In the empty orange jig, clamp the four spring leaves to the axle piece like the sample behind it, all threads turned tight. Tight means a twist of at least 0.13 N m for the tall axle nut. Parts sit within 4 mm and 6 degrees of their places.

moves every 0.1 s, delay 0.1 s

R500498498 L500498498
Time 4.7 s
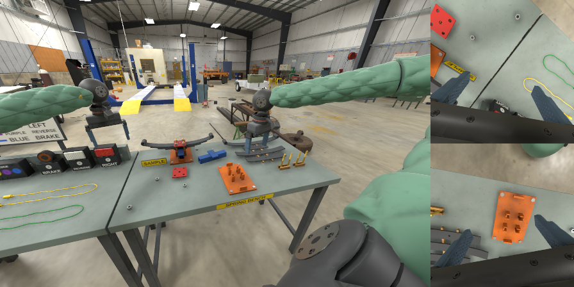C528 R549585394500600500421500439110e652499325 L387576392500600500421500439110e346537272

B502499495
B506496483
B512492468
B517488455
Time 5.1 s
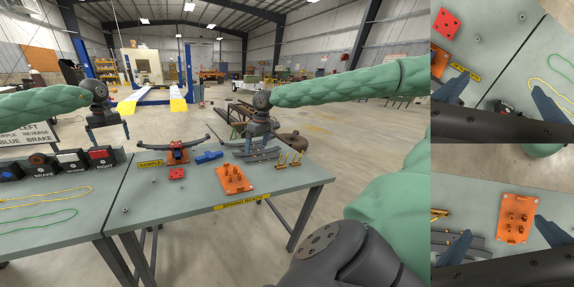C528 R549584394500600500421500439110e651500327 L387575392500600500421500439110e346537270

B521485443
B524482435
B525481430
L499497496 B524481431
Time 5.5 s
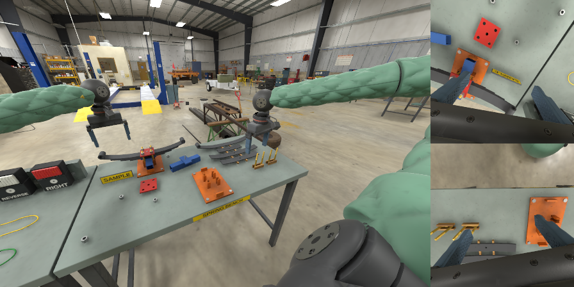C528 R549585394500600500421500439110e649500326 L388576392500600500421500439110e346537267

B523483435
B520486446
B515489457
B510493473
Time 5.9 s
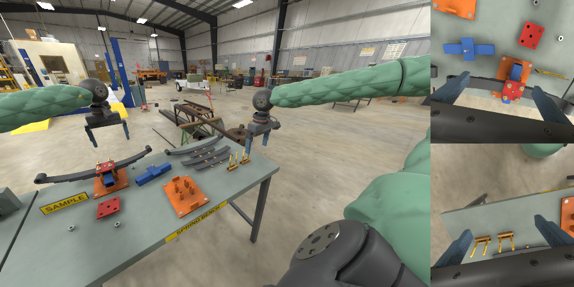C528 R549585393500600500421500439110e650499325 L387576391500600500421500439110e345536267

hold
hold
hold
hold
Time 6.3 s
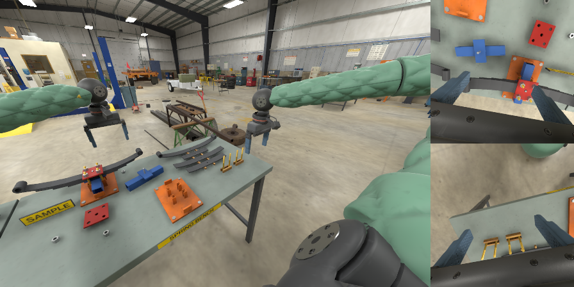C528 R549584393500600500421500439110e652499324 L387576391500600500421500439110e346536271

hold
hold
hold
hold
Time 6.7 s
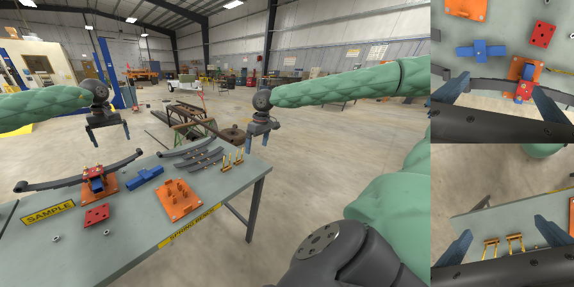C528 R549585394500600500421500439110e651500324 L387576392500600500421500439110e346537272

hold
hold
R499500509500500500496
R497503522500500500489
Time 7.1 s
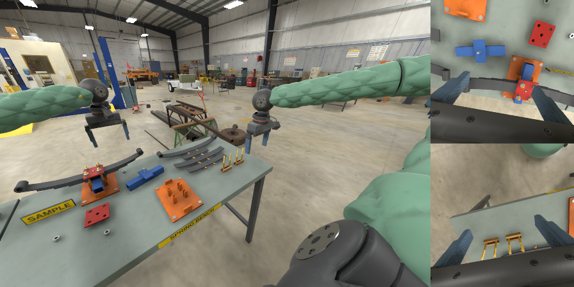C528 R549584394500600500421500439110e652499325 L387576392500600500421500439110e346537272

R494511535
R492517543500500500493
R492521545e484529543
R493521543501499500493e486538542
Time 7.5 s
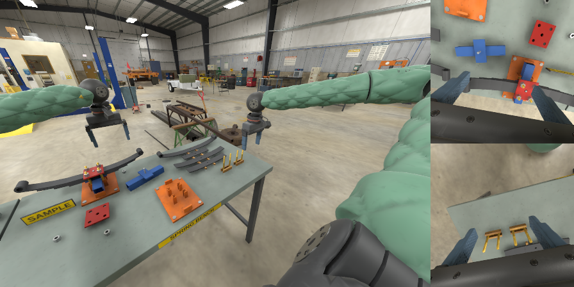C528 R546591411500600499421499439092e648507337 L387576392500600500421500439110e347537272

R494518538e490548539
R495516532
R496516530501500500493e477502526
R495516531e466477524
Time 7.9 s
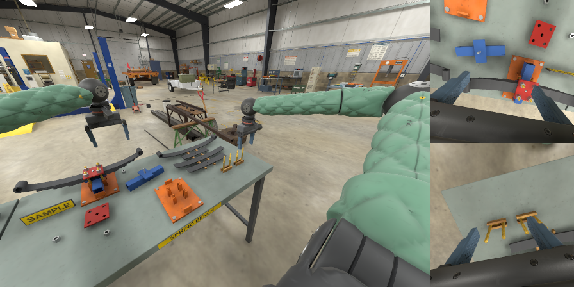C528 R543600427500600499421500438078e644522350 L387576391500600500421500439110e346536271

R493518533501499500500e463479526
R493519530e468491526
R496517521e476499521
R499511511e484500514
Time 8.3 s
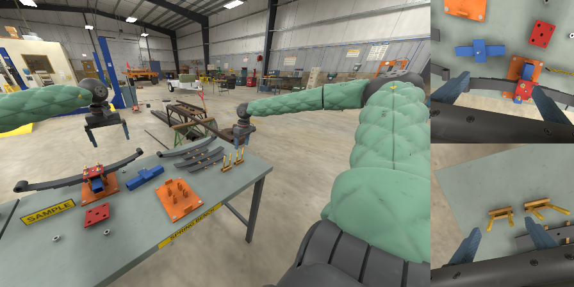C528 R541608441501600499422500438078e633516359 L387576391500600500421500439110e347536271

R501503503501500501497e489500509
hold
R500496497
hold
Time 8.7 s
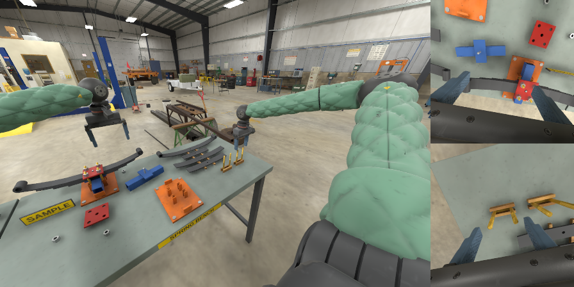C528 R541610443500600500422500438075e631516360 L387575391500600500421500439110e346536271

hold
hold
hold
hold
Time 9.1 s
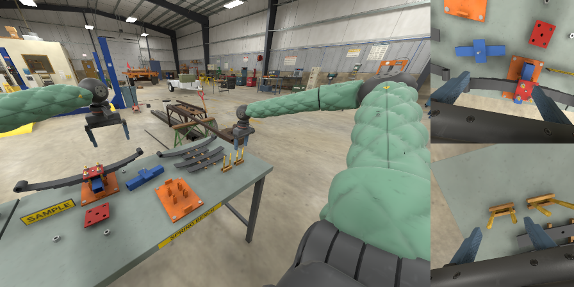C528 R541610443500600500422500438075e631516360 L387576391500600500421500439110e347536271

hold
hold
hold
R501496497
R501495496
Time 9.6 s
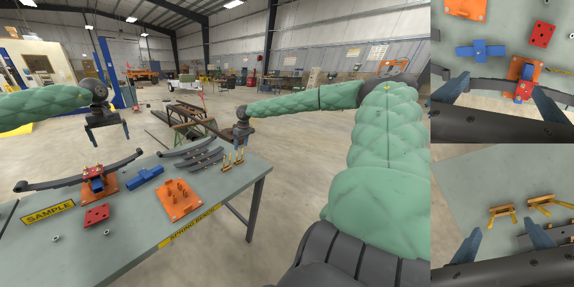C528 R541610443500600500422500438075e631516360 L387575391500600500421500439110e346536271

hold
hold
hold
R500506500
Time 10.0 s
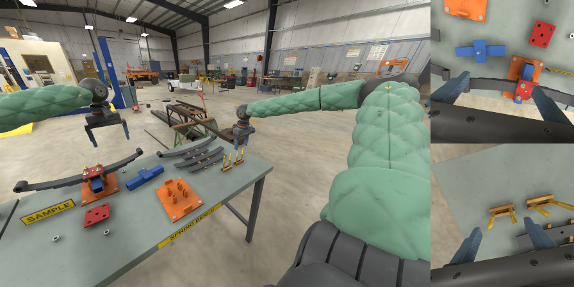C528 R541610443500600500422500438075e631516360 L387575391500600500421500439110e346536271

R500515501
R500521500
R500520499
R501517498
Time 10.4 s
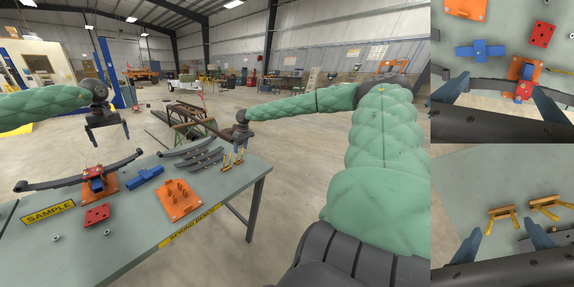C528 R541617443500600500422500438075e630518362 L387576391500600500421500439110e346536271

R501513497
R501506497
hold
hold
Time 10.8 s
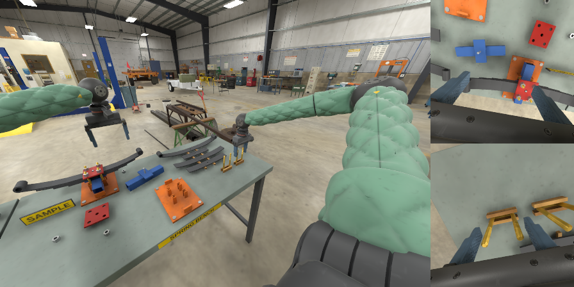C528 R541622443500600500422500438075e629520363 L387575391500600500421500439110e346536271

R500497499500500500460
R500498499500500500460
R501498498500500500460
R501498498500500500460
R501498498500500499490
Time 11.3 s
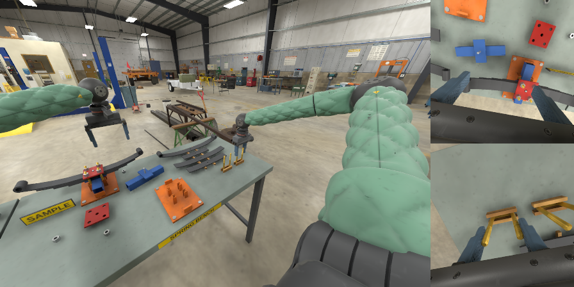C528 R541622443500600500422500438057e629520363 L387576391500600500421500439110e346536271

R501498498500500499490
R501498498500500500490
hold
hold
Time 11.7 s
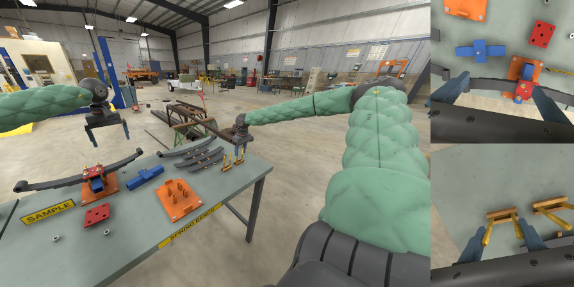C528 R541622443500600500422500438057e629520363 L387576391500600500421500439110e347536271

hold
hold
R501487498
R501475498
R498459497
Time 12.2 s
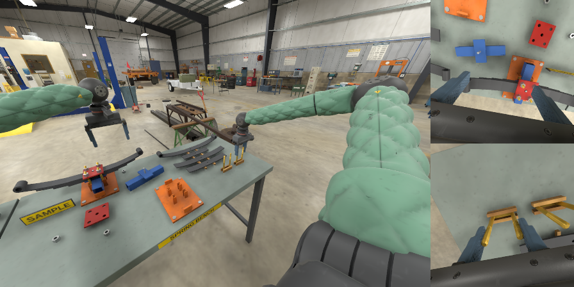C528 R541620443500600500422500438057e629519363 L387576391500600500421500439110e346536271

R495450494
R490447490
R483450486e486474499
R474460480
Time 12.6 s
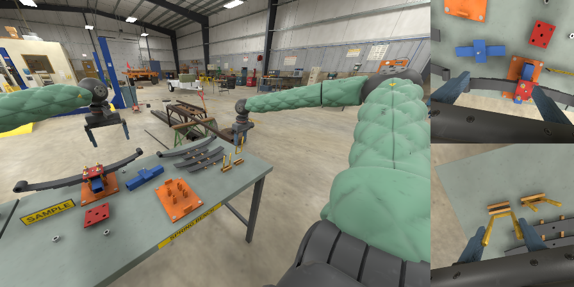C528 R538600441500600500422500438057e631514359 L387575391500600500421500439110e346536271

R466469475
R461482471
R459492468499500499500
R458501467
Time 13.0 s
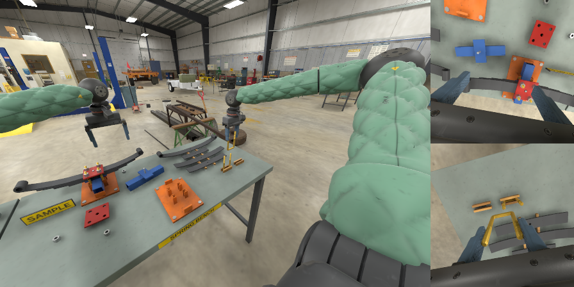C528 R523589430501600500422500438057e625503358 L387576391500600500421500439110e347536271

R458505468
R458508468
R457508468
R457508467
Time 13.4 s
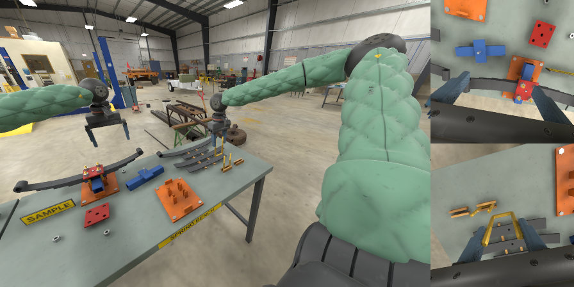C528 R504593417502600499422501438057e612494362 L388576391500600500421500439110e347536271

R458508468
R458508468499500500500
R458508467e449487514
R457508468e454497517
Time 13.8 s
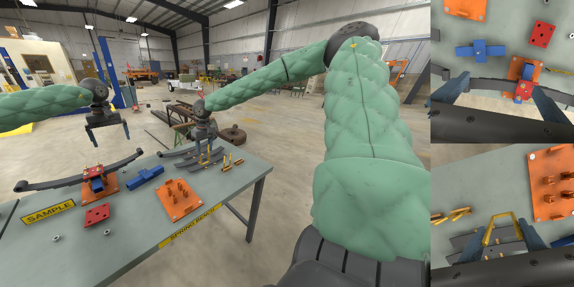C528 R486597403502600498422501438057e596487366 L388576391500600500421500439110e347536271

R457508468e460511522
R458510468e464521526
R458509469499500500500e460518523
R460510470e460520522
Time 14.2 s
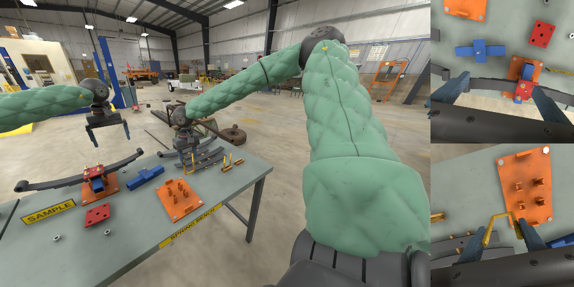C528 R468602390503600498422501438057e581488373 L388576391500600500421500439110e347536272

R461510471e458516519
R472510479e464509512
R482509486e471506508
R493505493
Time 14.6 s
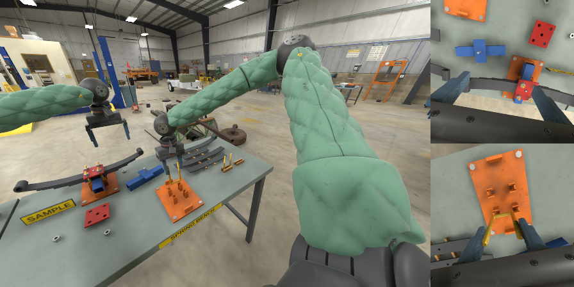C528 R454607379503600497422501438057e566492379 L388576391500600500421500439110e348536271

hold
hold
hold
hold
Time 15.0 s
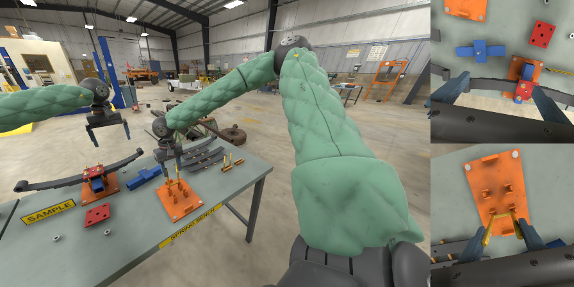C528 R453608379502600497422500438057e563492379 L388576391500600500421500439110e348536272

hold
R499498499
R499499499
hold
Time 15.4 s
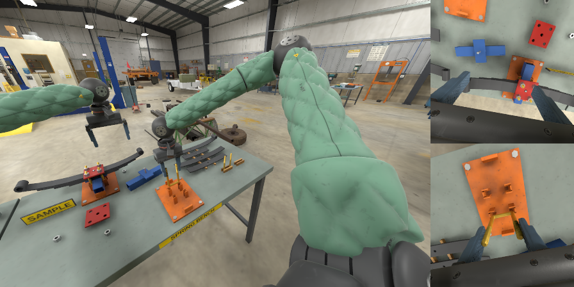C528 R453608379502600497422500438057e563492379 L388576391500600500421500439110e348536271

hold
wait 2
R500499499
R501501499499501500500
R501503498
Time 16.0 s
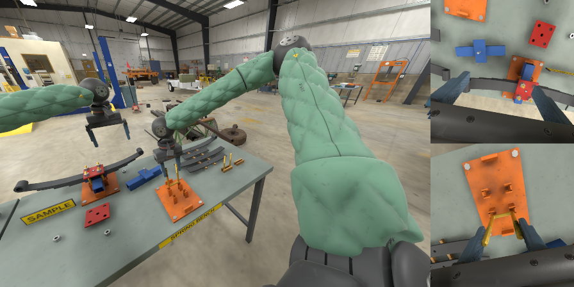C528 R452608379502600497422500438057e563492379 L388576391500600500421500439110e348536271

R501503499
R500503499
R500503498
R500503498
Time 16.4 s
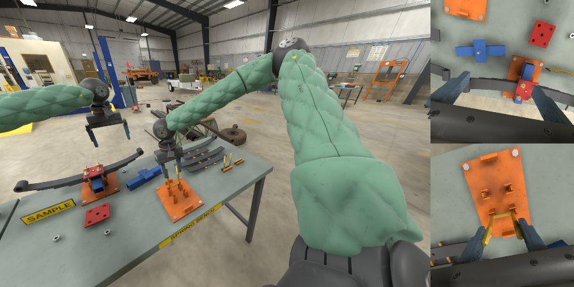C528 R453611379502600496421499438057e563494380 L388576391500600500421500439110e348536271

R500503498
R500504499
R500504499
R500503499
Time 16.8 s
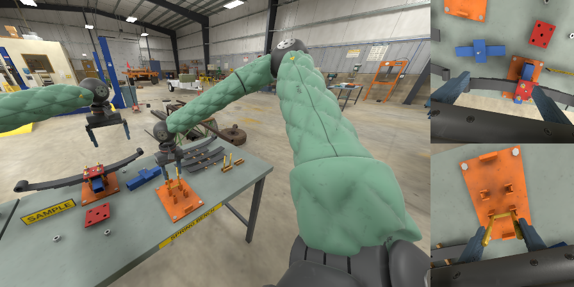C528 R453613379502600496421500438057e562494381 L388576391500600500421500439110e348536272

R500503499
R500503499
R500504498
R500504498
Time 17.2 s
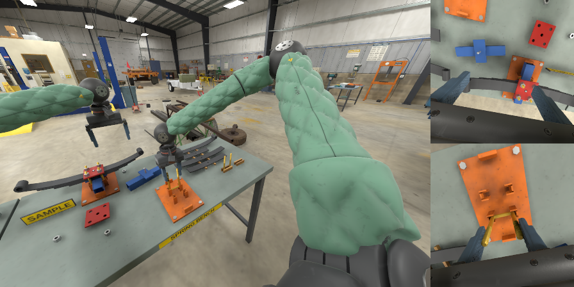C528 R453615379502600496421499438057e561495381 L388576391500600500421500439110e348536272

R500503499
R500503499
R500503499
R500503498
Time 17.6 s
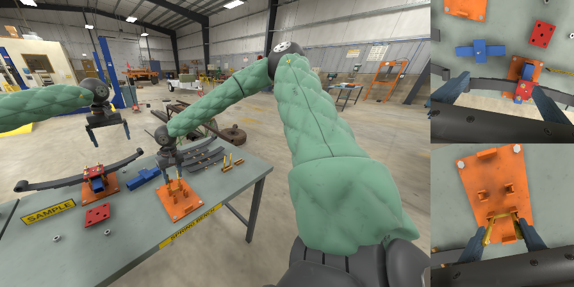C528 R453618379502600496421499438057e560496382 L388576391500600500421500439110e348536272

R500503498
R500504499
R500504499
R500503499
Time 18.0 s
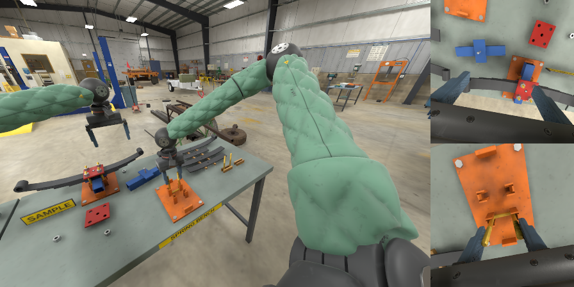C528 R453620379502600496421499438057e559497382 L388576391500600500421500439110e348536272

R500505499
R500498499
hold
hold
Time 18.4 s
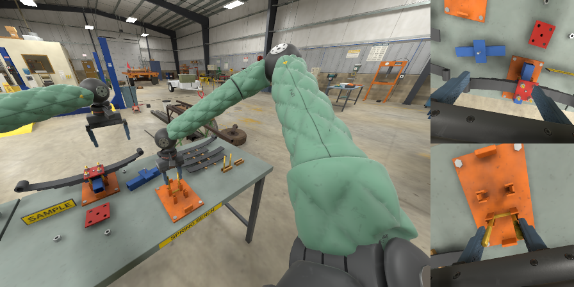C528 R453620379502600496421500438057e559497383 L388576391500600500421500439110e348536272

hold
hold
hold
R500499499500500500512
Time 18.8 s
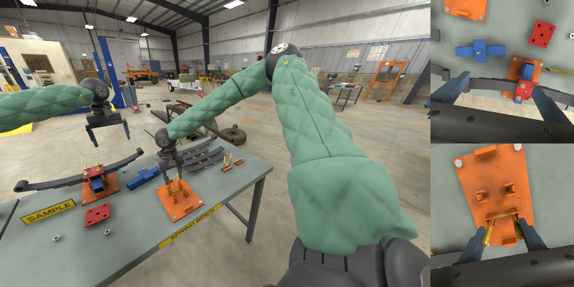C528 R453620379502600496421499438057e559497382 L388576391500600500421500439110e348536272

hold
hold
hold
R500498498
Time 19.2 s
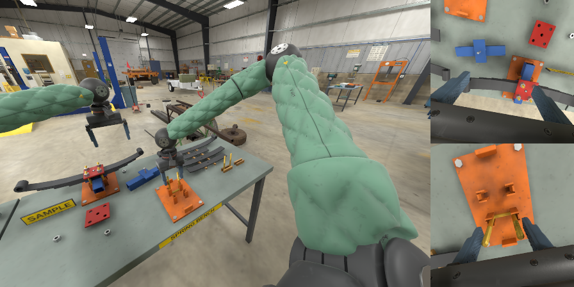C528 R453620379502600496421499438069e559497382 L388576391500600500421500439110e348536272

hold
R500492498
R500482498
R501470499
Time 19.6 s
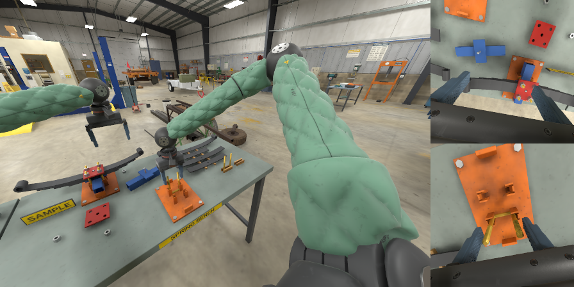C528 R453618379502600496421499438069e559497382 L388576391500600500421500439110e348536271

R503458501
R512456507
R525464516
R536476523501500500503
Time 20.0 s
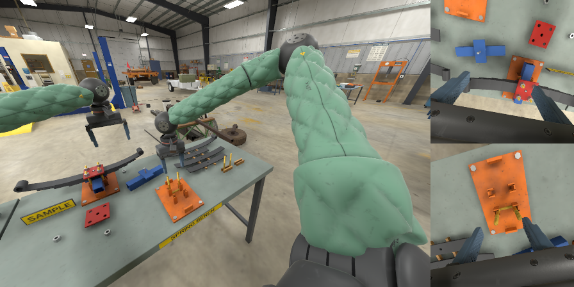C528 R457602382502600496421499438069e568491378 L388576391500600500421500439110e348536272

R541489527e539515499
R543497529501500500500e539520500
R544503529501500500500e536522500
R543504529e534521499
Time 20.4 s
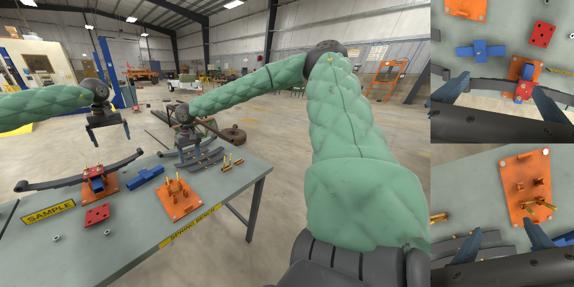C528 R474599394501600497421499438072e588496375 L388576391500600500421500439110e347536272

R543506528501500500500e532522498
R543507528502500500500e531523497
R543507528e529524496
R543506529501500500503e527524496
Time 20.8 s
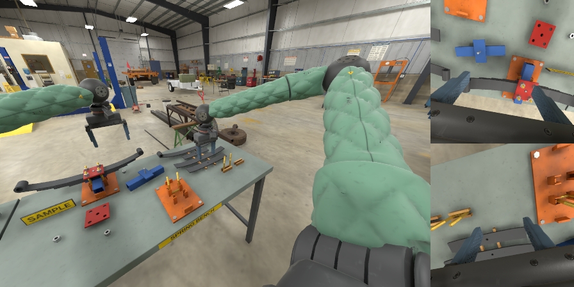C528 R493602407501600499422500438072e606506373 L388576391500600500421500439110e347536271

R543507528501500500500e525524496
R542508528e523523495
R540509526e519522496
R533509521501500500500e513519498
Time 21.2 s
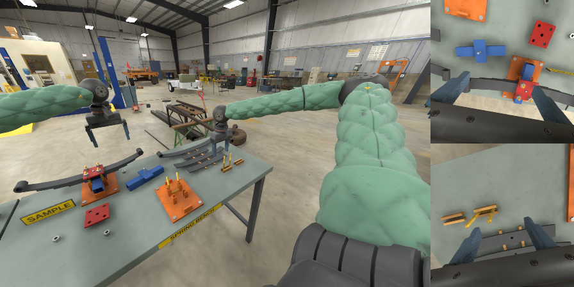C528 R511606420500600499422500438075e621517368 L388576391500600500421500439110e347536271

R523509515
R513507507
R504502502
R500498499
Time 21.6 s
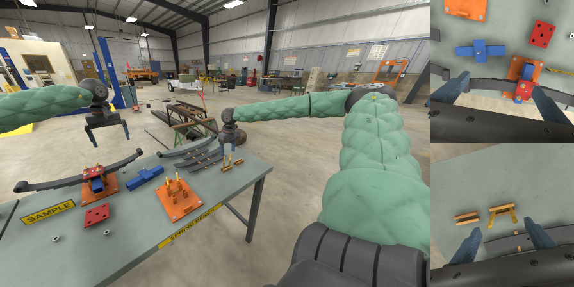C528 R520611426500600500422500438075e628525366 L387576391500600500421500439110e346536271

hold
R501498498501500500500
hold
hold
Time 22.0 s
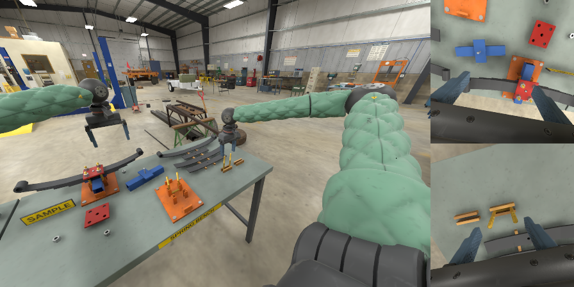C528 R520611426500600500422500438075e628525366 L388576391500600500421500439110e347536271

R499506499
R499515499
R500519499
R500520499
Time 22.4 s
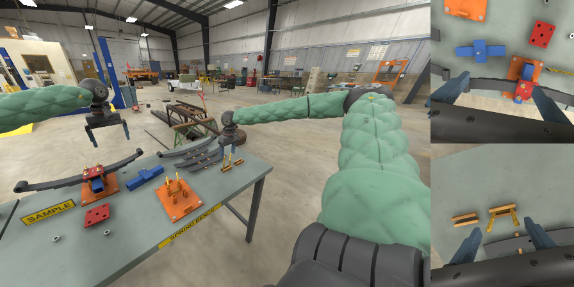C528 R520615426500600501422500438075e627525367 L387576391500600500421500439110e347536271

R501517498
R501513498
R501506498
hold
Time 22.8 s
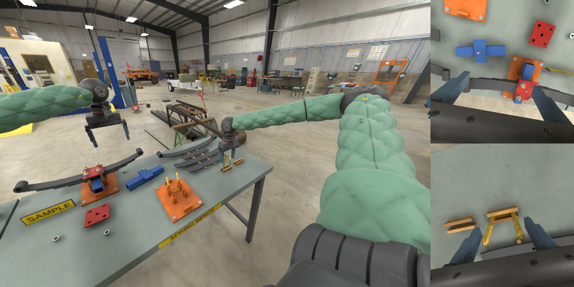C528 R520623426500600500422500438075e626526368 L388576391500600500421500439110e347536271

hold
R500498499500500500460
R500498499500500500460
R500498498500500500460
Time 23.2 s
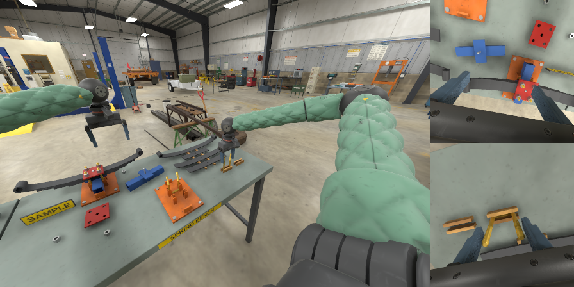C528 R520623427500600500422500438058e626526368 L387576391500600500421500439110e346536271

R500498498500500500490
R500498498500500500490
R500498498500500500490
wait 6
R501497498
hold
hold
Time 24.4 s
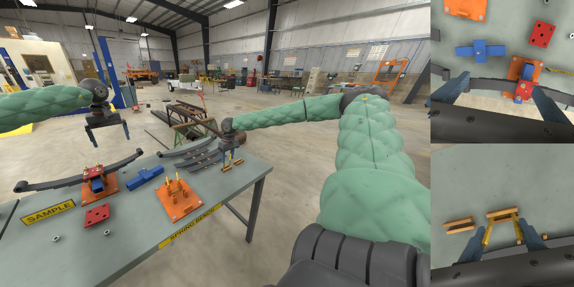C528 R520623426500600500422500438057e626526368 L388576391500600500421500439110e347536271

R501487498
R499476496
R487474485
R474478473e478482509
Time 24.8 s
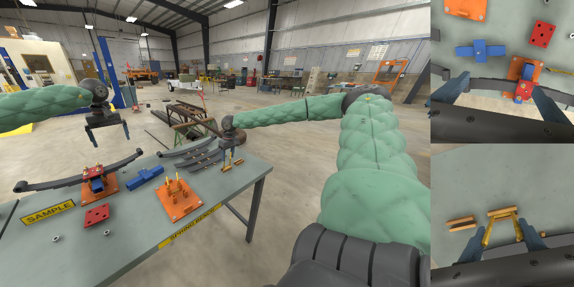C528 R520618426500600500422500438057e627525367 L388576391500600500421500439110e346536271

R465483465499500499500e471478512
R462488461e467476513
R462491461e465477513
R463491461499500500500e463477513
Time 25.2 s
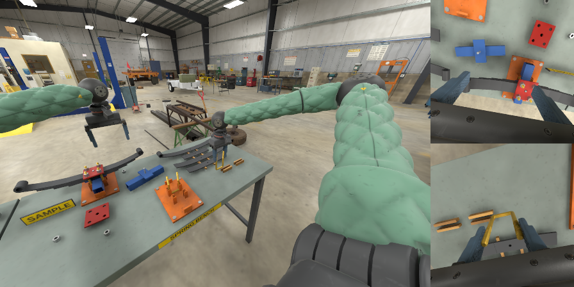C528 R506612413501600500422501438057e619517370 L387576391500600500421500439110e347536271

R463492461e460478513
R463492461e458479512
R463492461499500500500e456479511
R461492460e453480511
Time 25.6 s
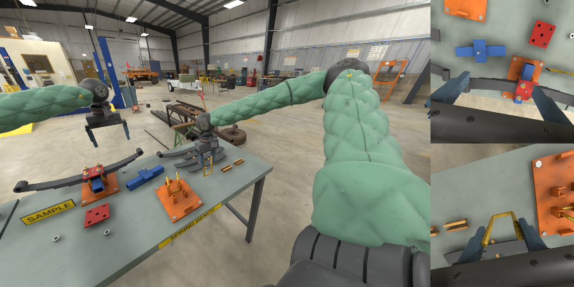C528 R490609397501600499422500438057e605507373 L388576391500600500421500439110e347536271

R461493460e451481510
R462493461499500500500e450483509
R463494463e451486508
R465496464e452488507
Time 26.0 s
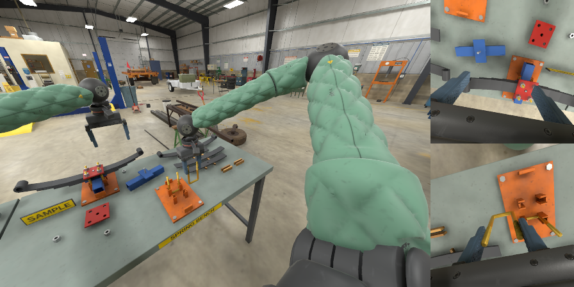C528 R474607380502600498422500438057e587497376 L388576391500600500421500439110e347536271

R474500472500500500500e459494507
R484502483
R493502491
hold
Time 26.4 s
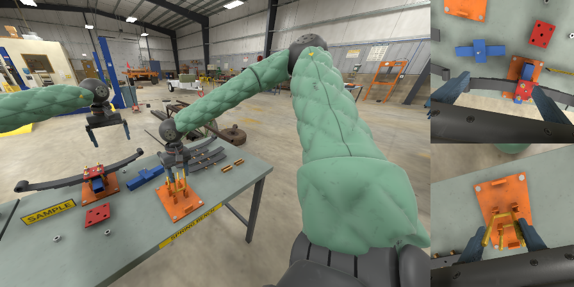C528 R463607369503600498422501438057e573492378 L388576391500600500421500439110e348536272

R500498499
hold
hold
hold
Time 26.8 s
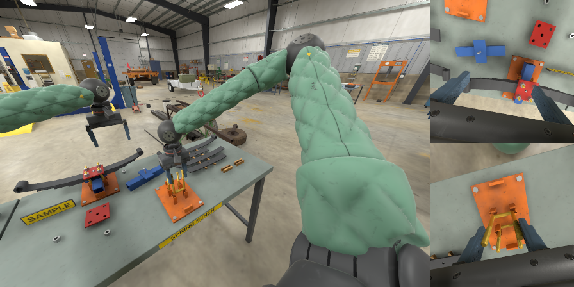C528 R462608368502600497422500438057e571492378 L388576391500600500421500439110e347536272

hold
R500498499
hold
hold
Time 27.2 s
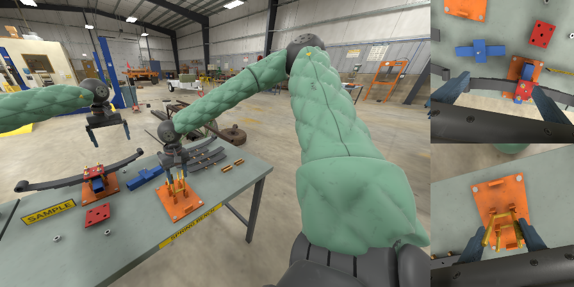C528 R462608368502600497422500438057e572492378 L388576391500600500421500439110e348536272

hold
hold
R499500499499500499500
R499503499
R499504499
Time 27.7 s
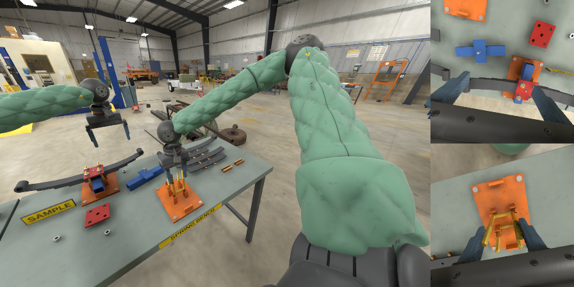C528 R461608368503600496422500438057e571492378 L388576391500600500421500439110e347536272

R500504498
R500504498
R500504498
R500503499
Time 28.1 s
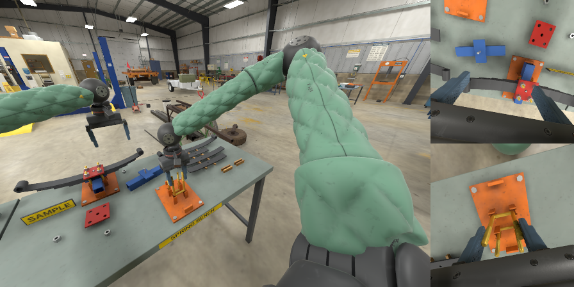C528 R461611368503600496422500438057e570493379 L388576391500600500421500439110e347536272

R500503499
R500504498
R500504498
R500503498
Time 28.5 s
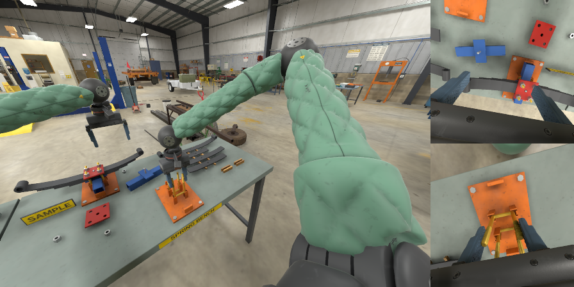C528 R461614368503600496422500438057e569494379 L388576391500600500421500439110e347536272

R500503498
R500504499
R500504499
R500504499
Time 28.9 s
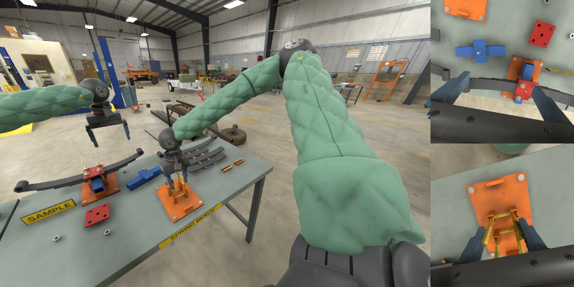C528 R461616368503600496422500438057e568494380 L388576391500600500421500439110e347536272

R500504498
R500504498
R500503499
R500503499
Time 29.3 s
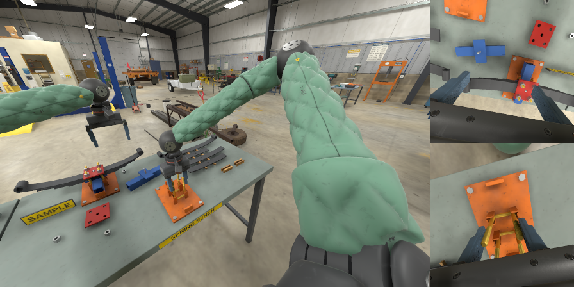C528 R461618368503600497422500438057e567495380 L388576391500600500421500439110e348536272

R500503498
R500504498
R500504499
R500503499
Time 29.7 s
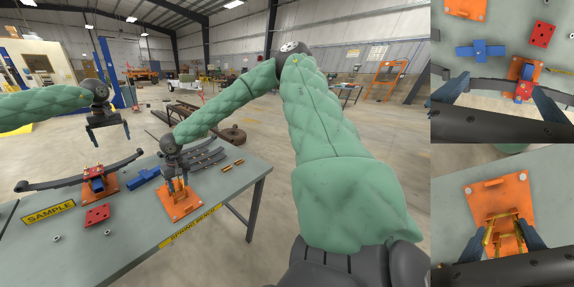C528 R461621368503600497422500438057e565496381 L388576391500600500421500439110e347536272

R500498498
hold
R500498499
hold
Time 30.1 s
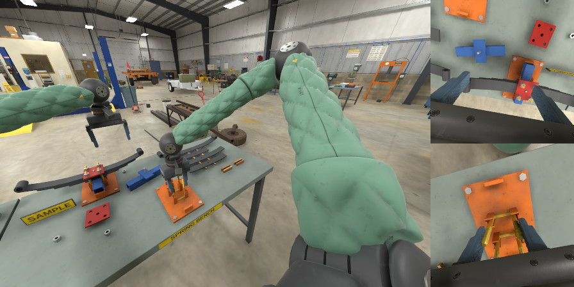C528 R461621368503600496422500438057e565496381 L388576391500600500421500439110e348536272

hold
hold
R500498498500500500512
hold
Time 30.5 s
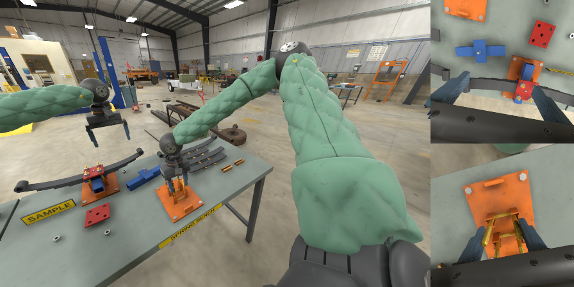C528 R461621368503600496422500438057e565496381 L388576391500600500421500439110e347536272

hold
hold
R500494499 L501498498500498500500
R500483499 L502498499500494500500
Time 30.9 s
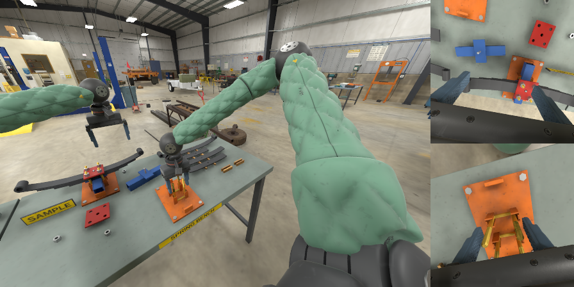C528 R461620368503600496422500438069e565496381 L388576391500600500421500439110e348536272

R500469499 L504499501500490500500
R501456500501501500500 L505504502500486500500
R502449506501504500500 L506508502500483500500
R503448516500509500500 L506511503501481500500
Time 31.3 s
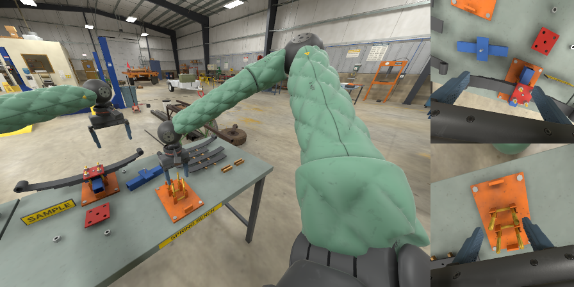C528 R462606369503600497421500439069e571491377 L390577392500600500433500426110e348536273

R504456526500514500500e515496494 L506512504501481500500
R505467533500517500500e510500497 L506514504500481500500
R505477537501519500497e505501499 L506514504500481500500
R505483538501519500500 L506514503500481500500
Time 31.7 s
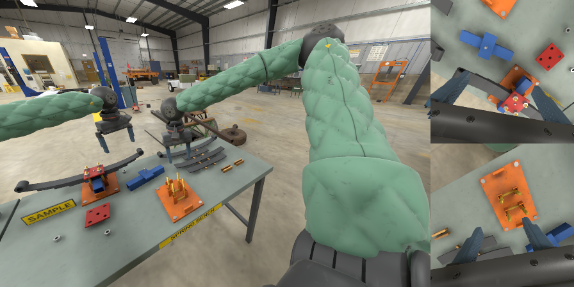C528 R463589381502600496410500457069e580487373 L393583395500600500457500410110e350538275

R506487537501519500500 L506513502500481500497
R506491536502519500500 L506513502500482500500
R506493537502520500500 L507513503501482500500
R506495536501519500500 L507512503501482500500
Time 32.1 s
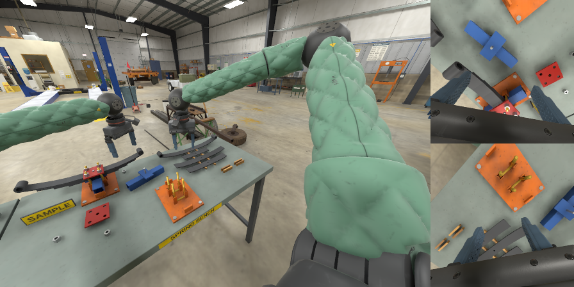C528 R466585398500600497401500485066e583487371 L395590396500600500483500401107e351541277

R506495537501519500497 L507513503500481500500
R506496538502519500500 L506513503500481500500
R506496537502519500496 L506513503500481500500
R506496536501519500500 L506513503500482500500
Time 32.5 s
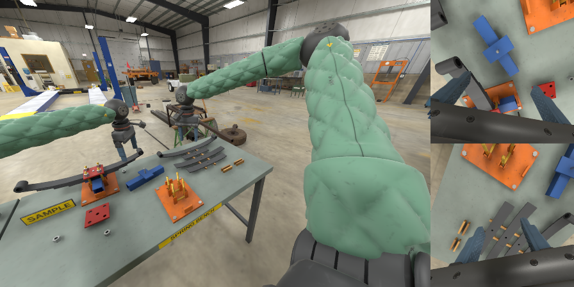C528 R469584415500600499401500514062e582486371 L398596398500600500512500401107e352543279

R506496536501519500500 L507513503501482500500
R506498535501518500500e488516514 L506513503501481500500
R506500531501516499500e492523517 L506513503500481500497
R505504522501512499500e490518514 L507513503500482500500
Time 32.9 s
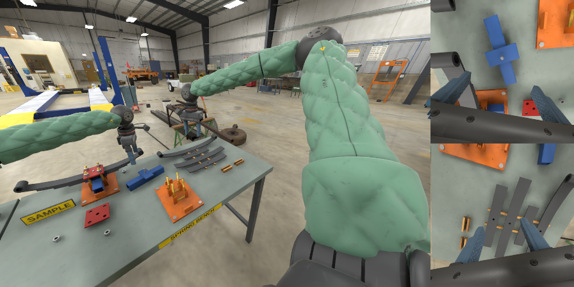C528 R471583431500600499409500541062e580488373 L401603401500600500540500408107e354546282

R502504513501507500500 L507513503500482500500
R500500504501503500500 L506513502500482500500
L506514502501481500500
R500497497 L506515503501481500500e511510512
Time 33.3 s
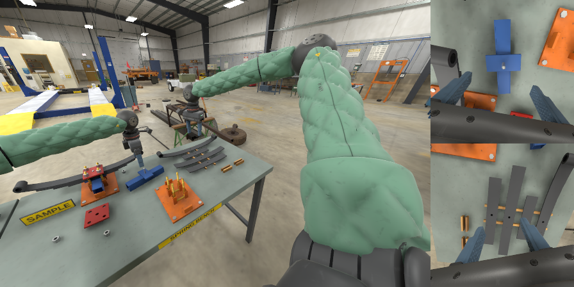C528 R472585436500600500413500550062e579492375 L404609402500600500563500423104e356549284

L505515503500484500500
L504513502500489500500
L503510500500494500500
L501504499
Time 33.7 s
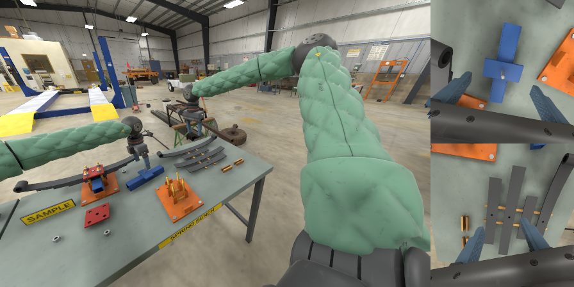C528 R472585436500600500413500550062e579492375 L406616404500600500578500438104e358551286

hold
hold
R500498498
hold
hold
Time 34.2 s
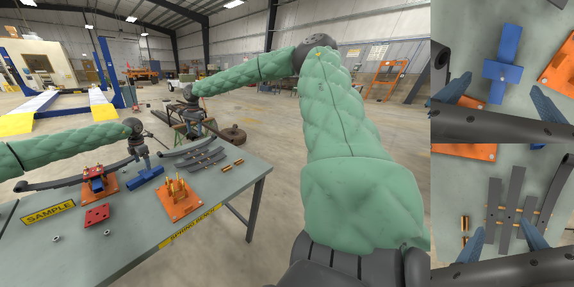C528 R472585436500600500413500550062e579492375 L406617404500600500579500438104e358552286

L500498497
R501498498 L499497497
hold
R500498498
hold
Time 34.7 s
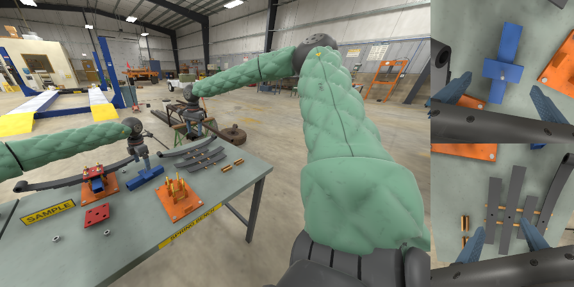C528 R472585436500600500413500550062e579492375 L406617404500600500579500438104e358552286

L501499498
L500506498500499500500
L500513498
L500518498
L500520499
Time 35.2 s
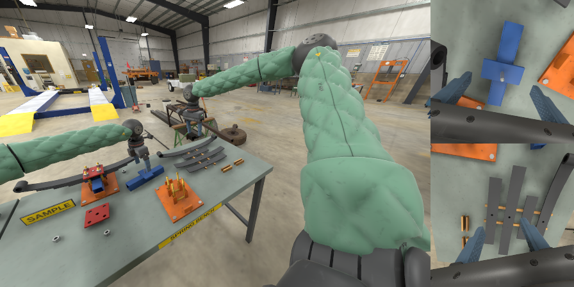C528 R472585436500600500413500550062e579492375 L406620403500600500579500439104e358553286

L500521499
L500521498
L500518498
L500513499
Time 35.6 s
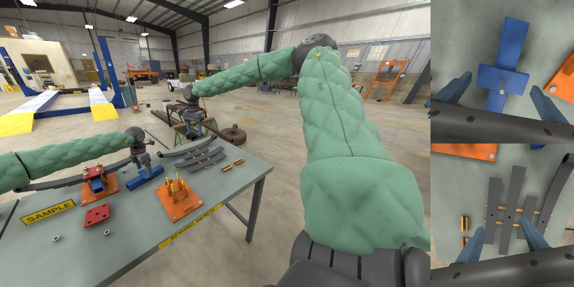C528 R472585436500600500413500550062e579492375 L406629403500600500579500439104e358558286

L500506499
hold
hold
L500498498501500500460
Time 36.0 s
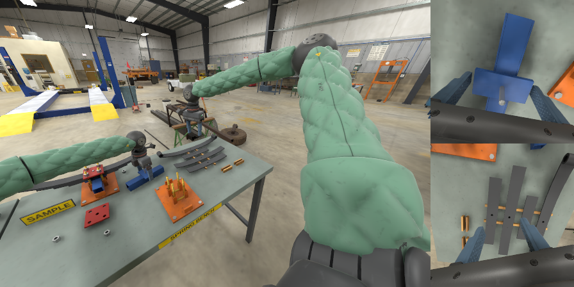C528 R472585436500600500413500550062e579492375 L406633404500600500579500439104e358560287

L500498498501500500460
L500498498500500500460
L500498499500500500460
L500499499500500500490
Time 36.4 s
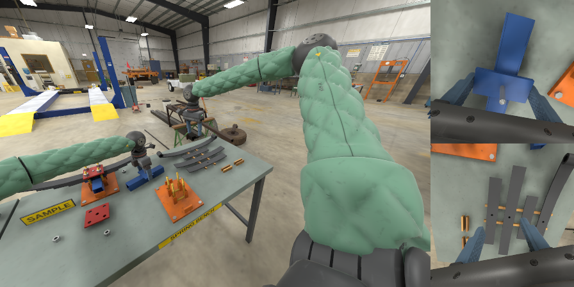C528 R472585436500600500413500550062e579492375 L406633403500600500579500439090e358560286

L500499499500500500490
L500499499500500500490
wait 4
L502487498500498500500
L505475496500496500500
L513464491500490500500
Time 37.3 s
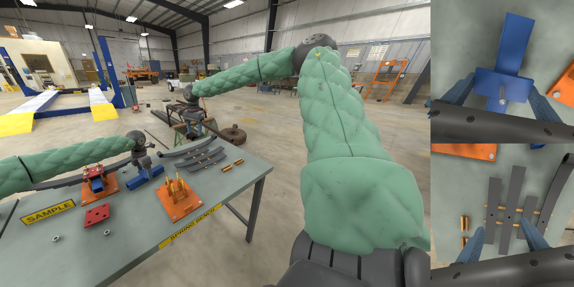C528 R472585436500600500413500550062e579492375 L407631403500600500581500441090e358560286

L521457485501485500500
L526461483501482500500
L526467483500481500500
L526473484500481500500
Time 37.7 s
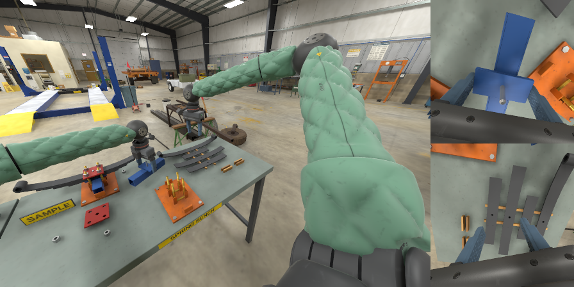C528 R472584436500600500413500550062e579492375 L416617397500600500592500461090e357552285

L525475485500481500500
L526477484500481500500e507488505
L525477483500482500500e507488505
L525476483500481500500e507490505
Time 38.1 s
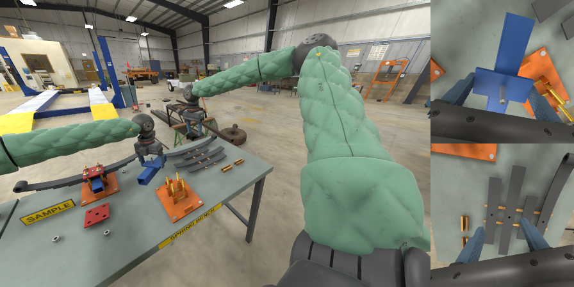C528 R472585436500600500413500550062e579492375 L427608391500600500599500489090e357545284

L526477483500481500500e508492506
L527478483500481500500e508492506
L526478484501481500500e508491506
L524480484501482500500e509489506
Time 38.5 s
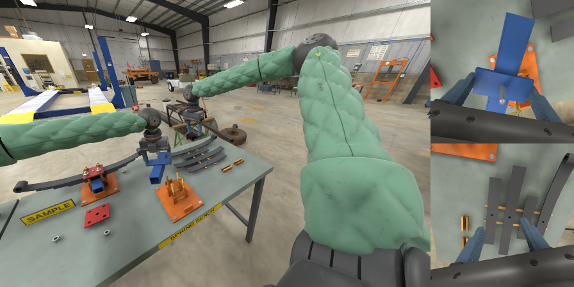C528 R472585436500600500413500550062e579492375 L438600384500600500598500518090e359540285

L525481483500482500500e509491506
L525483483500481500500e510492507
L525487484500481500500e510492507
L524495484500482499500e510496508
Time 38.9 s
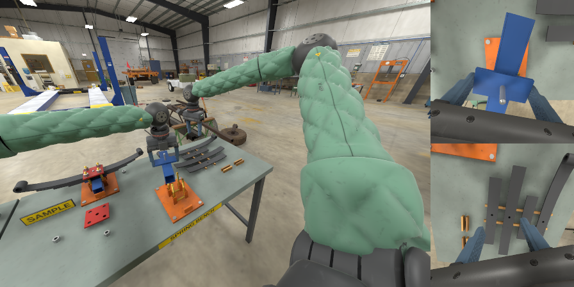C528 R472585436500600500413500550062e579492375 L449594378500600500589500545090e361533286

L523502485500484500500
L514511490500490500500
L506514495500495500500
L500508498
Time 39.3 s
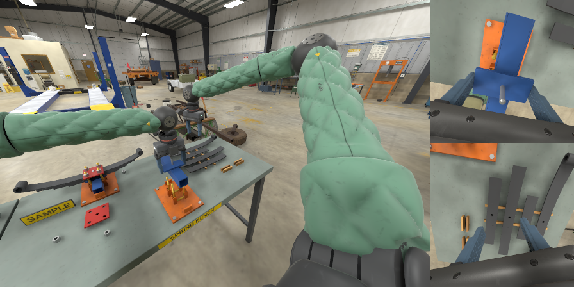C528 R472585436500600500413500550062e578492375 L456598373500600500578500562090e363532288

L500500498
hold
hold
hold
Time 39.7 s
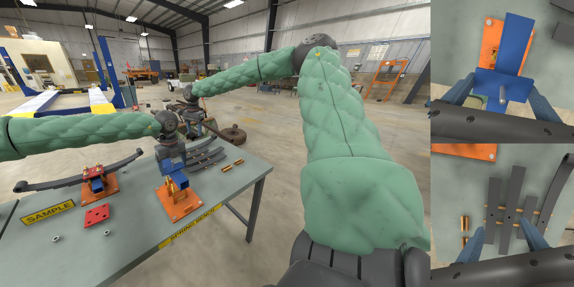C528 R472585436500600500413500550062e579492375 L457600373500600500578500563090e364533288

hold
L499497498
L500499497
L500501497
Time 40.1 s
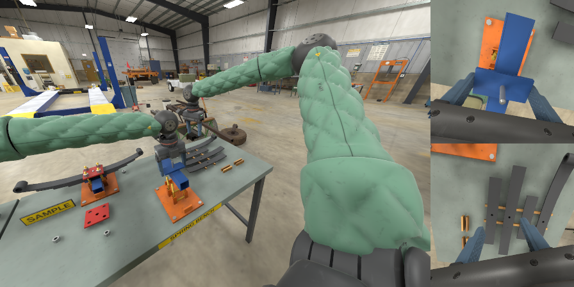C528 R472585436500600500413500550062e579492375 L457601373500600500578500563090e364533288

L500501498
L500501498
L500501498
L500501498
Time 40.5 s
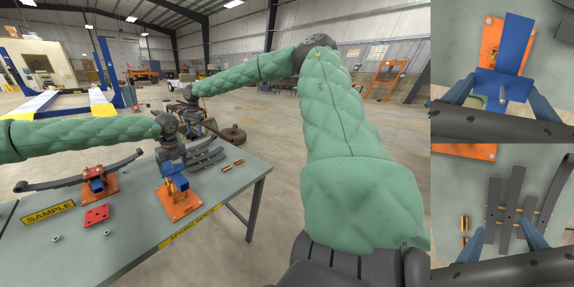C528 R472585436500600500413500550062e579492375 L457603373500600500578500563090e363534288

L500501499
L500501499
L500501498
L500501498
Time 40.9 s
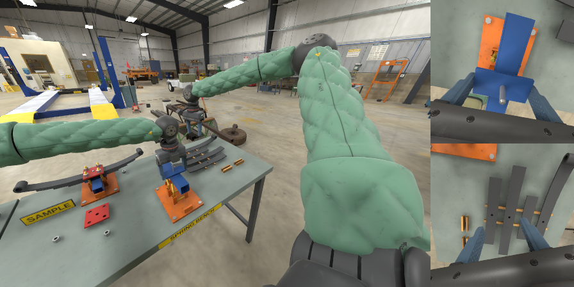C528 R472585436500600500413500550062e579492375 L457605373500600500578500563090e363536288

L500501498
L500501499
L500501499
L500501498
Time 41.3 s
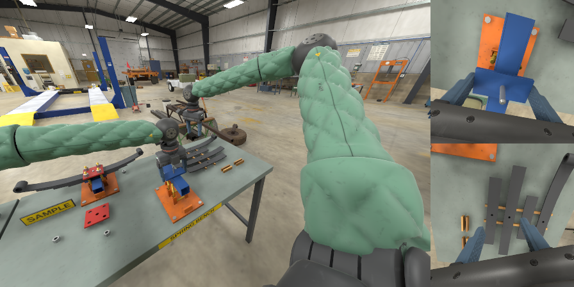C528 R472585436500600500413500550062e579492375 L457608373500600500578500563090e363537289

L500501498
L500501498
L500501499
L500501499
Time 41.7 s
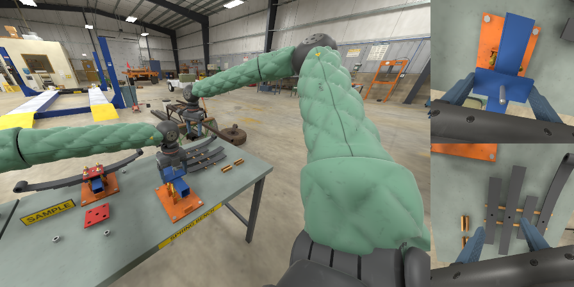C528 R472585436500600500413500550062e579492375 L457610372500600500578500563090e363538289

L500501498
L500501498
L500501498
L500501498
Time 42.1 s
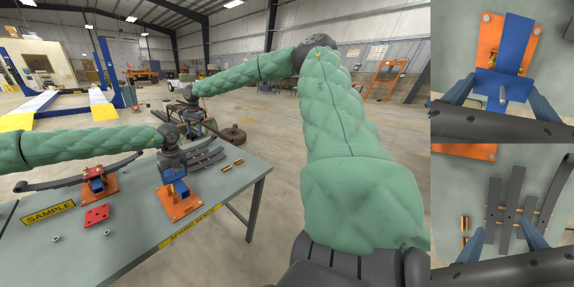C528 R472585436500600500413500550062e579492375 L457613373500600500578500563090e363540289

L500501498
L500501499
L500501499
L500501499
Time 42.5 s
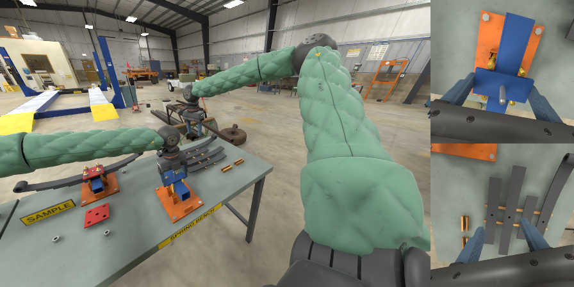C528 R472585436500600500413500550062e579492375 L457615373500600500578500563090e363541289

L500501498
L500501498501500500500
L500501498
L500501499
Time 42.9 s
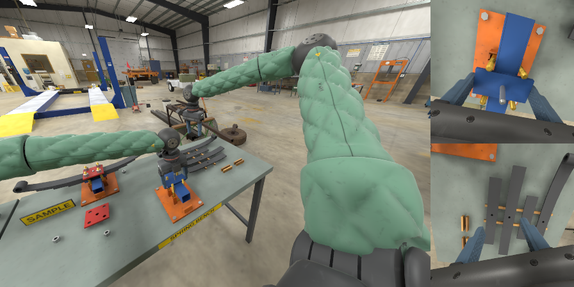C528 R472585436500600500413500550062e579492375 L457618372500600500578500562090e363542290

L500501499
L500501498
L500501498
L500501498
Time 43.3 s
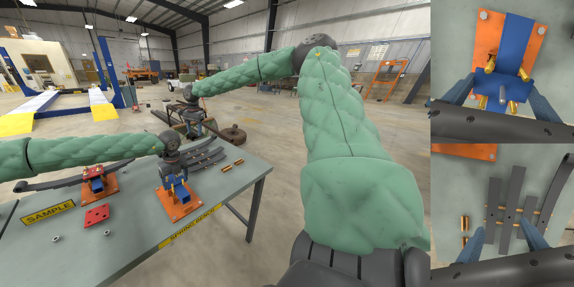C528 R472585436500600500413500550062e579492375 L457620373500600500578500563090e363544290

L500501499
L500501499
L500502499
L500505499
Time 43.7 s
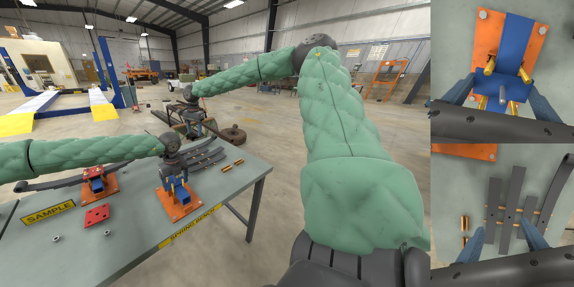C528 R472585436500600500413500550062e579492376 L457621373500600501578500562090e363545290

L500496499
hold
hold
hold
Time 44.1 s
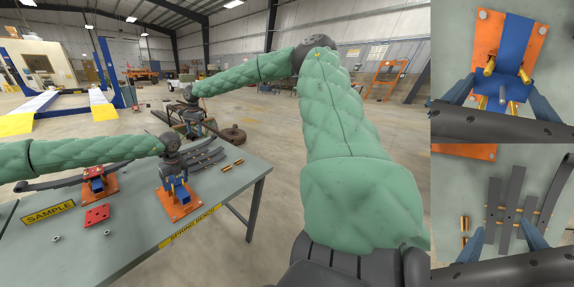C528 R472585436500600500413500550062e578492376 L457621373500600500578500562090e363545290

hold
hold
L500497498
L500499498
L500501498
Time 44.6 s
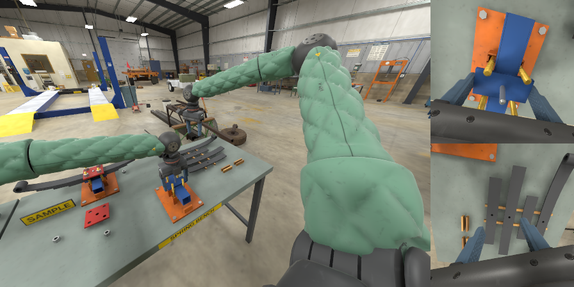C528 R472585436500600500413500550062e579492375 L457621373500600500578500563090e363545290

L500503498
L500506498
L500508498
L500496499
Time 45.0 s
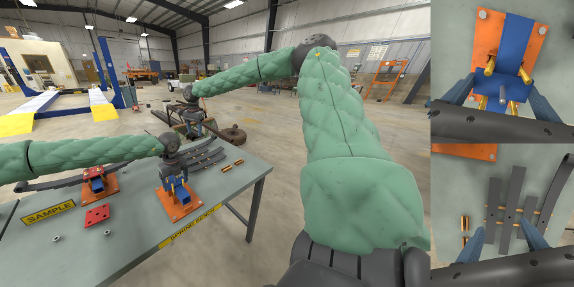C528 R472585436500600500413500550062e579492376 L457621373501600501578499563090e363545290

hold
hold
hold
hold
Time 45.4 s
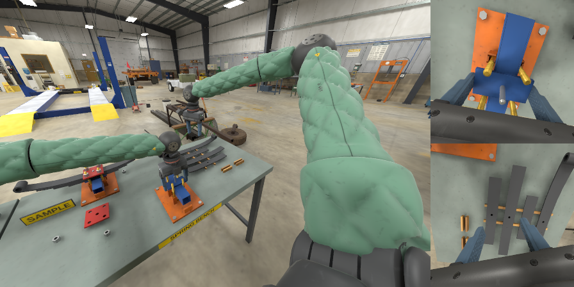C528 R472585436500600500413500550062e578492375 L457621373500600500578500563090e363544290

hold
L500490498
L500483498
L500478498
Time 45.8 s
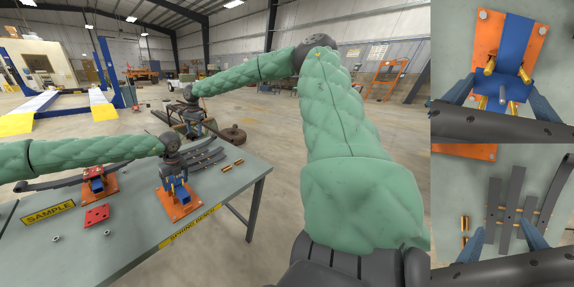C528 R472585436500600500413500550062e579492375 L457620373500600500578500563090e363544290

L500478498
L500479499
L500479499
L500480498
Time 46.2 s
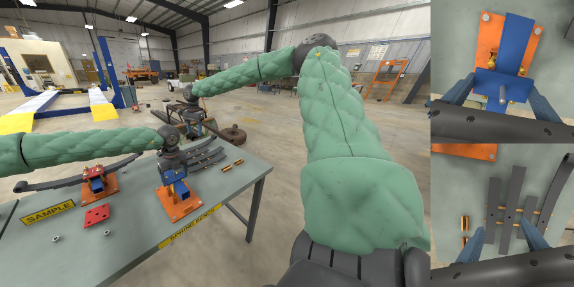C528 R472585436500600500413500550062e579492375 L457613373500600500578500562090e363540289

L500480498
L500479499
L500479499
L500480499
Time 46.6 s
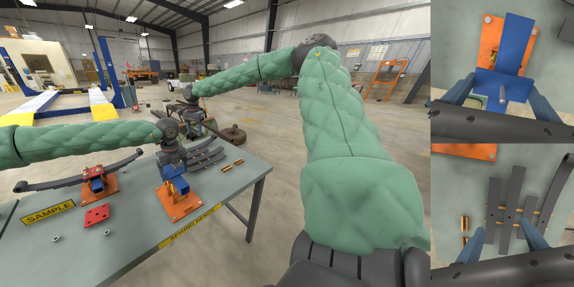C528 R472585436500600500413500550062e579492375 L457606372500600500578500563090e363537288

L499483498
L499489498
hold
hold
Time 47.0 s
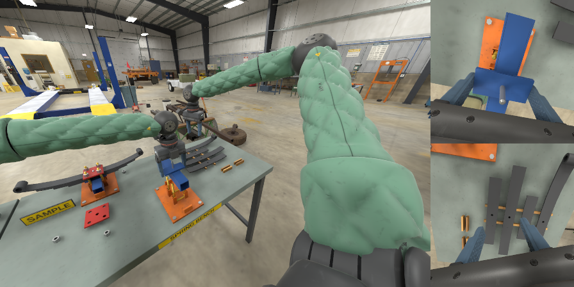C528 R472585436500600500413500550062e579492375 L457601372500600500578500563090e363534288

hold
L500498498
L500500498
L500501498
L500501499
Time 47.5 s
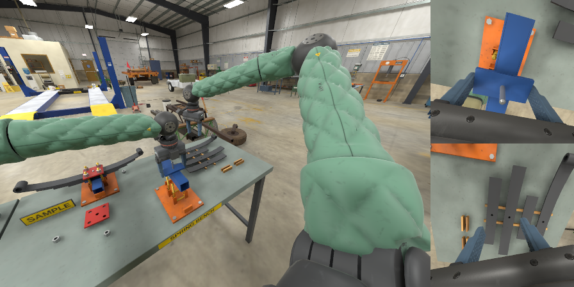C528 R472585436500600500413500550062e579492375 L457602372500600500578500563090e363535288

L500502499
L500502498
L500502498
L500501498
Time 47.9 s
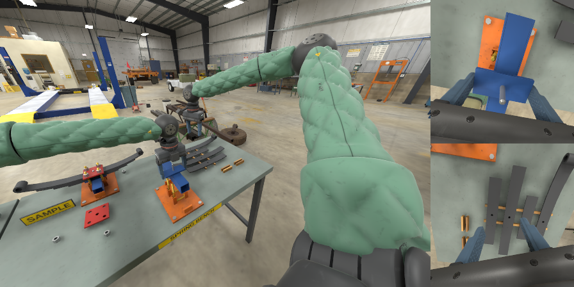C528 R472585436500600500413500550062e579492375 L457604372500600500578500563090e363536288

L500501498
L500501498
L500501499
L500501499
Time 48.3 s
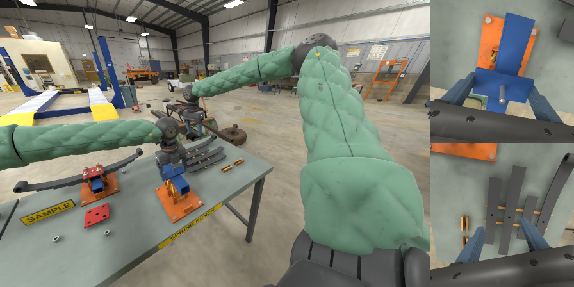C528 R472585436500600500413500550062e579492375 L457607372500600500578500563090e363537288

L500501499500500500500
L500501498
L500501498
L500501498
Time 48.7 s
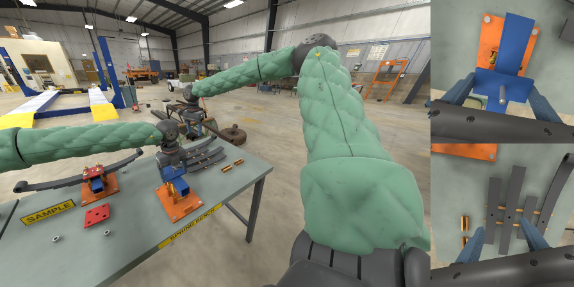C528 R472585436500600500413500550062e579492375 L457609372500600500578500563090e363539289

L500501498
L500502498
L500502499
L500501499
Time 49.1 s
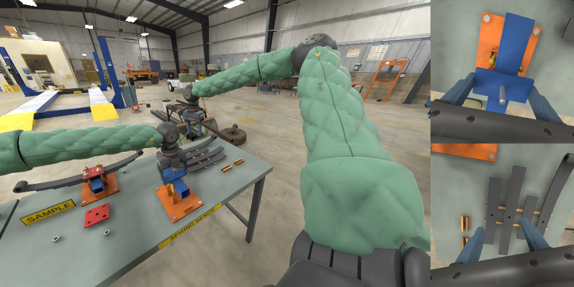C528 R472585436500600500413500550062e579492375 L457612372500600500578500563090e363540289

L500501498
L500501498
L500502498
L500501499
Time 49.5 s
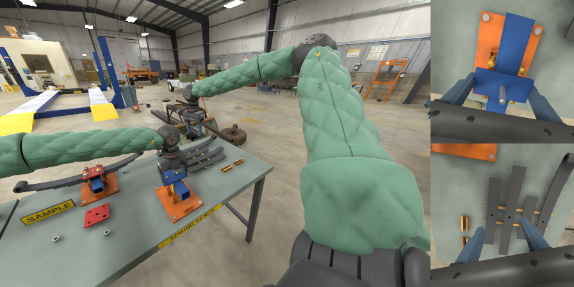C528 R472585436500600500413500550062e579492375 L457614372500600500578500563090e363542289

R500498498 L500501499
L500501499
L500501498
L500501498
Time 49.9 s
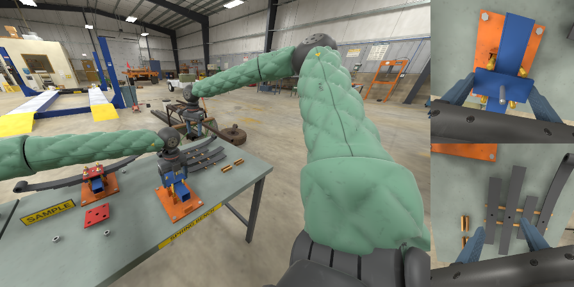C528 R472585436500600500413500550062e579492375 L457617373500600500578500563090e363543290

L500501498
L500502498
L500501498
L500501499
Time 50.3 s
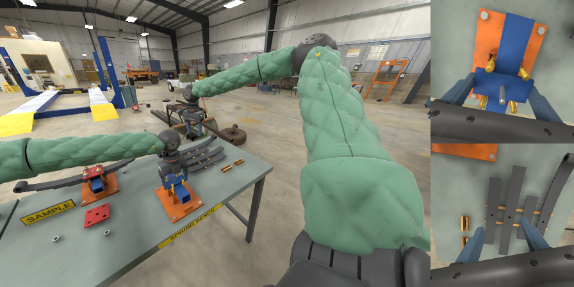C528 R472585436500600500413500550062e579492375 L457619372500600500578500563090e363544290

L500501499
L500502498
L500502498
L500504498
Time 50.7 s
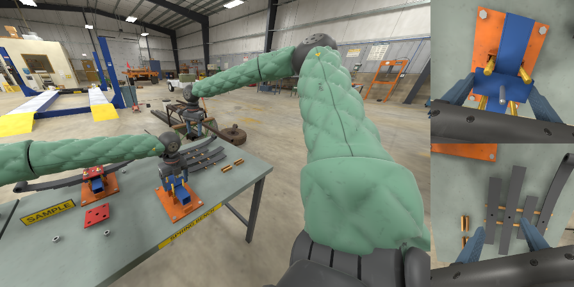C528 R472585436500600500413500550062e579492375 L457621373500600500578500563090e363546290

L500496498
hold
L500496499
hold
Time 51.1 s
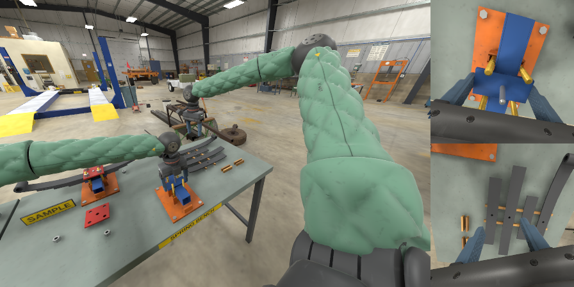C528 R472585436500600500413500550062e579492376 L457621373500600500578500563090e363546290

hold
hold
hold
L500498499
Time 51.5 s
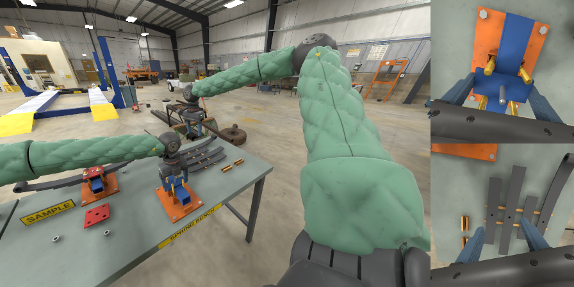C528 R472585436500600500413500550062e579492375 L457621372500600500578500563090e363546290

L500501499
L500502499
L500501498
L500500498
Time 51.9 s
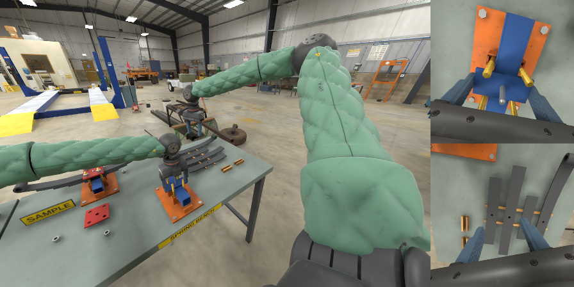C528 R472585436500600500413500550062e579492375 L457623372500600500578500563090e363547290

L500500498
L500501499
L500501499
L500501499
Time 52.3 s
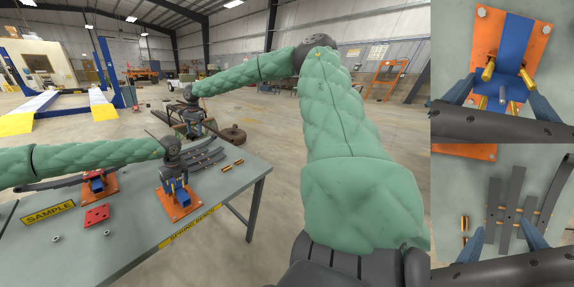C528 R472585436500600500413500550062e579492375 L457625372500600500578500563090e363548290

L500501498
L500501498
L500501498
L500501499
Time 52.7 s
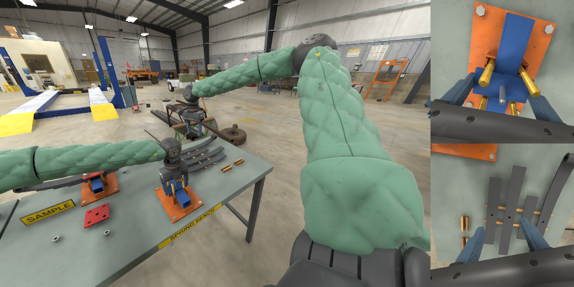C528 R472585436500600500413500550062e579492375 L457628372500600500578500563090e363549290

L500501499
L500500499
L500502499
hold
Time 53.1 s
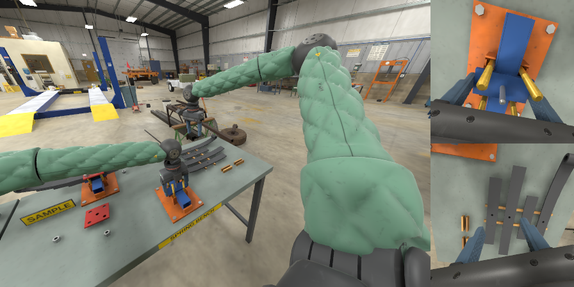C528 R472585436500600500413500550062e579492376 L457629373500600500578500563090e363550291

hold
L500496499
hold
hold
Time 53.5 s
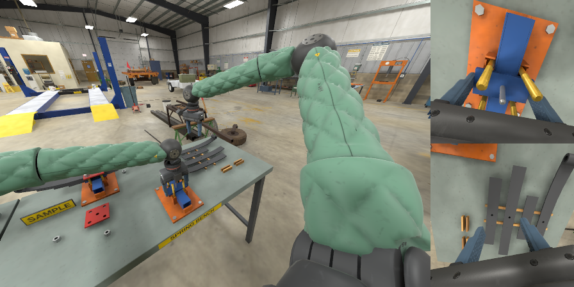C528 R472585436500600500413500550062e578492376 L457629373500600500578500563090e363550291

hold
L500495498
hold
hold
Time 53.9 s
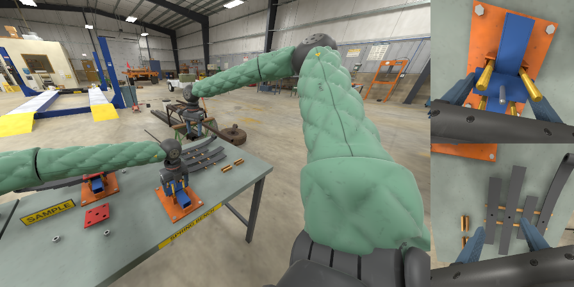C528 R472585436500600500413500550062e579492375 L457629373500600500578500563090e363550291

hold
L500498498500500500513
hold
hold
hold
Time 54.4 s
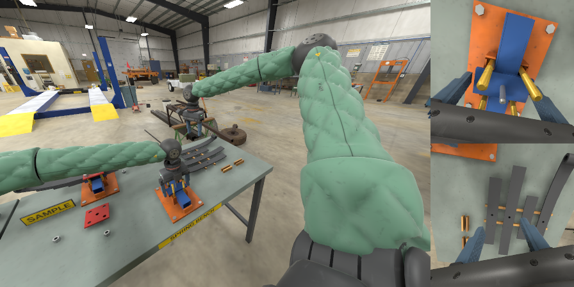C528 R472585436500600500413500550062e579492376 L457628373500600500578500562103e363550291

L500499499
L500492499
L500483499
L500467498
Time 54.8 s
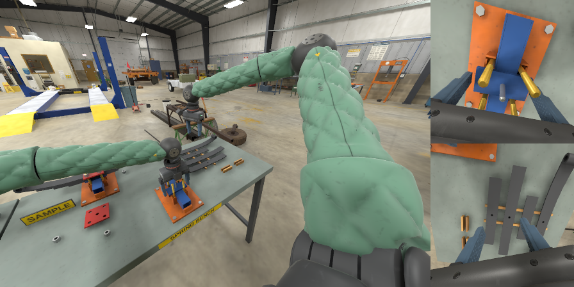C528 R472585436500600500413500550062e578492376 L457626373500600500578500562103e363549291

L500453498
L499444498
L499443498
L499445499
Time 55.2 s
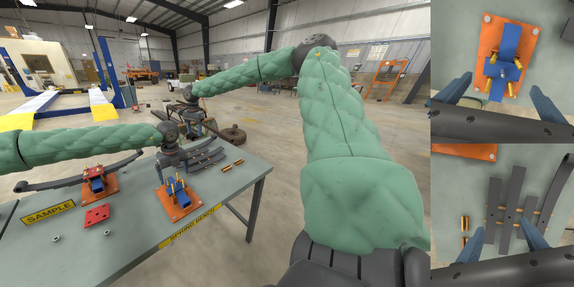C528 R472585436500600500413500550062e579492376 L457607372500600500578500562103e363540289

L500451499
L500461499
L500471498
L500485498
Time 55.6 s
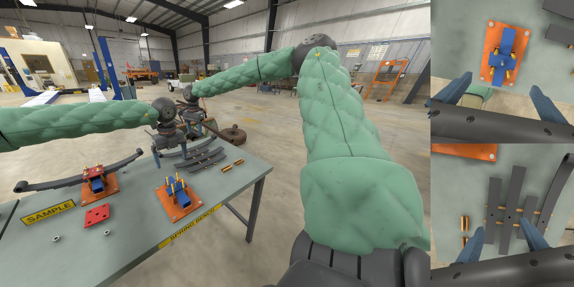C528 R472585436500600500413500550062e578492376 L457588373500600500578500562103e363530287

hold
hold
hold
B502498504
B507493517
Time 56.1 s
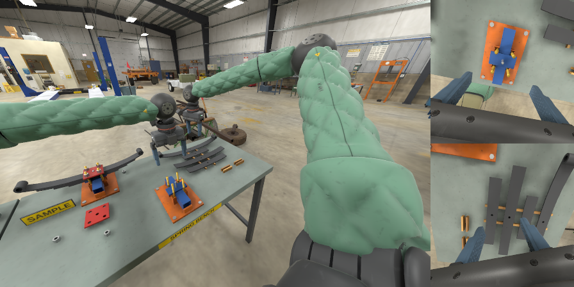C528 R472585436500600500413500550062e578492376 L457586373500600500578500562103e364528287

L499499499 B513487533
B517484543
B517484542
B512489529
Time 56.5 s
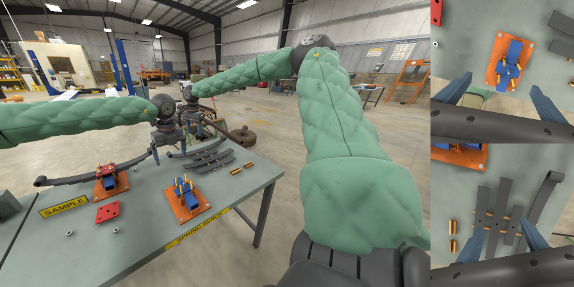C528 R471585437500600500413500550062e577492377 L456586373500600500578500563103e363529288

B505495512
hold
hold
hold
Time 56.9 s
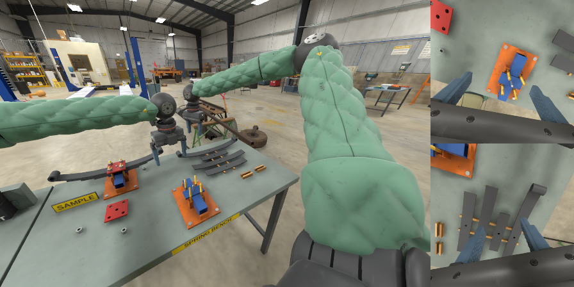C528 R473585435500600500413500550062e580491373 L457586371500600500578500563103e364527285

hold
hold
hold
hold
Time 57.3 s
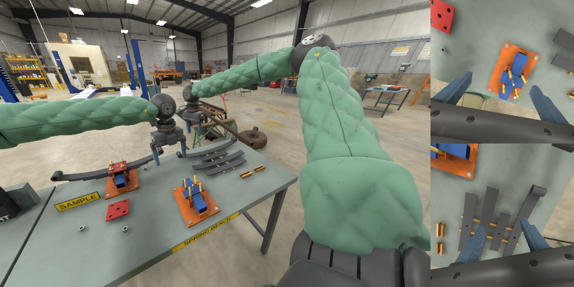C528 R472585437500600500413500550062e578492376 L457586373500600500578500562103e364529287

L501496496501500500500
hold
R502500500500501500500 L498498497500501500500
R507507507500504500500 L493495496500504500500
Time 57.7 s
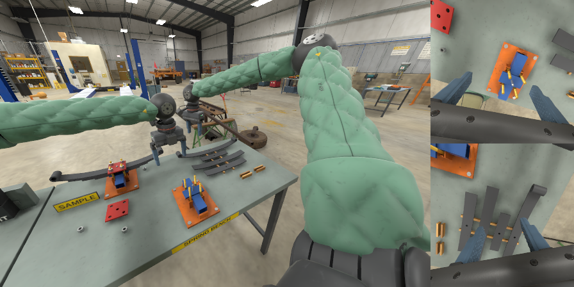C528 R472585436500600500413500550062e579492376 L457586372500600500578500563103e363528287

R515515513500508500500 L487493494500508500500
R522526517500512500500 L480492491500513500500
R526534520500513500500 L476493487500516500503
R528539522500514500500 L472494486500517500500
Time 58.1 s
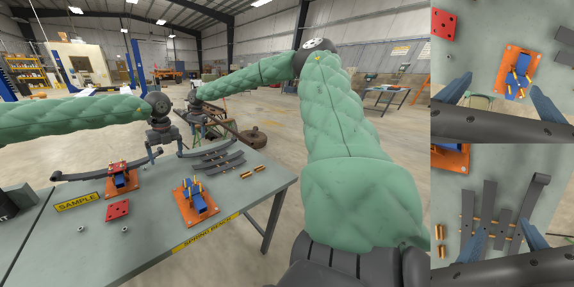C528 R478592442500600500419500559062e581495377 L452584370500600500585500553103e360528283

R527540522501515500500 L472496486500517500504
R528541522501515500500 L473497486500517500500
R527540521501514500500 L473498487500517500500
R527541520500513500500 L473498486500518500500
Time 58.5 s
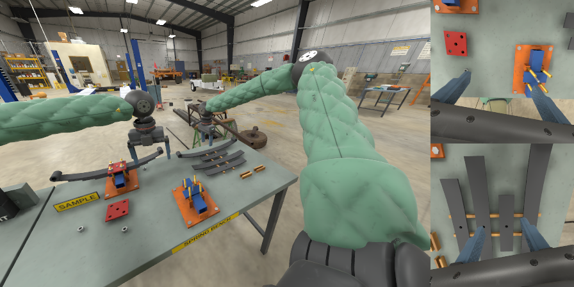C528 R490610452500600500434500575062e583503380 L440582365500600500596500529107e351531275

R523537518500511500500 L473498486500517500500
R517530513501508500500 L472499486500517500500
R509519506501505500500 L472500486500517500503
R503508501 L473500487500517500500
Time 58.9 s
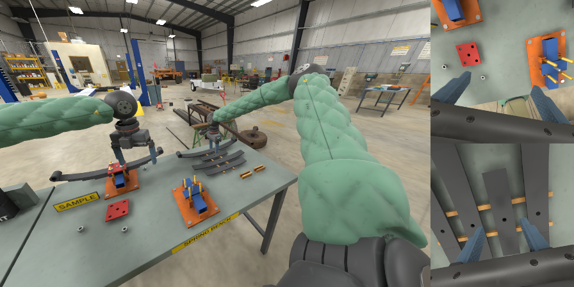C528 R500627460500600500447500585062e584511384 L428582360500600500600500503107e343534265

R501500499 L477501488500515500500
L483504491500511500500
L490505494500507500500
L496503497
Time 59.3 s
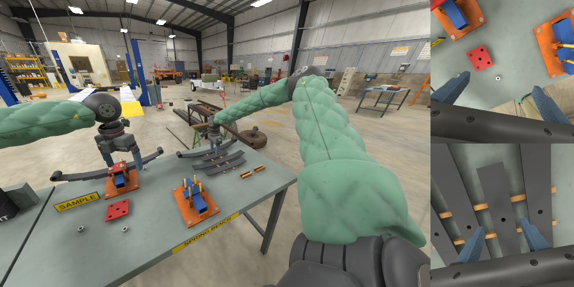C528 R501630461500600500449500586062e584512385 L418584356500600501598500482110e338537258

hold
hold
hold
hold
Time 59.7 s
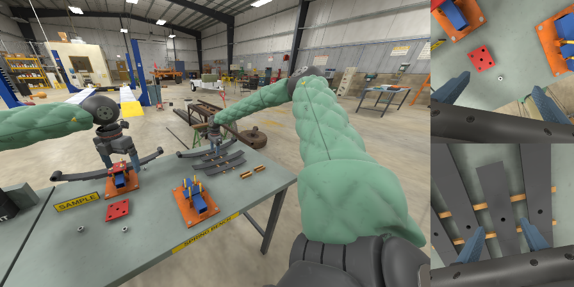C528 R501630461500600500449500586062e584512385 L417585355500600500598500479110e337538257

hold
R499497498
hold
hold
R500507499
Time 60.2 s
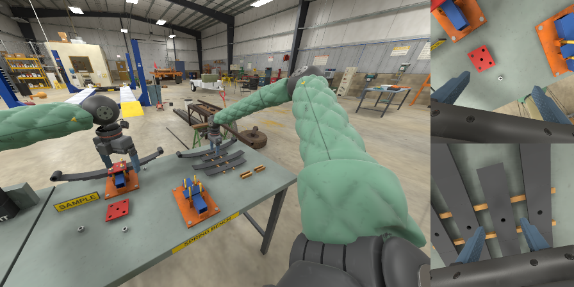C528 R500629461500600500449500586062e584512385 L417585355500600500598500479110e337538257

R499516500 L500498498
R499518500
R500514499
R500507498
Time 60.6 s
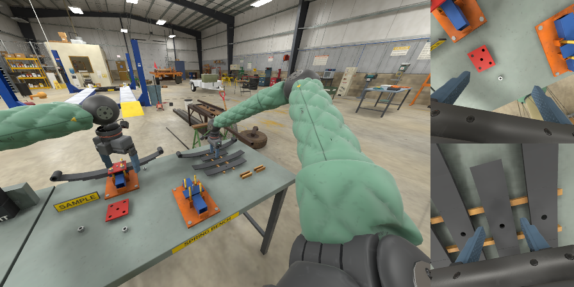C528 R500636461500600500449500586062e582515386 L417585355500600500598500479110e337538257

R500501498
hold
R500497498500501500460
R500498498500501500460
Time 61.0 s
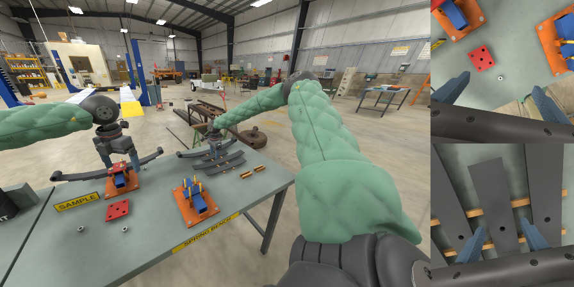C528 R500638461500600500449500586062e581516387 L417585355500600500598500479110e337538257

R500498499500500500460
R500498499500500500460
R500498499500500500490
R500498498500500499490
R500498498500500499490
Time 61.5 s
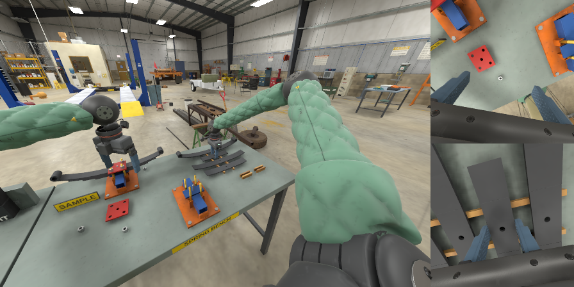C528 R500638461500600500450500586045e581516387 L417585355500600500598500479110e337538257

hold
hold
R501498499500500500500
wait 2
R500498498
hold
R500492497500499500500
R499483495500497500500
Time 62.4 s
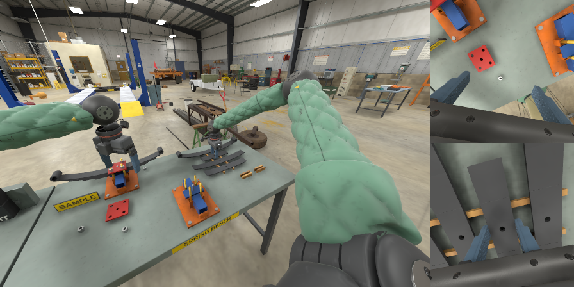C528 R500638461500600500449500586045e581516387 L417585355500600500598500479110e337538257

R498475491500492500500
R497473485500487500500
R496477481501483500500
R495483480500482500500
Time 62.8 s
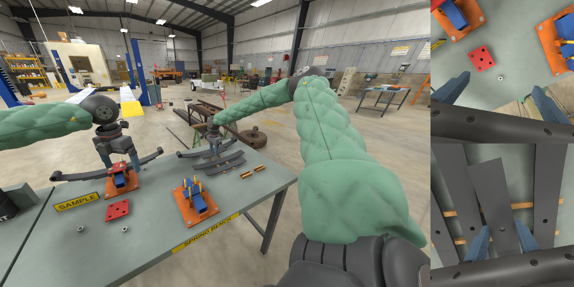C528 R499629457500600500437500578045e585512384 L417585355500600500598500479110e337538257

R495486480500482500500
R495487480500482500500
R495488480500482500500
R495489479500482500500
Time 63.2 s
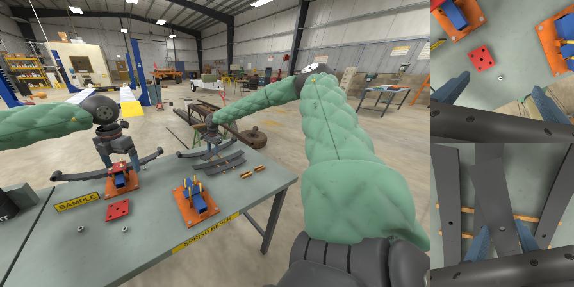C528 R497625448500600500418500557045e589510382 L417585355500600500598500479110e337538257

R495489479500482500500
R495489479500481500500
R495490480500481500500
R495491480500482500500
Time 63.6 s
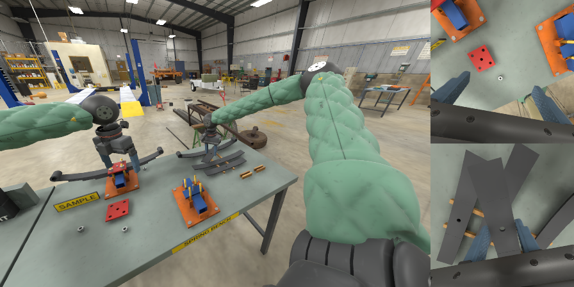C528 R495621440500600500405500532045e593510380 L417585355500600500598500479110e337538257

R496491480500482500500
R496491479500482500500
R495491479500482500500
R495492480500482499500
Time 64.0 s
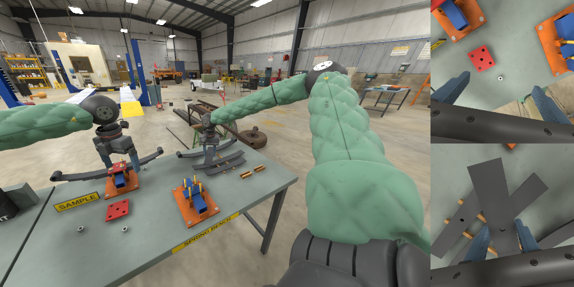C528 R493619432500600501400500505045e596509379 L417585355500600500598500479110e337538257

R495492480500482499500
R495491479500482500500
R496491479500482500500
R496492480500482500500
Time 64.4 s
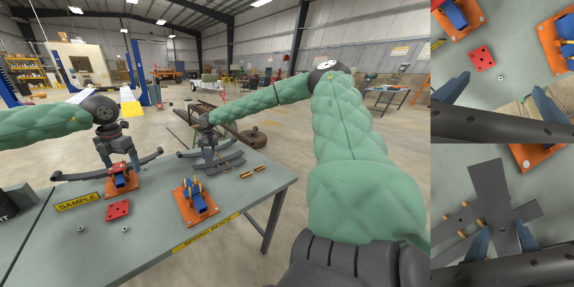C528 R491616424500600501403500477045e598509378 L417585355500600500598500479110e337538257

R496492479500481500500
R495492479499482500500
R495491480500482500500
R495491480500482500500
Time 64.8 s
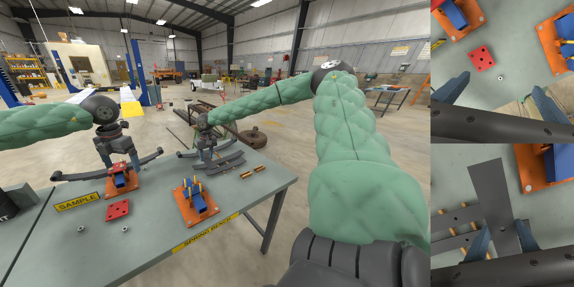C528 R489614415500600500413500451045e600509377 L417585355500600500598500479110e337538257

R495491480500482500500
R495492479500482500500e495504504
R495492479500482500500
R496492480500482500500
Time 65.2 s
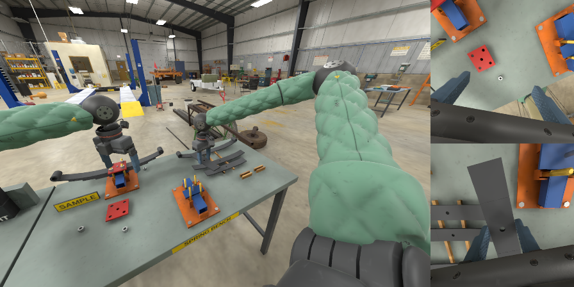C528 R487612407500600500430500429045e601509377 L417585355500600500598500479110e337538257

R495491480500482500500
R495491479500481500500
R495492480500482500500
R496492479500482500500
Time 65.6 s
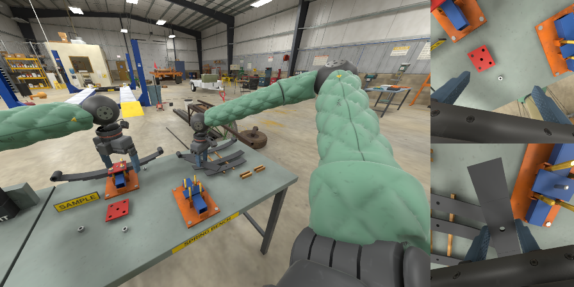C528 R485609399500600500453500412045e601508376 L417585355500600500598500479110e337538257

R496492480500482500500
R495492479500481500500
R495493480500482500500
R495493480500482500500e492501504
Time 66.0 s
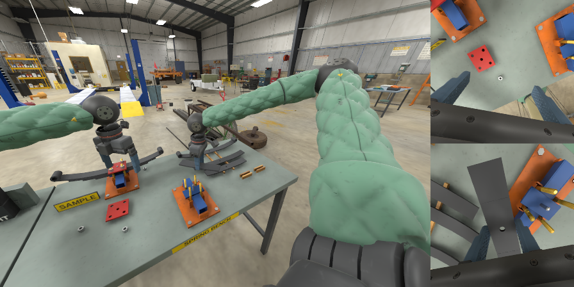C528 R483607391500600500479500402045e601507376 L417585355500600500598500479110e337538257

R495493480500482500500e492501504
R495493479500482500500e491501504
R495493479500482500500
R496494479500482500500
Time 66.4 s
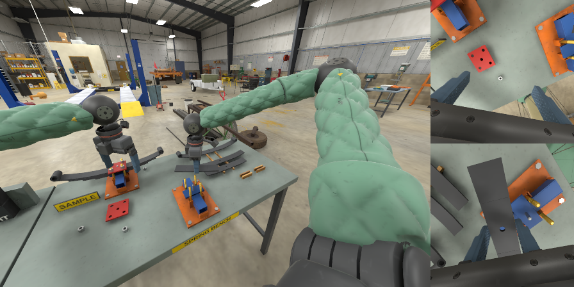C528 R481605382500600500506500400045e600507376 L417585355500600500598500479110e337538257

R495495479500481500500
R495496480500482500500
R495497480500482500500
R495499481500482500500
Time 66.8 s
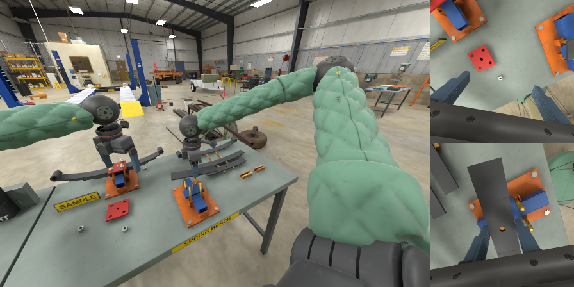C528 R479605374500600500533500406045e598506377 L417585355500600500598500479110e337538258

R496503483500485500500
R498507489500491500500e489506507
R499507493500496500500
hold
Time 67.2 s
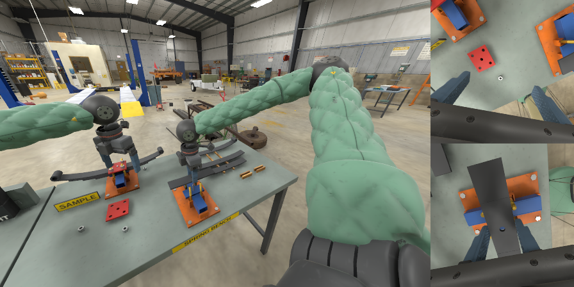C528 R477607369500600500551500414045e595506378 L417585356500600500598500479110e337538258

R500498498
hold
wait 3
R500498499
hold
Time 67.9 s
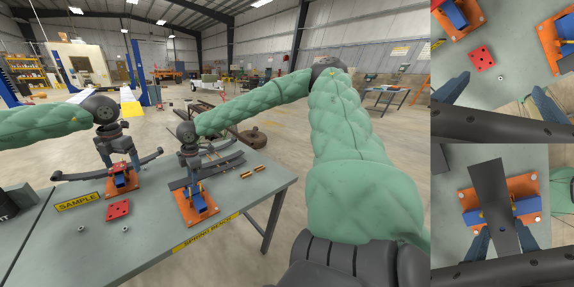C528 R477608368500600500551500414045e594506379 L417585355500600500598500479110e337538258

R500498499
hold
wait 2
R500499499
R500502499501500501500
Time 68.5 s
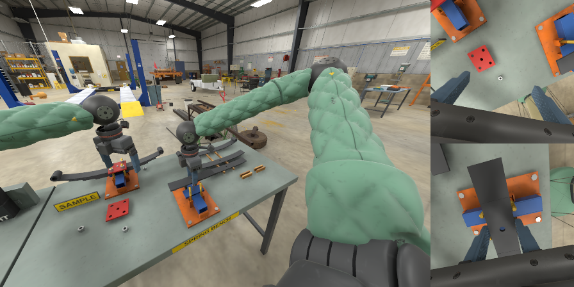C528 R477609369500600500551500414045e594507379 L417585355500600500598500479110e337538258

R500503499
R500503499501500501500
R500503499
R500503498
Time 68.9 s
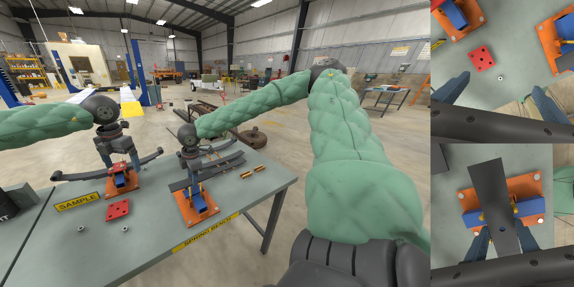C528 R477611369498600501551502414045e594507379 L417585355500600500598500479110e337538258

R500502498
R500502499
R500503499
R500503499
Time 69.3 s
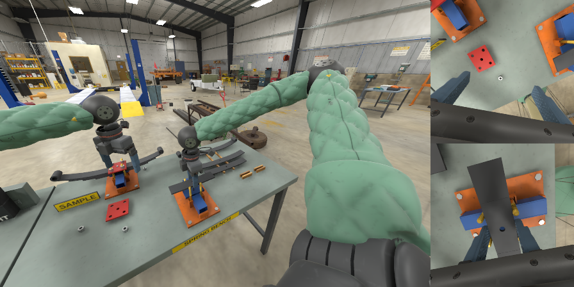C528 R477613369498600501551502414045e594508380 L417585355500600500598500479110e337538258

R500502498
R500502498
R500503498
R500503499
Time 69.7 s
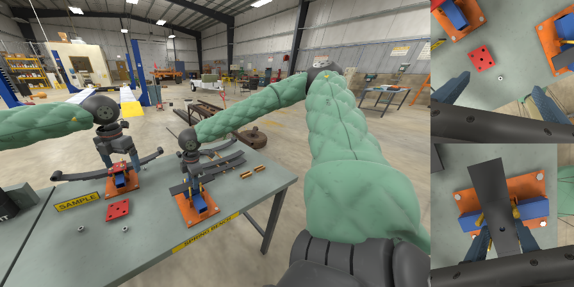C528 R477616369498600501551502414045e593509380 L417585355500600500598500479110e337538258

R500503499
R500503498
R500503498
R500503499
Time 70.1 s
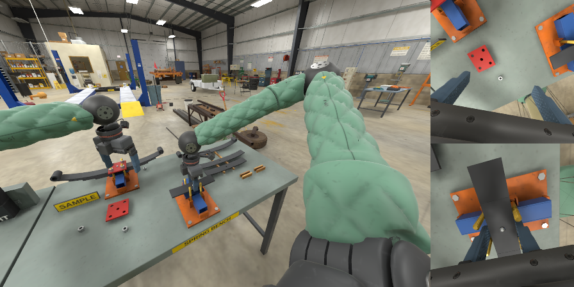C528 R477618369498600501551502414045e592509381 L417585355500600500598500479110e337538258

R500502499
R500502498
R500502498e493507505
R500503498
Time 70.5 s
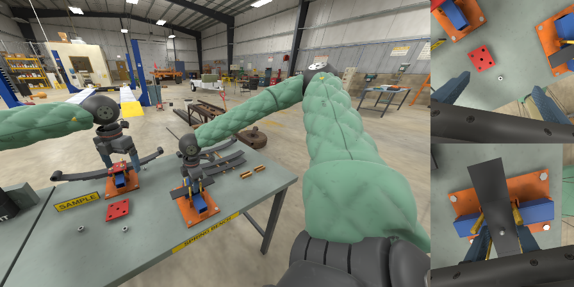C528 R477621369498600501551502414045e591510382 L417585355500600500598500479110e337538258

R500503499
R500503499
R500503498
R500502498
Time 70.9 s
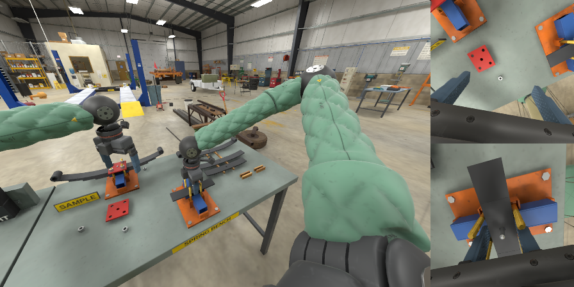C528 R477624369498600501551502414045e591512382 L417585355500600500598500479110e337538258

R500502498
R500503499
R500504499
R500497499
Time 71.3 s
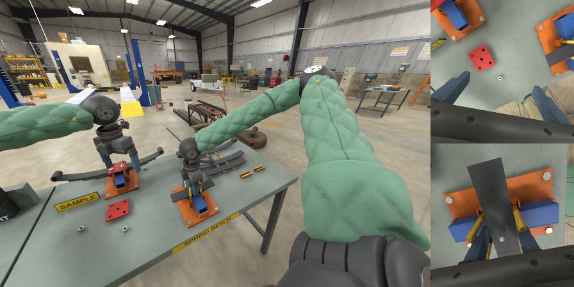C528 R477625369499600501551501414045e590512383 L417585355500600500598500479110e337538258

hold
hold
hold
hold
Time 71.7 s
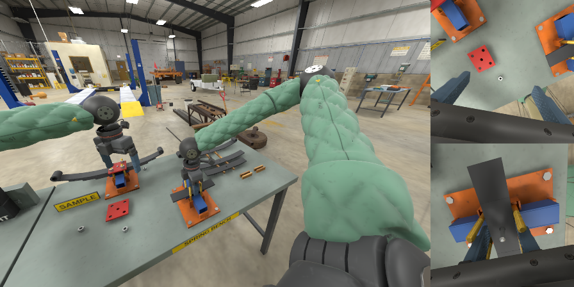C528 R477625369498600501551502414045e590512383 L417585356500600500598500479110e337538258

hold
R499498498500500500510
hold
hold
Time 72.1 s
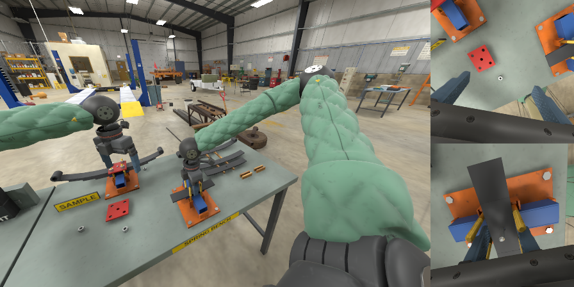C528 R477625369498600501551502414045e590512383 L417585355500600500598500479110e337538258

R500499499
R500495499
R500485499
R500473498
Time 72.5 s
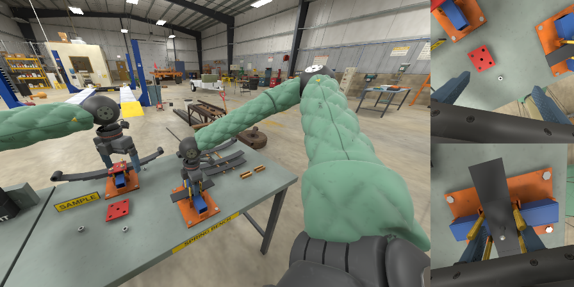C528 R477623369498600501551502414055e590512383 L417585355500600500598500479110e337538258

R500461498
R505460505e514494492
R514469519e524505492
R523485531e527515494
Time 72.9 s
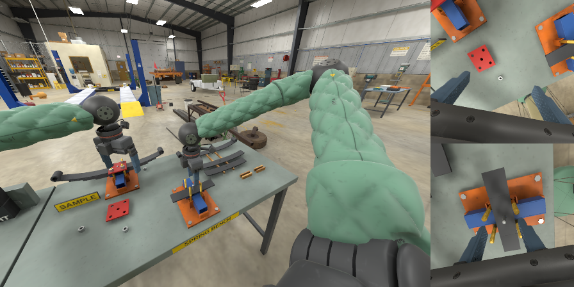C528 R479609371498600501551502414055e596508379 L417585356500600500598500479110e337538258

R527499538e526520496
R528508539500500499503e522521498
R528513539
R527513538
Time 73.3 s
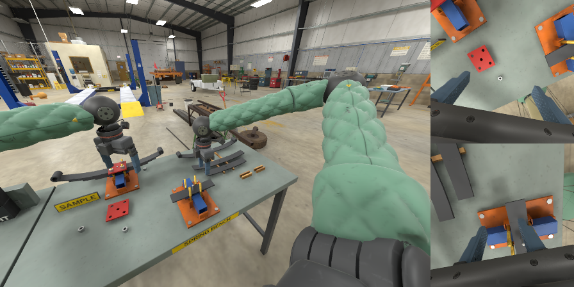C528 R490610388499600500551501414058e610516375 L417585356500600500598500479110e337538258

R527514537
R527515538
R528516539500500499500e509518500
R528516538e506517501
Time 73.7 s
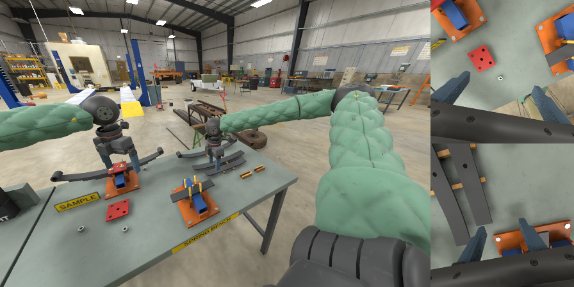C528 R502617405499600500551501414058e619524373 L417585355500600500598500479110e337538257

R527516538500500499503e503514502
R526516537
R525516534
R521514528
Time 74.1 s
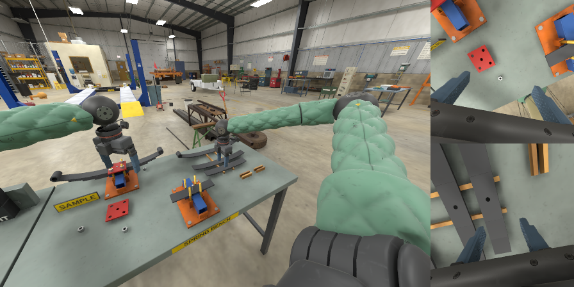C528 R513625422500600499551500414061e624532372 L417585355500600500598500479110e336538257

R514513519
R508510510
hold
hold
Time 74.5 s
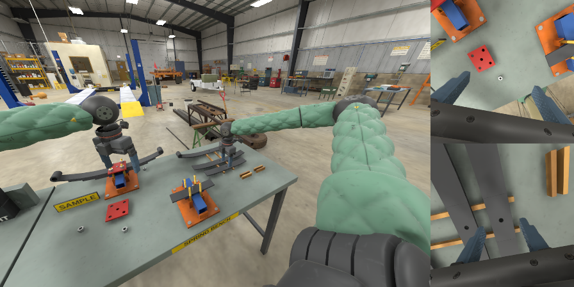C528 R519630429500600500551500414061e625534372 L417585355500600500598500479110e336538257

hold
hold
hold
R500507499
R500516500500501500500
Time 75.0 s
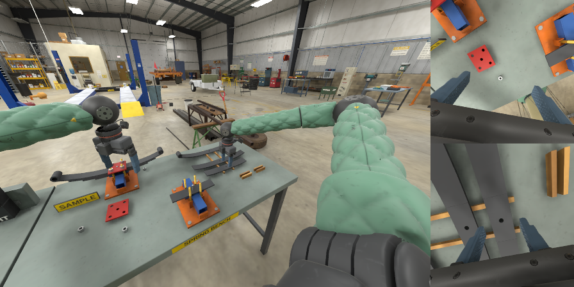C528 R519630429500600500551500414061e625534372 L417585355500600500598500479110e336538257

R500519500
R500515499
R499507498
hold
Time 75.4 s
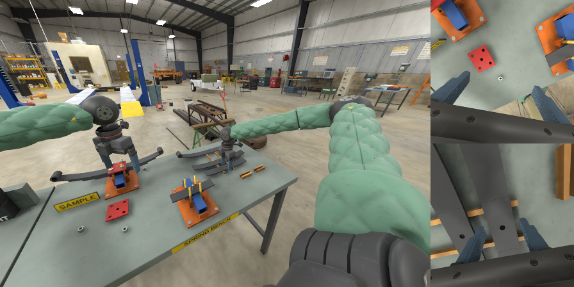C528 R519638430500600500550500414061e623535373 L417585355500600500598500479110e336538257

hold
R501498498500500500460
R501499498500500500460
R500499499500500500460
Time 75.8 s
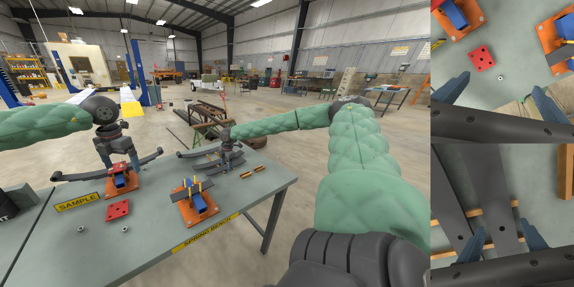C528 R519638430500600500550500414061e622535374 L417585355500600500598500479110e336538257

R500498499500500500460
R500498499500500500490
R500498499500500500490
R500498499500500500490
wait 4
R500486498
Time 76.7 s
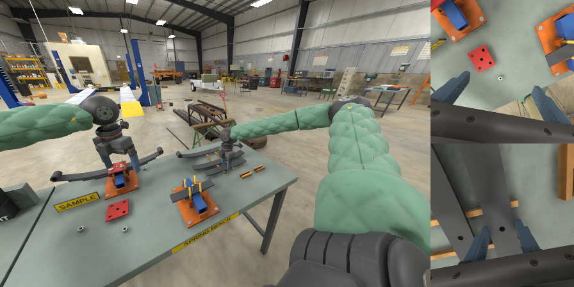C528 R519639430500600500550500414045e622535374 L417585355500600500598500479110e336538257

R499472496e499497500
R494458490e501494498
R489449483
R483451474
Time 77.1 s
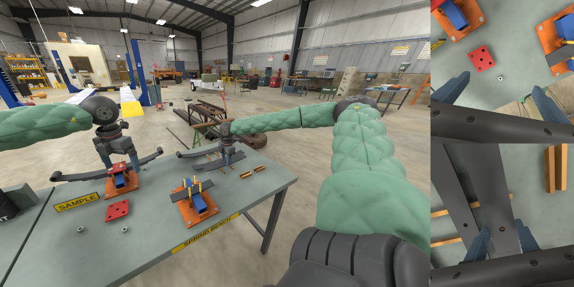C528 R517627427500600500550500413045e625534371 L417585355500600500598500479110e336538257

R477460466
R473469461
R471475457e481481507
R470481455e477482509
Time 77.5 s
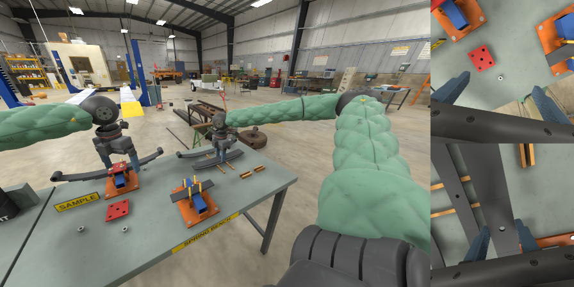C528 R507612413500600500550500413045e624528371 L417585355500600500598500479110e336538257

R469485454e474480510
R468486453e470476510
R468487452e466477511
R468488452
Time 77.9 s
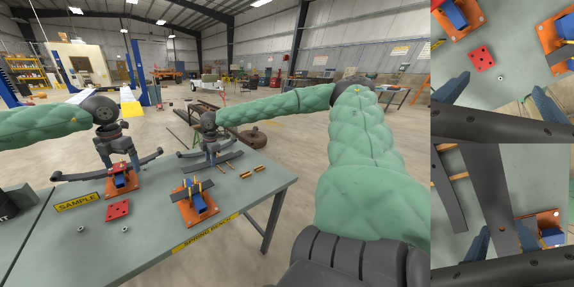C528 R494607394500600500550500413045e616519373 L417585355500600500598500479110e337538257

R468491452
R470495455
R472499459e459483511
R480506470
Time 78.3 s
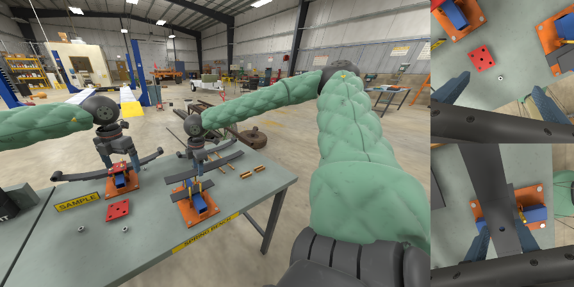C528 R481605375500600500550500413045e603509376 L417585355500600500598500479110e337538257

R489511483
R497508493500500500500
hold
R500496498
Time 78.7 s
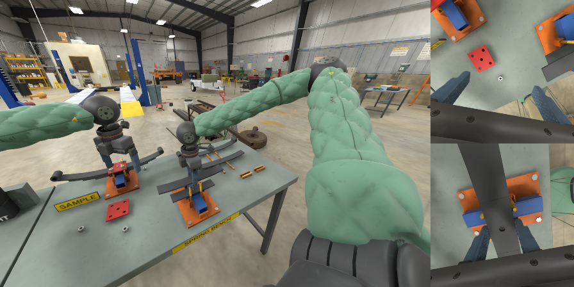C528 R477609369500600500550500414045e594506379 L417585355500600500598500479110e337538258

hold
hold
R499497498
hold
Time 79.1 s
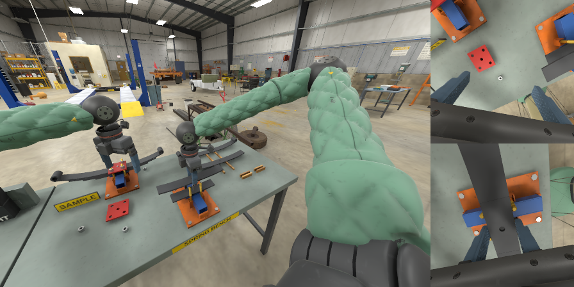C528 R477609369500600500550500414045e594506379 L417585355500600500598500479110e337538258

R500497498
R500497498
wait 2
R500498498
R499500498501500501500
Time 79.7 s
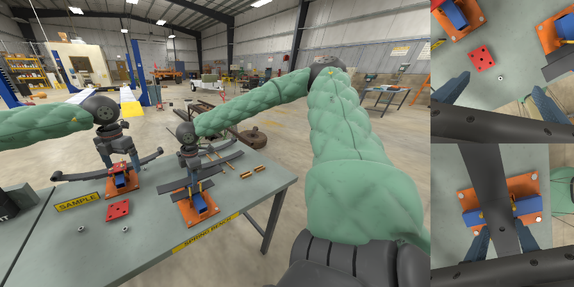C528 R477609368500600500550500414045e593506379 L417585355500600500598500479110e337538258

R499502499501500502500
R500502499
R501502498
R500502498
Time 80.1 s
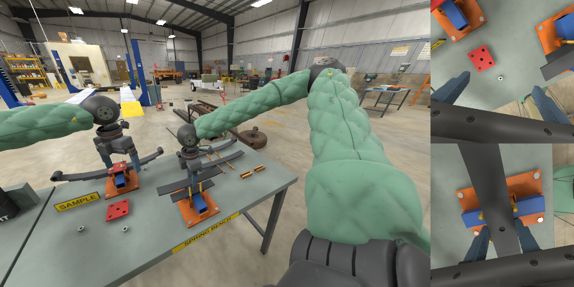C528 R477611369498600501550501414045e594507379 L417585355500600500598500479110e337538257

R500502498
R500502499
R500502499
R500502499
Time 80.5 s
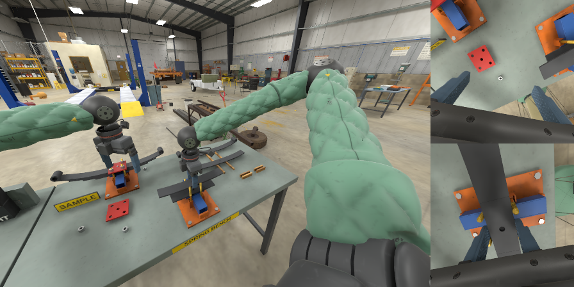C528 R477614369498600501550501414045e593508380 L417585355500600500598500479110e337538258

R500502498
R500502498
R500502498
R500502499
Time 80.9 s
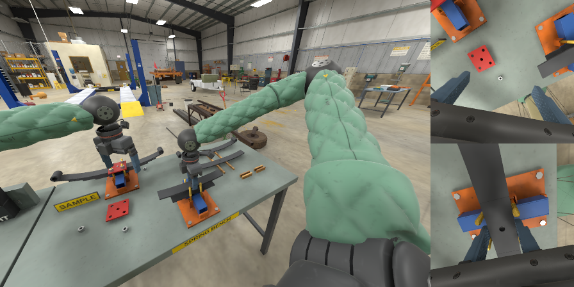C528 R477616368498600501550502414045e592508380 L417585355500600500598500479110e337538257

R500502499
R500502498
R500502498
R500502498
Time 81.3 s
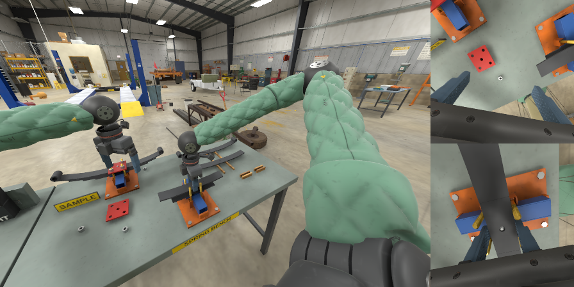C528 R477619368498600501550501414045e591509381 L417585355500600500598500479110e337538257

R500502499e495507505
R500502499
R500502499
R500502498
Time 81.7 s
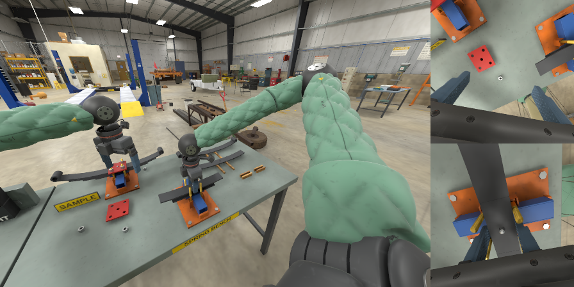C528 R477621369498600501550501414045e591511382 L417585355500600500598500479110e337538257

R500502498
R500502498
R500502499
R500502499
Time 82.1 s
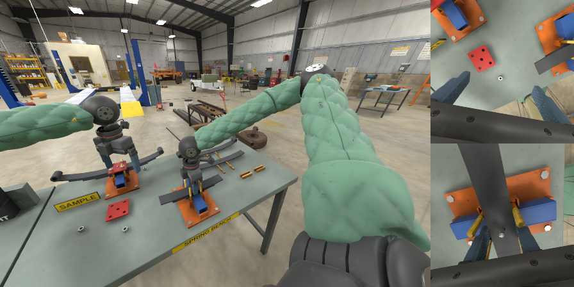C528 R477623368498600501550501414045e590511382 L417585355500600500598500479110e337538257

R500497498
hold
R500497499
hold
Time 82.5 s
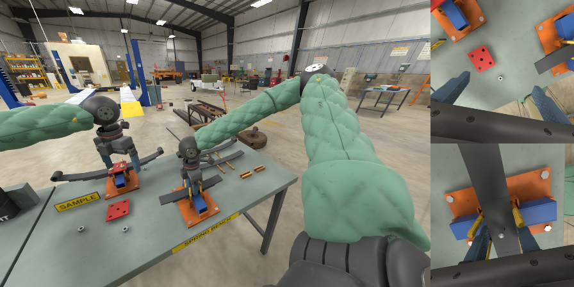C528 R477623368498600501550502414045e590511383 L417585356500600500598500479110e337538258

hold
hold
R500498498500500500510
hold
hold
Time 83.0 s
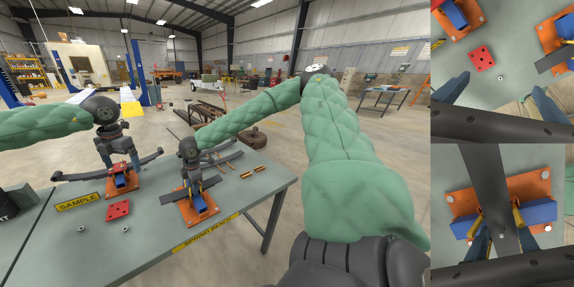C528 R477623368498600501550502414053e590511383 L417585355500600500598500479110e337538258

R500499499
R500497499
R500489499
R500478498
R500465498
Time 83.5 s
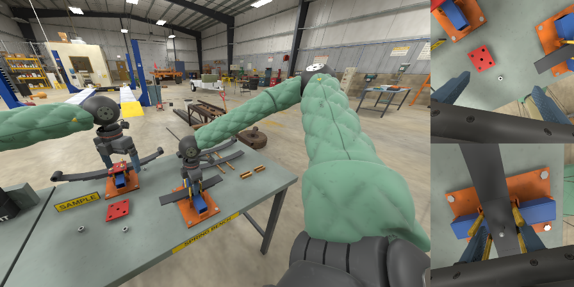C528 R477622369498600501550501414055e590511382 L417585355500600500598500479110e337538258

R501456501e510491492
R506459513
R512468526
R517483537
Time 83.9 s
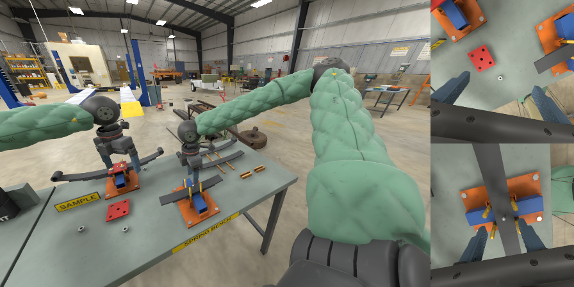C528 R478606371498600501550502414055e598507378 L417585356500600500598500479110e337538258

R519498543500500499503
R519509544e511519503
R519514545
R519516543
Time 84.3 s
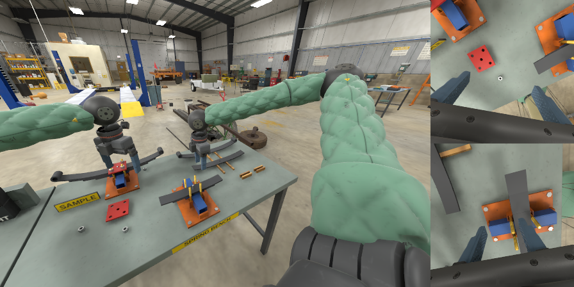C528 R486604389499600500550501414058e607513376 L417585356500600500598500479110e337538258

R519516543
R519517542
R519517542
R519517543e496514507
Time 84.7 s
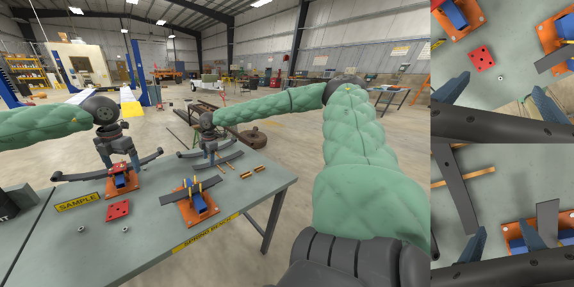C528 R494612408499600500550501414058e612519376 L417585355500600500598500479110e337538257

R519517543501499499503e494513508
R519518543
R518517542
R518518540
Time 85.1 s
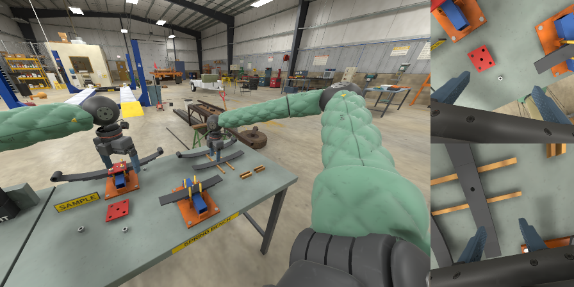C528 R502620428500600500551500414060e612525377 L417585355500600500598500479110e337538257

R516517536500500500500
R512515527
R507512515e485501508
R503505506e485498507
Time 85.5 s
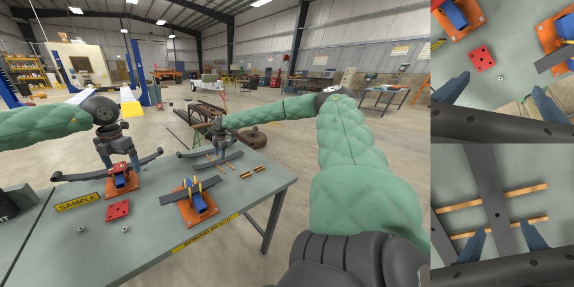C528 R509628443500600499551500414061e610528379 L417585355500600500598500479110e337538257

R500499500
hold
hold
hold
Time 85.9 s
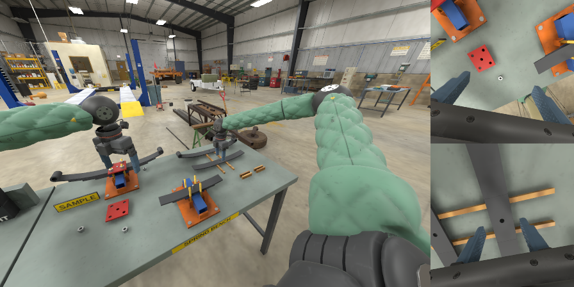C528 R510630446500600500551500414061e608527380 L417585355500600500598500479110e337538257

hold
hold
R501497499
hold
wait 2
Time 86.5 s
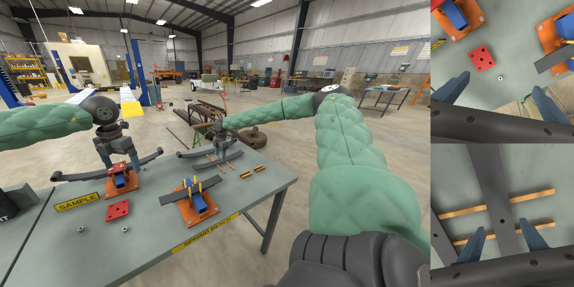C528 R510630446500600500551500414061e609527380 L417585355500600500598500479110e337538257

R499507498
R499516498500501499500
R500518499e480498509
R500514499e480491507
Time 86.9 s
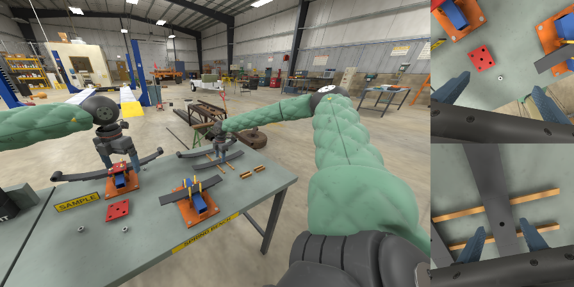C528 R509635446501600500551499414061e607528381 L417585355500600500598500479110e336538257

R500507498e484494506
Re489499505
hold
R501498499500500500460
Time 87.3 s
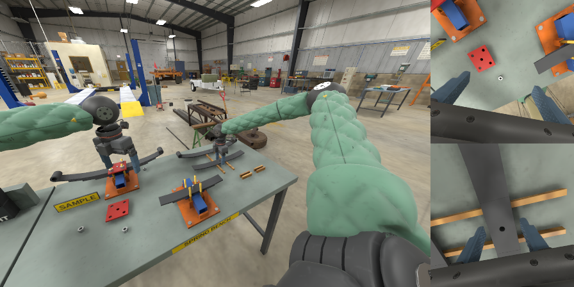C528 R510638445500600500550500414061e604525381 L417585355500600500598500479110e337538257

R500498499500500500460
R500498499501500500460
R500498498501500500460
R500498498500500500490
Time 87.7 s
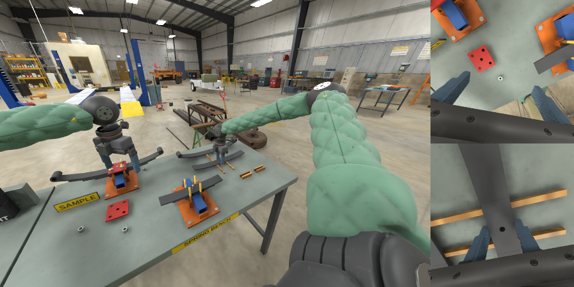C528 R510638446500600500550500414045e604525381 L417585355500600500598500479110e337538257

R500498498500500500490
R500498499501500500490
hold
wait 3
R498489494
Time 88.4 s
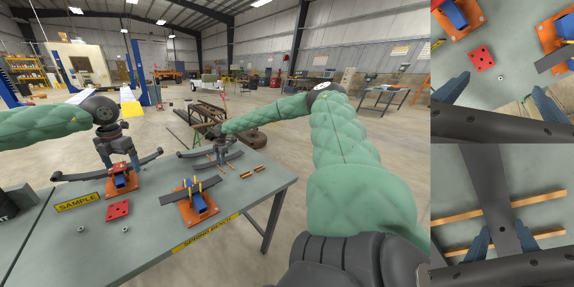C528 R510638446500600500551500414045e603525382 L417585355500600500598500479110e337538257

R496480488
R490472476
R485467464
R482467457
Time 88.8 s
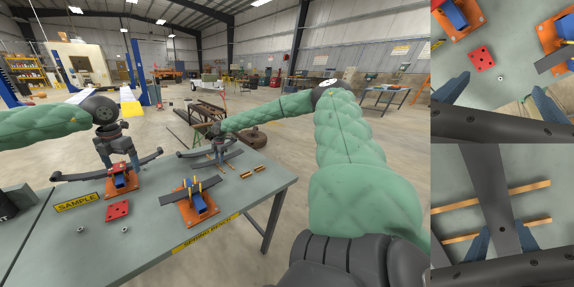C528 R507632438500600501550500414045e606522379 L417585355500600500598500479110e336538256

R481470455
R481474456
R481475456
R481474455
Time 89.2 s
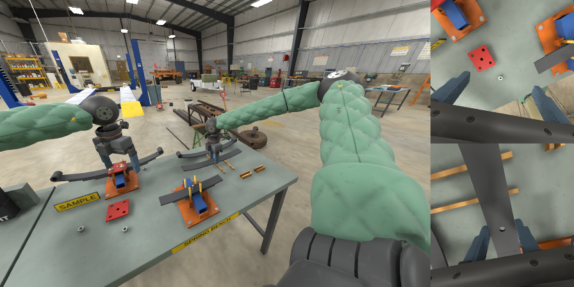C528 R499621420500600501550501414045e608516376 L417585355500600500598500479110e337538257

R481474455
R481473453
R481473454
R480474453e485487501
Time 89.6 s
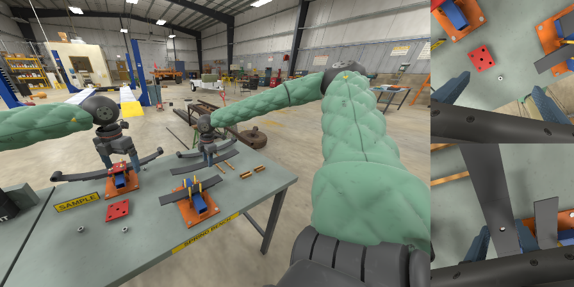C528 R491611401501600501550501413045e606509374 L417585355500600500598500479110e337538257

R480476454e483487502
R480479453e479483502
R480483454e475481502
R481493456e472484504
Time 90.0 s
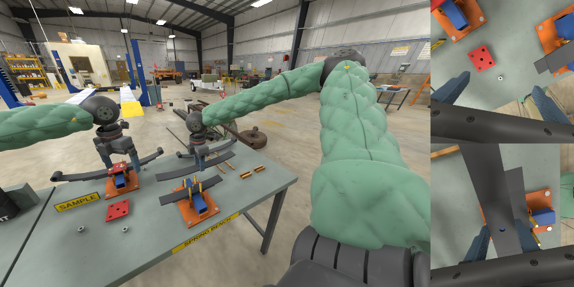C528 R483603381500600501550501413045e601502373 L417585355500600500598500479110e337538257

R484504461e470488506
R490512476
R496514491
R499508498
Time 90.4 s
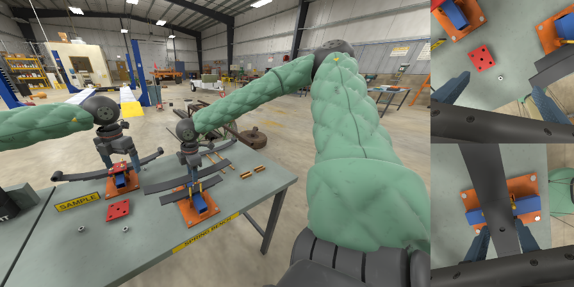C528 R478607369501600501550500414045e592496375 L417585356500600500598500479110e337538258

R500500498500500501500
hold
hold
hold
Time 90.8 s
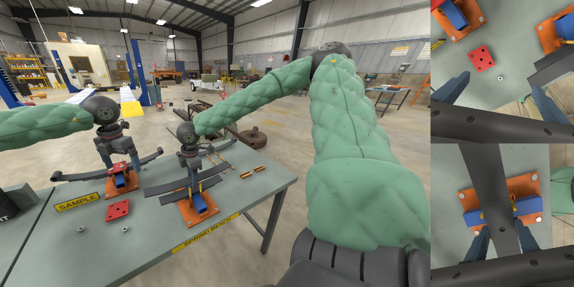C528 R477609368499600500550501414045e591497375 L417585355500600500598500479110e337538257

hold
hold
R500497499
R500497499
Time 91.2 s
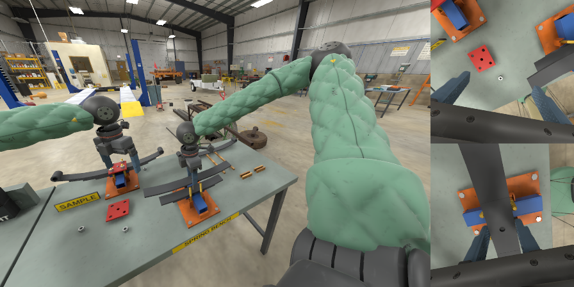C528 R477609369500600501551501414045e591497375 L417585355500600500598500479110e337538258

hold
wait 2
R500498499
R500501499501500501500
R500502498
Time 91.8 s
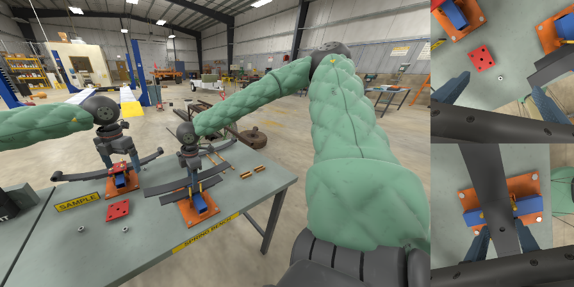C528 R477609369500600501551501414045e590497375 L417585355500600500598500479110e337538258

R500501498
R500501499
R500501499
R500501498
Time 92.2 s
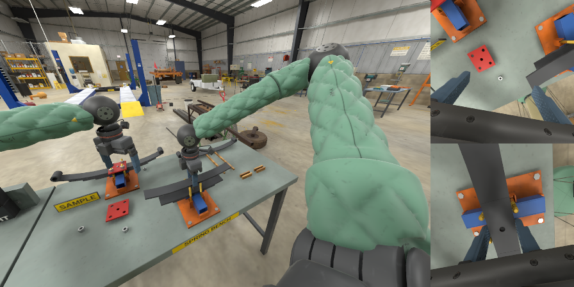C528 R477612369499600501550502414045e590498376 L417585355500600500598500479110e337538257

R500502498
R500502498
R500502499
R500501499
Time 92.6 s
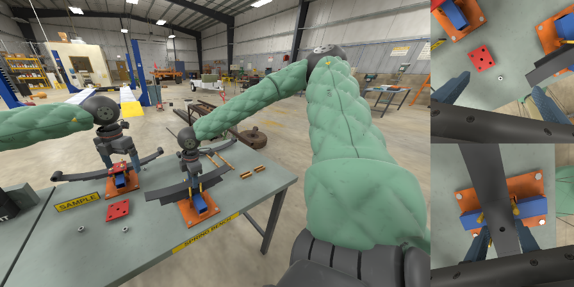C528 R477614369499600501551502414045e589498377 L417585355500600500598500479110e337538257

R500501498
R500501498
R500501498
R500501499
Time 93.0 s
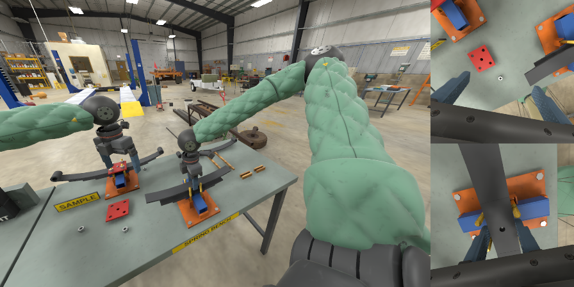C528 R477617369499600501551502414045e588499377 L417585355500600500598500479110e337538257

R500502499
R500502498
R500501498
R500501498
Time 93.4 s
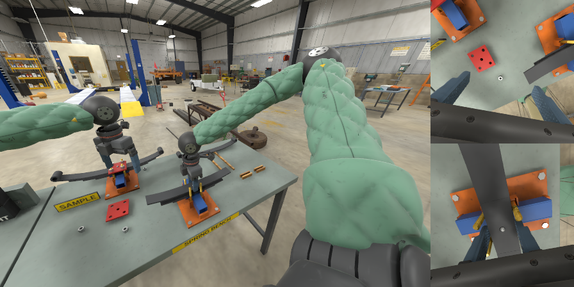C528 R477619369499600501550502414045e587500378 L417585355500600500598500479110e337538257

R500501498
R500502498
R500502499
R500502499
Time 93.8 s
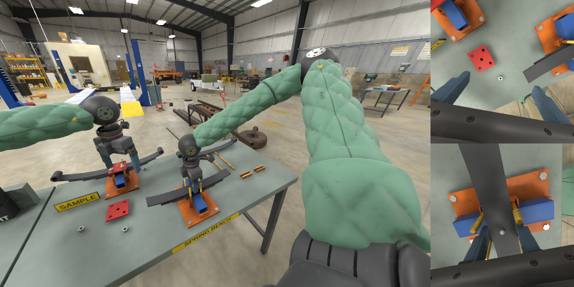C528 R477621369499600501551502414045e586501379 L417585355500600500598500479110e337538257

R500502499
R500504499
R500496499
hold
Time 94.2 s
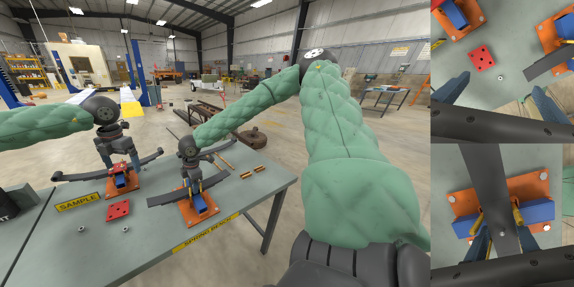C528 R477622369499600501551501414045e585501380 L417585356500600500598500479110e337538258

hold
hold
hold
hold
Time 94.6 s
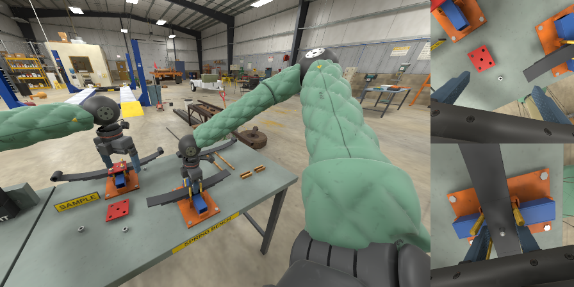C528 R477622369499600501550502414045e585501379 L417585355500600500598500479110e337538257

hold
R500499498500500500510
hold
hold
hold
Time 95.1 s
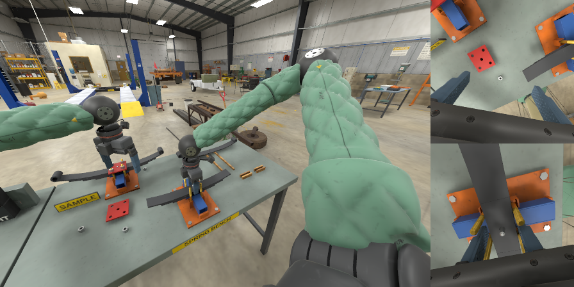C528 R477622369499600501551501414055e585501379 L417585355500600500598500479110e337538258

R500494499
R500483499
R500469500
R500456502
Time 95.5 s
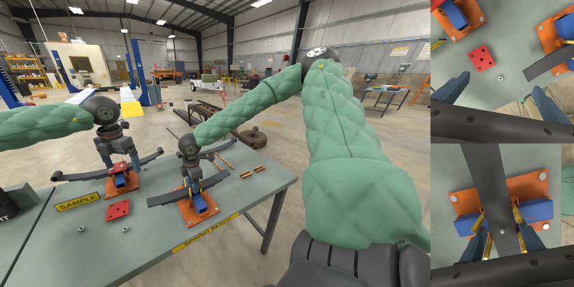C528 R477619369499600501551502414055e587500378 L417585356500600500598500479110e337538258

R502454512
R504466530
R506482547
R507497553e504516507
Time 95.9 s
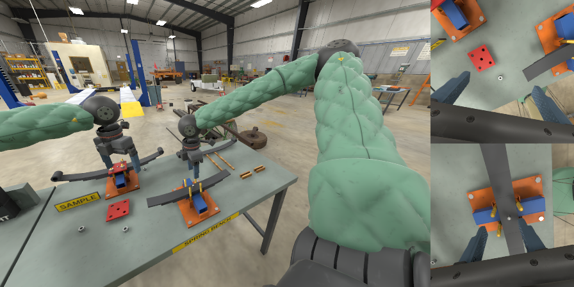C528 R478602376498600501551502414055e595496374 L417585356500600500598500479110e337538258

R507506553500500500503e499518510
R507511552e494516511
R507513552e490514512
R507513551e487514513
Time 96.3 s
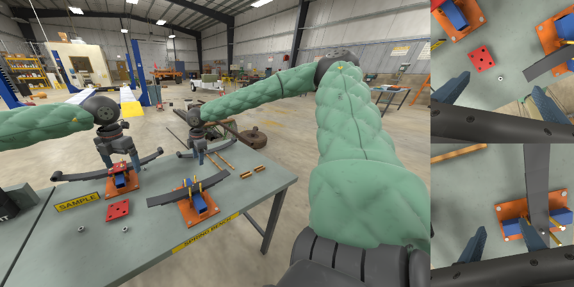C528 R481604399499600500551501414058e598503375 L417585356500600500598500479110e337538257

R507513551e484516514
R507514551
R507515552
R506514552501500499500
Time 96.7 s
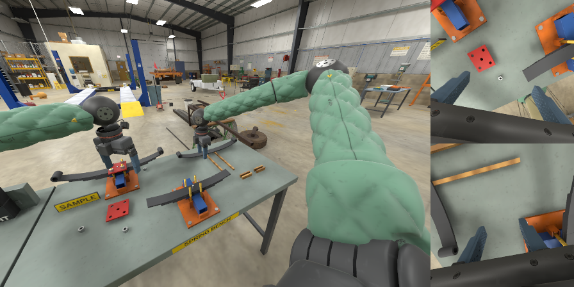C528 R484611422499600500551501414058e595509379 L417585355500600500598500479110e337538257

R506514552
R506513550
R507514551501500500503
R507514551
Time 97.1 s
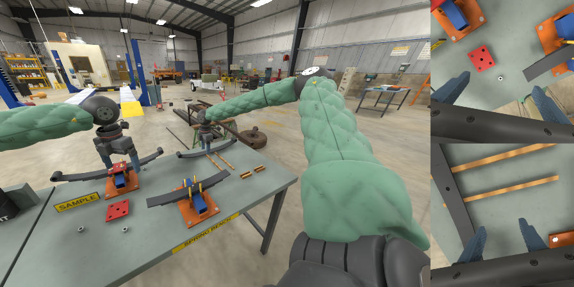C528 R487618446500600500551500414058e589514384 L417585355500600500598500479110e337538257

R507515550
R506516548
R505516542
R503514530
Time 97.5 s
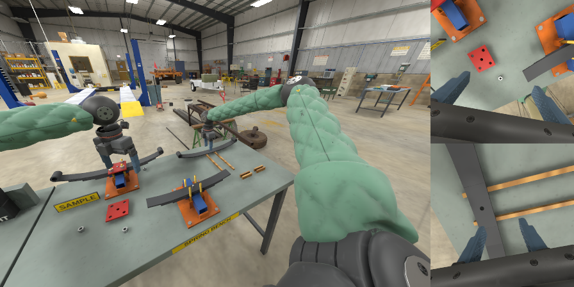C528 R490625468500600500551500414059e579521389 L417585355500600500598500479110e337538257

R502509516
R501503505
R500499499500500500500
hold
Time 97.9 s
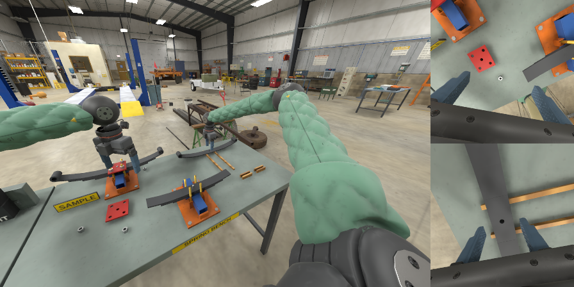C528 R491630477500600500551500414061e575526391 L417585355500600500598500479110e337538256

hold
R500498499
hold
R500497499
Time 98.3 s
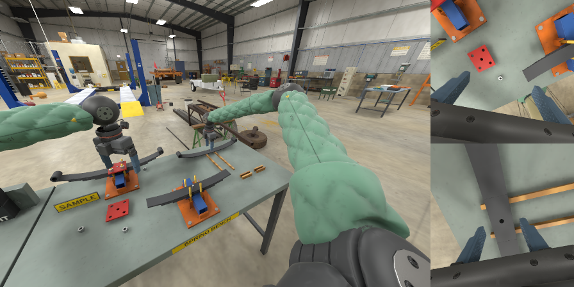C528 R491630477500600500551500414061e574526392 L417585355500600500598500479110e337538257

R501496498
hold
hold
hold
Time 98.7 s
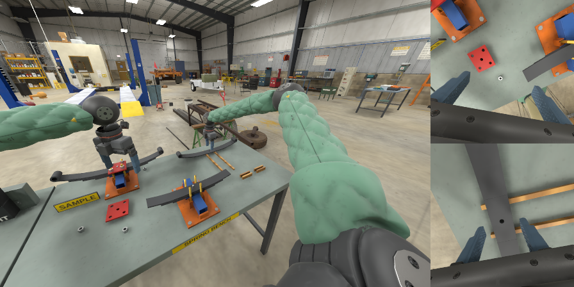C528 R491630477500600500551500414061e575526391 L417585355500600500598500479110e337538257

R499507499
R498516499
R498518498e480512507
R499514498e479506505
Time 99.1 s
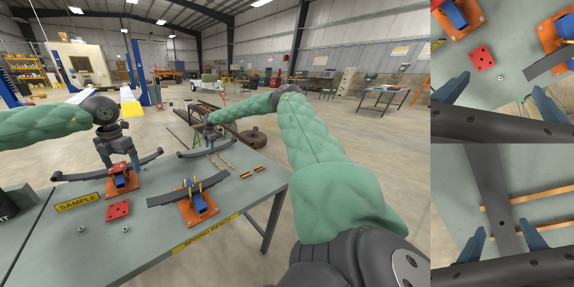C528 R491634477500600500551500414061e573528392 L417585355500600500598500479110e337538257

R500506498
R501500498
hold
R500498499500500500460
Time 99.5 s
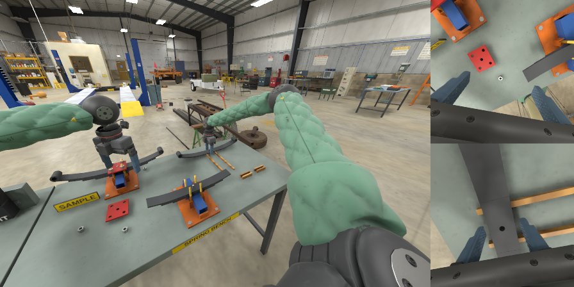C528 R491638477500600500551500414061e571527392 L417585355500600500598500479110e337538257

R500498499500500500460
R500498499501500500460
R500497498501500500460
R500497498500500500490
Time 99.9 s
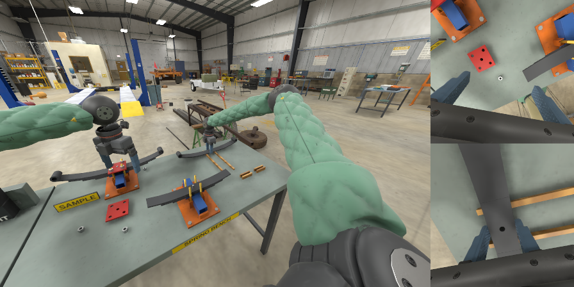C528 R491638477500600500551500414045e571527392 L417585355500600500598500479110e337538257

R500497498500500500490
R500497498501500500490
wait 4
R499490490
R498482480
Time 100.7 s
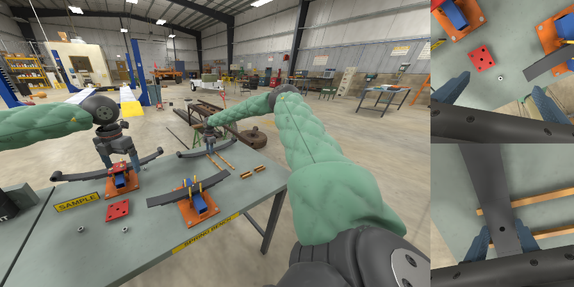C528 R491638477500600500551500414045e571527392 L417585355500600500598500479110e337538257

R495474467
R494467454500500500500
R493469447
R492472446
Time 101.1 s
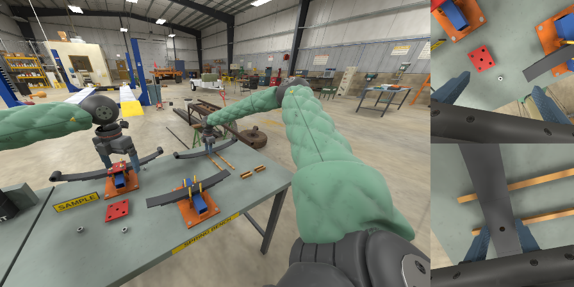C528 R490632463500600501550501413045e578519388 L417585354500600500598500479110e337538256

R493477448
R492478448
R493479446
R493478446
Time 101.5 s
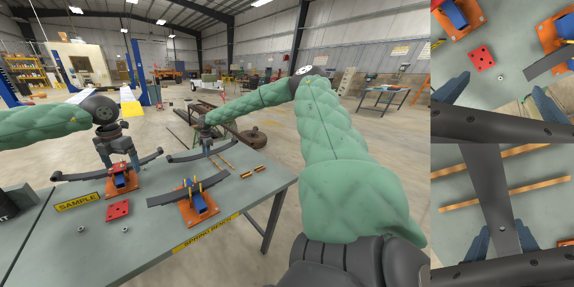C528 R486624441500600501550501413045e586511383 L417585355500600500598500479110e337538257

R493477446
R492476445
R492478446
R492478446
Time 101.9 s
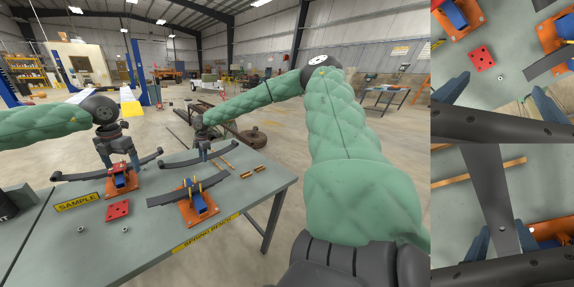C528 R484617418500600501550501413045e591504378 L417585355500600500598500479110e337538257

R493479447
R493479446
R493480446
R492481445
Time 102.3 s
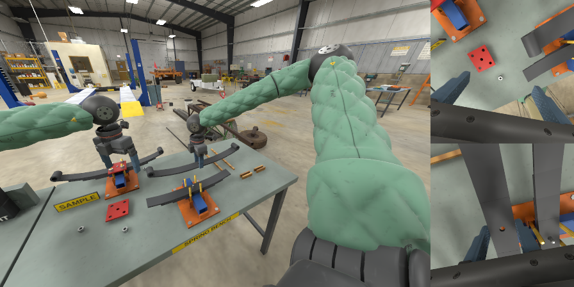C528 R481610396500600501550501413045e593498374 L417585355500600500598500479110e337538257

R492485447
R493489449
R495499464
R497506480
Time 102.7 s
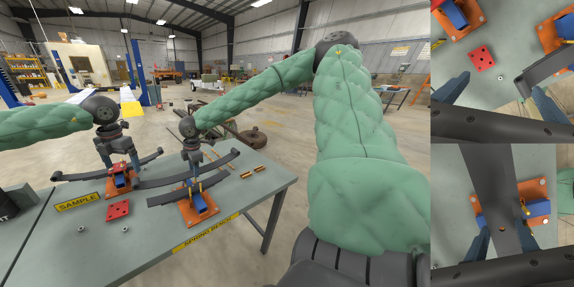C528 R478606374500600501550501413045e590491372 L417585355500600500598500479110e337538257

R499504493
hold
R500494498
hold
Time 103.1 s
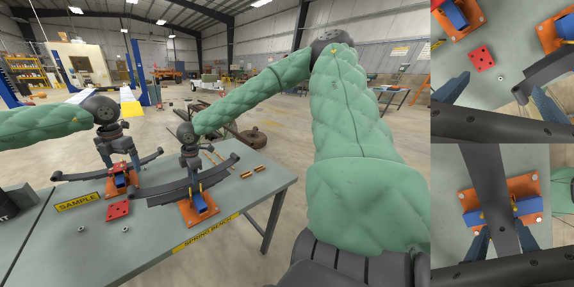C528 R477609369500600500550500414045e587490372 L417585355500600500598500479110e337538257

hold
hold
R499496499
hold
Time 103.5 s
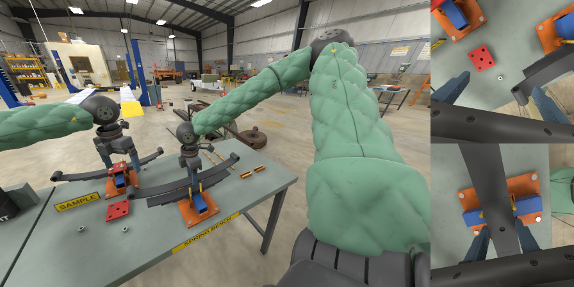C528 R477609368500600500551500414045e587490372 L417585355500600500598500479110e337538257

hold
R500494498
hold
hold
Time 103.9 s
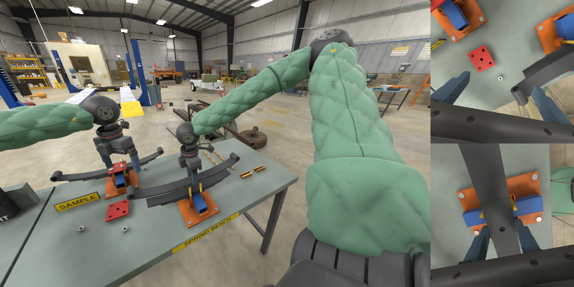C528 R477609368500600500550500414045e587490372 L417585355500600500598500479110e337538257

R500496498
R500498498501500501500
R500500498501500502500
R500501498
R500501499
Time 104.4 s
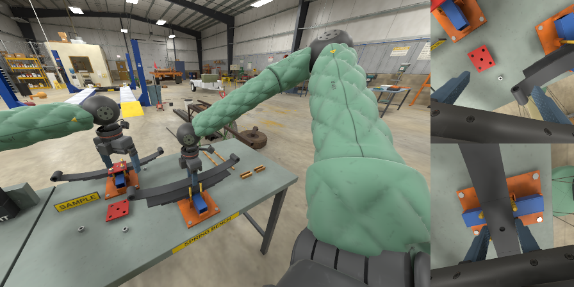C528 R477610368498600501551502414045e587491373 L417585355500600500598500479110e337538257

R500500499
R500500498
R500500498
R500500498
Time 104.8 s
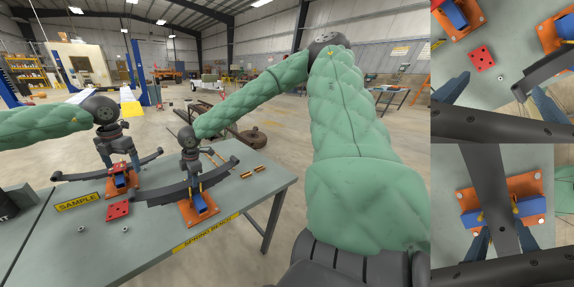C528 R477613368498600501551502414045e586492373 L417585355500600500598500479110e337538257

R500500499
R500500499
R500500498
R500500498
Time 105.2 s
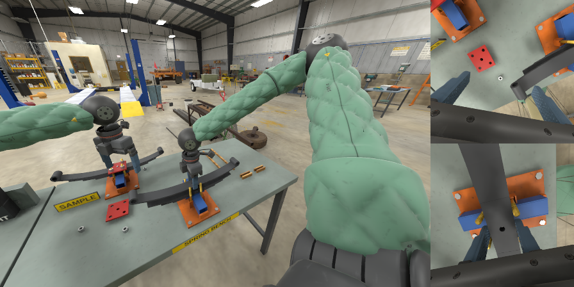C528 R477615368498600501551502414045e585492374 L417585355500600500598500479110e337538257

R500500498
R500500499
R500502498
R500501498
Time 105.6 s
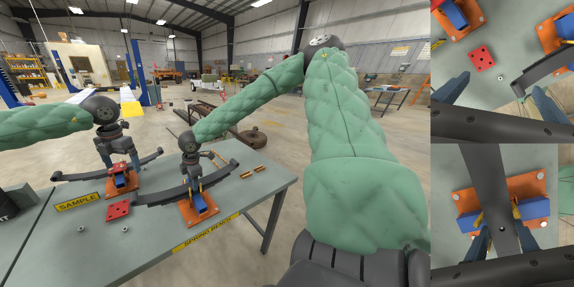C528 R477618368498600501551502414045e584493375 L417585355500600500598500479110e337538257

R500500498
R500500498
R500501498
R500501498
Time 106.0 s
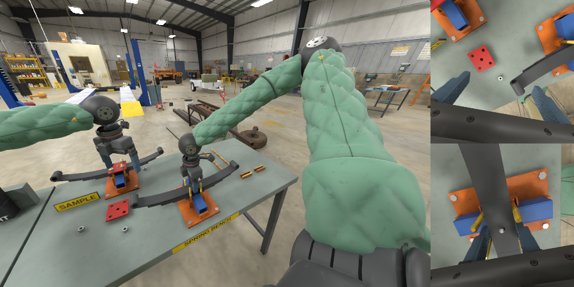C528 R477620368498600501551502414045e583494376 L417585355500600500598500479110e337538257

R500503498
R500495499500500500500
hold
hold
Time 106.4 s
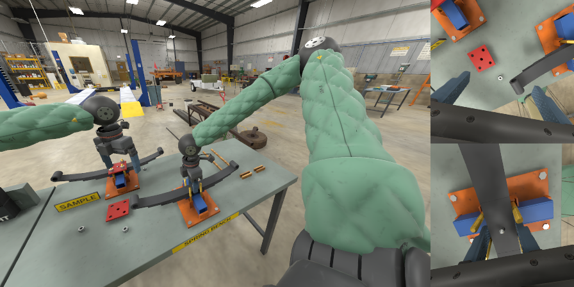C528 R477620369498600501551502414045e582494376 L417585356500600500598500479110e337538258

hold
hold
hold
R500499498500500500510
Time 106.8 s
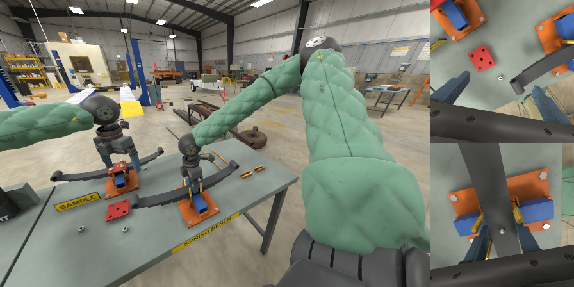C528 R477620368498600501551502414045e582494376 L417585355500600500598500479110e337538257

hold
hold
hold
R500497499 L499499499500501500500
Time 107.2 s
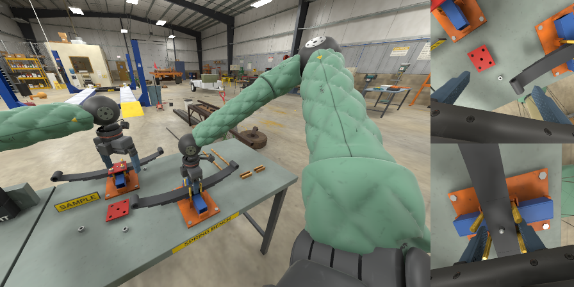C528 R477621369498600501551502414055e582494376 L417585356500600500598500479110e337538258

R500488498 L497499498500504500500
R501477498 L494501497500508500500
R502464499 L489508497500513500500
R504455502 L486517497500517500500
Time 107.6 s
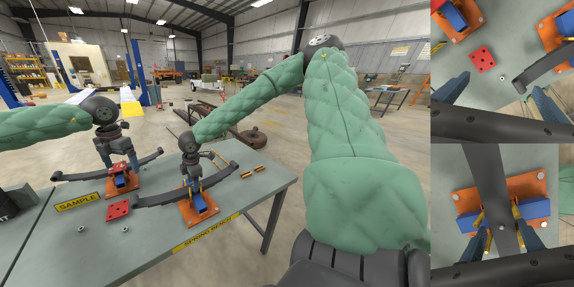C528 R477616368498600501551502414055e585492374 L416586355500600500596500473110e337539257

R513455509 L485522497500518500500
R524461517 L485524497500519500500
R532469524 L485524498501519500500
R536476527499500499500 L485524498501519500500
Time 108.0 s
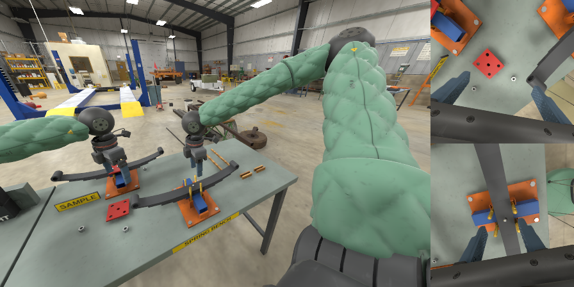C528 R483598373498600501551502414055e600491368 L410595355500600500585500448110e334546254

R538481528 L484524497500519500500
R540485529 L484525497500519500500
R540488530 L484526497500518500500e497516496
R540489530e531531493 L485530497500518500500e497516496
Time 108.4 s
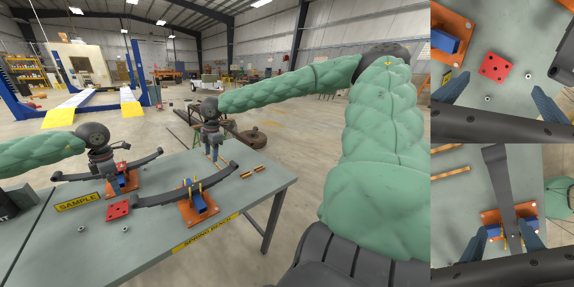C528 R499590386498600500551501414055e620501362 L402606354500600500567500425110e331553250

R541490530 L487538498500516500500
R542491530500500498500 L490544498500513500500
R541491530 L494537498501507500500
R538494528 L497526498
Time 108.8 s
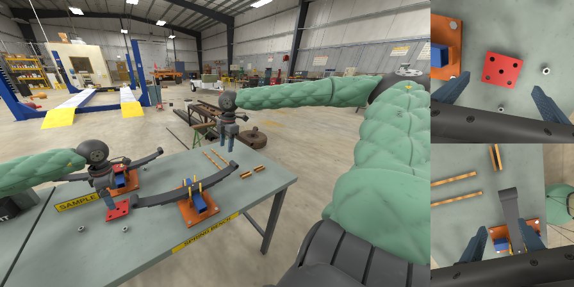C528 R516586399499600500551500414055e636517357 L397623354501600500547500412110e329561247

R529498520 L500511498
R520502513 L500502498500500501500
R510501506
L500499499500500500500
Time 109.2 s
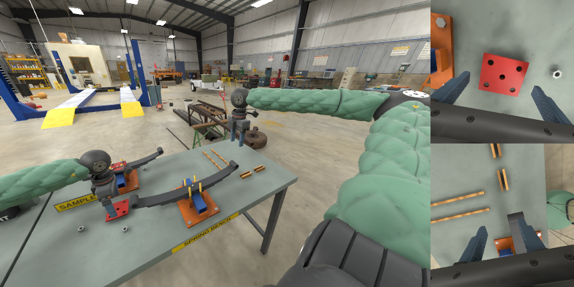C528 R529585409499600500551500414055e644530354 L396630354500600500545500411110e328565246

hold
hold
hold
hold
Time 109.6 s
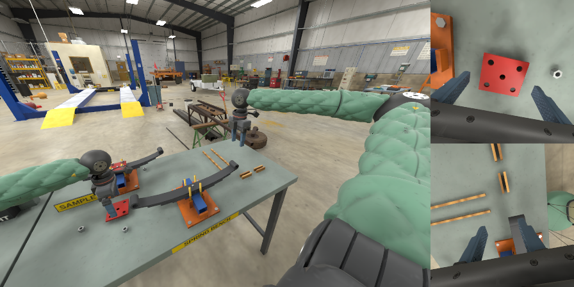C528 R530585410500600500551500414055e644530354 L396630354500600500545500411110e329565247

R502499498
hold
R501498498 L499498498
hold
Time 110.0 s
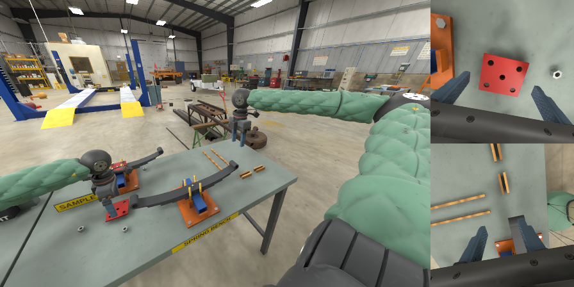C528 R530586410500600500551500414055e644531354 L396630354500600500545500411110e329565247

hold
R501498498
L500504499
L500514498
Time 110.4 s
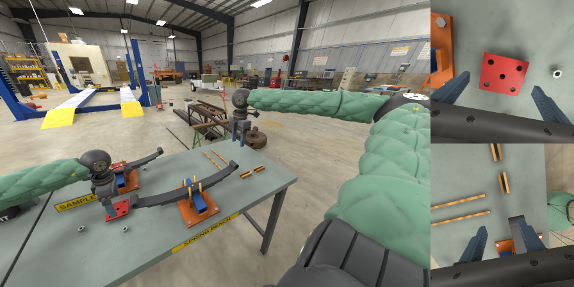C528 R530586410500600500551500414055e644531354 L396630354500600500545500411110e329565247

L500519498500499500500
L500519498
L500513499
hold
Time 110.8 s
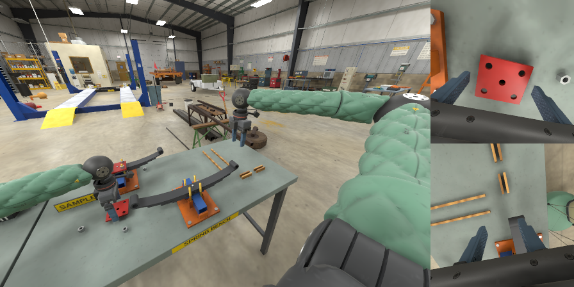C528 R530586410500600500551500414055e644531354 L396637353500600500546500411110e329569247

L500499499
L500498498500500500460
L500498498500500500460
L499498499500500500460
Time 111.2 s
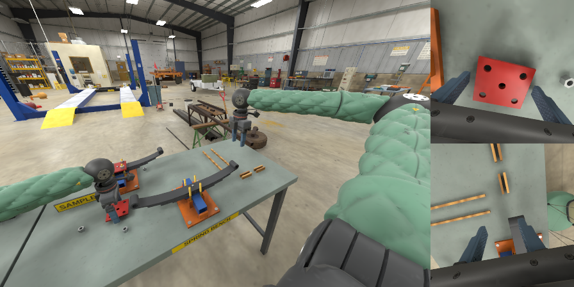C528 R530586410500600500551500414055e644531354 L396639353500600500546500411102e329570247

L499499499500500500490
L500499499500500500490
L500499499500500500490
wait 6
L500487499
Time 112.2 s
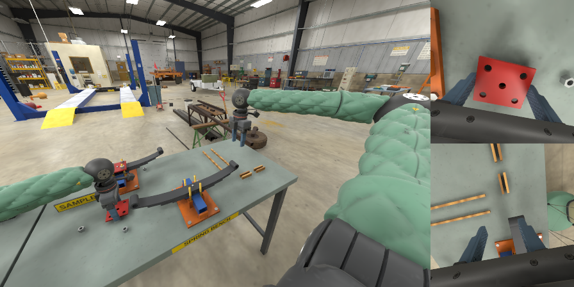C528 R530586410500600500551500414055e644531354 L396639354500600500546500411088e329570247

L501474499e501487504
L504459499e502481506
L509450500e503478508
Re494490503 L517448501e506477513
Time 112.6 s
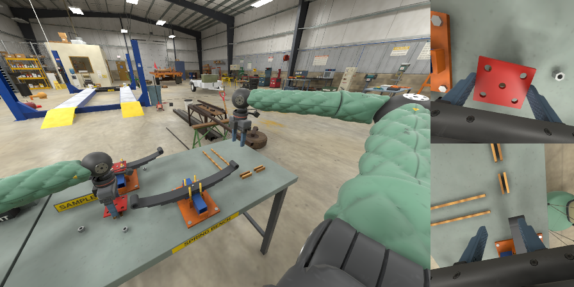C528 R530586410500600500551500414055e645531354 L397630353500600500546500411088e329565247

L524451503e509479518
L532458505500499500500e513481524
L537465507
L544472507
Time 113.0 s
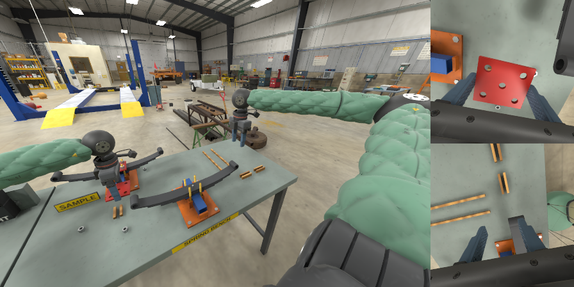C528 R530586410500600500551500414055e644531354 L406610355500600500547500412088e332554253

L547479507
L550485508500499500500
L549489508
L550492508501499499500
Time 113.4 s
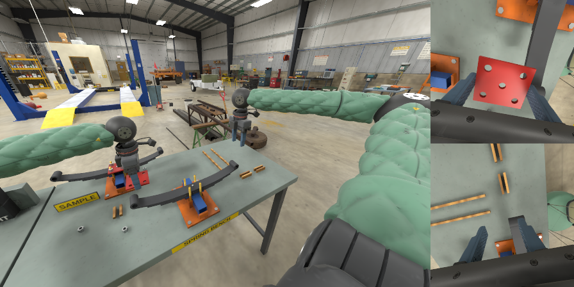C528 R530585410500600500551500414055e644530354 L427601359500600500548500412088e341549267

L552492508501499499500
L551493508500499500500
L552494508500499500500e536494537
L551497508
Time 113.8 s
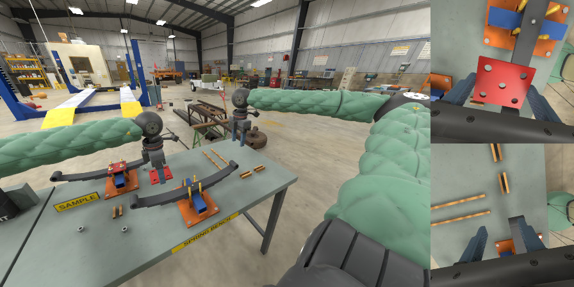C528 R530585409500600500551500414055e644530354 L449598363500600500549500413088e353547281

L549501508501499500500
L544511507
L535519505
L521521502500500499500
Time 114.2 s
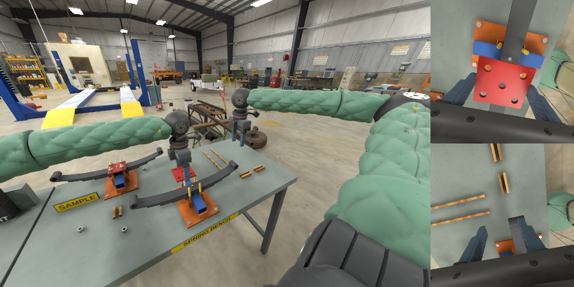C528 R530586409500600500551500414055e643530353 L470601368500600500550500413088e367546294

L508517500
L500508499
hold
L500498498
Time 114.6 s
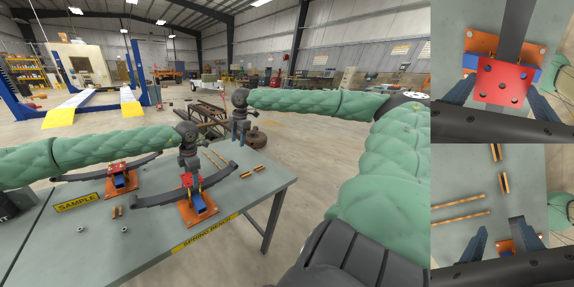C528 R529586409500600500551500414055e643530353 L476609368500600500550500413088e370551298

hold
hold
L500500498500499500500
L500502498
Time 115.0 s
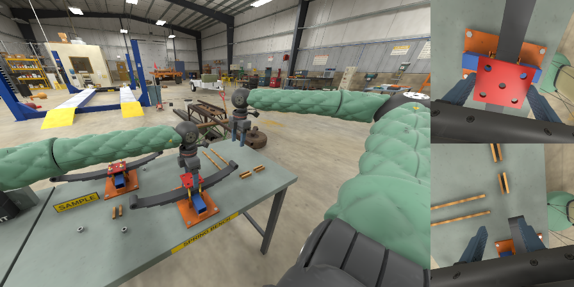C528 R530586409500600500551500414055e643530353 L476609369500600500550500413088e370551298

L500503498500499500500
L500503498
L500503498
L500502499
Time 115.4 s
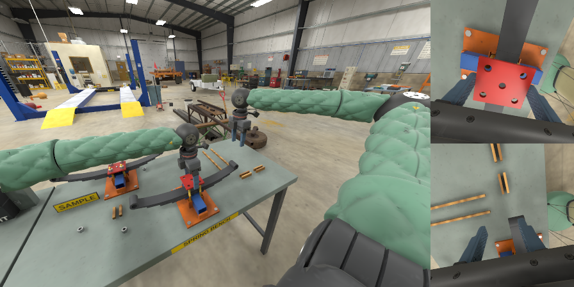C528 R530586409500600500551500414055e643530353 L476611368500600500551500414088e371552298

L500502499
L500503499
L499503498
L499503498
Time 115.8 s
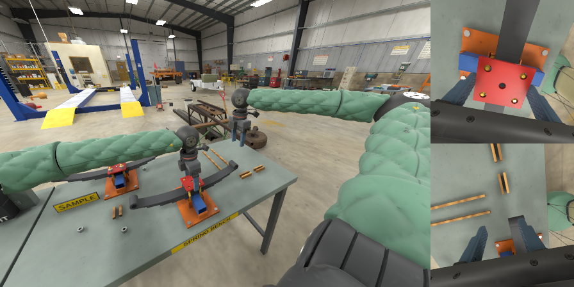C528 R530586409500600500551500414055e643530353 L476613368500600500551500414088e371553298

L500502499
L500503499
L500503498
L500503498
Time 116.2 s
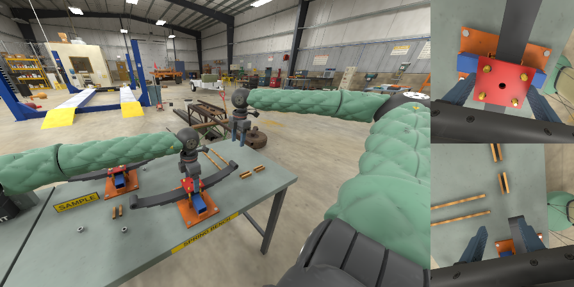C528 R530586409500600500551500414055e643530353 L476616368500600500551500414088e371555298

L500503498
L500503499
L500503499
L500503498
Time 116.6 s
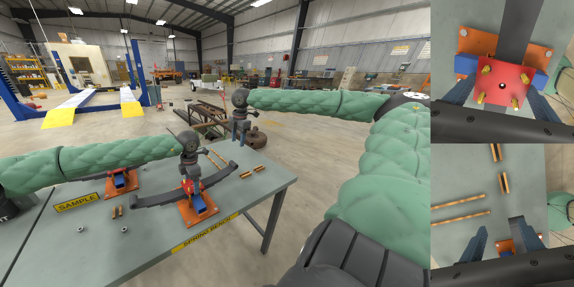C528 R530586409500600500551500414055e643530353 L476618368500600500551500414088e371556298

L500503498
L500502499
L500503499
L500505499
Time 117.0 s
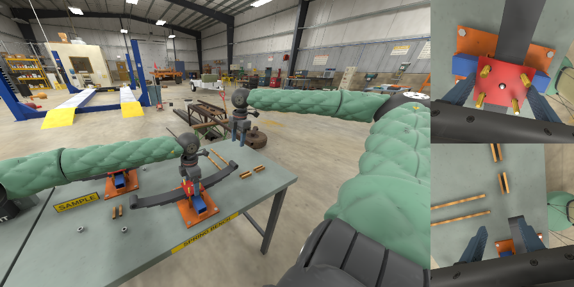C528 R530586409500600500551500414055e643530353 L476620368500600500551500414088e371557299

L500498499
hold
hold
hold
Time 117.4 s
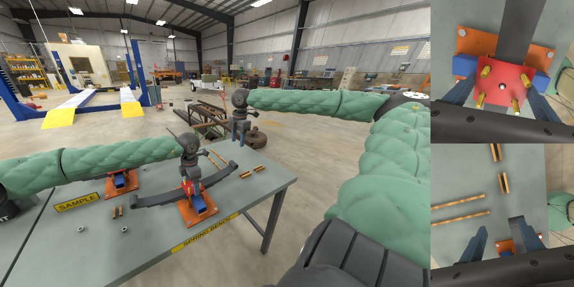C528 R529586409500600500551500414055e643530354 L476620369500600500551500414088e371557299

hold
hold
L500499498500500500512
hold
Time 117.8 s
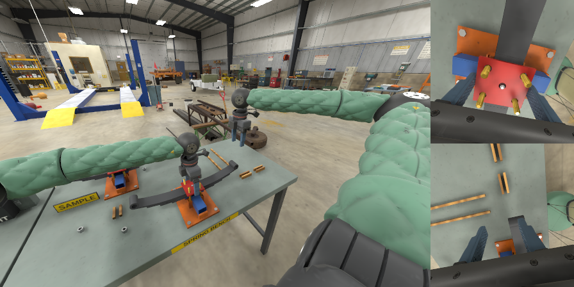C528 R530586409500600500551500414055e643530353 L476620368500600500551500414088e371557298

hold
hold
L499492499
L499481499
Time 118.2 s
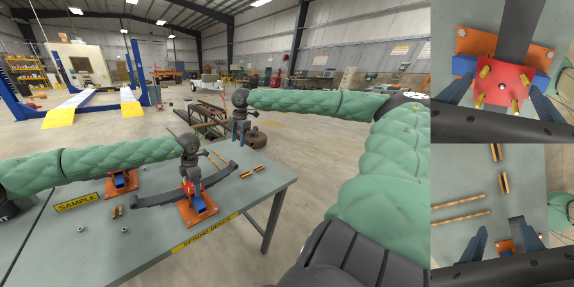C528 R529586409500600500551500414055e643530353 L476620368500600500551500414100e371557298

L499468498
L498456496
L491451491500499500496
L480454482500497500500
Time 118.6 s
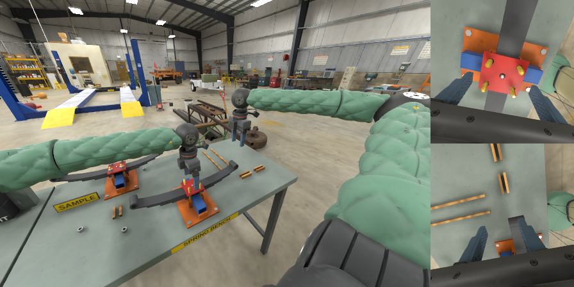C528 R530586409500600500551500414055e643530353 L475608368500600500551500414100e370550298

L469466474500496500489
L462482468500495500500
L458494465500494500494
L456503464500494500500
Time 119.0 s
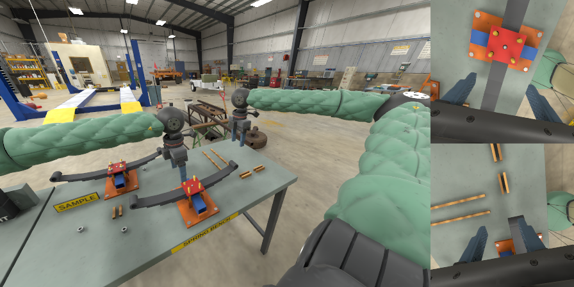C528 R529585409500600500551500414055e643530354 L464594358500600500556500417089e359543287

L457508465499495501494
L459510465499495501500
L459511465500494500495e469507459
L459512465500494500500
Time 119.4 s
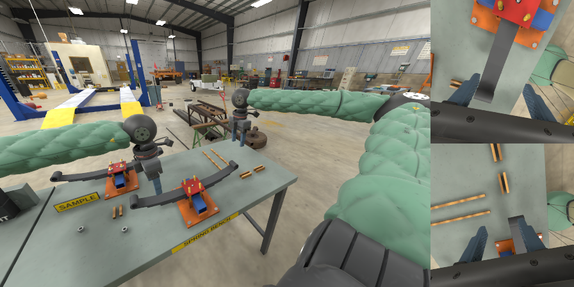C528 R530586410500600500551500414055e644530354 L445597344500600500563500422077e343546270

L457511465500495500494
L458511466500495500500
L458512466499494500494
L459512465499494500500
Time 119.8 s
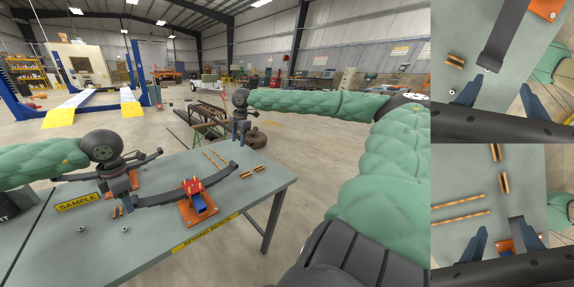C528 R530585410500600500551500414055e644531354 L427602329500600501569501428066e330549248

L458511465500495500494e480509447
L458511465500495500500e483506446
L458511466500494501494
L458511466500494501500
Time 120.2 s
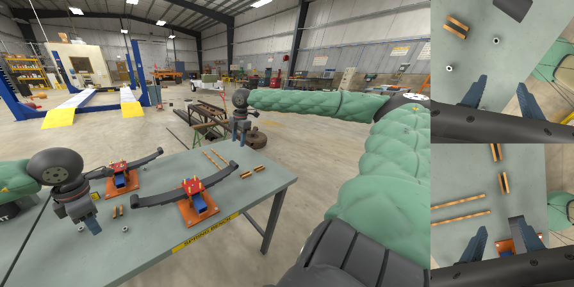C528 R530586410500600500551500414055e644531354 L409608314500600501575500434054e321553223

L458512465499495500494
L458513465499495500500
L458515466500494500494e497508444
L460519466500494500500
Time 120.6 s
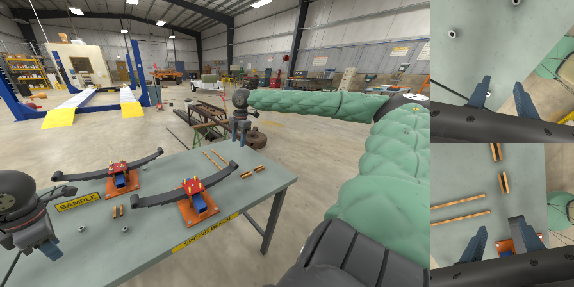C528 R530586410500600500551500414055e644531355 L391613300500600500580500440042e316558198

L464523470500495500496
L468529474500496501500
L477531481500497501500
L488527490e502509491
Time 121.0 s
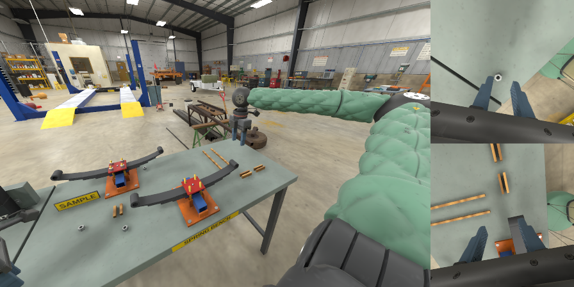C528 R530584411500600500551500414055e644530355 L375623288500600500585500447032e317561176

L497517497
L500507499
hold
hold
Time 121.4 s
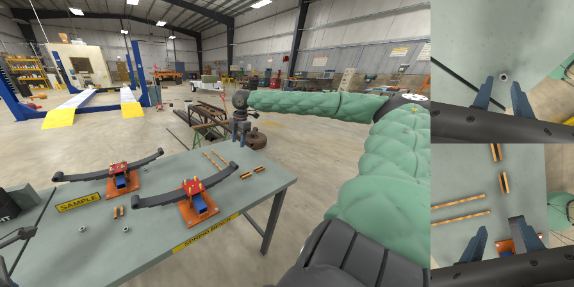C528 R530587411500600500551500414055e644531355 L372633285500600500585500448032e318566172

hold
L501508498
L502517498500501499500
L501518498
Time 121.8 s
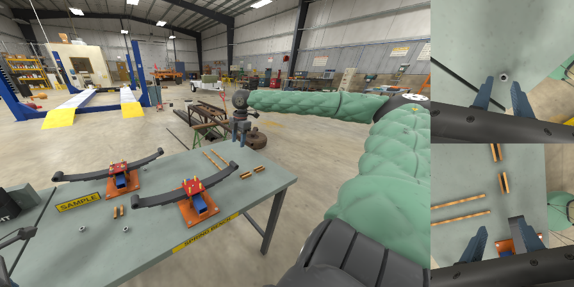C528 R530586411500600500551500414055e644531355 L372634285499600500585501448032e318566172

L500514499
L500509499
hold
hold
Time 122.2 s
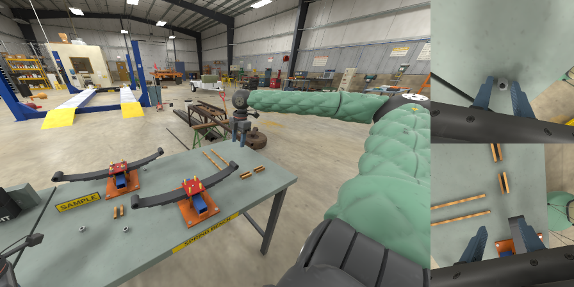C528 R530586411500600500551500414055e644531355 L372641285500600500585500447032e318569173

L500498498500500500468
hold
L500499499
hold
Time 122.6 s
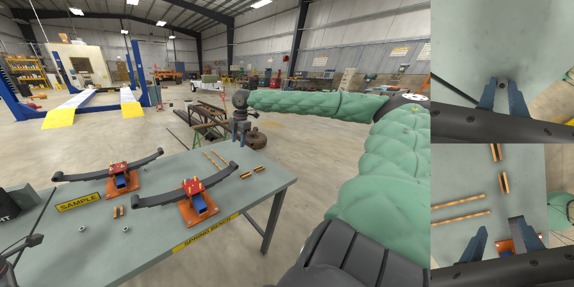C528 R530586411500600500551500414055e644531355 L372641285500600500585500447017e318569173

hold
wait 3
L500487499
L502473500500499500500
L508461504500496500500e498485512
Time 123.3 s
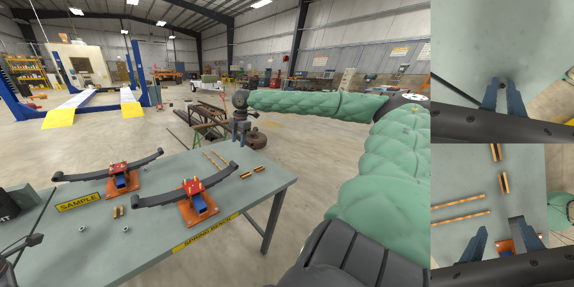C528 R530586411500600500551500414055e644531355 L372639285500600500585500447016e318569172

L515455509500493500500e497482521
L524457516500488500500e496485533
Re495491502 L531463521500484500500e497486544
L534473523500483500500e499490550
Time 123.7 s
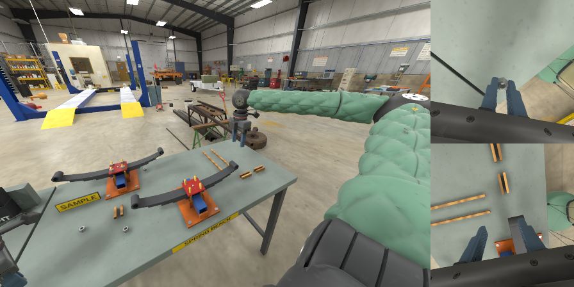C528 R530586411500600500551500414055e644531355 L379622290500600500590500457016e317561180

L535479524500482500500e500491551
L535485524500482500500e503491553
L536487524501481500500
L537489524501481500500
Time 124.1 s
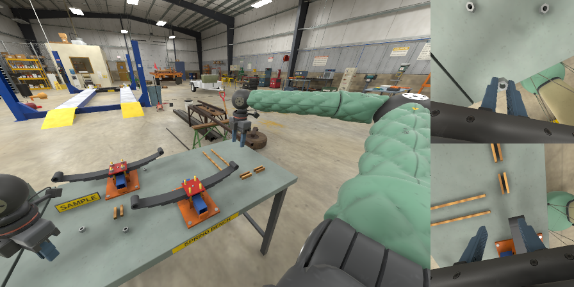C528 R530586410500600500551500414055e644531355 L394612300500600500598500482016e317556201

L536490524501482500500
L537492524500481500500
L537491525500481499500e514492552
L536491525501481499500
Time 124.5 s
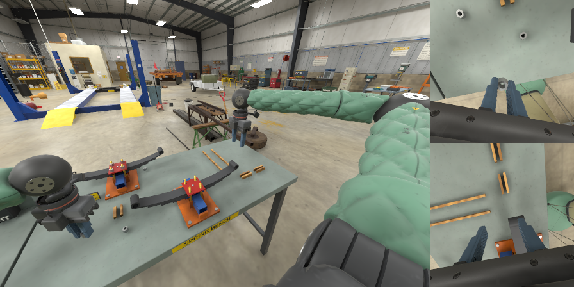C528 R530586410500600500551500414055e644531354 L410608312499600500599501511016e320553223

L536491524501481500500
L536490524500482500500
L537490524500482500500
L536491524501481500500
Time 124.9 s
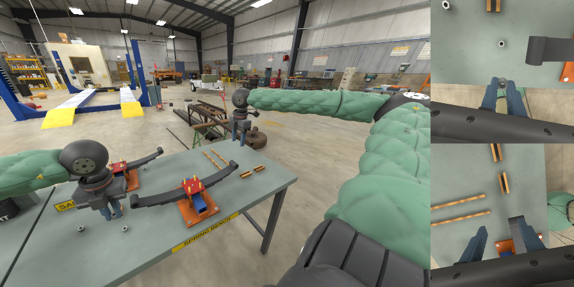C528 R530585410500600500551500414055e644530354 L426604323500600500592500538016e328549244

L537491525501481500500
L536490524500481500500e526492543
L536490525500481500500e527490541
L535491524501482500500e528491538
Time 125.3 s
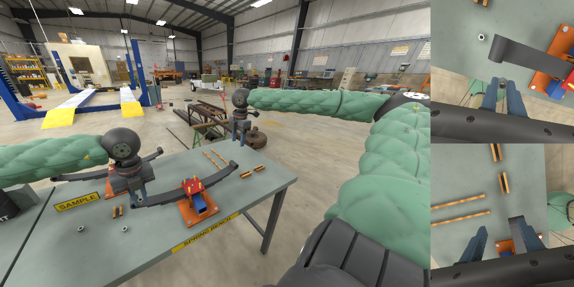C528 R530586410500600500551500414055e644530354 L442601334500600500578501563016e338545263

L537491524501482500500
L537490524501481500500
L537490525501481499500
L535492524501482499500
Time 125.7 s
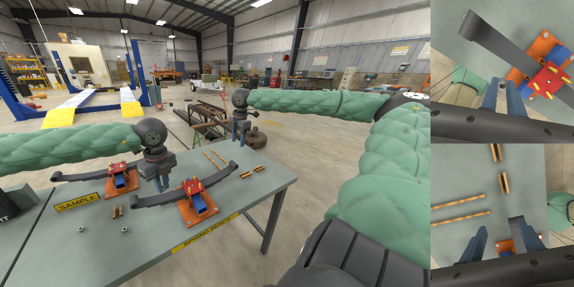C528 R530586410500600500551500414055e644530354 L457597345499600500557501582016e351540278

L536493524500481500500
L536496524500481500500
L536500524501482500500
L534509523501483500500
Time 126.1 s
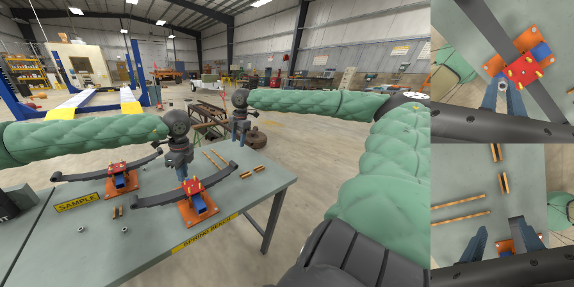C528 R530586409500600500551500414055e643530354 L473595356500600499532501595016e365537291

L529516520501485500500
L518520512501490500500
L507519503
L500511498
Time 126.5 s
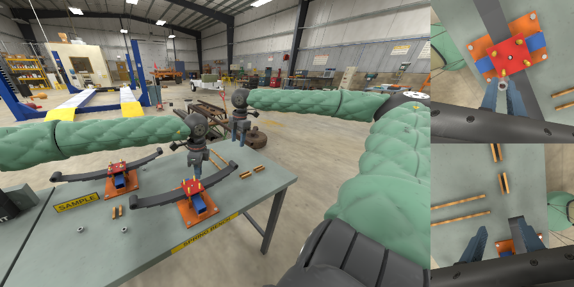C528 R529586409500600500551500414055e643530353 L485602365499600500511500599016e376539300

L499503498500500499500
hold
hold
hold
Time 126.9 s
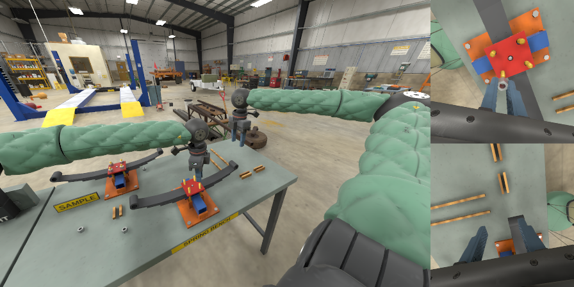C528 R529586409500600500551500414055e643530354 L485605365500600500510500599016e376541301

L500498498
L500499498
L500501499
L501503499
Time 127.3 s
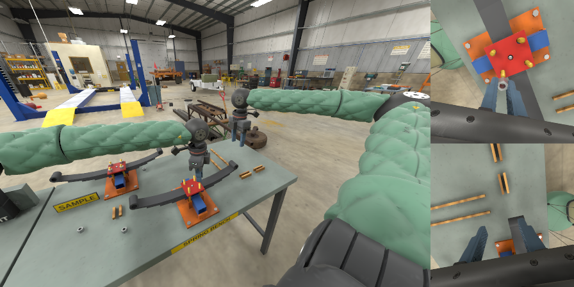C528 R529586409500600500551500414055e643530353 L485605365500600500510500599016e376541301

L501504499
L500504499
L500504499
L500503498
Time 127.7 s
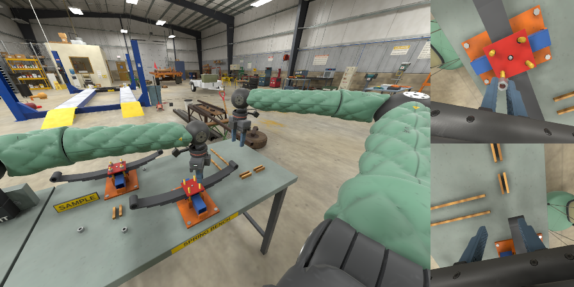C528 R529586409500600500551500414055e643530353 L485607365500600500510500599016e377542301

L500503498
L500503499
L500504499
L500504498
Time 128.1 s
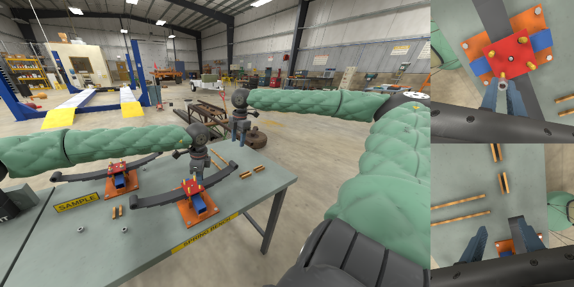C528 R529586409500600500551500414055e643530353 L486609366500600500510500599016e377544301

L500504498
L500504499
L500498498
hold
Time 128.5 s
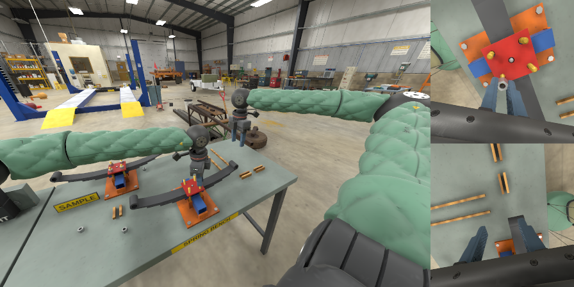C528 R529586409500600500551500414055e643530354 L485612366500600500510500599016e377545302

L500496499
hold
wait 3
L500500498
L500503498
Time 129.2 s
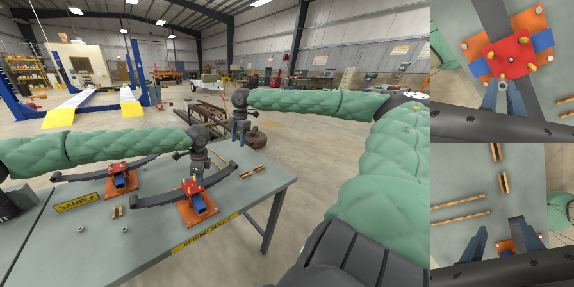C528 R529586409500600500551500414055e643530353 L485611366500600500510500599016e377544302

L500504499
L500504499
L500504499
L500504498
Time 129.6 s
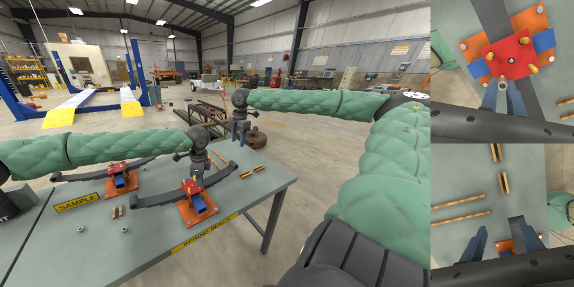C528 R529586409500600500551500414055e643530353 L485613366500600500510500599016e377545302

L500503498
L500503499
L500503499
L500503499
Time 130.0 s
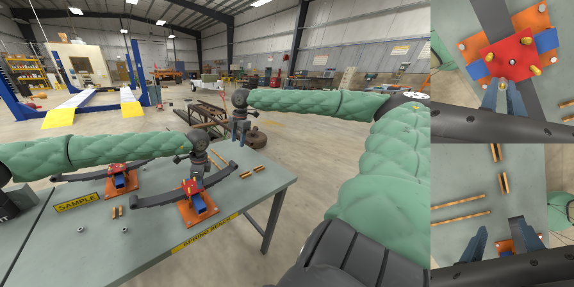C528 R529586409500600500551500414055e643530353 L485615365500600500510500599016e377547302

L501505499
L501507499
L500499499
hold
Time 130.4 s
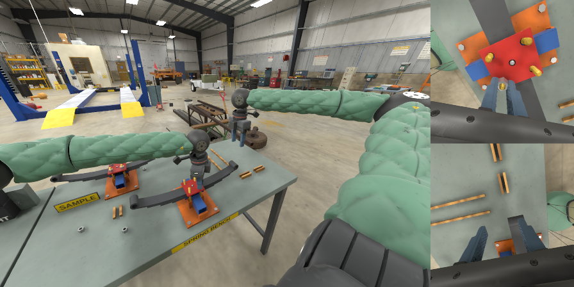C528 R529586410500600500551500414055e643530354 L485616366500600500510500599016e377547303

hold
hold
hold
hold
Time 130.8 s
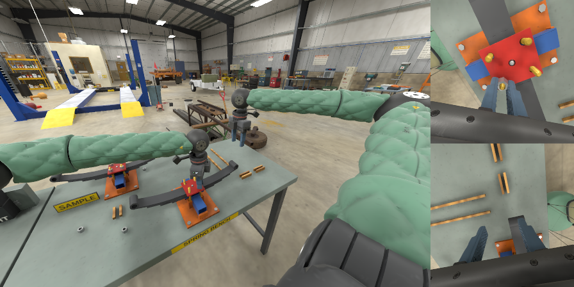C528 R529586409500600500551500414055e643530354 L485615366500600500510500599016e377547302

L501499498
L501499498500504500500
L501499499500522500500
L501499499500542500500
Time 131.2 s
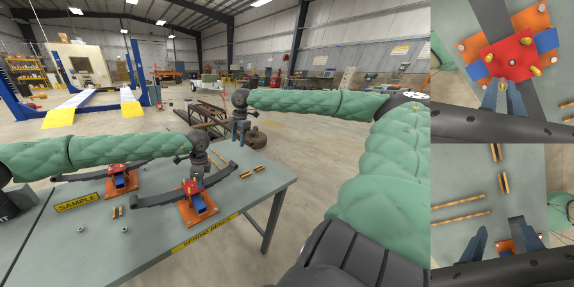C528 R529586409500600500551500414055e643530354 L485615366500600500512500599016e377547302

L501499499500553500500
L501499499500555500500
L501499499500555500500
L501499499500555500500
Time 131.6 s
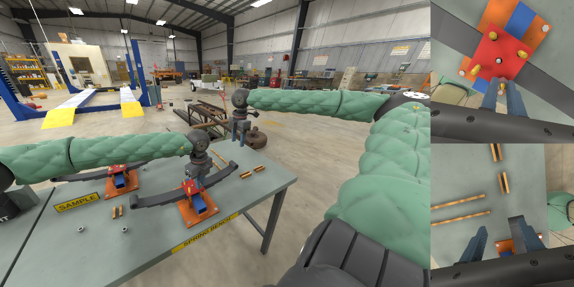C528 R530586409500600500551500414055e643530354 L485615365500600500574500568016e377549302

L501499499500555500500
L502499499500555500500
L502499500500554499500
L502499500500555499500
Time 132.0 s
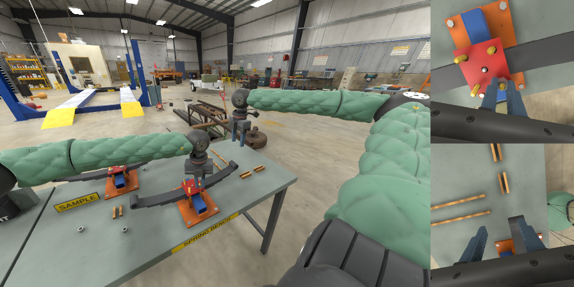C528 R530586409500600500551500414055e643530354 L485615365499600500600501494016e377551302

L502499499500554499500
L503499499500555499500
L503499499500555499500
L503499499500554499500
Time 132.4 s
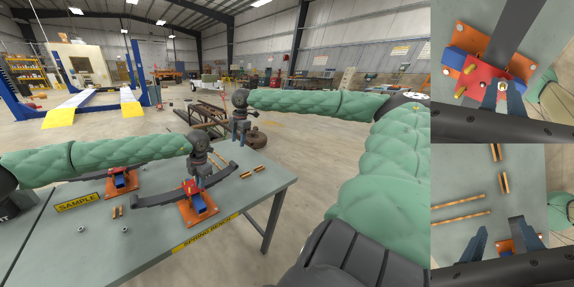C528 R530586409500600500551500414055e644530354 L485615366499600500564501423016e377553302

L503499499500556499500
L503499499499554499500
L503499499499554499500
L503499498499555499500
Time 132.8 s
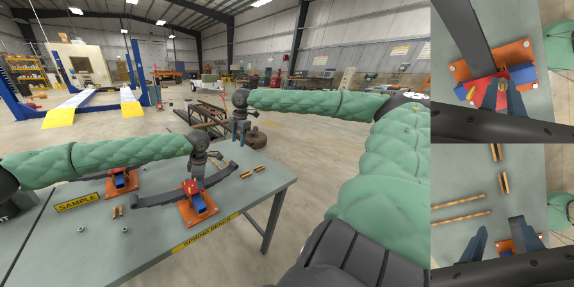C528 R530586409500600500551500414055e644530354 L485616366499600500489500401016e377554302

L503499498500555499500
L503499498499555499500
L503499498499555499500
L503499498499555499500
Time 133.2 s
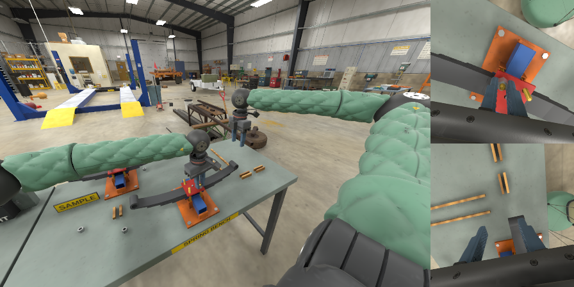C528 R530586409500600500551500414055e644530353 L485616366499600500421499439016e376555302

L502499498499554499500
L502499498499554499500e503503502
L502499498499554499500
L502499498499550499510
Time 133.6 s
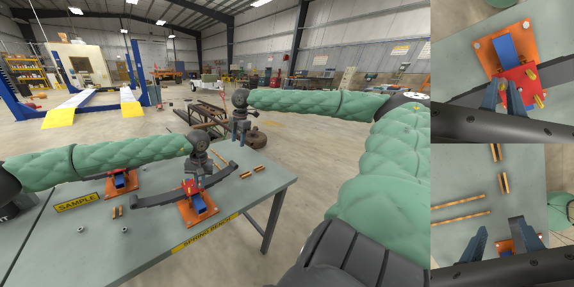C528 R530585409500600500551500414055e643530353 L485615366499600500401499516016e376555302

L502499498500533499509
L501499498500513499500
L501499498
L500499498500496500500
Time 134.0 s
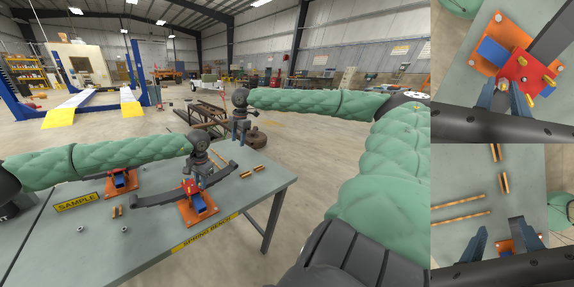C528 R530585409500600500551500414055e643530353 L486615366499600500420499561025e376555302

L500499498500478500500
L500498499500458500500
L499498499500448500500
L499498498501447500500
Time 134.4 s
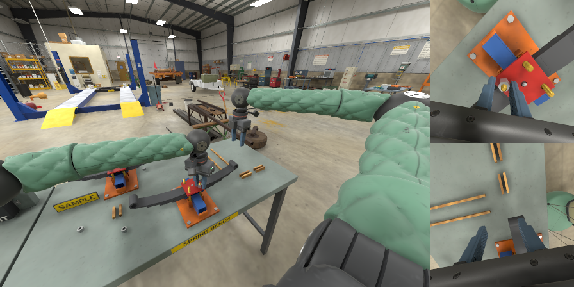C528 R529585409500600500551500414055e643529353 L486615366499600500405499531025e376555302

L500498498501447500500
L500498499501446500500
L500499499500446500500
L500499498500446500500
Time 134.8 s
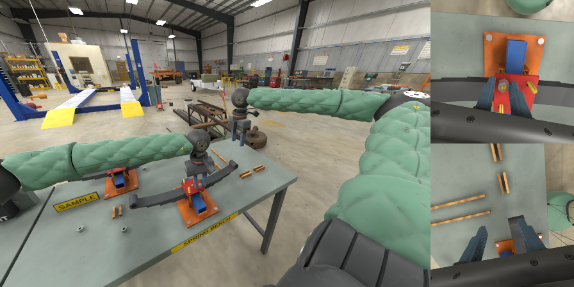C528 R529585409500600500551500414055e643529353 L485615366499600500411500454025e376554302

L500499498501446500500
L500498499501446500500
L500498499501447500500
L500498498501447500500
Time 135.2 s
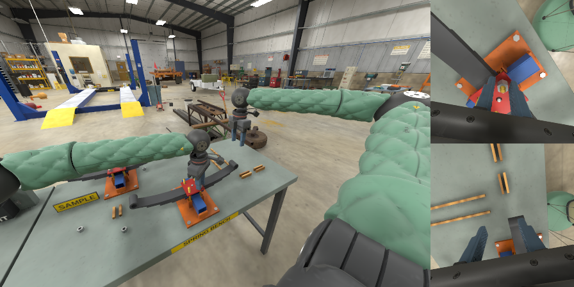C528 R529585409500600500551500414055e643529353 L486615366499600500472500404025e376554302

L500499498500447500500
L499499498500446499500
L500499499501447500500
L500498499501446500500
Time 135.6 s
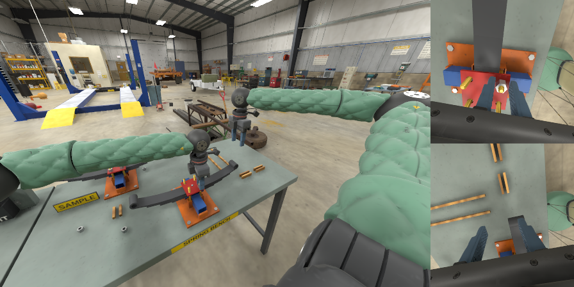C528 R529585409500600500551500414055e643529353 L485615365500600500550500413025e376553302

L500498498501447500500
L499498498500446500500
L500498499500446500500
L500499499500447500500
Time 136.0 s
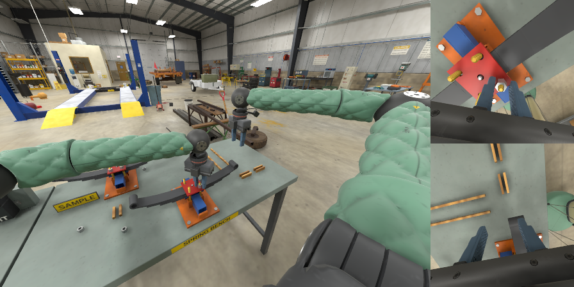C528 R529585409500600500551500414055e643529353 L485615365500600500597500476025e376551302

L500499498501446500500
L500498498501447500500
L500498499500446500500
L500498499500446500500
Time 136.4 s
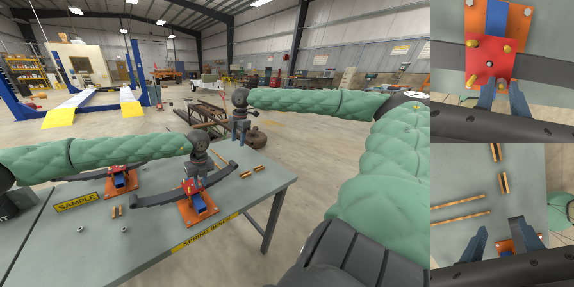C528 R529585409500600500551500414055e643529353 L485615365500600500585500553025e376549302

L500499498500447500500
L500499498500451500500
L499499499500469500500
L500498499
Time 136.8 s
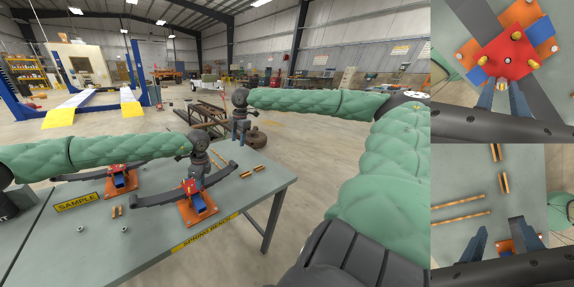C528 R529585409500600500551500414055e643529353 L486615365500600500523500597025e377548302

L500498498500498500500
L500498498501500500475
hold
hold
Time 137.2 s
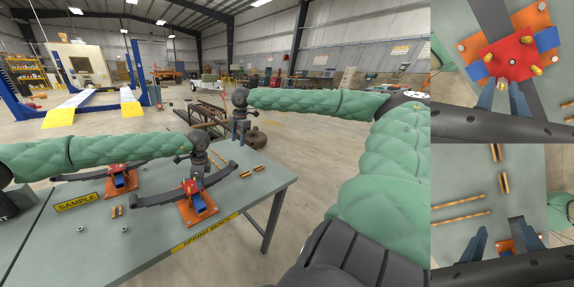C528 R529585409500600500551500414055e643529353 L486615365500600500512500599025e377547302

hold
hold
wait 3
L500499499500522500500
L500499499499545500500
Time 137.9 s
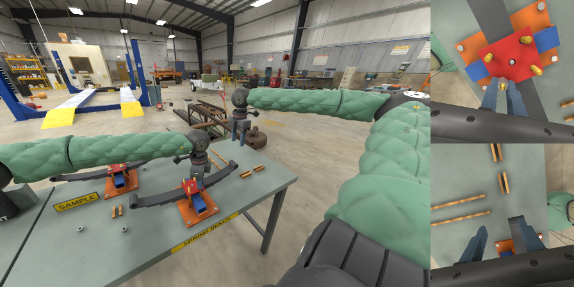C528 R529585409500600500551500414055e643529353 L485615365500600500513500599016e377547302

L500499499500554500500
L500499499500553500500
L500499499500554500500
L501499500500554500500
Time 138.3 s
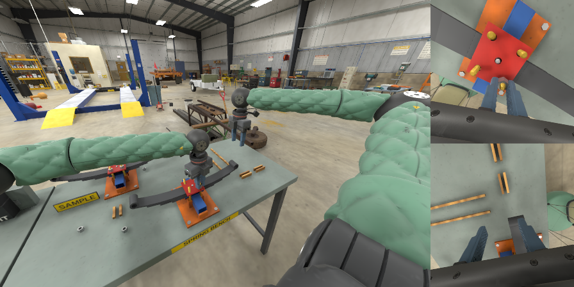C528 R529585409500600500551500414055e643529354 L485615365500600500575500566016e377550302

L501499500500555500500
L502499500501554500500
L502499500501554499500
L502499500500554499500
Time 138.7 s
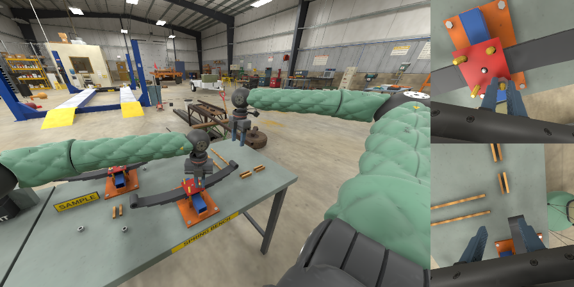C528 R530585409500600500551500414055e643530354 L485615365499600500600501491016e377551303

L503499500500554499500e504503503
L503499500500554499500
L504499499500554499500
L504499499500554499500
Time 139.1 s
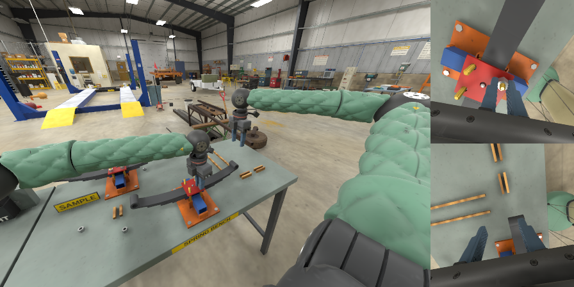C528 R530586409500600500551500414055e644530354 L485616366499600500562500422016e377552302

L504499499500554499500
L504499499499554498500
L504499499499553498500
L504499499499555499500
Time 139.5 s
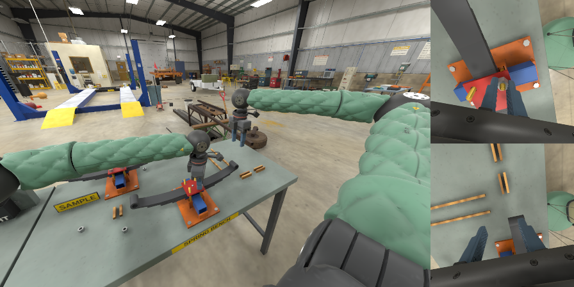C528 R530586409500600500551500414055e644530354 L485616366499600500488500401016e377553302

L504499498499555499500
L504499498499555499500
L503499498499554499500
L503499497499554499500
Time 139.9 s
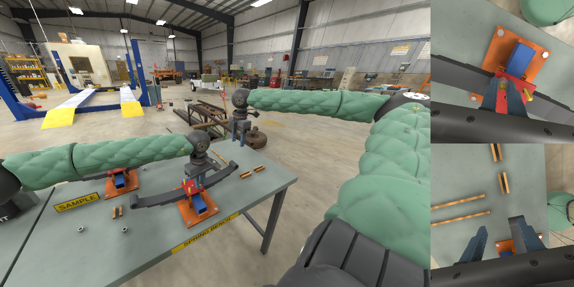C528 R530586409500600500551500414055e644530353 L485616366498600500419499441016e377555302

L503499497499555499500
L502499497499555499500
L502499497499555499500
L502499497498549499510
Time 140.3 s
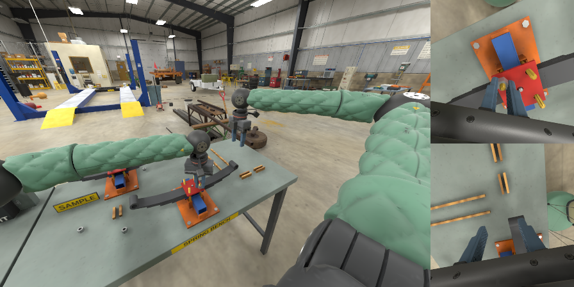C528 R530586409500600500551500414055e643530353 L485616366499600501402498518016e376556302

L501499497499532499509
L501499498499512499500
hold
L500498498500497499500
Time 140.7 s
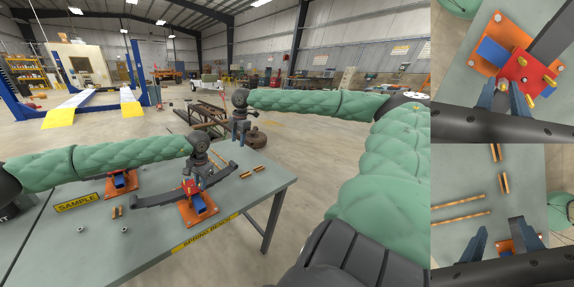C528 R529586409500600500551500414055e643530353 L485616365499600500421499561025e376557302

L500498498500478500500
L500498499500457500500
L500499499501448500500
L499499499501447500500
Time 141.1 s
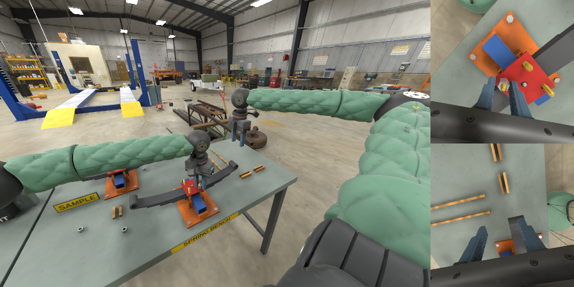C528 R529586409500600500551500414055e643530353 L486616365500600500405500533025e376556302

L500498498500445500500
L500498498500447500500
L500499499501447500500
L500499499501446500500
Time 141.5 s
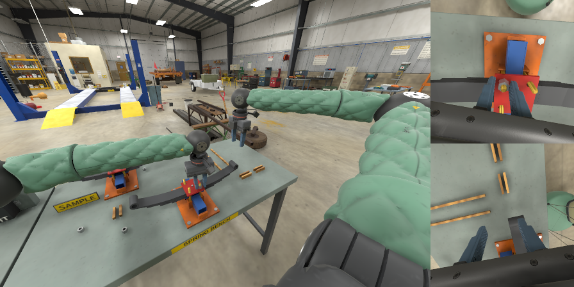C528 R529586409500600500551500414055e643530353 L486616365500600500411500455025e376556302

L500498498500447500500
L500498498500447500500
L499499498501447500500
L499499498501447500500e503499502
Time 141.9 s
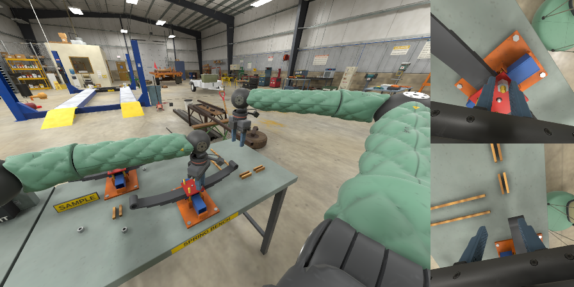C528 R529586409500600500551500414055e643530353 L486616365500600500472500404025e376555302

L500498499500446500500
L500498499500447500500
L500499498501446500500
L500498499501446500500
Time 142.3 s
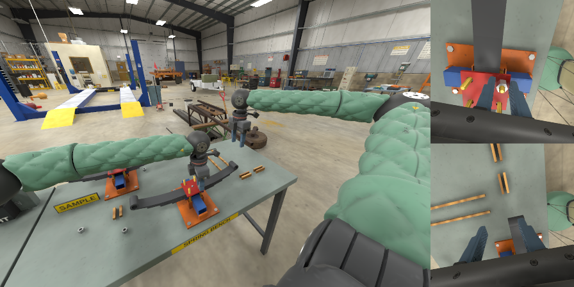C528 R529586409500600500551500414055e643530354 L485617366500600500548500412025e376555302

L500498499501447500500
L500498498500446500500
L500498498500446500500e504496502
L500499499501446500500
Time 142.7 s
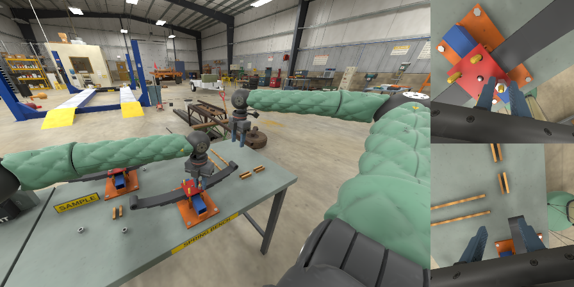C528 R529586409500600500551500414055e643530354 L485617365500600500597500475025e376553302

L500498499501447500500
L500498498500447500500
L499499498500447500500
L500499499500446500500
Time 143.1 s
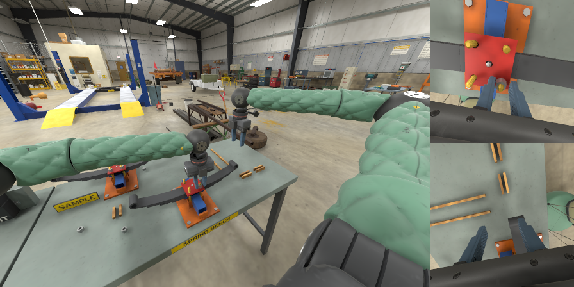C528 R529585409500600500551500414055e643529353 L485616365500600500585500552025e376550302

L500498499501446500500
L500498498501451500500
L500498498500468500500
hold
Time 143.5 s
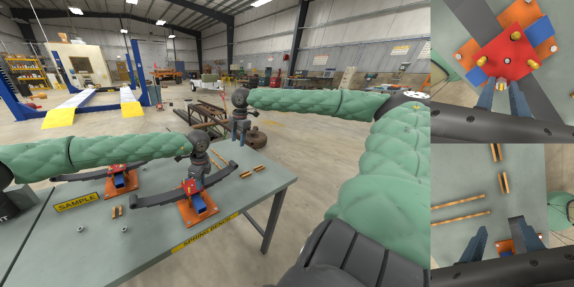C528 R529585409500600500551500414055e643529353 L485616365500600501523500597025e377547302

hold
L499499499500500500475
hold
hold
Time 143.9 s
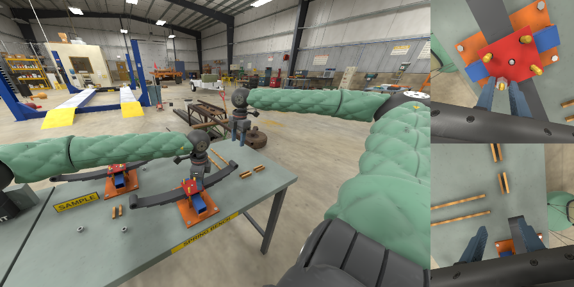C528 R529585409500600500551500414055e643529353 L485616366500600500513500599025e377547302

hold
hold
hold
L500498498500523500500
L500498498500545500500
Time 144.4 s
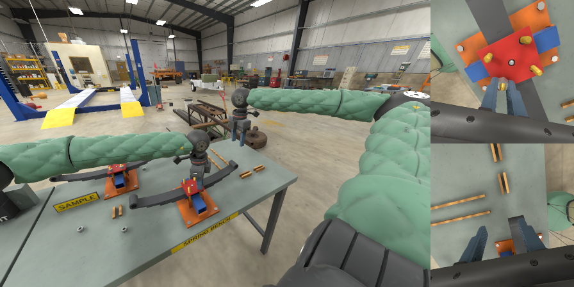C528 R529585409500600500551500414055e643529353 L485616366500600500513500599016e377547302

L500498498500552500500
L500498499500554500500
L501498499500554500500
L501498500500554500500
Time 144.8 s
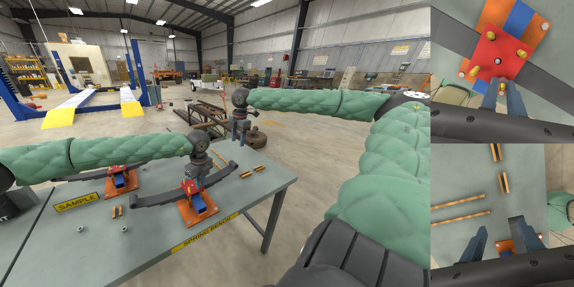C528 R529585409500600500551500414055e643529353 L485616365500600500576500565016e377550302

L501498500500553500500
L502498500500553500500
L502498500500553499500
L502498500500554499500
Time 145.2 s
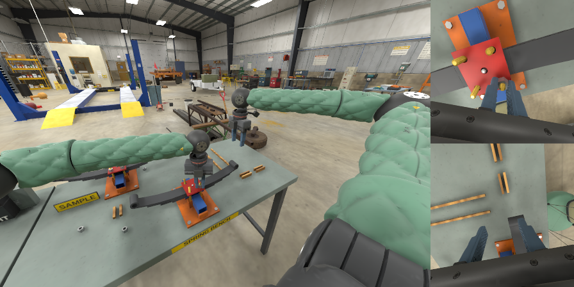C528 R530585409500600500551500414055e643530354 L485616365499600500600501491016e377551302

L503498500500555499500
L503498500500554499500
L504498499500553499500
L504498499500553499500
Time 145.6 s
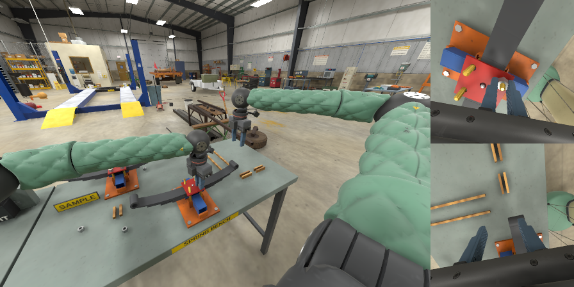C528 R530585409500600500551500414055e644530354 L485616366499600500561500421016e377553302

L504498499500554499500
L504498499499553499500
L504498499499554499500
L504498498499554498500
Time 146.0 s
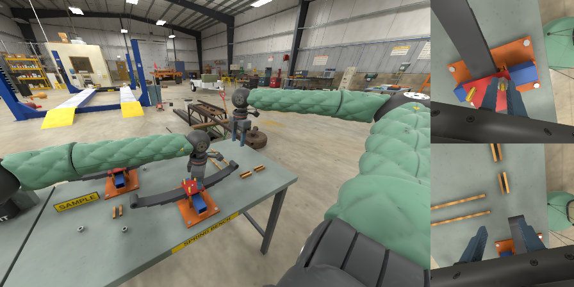C528 R530585409500600500551500414055e644530353 L485616366498600500487500401016e377554302

L504498498499553498500e504505503
L504498498499553499500
L503498498499554499500
L503498497499553499500
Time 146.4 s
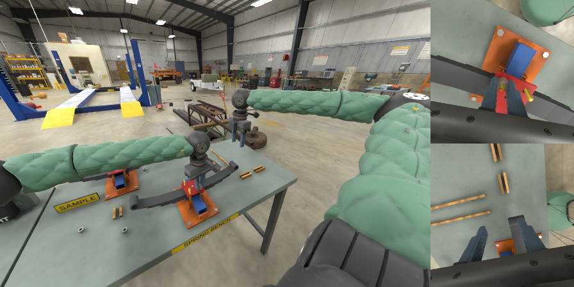C528 R530587409500600500551500414055e644531353 L485618366499600501419499441016e377556302

L503498497499554499500
L502498497499554499500
L502498497499554499500
L502498497499551499510
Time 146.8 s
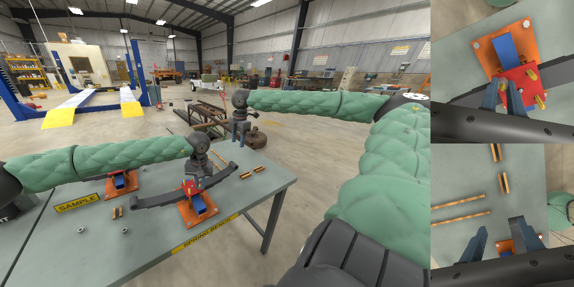C528 R530587409500600500551500414055e643530353 L485617366499600501401499517016e376556302

L501498497499531499509
L501498498499511499500
hold
L500499499500496500500
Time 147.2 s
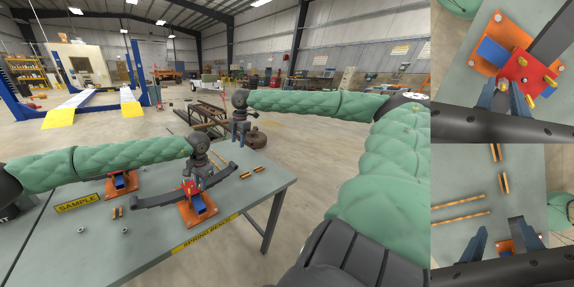C528 R529587409500600500551500414055e643530354 L485617365500600500421499561025e376557302

L500499498500477500500
L500499498500458500500
L500498499501448500500
L500498499501446500500
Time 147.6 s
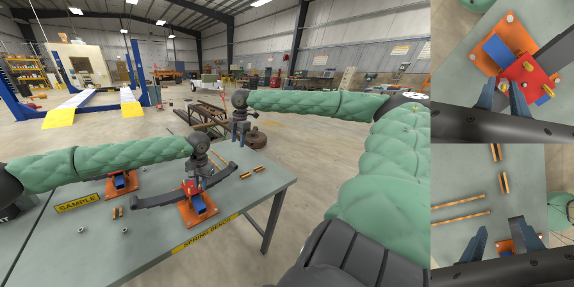C528 R529587409500600500551500414055e643530354 L486618365500600500406500533025e376557302

L500498498500447500500
L499499498500446500500
L499499499501446500500
L500499499501446500500
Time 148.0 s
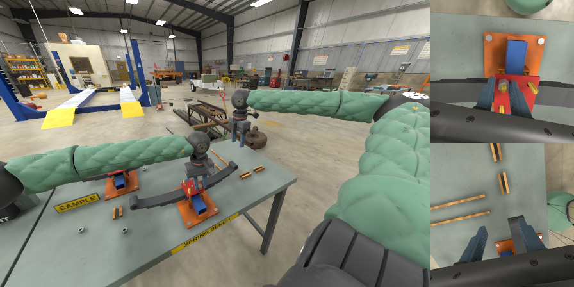C528 R529587409500600500551500414055e643530354 L485617365499600500411499455025e376557302

L500498498500447500500
L500498498500447500500
L500498499501446500500
L500499499501447500500e502498501
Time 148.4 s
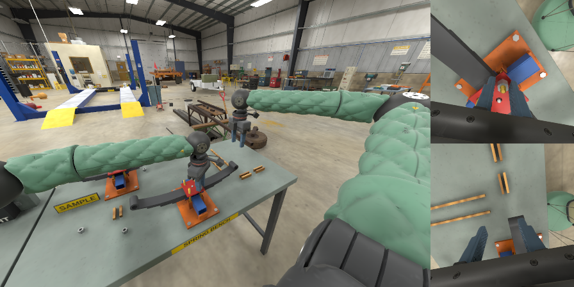C528 R529587409500600500551500414055e643530354 L485617365499600500471499404025e376556302

L500499498501445500500
L500498498500447500500
L500497499500446500500
L500499499501446500500
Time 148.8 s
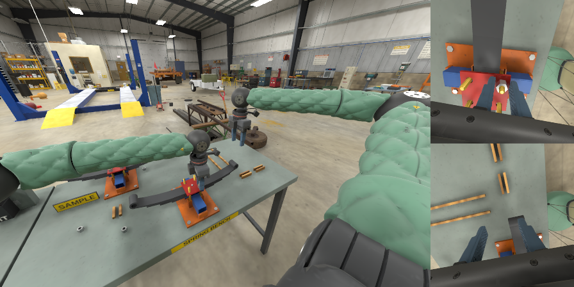C528 R529585409500600500551500414055e643529353 L486616365500600500549500413025e376553302

L500499498501447500500
L500498498501446500500
L499498499500446500500
L500498499500446500500
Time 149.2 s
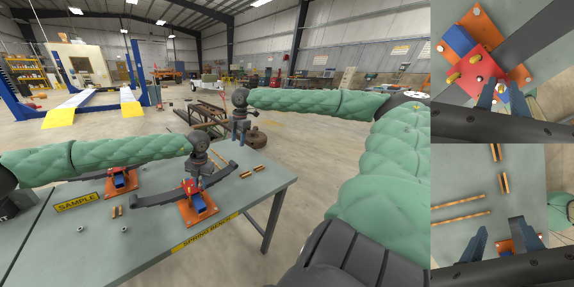C528 R529585409500600500551500414055e643529353 L486616365500600500597500474025e376552302

L500499498501447500500
L500498498501446500500
L499498499500446500500
L500498499500447500500
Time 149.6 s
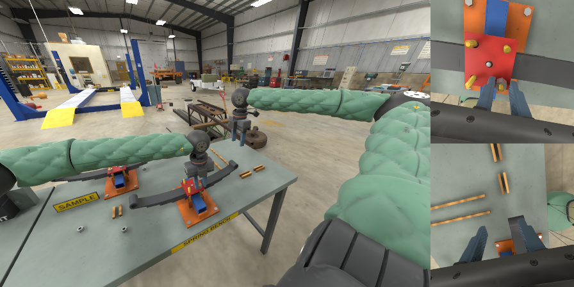C528 R529585409500600500551500414055e643529353 L485616365500600500585500553025e376550302

L500499498500447500500
L500499498500449500500
L500499498500470500500
L500498499500490500500
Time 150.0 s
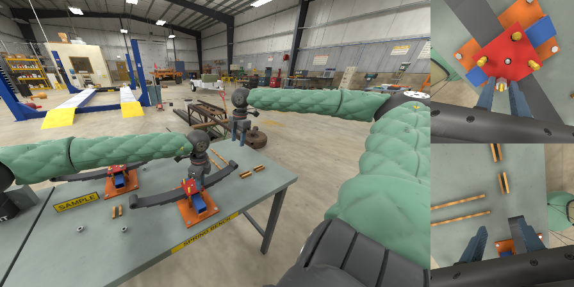C528 R529585409500600500551500414055e643529353 L485616365500600500522500597025e377548302

hold
L500498498501500500475
L500499498
L500499498500500500500
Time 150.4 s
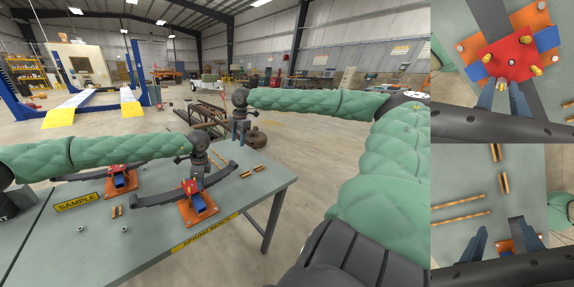C528 R529585409500600500551500414055e643529353 L486616365500600500513500599025e377548302

hold
hold
hold
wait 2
L499498499500522500500
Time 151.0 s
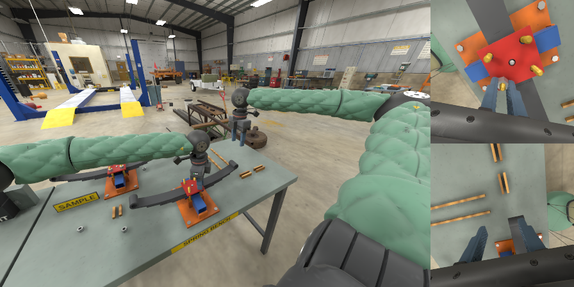C528 R529585409500600500551500414055e643529353 L486616365500600500513500599016e377548302

L499498499500545500500
L500498499500553500500
L500498499500553500500
L500498500500554500500
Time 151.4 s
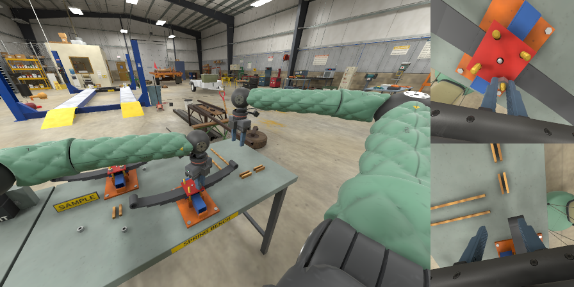C528 R529585409500600500551500414055e643529354 L485616365500600500569500572016e376550302

L501498500500553500500
L501498500500554500500
L501498500501554499500
L502498500501553499500
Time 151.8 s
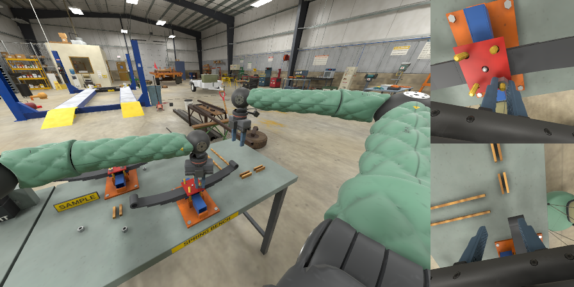C528 R530585409500600500551500414055e643530354 L485616365499600499600501500016e377551303

L502498500500554499500
L503498500500555499500
L504498500500554499500
L504498500500553499500
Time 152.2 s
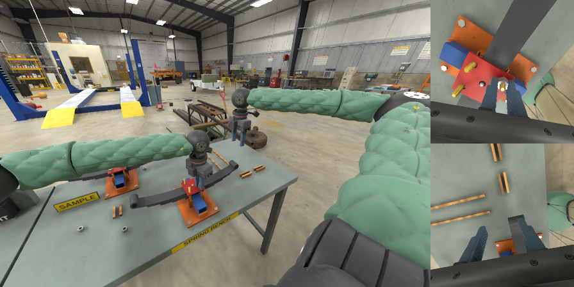C528 R530585409500600500551500414055e644530354 L485616365499600500570501428016e377553302

L504498499500554499500
L504498499500554499500
L504498499499554498500
L504498499499554498500e504506503
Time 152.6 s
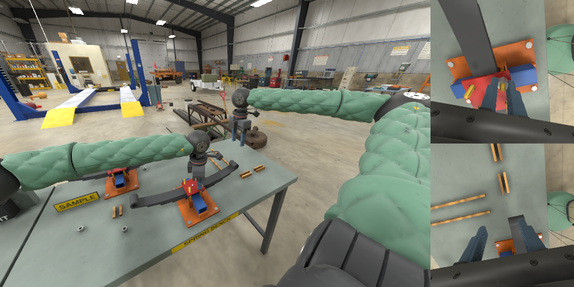C528 R530585409500600500551500414055e644530353 L485616366498600500497500400016e377554302

L504498499499554499500e504504503
L504498498499554499500e504506503
L504498498499553498500e503507502
L504498498499554499500
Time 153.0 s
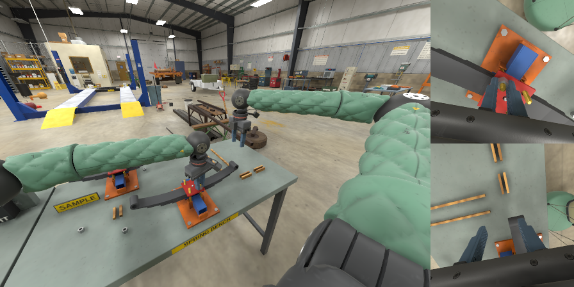C528 R530586409500600500551500414055e644530353 L485617366498600501425499433016e377555302

L503498497499554499500
L503498497499555499500
L502498497499554499500
L502498497499553499500
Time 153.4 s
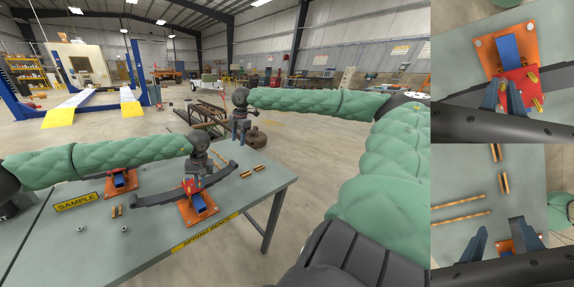C528 R530585409500600500551500414055e643530353 L485616366499600501400499507016e376555302

L502498497499551499510
L501498497499532499509
L501498497499511499500
hold
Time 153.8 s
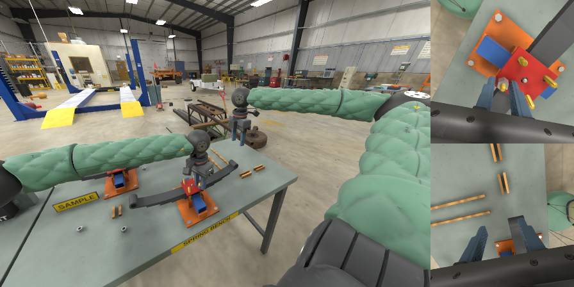C528 R529585409500600500551500414055e643529353 L485616365499600500421499561026e376556302

L500499499500496499500
L500499499500478500500
L500499499500458500500
L500498499501448500500
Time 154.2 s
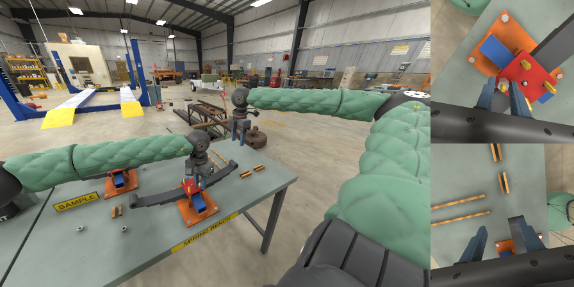C528 R529585409500600500551500414055e643529353 L486616365500600500409500542025e376556302

L499498499501446500500
L499498498501445500500
L500499498500446500500
L500499498500447500500
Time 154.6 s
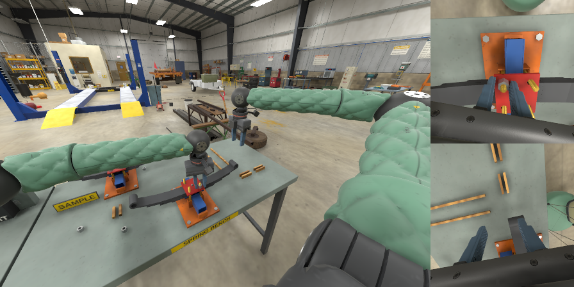C528 R529585409500600500551500414055e643529353 L485616365500600500407500464025e376555302

L500499499500446500500
L500498499501447500500
L500498498501446500500
L500498498501446500500
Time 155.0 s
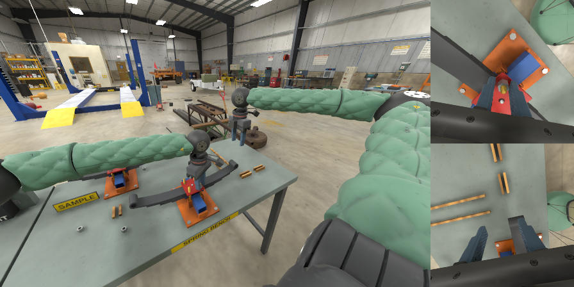C528 R529585409500600500551500414055e643529353 L486616366500600500461500408025e376555302

L500498499500446500500
L500499499500446500500
L500499498501447500500
L500498498501446500500
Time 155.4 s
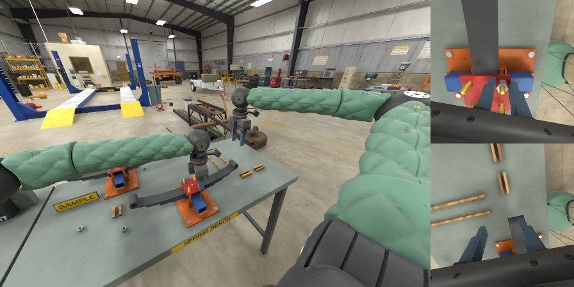C528 R529585409500600500551500414055e643529353 L486616366499600500539500408025e376554302

L499498499501446500500
L500499499500447500500
L500499498500446500500
L500498498501445500500
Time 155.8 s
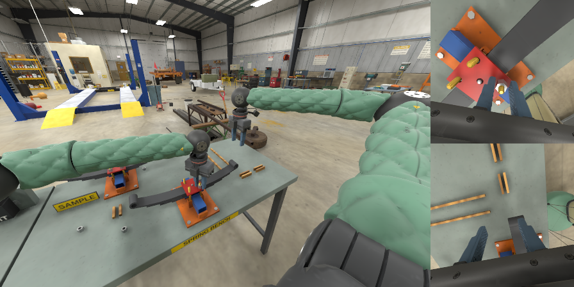C528 R529585409500600500551500414055e643529353 L486616366500600500594500465025e376552302

L500498499501447500500
L500498499500447500500
L500498498500446500500
L500498498501446500500
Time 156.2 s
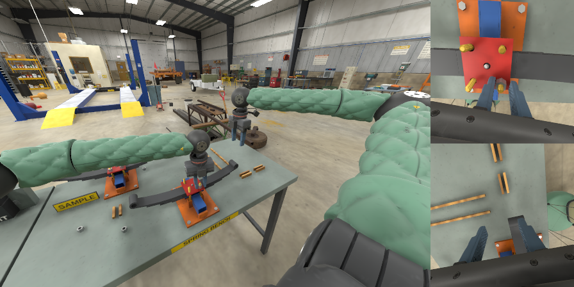C528 R529585409500600500551500414055e643529353 L486616366500600500590500543025e377551302

L499499499501446500500
L499499499500446500500
L500498498500450500500
L501498498500470500500
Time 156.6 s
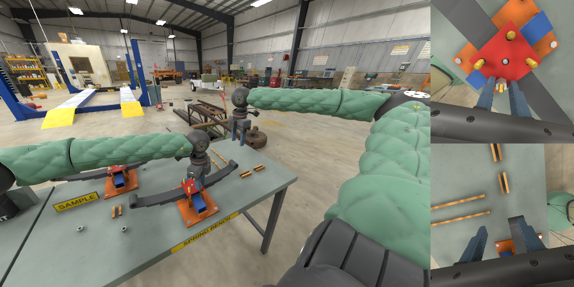C528 R529585409500600500551500414055e643529353 L485616366500600500531500595025e376549302

L500499499500489500500
hold
L500498498500500500475
L500498498
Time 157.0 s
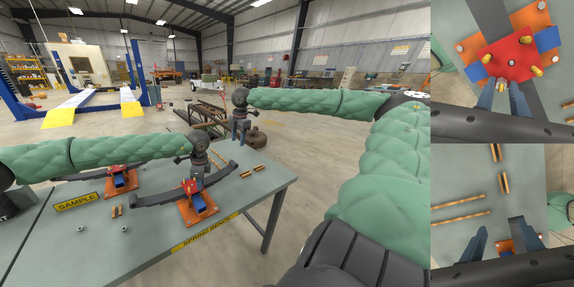C528 R529585409500600500551500414055e643529353 L485616366500600500513500599025e377549302

hold
hold
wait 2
L500499499500523500500
L500499498500545500500
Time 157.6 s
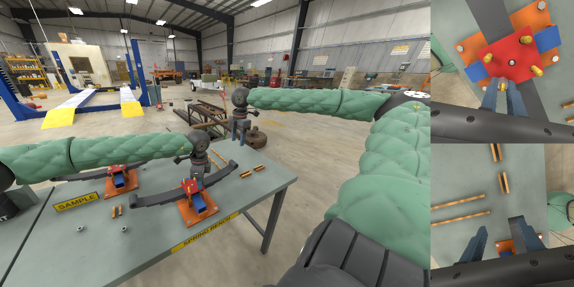C528 R529585409500600500551500414055e643529353 L485616366500600500513500599016e377549302

L500499499500554500500
L500499499500555500500
L500499499500554500500
L501499500500555500500
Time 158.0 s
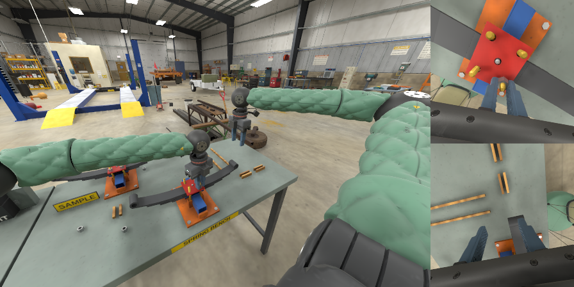C528 R529585409500600500551500414055e643529354 L485616365499600500576501565016e377551302

L501499500500555499500
L502499500500554499500
L502499500500555499500
L502499500500555499500
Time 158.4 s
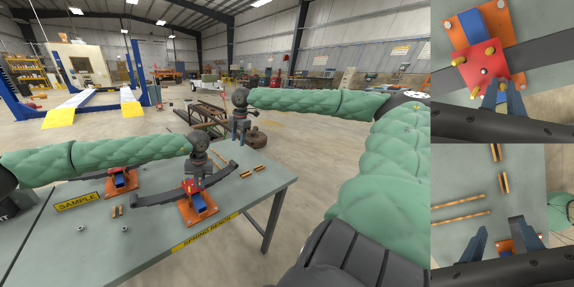C528 R530585410500600500551500414055e643529354 L485616365499600499599501490016e377552303

L503499500500555499500
L504499500500554499500
L504499500500555499500
L504499499500554499500
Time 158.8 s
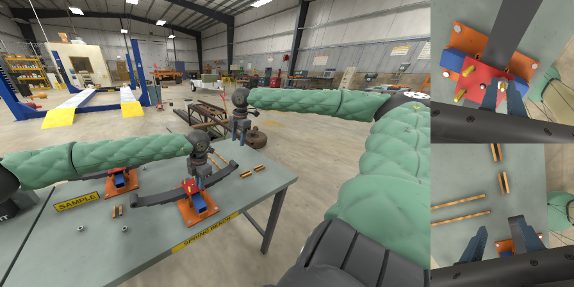C528 R530585410500600500551500414055e644530354 L485616366499600500560501420016e377554303

L504499499500554498500
L504499499499554498500
L504499499499555499500
L504499498499554499500
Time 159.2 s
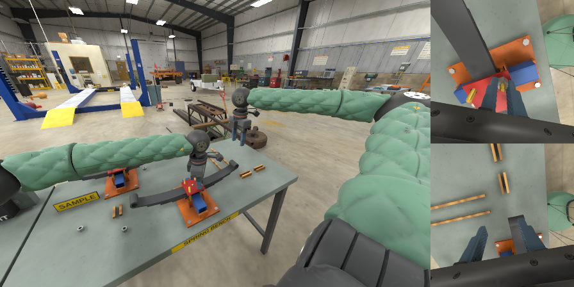C528 R530585409500600500551500414055e644530353 L485616366499600500484500401016e377555302

L504499498499553499500
L504499498499552499500
L504499497499542498500
L503499497499531498500
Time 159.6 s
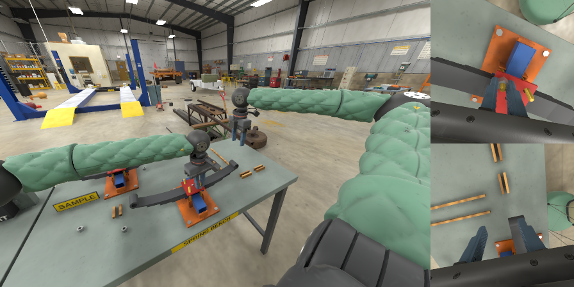C528 R530585409500600500551500414055e644530353 L485616366498600501418499443016e377556302

L503499497499526499500
L503499497499524499500
L503499497499524499500
L502499497499524499500
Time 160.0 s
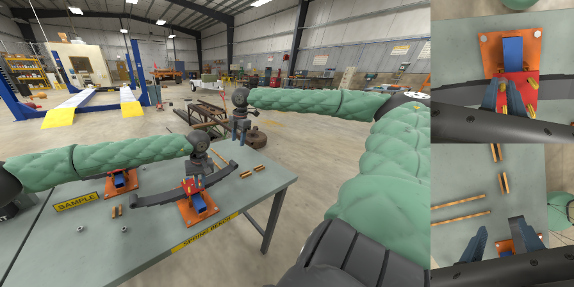C528 R530585409500600500551500414055e643530353 L485616366499600500402499482016e376556302

L502499497500524499500
L502499497500524499500
L502499497499524499500
L501499497499523499500
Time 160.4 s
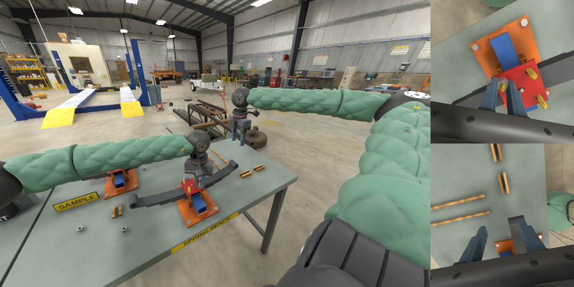C528 R530585409500600500551500414055e643529353 L485616366499600501401498517016e376556302

L501499497499518499500
L501499497499511499500
L501499497500506499500
hold
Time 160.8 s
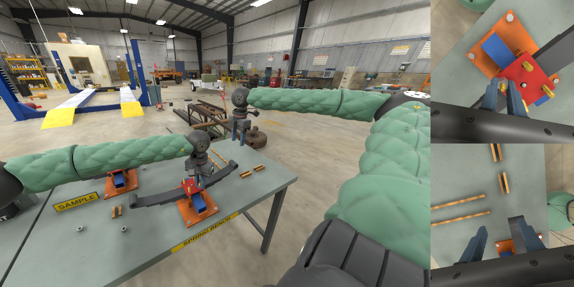C528 R529585409500600500551500414055e643529353 L485616366499600500409499542016e376557302

hold
L500498498500500500500
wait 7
L500498498500500500511
hold
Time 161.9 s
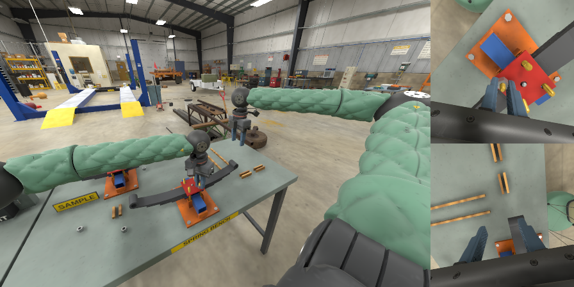C528 R529585409500600500551500414055e643529353 L485616366499600501410499543016e376557302

hold
hold
hold
L500492499500500499500
L500482498
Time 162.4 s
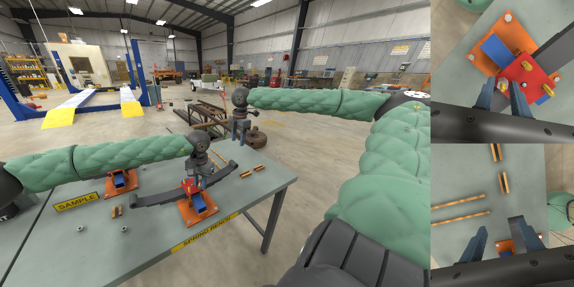C528 R529585409500600500551500414055e643529353 L485616366499600501410499543027e376557303

L493473496500497500500
L483468493499492500500
L472472491499487500500
L465482489500483500500
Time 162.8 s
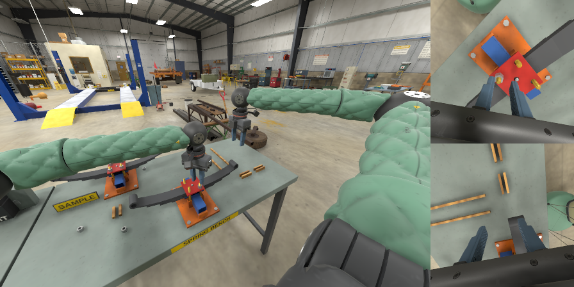C528 R529585409500600500551500414055e643529353 L482606364500600500408500538027e373552300

L461490487500481500500
L461494487500482500500
L461496488500482500500
L463497488500482500500
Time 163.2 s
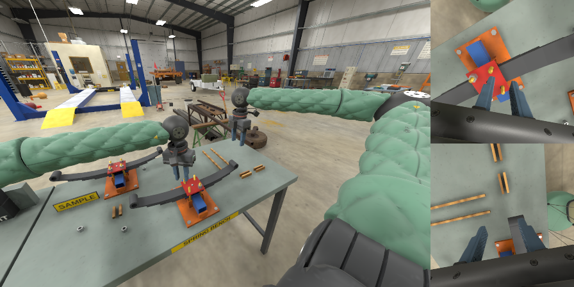C528 R529585409500600500551500414055e643529354 L466601360500600500401500513027e361549290

L462498487500481500500
L462498487499481500503
L461499487499481500500
L462499487500482500500
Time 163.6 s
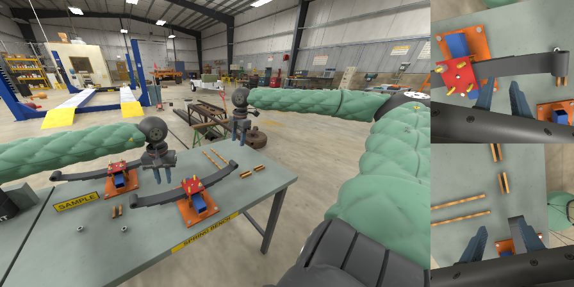C528 R530585409500600500551500414055e643530354 L450601355500600499401500485030e349549278

L461499488500482500500e480500474
L462499488500482500500
L463499488500482501500
L462499487500482501500
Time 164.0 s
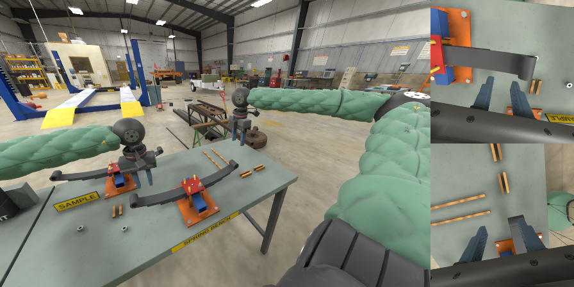C528 R530584410500600500551500414055e644530354 L433600350501600499409500458030e340549265

L462499488500482500500
L461499488500482500500
L462499487499482500500
L462499487499482500500e487501474
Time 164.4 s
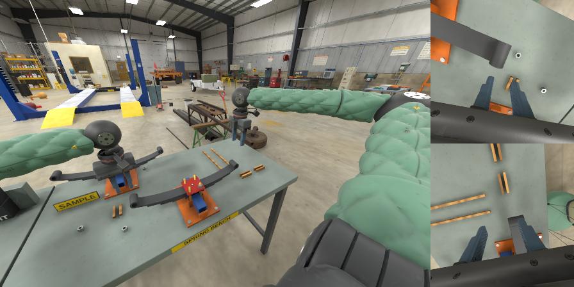C528 R530584410500600500551500414055e644530354 L417601346500600499424500435030e332549252

L462500488500482500500e488501474
L462500488501482500500e489502474
L462502488500482500500e490503475
L462505488500482500500
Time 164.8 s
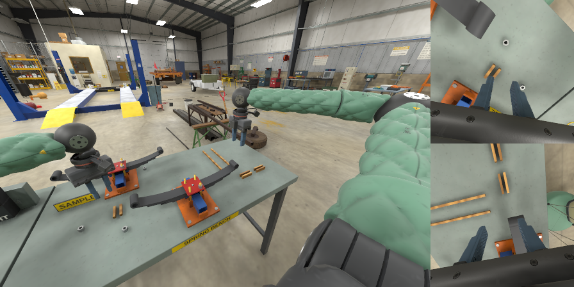C528 R530585410500600500551500414055e644530354 L400602341501600499445500417030e325550238

L462510488500482501500
L462516487500482501500
L465525488500483500500
L469535490500485500500
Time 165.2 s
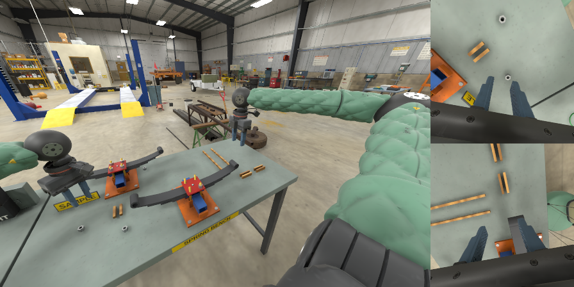C528 R530585410500600500551500414055e644530354 L383606336501600499470499405030e321552226

L477544492500489500500
L486547494500493500500e499521496
L494540496
L499526498
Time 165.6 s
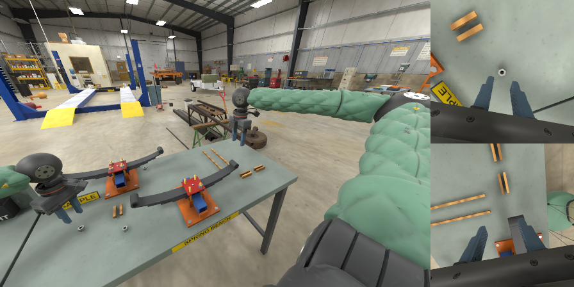C528 R530585410500600500551500414055e644530354 L373624333501600499487499401030e319561219

L500514499
L500504499
hold
hold
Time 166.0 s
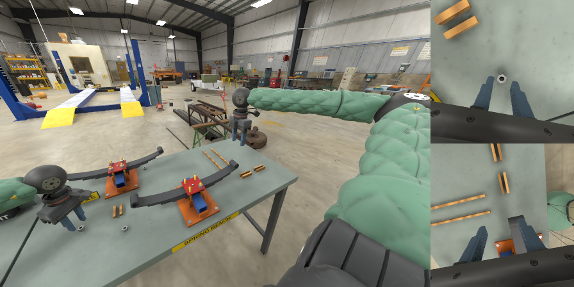C528 R530585410500600500551500414055e644530354 L373632333501600499487499401030e319564219

L500500499
L500507499501499501500
L501515499
L501517498
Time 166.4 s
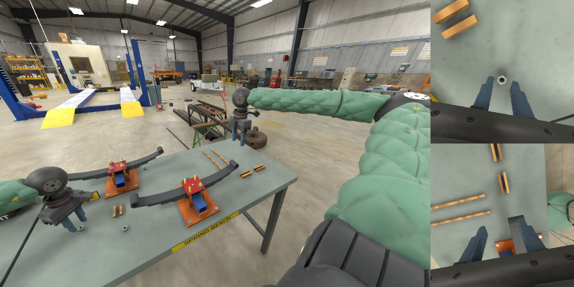C528 R530585410500600500551500414055e644530354 L373635333500600500488500401030e319565219

L500513499
L499507499
hold
hold
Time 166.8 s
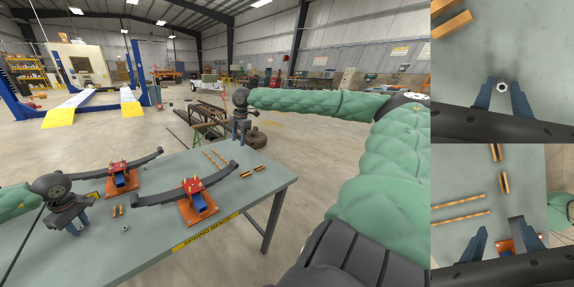C528 R530585410500600500551500414055e644530354 L373640333500600500488500401030e320568219

L501499498500499500470
hold
L500499499
hold
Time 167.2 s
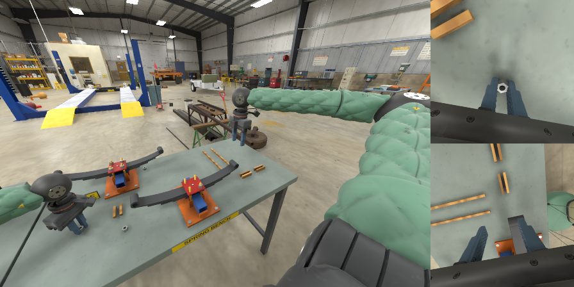C528 R530585410500600500551500414055e644530354 L373640333500600500489500401016e320568219

hold
hold
L503488500501499500500
L509477502501496500500
L521472507500490500500
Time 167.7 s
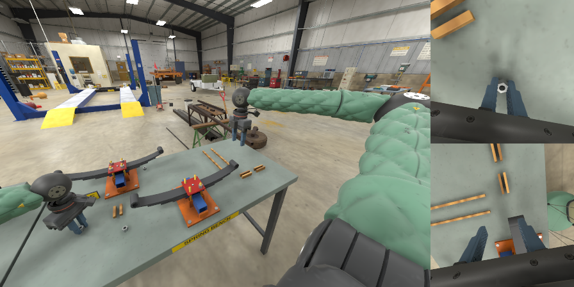C528 R530585410500600500551500414055e644530354 L374639333500600500489500401016e320568219

L532473512500485500500e508490531
Re493489503 L537476514500483500500e510489535
L538480514500482500500
L537484514500482500500
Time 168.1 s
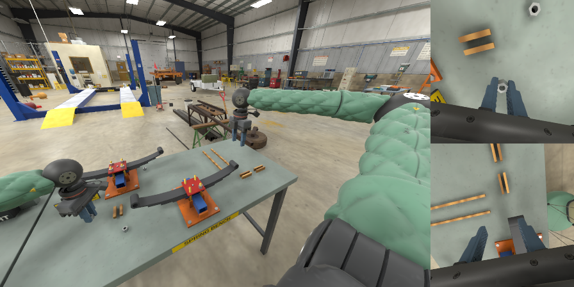C528 R530585410500600500551500414055e644530354 L386628338500600500509500400016e322563229

L537484514500482500500
L537486514500482500500
L538487514501482500500
L539487514501481500500
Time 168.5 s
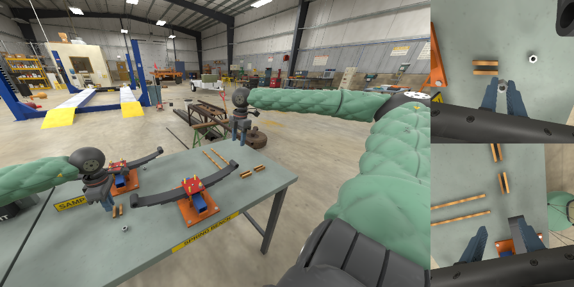C528 R530585410500600500551500414055e644530354 L402622345500600500536500407016e327560243

L538487514500482500500e519495537
L538487515500482499500e520492536
L538487514501482499500e521495535
L538487514501481500500e522498535
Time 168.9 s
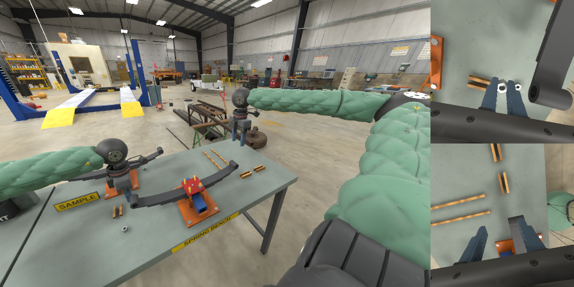C528 R530585410500600500551500414055e644530354 L418616352500600500560500420016e334557257

L539486514500481500500e525495537
L538488514500482500500
L537487514501482500500
L537487514501482500500
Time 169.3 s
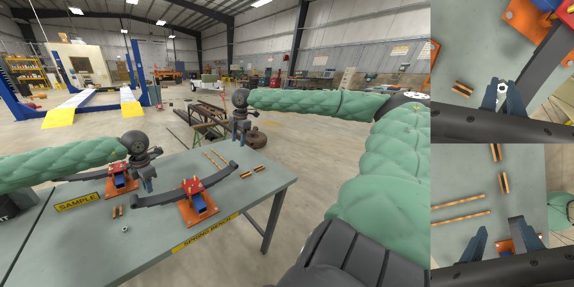C528 R530585410500600500551500414055e644530354 L435612358500600500580500440016e343555271

L538487514500482500500
L538488514500482500500
L538489513501482500500
L537490513501482500500
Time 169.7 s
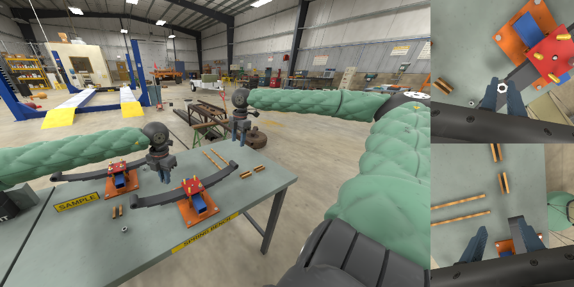C528 R530585409500600500551500414055e644530353 L451607365500600500593500464016e354552284

L534491513500484499500
L526495510500488499500
L516500505501489500500
L508501501501477500500
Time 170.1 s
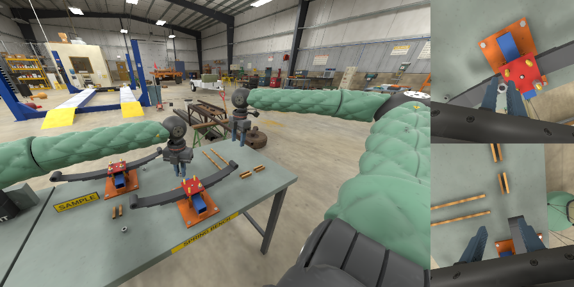C528 R530585409500600500551500414055e643529353 L465605371500600500599500486016e365550293

L502499499500463500500e506496504
L499498499500457500500
L500498499500456500500
L501499498500456500500
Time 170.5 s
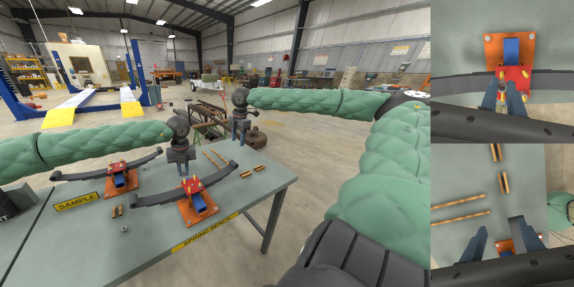C528 R530585409500600500551500414055e643529353 L467604372500600500594500534016e367546295

L500499498500456500500
L499498499500457500500
L499498499500455500500
L500498498501456500500
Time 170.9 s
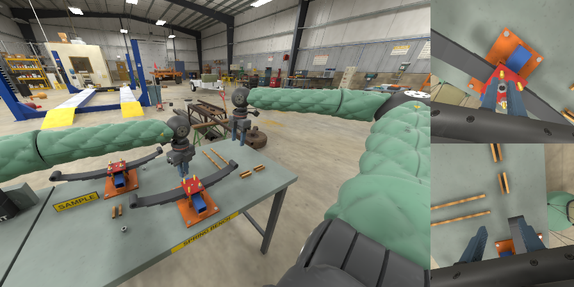C528 R530585409500600500551500414055e643529353 L468605372500600500553500585016e367544294

L500498498501459500500
L500498498500473500500
hold
L500499499
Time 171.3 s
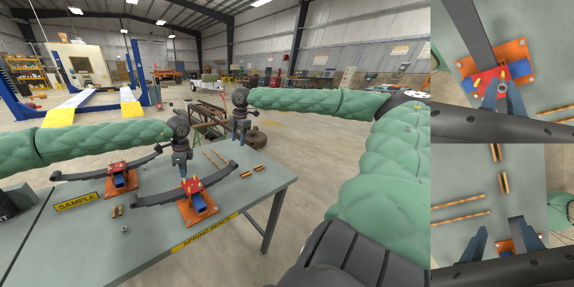C528 R530585409500600500551500414055e643529353 L468604371500600500500500600016e367542294

hold
hold
L499500498
L498502498
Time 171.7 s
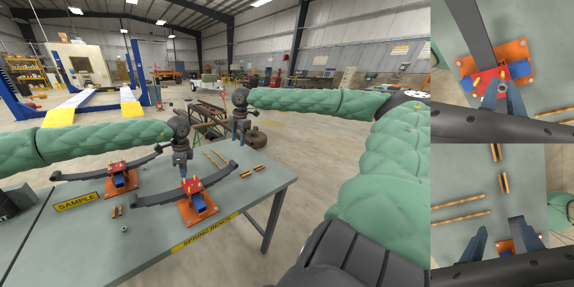C528 R530585409500600500551500414055e643529353 L468605372500600500499500600016e367542294

L498503499
L499504499
L499504499
L500504499
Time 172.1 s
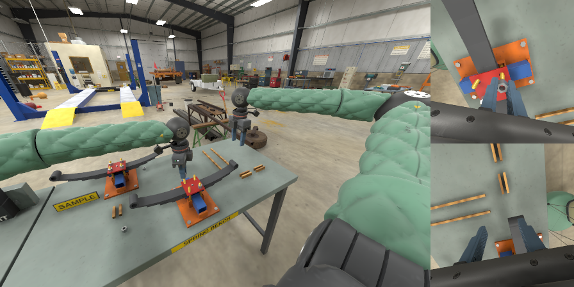C528 R530585409500600500551500414055e643529353 L467607372500600500499500600016e367543294

L500503498
L500503498
L499504498
L500504499
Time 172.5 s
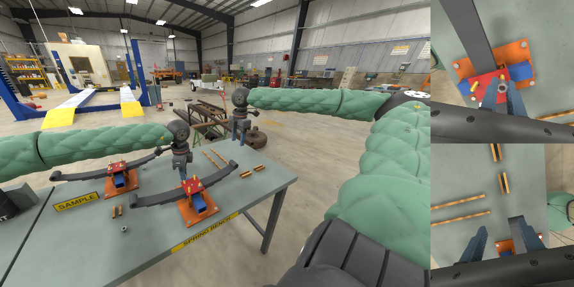C528 R530585409500600500551500414055e643529353 L467609372500600500499500600016e367544294

L500503499
L500504498
L500504498
L500504499
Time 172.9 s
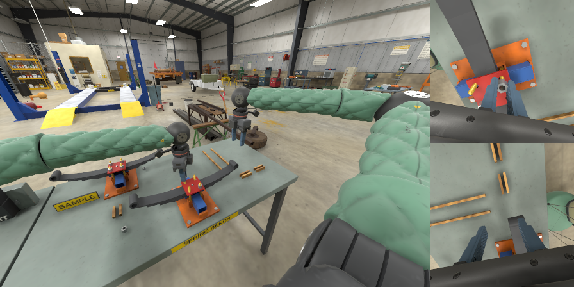C528 R530585409500600500551500414055e643529353 L467611372500600500499500600016e367546295

L500503499
L500504498
L500504498
L500503499
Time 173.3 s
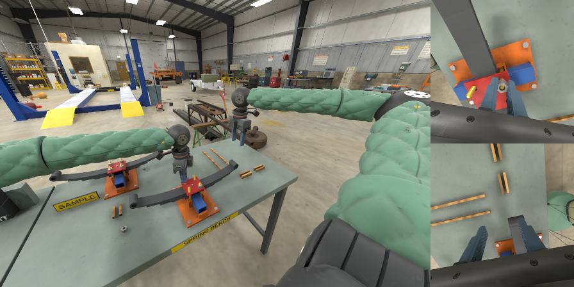C528 R530585409500600500551500414055e643529353 L467614372500600500499500600016e367547295

L500503499
L500504499
L500498499
hold
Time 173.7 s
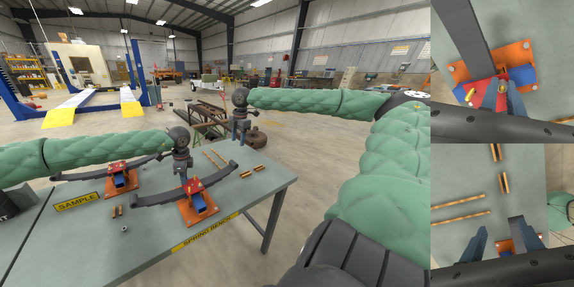C528 R530585409500600500551500414055e643529353 L467615372500600500499500600016e367548295

hold
hold
hold
hold
hold
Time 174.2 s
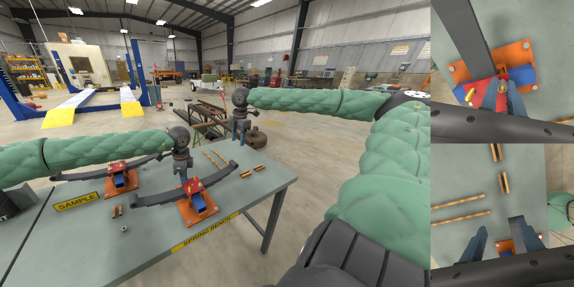C528 R530585409500600500551500414055e643529353 L467615372500600500499500600016e367548295

L500499498500503500500
L500499498500522500500
L500499499500542500500
L500499499500551500500
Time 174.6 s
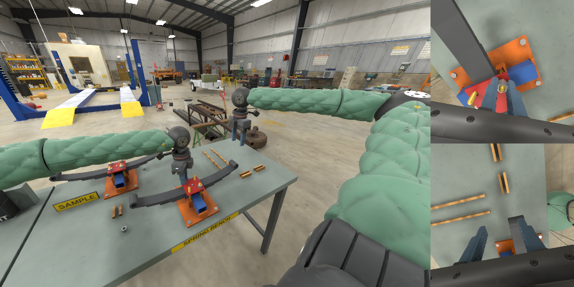C528 R530585409500600500551500414055e643529353 L467615372500600500522500598016e367548295

L500499498500554500500
L500499498500553500500
L500499498500554500500
L500499498500554500500
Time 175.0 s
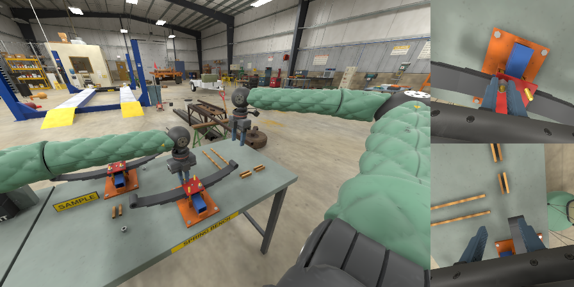C528 R530585409500600500551500414055e643529353 L467615372500600500585500553016e366551295

L500499498500554500500
L499499498500554500500
L499499498500553501500
L499499498500553501500
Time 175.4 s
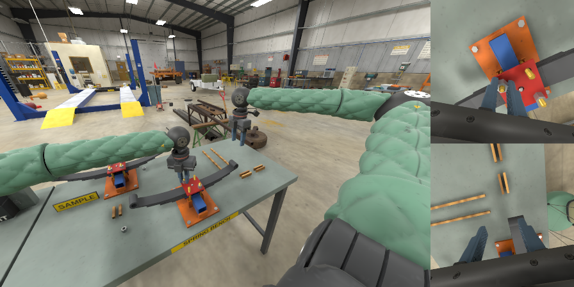C528 R530585409500600500551500414055e643529353 L467615372501600501597499474016e366553295

L499499498500553501500
L499499498500554501500
L498499499500555501500
L498499499500554501500
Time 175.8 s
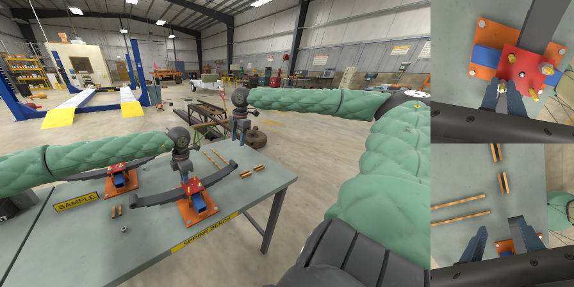C528 R529585409500600500551500414055e643529353 L467615372501600500548500413016e366554295

L498499499500553501500
L498499499500553501500
L498499499501553501500e505501504
L498499499501554500500
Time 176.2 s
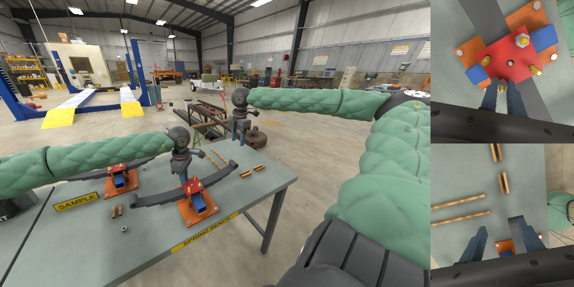C528 R529585409500600500551500414055e643529353 L467615372501600500470500405016e366556295

L499499499500553501500
L499499499501554501500
L499499499501554500500
L499499499500554500500
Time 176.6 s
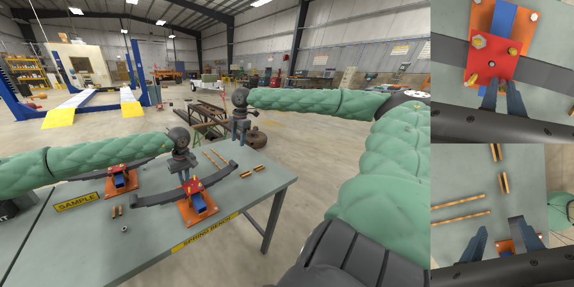C528 R529585409500600500551500414055e643529353 L467615372501600500411501455016e366556295

L499499499500555501500
L499499499501554501500
L499499499501550500510
L500499499500532501509
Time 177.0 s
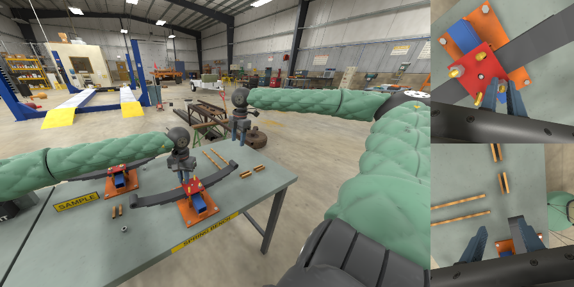C528 R530585409500600500551500414055e643529353 L467615371501600500405501533016e366557295

L500499499500512501500
hold
L499498499501496500500
L500498499501477500500
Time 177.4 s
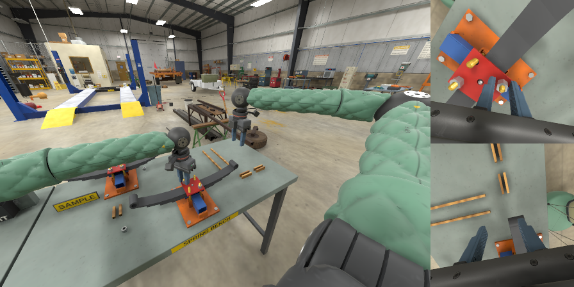C528 R530585409500600500551500414055e643529353 L467616372500600500413500550025e366557295

L500498498500457500500
L500499498500449500500
L500499499500446500500
L500498499500446500500e504497503
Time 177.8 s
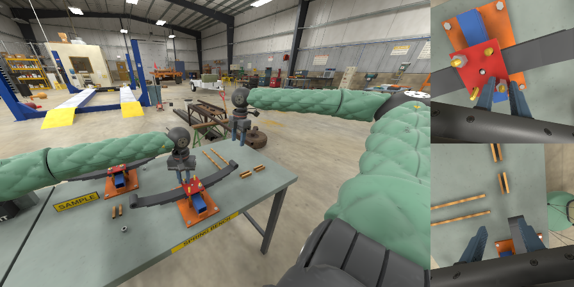C528 R530585409500600500551500414055e643529353 L467616372500600500401500490025e366557295

L500498499500446500500
L500498498500446500500
L500499498500447500500
L499498498501446500500
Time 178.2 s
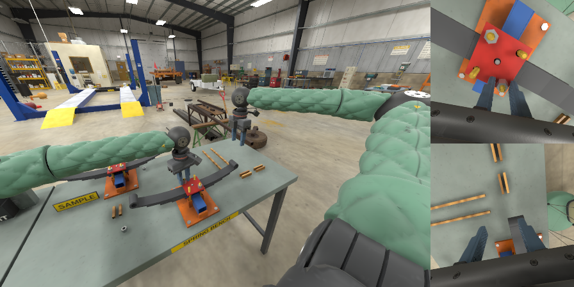C528 R530585409500600500551500414055e643529353 L467615372500600500439500421025e366555295

L500498498501447500500
L500498499500446500500
L500499499500446500500
L500499499500445500500
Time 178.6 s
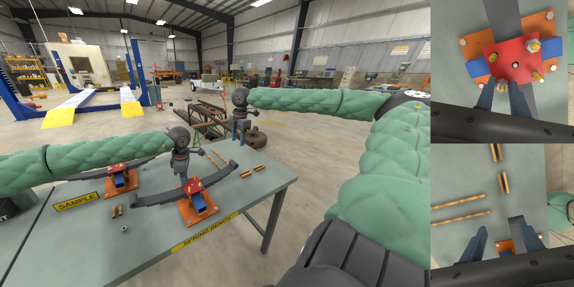C528 R530585409500600500551500414055e643529353 L467615372500600500515500401025e366554295

L500499498500447500500
L500498498500446500500
L499498498501447500500
L499498499501446500500
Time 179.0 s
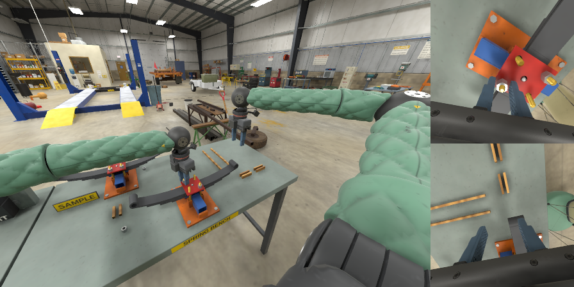C528 R530585409500600500551500414055e643529353 L467615372500600500582500442025e366553295

L500498499500447500500
L501499499500446500500
L500499499500447500500
L500498498500447500500
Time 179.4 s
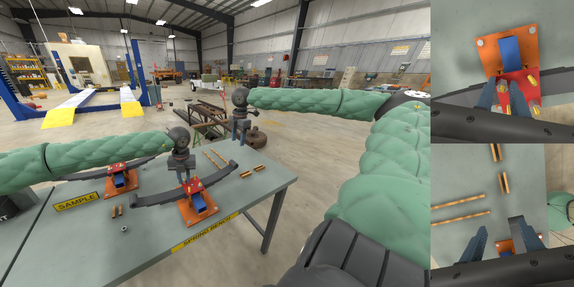C528 R530585409500600500551500414055e643529353 L467615372500600500598500519025e366552295

L500498498500447500500e504497503
L500499498500447500500
L500498498500446500500
L500499499500445500500
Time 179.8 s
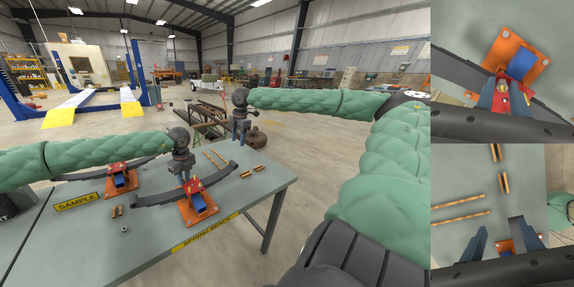C528 R530585409500600500551500414055e643529353 L467616372500600500555500584025e366551295

L499498499500450500500
L499498499500468500500
L500498498
hold
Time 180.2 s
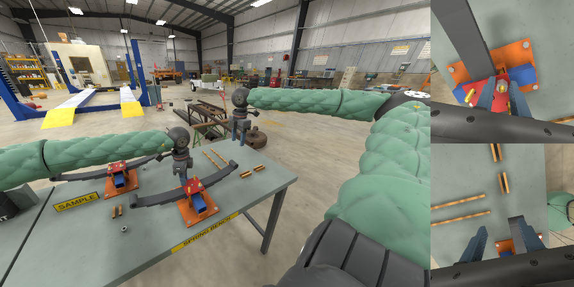C528 R530585409500600500551500414055e643529353 L467615372500600500500500600025e366549295

L500499498500500500475
hold
L500498499
hold
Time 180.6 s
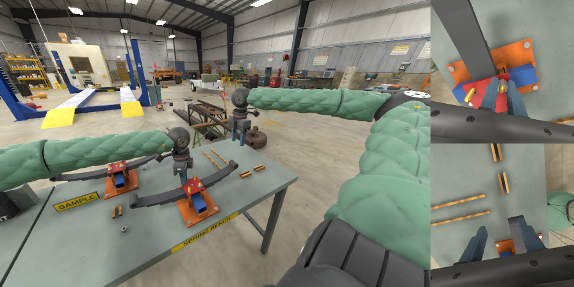C528 R530585409500600500551500414055e643529353 L467616372500600500500500600016e367549295

hold
hold
L500498499501523500500
L500498499501545500500
L500498499501553500500
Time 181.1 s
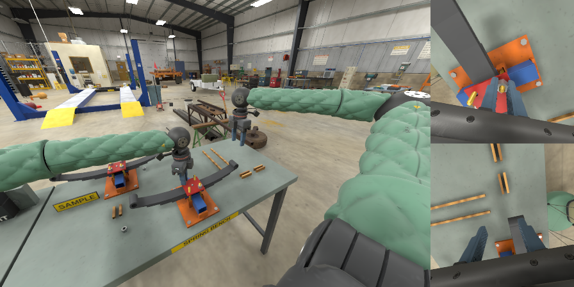C528 R530585409500600500551500414055e643529353 L467616372500600500522500598016e367549295

L500498499500554500500
L500498499500553500500
L500498498501554500500
L500498498501553500500
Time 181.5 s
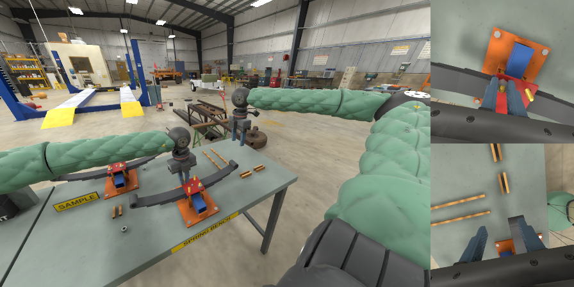C528 R530585409500600500551500414055e643529353 L467616372500600500586500552016e367552295

L499498498500554500500
L499498499500554500500
L499498499500554500500
L499498498500554500500
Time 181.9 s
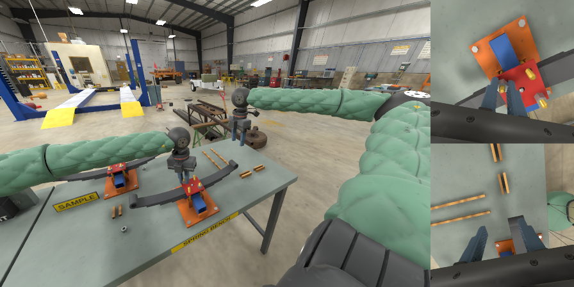C528 R530585409500600500551500414055e643529353 L467616372500600500597500474016e366553295

L499498498500554500500
L499498498500553500500
L499498498500553500500e505502504
L499498498500554500500
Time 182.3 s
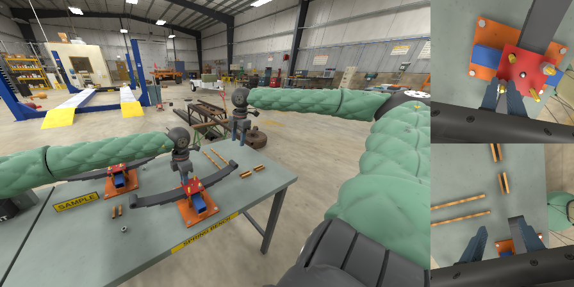C528 R529585409500600500551500414055e643529353 L467616372501600500548500412016e366555295

L499498498500554501500
L499498498500554501500
L499498499500554500500
L499498499500553500500
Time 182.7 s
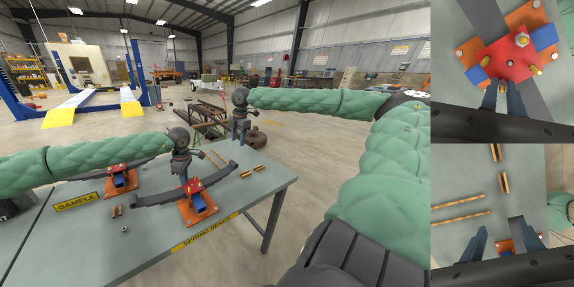C528 R529585409500600500551500414055e643529353 L467616372500600500470500405016e366555295

L499498499501554501500
L499498499501555501500
L499498499500554500500
L499498499500554500500
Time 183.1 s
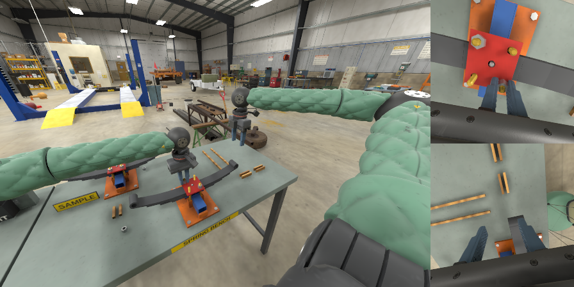C528 R530585409500600500551500414055e643529353 L467616372501600500410501456016e366557295

L499498499501553501500
L499498499501553501500
L499498499500550501510
L500498499500531501509
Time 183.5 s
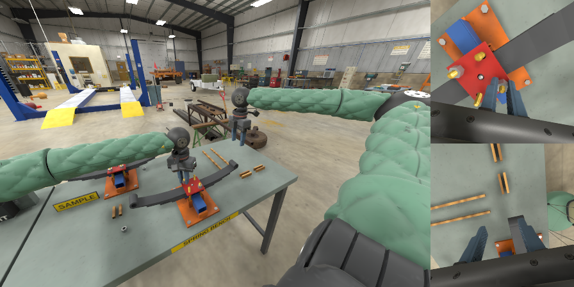C528 R530585409500600500551500414055e643529353 L467616372501600500406501534016e366558295

hold
L500498499501502500500
L500499498501497500500
L500499498500478500500
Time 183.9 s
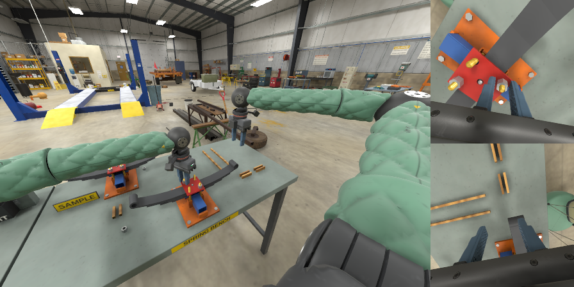C528 R530585409500600500551500414055e643529353 L467616372500600500413500550025e366558295

L500498499500457500500e505499504
L500498499500448500500
L500498498500446500500
L500499498500446500500
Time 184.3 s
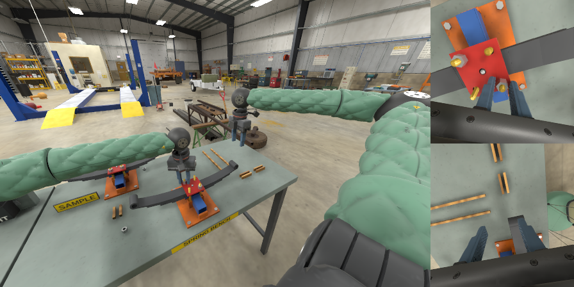C528 R530585409500600500551500414055e643529353 L467616372500600500401500490025e366557295

L499498499500447500500
L500499499500447500500
L500499498500447500500
L500498498501447500500
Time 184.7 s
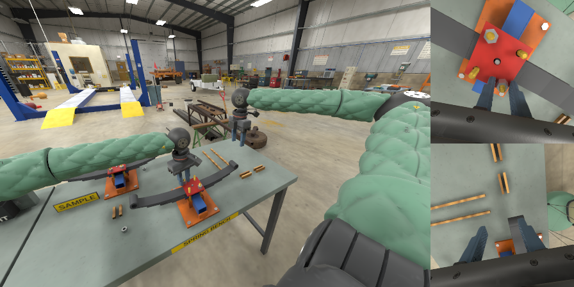C528 R530585409500600500551500414055e643529353 L467616372500600500438500421025e366557295

L499498499501447500500e504499503
L500498499500447500500
L500498498500446500500
L500499498500447500500
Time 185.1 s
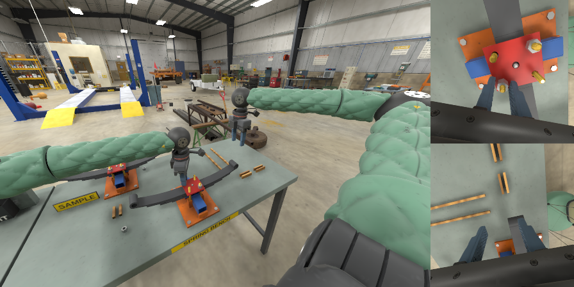C528 R530585409500600500551500414055e643529353 L467616372500600500513500401025e366555295

L500499498500446500500
L500499498500446500500
L500498499500447500500
L500498499501447500500e504498503
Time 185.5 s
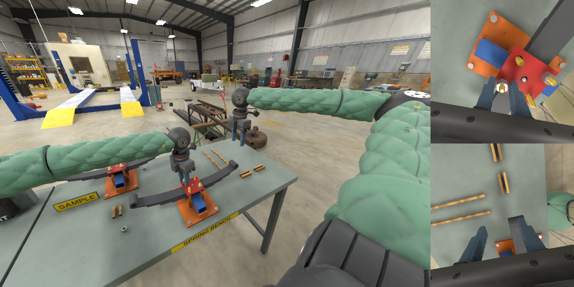C528 R530585409500600500551500414055e643529353 L467616372500600500581500442025e366555295

L500498499501447500500
L499498498500446500500
L499498498500446500500
L500499499500447500500
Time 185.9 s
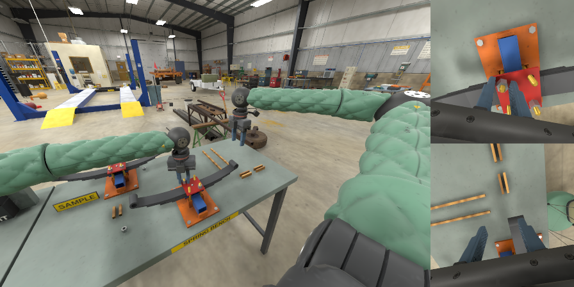C528 R530585409500600500551500414055e643529353 L467616372500600500598500517025e366553295

L500499499500446500500
L500498498500447500500
L500498498500446500500
L500499498500446500500e504497503
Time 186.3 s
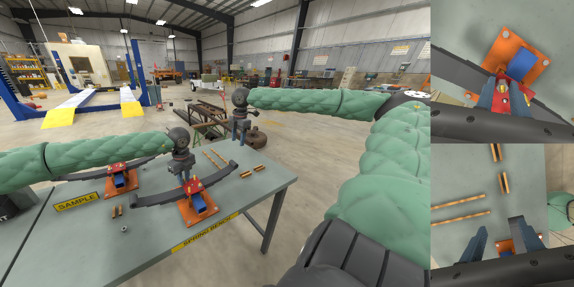C528 R530585409500600500551500414055e643529353 L467616372500600500555500584025e366552295

L500499499500451500500
L500498499500469500500
L500498498500489500500
hold
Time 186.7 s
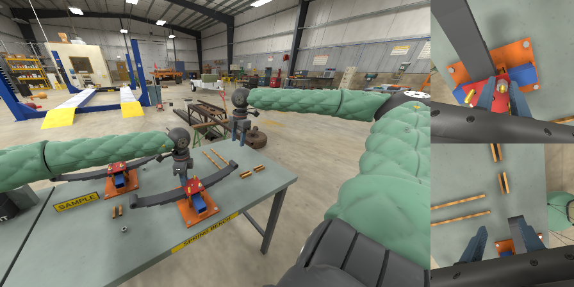C528 R530585409500600500551500414055e643529353 L467616372500600500501500600025e367550295

L500498499500500500475
hold
hold
hold
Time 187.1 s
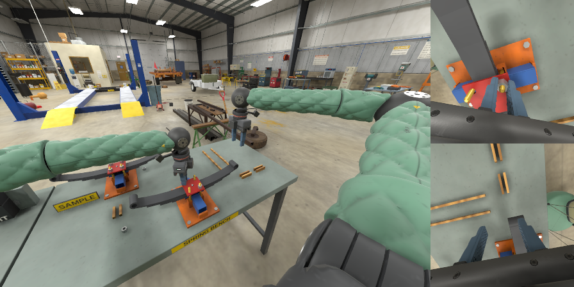C528 R530585409500600500551500414055e643529353 L467616372500600500501500600016e367550295

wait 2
L500499498501522500500
L500499498500545500500
L500499499500553500500
L500499499500553500500
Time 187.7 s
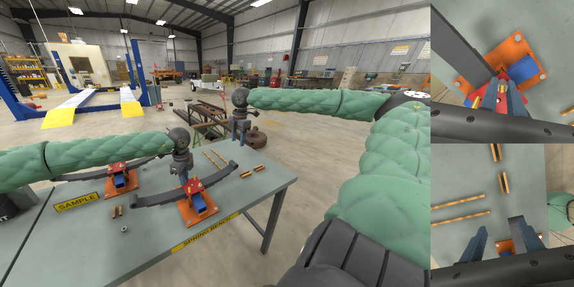C528 R530585409500600500551500414055e643529353 L467616372500600500542500591016e367550295

L500499498500553500500
L500499498500553500500
L499499498500553500500
L499499499500553500500
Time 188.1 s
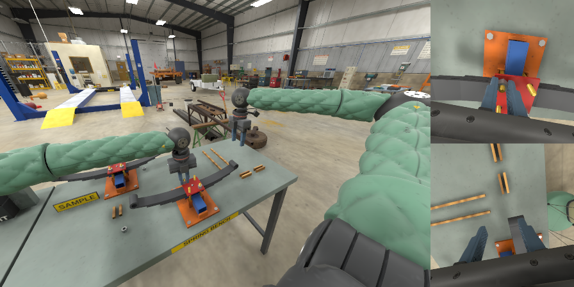C528 R530585409500600500551500414055e643529353 L467616372500600500595500532016e366552295

L499499499500553500500
L500499498500554500500
L500499498500553500500
L500499498500553501500
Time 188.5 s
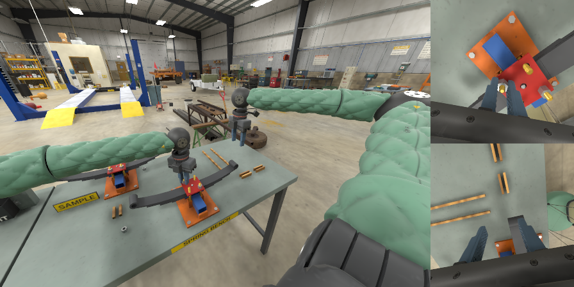C528 R530585409500600500551500414055e643529353 L467616372501600500589499454016e366554295

L499499499500553501500
L499499499500553500500
L499499499500554500500
L499499498501554500500
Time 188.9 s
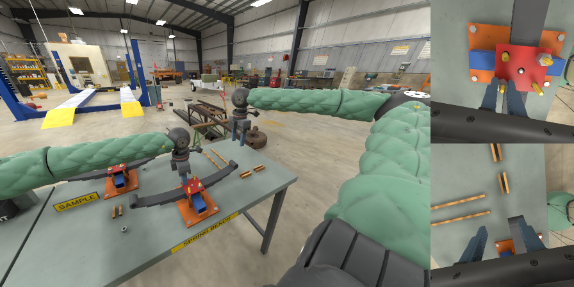C528 R530585409500600500551500414055e643529353 L467616372501600500529500404016e366556295

L499499498501554500500
L499499499500553501500
L499499499500553501500e505502504
L500499499501553500500
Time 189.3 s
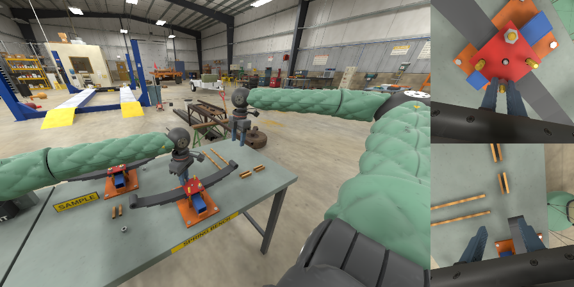C528 R529585409500600500551500414055e643529353 L467616372500600500451500413016e366557295

L499499499501553500500
L499499499500554501500
L499499499500554501500
L500499499501553500500
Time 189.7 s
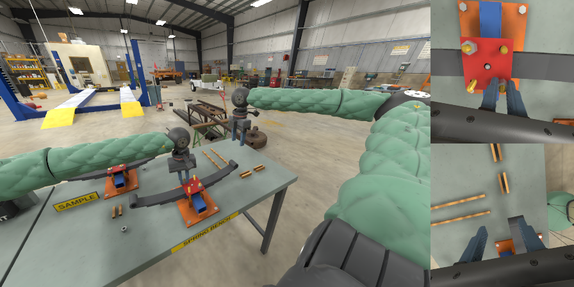C528 R529585409500600500551500414055e643529353 L467616372500600500403500475016e366557295

L500499499501554500500
L499499499501551500510
L499499499500530500509
hold
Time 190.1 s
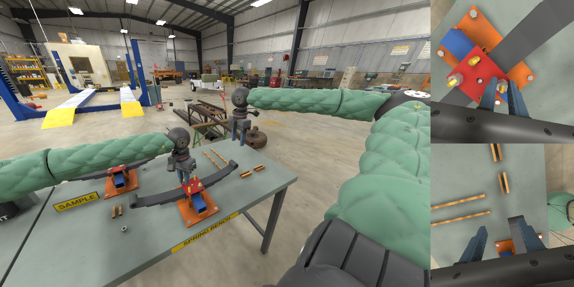C528 R530585409500600500551500414055e643529353 L467616372501600500412501547026e366558295

L501498498501502501500
L501498498501497500500
L500498498500477500500
L499498499500457500500
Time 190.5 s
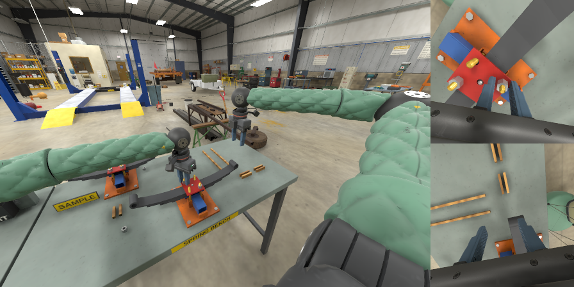C528 R530585409500600500551500414055e643529353 L467616372500600500411500545025e366558295

L500498499500448500500e504497503
L500499499500446500500
L500498498501447500500
L500498498500447500500
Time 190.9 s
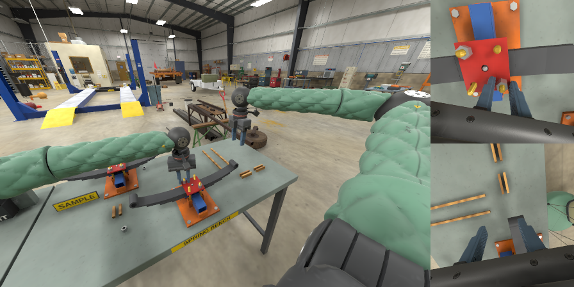C528 R530584409500600500551500414055e643529353 L467616372500600500404500471025e366556295

L500499498500446500500
L500499498500446500500
L500498499500446500500
L500498499500447500500
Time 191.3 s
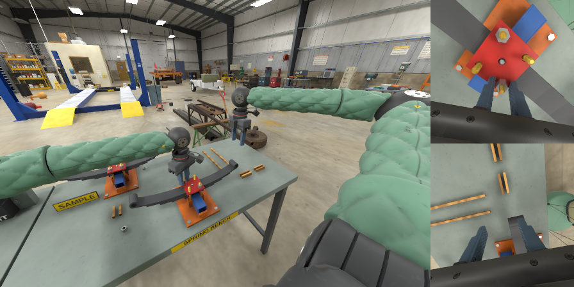C528 R530584409500600500551500414055e643529353 L467616372500600500455500411025e366555295

L500499498501446500500
L499499498501446500500
L499498499500448500500
L500498499500448500500
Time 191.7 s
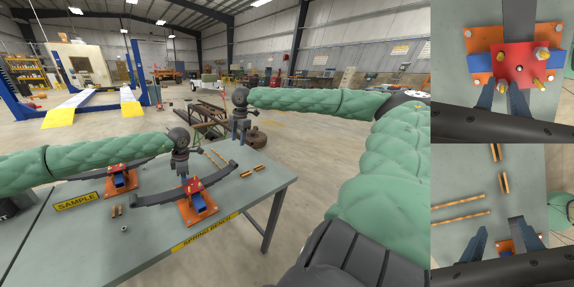C528 R530584409500600500551500414055e643529353 L467616372500600500534500406025e366554295

L501498498500447500500
L500499498500447500500
L500499499500446500500
L500498499501447500500
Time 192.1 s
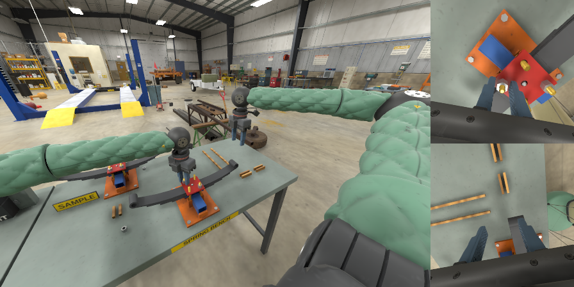C528 R530584409500600500551500414055e643529353 L467616372500600500591500459025e366553295

L500498499501447500500
L499498498500447500500
L500498498500447500500
L500498499500446500500
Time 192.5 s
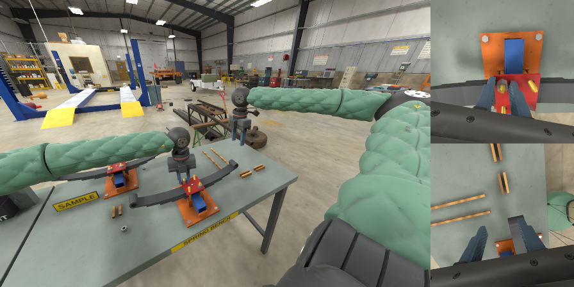C528 R530584409500600500551500414055e643529353 L467615372500600500593500538025e366552295

L500499499500447500500
L500499498500446500500
L500499498500446500500
L500498498500451500500
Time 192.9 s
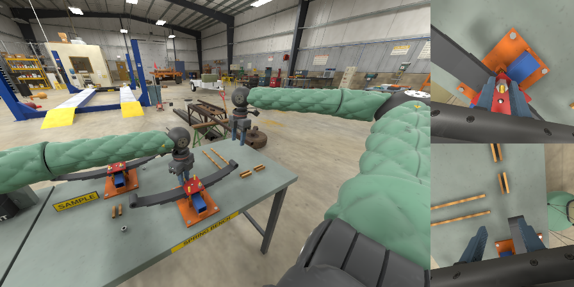C528 R530584409500600500551500414055e643529353 L467616372500600500538500593025e366551295

L500498499500468500500
hold
hold
L499499498500500500475
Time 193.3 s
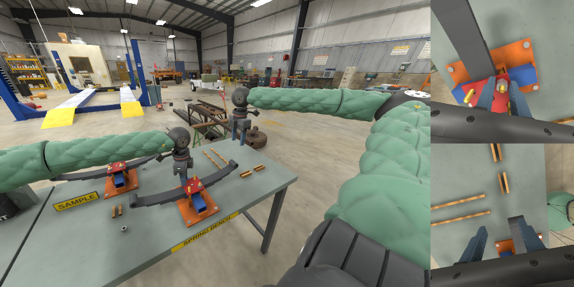C528 R530584409500600500551500414055e643529353 L467616372500600500500500600025e367550295

hold
hold
hold
hold
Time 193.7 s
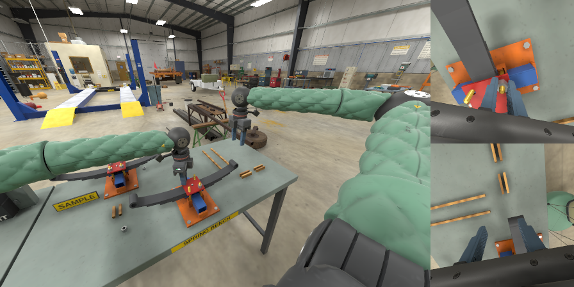C528 R530584409500600500551500414055e643529353 L467616372500600500500500600016e366550295

L500498499
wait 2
L500498499500522500500e505501504
L500498499500545500500
L500498498501554500500
L500498498501553500500
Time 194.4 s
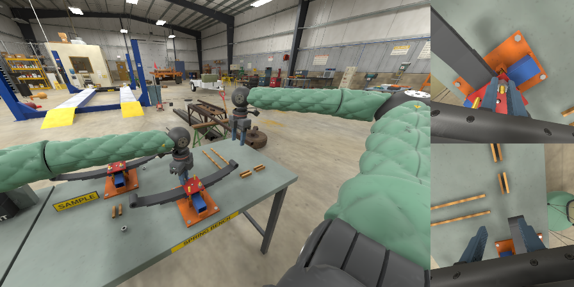C528 R530584409500600500551500414055e643529353 L467616372500600500542500591016e367550295

L500498498500553500500
L500498498500553500500
L500498498500553500500
L500498498500553500500
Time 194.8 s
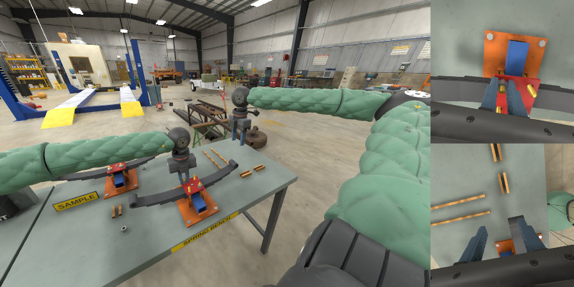C528 R530584409500600500551500414055e643529353 L467616372500600501595500532016e366552295

L500498498499553500500
L499498498499555500500
L499498498500554500500
L499498498500553500500
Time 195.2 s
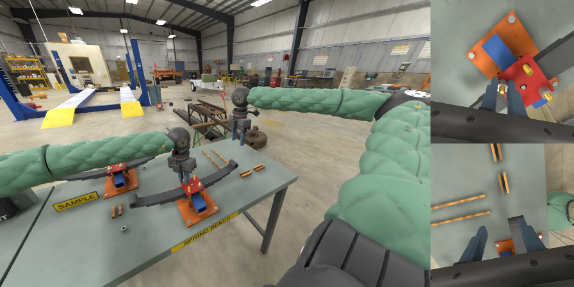C528 R530584409500600500551500414055e643529353 L467616372500600500589500454016e366554295

L499498499500553500500e505501504
L499498499500554500500
L499498499500553500500
L499498499500554500500
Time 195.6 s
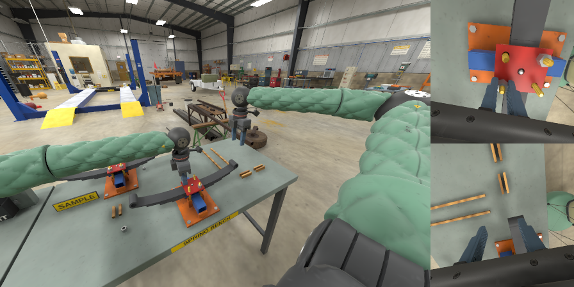C528 R529584409500600500551500414055e643529353 L467616372500600500529500404016e366554295

L499498499501554500500
L499498499501554500500
L499498499500553500500
L499498499501553500500
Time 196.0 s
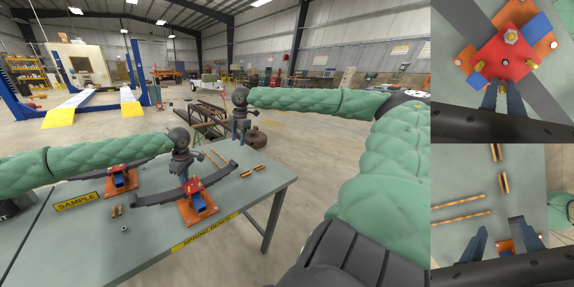C528 R529584409500600500551500414055e643529353 L467616372500600500451500413016e366556295

L499498499501554500500
L499498499500554501500
L499498499500554500500
L499498499500554500500
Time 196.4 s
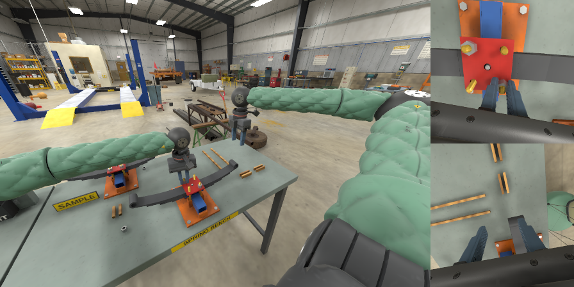C528 R530584409500600500551500414055e643529353 L467616371500600500403500475016e366557295

L499498499501553500500
L500498499501550500510e505500504
L500498499500532500509
L500498499500512500500
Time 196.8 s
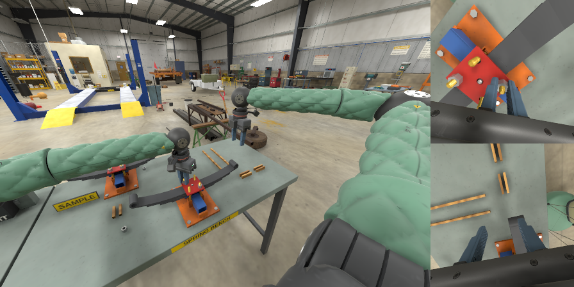C528 R530585409500600500551500414055e643529353 L467617371500600500412500547016e366558295

hold
L500498499501496500500
L500498499501477500500
L500498499500457500500
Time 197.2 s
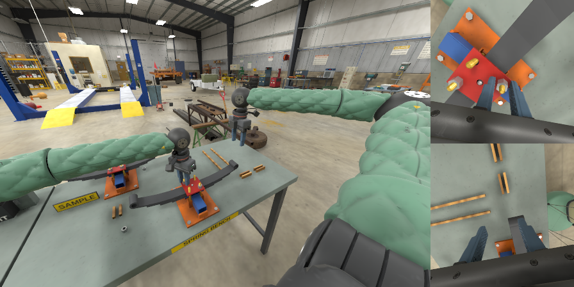C528 R530585409500600500551500414055e643529353 L467616372500600500411500545025e366557295

L500499498500449500500
L500499498500446500500
L500498499500447500500
L500498499500446500500
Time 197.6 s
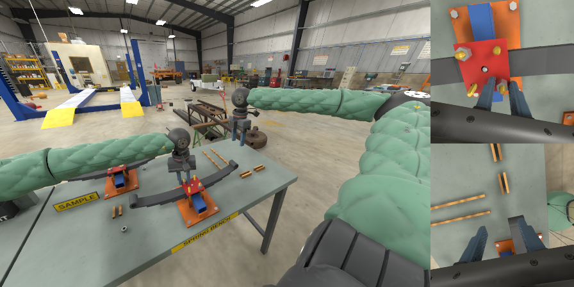C528 R530585409500600500551500414055e643529353 L467616372500600500405500470025e366557295

L499499498500447500500
L499499498500446500500
L500498498500446500500
L500498499500447500500
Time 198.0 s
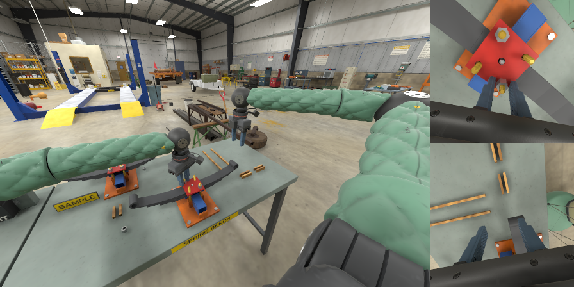C528 R530585409500600500551500414055e643529353 L467616372500600500455500411025e366557295

L500499499501447500500
L500499498501447500500e504498503
L500498498500446500500
L500498498500447500500
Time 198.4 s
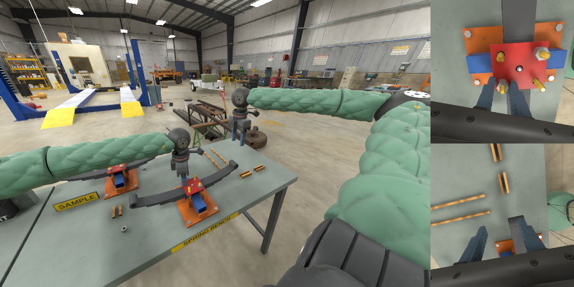C528 R530585409500600500551500414055e643529353 L467616372500600500533500406025e366555295

L500498499500447500500
L500498499500446500500
L500499499500446500500
L500499498501447500500
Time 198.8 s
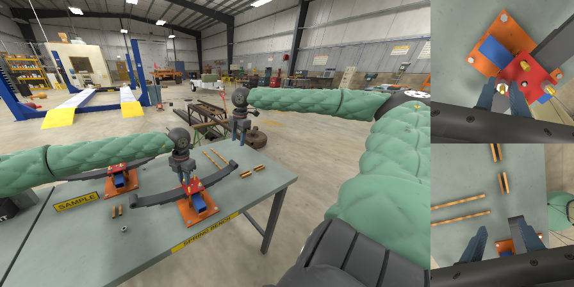C528 R530585409500600500551500414055e643529353 L467616372500600500591500459025e366554295

L500498498501447500500
L499498498500447500500
L500498499500446500500
L500498499500447500500
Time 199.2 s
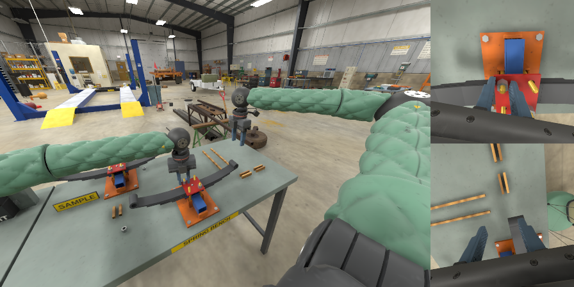C528 R530585409500600500551500414055e643529353 L467616372500600500593500537025e366553295

L500499499500447500500
L500499498500447500500
L500498498500446500500e504497503
L499498498500450500500
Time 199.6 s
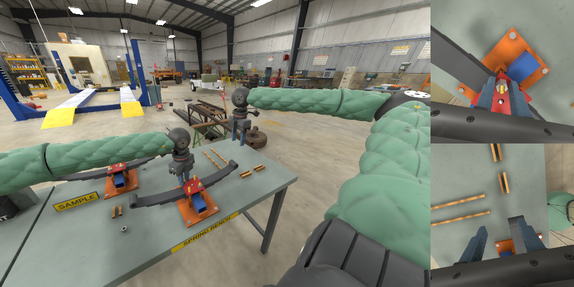C528 R530585409500600500551500414055e643529353 L467616372500600500538500592025e366552295

L500499499500468500500
L500499499
hold
L500498498500500500475
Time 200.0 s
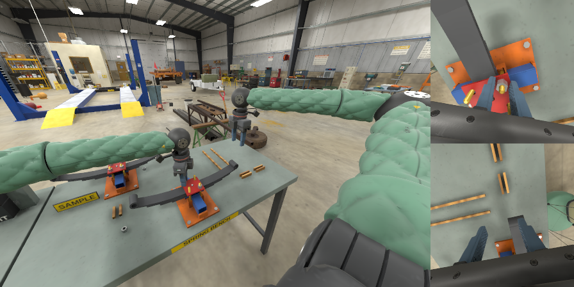C528 R530585409500600500551500414055e643529353 L467617372500600500501500600025e367551295

hold
hold
hold
hold
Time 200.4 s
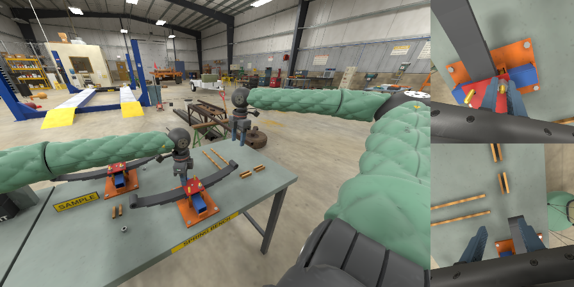C528 R530585409500600500551500414055e643529353 L467616372500600500501500600016e367551295

hold
L500499499500523500500
L500499499500546500500
L500499499500554500500
L500499499500554500500
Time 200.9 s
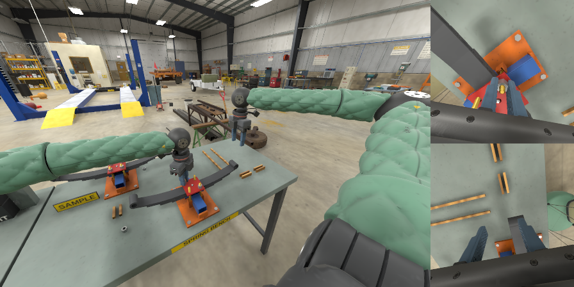C528 R530585409500600500551500414055e643529353 L467617372500600500542500591016e367551295

L499499499500555500500
L499499499500555500500
L500499499500553500500
L500499499500555500500
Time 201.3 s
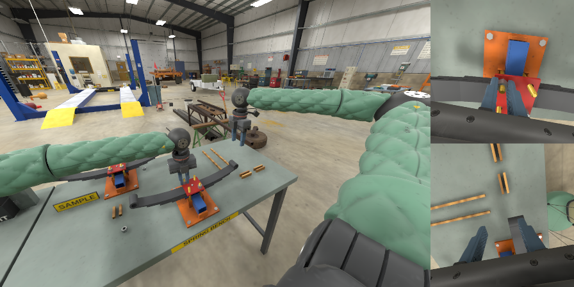C528 R530585409500600500551500414055e643529353 L467617372500600500595500531016e366553295

L500499499500554500500
L500499499500555500500
L499499499500555500500
L499499499500554500500
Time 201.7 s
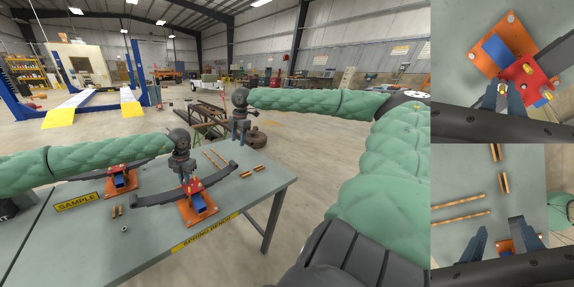C528 R530585409500600500551500414055e643529353 L467617372500600500588500452016e366555295

L499499499500555500500
L500499499500556500500
L499499499500556500500
L499499499500555500500
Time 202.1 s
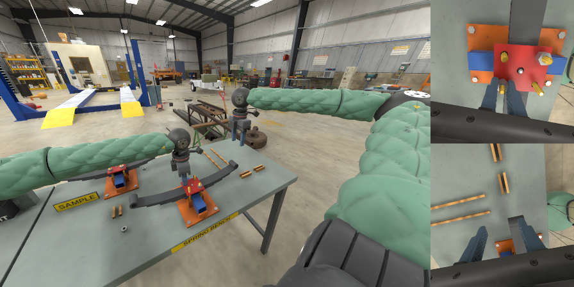C528 R530585409500600500551500414055e643529353 L467617372500600500525500403016e366556295

L499499499500554500500
L499499499500555500500
L499499499500554500500
L499499499500552500500
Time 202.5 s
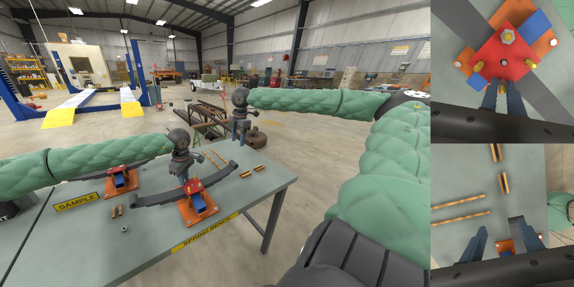C528 R529585409500600500551500414055e643529353 L467617372500600500447500415016e366557295

L499499499500541500500
L499499499500529500500
L499498499500517500500
L499498499500511500500
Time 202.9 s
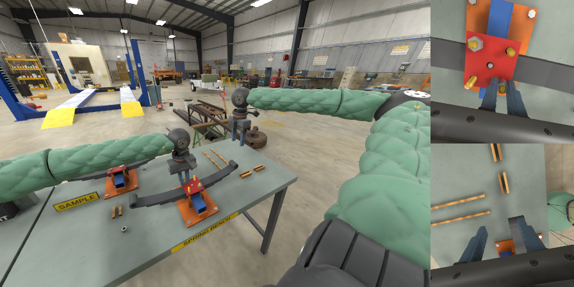C528 R529585409500600500551500414055e643529353 L467617372500600500411500454016e366558295

L499498499500509500500
L499498499500508500500
L499498499500507500500
L500498499500508500500
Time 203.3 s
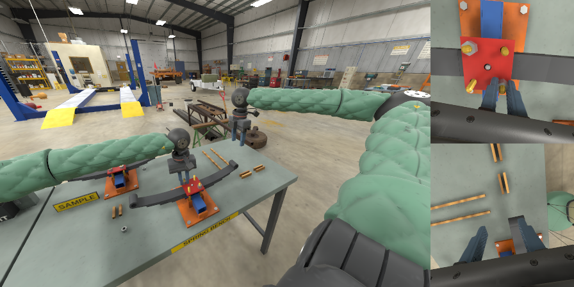C528 R529585409500600500551500414055e643529353 L467617372500600500406500466016e366558295

L500498499501508500500
L499498499501508500500
L499498499500508500500
L499498499500508500500
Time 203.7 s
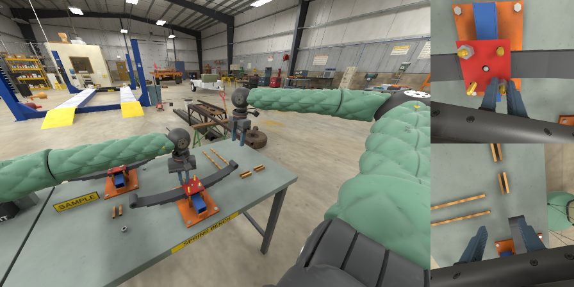C528 R530585409500600500551500414055e643529353 L467617372500600500403500476016e366558295

L499498499500508500500
L499498499501509500500e504498503
L499498499501514500500
L499498499500519500500
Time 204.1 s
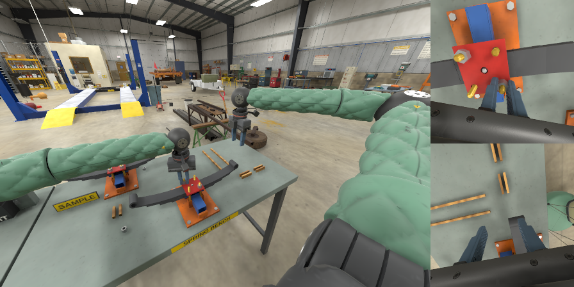C528 R529584409500600500551500414055e643529353 L467616372501600500401501488016e366557295

L499498499500516501500
L500498499501511500500
L500498499501509500500
L499498499500509500500
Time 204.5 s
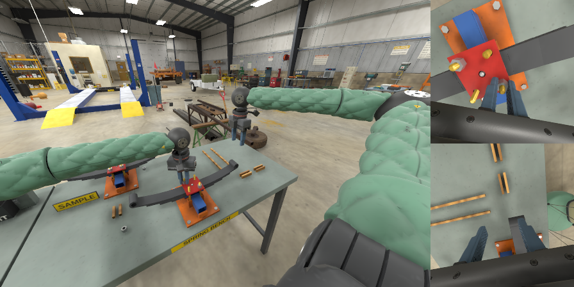C528 R529584409500600500551500414055e643529353 L467616372500600500400500507016e366557295

L499498499500509500500
L499498499500508500500
L499498499500506500500
L500498499501505500500
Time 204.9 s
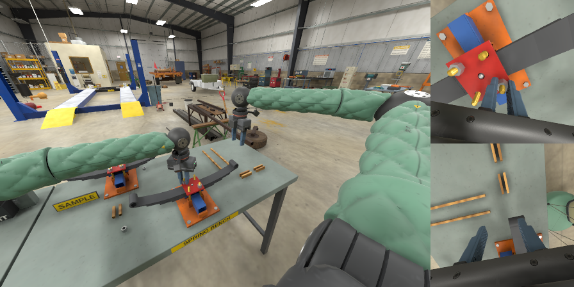C528 R529584409500600500551500414055e643529353 L467616372500600500402500518017e366557295

L500498498501504500500
L499498498500504500500
L499498498500504500500
L499498498500504500500
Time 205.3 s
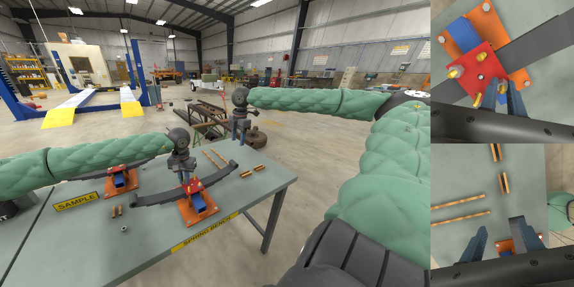C528 R530584409500600500551500414055e643529353 L467616372500600500402500522017e366557295

hold
hold
L500498499500501501510
hold
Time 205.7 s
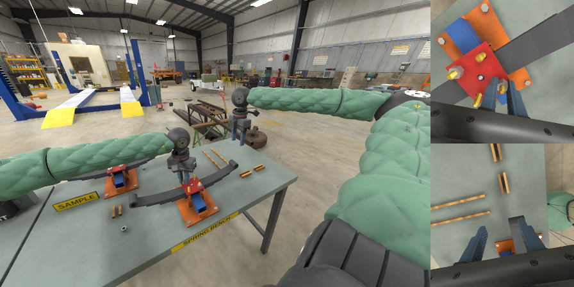C528 R529584409500600500551500414055e643529353 L467616372500600500403500524017e366557295

hold
hold
L500497498
L500488498
L499476499
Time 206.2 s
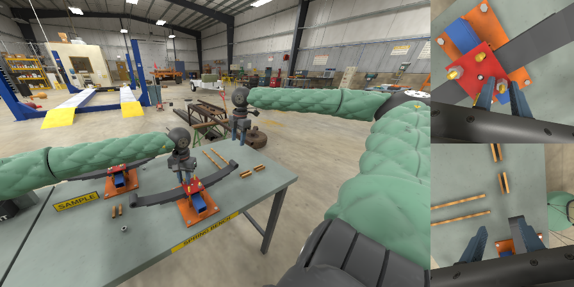C528 R530584409500600500551500414055e643529353 L467616372500600500403500525027e366556295

L495464502500499500500
L488458507499497500500
L476462516498493500500
L467473524497490500500
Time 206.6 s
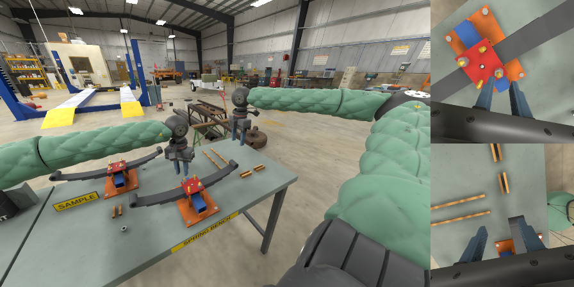C528 R530584409500600500551500414055e643529353 L464602374500600499403500523027e366549294

L460483529497488500500
L458491530496488501500
L458497530496488501500
L459498530497488501500
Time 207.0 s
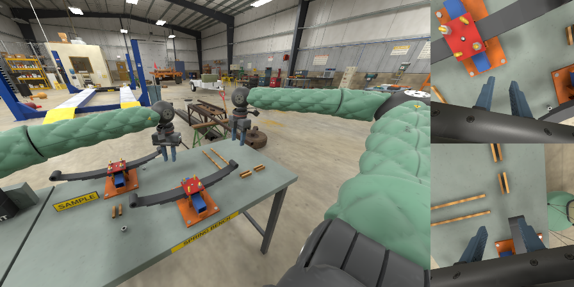C528 R530584409500600500551500414055e643529353 L448595386500600494400500506027e365546293

L458500530497487500500
L458500530497487500503
L457501531497488500500
L458501531497488500500
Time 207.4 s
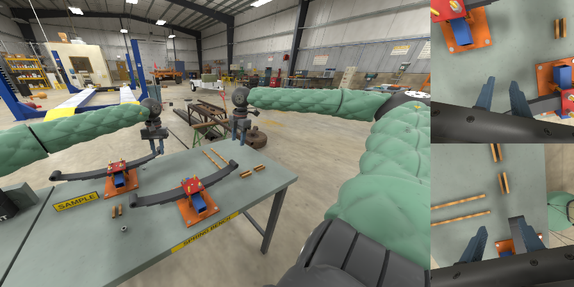C528 R530584409500600500551500414055e643529353 L430595400502599488401500487028e367547295

L458501531496488500500
L459501531497487500500
L459501530497488499500
L459502530497488499500
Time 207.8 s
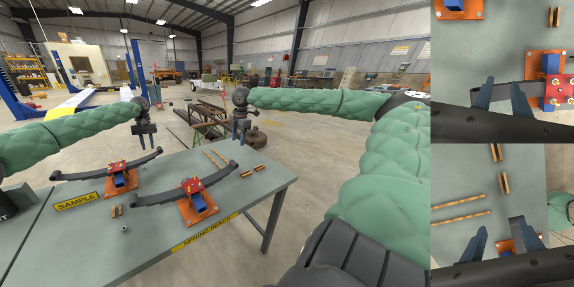C528 R530584409500600500551500414055e644529353 L412596414506598483405500469030e375548300

L466507525498490500500
L474512519499492500500
L478517514499493500500
L485530508499495500500
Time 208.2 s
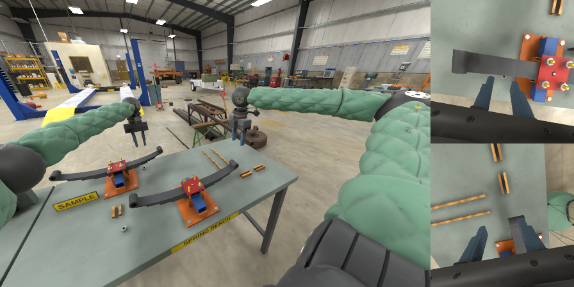C528 R530584409500600500551500414055e644529353 L396599426511597479411500454030e389551309

L492545502
L497550498
L499546496
L501534495
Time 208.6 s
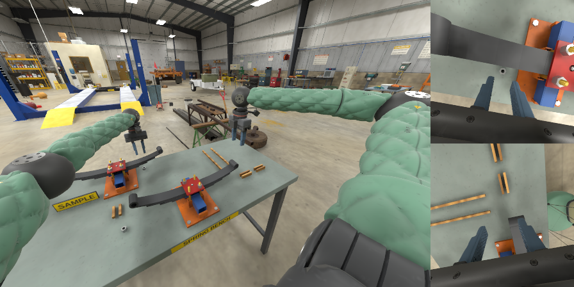C528 R530584409500600500551500414055e643529353 L391617429512597478413500450030e397560313

L502522495
L502509495
L502502495
hold
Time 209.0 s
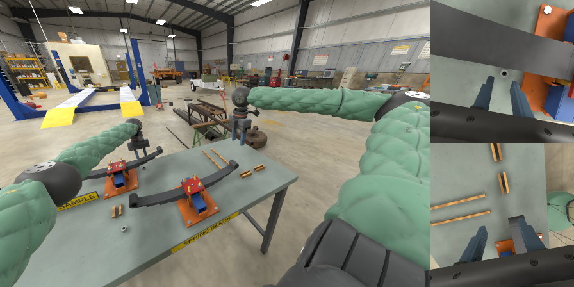C528 R530584409500600500551500414055e644529353 L392628429512597479413500451030e398566313

hold
L500499494500497500500
L500500493500494500500
L500504492500493500500
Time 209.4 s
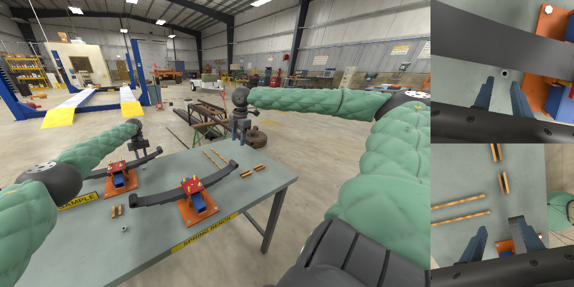C528 R530584409500600500551500414055e643529353 L391628429512597479414500449030e398566314

L500509491501493500500
L502514491
L503518492
L504517493
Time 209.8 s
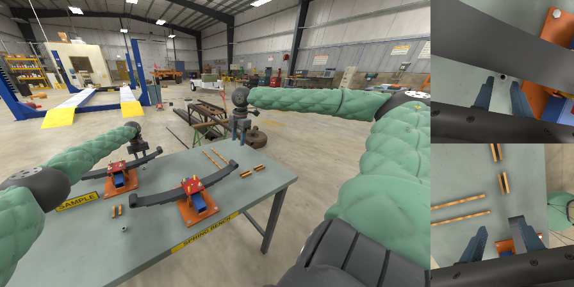C528 R530584409500600500551500414055e644529353 L392632427514597481419500442030e391569310

L503513494
L502506495
hold
hold
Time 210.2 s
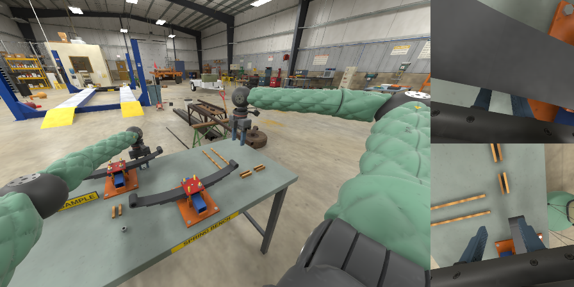C528 R530584409500600500551500414055e644529353 L393639426514597481419500442030e389572309

L500498497500500500470
hold
hold
hold
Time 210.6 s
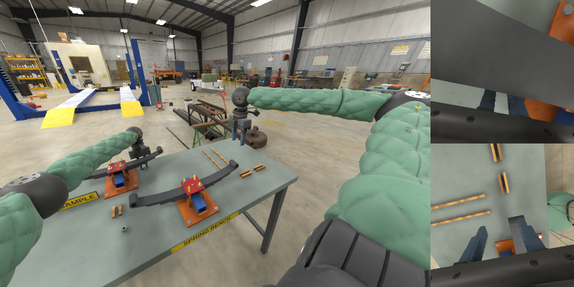C528 R530584409500600500551500414055e644529353 L393639426514597480419500442019e390572309

hold
hold
L501488500
L502478503
L506470507
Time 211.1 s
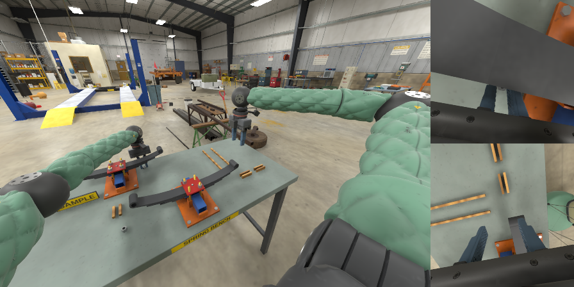C528 R530584409500600500551500414055e644529353 L393636427514597480419500442019e391571310

L509466507
L508457503
L503450498500499500500
L502446495
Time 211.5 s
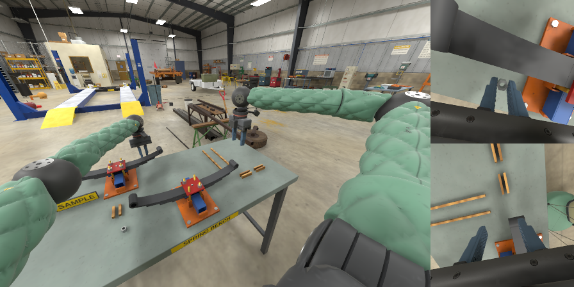C528 R530584409500600500551500414055e643529352 L395620431514597480419499442019e398563313

L505450493500499500500
L512467489500497500500
L518485485500494500500
L520495484500493500500
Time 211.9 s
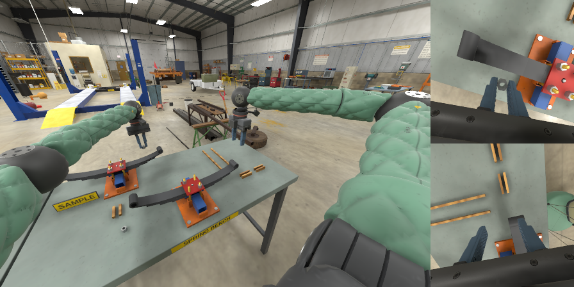C528 R530584409500600500551500414055e643529353 L399603429514597481421499438019e395553312

L522495484500493499500
L531495479500491499500e486501493
L540496473500488499500
L544496469500486500500
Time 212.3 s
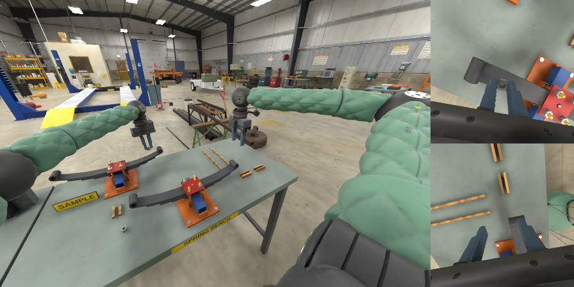C528 R530585409500600500551500414055e644529353 L411602421516597483429499429019e382553305

L546497467500485500500
L545498469500486499500
L546499469500486499500
L547498469500485499500
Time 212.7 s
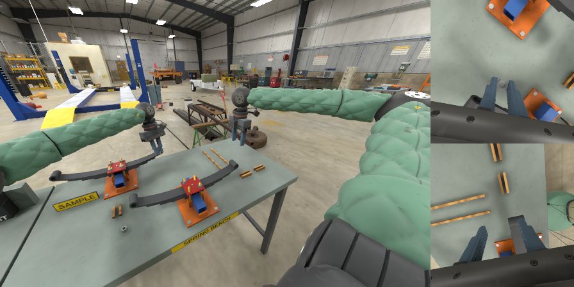C528 R530584409500600500551500414055e644529353 L431601409519597487446500416019e371553299

L546497469500485499500
L546497469500486499500
L545498469500486499500
L545498469499485500500e505498504
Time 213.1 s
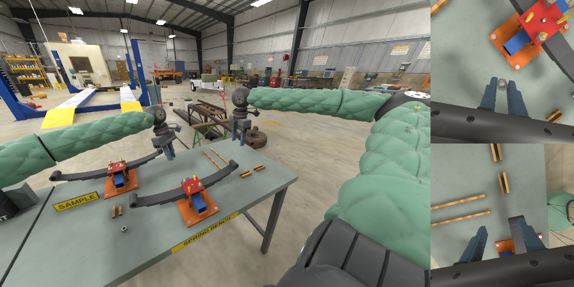C528 R530585409500600500551500414055e644529353 L450601396522597492466500406019e367553295

L545499469499486500500e506495504
L545499470500487499500e508497506
L542501472500487499500e509501507
L532503478500489500500e510503508
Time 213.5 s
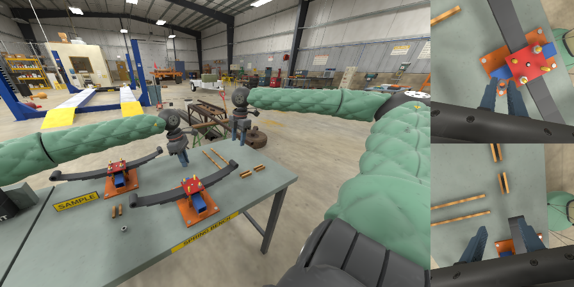C528 R530584409500600500551500414055e643529353 L470601383523597497486500401019e367550295

L522506484500493500500e507506506
L511504491500497499500
hold
hold
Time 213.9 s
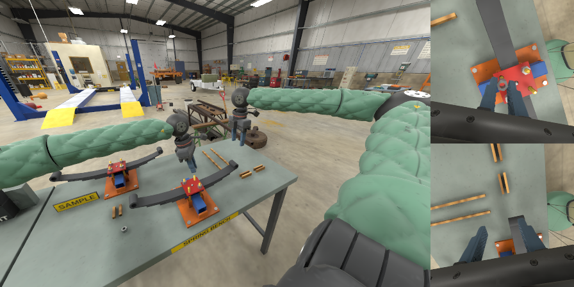C528 R529585409500600500551500414055e643529353 L478604378524597499496500400019e369551297

hold
hold
L500500498
L499502497501500500500
L498504497
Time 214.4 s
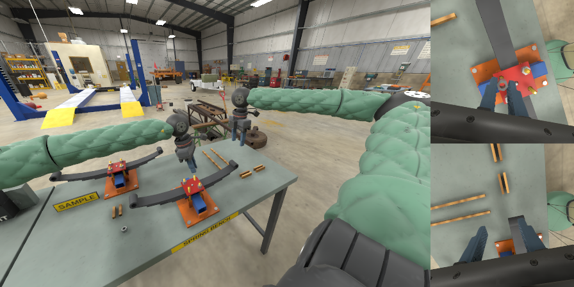C528 R530585409500600500551500414055e643529353 L478604378524597499495500400019e369551296

L498504498
L499503499
L500503499
L500504498
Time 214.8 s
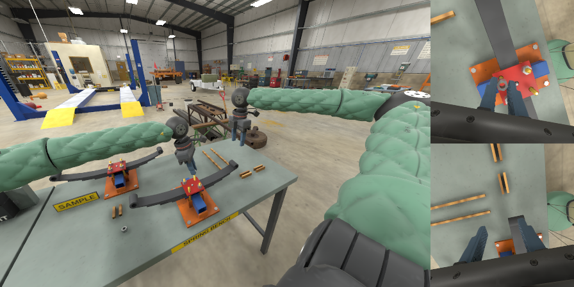C528 R530585409500600500551500414055e643529353 L478606378524597499495500400019e368552296

L500504498
L499503499
L500503499
L500504498
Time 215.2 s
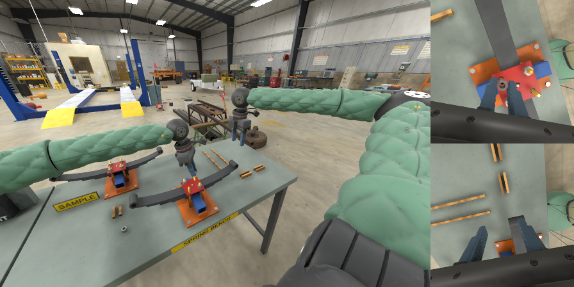C528 R530585409500600500551500414055e643529353 L478608378524597499495500400019e368554296

L500504498
L500504499
L500504499
L500503499
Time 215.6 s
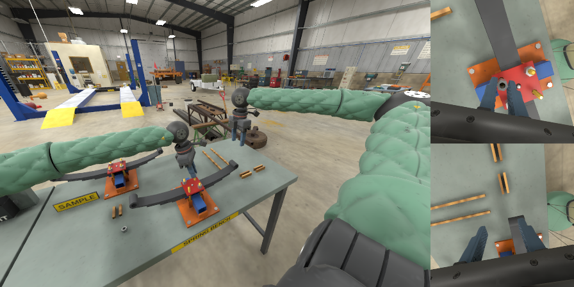C528 R530585409500600500551500414055e643529353 L478611378524597499495500400019e368555296

L499503498
L499504499501500500500
L500504499
L500504499
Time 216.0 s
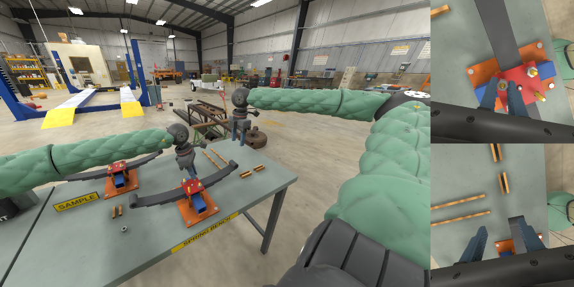C528 R530585409500600500551500414055e643529353 L478613378524597499495501400019e368556296

L500504499
L500498499
hold
hold
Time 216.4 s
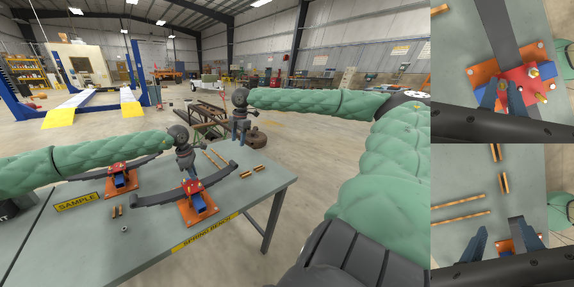C528 R530585409500600500551500414055e643529354 L478614378524597500495501400019e368557297

hold
hold
hold
L499498499500500500510
L499498499500500500509
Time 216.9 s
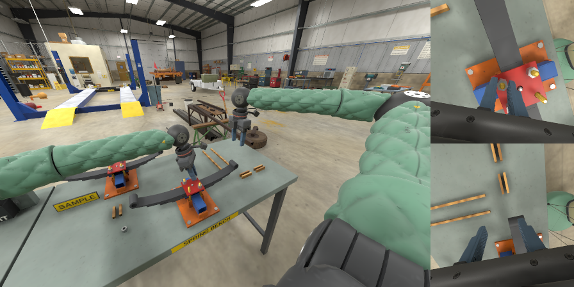C528 R530585409500600500551500414055e643529353 L478614378524597499495501400019e368557296

hold
hold
L500499499501499500500
L500499499501497501500
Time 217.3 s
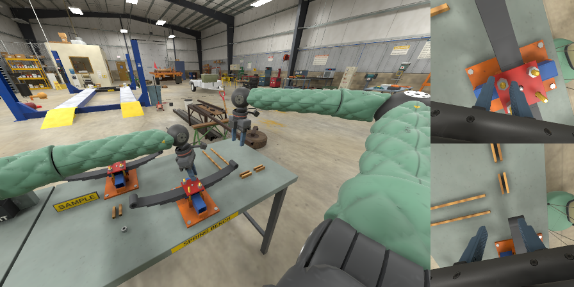C528 R530585409500600500551500414055e643529353 L478614378524597500496501400028e368557296

L500499498500494503500
L500498498499490505500
L500499499499486506500
L500499499500485507500
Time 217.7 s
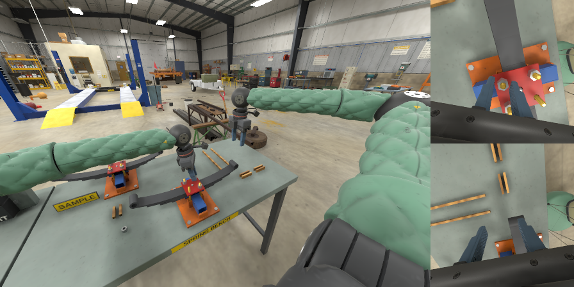C528 R530585409500600500551500414055e643529353 L478614378519598502508500400028e369554297

L499499499499485507500
L499499498498484507500
L499499498498484507500
L500499498498486506500
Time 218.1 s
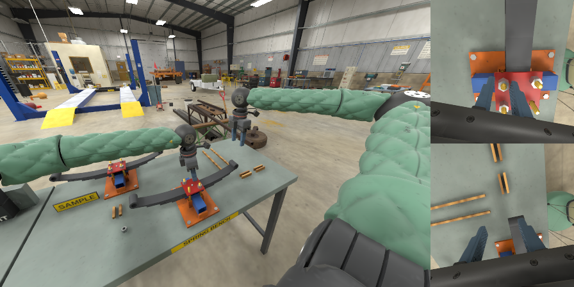C528 R530585409500600500551500414055e643529353 L477615378508600503531500405028e372548299

L499499498498487505500
L499499498498490504500
L500498499499493503500
L500498499
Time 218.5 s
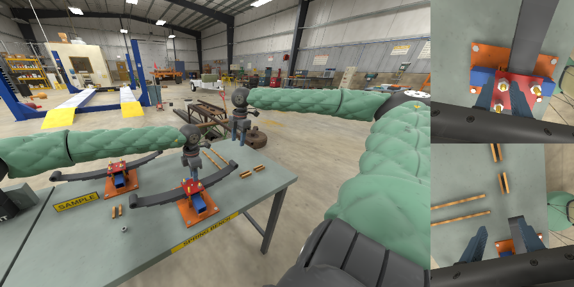C528 R529585409500600500551500414055e643529353 L477615378501600500547500411028e376544301

hold
hold
L500498498500500500473
hold
hold
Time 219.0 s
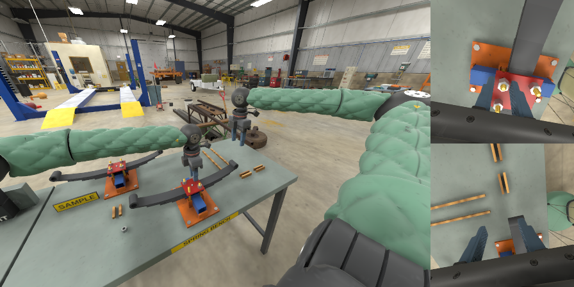C528 R529585409500600500551500414055e643529353 L477615378500600500548500412028e377543302

hold
hold
hold
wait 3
L499499499500503500500
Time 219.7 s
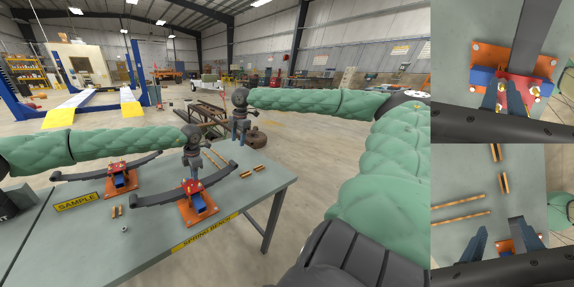C528 R529585409500600500551500414055e643529353 L477615378500600500548500412016e377543302

L499499499500521500500
L499499499500539500500
L500500499500547500500
L500500499500549500500
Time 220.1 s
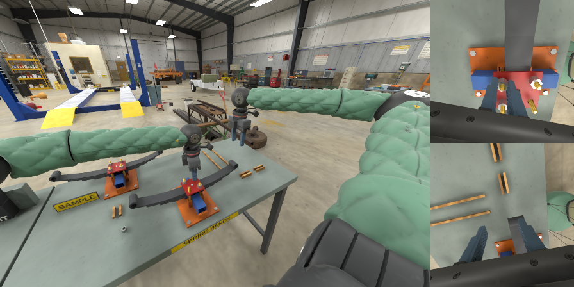C528 R529585409500600500551500414055e643529353 L477615378500600500520500402016e377545302

L500500499500550500500e503508503
L499500499500550500500
L499500499500550500500
L499500499500549500500
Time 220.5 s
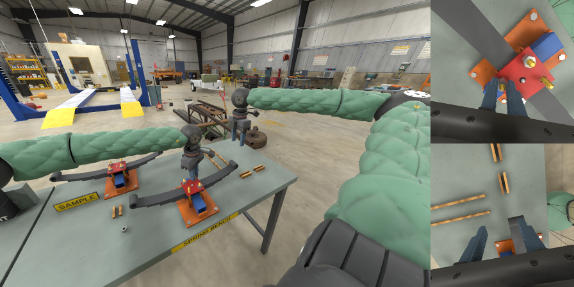C528 R529585409500600500551500414055e643529353 L477615378500600500448500414016e376547302

L499500499500550500500
L499500499500549500500
L499500498500550500500
L499500498500550501500
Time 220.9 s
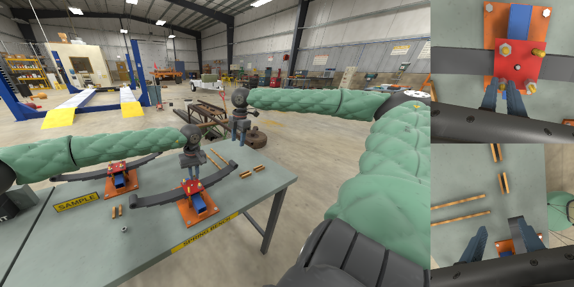C528 R529585409500600500551500414055e643529353 L477615378500600500404500472016e376550302

L499500498500549501500
L499500498500545500510
L499500498500529500509
L499500499500511501500
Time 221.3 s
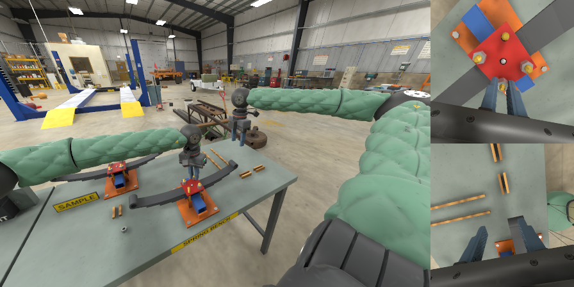C528 R529585409500600500551500414055e643529353 L477615378501600500409501542016e376552302

hold
L500498498501496500500e506499504
L501498498501478500500
L500498498500458500500
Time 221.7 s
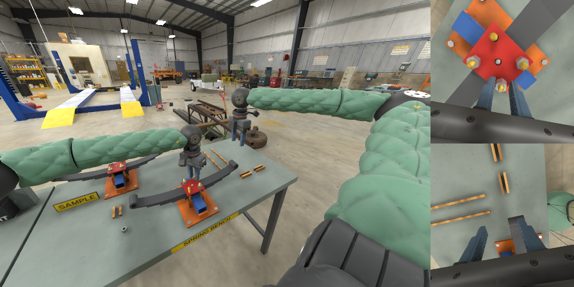C528 R529585409500600500551500414055e643529353 L477615378500600500413500549025e376552302

L500498498500448500500
L499498499500446500500
L500498499500447500500
L500498498500447500500
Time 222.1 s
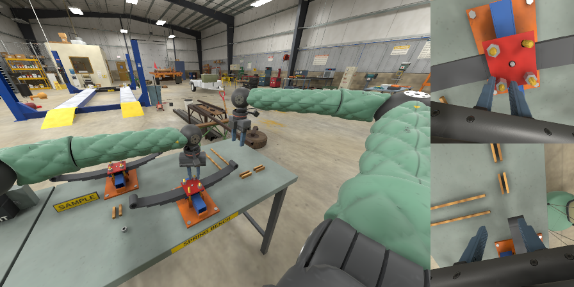C528 R529585409500600500551500414055e643529353 L477615378500600500402500480025e376550302

L500499498501446500500e504496502
L500499499501446500500
L500498499500446500500
L500498498500445500500
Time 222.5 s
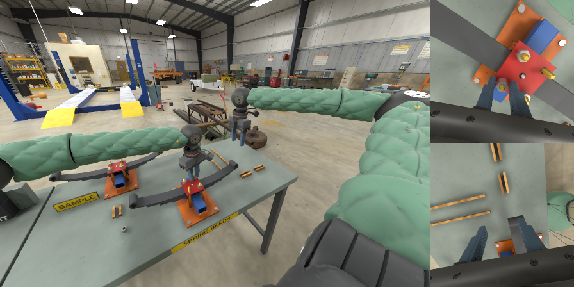C528 R529585409500600500551500414055e643529353 L477615378500600500445500416025e377547302

L500498498501447500500
L500498498501447500500
L499498499500446500500
L499499499500447500500e506495503
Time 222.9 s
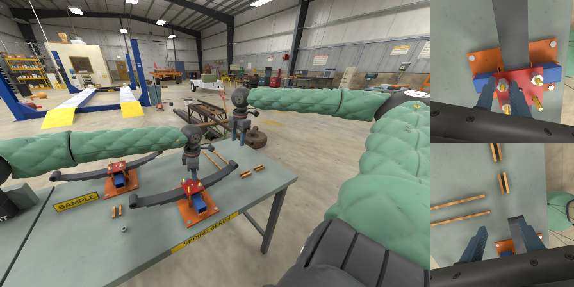C528 R529585409500600500551500414055e643529353 L477615378500600500524500403025e377544302

L500499499501446500500
L500498498501447500500
L500498498500446500500
L500498498500446500500
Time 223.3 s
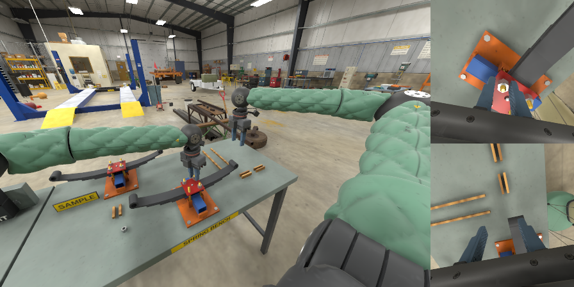C528 R529585409500600500551500414055e643529353 L477615378500600500586500449025e378540301

L500498499501446500500
L500498499501447500500
L500499498500447500500
L499499498500446500500e507493503
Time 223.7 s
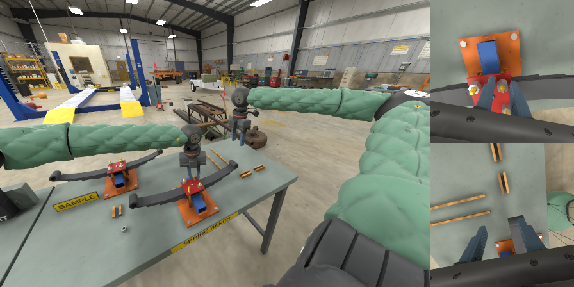C528 R529585409500600500551500414055e643529353 L477615378500600500596500527025e379537301

L499498499500446500500
L500498499501446500500
L500499498501446500500
L500498498500451500500
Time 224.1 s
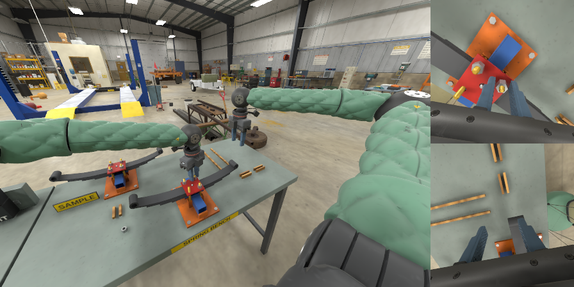C528 R529585409500600500551500414055e643529353 L477615378500600500546500589025e380532301

L500498499500469500500
L500498499500489500500
hold
L500498498500500500475
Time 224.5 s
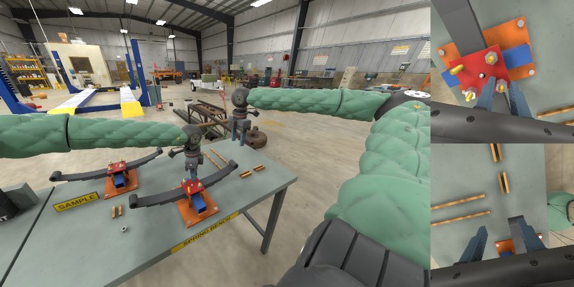C528 R529585409500600500551500414055e643529353 L477615378500600500501500600025e381529301

L500499498
hold
hold
hold
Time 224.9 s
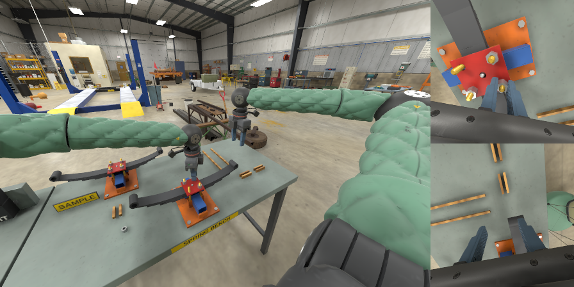C528 R529585409500600500551500414055e643529353 L477615378500600500500500600016e381529301

hold
L500499499500523500500e503508504
L500499499500545500500
L500499499500552500500
L500499499500553500500
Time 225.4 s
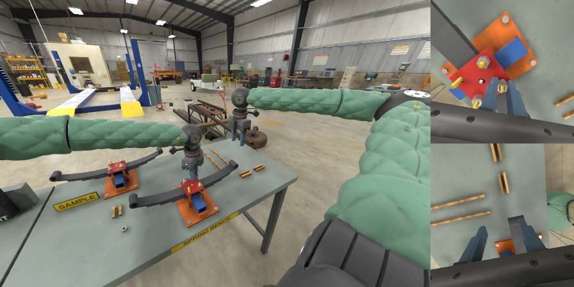C528 R529585409500600500551500414055e643529353 L477615378500600500542500591016e380530301

L500499498500554500500
L500499498500554500500
L499499498500554500500
L499499498500553500500
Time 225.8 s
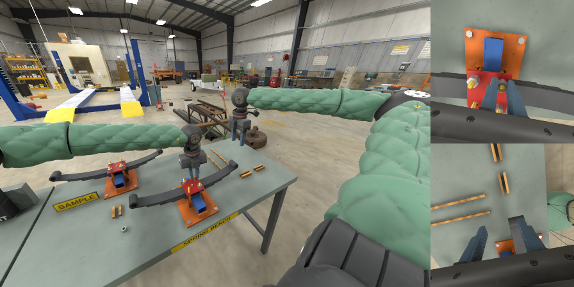C528 R529585409500600500551500414055e643529353 L477615378500600500594500533016e379536301

L499499498500554500500
L499499498500552500500
L499499498500553500500e502510503
L499499498500554501500
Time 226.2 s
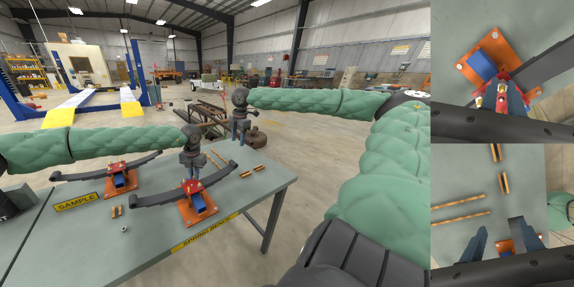C528 R529585409500600500551500414055e643529353 L477615378500600500590500456016e377541301

L499499498500554501500
L498499498500554500500
L498499498500554500500
L498499499500553501500
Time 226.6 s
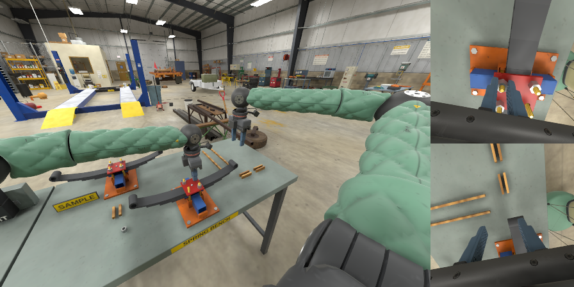C528 R529585409500600500551500414055e643529353 L477615378501600500529500404016e377544301

L498499499500553501500
L498499499500553500500
L498499499500553500500
L498499500500554501500e505507504
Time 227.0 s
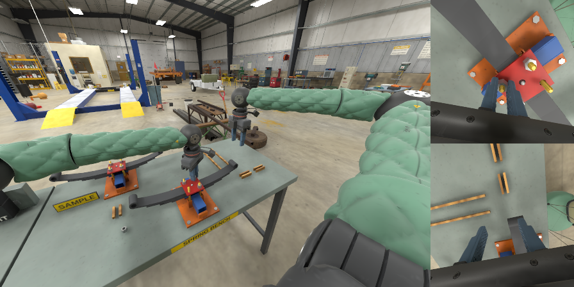C528 R529585409500600500551500414055e643529353 L477615378501600500452500412016e376548302

L498499500501553501500
L498499500501554500500
L498499500500554500500
L499499500501553501500
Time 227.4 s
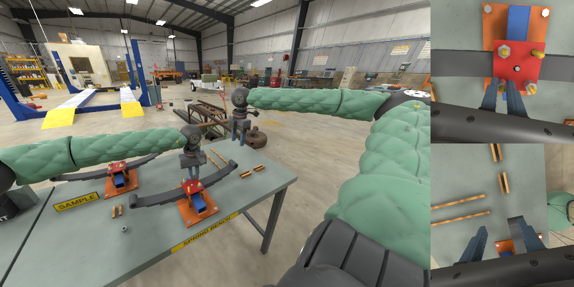C528 R529585409500600500551500414055e643529354 L477615378501600500403500474016e376550302

L499499500501552501500
L499499500500549500510
L499499500501531500509
hold
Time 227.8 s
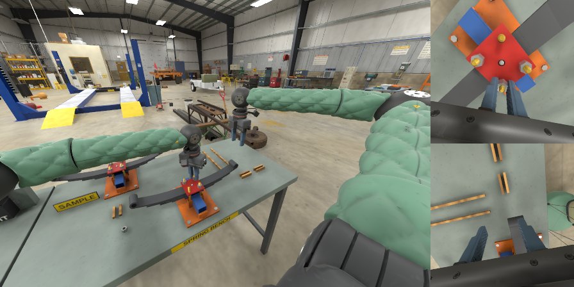C528 R529585409500600500551500414055e643529353 L477615378500600499411501545022e376552302

hold
L501498498500496500500
L501498498500478500500e506499504
L500498499500458500500
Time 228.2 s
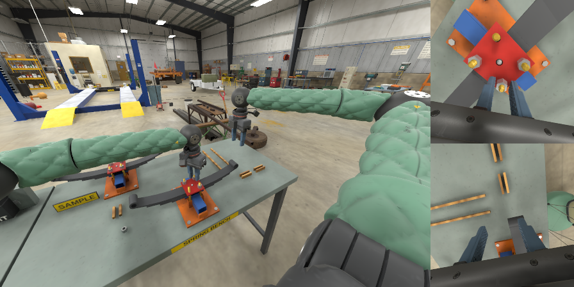C528 R529585409500600500551500414055e643529353 L477615378500600500410500544025e376552302

L499498499500448500500
L499499498500447500500
L500498498500447500500
L500498499500446500500
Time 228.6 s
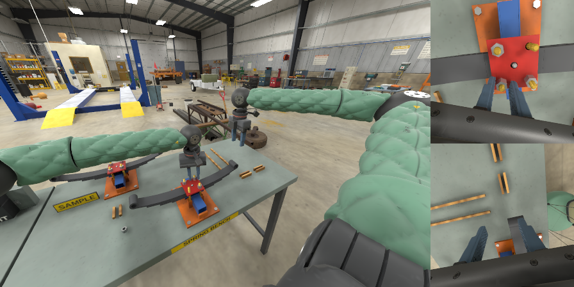C528 R529585409500600500551500414055e643529353 L477616378500600500405500469025e376550302

L500498499501447500500e507496504
L500499498501446500500
L500498498500447500500
L499498499500447500500
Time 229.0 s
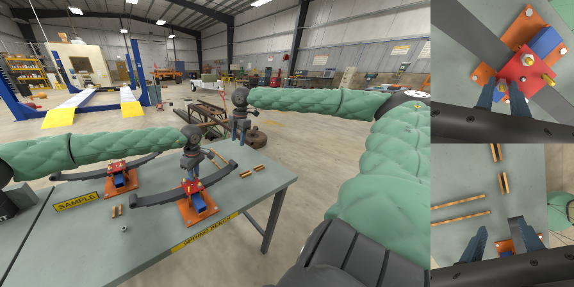C528 R529584409500600500551500414055e643529353 L477615378500600500457500410025e376547302

L500498499500446500500
L500499498501447500500
L500499498501447500500
L500498498500446500500e506493503
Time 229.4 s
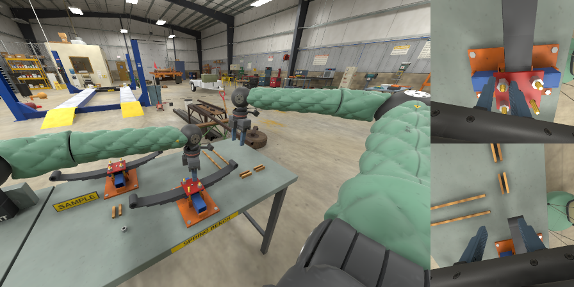C528 R529585409500600500551500414055e643529353 L477615378500600500535500406025e377545302

L500498499500447500500
L500498499501446500500
L500499498501447500500
L499498498500446500500
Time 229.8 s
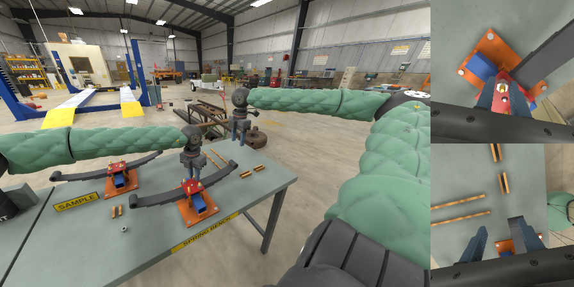C528 R529585409500600500551500414055e643529353 L477615378500600500592500460025e378541302

L499498499500446500500
L500498499500446500500
L500498499501446500500
L500498498501447500500
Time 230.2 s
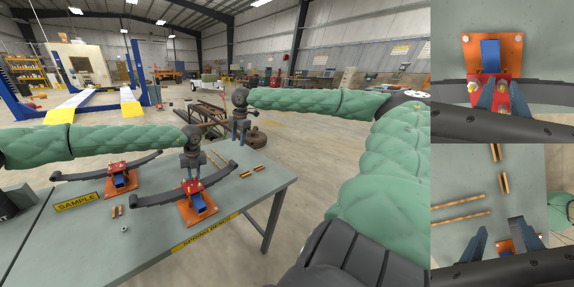C528 R529585409500600500551500414055e643529353 L477615378500600500592500539025e379537301

L500498498500447500500
L500499499500447500500e508491503
L500499499500446500500
L500498498500450500500
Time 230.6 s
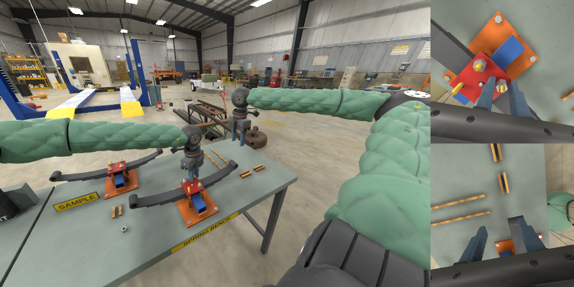C528 R529585409500600500551500414055e643529353 L477616378500600500536500593025e380533301

L500498498500469500500
L500498498500489500500
hold
L499499499501500500475
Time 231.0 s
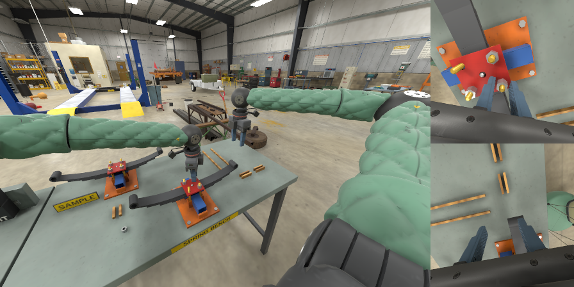C528 R529585409500600500551500414055e643529353 L477616378500600500499500600025e381529301

hold
L500498498500500500500
hold
hold
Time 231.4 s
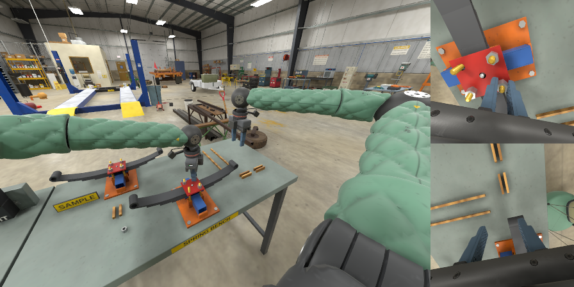C528 R529585409500600500551500414055e643529353 L477616378500600500499500600016e381529301

hold
hold
L500498499
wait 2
L500498499500522500500
L500498499500545500500
L500498499500554500500
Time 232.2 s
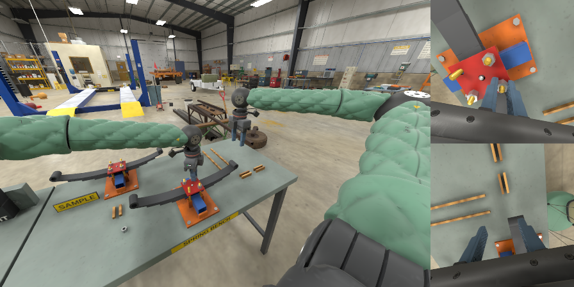C528 R529585409500600500551500414055e643529353 L477616378499600500521500598016e381530301

L500498499500553500500
L500498498500553500500
L500498498500554500500
L500498498500553500500
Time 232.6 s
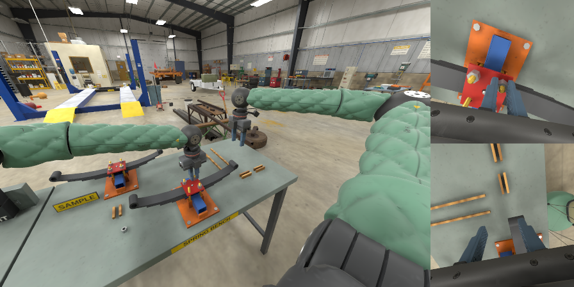C528 R529585409500600500551500414055e643529353 L477616378500600501585500552016e379536301

L499498498500553500500
L499498498500554500500
L499498498500554500500
L499498498500553501500
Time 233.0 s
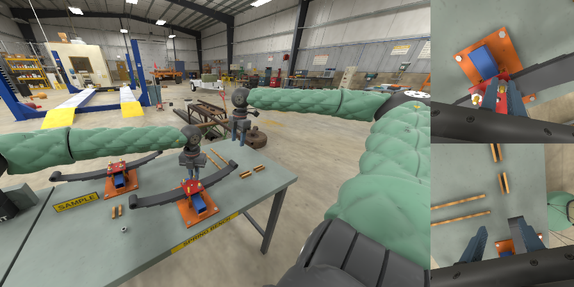C528 R529585409500600500551500414055e643529353 L477616378501600500597500475016e377541301

L499498498500554501500e503508503
L499498498500554501500
L498498498500553500500
L498498498500554500500
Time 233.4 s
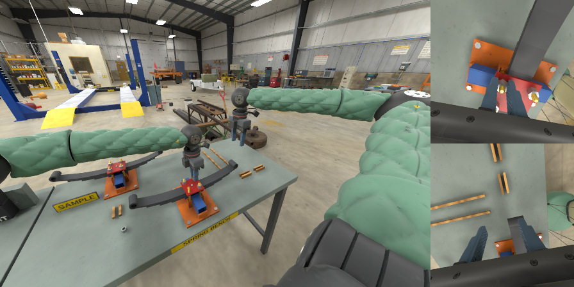C528 R529585409500600500551500414055e643529353 L478616378500600500549500413016e377544302

L498498499500554501500
L498498499500554501500
L498498499500554500500
L498498499501553500500
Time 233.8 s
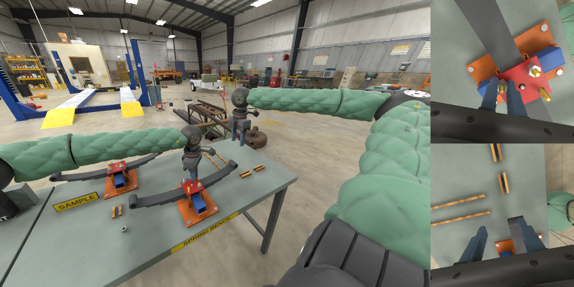C528 R529585409500600500551500414055e643529353 L478616378500600500471500404016e376547302

L498498500501554501500e504505503
L498498500500553501500
L498498500501554500500
L498498500501553500500
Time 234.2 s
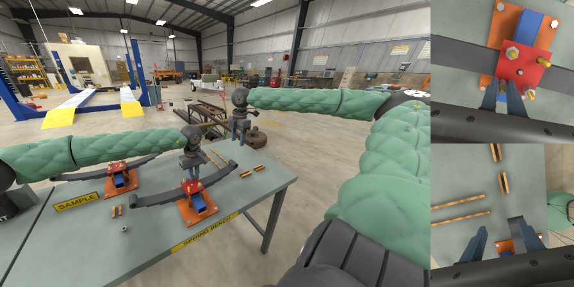C528 R529585409500600500551500414055e643529353 L477616378500600500411500455016e376549302

L499498500501553501500
L499498500501554501500
L499498500500549500510
L499498500501531500509
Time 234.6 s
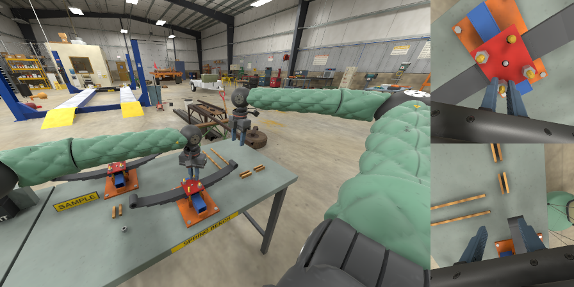C528 R529585409500600500551500414055e643529353 L477616378500600500406500533016e376552302

L500498500501511500500
hold
L500498498500496500500
L500499498500479500500
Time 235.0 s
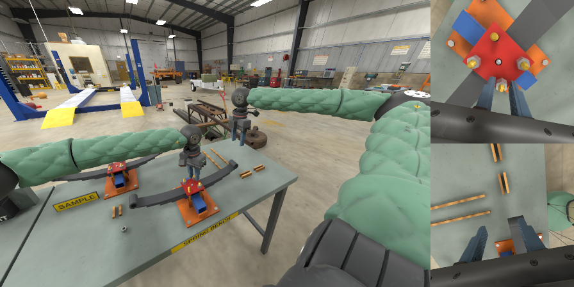C528 R529585409500600500551500414055e643529353 L477615378500600500413500549025e376552302

L500499498500460500500e505497503
L500498499501451501500
L500498499501449501500
L500499498500449500500
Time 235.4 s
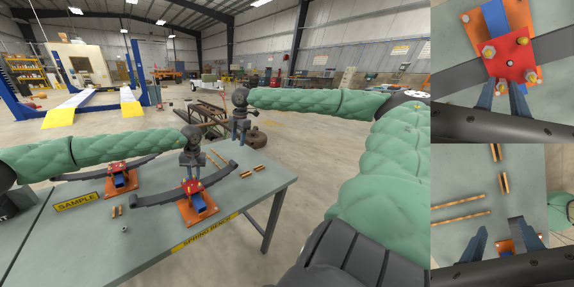C528 R529585409500600500551500414055e643529353 L477615378499600500400499492025e376550302

L500498498500450499500
L499498499501450500500
L499498499501450500500
L500498498500450500500
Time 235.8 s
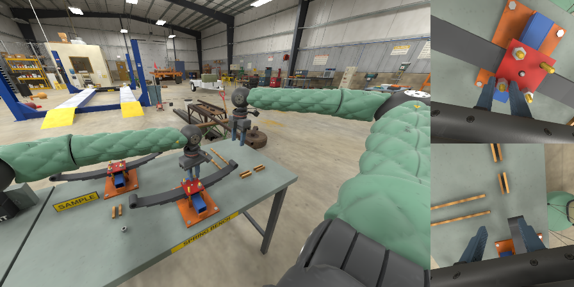C528 R529585409500600500551500414055e643529353 L477616378499600500433500425025e376548302

L500499498500450500500
L500499499500449500500
L500498499501449500500
L500498498501449500500e504495502
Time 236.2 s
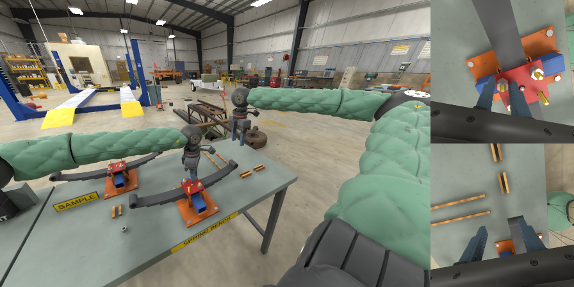C528 R529585409500600500551500414055e643529353 L477616378500600500502500400025e377547302

L500498498501449500500
L500498499500450500500
L500499499500449500500
L500499499501449500500
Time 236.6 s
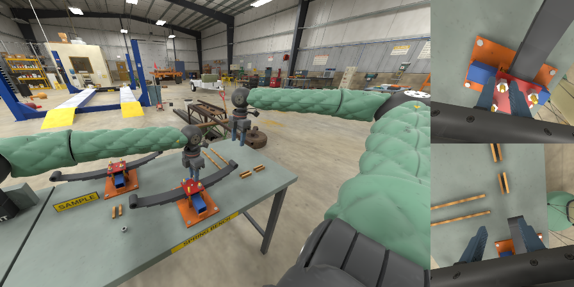C528 R529585409500600500551500414055e643529353 L477616378500600500571500430025e377543302

L500498498501450500500
L499498498500449500500
L499498498500450500500e505494502
L500498498501450500500
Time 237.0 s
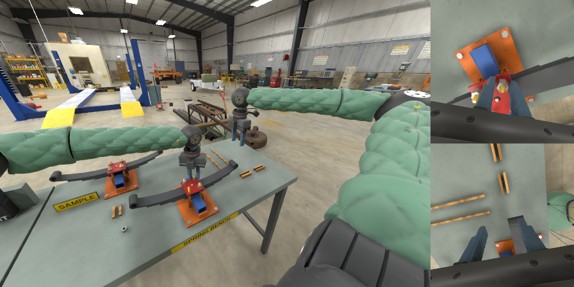C528 R529585409500600500551500414055e643529353 L477616378500600500600500499025e378541302

L500498499501453500500
L500499499500471500500
L500498499500490500500
L500498498
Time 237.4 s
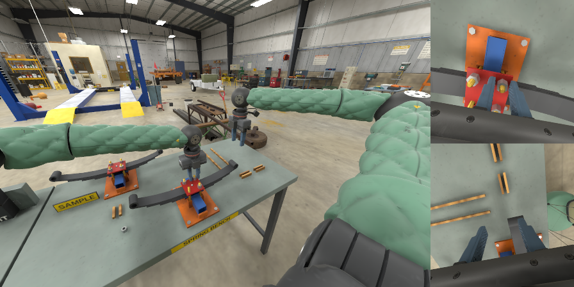C528 R529585409500600500551500414055e643529353 L477616378500600500586500550025e379537301

L500498498500500500475
hold
hold
hold
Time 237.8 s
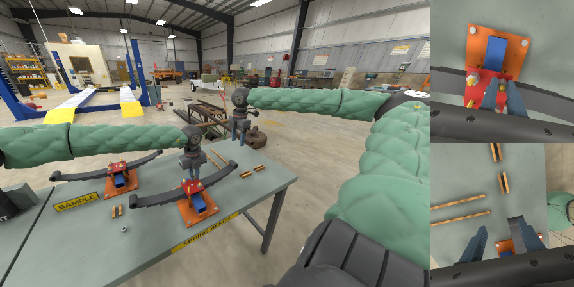C528 R529585409500600500551500414055e643529353 L477616378500600500586500551017e379537301

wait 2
L499499499500521500500
L499499499500542500500
L499499498500550500500
L499499498500551500500
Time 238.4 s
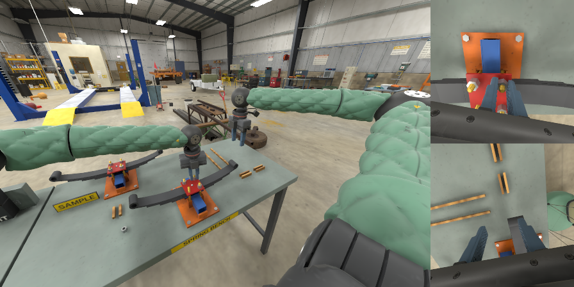C528 R529585409500600500551500414055e643529353 L477616378500600500598500522016e378539302

L499499498500550500500
L499499498500551500500
L499499498500552500500e504509504
L499499499500551500500
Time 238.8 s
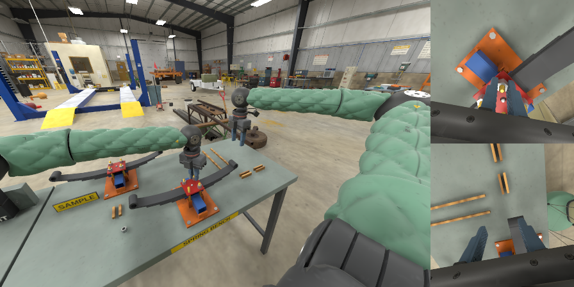C528 R529585409500600500551500414055e643529353 L477616378500600501586500448016e377543301

L499499499500551501500
L499499499500550501500
L499499499500551501500
L499499499500551500500
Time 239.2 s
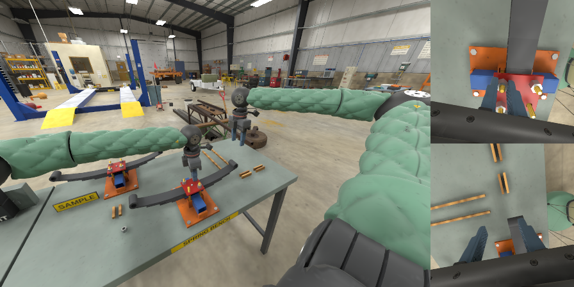C528 R529585409500600500551500414055e643529353 L477616378500600500526500404016e377545302

L499499499500551500500
L499499499500551501500
L499499499500550501500
L499499499500550500500
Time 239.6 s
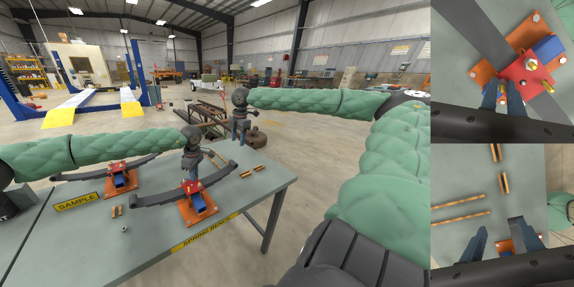C528 R529585409500600500551500414055e643529353 L477616378500600500452500412016e376548302

L499499499500551500500
L499499499500551500500e504504503
L499499499500551500500
L499499499500550501500
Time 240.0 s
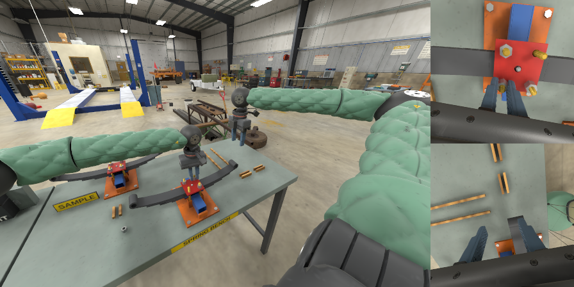C528 R529585409500600500551500414055e643529353 L477616378500600500405500470016e376550302

L499499499500550501500
L499499499500546500510
L499499499500530500509
L500499499500511501500
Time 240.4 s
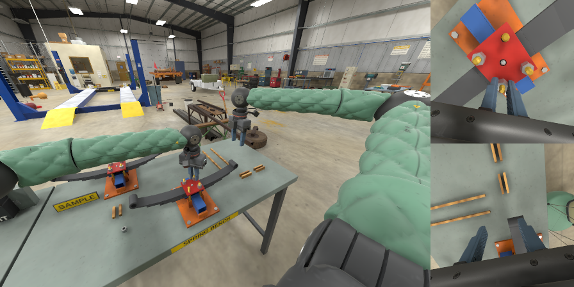C528 R529585409500600500551500414055e643529353 L477616378500600500409500542020e376552302

hold
L501498499501497500500
L500498499501479500500
L499498498500459500500
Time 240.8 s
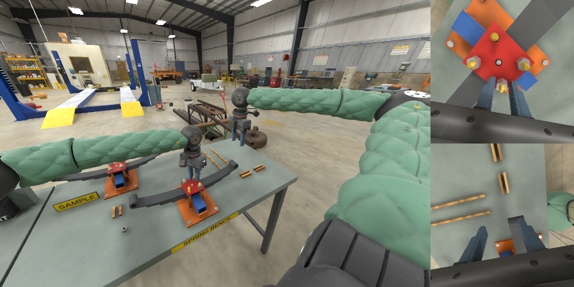C528 R529585409500600500551500414055e643529353 L477616378500600500413500549025e376552302

L499498498500451500500
L500499499500450500500
L500499499501449500500
L500498498501449500500
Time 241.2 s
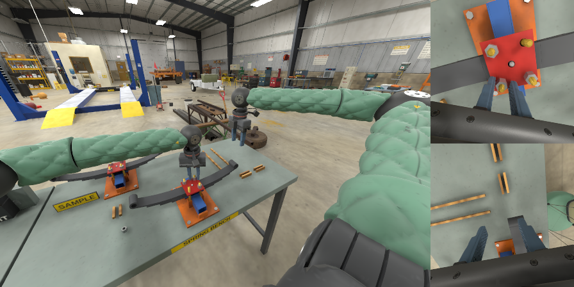C528 R529585409500600500551500414055e643529353 L477616378500600500401500484025e376551302

L500498498500450500500e505497503
L500498498500450500500
L500498499501450500500
L500499499501449500500
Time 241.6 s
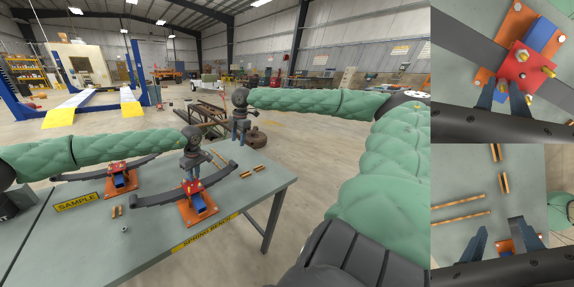C528 R529585409500600500551500414055e643529353 L477616378499600500440500420025e377548302

L499499499500449499500
L500498498500450499500
L500498498501449500500e506494503
L500498498501450500500
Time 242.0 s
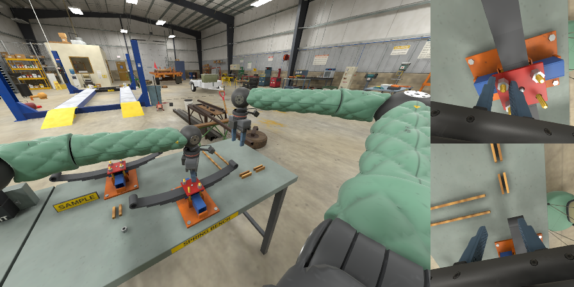C528 R529585409500600500551500414055e643529353 L477616378500600500512500401025e376547302

L500498498500450500500
L500498499500450500500
L500499499500448500500
L499499499500449500500
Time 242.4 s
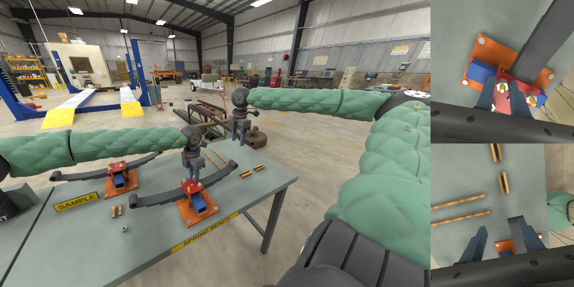C528 R529585409500600500551500414055e643529353 L477616378500600500577500436025e377543302

L499498498500450500500
L500498498501450500500
L500498498501449500500
L500498499500453500500
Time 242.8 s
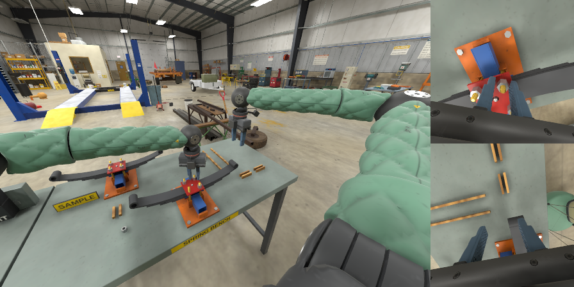C528 R529585409500600500551500414055e643529353 L477616378500600500600500507025e378540301

L500498499500471500500
L500499499500489500500
hold
L499498498500500500475
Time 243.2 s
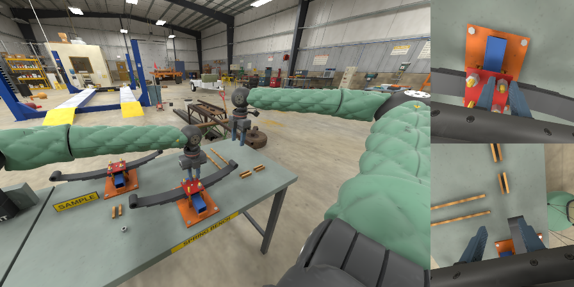C528 R529585409500600500551500414055e643529353 L477616378500600500587500550025e378538301

hold
hold
hold
hold
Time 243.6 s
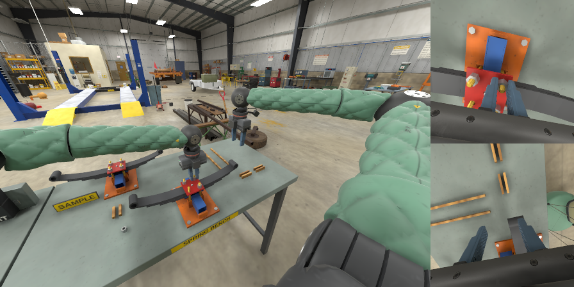C528 R529585409500600500551500414055e643529353 L477616378500600500587500550016e378538301

hold
L500499499500521500500e505504504
L500499499500543500500
L500499498500550500500
L499499498500550500500
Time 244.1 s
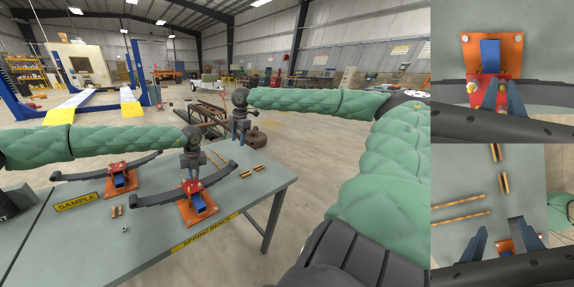C528 R529585409500600500551500414055e643529353 L477616378500600500598500521016e378539302

L499499498500551500500
L499499498500550500500
L499499498500551500500
L499499499500550501500
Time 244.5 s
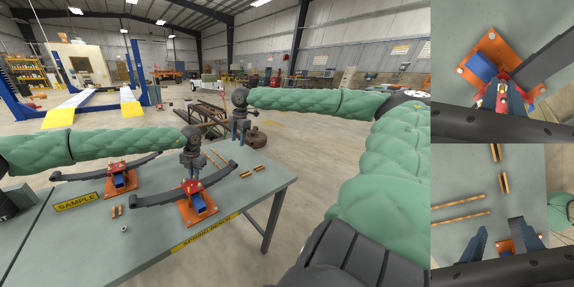C528 R529585409500600500551500414055e643529353 L477616378500600500585500447016e377543301

L499499499500551501500
L499499499500550500500
L499499499500550500500
L499499499500550501500
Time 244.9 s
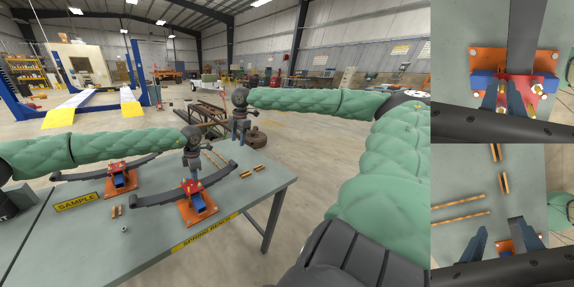C528 R529585409500600500551500414055e643529353 L477616378500600500525500403016e376546302

L499499499500550501500
L499499499500551500500e504504503
L499499499500551500500
L499499499500551501500
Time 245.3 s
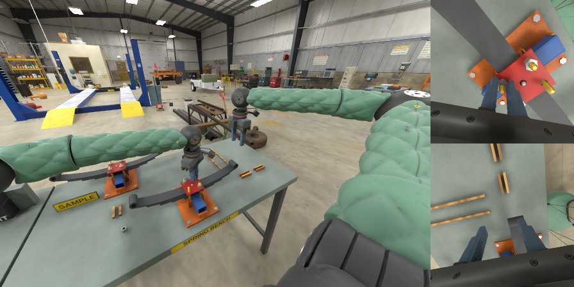C528 R529585409500600500551500414055e643529353 L477616378501600500452500412016e376548302

L499499499500550501500
L499499499501550500500
L499499499501552500500
L499499500500550501500
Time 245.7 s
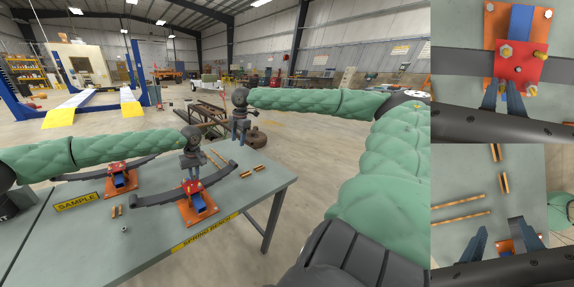C528 R529585409500600500551500414055e643529353 L477616378501600500405501470016e376550302

L499499500500550501500
L499499500501547500510
L499499499501530500509
L499499499501510501500
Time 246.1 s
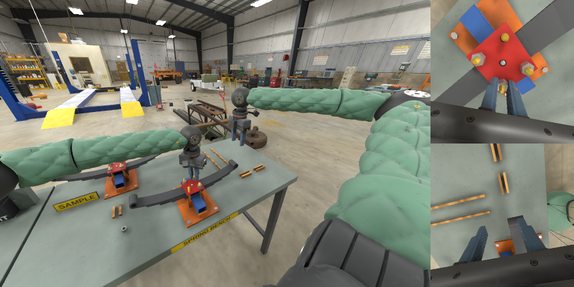C528 R529585409500600500551500414055e643529353 L477616378501600500410501543016e376553302

hold
L501498499500496500500
L501498499500477500500
L500498498501457500500
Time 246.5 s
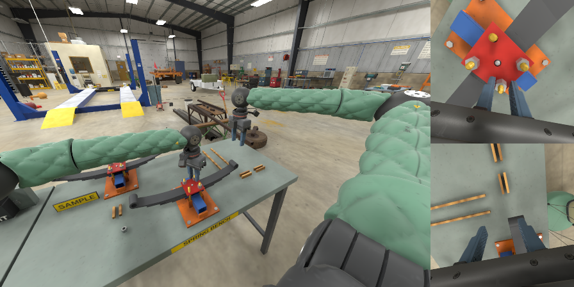C528 R529585409500600500551500414055e643529353 L477616378500600500413500549025e376552302

L500498498501448500500
L500498498500446500500e505497503
L500499499500447500500
L500498499500446500500
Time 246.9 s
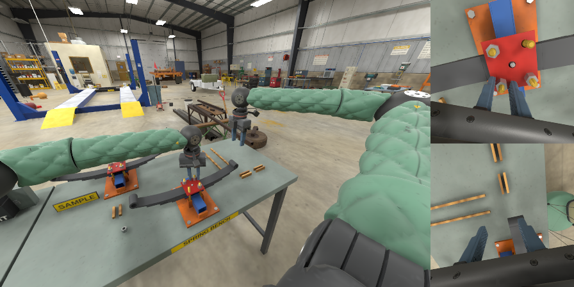C528 R529585409500600500551500414055e643529353 L477616378500600500402500481025e376551302

L500498498500447500500
L500498498501446500500
L500498499501447500500
L500498499500447500500
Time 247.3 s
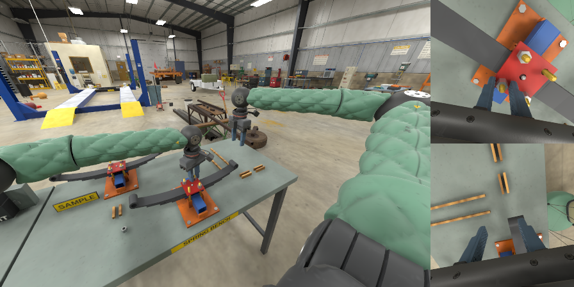C528 R529585409500600500551500414055e643529353 L477616378500600500447500416025e376548302

L500499498500447500500
L500499498501446500500e504496502
L499498499501447500500
L499498499500446500500
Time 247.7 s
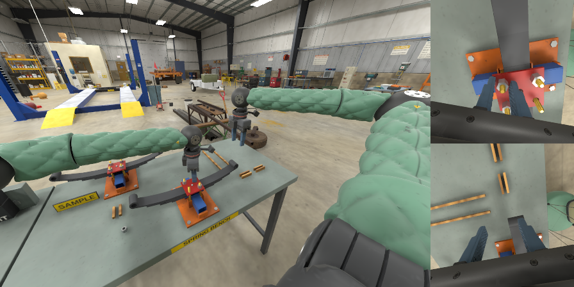C528 R529585409500600500551500414055e643529353 L477616378500600500523500403025e377546302

L500498498500447500500
L500498498501446500500
L500499499501446500500
L500499499500446500500
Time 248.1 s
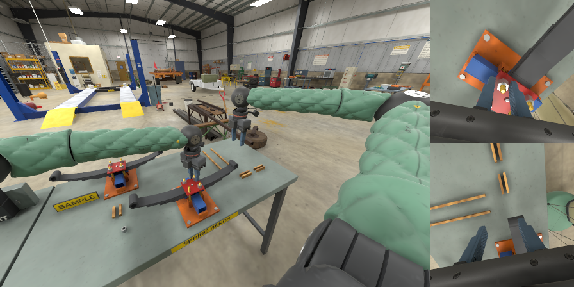C528 R529585409500600500551500414055e643529353 L477616378500600500586500450025e377543302

L500498498500447500500e505493502
L500498498501447500500
L500498499501446500500
L500499499500446500500
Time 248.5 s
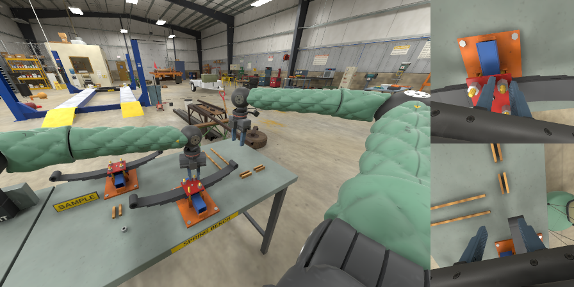C528 R529585409500600500551500414055e643529353 L477616378500600500596500527025e378539301

L499498499500446500500
L499498498500446500500
L500498498500448500500
L500498498500451500500
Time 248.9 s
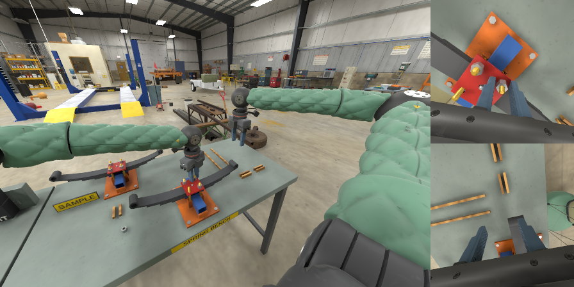C528 R529585409500600500551500414055e643529353 L477616378500600500546500589025e379535301

L500498498500469500500
hold
L500499499
L500499499501500500475
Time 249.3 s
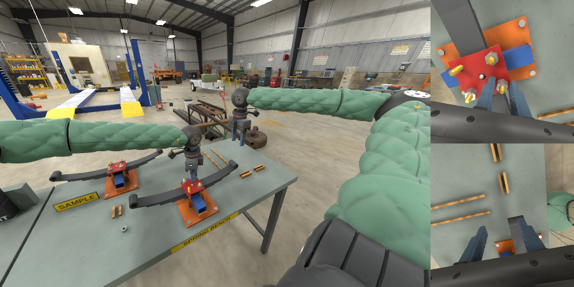C528 R529585409500600500551500414055e643529353 L477616378500600500500500600025e380532301

hold
hold
hold
hold
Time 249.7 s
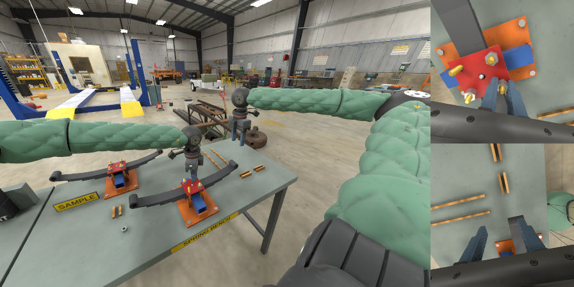C528 R529585409500600500551500414055e643529353 L477616378500600500500500600016e380532301

hold
L500498499500522500500
L500498499500544500500
L500498499500553500500
L500498499500554500500e502513504
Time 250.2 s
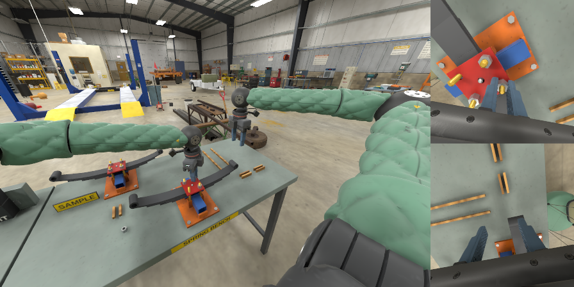C528 R529585409500600500551500414055e643529353 L477616378500600500532500595016e379534301

L500498498500553500500
L500498498500554500500
L499498498500552500500
L499498498500553500500
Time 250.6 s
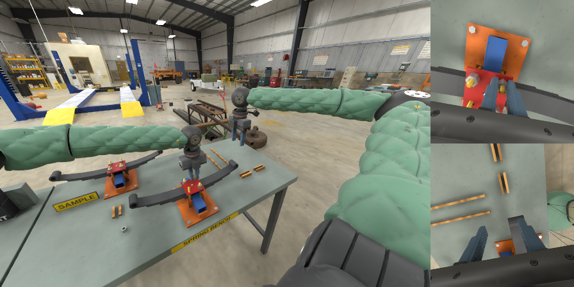C528 R529585409500600500551500414055e643529353 L477616378500600500590500543016e378538301

L499498498500553500500
L499498498500552501500
L499498498500552501500
L499498498500553500500
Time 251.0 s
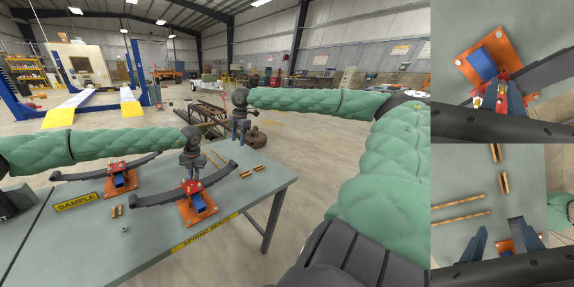C528 R529585409500600500551500414055e643529353 L477616378500600500594500465016e377543302

L499498498500553500500e503507503
L499498498500553500500
L499498498500552500500
L498498499500554500500
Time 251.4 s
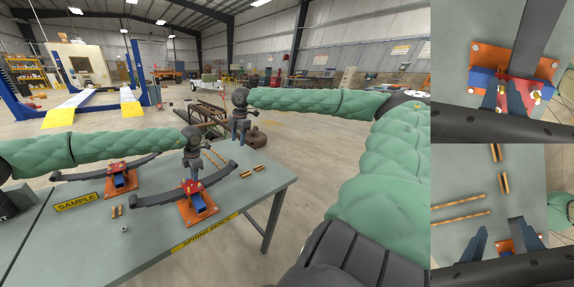C528 R529585409500600500551500414055e643529353 L477616378500600500541500409016e377545302

L498498499500554500500
L498498499501550500500
L498498499500540501500
L498498499500528501500
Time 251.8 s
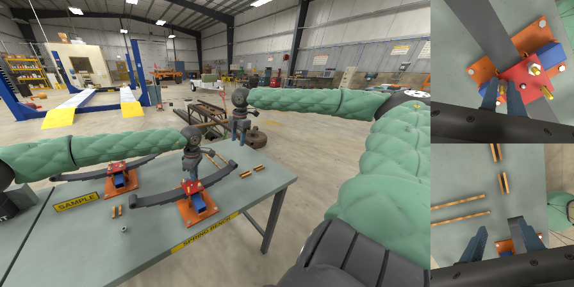C528 R529585409500600500551500414055e643529353 L477616378501600500464500407016e376549302

L499498499500524501500
L498498500500523501500
L498498500500522500500
L498498500501522500500
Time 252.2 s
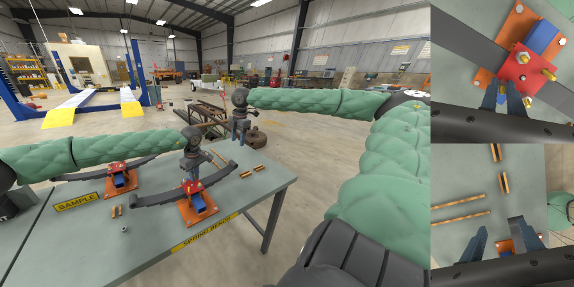C528 R529585409500600500551500414055e643529353 L477617378500600500431500427016e376550302

L499498500501522501500
L499498500500522501500
L499498500500522500500
L499498500501521500500
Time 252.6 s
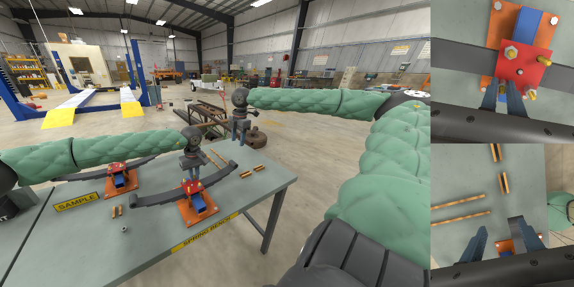C528 R529585409500600500551500414055e643529353 L477617378500600500411500453016e376551302

L499498500501516500500
L499498500501510500500
L499498500501505500500
hold
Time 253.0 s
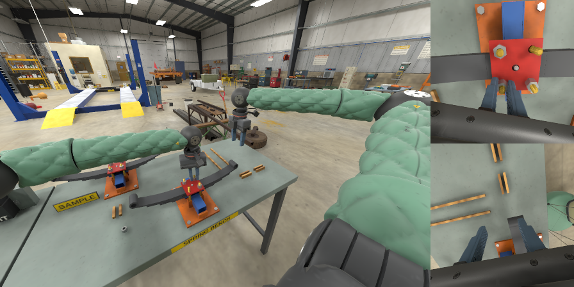C528 R529585409500600500551500414055e643529353 L477617378500600500403500476016e376552302

hold
L500498498500500500500
hold
hold
hold
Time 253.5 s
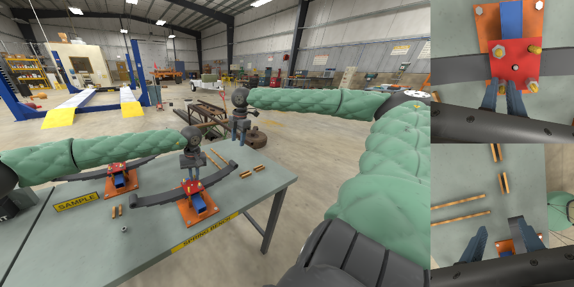C528 R529585409500600500551500414055e643529353 L477617377500600500403500477016e376552302

L500498499500500500511
hold
hold
hold
L500495498
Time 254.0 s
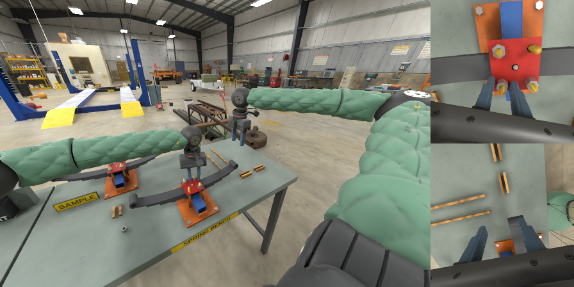C528 R529585409500600500551500414055e643529353 L477616378500600500403500477027e376552302

L499484499
L497473497500498500500
L492466493499493500500
L486468488498488499500
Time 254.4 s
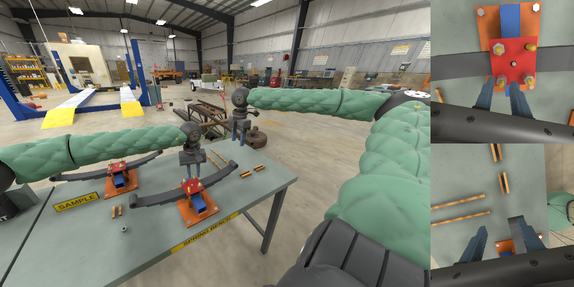C528 R529585409500600500551500414055e643529353 L477611377500600500403500476027e376548301

L481476484497484499500
L479484483497482498500
L479489482496481498500
L479492482496481498500
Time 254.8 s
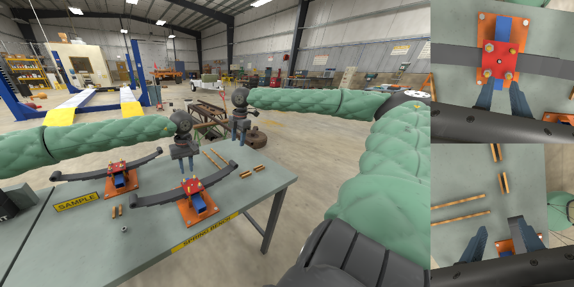C528 R529585409500600500551500414055e643529353 L470600372502600496411500455027e369544296

L480492483497482498500
L480493483497482497500
L480494483497482497500
L479494483497481497500
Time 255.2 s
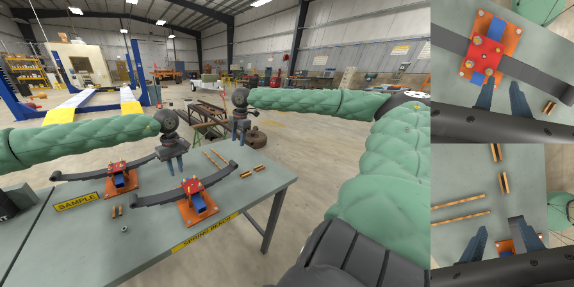C528 R530585409500600500551500414055e643529353 L461597365508599492427500432027e359543288

L479494483497481497500e481502481
L479495483497481496500e481503480
L480495484498482496500e481504479
L480496484498482496500e481504478
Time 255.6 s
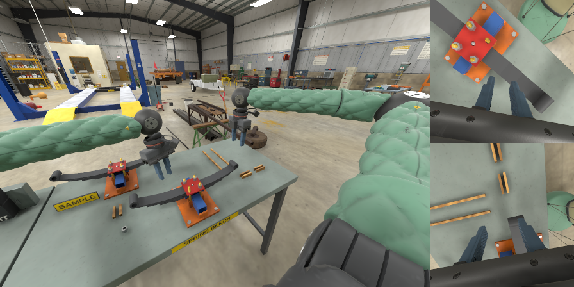C528 R530585409500600500551500414055e644529353 L452596358515598491449500414027e350544278

L480496484499482496500
L480495484499481496500
L479495483499481496500
L480495484499482496500
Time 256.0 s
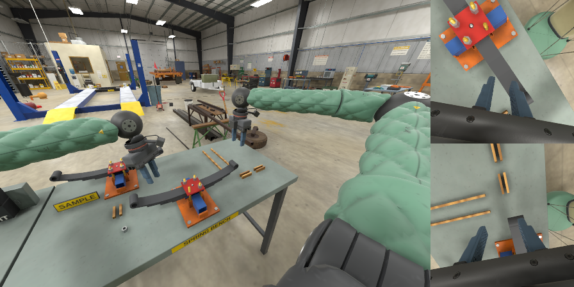C528 R530585409500600500551500414055e644530354 L443594352523597495476501403027e340544266

L479496484499481496500
L479497485500481496500
L479498485501482496500
L479500485501482496500
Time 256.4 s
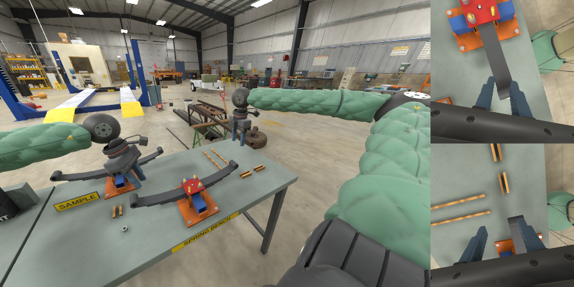C528 R530585410500600500551500414055e644530354 L434593346530596502504501400027e332546252

L479502485501481496500e487505471
L479505485501481496500e487505469
L479508485501482496500e487508468
L479514486502482496500
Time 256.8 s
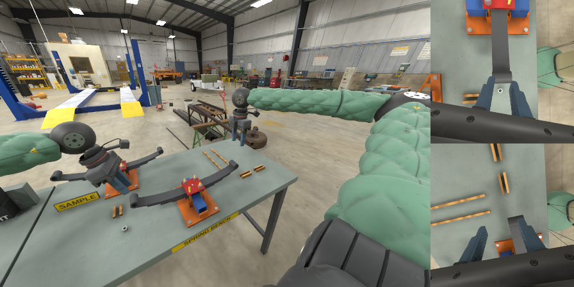C528 R530585410500600500551500414055e644530354 L425595340533593512532501405027e325547237

L478522486502481496500
L478532486502482496500
L482541488502486497500
L487548491502489498500e496524484
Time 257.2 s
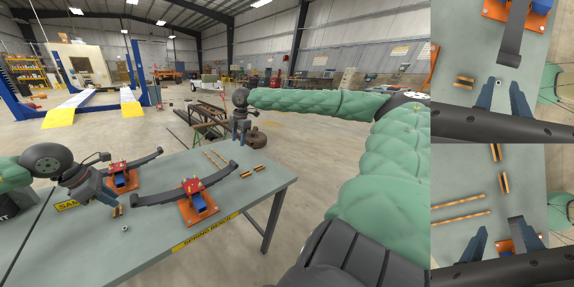C528 R530585410500600500551500414055e644530354 L416605334534591524557500418027e320554221

L492551495501493499500
L497546497
L499534498
L499521499
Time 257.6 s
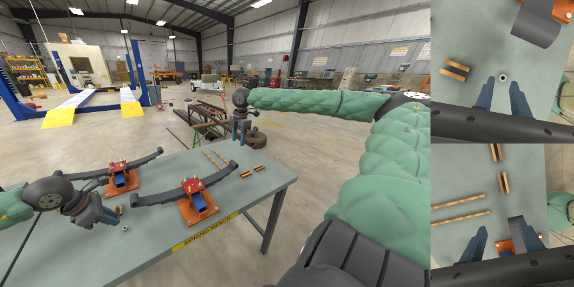C528 R530585410500600500551500414055e644530354 L412626332533590529565500424027e319564216

L500508499
hold
hold
hold
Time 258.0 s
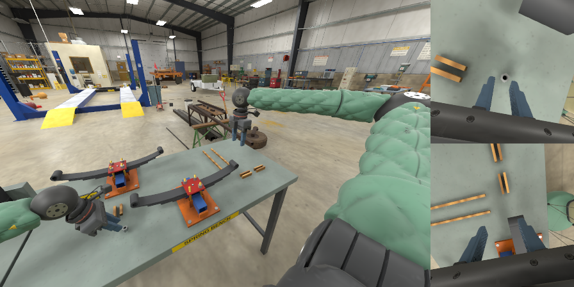C528 R530585410500600500551500414055e644530354 L412632332533590529565500424027e319567216

L504506500
L508514501500501500500
L508516502e503507513
L505513503
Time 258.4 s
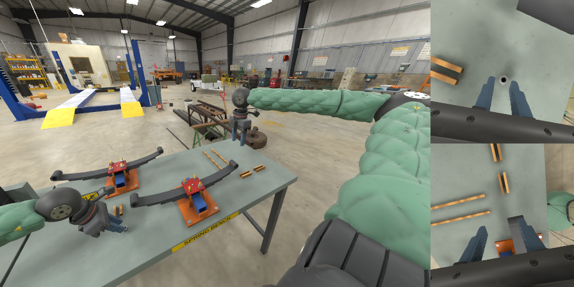C528 R530585410500600500551500414055e644530354 L414635333533590529565500424027e319569218

L502507501
L501502499
hold
L500498499500500500473
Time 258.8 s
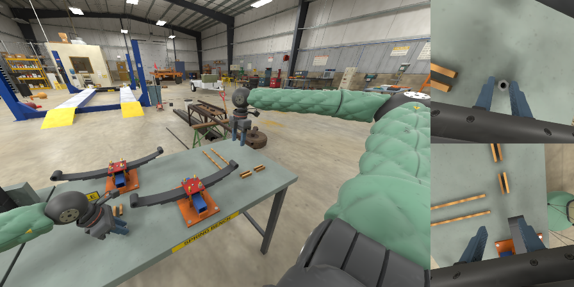C528 R530585410500600500551500414055e644530354 L415639334533590528565500424027e320571220

L500498499
hold
hold
hold
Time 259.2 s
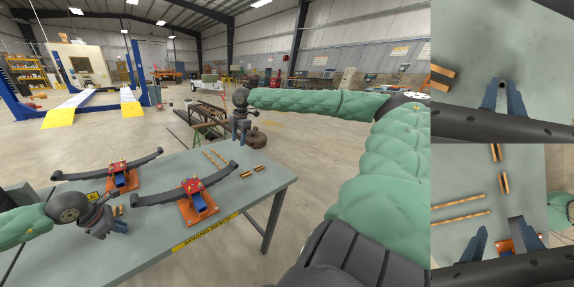C528 R530585410500600500551500414055e644530354 L416639334533590528565500424016e320570220

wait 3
L500489499
L500476499
L500462498
L500454498
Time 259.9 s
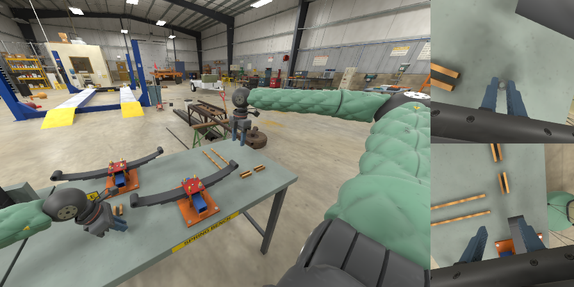C528 R530585410500600500551500414055e644530354 L416634334533590528565500424016e320568220

L501448498e500475503
L502447499500499500500e501472504
L508448503500496500500e504474512
L517453507500493500500e506476520
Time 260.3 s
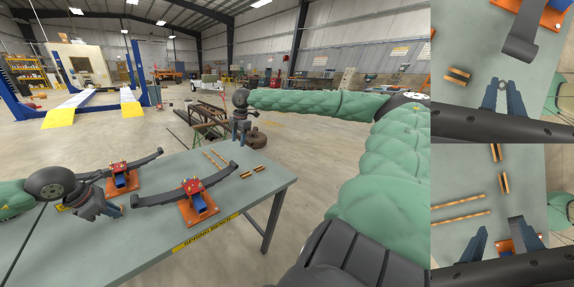C528 R530586410500600500551500414055e644530354 L416614334533590529565500424016e319558219

L528461512500489500500e511476533
L536470516500485500500e514476541
L541481517501482500500
L541489518501482500500
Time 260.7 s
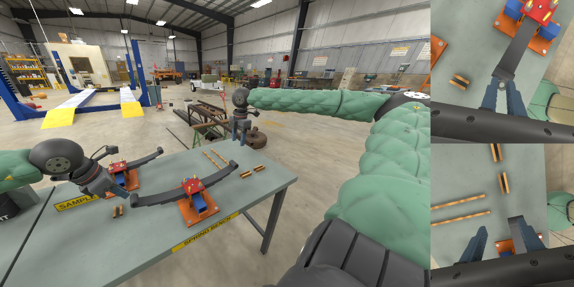C528 R530585410500600500551500414055e644530354 L427596339528590533577500436016e323546231

L542494518501481500500
L541498517501481500500e528487553
L541501517501482500500e531488553
L542502517500482500500e534491554
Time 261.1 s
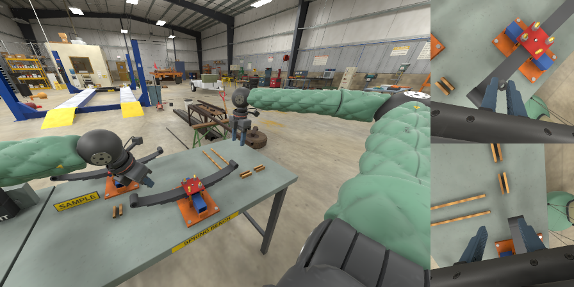C528 R530585410500600500551500414055e644529354 L445594347517590540591501459016e333538252

L542504517500482499500e538494553
L541505517501482499500
L539508516501482500500
L536511514500484500500
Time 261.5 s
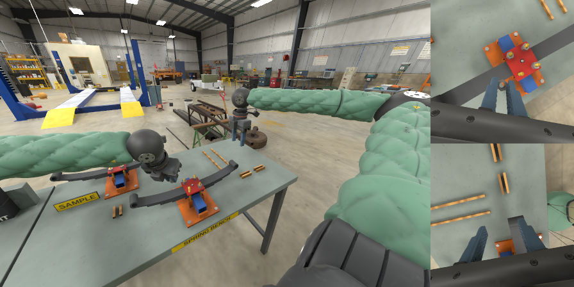C528 R530585410500600500551500414055e643529354 L463596355506590543599500485016e348534274

L524514509500489500500
L513515504500494500500
L503509500
Le504503504
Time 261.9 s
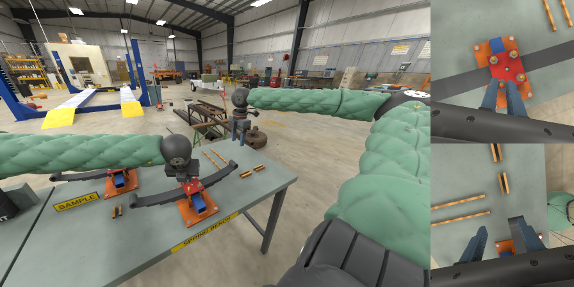C528 R529585409500600500551500414055e643529353 L474603360498590543600501503016e360536287

L500498498
hold
hold
hold
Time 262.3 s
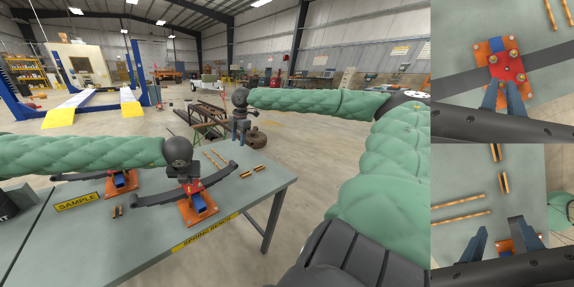C528 R530585409500600500551500414055e643529354 L474603360498590544600500503016e360536287

L500500498
L501501498500500501500
L501503498
L501504498500500501500
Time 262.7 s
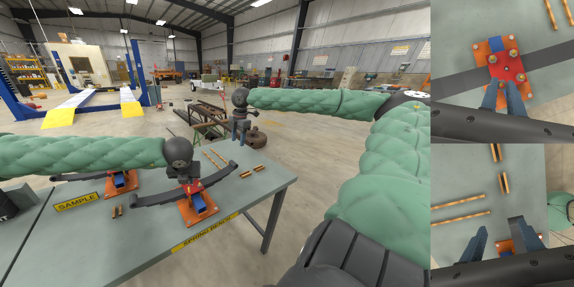C528 R530585409500600500551500414055e643529354 L474604360498590543600501503016e361536288

L500504498
L500504498
L500504499
L500504499
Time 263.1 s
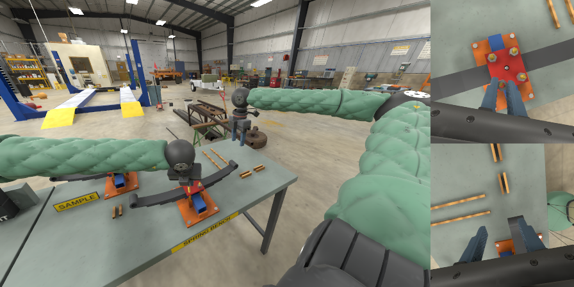C528 R530585409500600500551500414055e643529353 L475606360497590543600502503016e361537288

L500503498
L500503498
L500504499
L500504499
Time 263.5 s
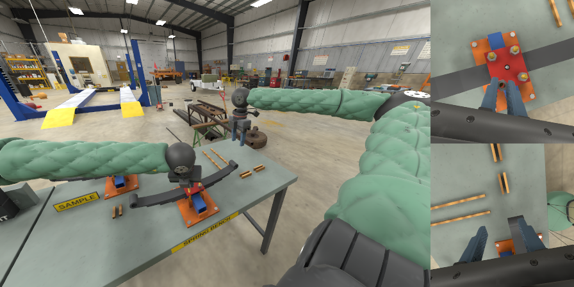C528 R530585409500600500551500414055e643529354 L475609360497590543600502503016e361539289

L500504499
L500497499
hold
hold
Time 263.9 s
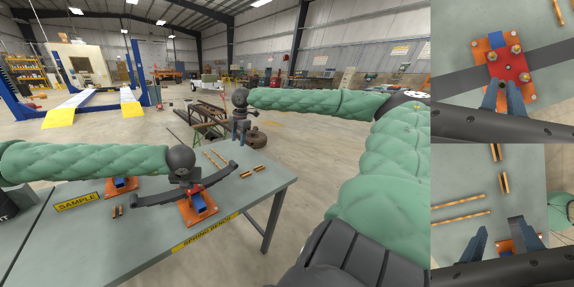C528 R530585410500600500551500414055e643529354 L475610360497590543600502503016e361539289

hold
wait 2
L500500498
L500502498
L501504498
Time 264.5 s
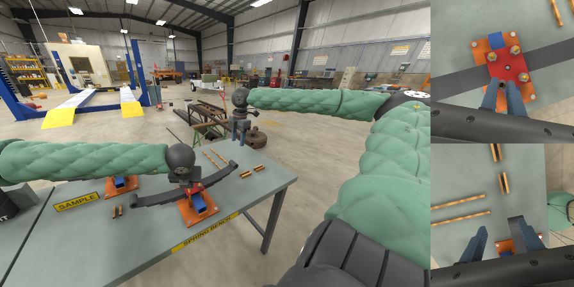C528 R530585409500600500551500414055e643529354 L475609360497590543600502503016e361539289

L501504499
L501504499
L501504498
L501505498
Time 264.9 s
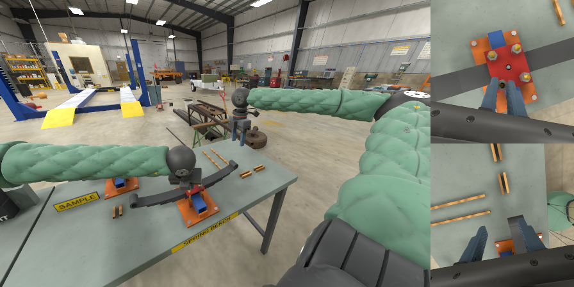C528 R530585410500600500551500414055e643529354 L475611360497590543600502503016e362540289

L501505498
L501505499
L501504499
L500498498
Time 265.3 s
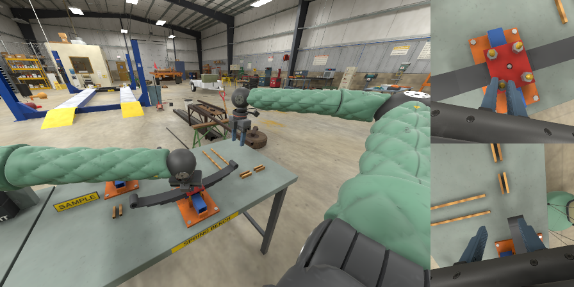C528 R530585410500600500551500414055e643529354 L475614360497590543600502503016e362542290

hold
L501498499
hold
hold
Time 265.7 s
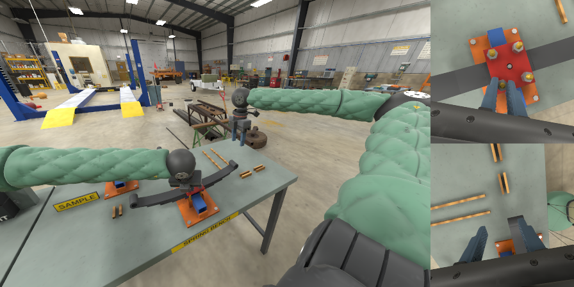C528 R530585410500600500551500414055e643529353 L475614360497590543600502503016e361542289

hold
L500499499
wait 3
L500498499500500500511
hold
hold
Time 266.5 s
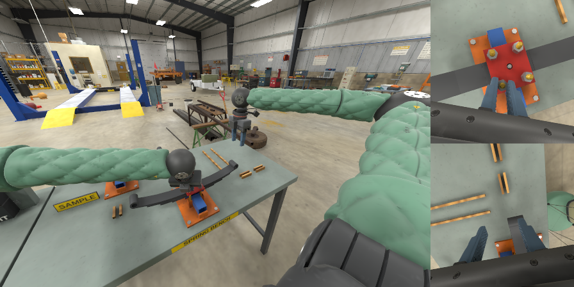C528 R530585410500600500551500414055e643529354 L474614360497590543600501503016e361542289

L500499498
hold
L500499498498500500500
L500499499495500500500
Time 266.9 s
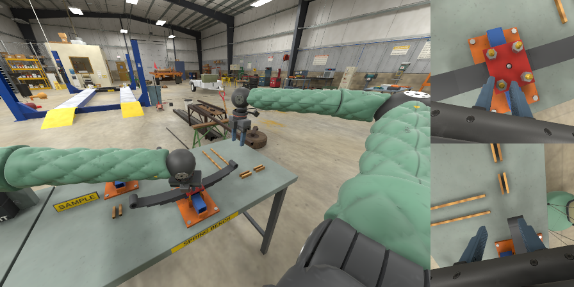C528 R530585409500600500551500414055e643529353 L475614360497590543600502503027e361542289

L501499498491500500500
L501500498488499499500
L501500498485499499500
L500500497484500499500
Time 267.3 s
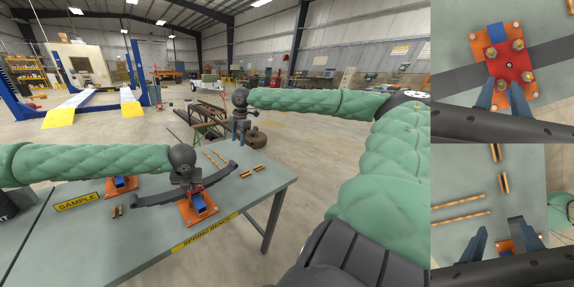C528 R530585409500600500551500414055e643529354 L475614360498595531600501503027e363543291

L500500497484500499500
L500500497485499499500
L501499497488499499500
L501498497492500499500
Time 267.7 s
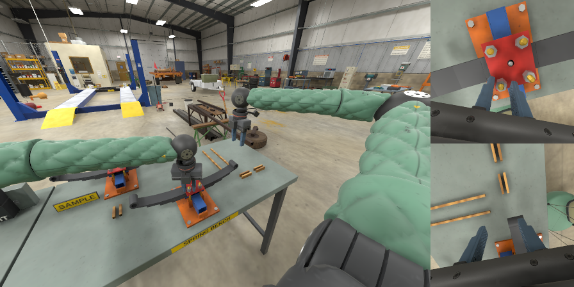C528 R530585409500600500551500414055e643529353 L475615360499600508600501504027e366545294

L500498498495500499500
hold
hold
L499499499500500500473
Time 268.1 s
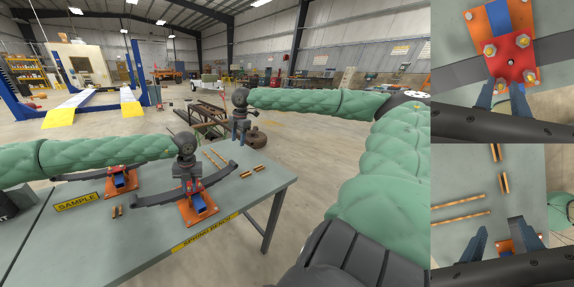C528 R530585409500600500551500414055e643529353 L475615359500600500600500504027e367546295

hold
hold
L500498498
hold
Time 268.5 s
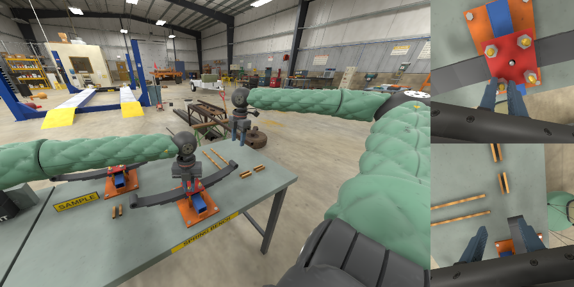C528 R530585409500600500551500414055e643529353 L475615359500600499600500504016e367546295

hold
hold
hold
hold
L502499499501504500500
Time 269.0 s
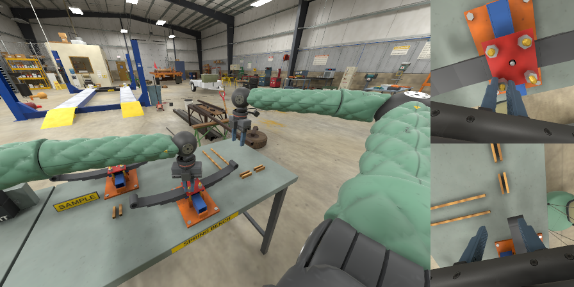C528 R530585409500600500551500414055e644529353 L475615359500600499600500504016e367546295

L502499499500521500500
L502499499500540500500
L502499499500549499500
L502499498500552499500e503507503
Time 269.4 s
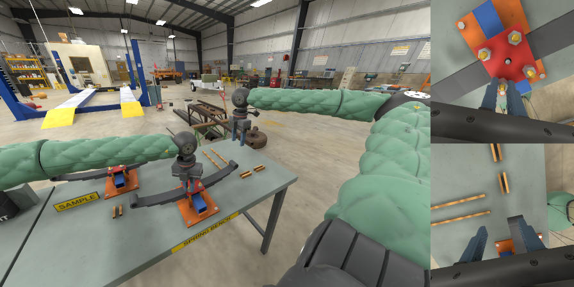C528 R530585409500600500551500414055e644529353 L475615359499600500597501474016e367547295

L502499498500553499500
L502499498500551499500
L502499498500552499500
L502499498500552499500
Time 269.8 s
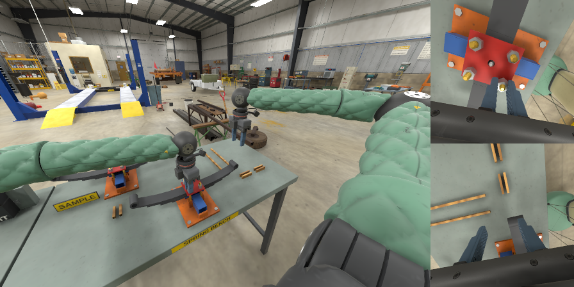C528 R530585409500600500551500414055e644529353 L475615359499600500552500415016e367549295

L503499498499552499500
L503499498499552500500
L503499498500551499500
L502499498499552499500
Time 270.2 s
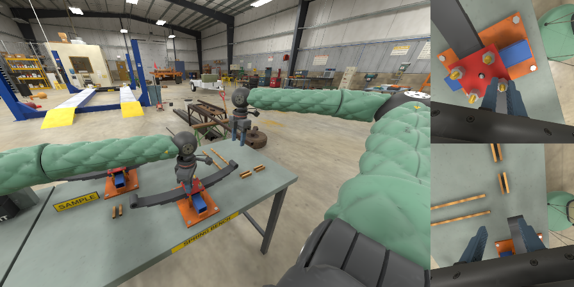C528 R530585409500600500551500414055e644529353 L475615359499600500478500402016e367551295

L502499498499552499500e503506503
L502499497499552499500
L502499497499552500500
L502499497499552500500
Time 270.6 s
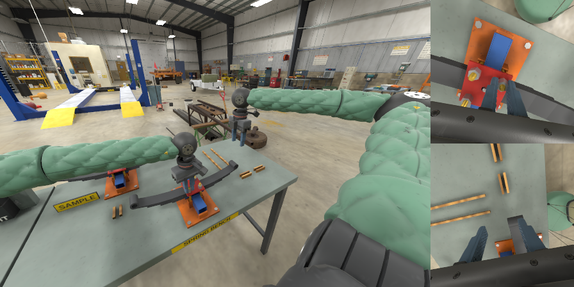C528 R530585409500600500551500414055e644530353 L475616359499600501417500445016e366553295

L502499497499551500500
L502499497499552500500
L502499497499552500500
L502499497499549500510
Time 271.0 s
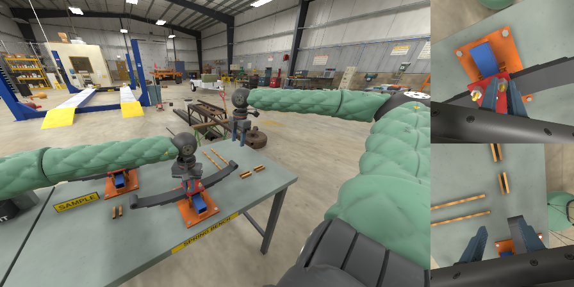C528 R530585409500600500551500414055e644530353 L475616359500600501402499518016e366554295

L501499497499531500509
L501499497499511500500
hold
L500499499500497500500
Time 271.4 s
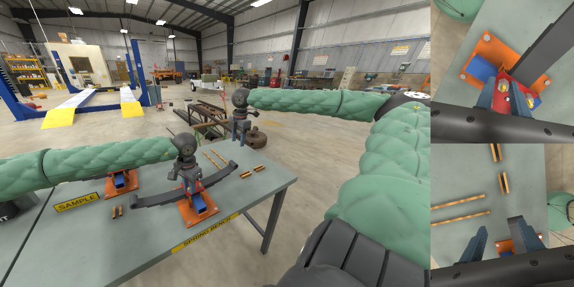C528 R530585409500600500551500414055e643530353 L475616359500600500420500560025e366555295

L499499499500478500500
L499499499500457500500
L500498498500448500500e504498503
L501498498500447500500
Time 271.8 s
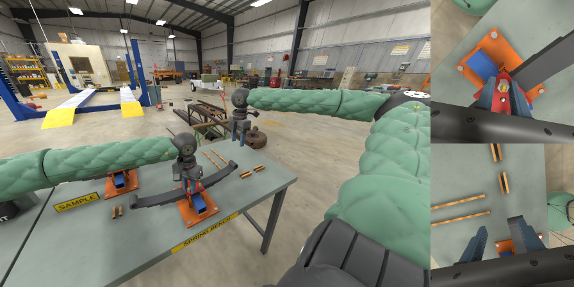C528 R530585409500600500551500414055e643529353 L475616359500600500405500531025e366555295

L500498498500447500500
L500499499500447500500
L499498499501446500500
L500498499501446500500
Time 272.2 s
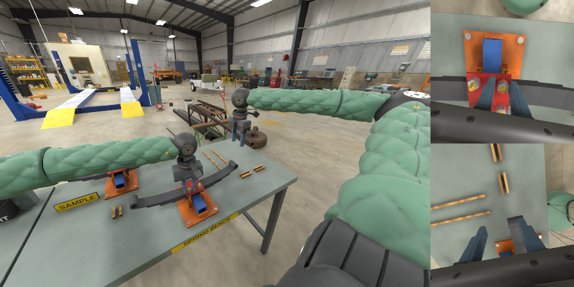C528 R530585409500600500551500414055e643529353 L475616359500600500411500454025e366554295

L500498498500447500500e503497502
L500499498500446500500
L500499499500446500500
L500498499500447500500
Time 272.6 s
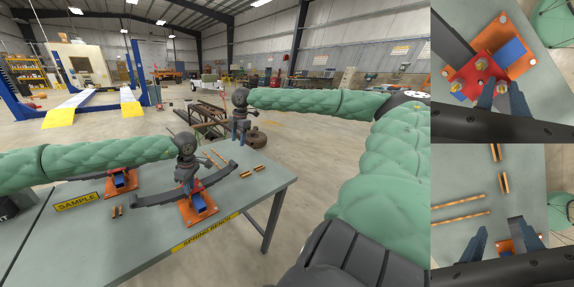C528 R530585409500600500551500414055e643529353 L475615359500600500473500404025e366551295

L500498498501446500500
L500498498501446501500
L499499499500447500500
L500499499500446500500
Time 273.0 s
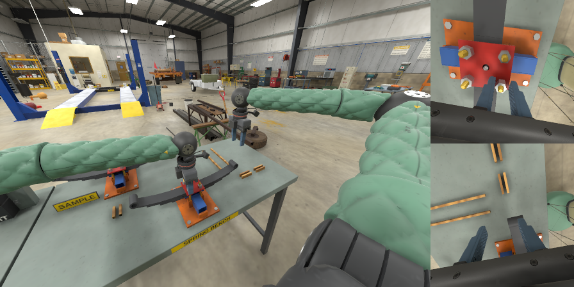C528 R530585409500600500551500414055e643529353 L475615359500600500550500413025e367549295

L500499498500446500500
L500498498501446500500e505494503
L499498499501446500500
L500498499500446500500
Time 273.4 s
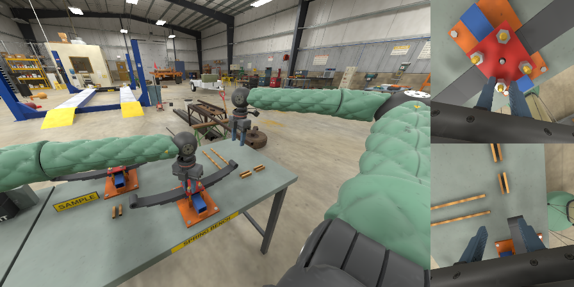C528 R530585409500600500551500414055e643529353 L475615359500600500597500476025e367547295

L500499498500446500500
L500498499500447501500
L500498499500447500500
L500499498501446500500
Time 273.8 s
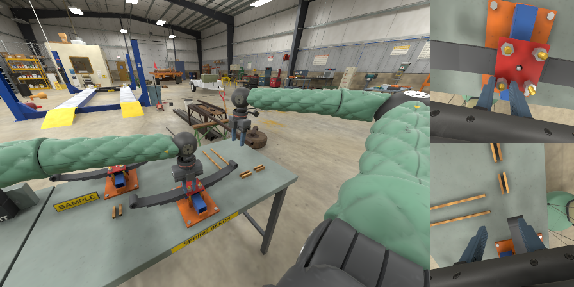C528 R530585409500600500551500414055e643529353 L475615359500600500585500553025e367545295

L499499498500447500500
L500498498500449500500
L500498499500468500500
L500498499500490500500
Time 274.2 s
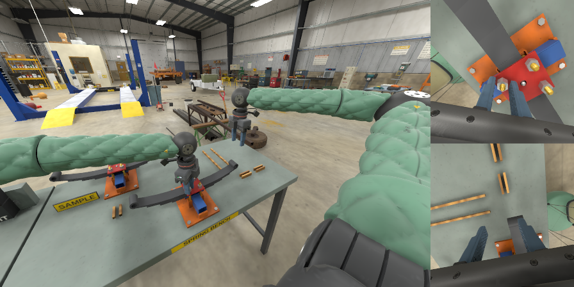C528 R530585409500600500551500414055e643529353 L475615359500600500521500598025e368542295

hold
L500499499500500500475
hold
L500498498
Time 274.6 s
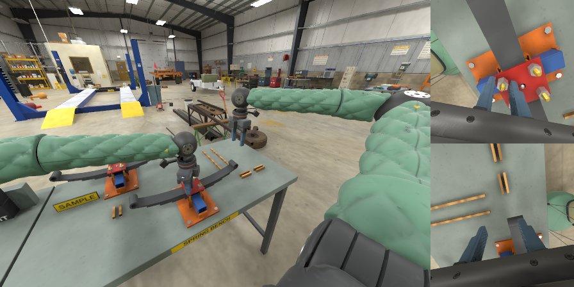C528 R530585409500600500551500414055e643529353 L475615359500600500512500599025e368542295

hold
hold
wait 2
L500498498500522500500
L500498498500545500500e504506504
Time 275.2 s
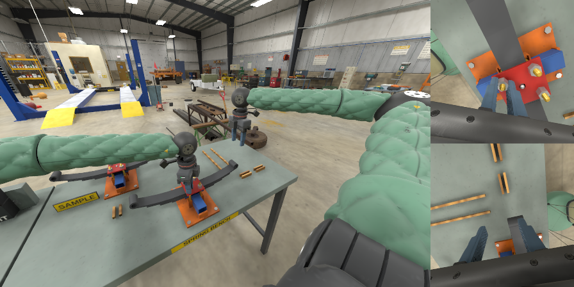C528 R530585409500600500551500414055e643529353 L475615359500600500512500599016e368542295

L500498499500553500500
L500498499500553500500
L500498499500553500500
L500498499500553500500
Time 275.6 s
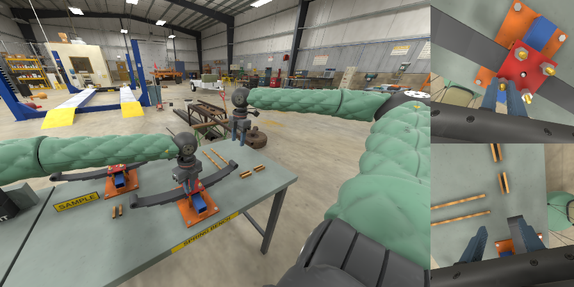C528 R530585409500600500551500414055e643529353 L475615359500600500575501566016e367544295

L501498500500553499500
L501498500500553499500
L501498500500553500500
L502498500500553500500
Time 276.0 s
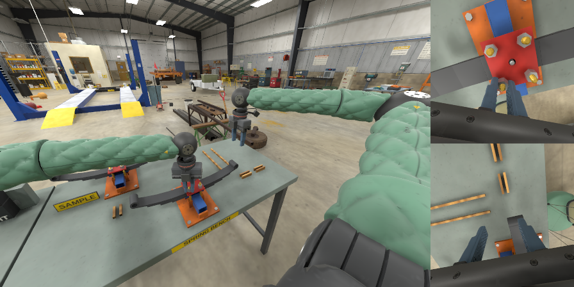C528 R530585409500600500551500414055e644529354 L475615359500600500600500492016e367547295

L502498500500554499500
L502498499500554499500e503507503
L503498499500555499500
L503498499499554499500
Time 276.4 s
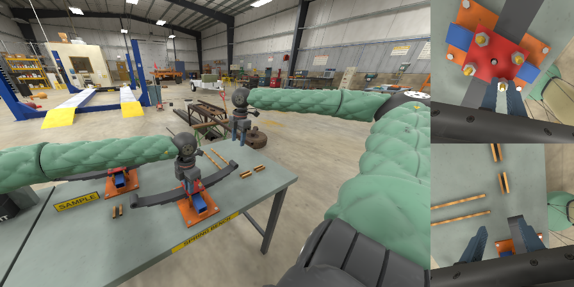C528 R530585409500600500551500414055e644529353 L475616359499600500563501422016e367549295

L503498499499554499500
L503498498500553499500
L503498498500553499500
L504498498499553499500
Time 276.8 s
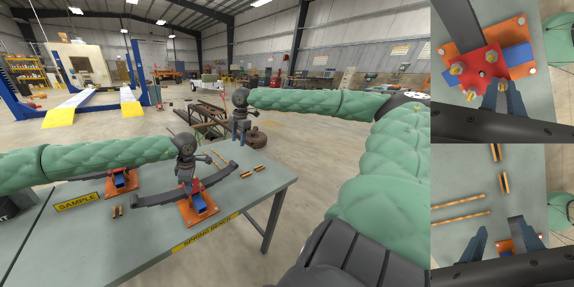C528 R530585409500600500551500414055e644530353 L474616359499600500488500401016e367551295

L504498497499554499500
L503498497499554499500e505505504
L503498497499554500500
L503498496499554500500
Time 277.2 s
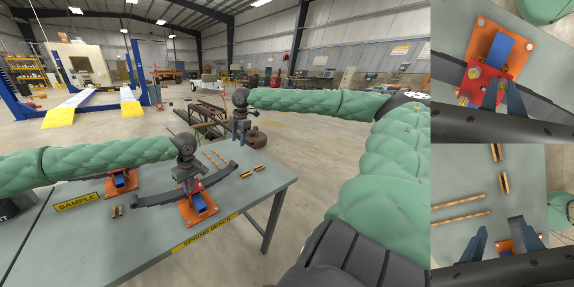C528 R530585409500600500551500414055e644530353 L475616359500600500420500440016e367553295

L503498496499554500500
L502498496499554500500
L502498496499554500500
L501498496499550500510
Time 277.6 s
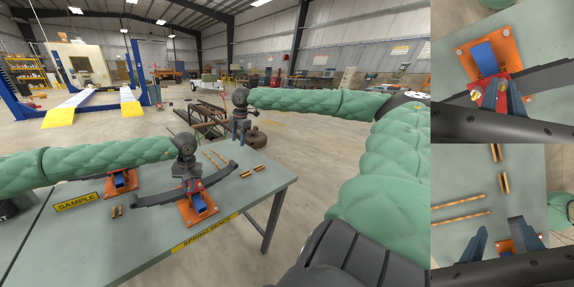C528 R530585409500600500551500414055e644529353 L475615359500600501401500516016e366554294

L501498496499530500509
L501498496499512500500
hold
L500499499499496501500
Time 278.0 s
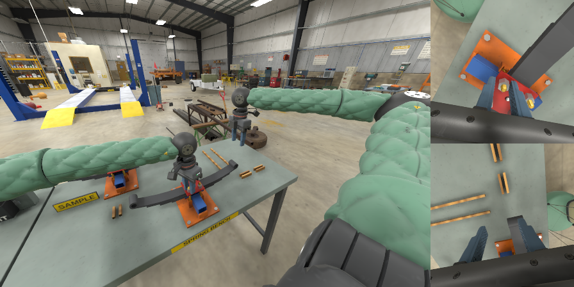C528 R530585409500600500551500414055e643529353 L475615359500600500420500560025e366555295

L499500500500478501500
L499499499500460500500
L500498498500451500500
L500498498500449500500e504497503
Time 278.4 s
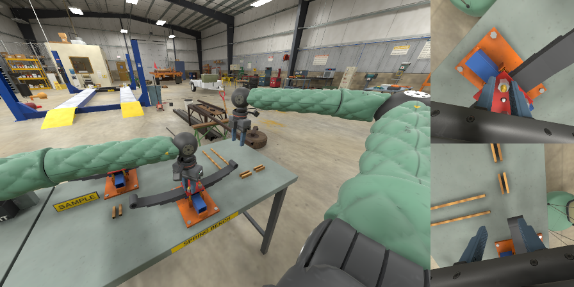C528 R530585409500600500551500414055e643529353 L475616359500600500406500533025e366555295

L500499498501449500500
L499498499501449500500
L500499499500450500500
L500498499500449500500
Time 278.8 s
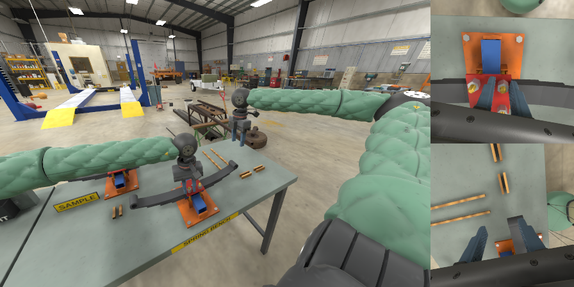C528 R530585409500600500551500414055e643529353 L475616359500600500409500459025e366553295

L500499498501450500500
L500498498501449500500
L500498498500449500500
L500498499500450500500
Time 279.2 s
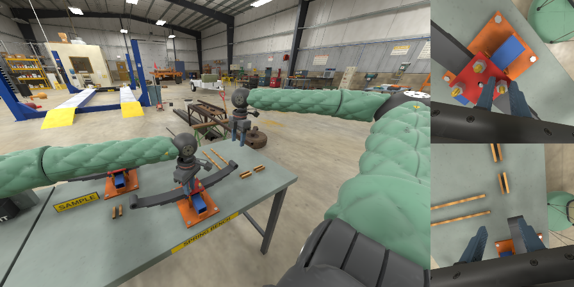C528 R530585409500600500551500414055e643529353 L475616359500600500463500407025e366552295

L500499499501450500500e503497502
L500499499501450500500
L500498498500450500500
L500498498500450500500
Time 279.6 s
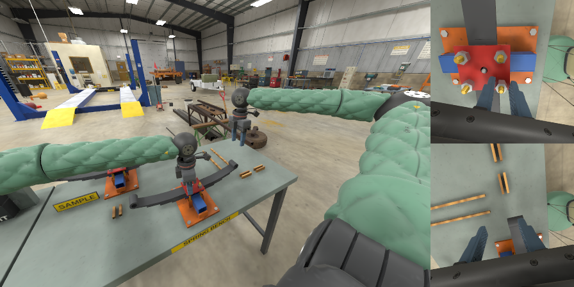C528 R530585409500600500551500414055e643529353 L475616359500600500538500407025e367550295

L499499499500450500500
L499499499500450500500
L500498499500450500500
L500498498501449501500
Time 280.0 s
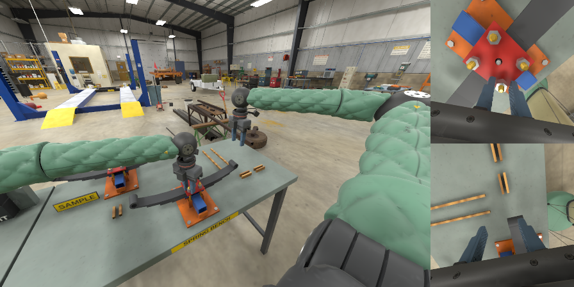C528 R530585409500600500551500414055e643529353 L475616359500600500591500458025e367549295

L500499498501450501500e505494503
L500498498500453500500
L500498499500471500500
L500498499500490500500
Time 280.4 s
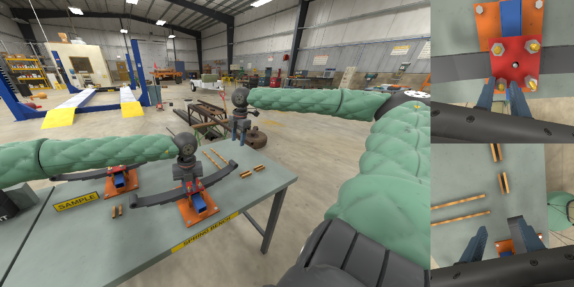C528 R530585409500600500551500414055e643529353 L475615359500600500595500531025e367545295

hold
L500499499500500500475
hold
hold
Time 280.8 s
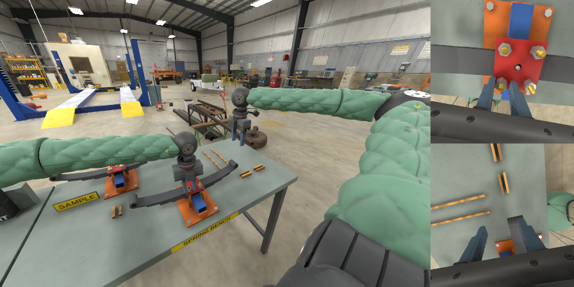C528 R530585409500600500551500414055e643529353 L475615359500600500592500540025e367545295

L499498498
hold
hold
hold
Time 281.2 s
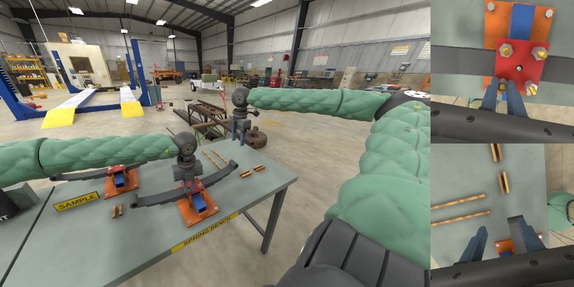C528 R530585409500600500551500414055e643529353 L475615359500600499592501540016e367545295

hold
L501498498500521500500
L501498498500543500500
L501498499500551499500
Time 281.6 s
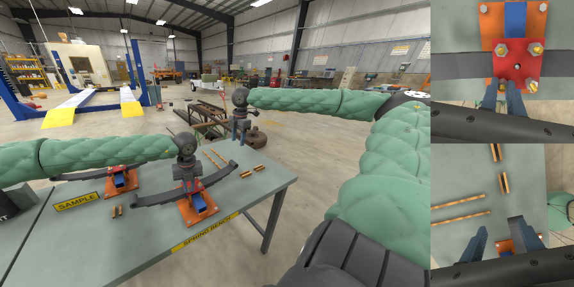C528 R530585409500600500551500414055e643529353 L475615359499600500598501520016e367546295

L502498499500551499500
L502498498500552499500
L502498498500552499500
L502498498500552499500e503506503
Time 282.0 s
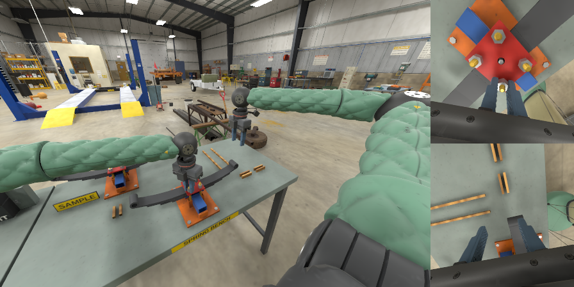C528 R530585409500600500551500414055e644529353 L475615359499600500585501447016e367548295

L502498498500552499500
L502498498499551499500
L502498498499551499500
L502498498499553500500
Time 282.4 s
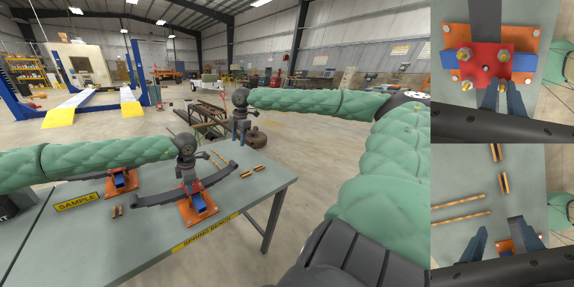C528 R530585409500600500551500414055e644529353 L475616359499600500525500403016e367550295

L502498498499552500500
L502498498499552499500
L502498498499551499500
L502498498499551499500
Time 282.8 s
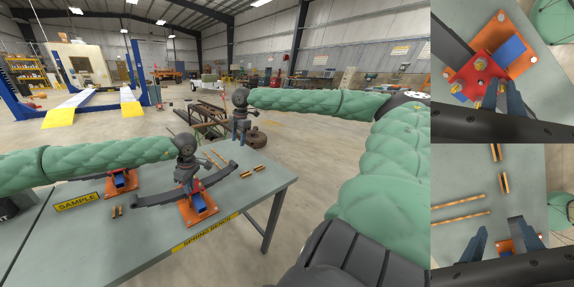C528 R530585409500600500551500414055e644529353 L475616359499600500451500413016e367552295

L502498498499551500500
L502498497499552500500e505504504
L502498497499551500500
L502498497499553500500
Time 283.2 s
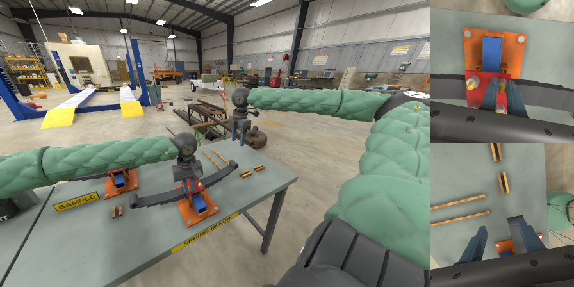C528 R530585409500600500551500414055e644529353 L475616359499600501405500470016e366553295

L502498497499553500500
L502498497499551500500
L501498497499547500510
L501498497499530500509
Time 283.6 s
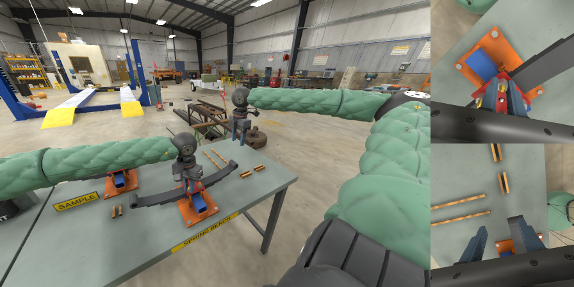C528 R530585409500600500551500414055e644529353 L475616359500600501410500544016e366555295

L501498498499512500500
L500499499
L499499499500497500500
L499499499500479500500
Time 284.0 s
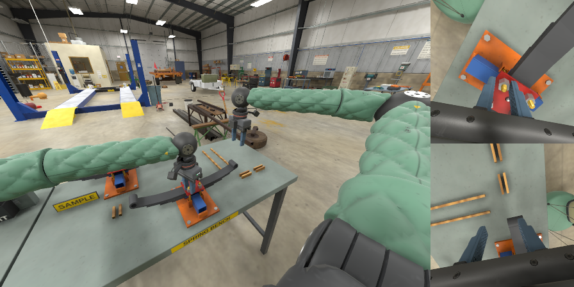C528 R530585409500600500551500414055e643529353 L475616359500600500420500560025e366555295

L500499498500460500500e504498503
L500498498500450500500
L500498498500449500500
L500499499500450500500
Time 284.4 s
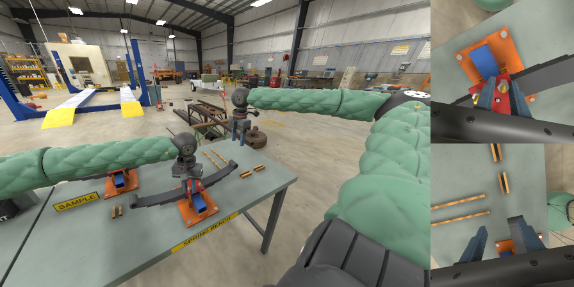C528 R530585409500600500551500414055e643529353 L475616359500600500400500505025e366554295

L500499499500449501500
L500498499501449501500
L500498498501449500500
L500498498501450500500
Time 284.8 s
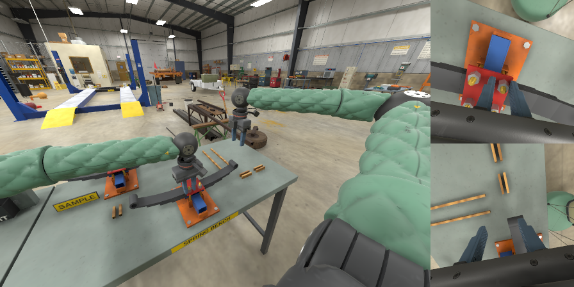C528 R530585409500600500551500414055e643529353 L475616359499600500424499435025e367553295

L500499498500450500500
L500498499500450500500
L500498499501449500500
L500498499501448500500e503496502
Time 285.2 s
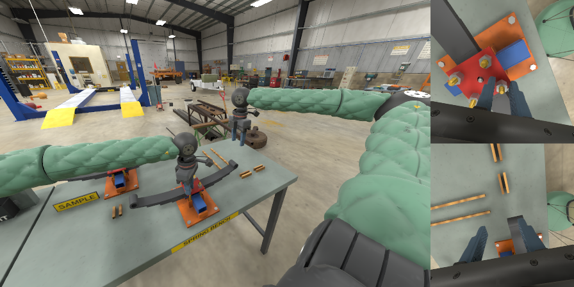C528 R530585409500600500551500414055e643529353 L475616359500600500490499401025e367552295

L499499498500450500500
L499499498500450500500
L500499499501449500500
L500498499501449500500
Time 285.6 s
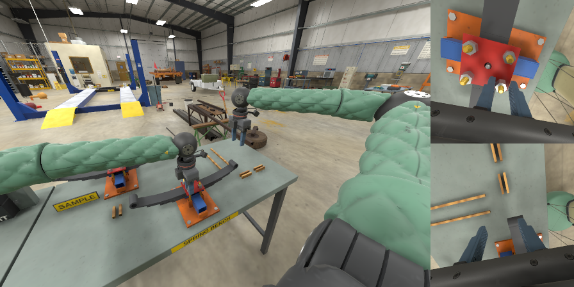C528 R530585409500600500551500414055e643529353 L475616359500600500562500421025e367550295

L500498498500450500500
L500498498500449500500
L500499499500449500500
L500499499500449500500
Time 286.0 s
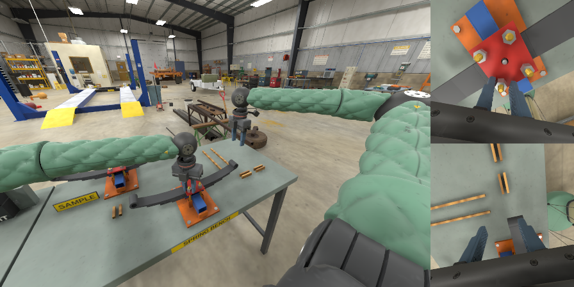C528 R530585409500600500551500414055e643529353 L475616359500600500599500485025e367548295

L500498498500452501500
L500498498501470501500
hold
L499498499500499500500
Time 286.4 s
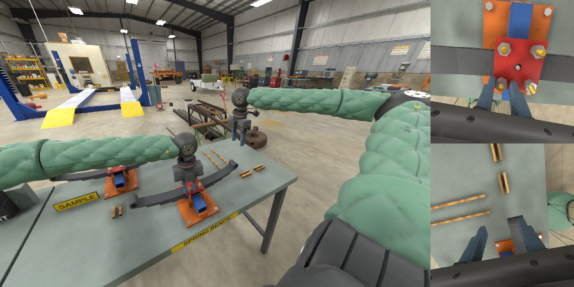C528 R530585409500600500551500414055e643529353 L475616359499600500592500539025e367546295

L499498499500500500475
hold
hold
hold
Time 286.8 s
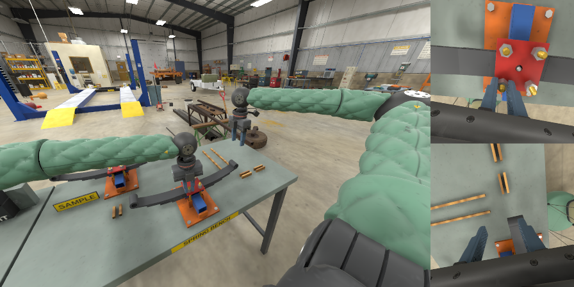C528 R530585409500600500551500414055e643529353 L475616359499600500592500540017e367546295

hold
hold
L501499498500522500500
L501499498500543499500
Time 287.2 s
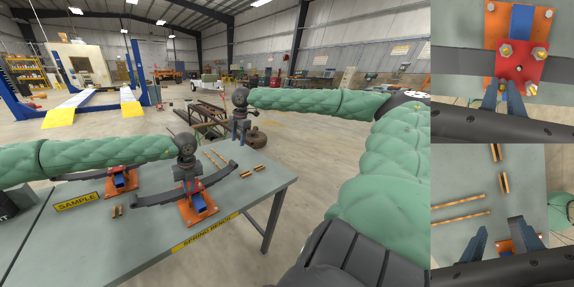C528 R530585409500600500551500414055e643529353 L475616359499600500593501536016e367546295

L501499498499551499500e504507504
L502499498499551500500
L502499498500551500500
L502499498500552499500
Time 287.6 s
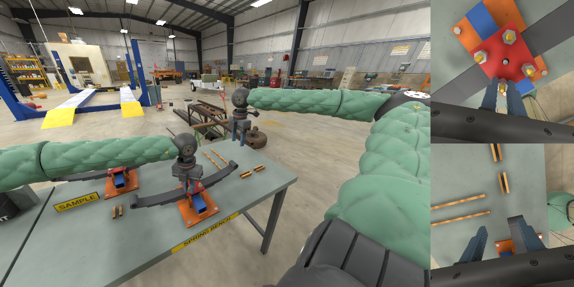C528 R530585409500600500551500414055e643529353 L475616359499600500593501464016e367548295

L502499498499552499500
L502499498499552500500
L502499498499551500500
L502499498499551499500
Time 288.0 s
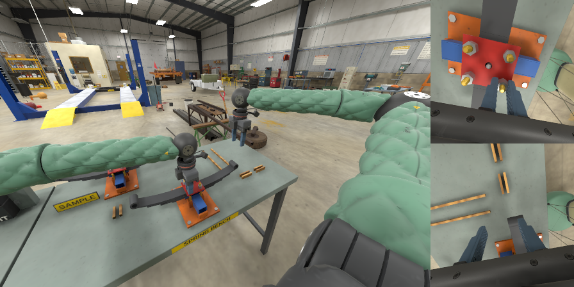C528 R530585409500600500551500414055e644530353 L475616359499600500542500409016e367550295

L502499498499552499500
L502499498499552499500
L502499498499551500500e503506503
L502499498499552500500
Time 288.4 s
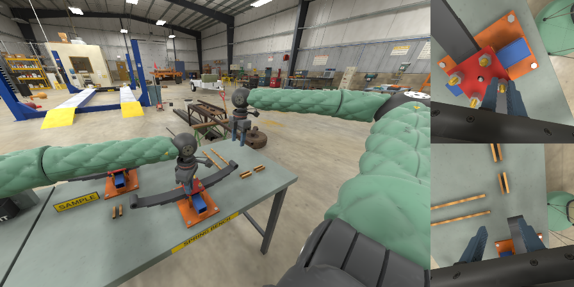C528 R530585409500600500551500414055e644530353 L475616359499600500467500405016e367552295

L502499498499551499500
L502499498499551499500
L502499498499551500500
L502499498499551500500
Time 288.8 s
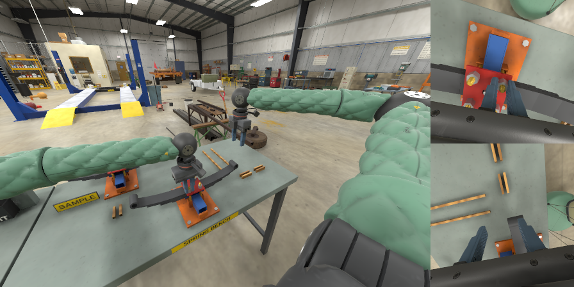C528 R530585409500600500551500414055e644529353 L475616359499600500411500454016e366554295

L502499498499551500500
L502499498499551500500e502503502
L502499498499552500500
L502499498499548500510
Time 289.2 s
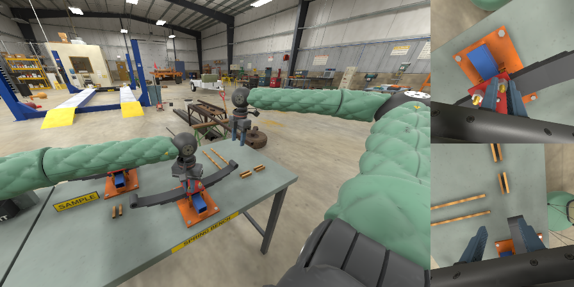C528 R530584409500600500551500414055e644529353 L475615359500600501404499527016e366554295

L501499498499531500509
L501499498499511500500
L501499498
L500499498500497500500
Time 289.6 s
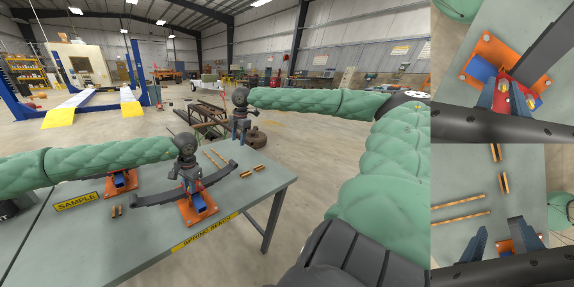C528 R530584409500600500551500414055e643529353 L475616359500600500420500560025e366554295

L499498498500479500500
L499498498500460500500
L500498499501452500500
L500499499501451500500
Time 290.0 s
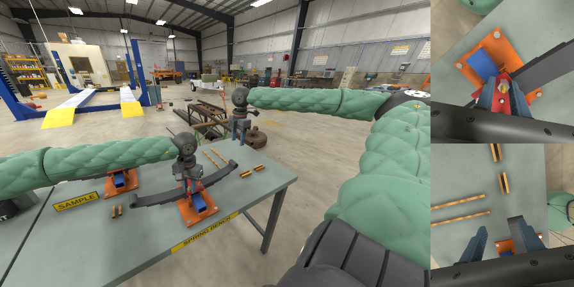C528 R530584409500600500551500414055e643529353 L475615359500600500403500525025e366554295

L500499498500449500500
L500499498500450500500
L500498499501450500500
L500498499501449500500e504497503
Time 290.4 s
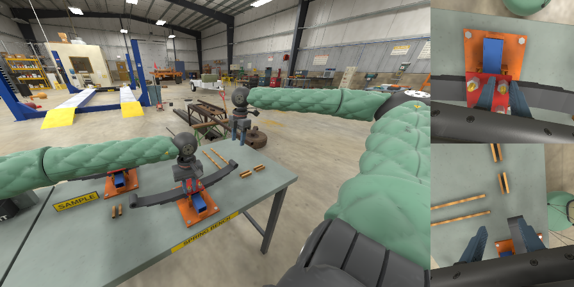C528 R530584409500600500551500414055e643529353 L475616359500600500413500451025e366554295

L500498498500449500500
L500499498500450500500
L500499499501448500500
L500498499501449500500
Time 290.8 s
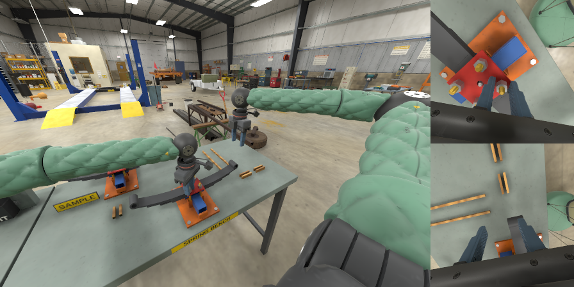C528 R530585409500600500551500414055e643529353 L475616359500600500470500405025e366552295

L500498498500449500500
L499499498500450500500
L499499499501449500500
L500498499501449500500e503496502
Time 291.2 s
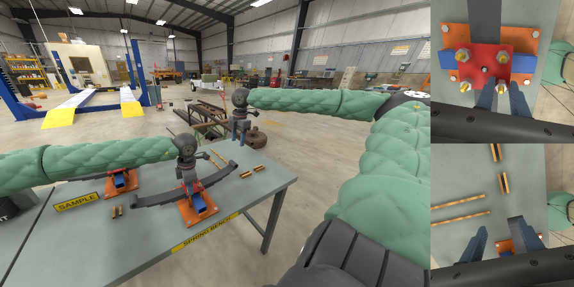C528 R530585409500600500551500414055e643529353 L475616359500600500545500411025e367552295

L500498498500449500500
L500498498500450500500
L500499499500449500500
L500499499500449500500
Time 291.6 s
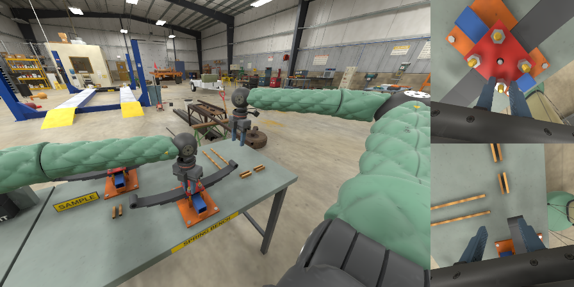C528 R530585409500600500551500414055e643529353 L475616359500600500594500466025e367549295

L500499498500449500500
L500498498501453501500
L500498499500471501500
L500498499500489500500
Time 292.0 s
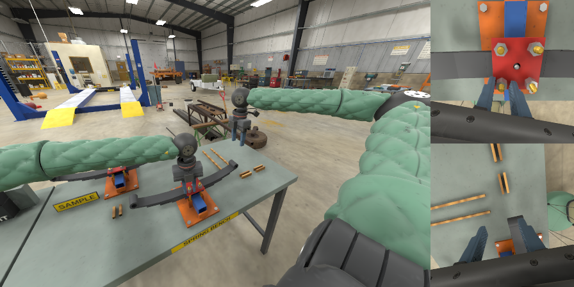C528 R530585409500600500551500414055e643529353 L475616359499600500594501535025e367547295

hold
L499498498500500500475
hold
L500499499
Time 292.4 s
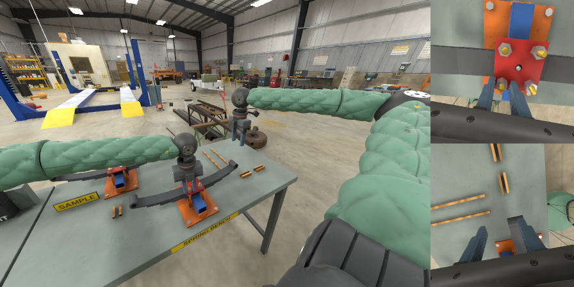C528 R530585409500600500551500414055e643529353 L475616359500600499592501539018e367547295

hold
hold
L501499499
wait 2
L501499499501522500500
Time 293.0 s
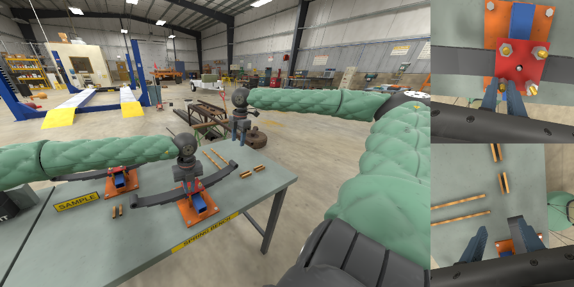C528 R530585409500600500551500414055e643529353 L475616359500600499592501539016e367547295

L501499499500543500500
L501499499500549499500
L502499499500550499500
L502499499500552499500e503506503
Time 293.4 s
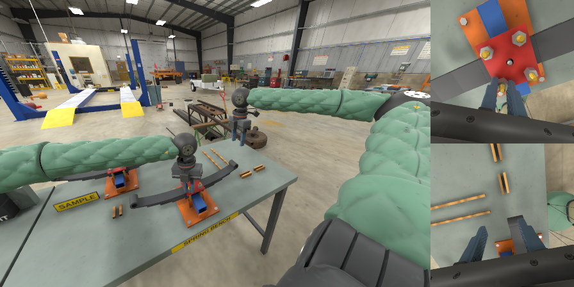C528 R530585409500600500551500414055e643529353 L475616359499600500598500481016e367549295

L502499499500551499500
L502499499500551499500
L502499499500552499500
L503499499499553499500
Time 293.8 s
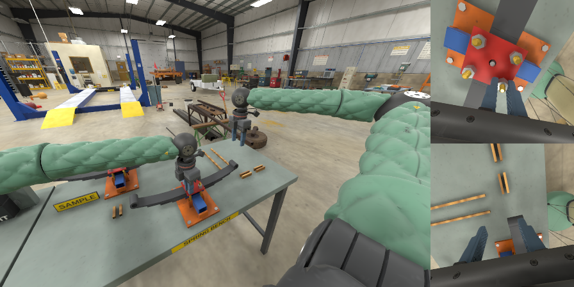C528 R530585409500600500551500414055e644529353 L474616359499600500559501419016e367550295

L503499498499552499500
L503499498500551499500
L503499498500552499500
L503499498499552499500
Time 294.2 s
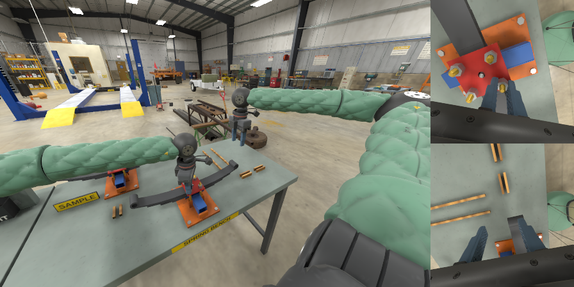C528 R530585409500600500551500414055e644529353 L475616359499600500487500401016e367552295

L503499498499552499500
L503499497499551499500e505505504
L503499497499552500500
L503499497499552500500
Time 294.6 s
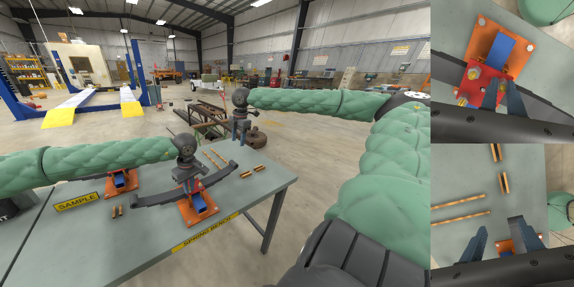C528 R530585409500600500551500414055e644529353 L475616359499600501422500438016e367553295

L502499497499551499500
L502499497499552499500
L502499497499552500500
L502499497499552500500
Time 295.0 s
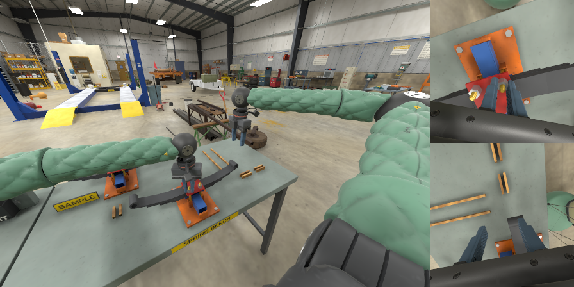C528 R530585409500600500551500414055e644529353 L475616359500600501400500509016e366554295

L502499497499548500510
L501499497499530500509
L501499497499512500500
hold
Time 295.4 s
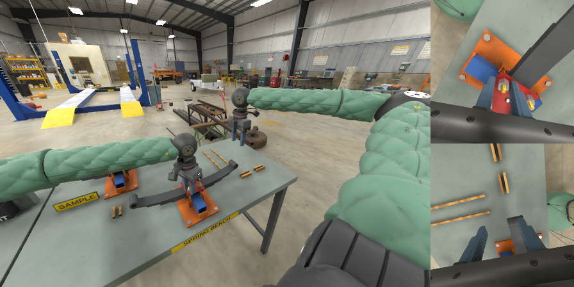C528 R530585409500600500551500414055e643529353 L475616359500600500420500560025e366556295

L500499499500496500500
L499499499500478500500
L499499498500458500500
L500498498500448500500e504498503
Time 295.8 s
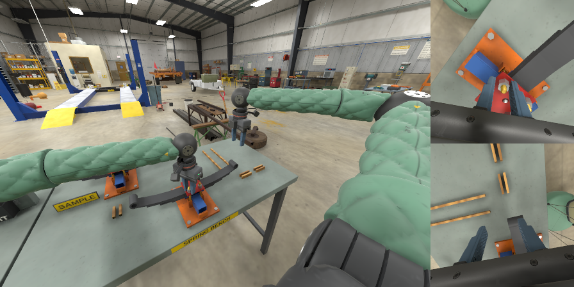C528 R530585409500600500551500414055e643529353 L475616359500600500409500541025e366556295

L500498499500446500500
L500498499500446500500
L500499498500447500500
L500498498501446501500
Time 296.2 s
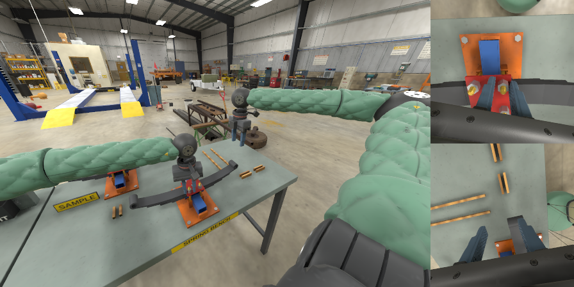C528 R530585409500600500551500414055e643529353 L475617359500600500407500463025e366555295

L500498499501446501500
L500498499501446500500
L500499499500446499500e503498502
L500499498500447500500
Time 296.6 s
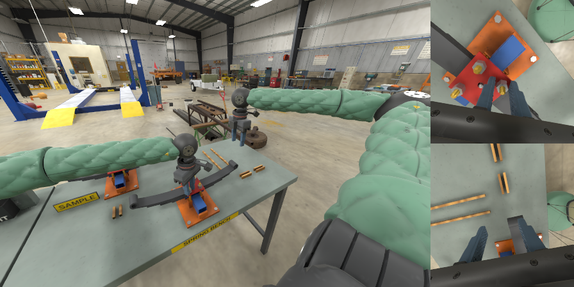C528 R530585409500600500551500414055e643529353 L475617359500600500462500407025e366553295

L500498498500446500500
L500498498501447500500
L499498499501446500500
L499499499500446500500
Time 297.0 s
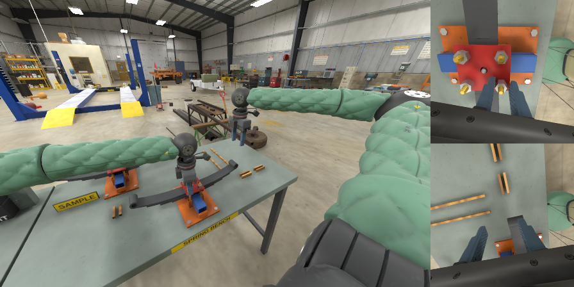C528 R530585409500600500551500414055e643529353 L475616359500600500541500409025e367551295

L500499499500446500500
L500499498500446500500
L500498498500447501500
L500498499500447501500
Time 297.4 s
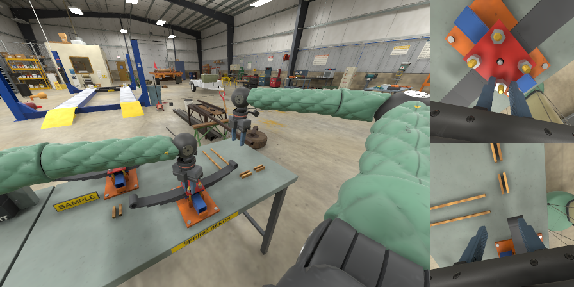C528 R530585409500600500551500414055e643529353 L475616359500600499594500466025e367549295

L500498499501446500500
L500499498501447500500
L500499498500447500500
L500498498500446500500
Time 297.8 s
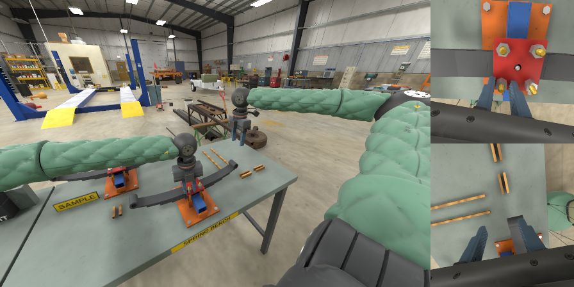C528 R530585409500600500551500414055e643529353 L475616359500600500589500545025e367548295

L500498499500447500500
L500498499501447500500e505494503
L500499499501451501500
L499498498500469501500
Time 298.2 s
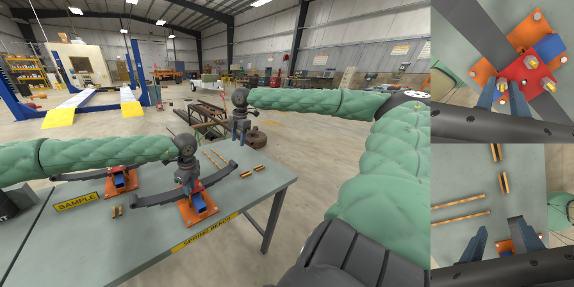C528 R530585409500600500551500414055e643529353 L475616359500600500531500595025e367545295

L500499498500489500500
hold
L500498499500500500475
hold
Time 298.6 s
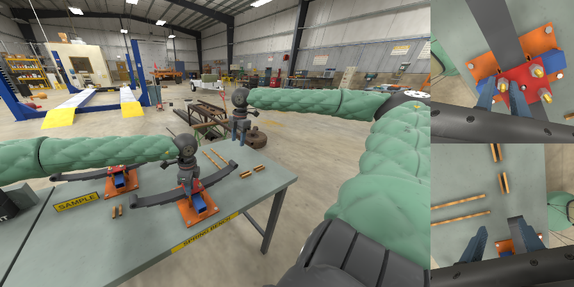C528 R529585409500600500551500414055e643529353 L475617359500600500512500599025e368544295

hold
hold
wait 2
L500499498500521499500
L500499498500542499500
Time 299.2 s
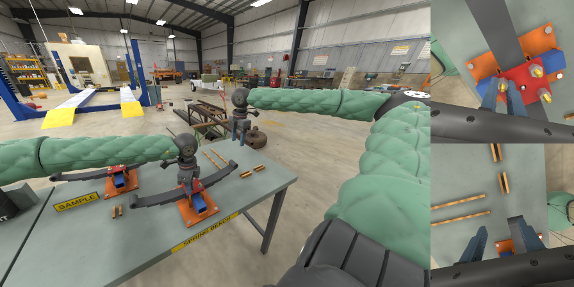C528 R530585409500600500551500414055e643529353 L475616359499600500512500599016e368544295

L500499498500551500500
L500499499500550500500
L500499499500551500500
L500499499500550500500
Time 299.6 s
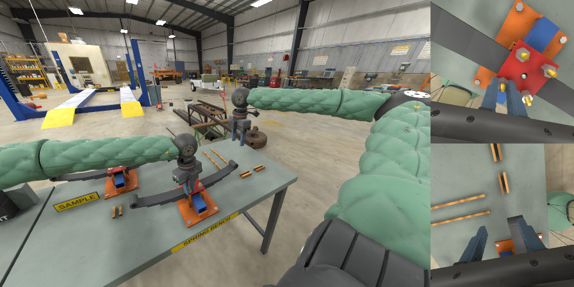C528 R530585409500600500551500414055e643529353 L475616359500600500573500569016e367546295

L500499500499551500500
L501499500499550500500
L501499500500551500500
L502499500500550499500
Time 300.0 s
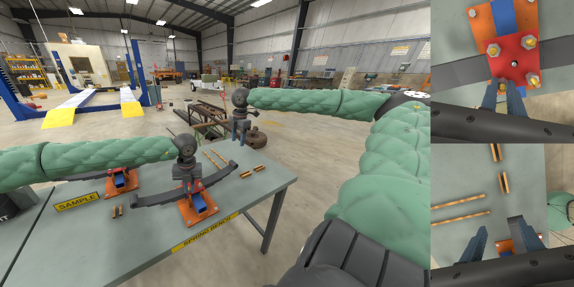C528 R530585410500600500551500414055e643529354 L475616359499600500600501500016e367549295

L502499500500550499500e503506503
L502499500500550499500
L503499500500550499500
L503499499500550499500
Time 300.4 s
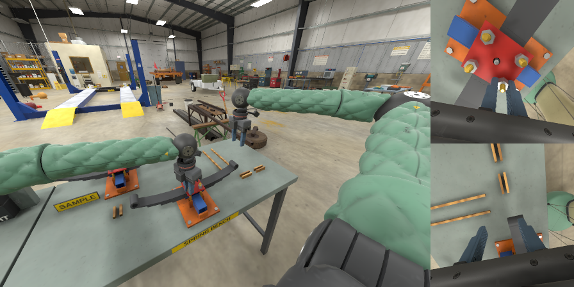C528 R530585410500600500551500414055e644530354 L475617359499600500573500431016e367550295

L503499499500550499500
L503499499499551499500
L504499498499551499500
L504499498499549499500
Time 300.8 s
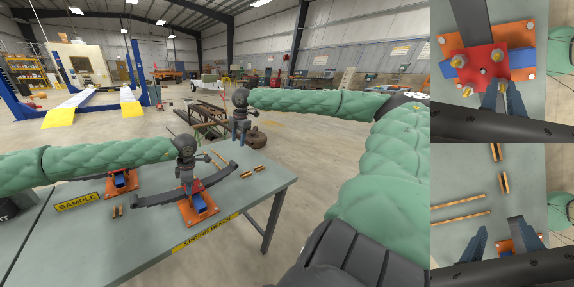C528 R530585409500600500551500414055e644530353 L474617359499600500506500400016e367552295

L504499498499538499500
L504499497500528499500
L504499497500523499500
L503499497499522499500
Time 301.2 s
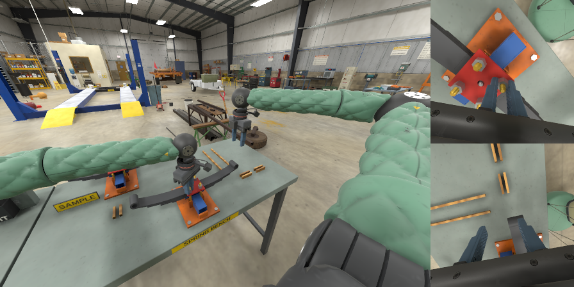C528 R530585409500600500551500414055e644530353 L474617359499600500450500413016e367554295

L503499497499522499500
L503499497499523499500
L503499496499523500500e505502504
L503499496499522500500e505501504
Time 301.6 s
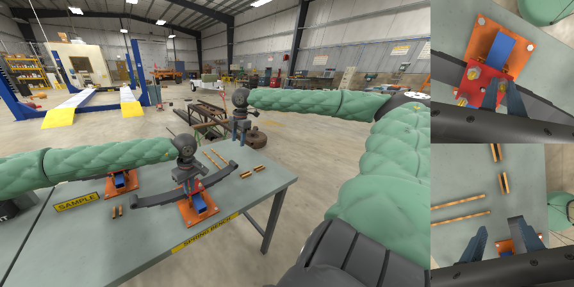C528 R530585409500600500551500414055e644530353 L474617360499600500425500434016e366554295

L503499496499522499500
L503499496499522499500
L503499496499515500500
L503499496499508500500
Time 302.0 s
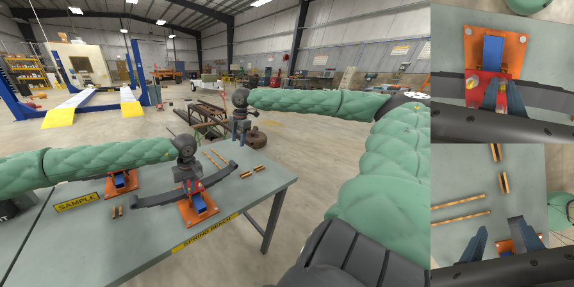C528 R530585409500600500551500414055e644530353 L474617360500600501408500461016e366554295

hold
L502498496499503499500
L502498496499504499500
hold
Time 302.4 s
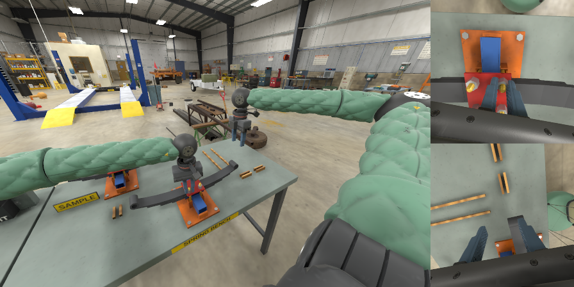C528 R530585409500600500551500414055e644530353 L475617359500600501405500468016e366554295

L502498496499502500500
hold
hold
L500498498500500500500
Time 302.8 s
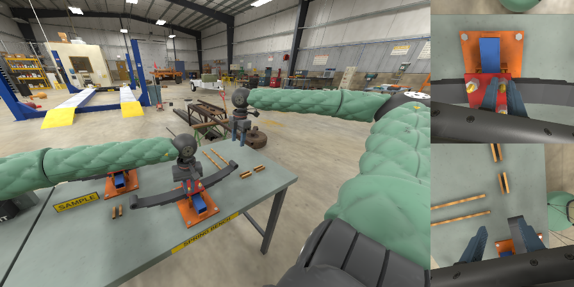C528 R530585409500600500551500414055e644530353 L475617359500600501405500470016e366554295

hold
hold
hold
L500499499
hold
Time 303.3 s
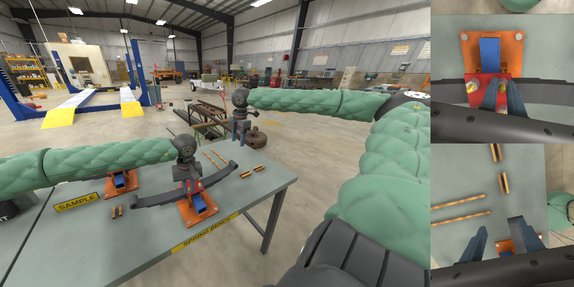C528 R530585409500600500551500414055e643529353 L474617360500600501405500470016e366554295

hold
hold
L499499499500500500511
hold
hold
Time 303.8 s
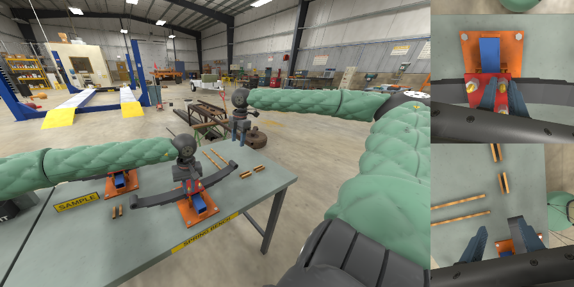C528 R530585409500600500551500414055e643529353 L474617360500600500405500470027e366554295

L500498498
L501495498
L502486497499498500500
L505479497499495500500
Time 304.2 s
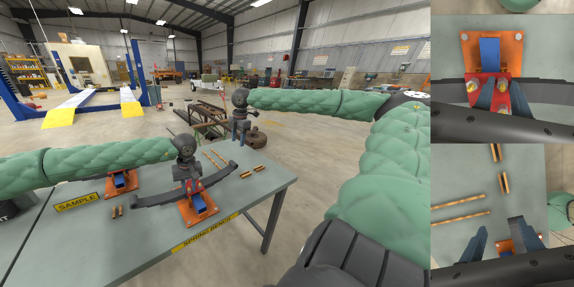C528 R530585409500600500551500414055e643529353 L474616360500600500405500470027e366554295

L516480504500490500500
L526487510500485500500
L526500511500485500500
L519511509500488500500
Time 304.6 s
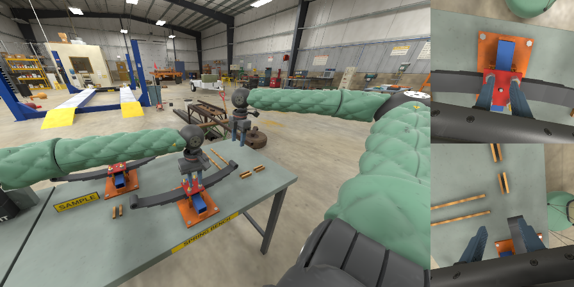C528 R530585409500600500551500414055e643529354 L482610363500600499411499454027e372550299

L509516504500492499500
L502515499500495499500
L499508497
L500502498
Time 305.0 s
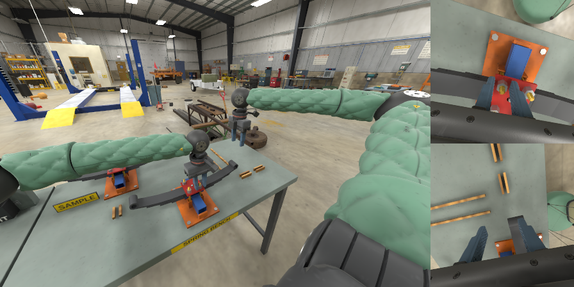C528 R529585409500600500551500414055e643529353 L485616364500600499417499445027e376554302

L501499499501500500500
L501499499501500500473
hold
hold
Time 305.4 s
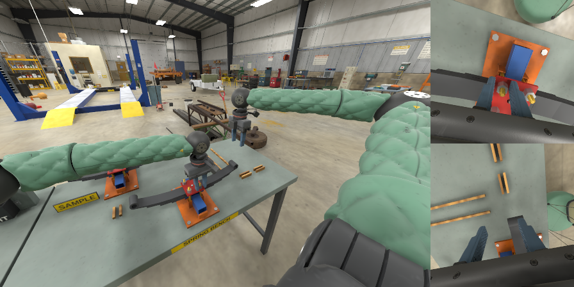C528 R529585409500600500551500414055e643529353 L486617365500600499417500445018e376554302

L500498499500500500500
hold
hold
hold
L500498499500507500500
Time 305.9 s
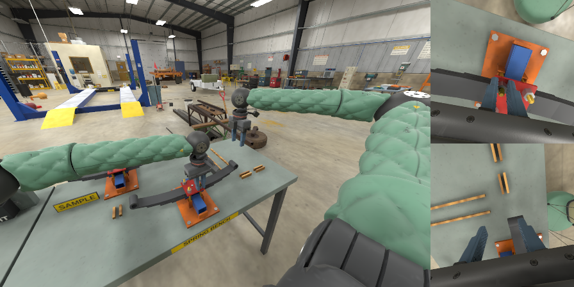C528 R529585409500600500551500414055e643529353 L486617364500600499417500444016e376554302

L500498499500514500500
L500498499500517500500
L500498499500516500500
L501498499500514500500
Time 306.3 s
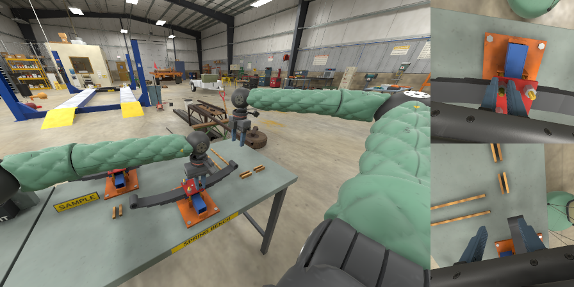C528 R529585409500600500551500414055e643529353 L486617364500600499409500459016e376554302

L501498499500511500500
hold
L501498500501503499500
hold
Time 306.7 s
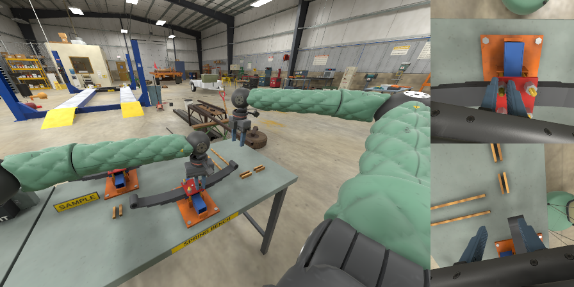C528 R530585409500600500551500414055e643529353 L486617364500600499405499469016e376555302

hold
L500499499500500500500
hold
hold
hold
L500498498500500500500
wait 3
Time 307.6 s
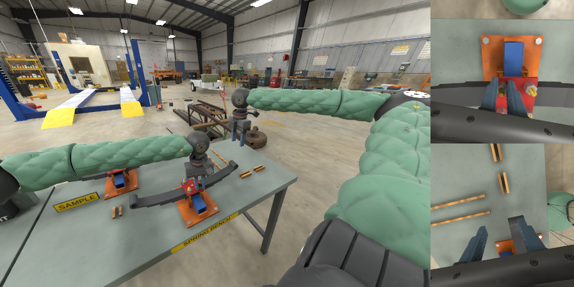C528 R529585409500600500551500414055e643529353 L485617364500600499405499469016e376555302

L500498499500500500511
hold
hold
hold
L499499498
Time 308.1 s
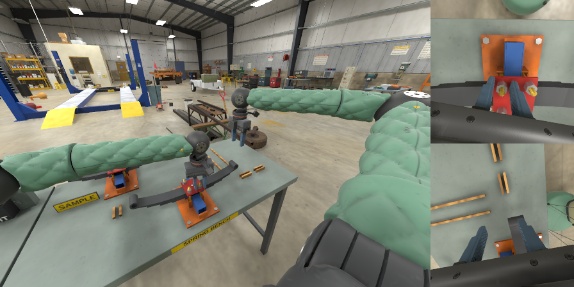C528 R529585409500600500551500414055e643529353 L485617364500600499405499469027e376555302

L500492498501502500500
L501480499501503500509
L493469496
L480464490500500500513
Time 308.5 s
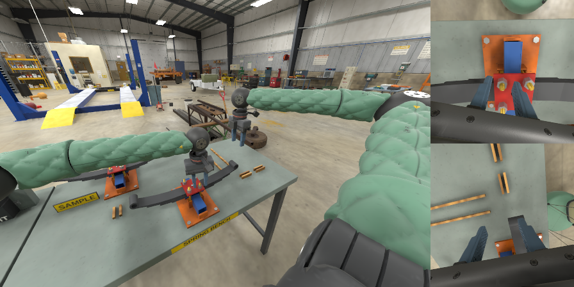C528 R529585409500600500551500414055e643529353 L485612364500600499404500472036e376552302

L468463485
L460465482500500499513
L458469480
L458470480500500500513
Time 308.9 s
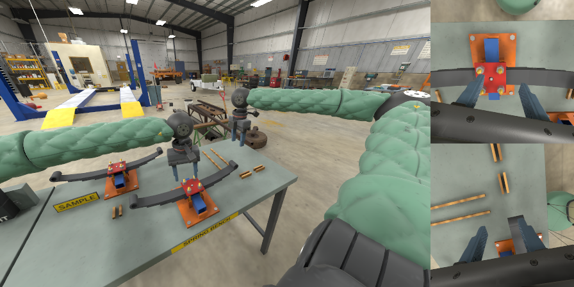C528 R529585409500600500551500414055e643529353 L471597358501600500404501471062e365545293

L458470480
L458472480500500501505
L465480483
L475490488500500500500e485497482
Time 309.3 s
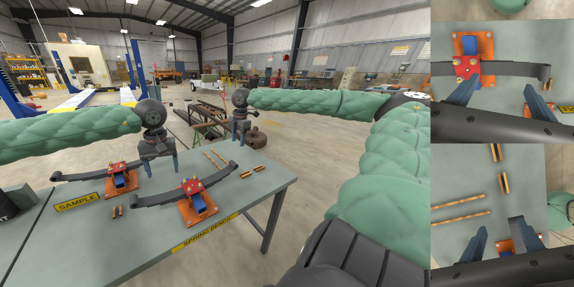C528 R530585409500600500551500414055e643530354 L453585350500600500404500471080e351540279

L486496493
hold
L500499498
hold
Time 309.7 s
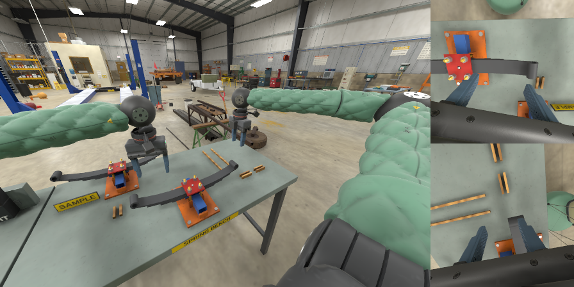C528 R530585410500600500551500414055e644530354 L448584348500600500404500472080e347539273

hold
hold
hold
hold
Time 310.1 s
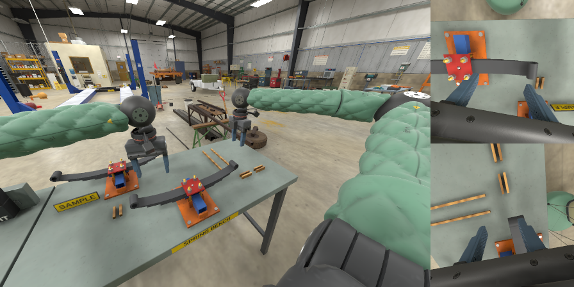C528 R530585410500600500551500414055e644530354 L448584348500600500404500472080e347539273

hold
hold
hold
hold
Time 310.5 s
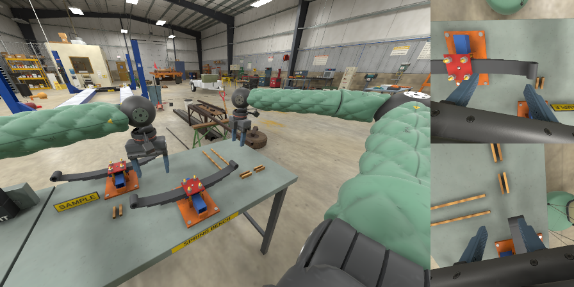C528 R530585410500600500551500414055e644530354 L448584348500600500404500472080e347539273

hold
hold
hold
hold
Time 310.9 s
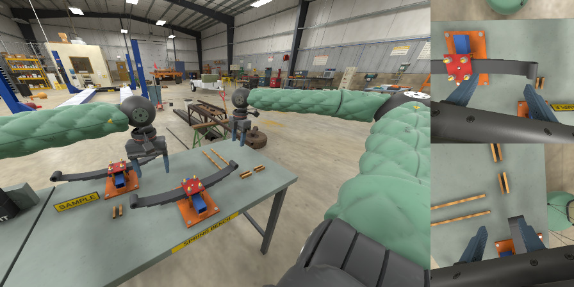C528 R530585410500600500551500414055e644530354 L448584348500600500404500472080e347539273

done
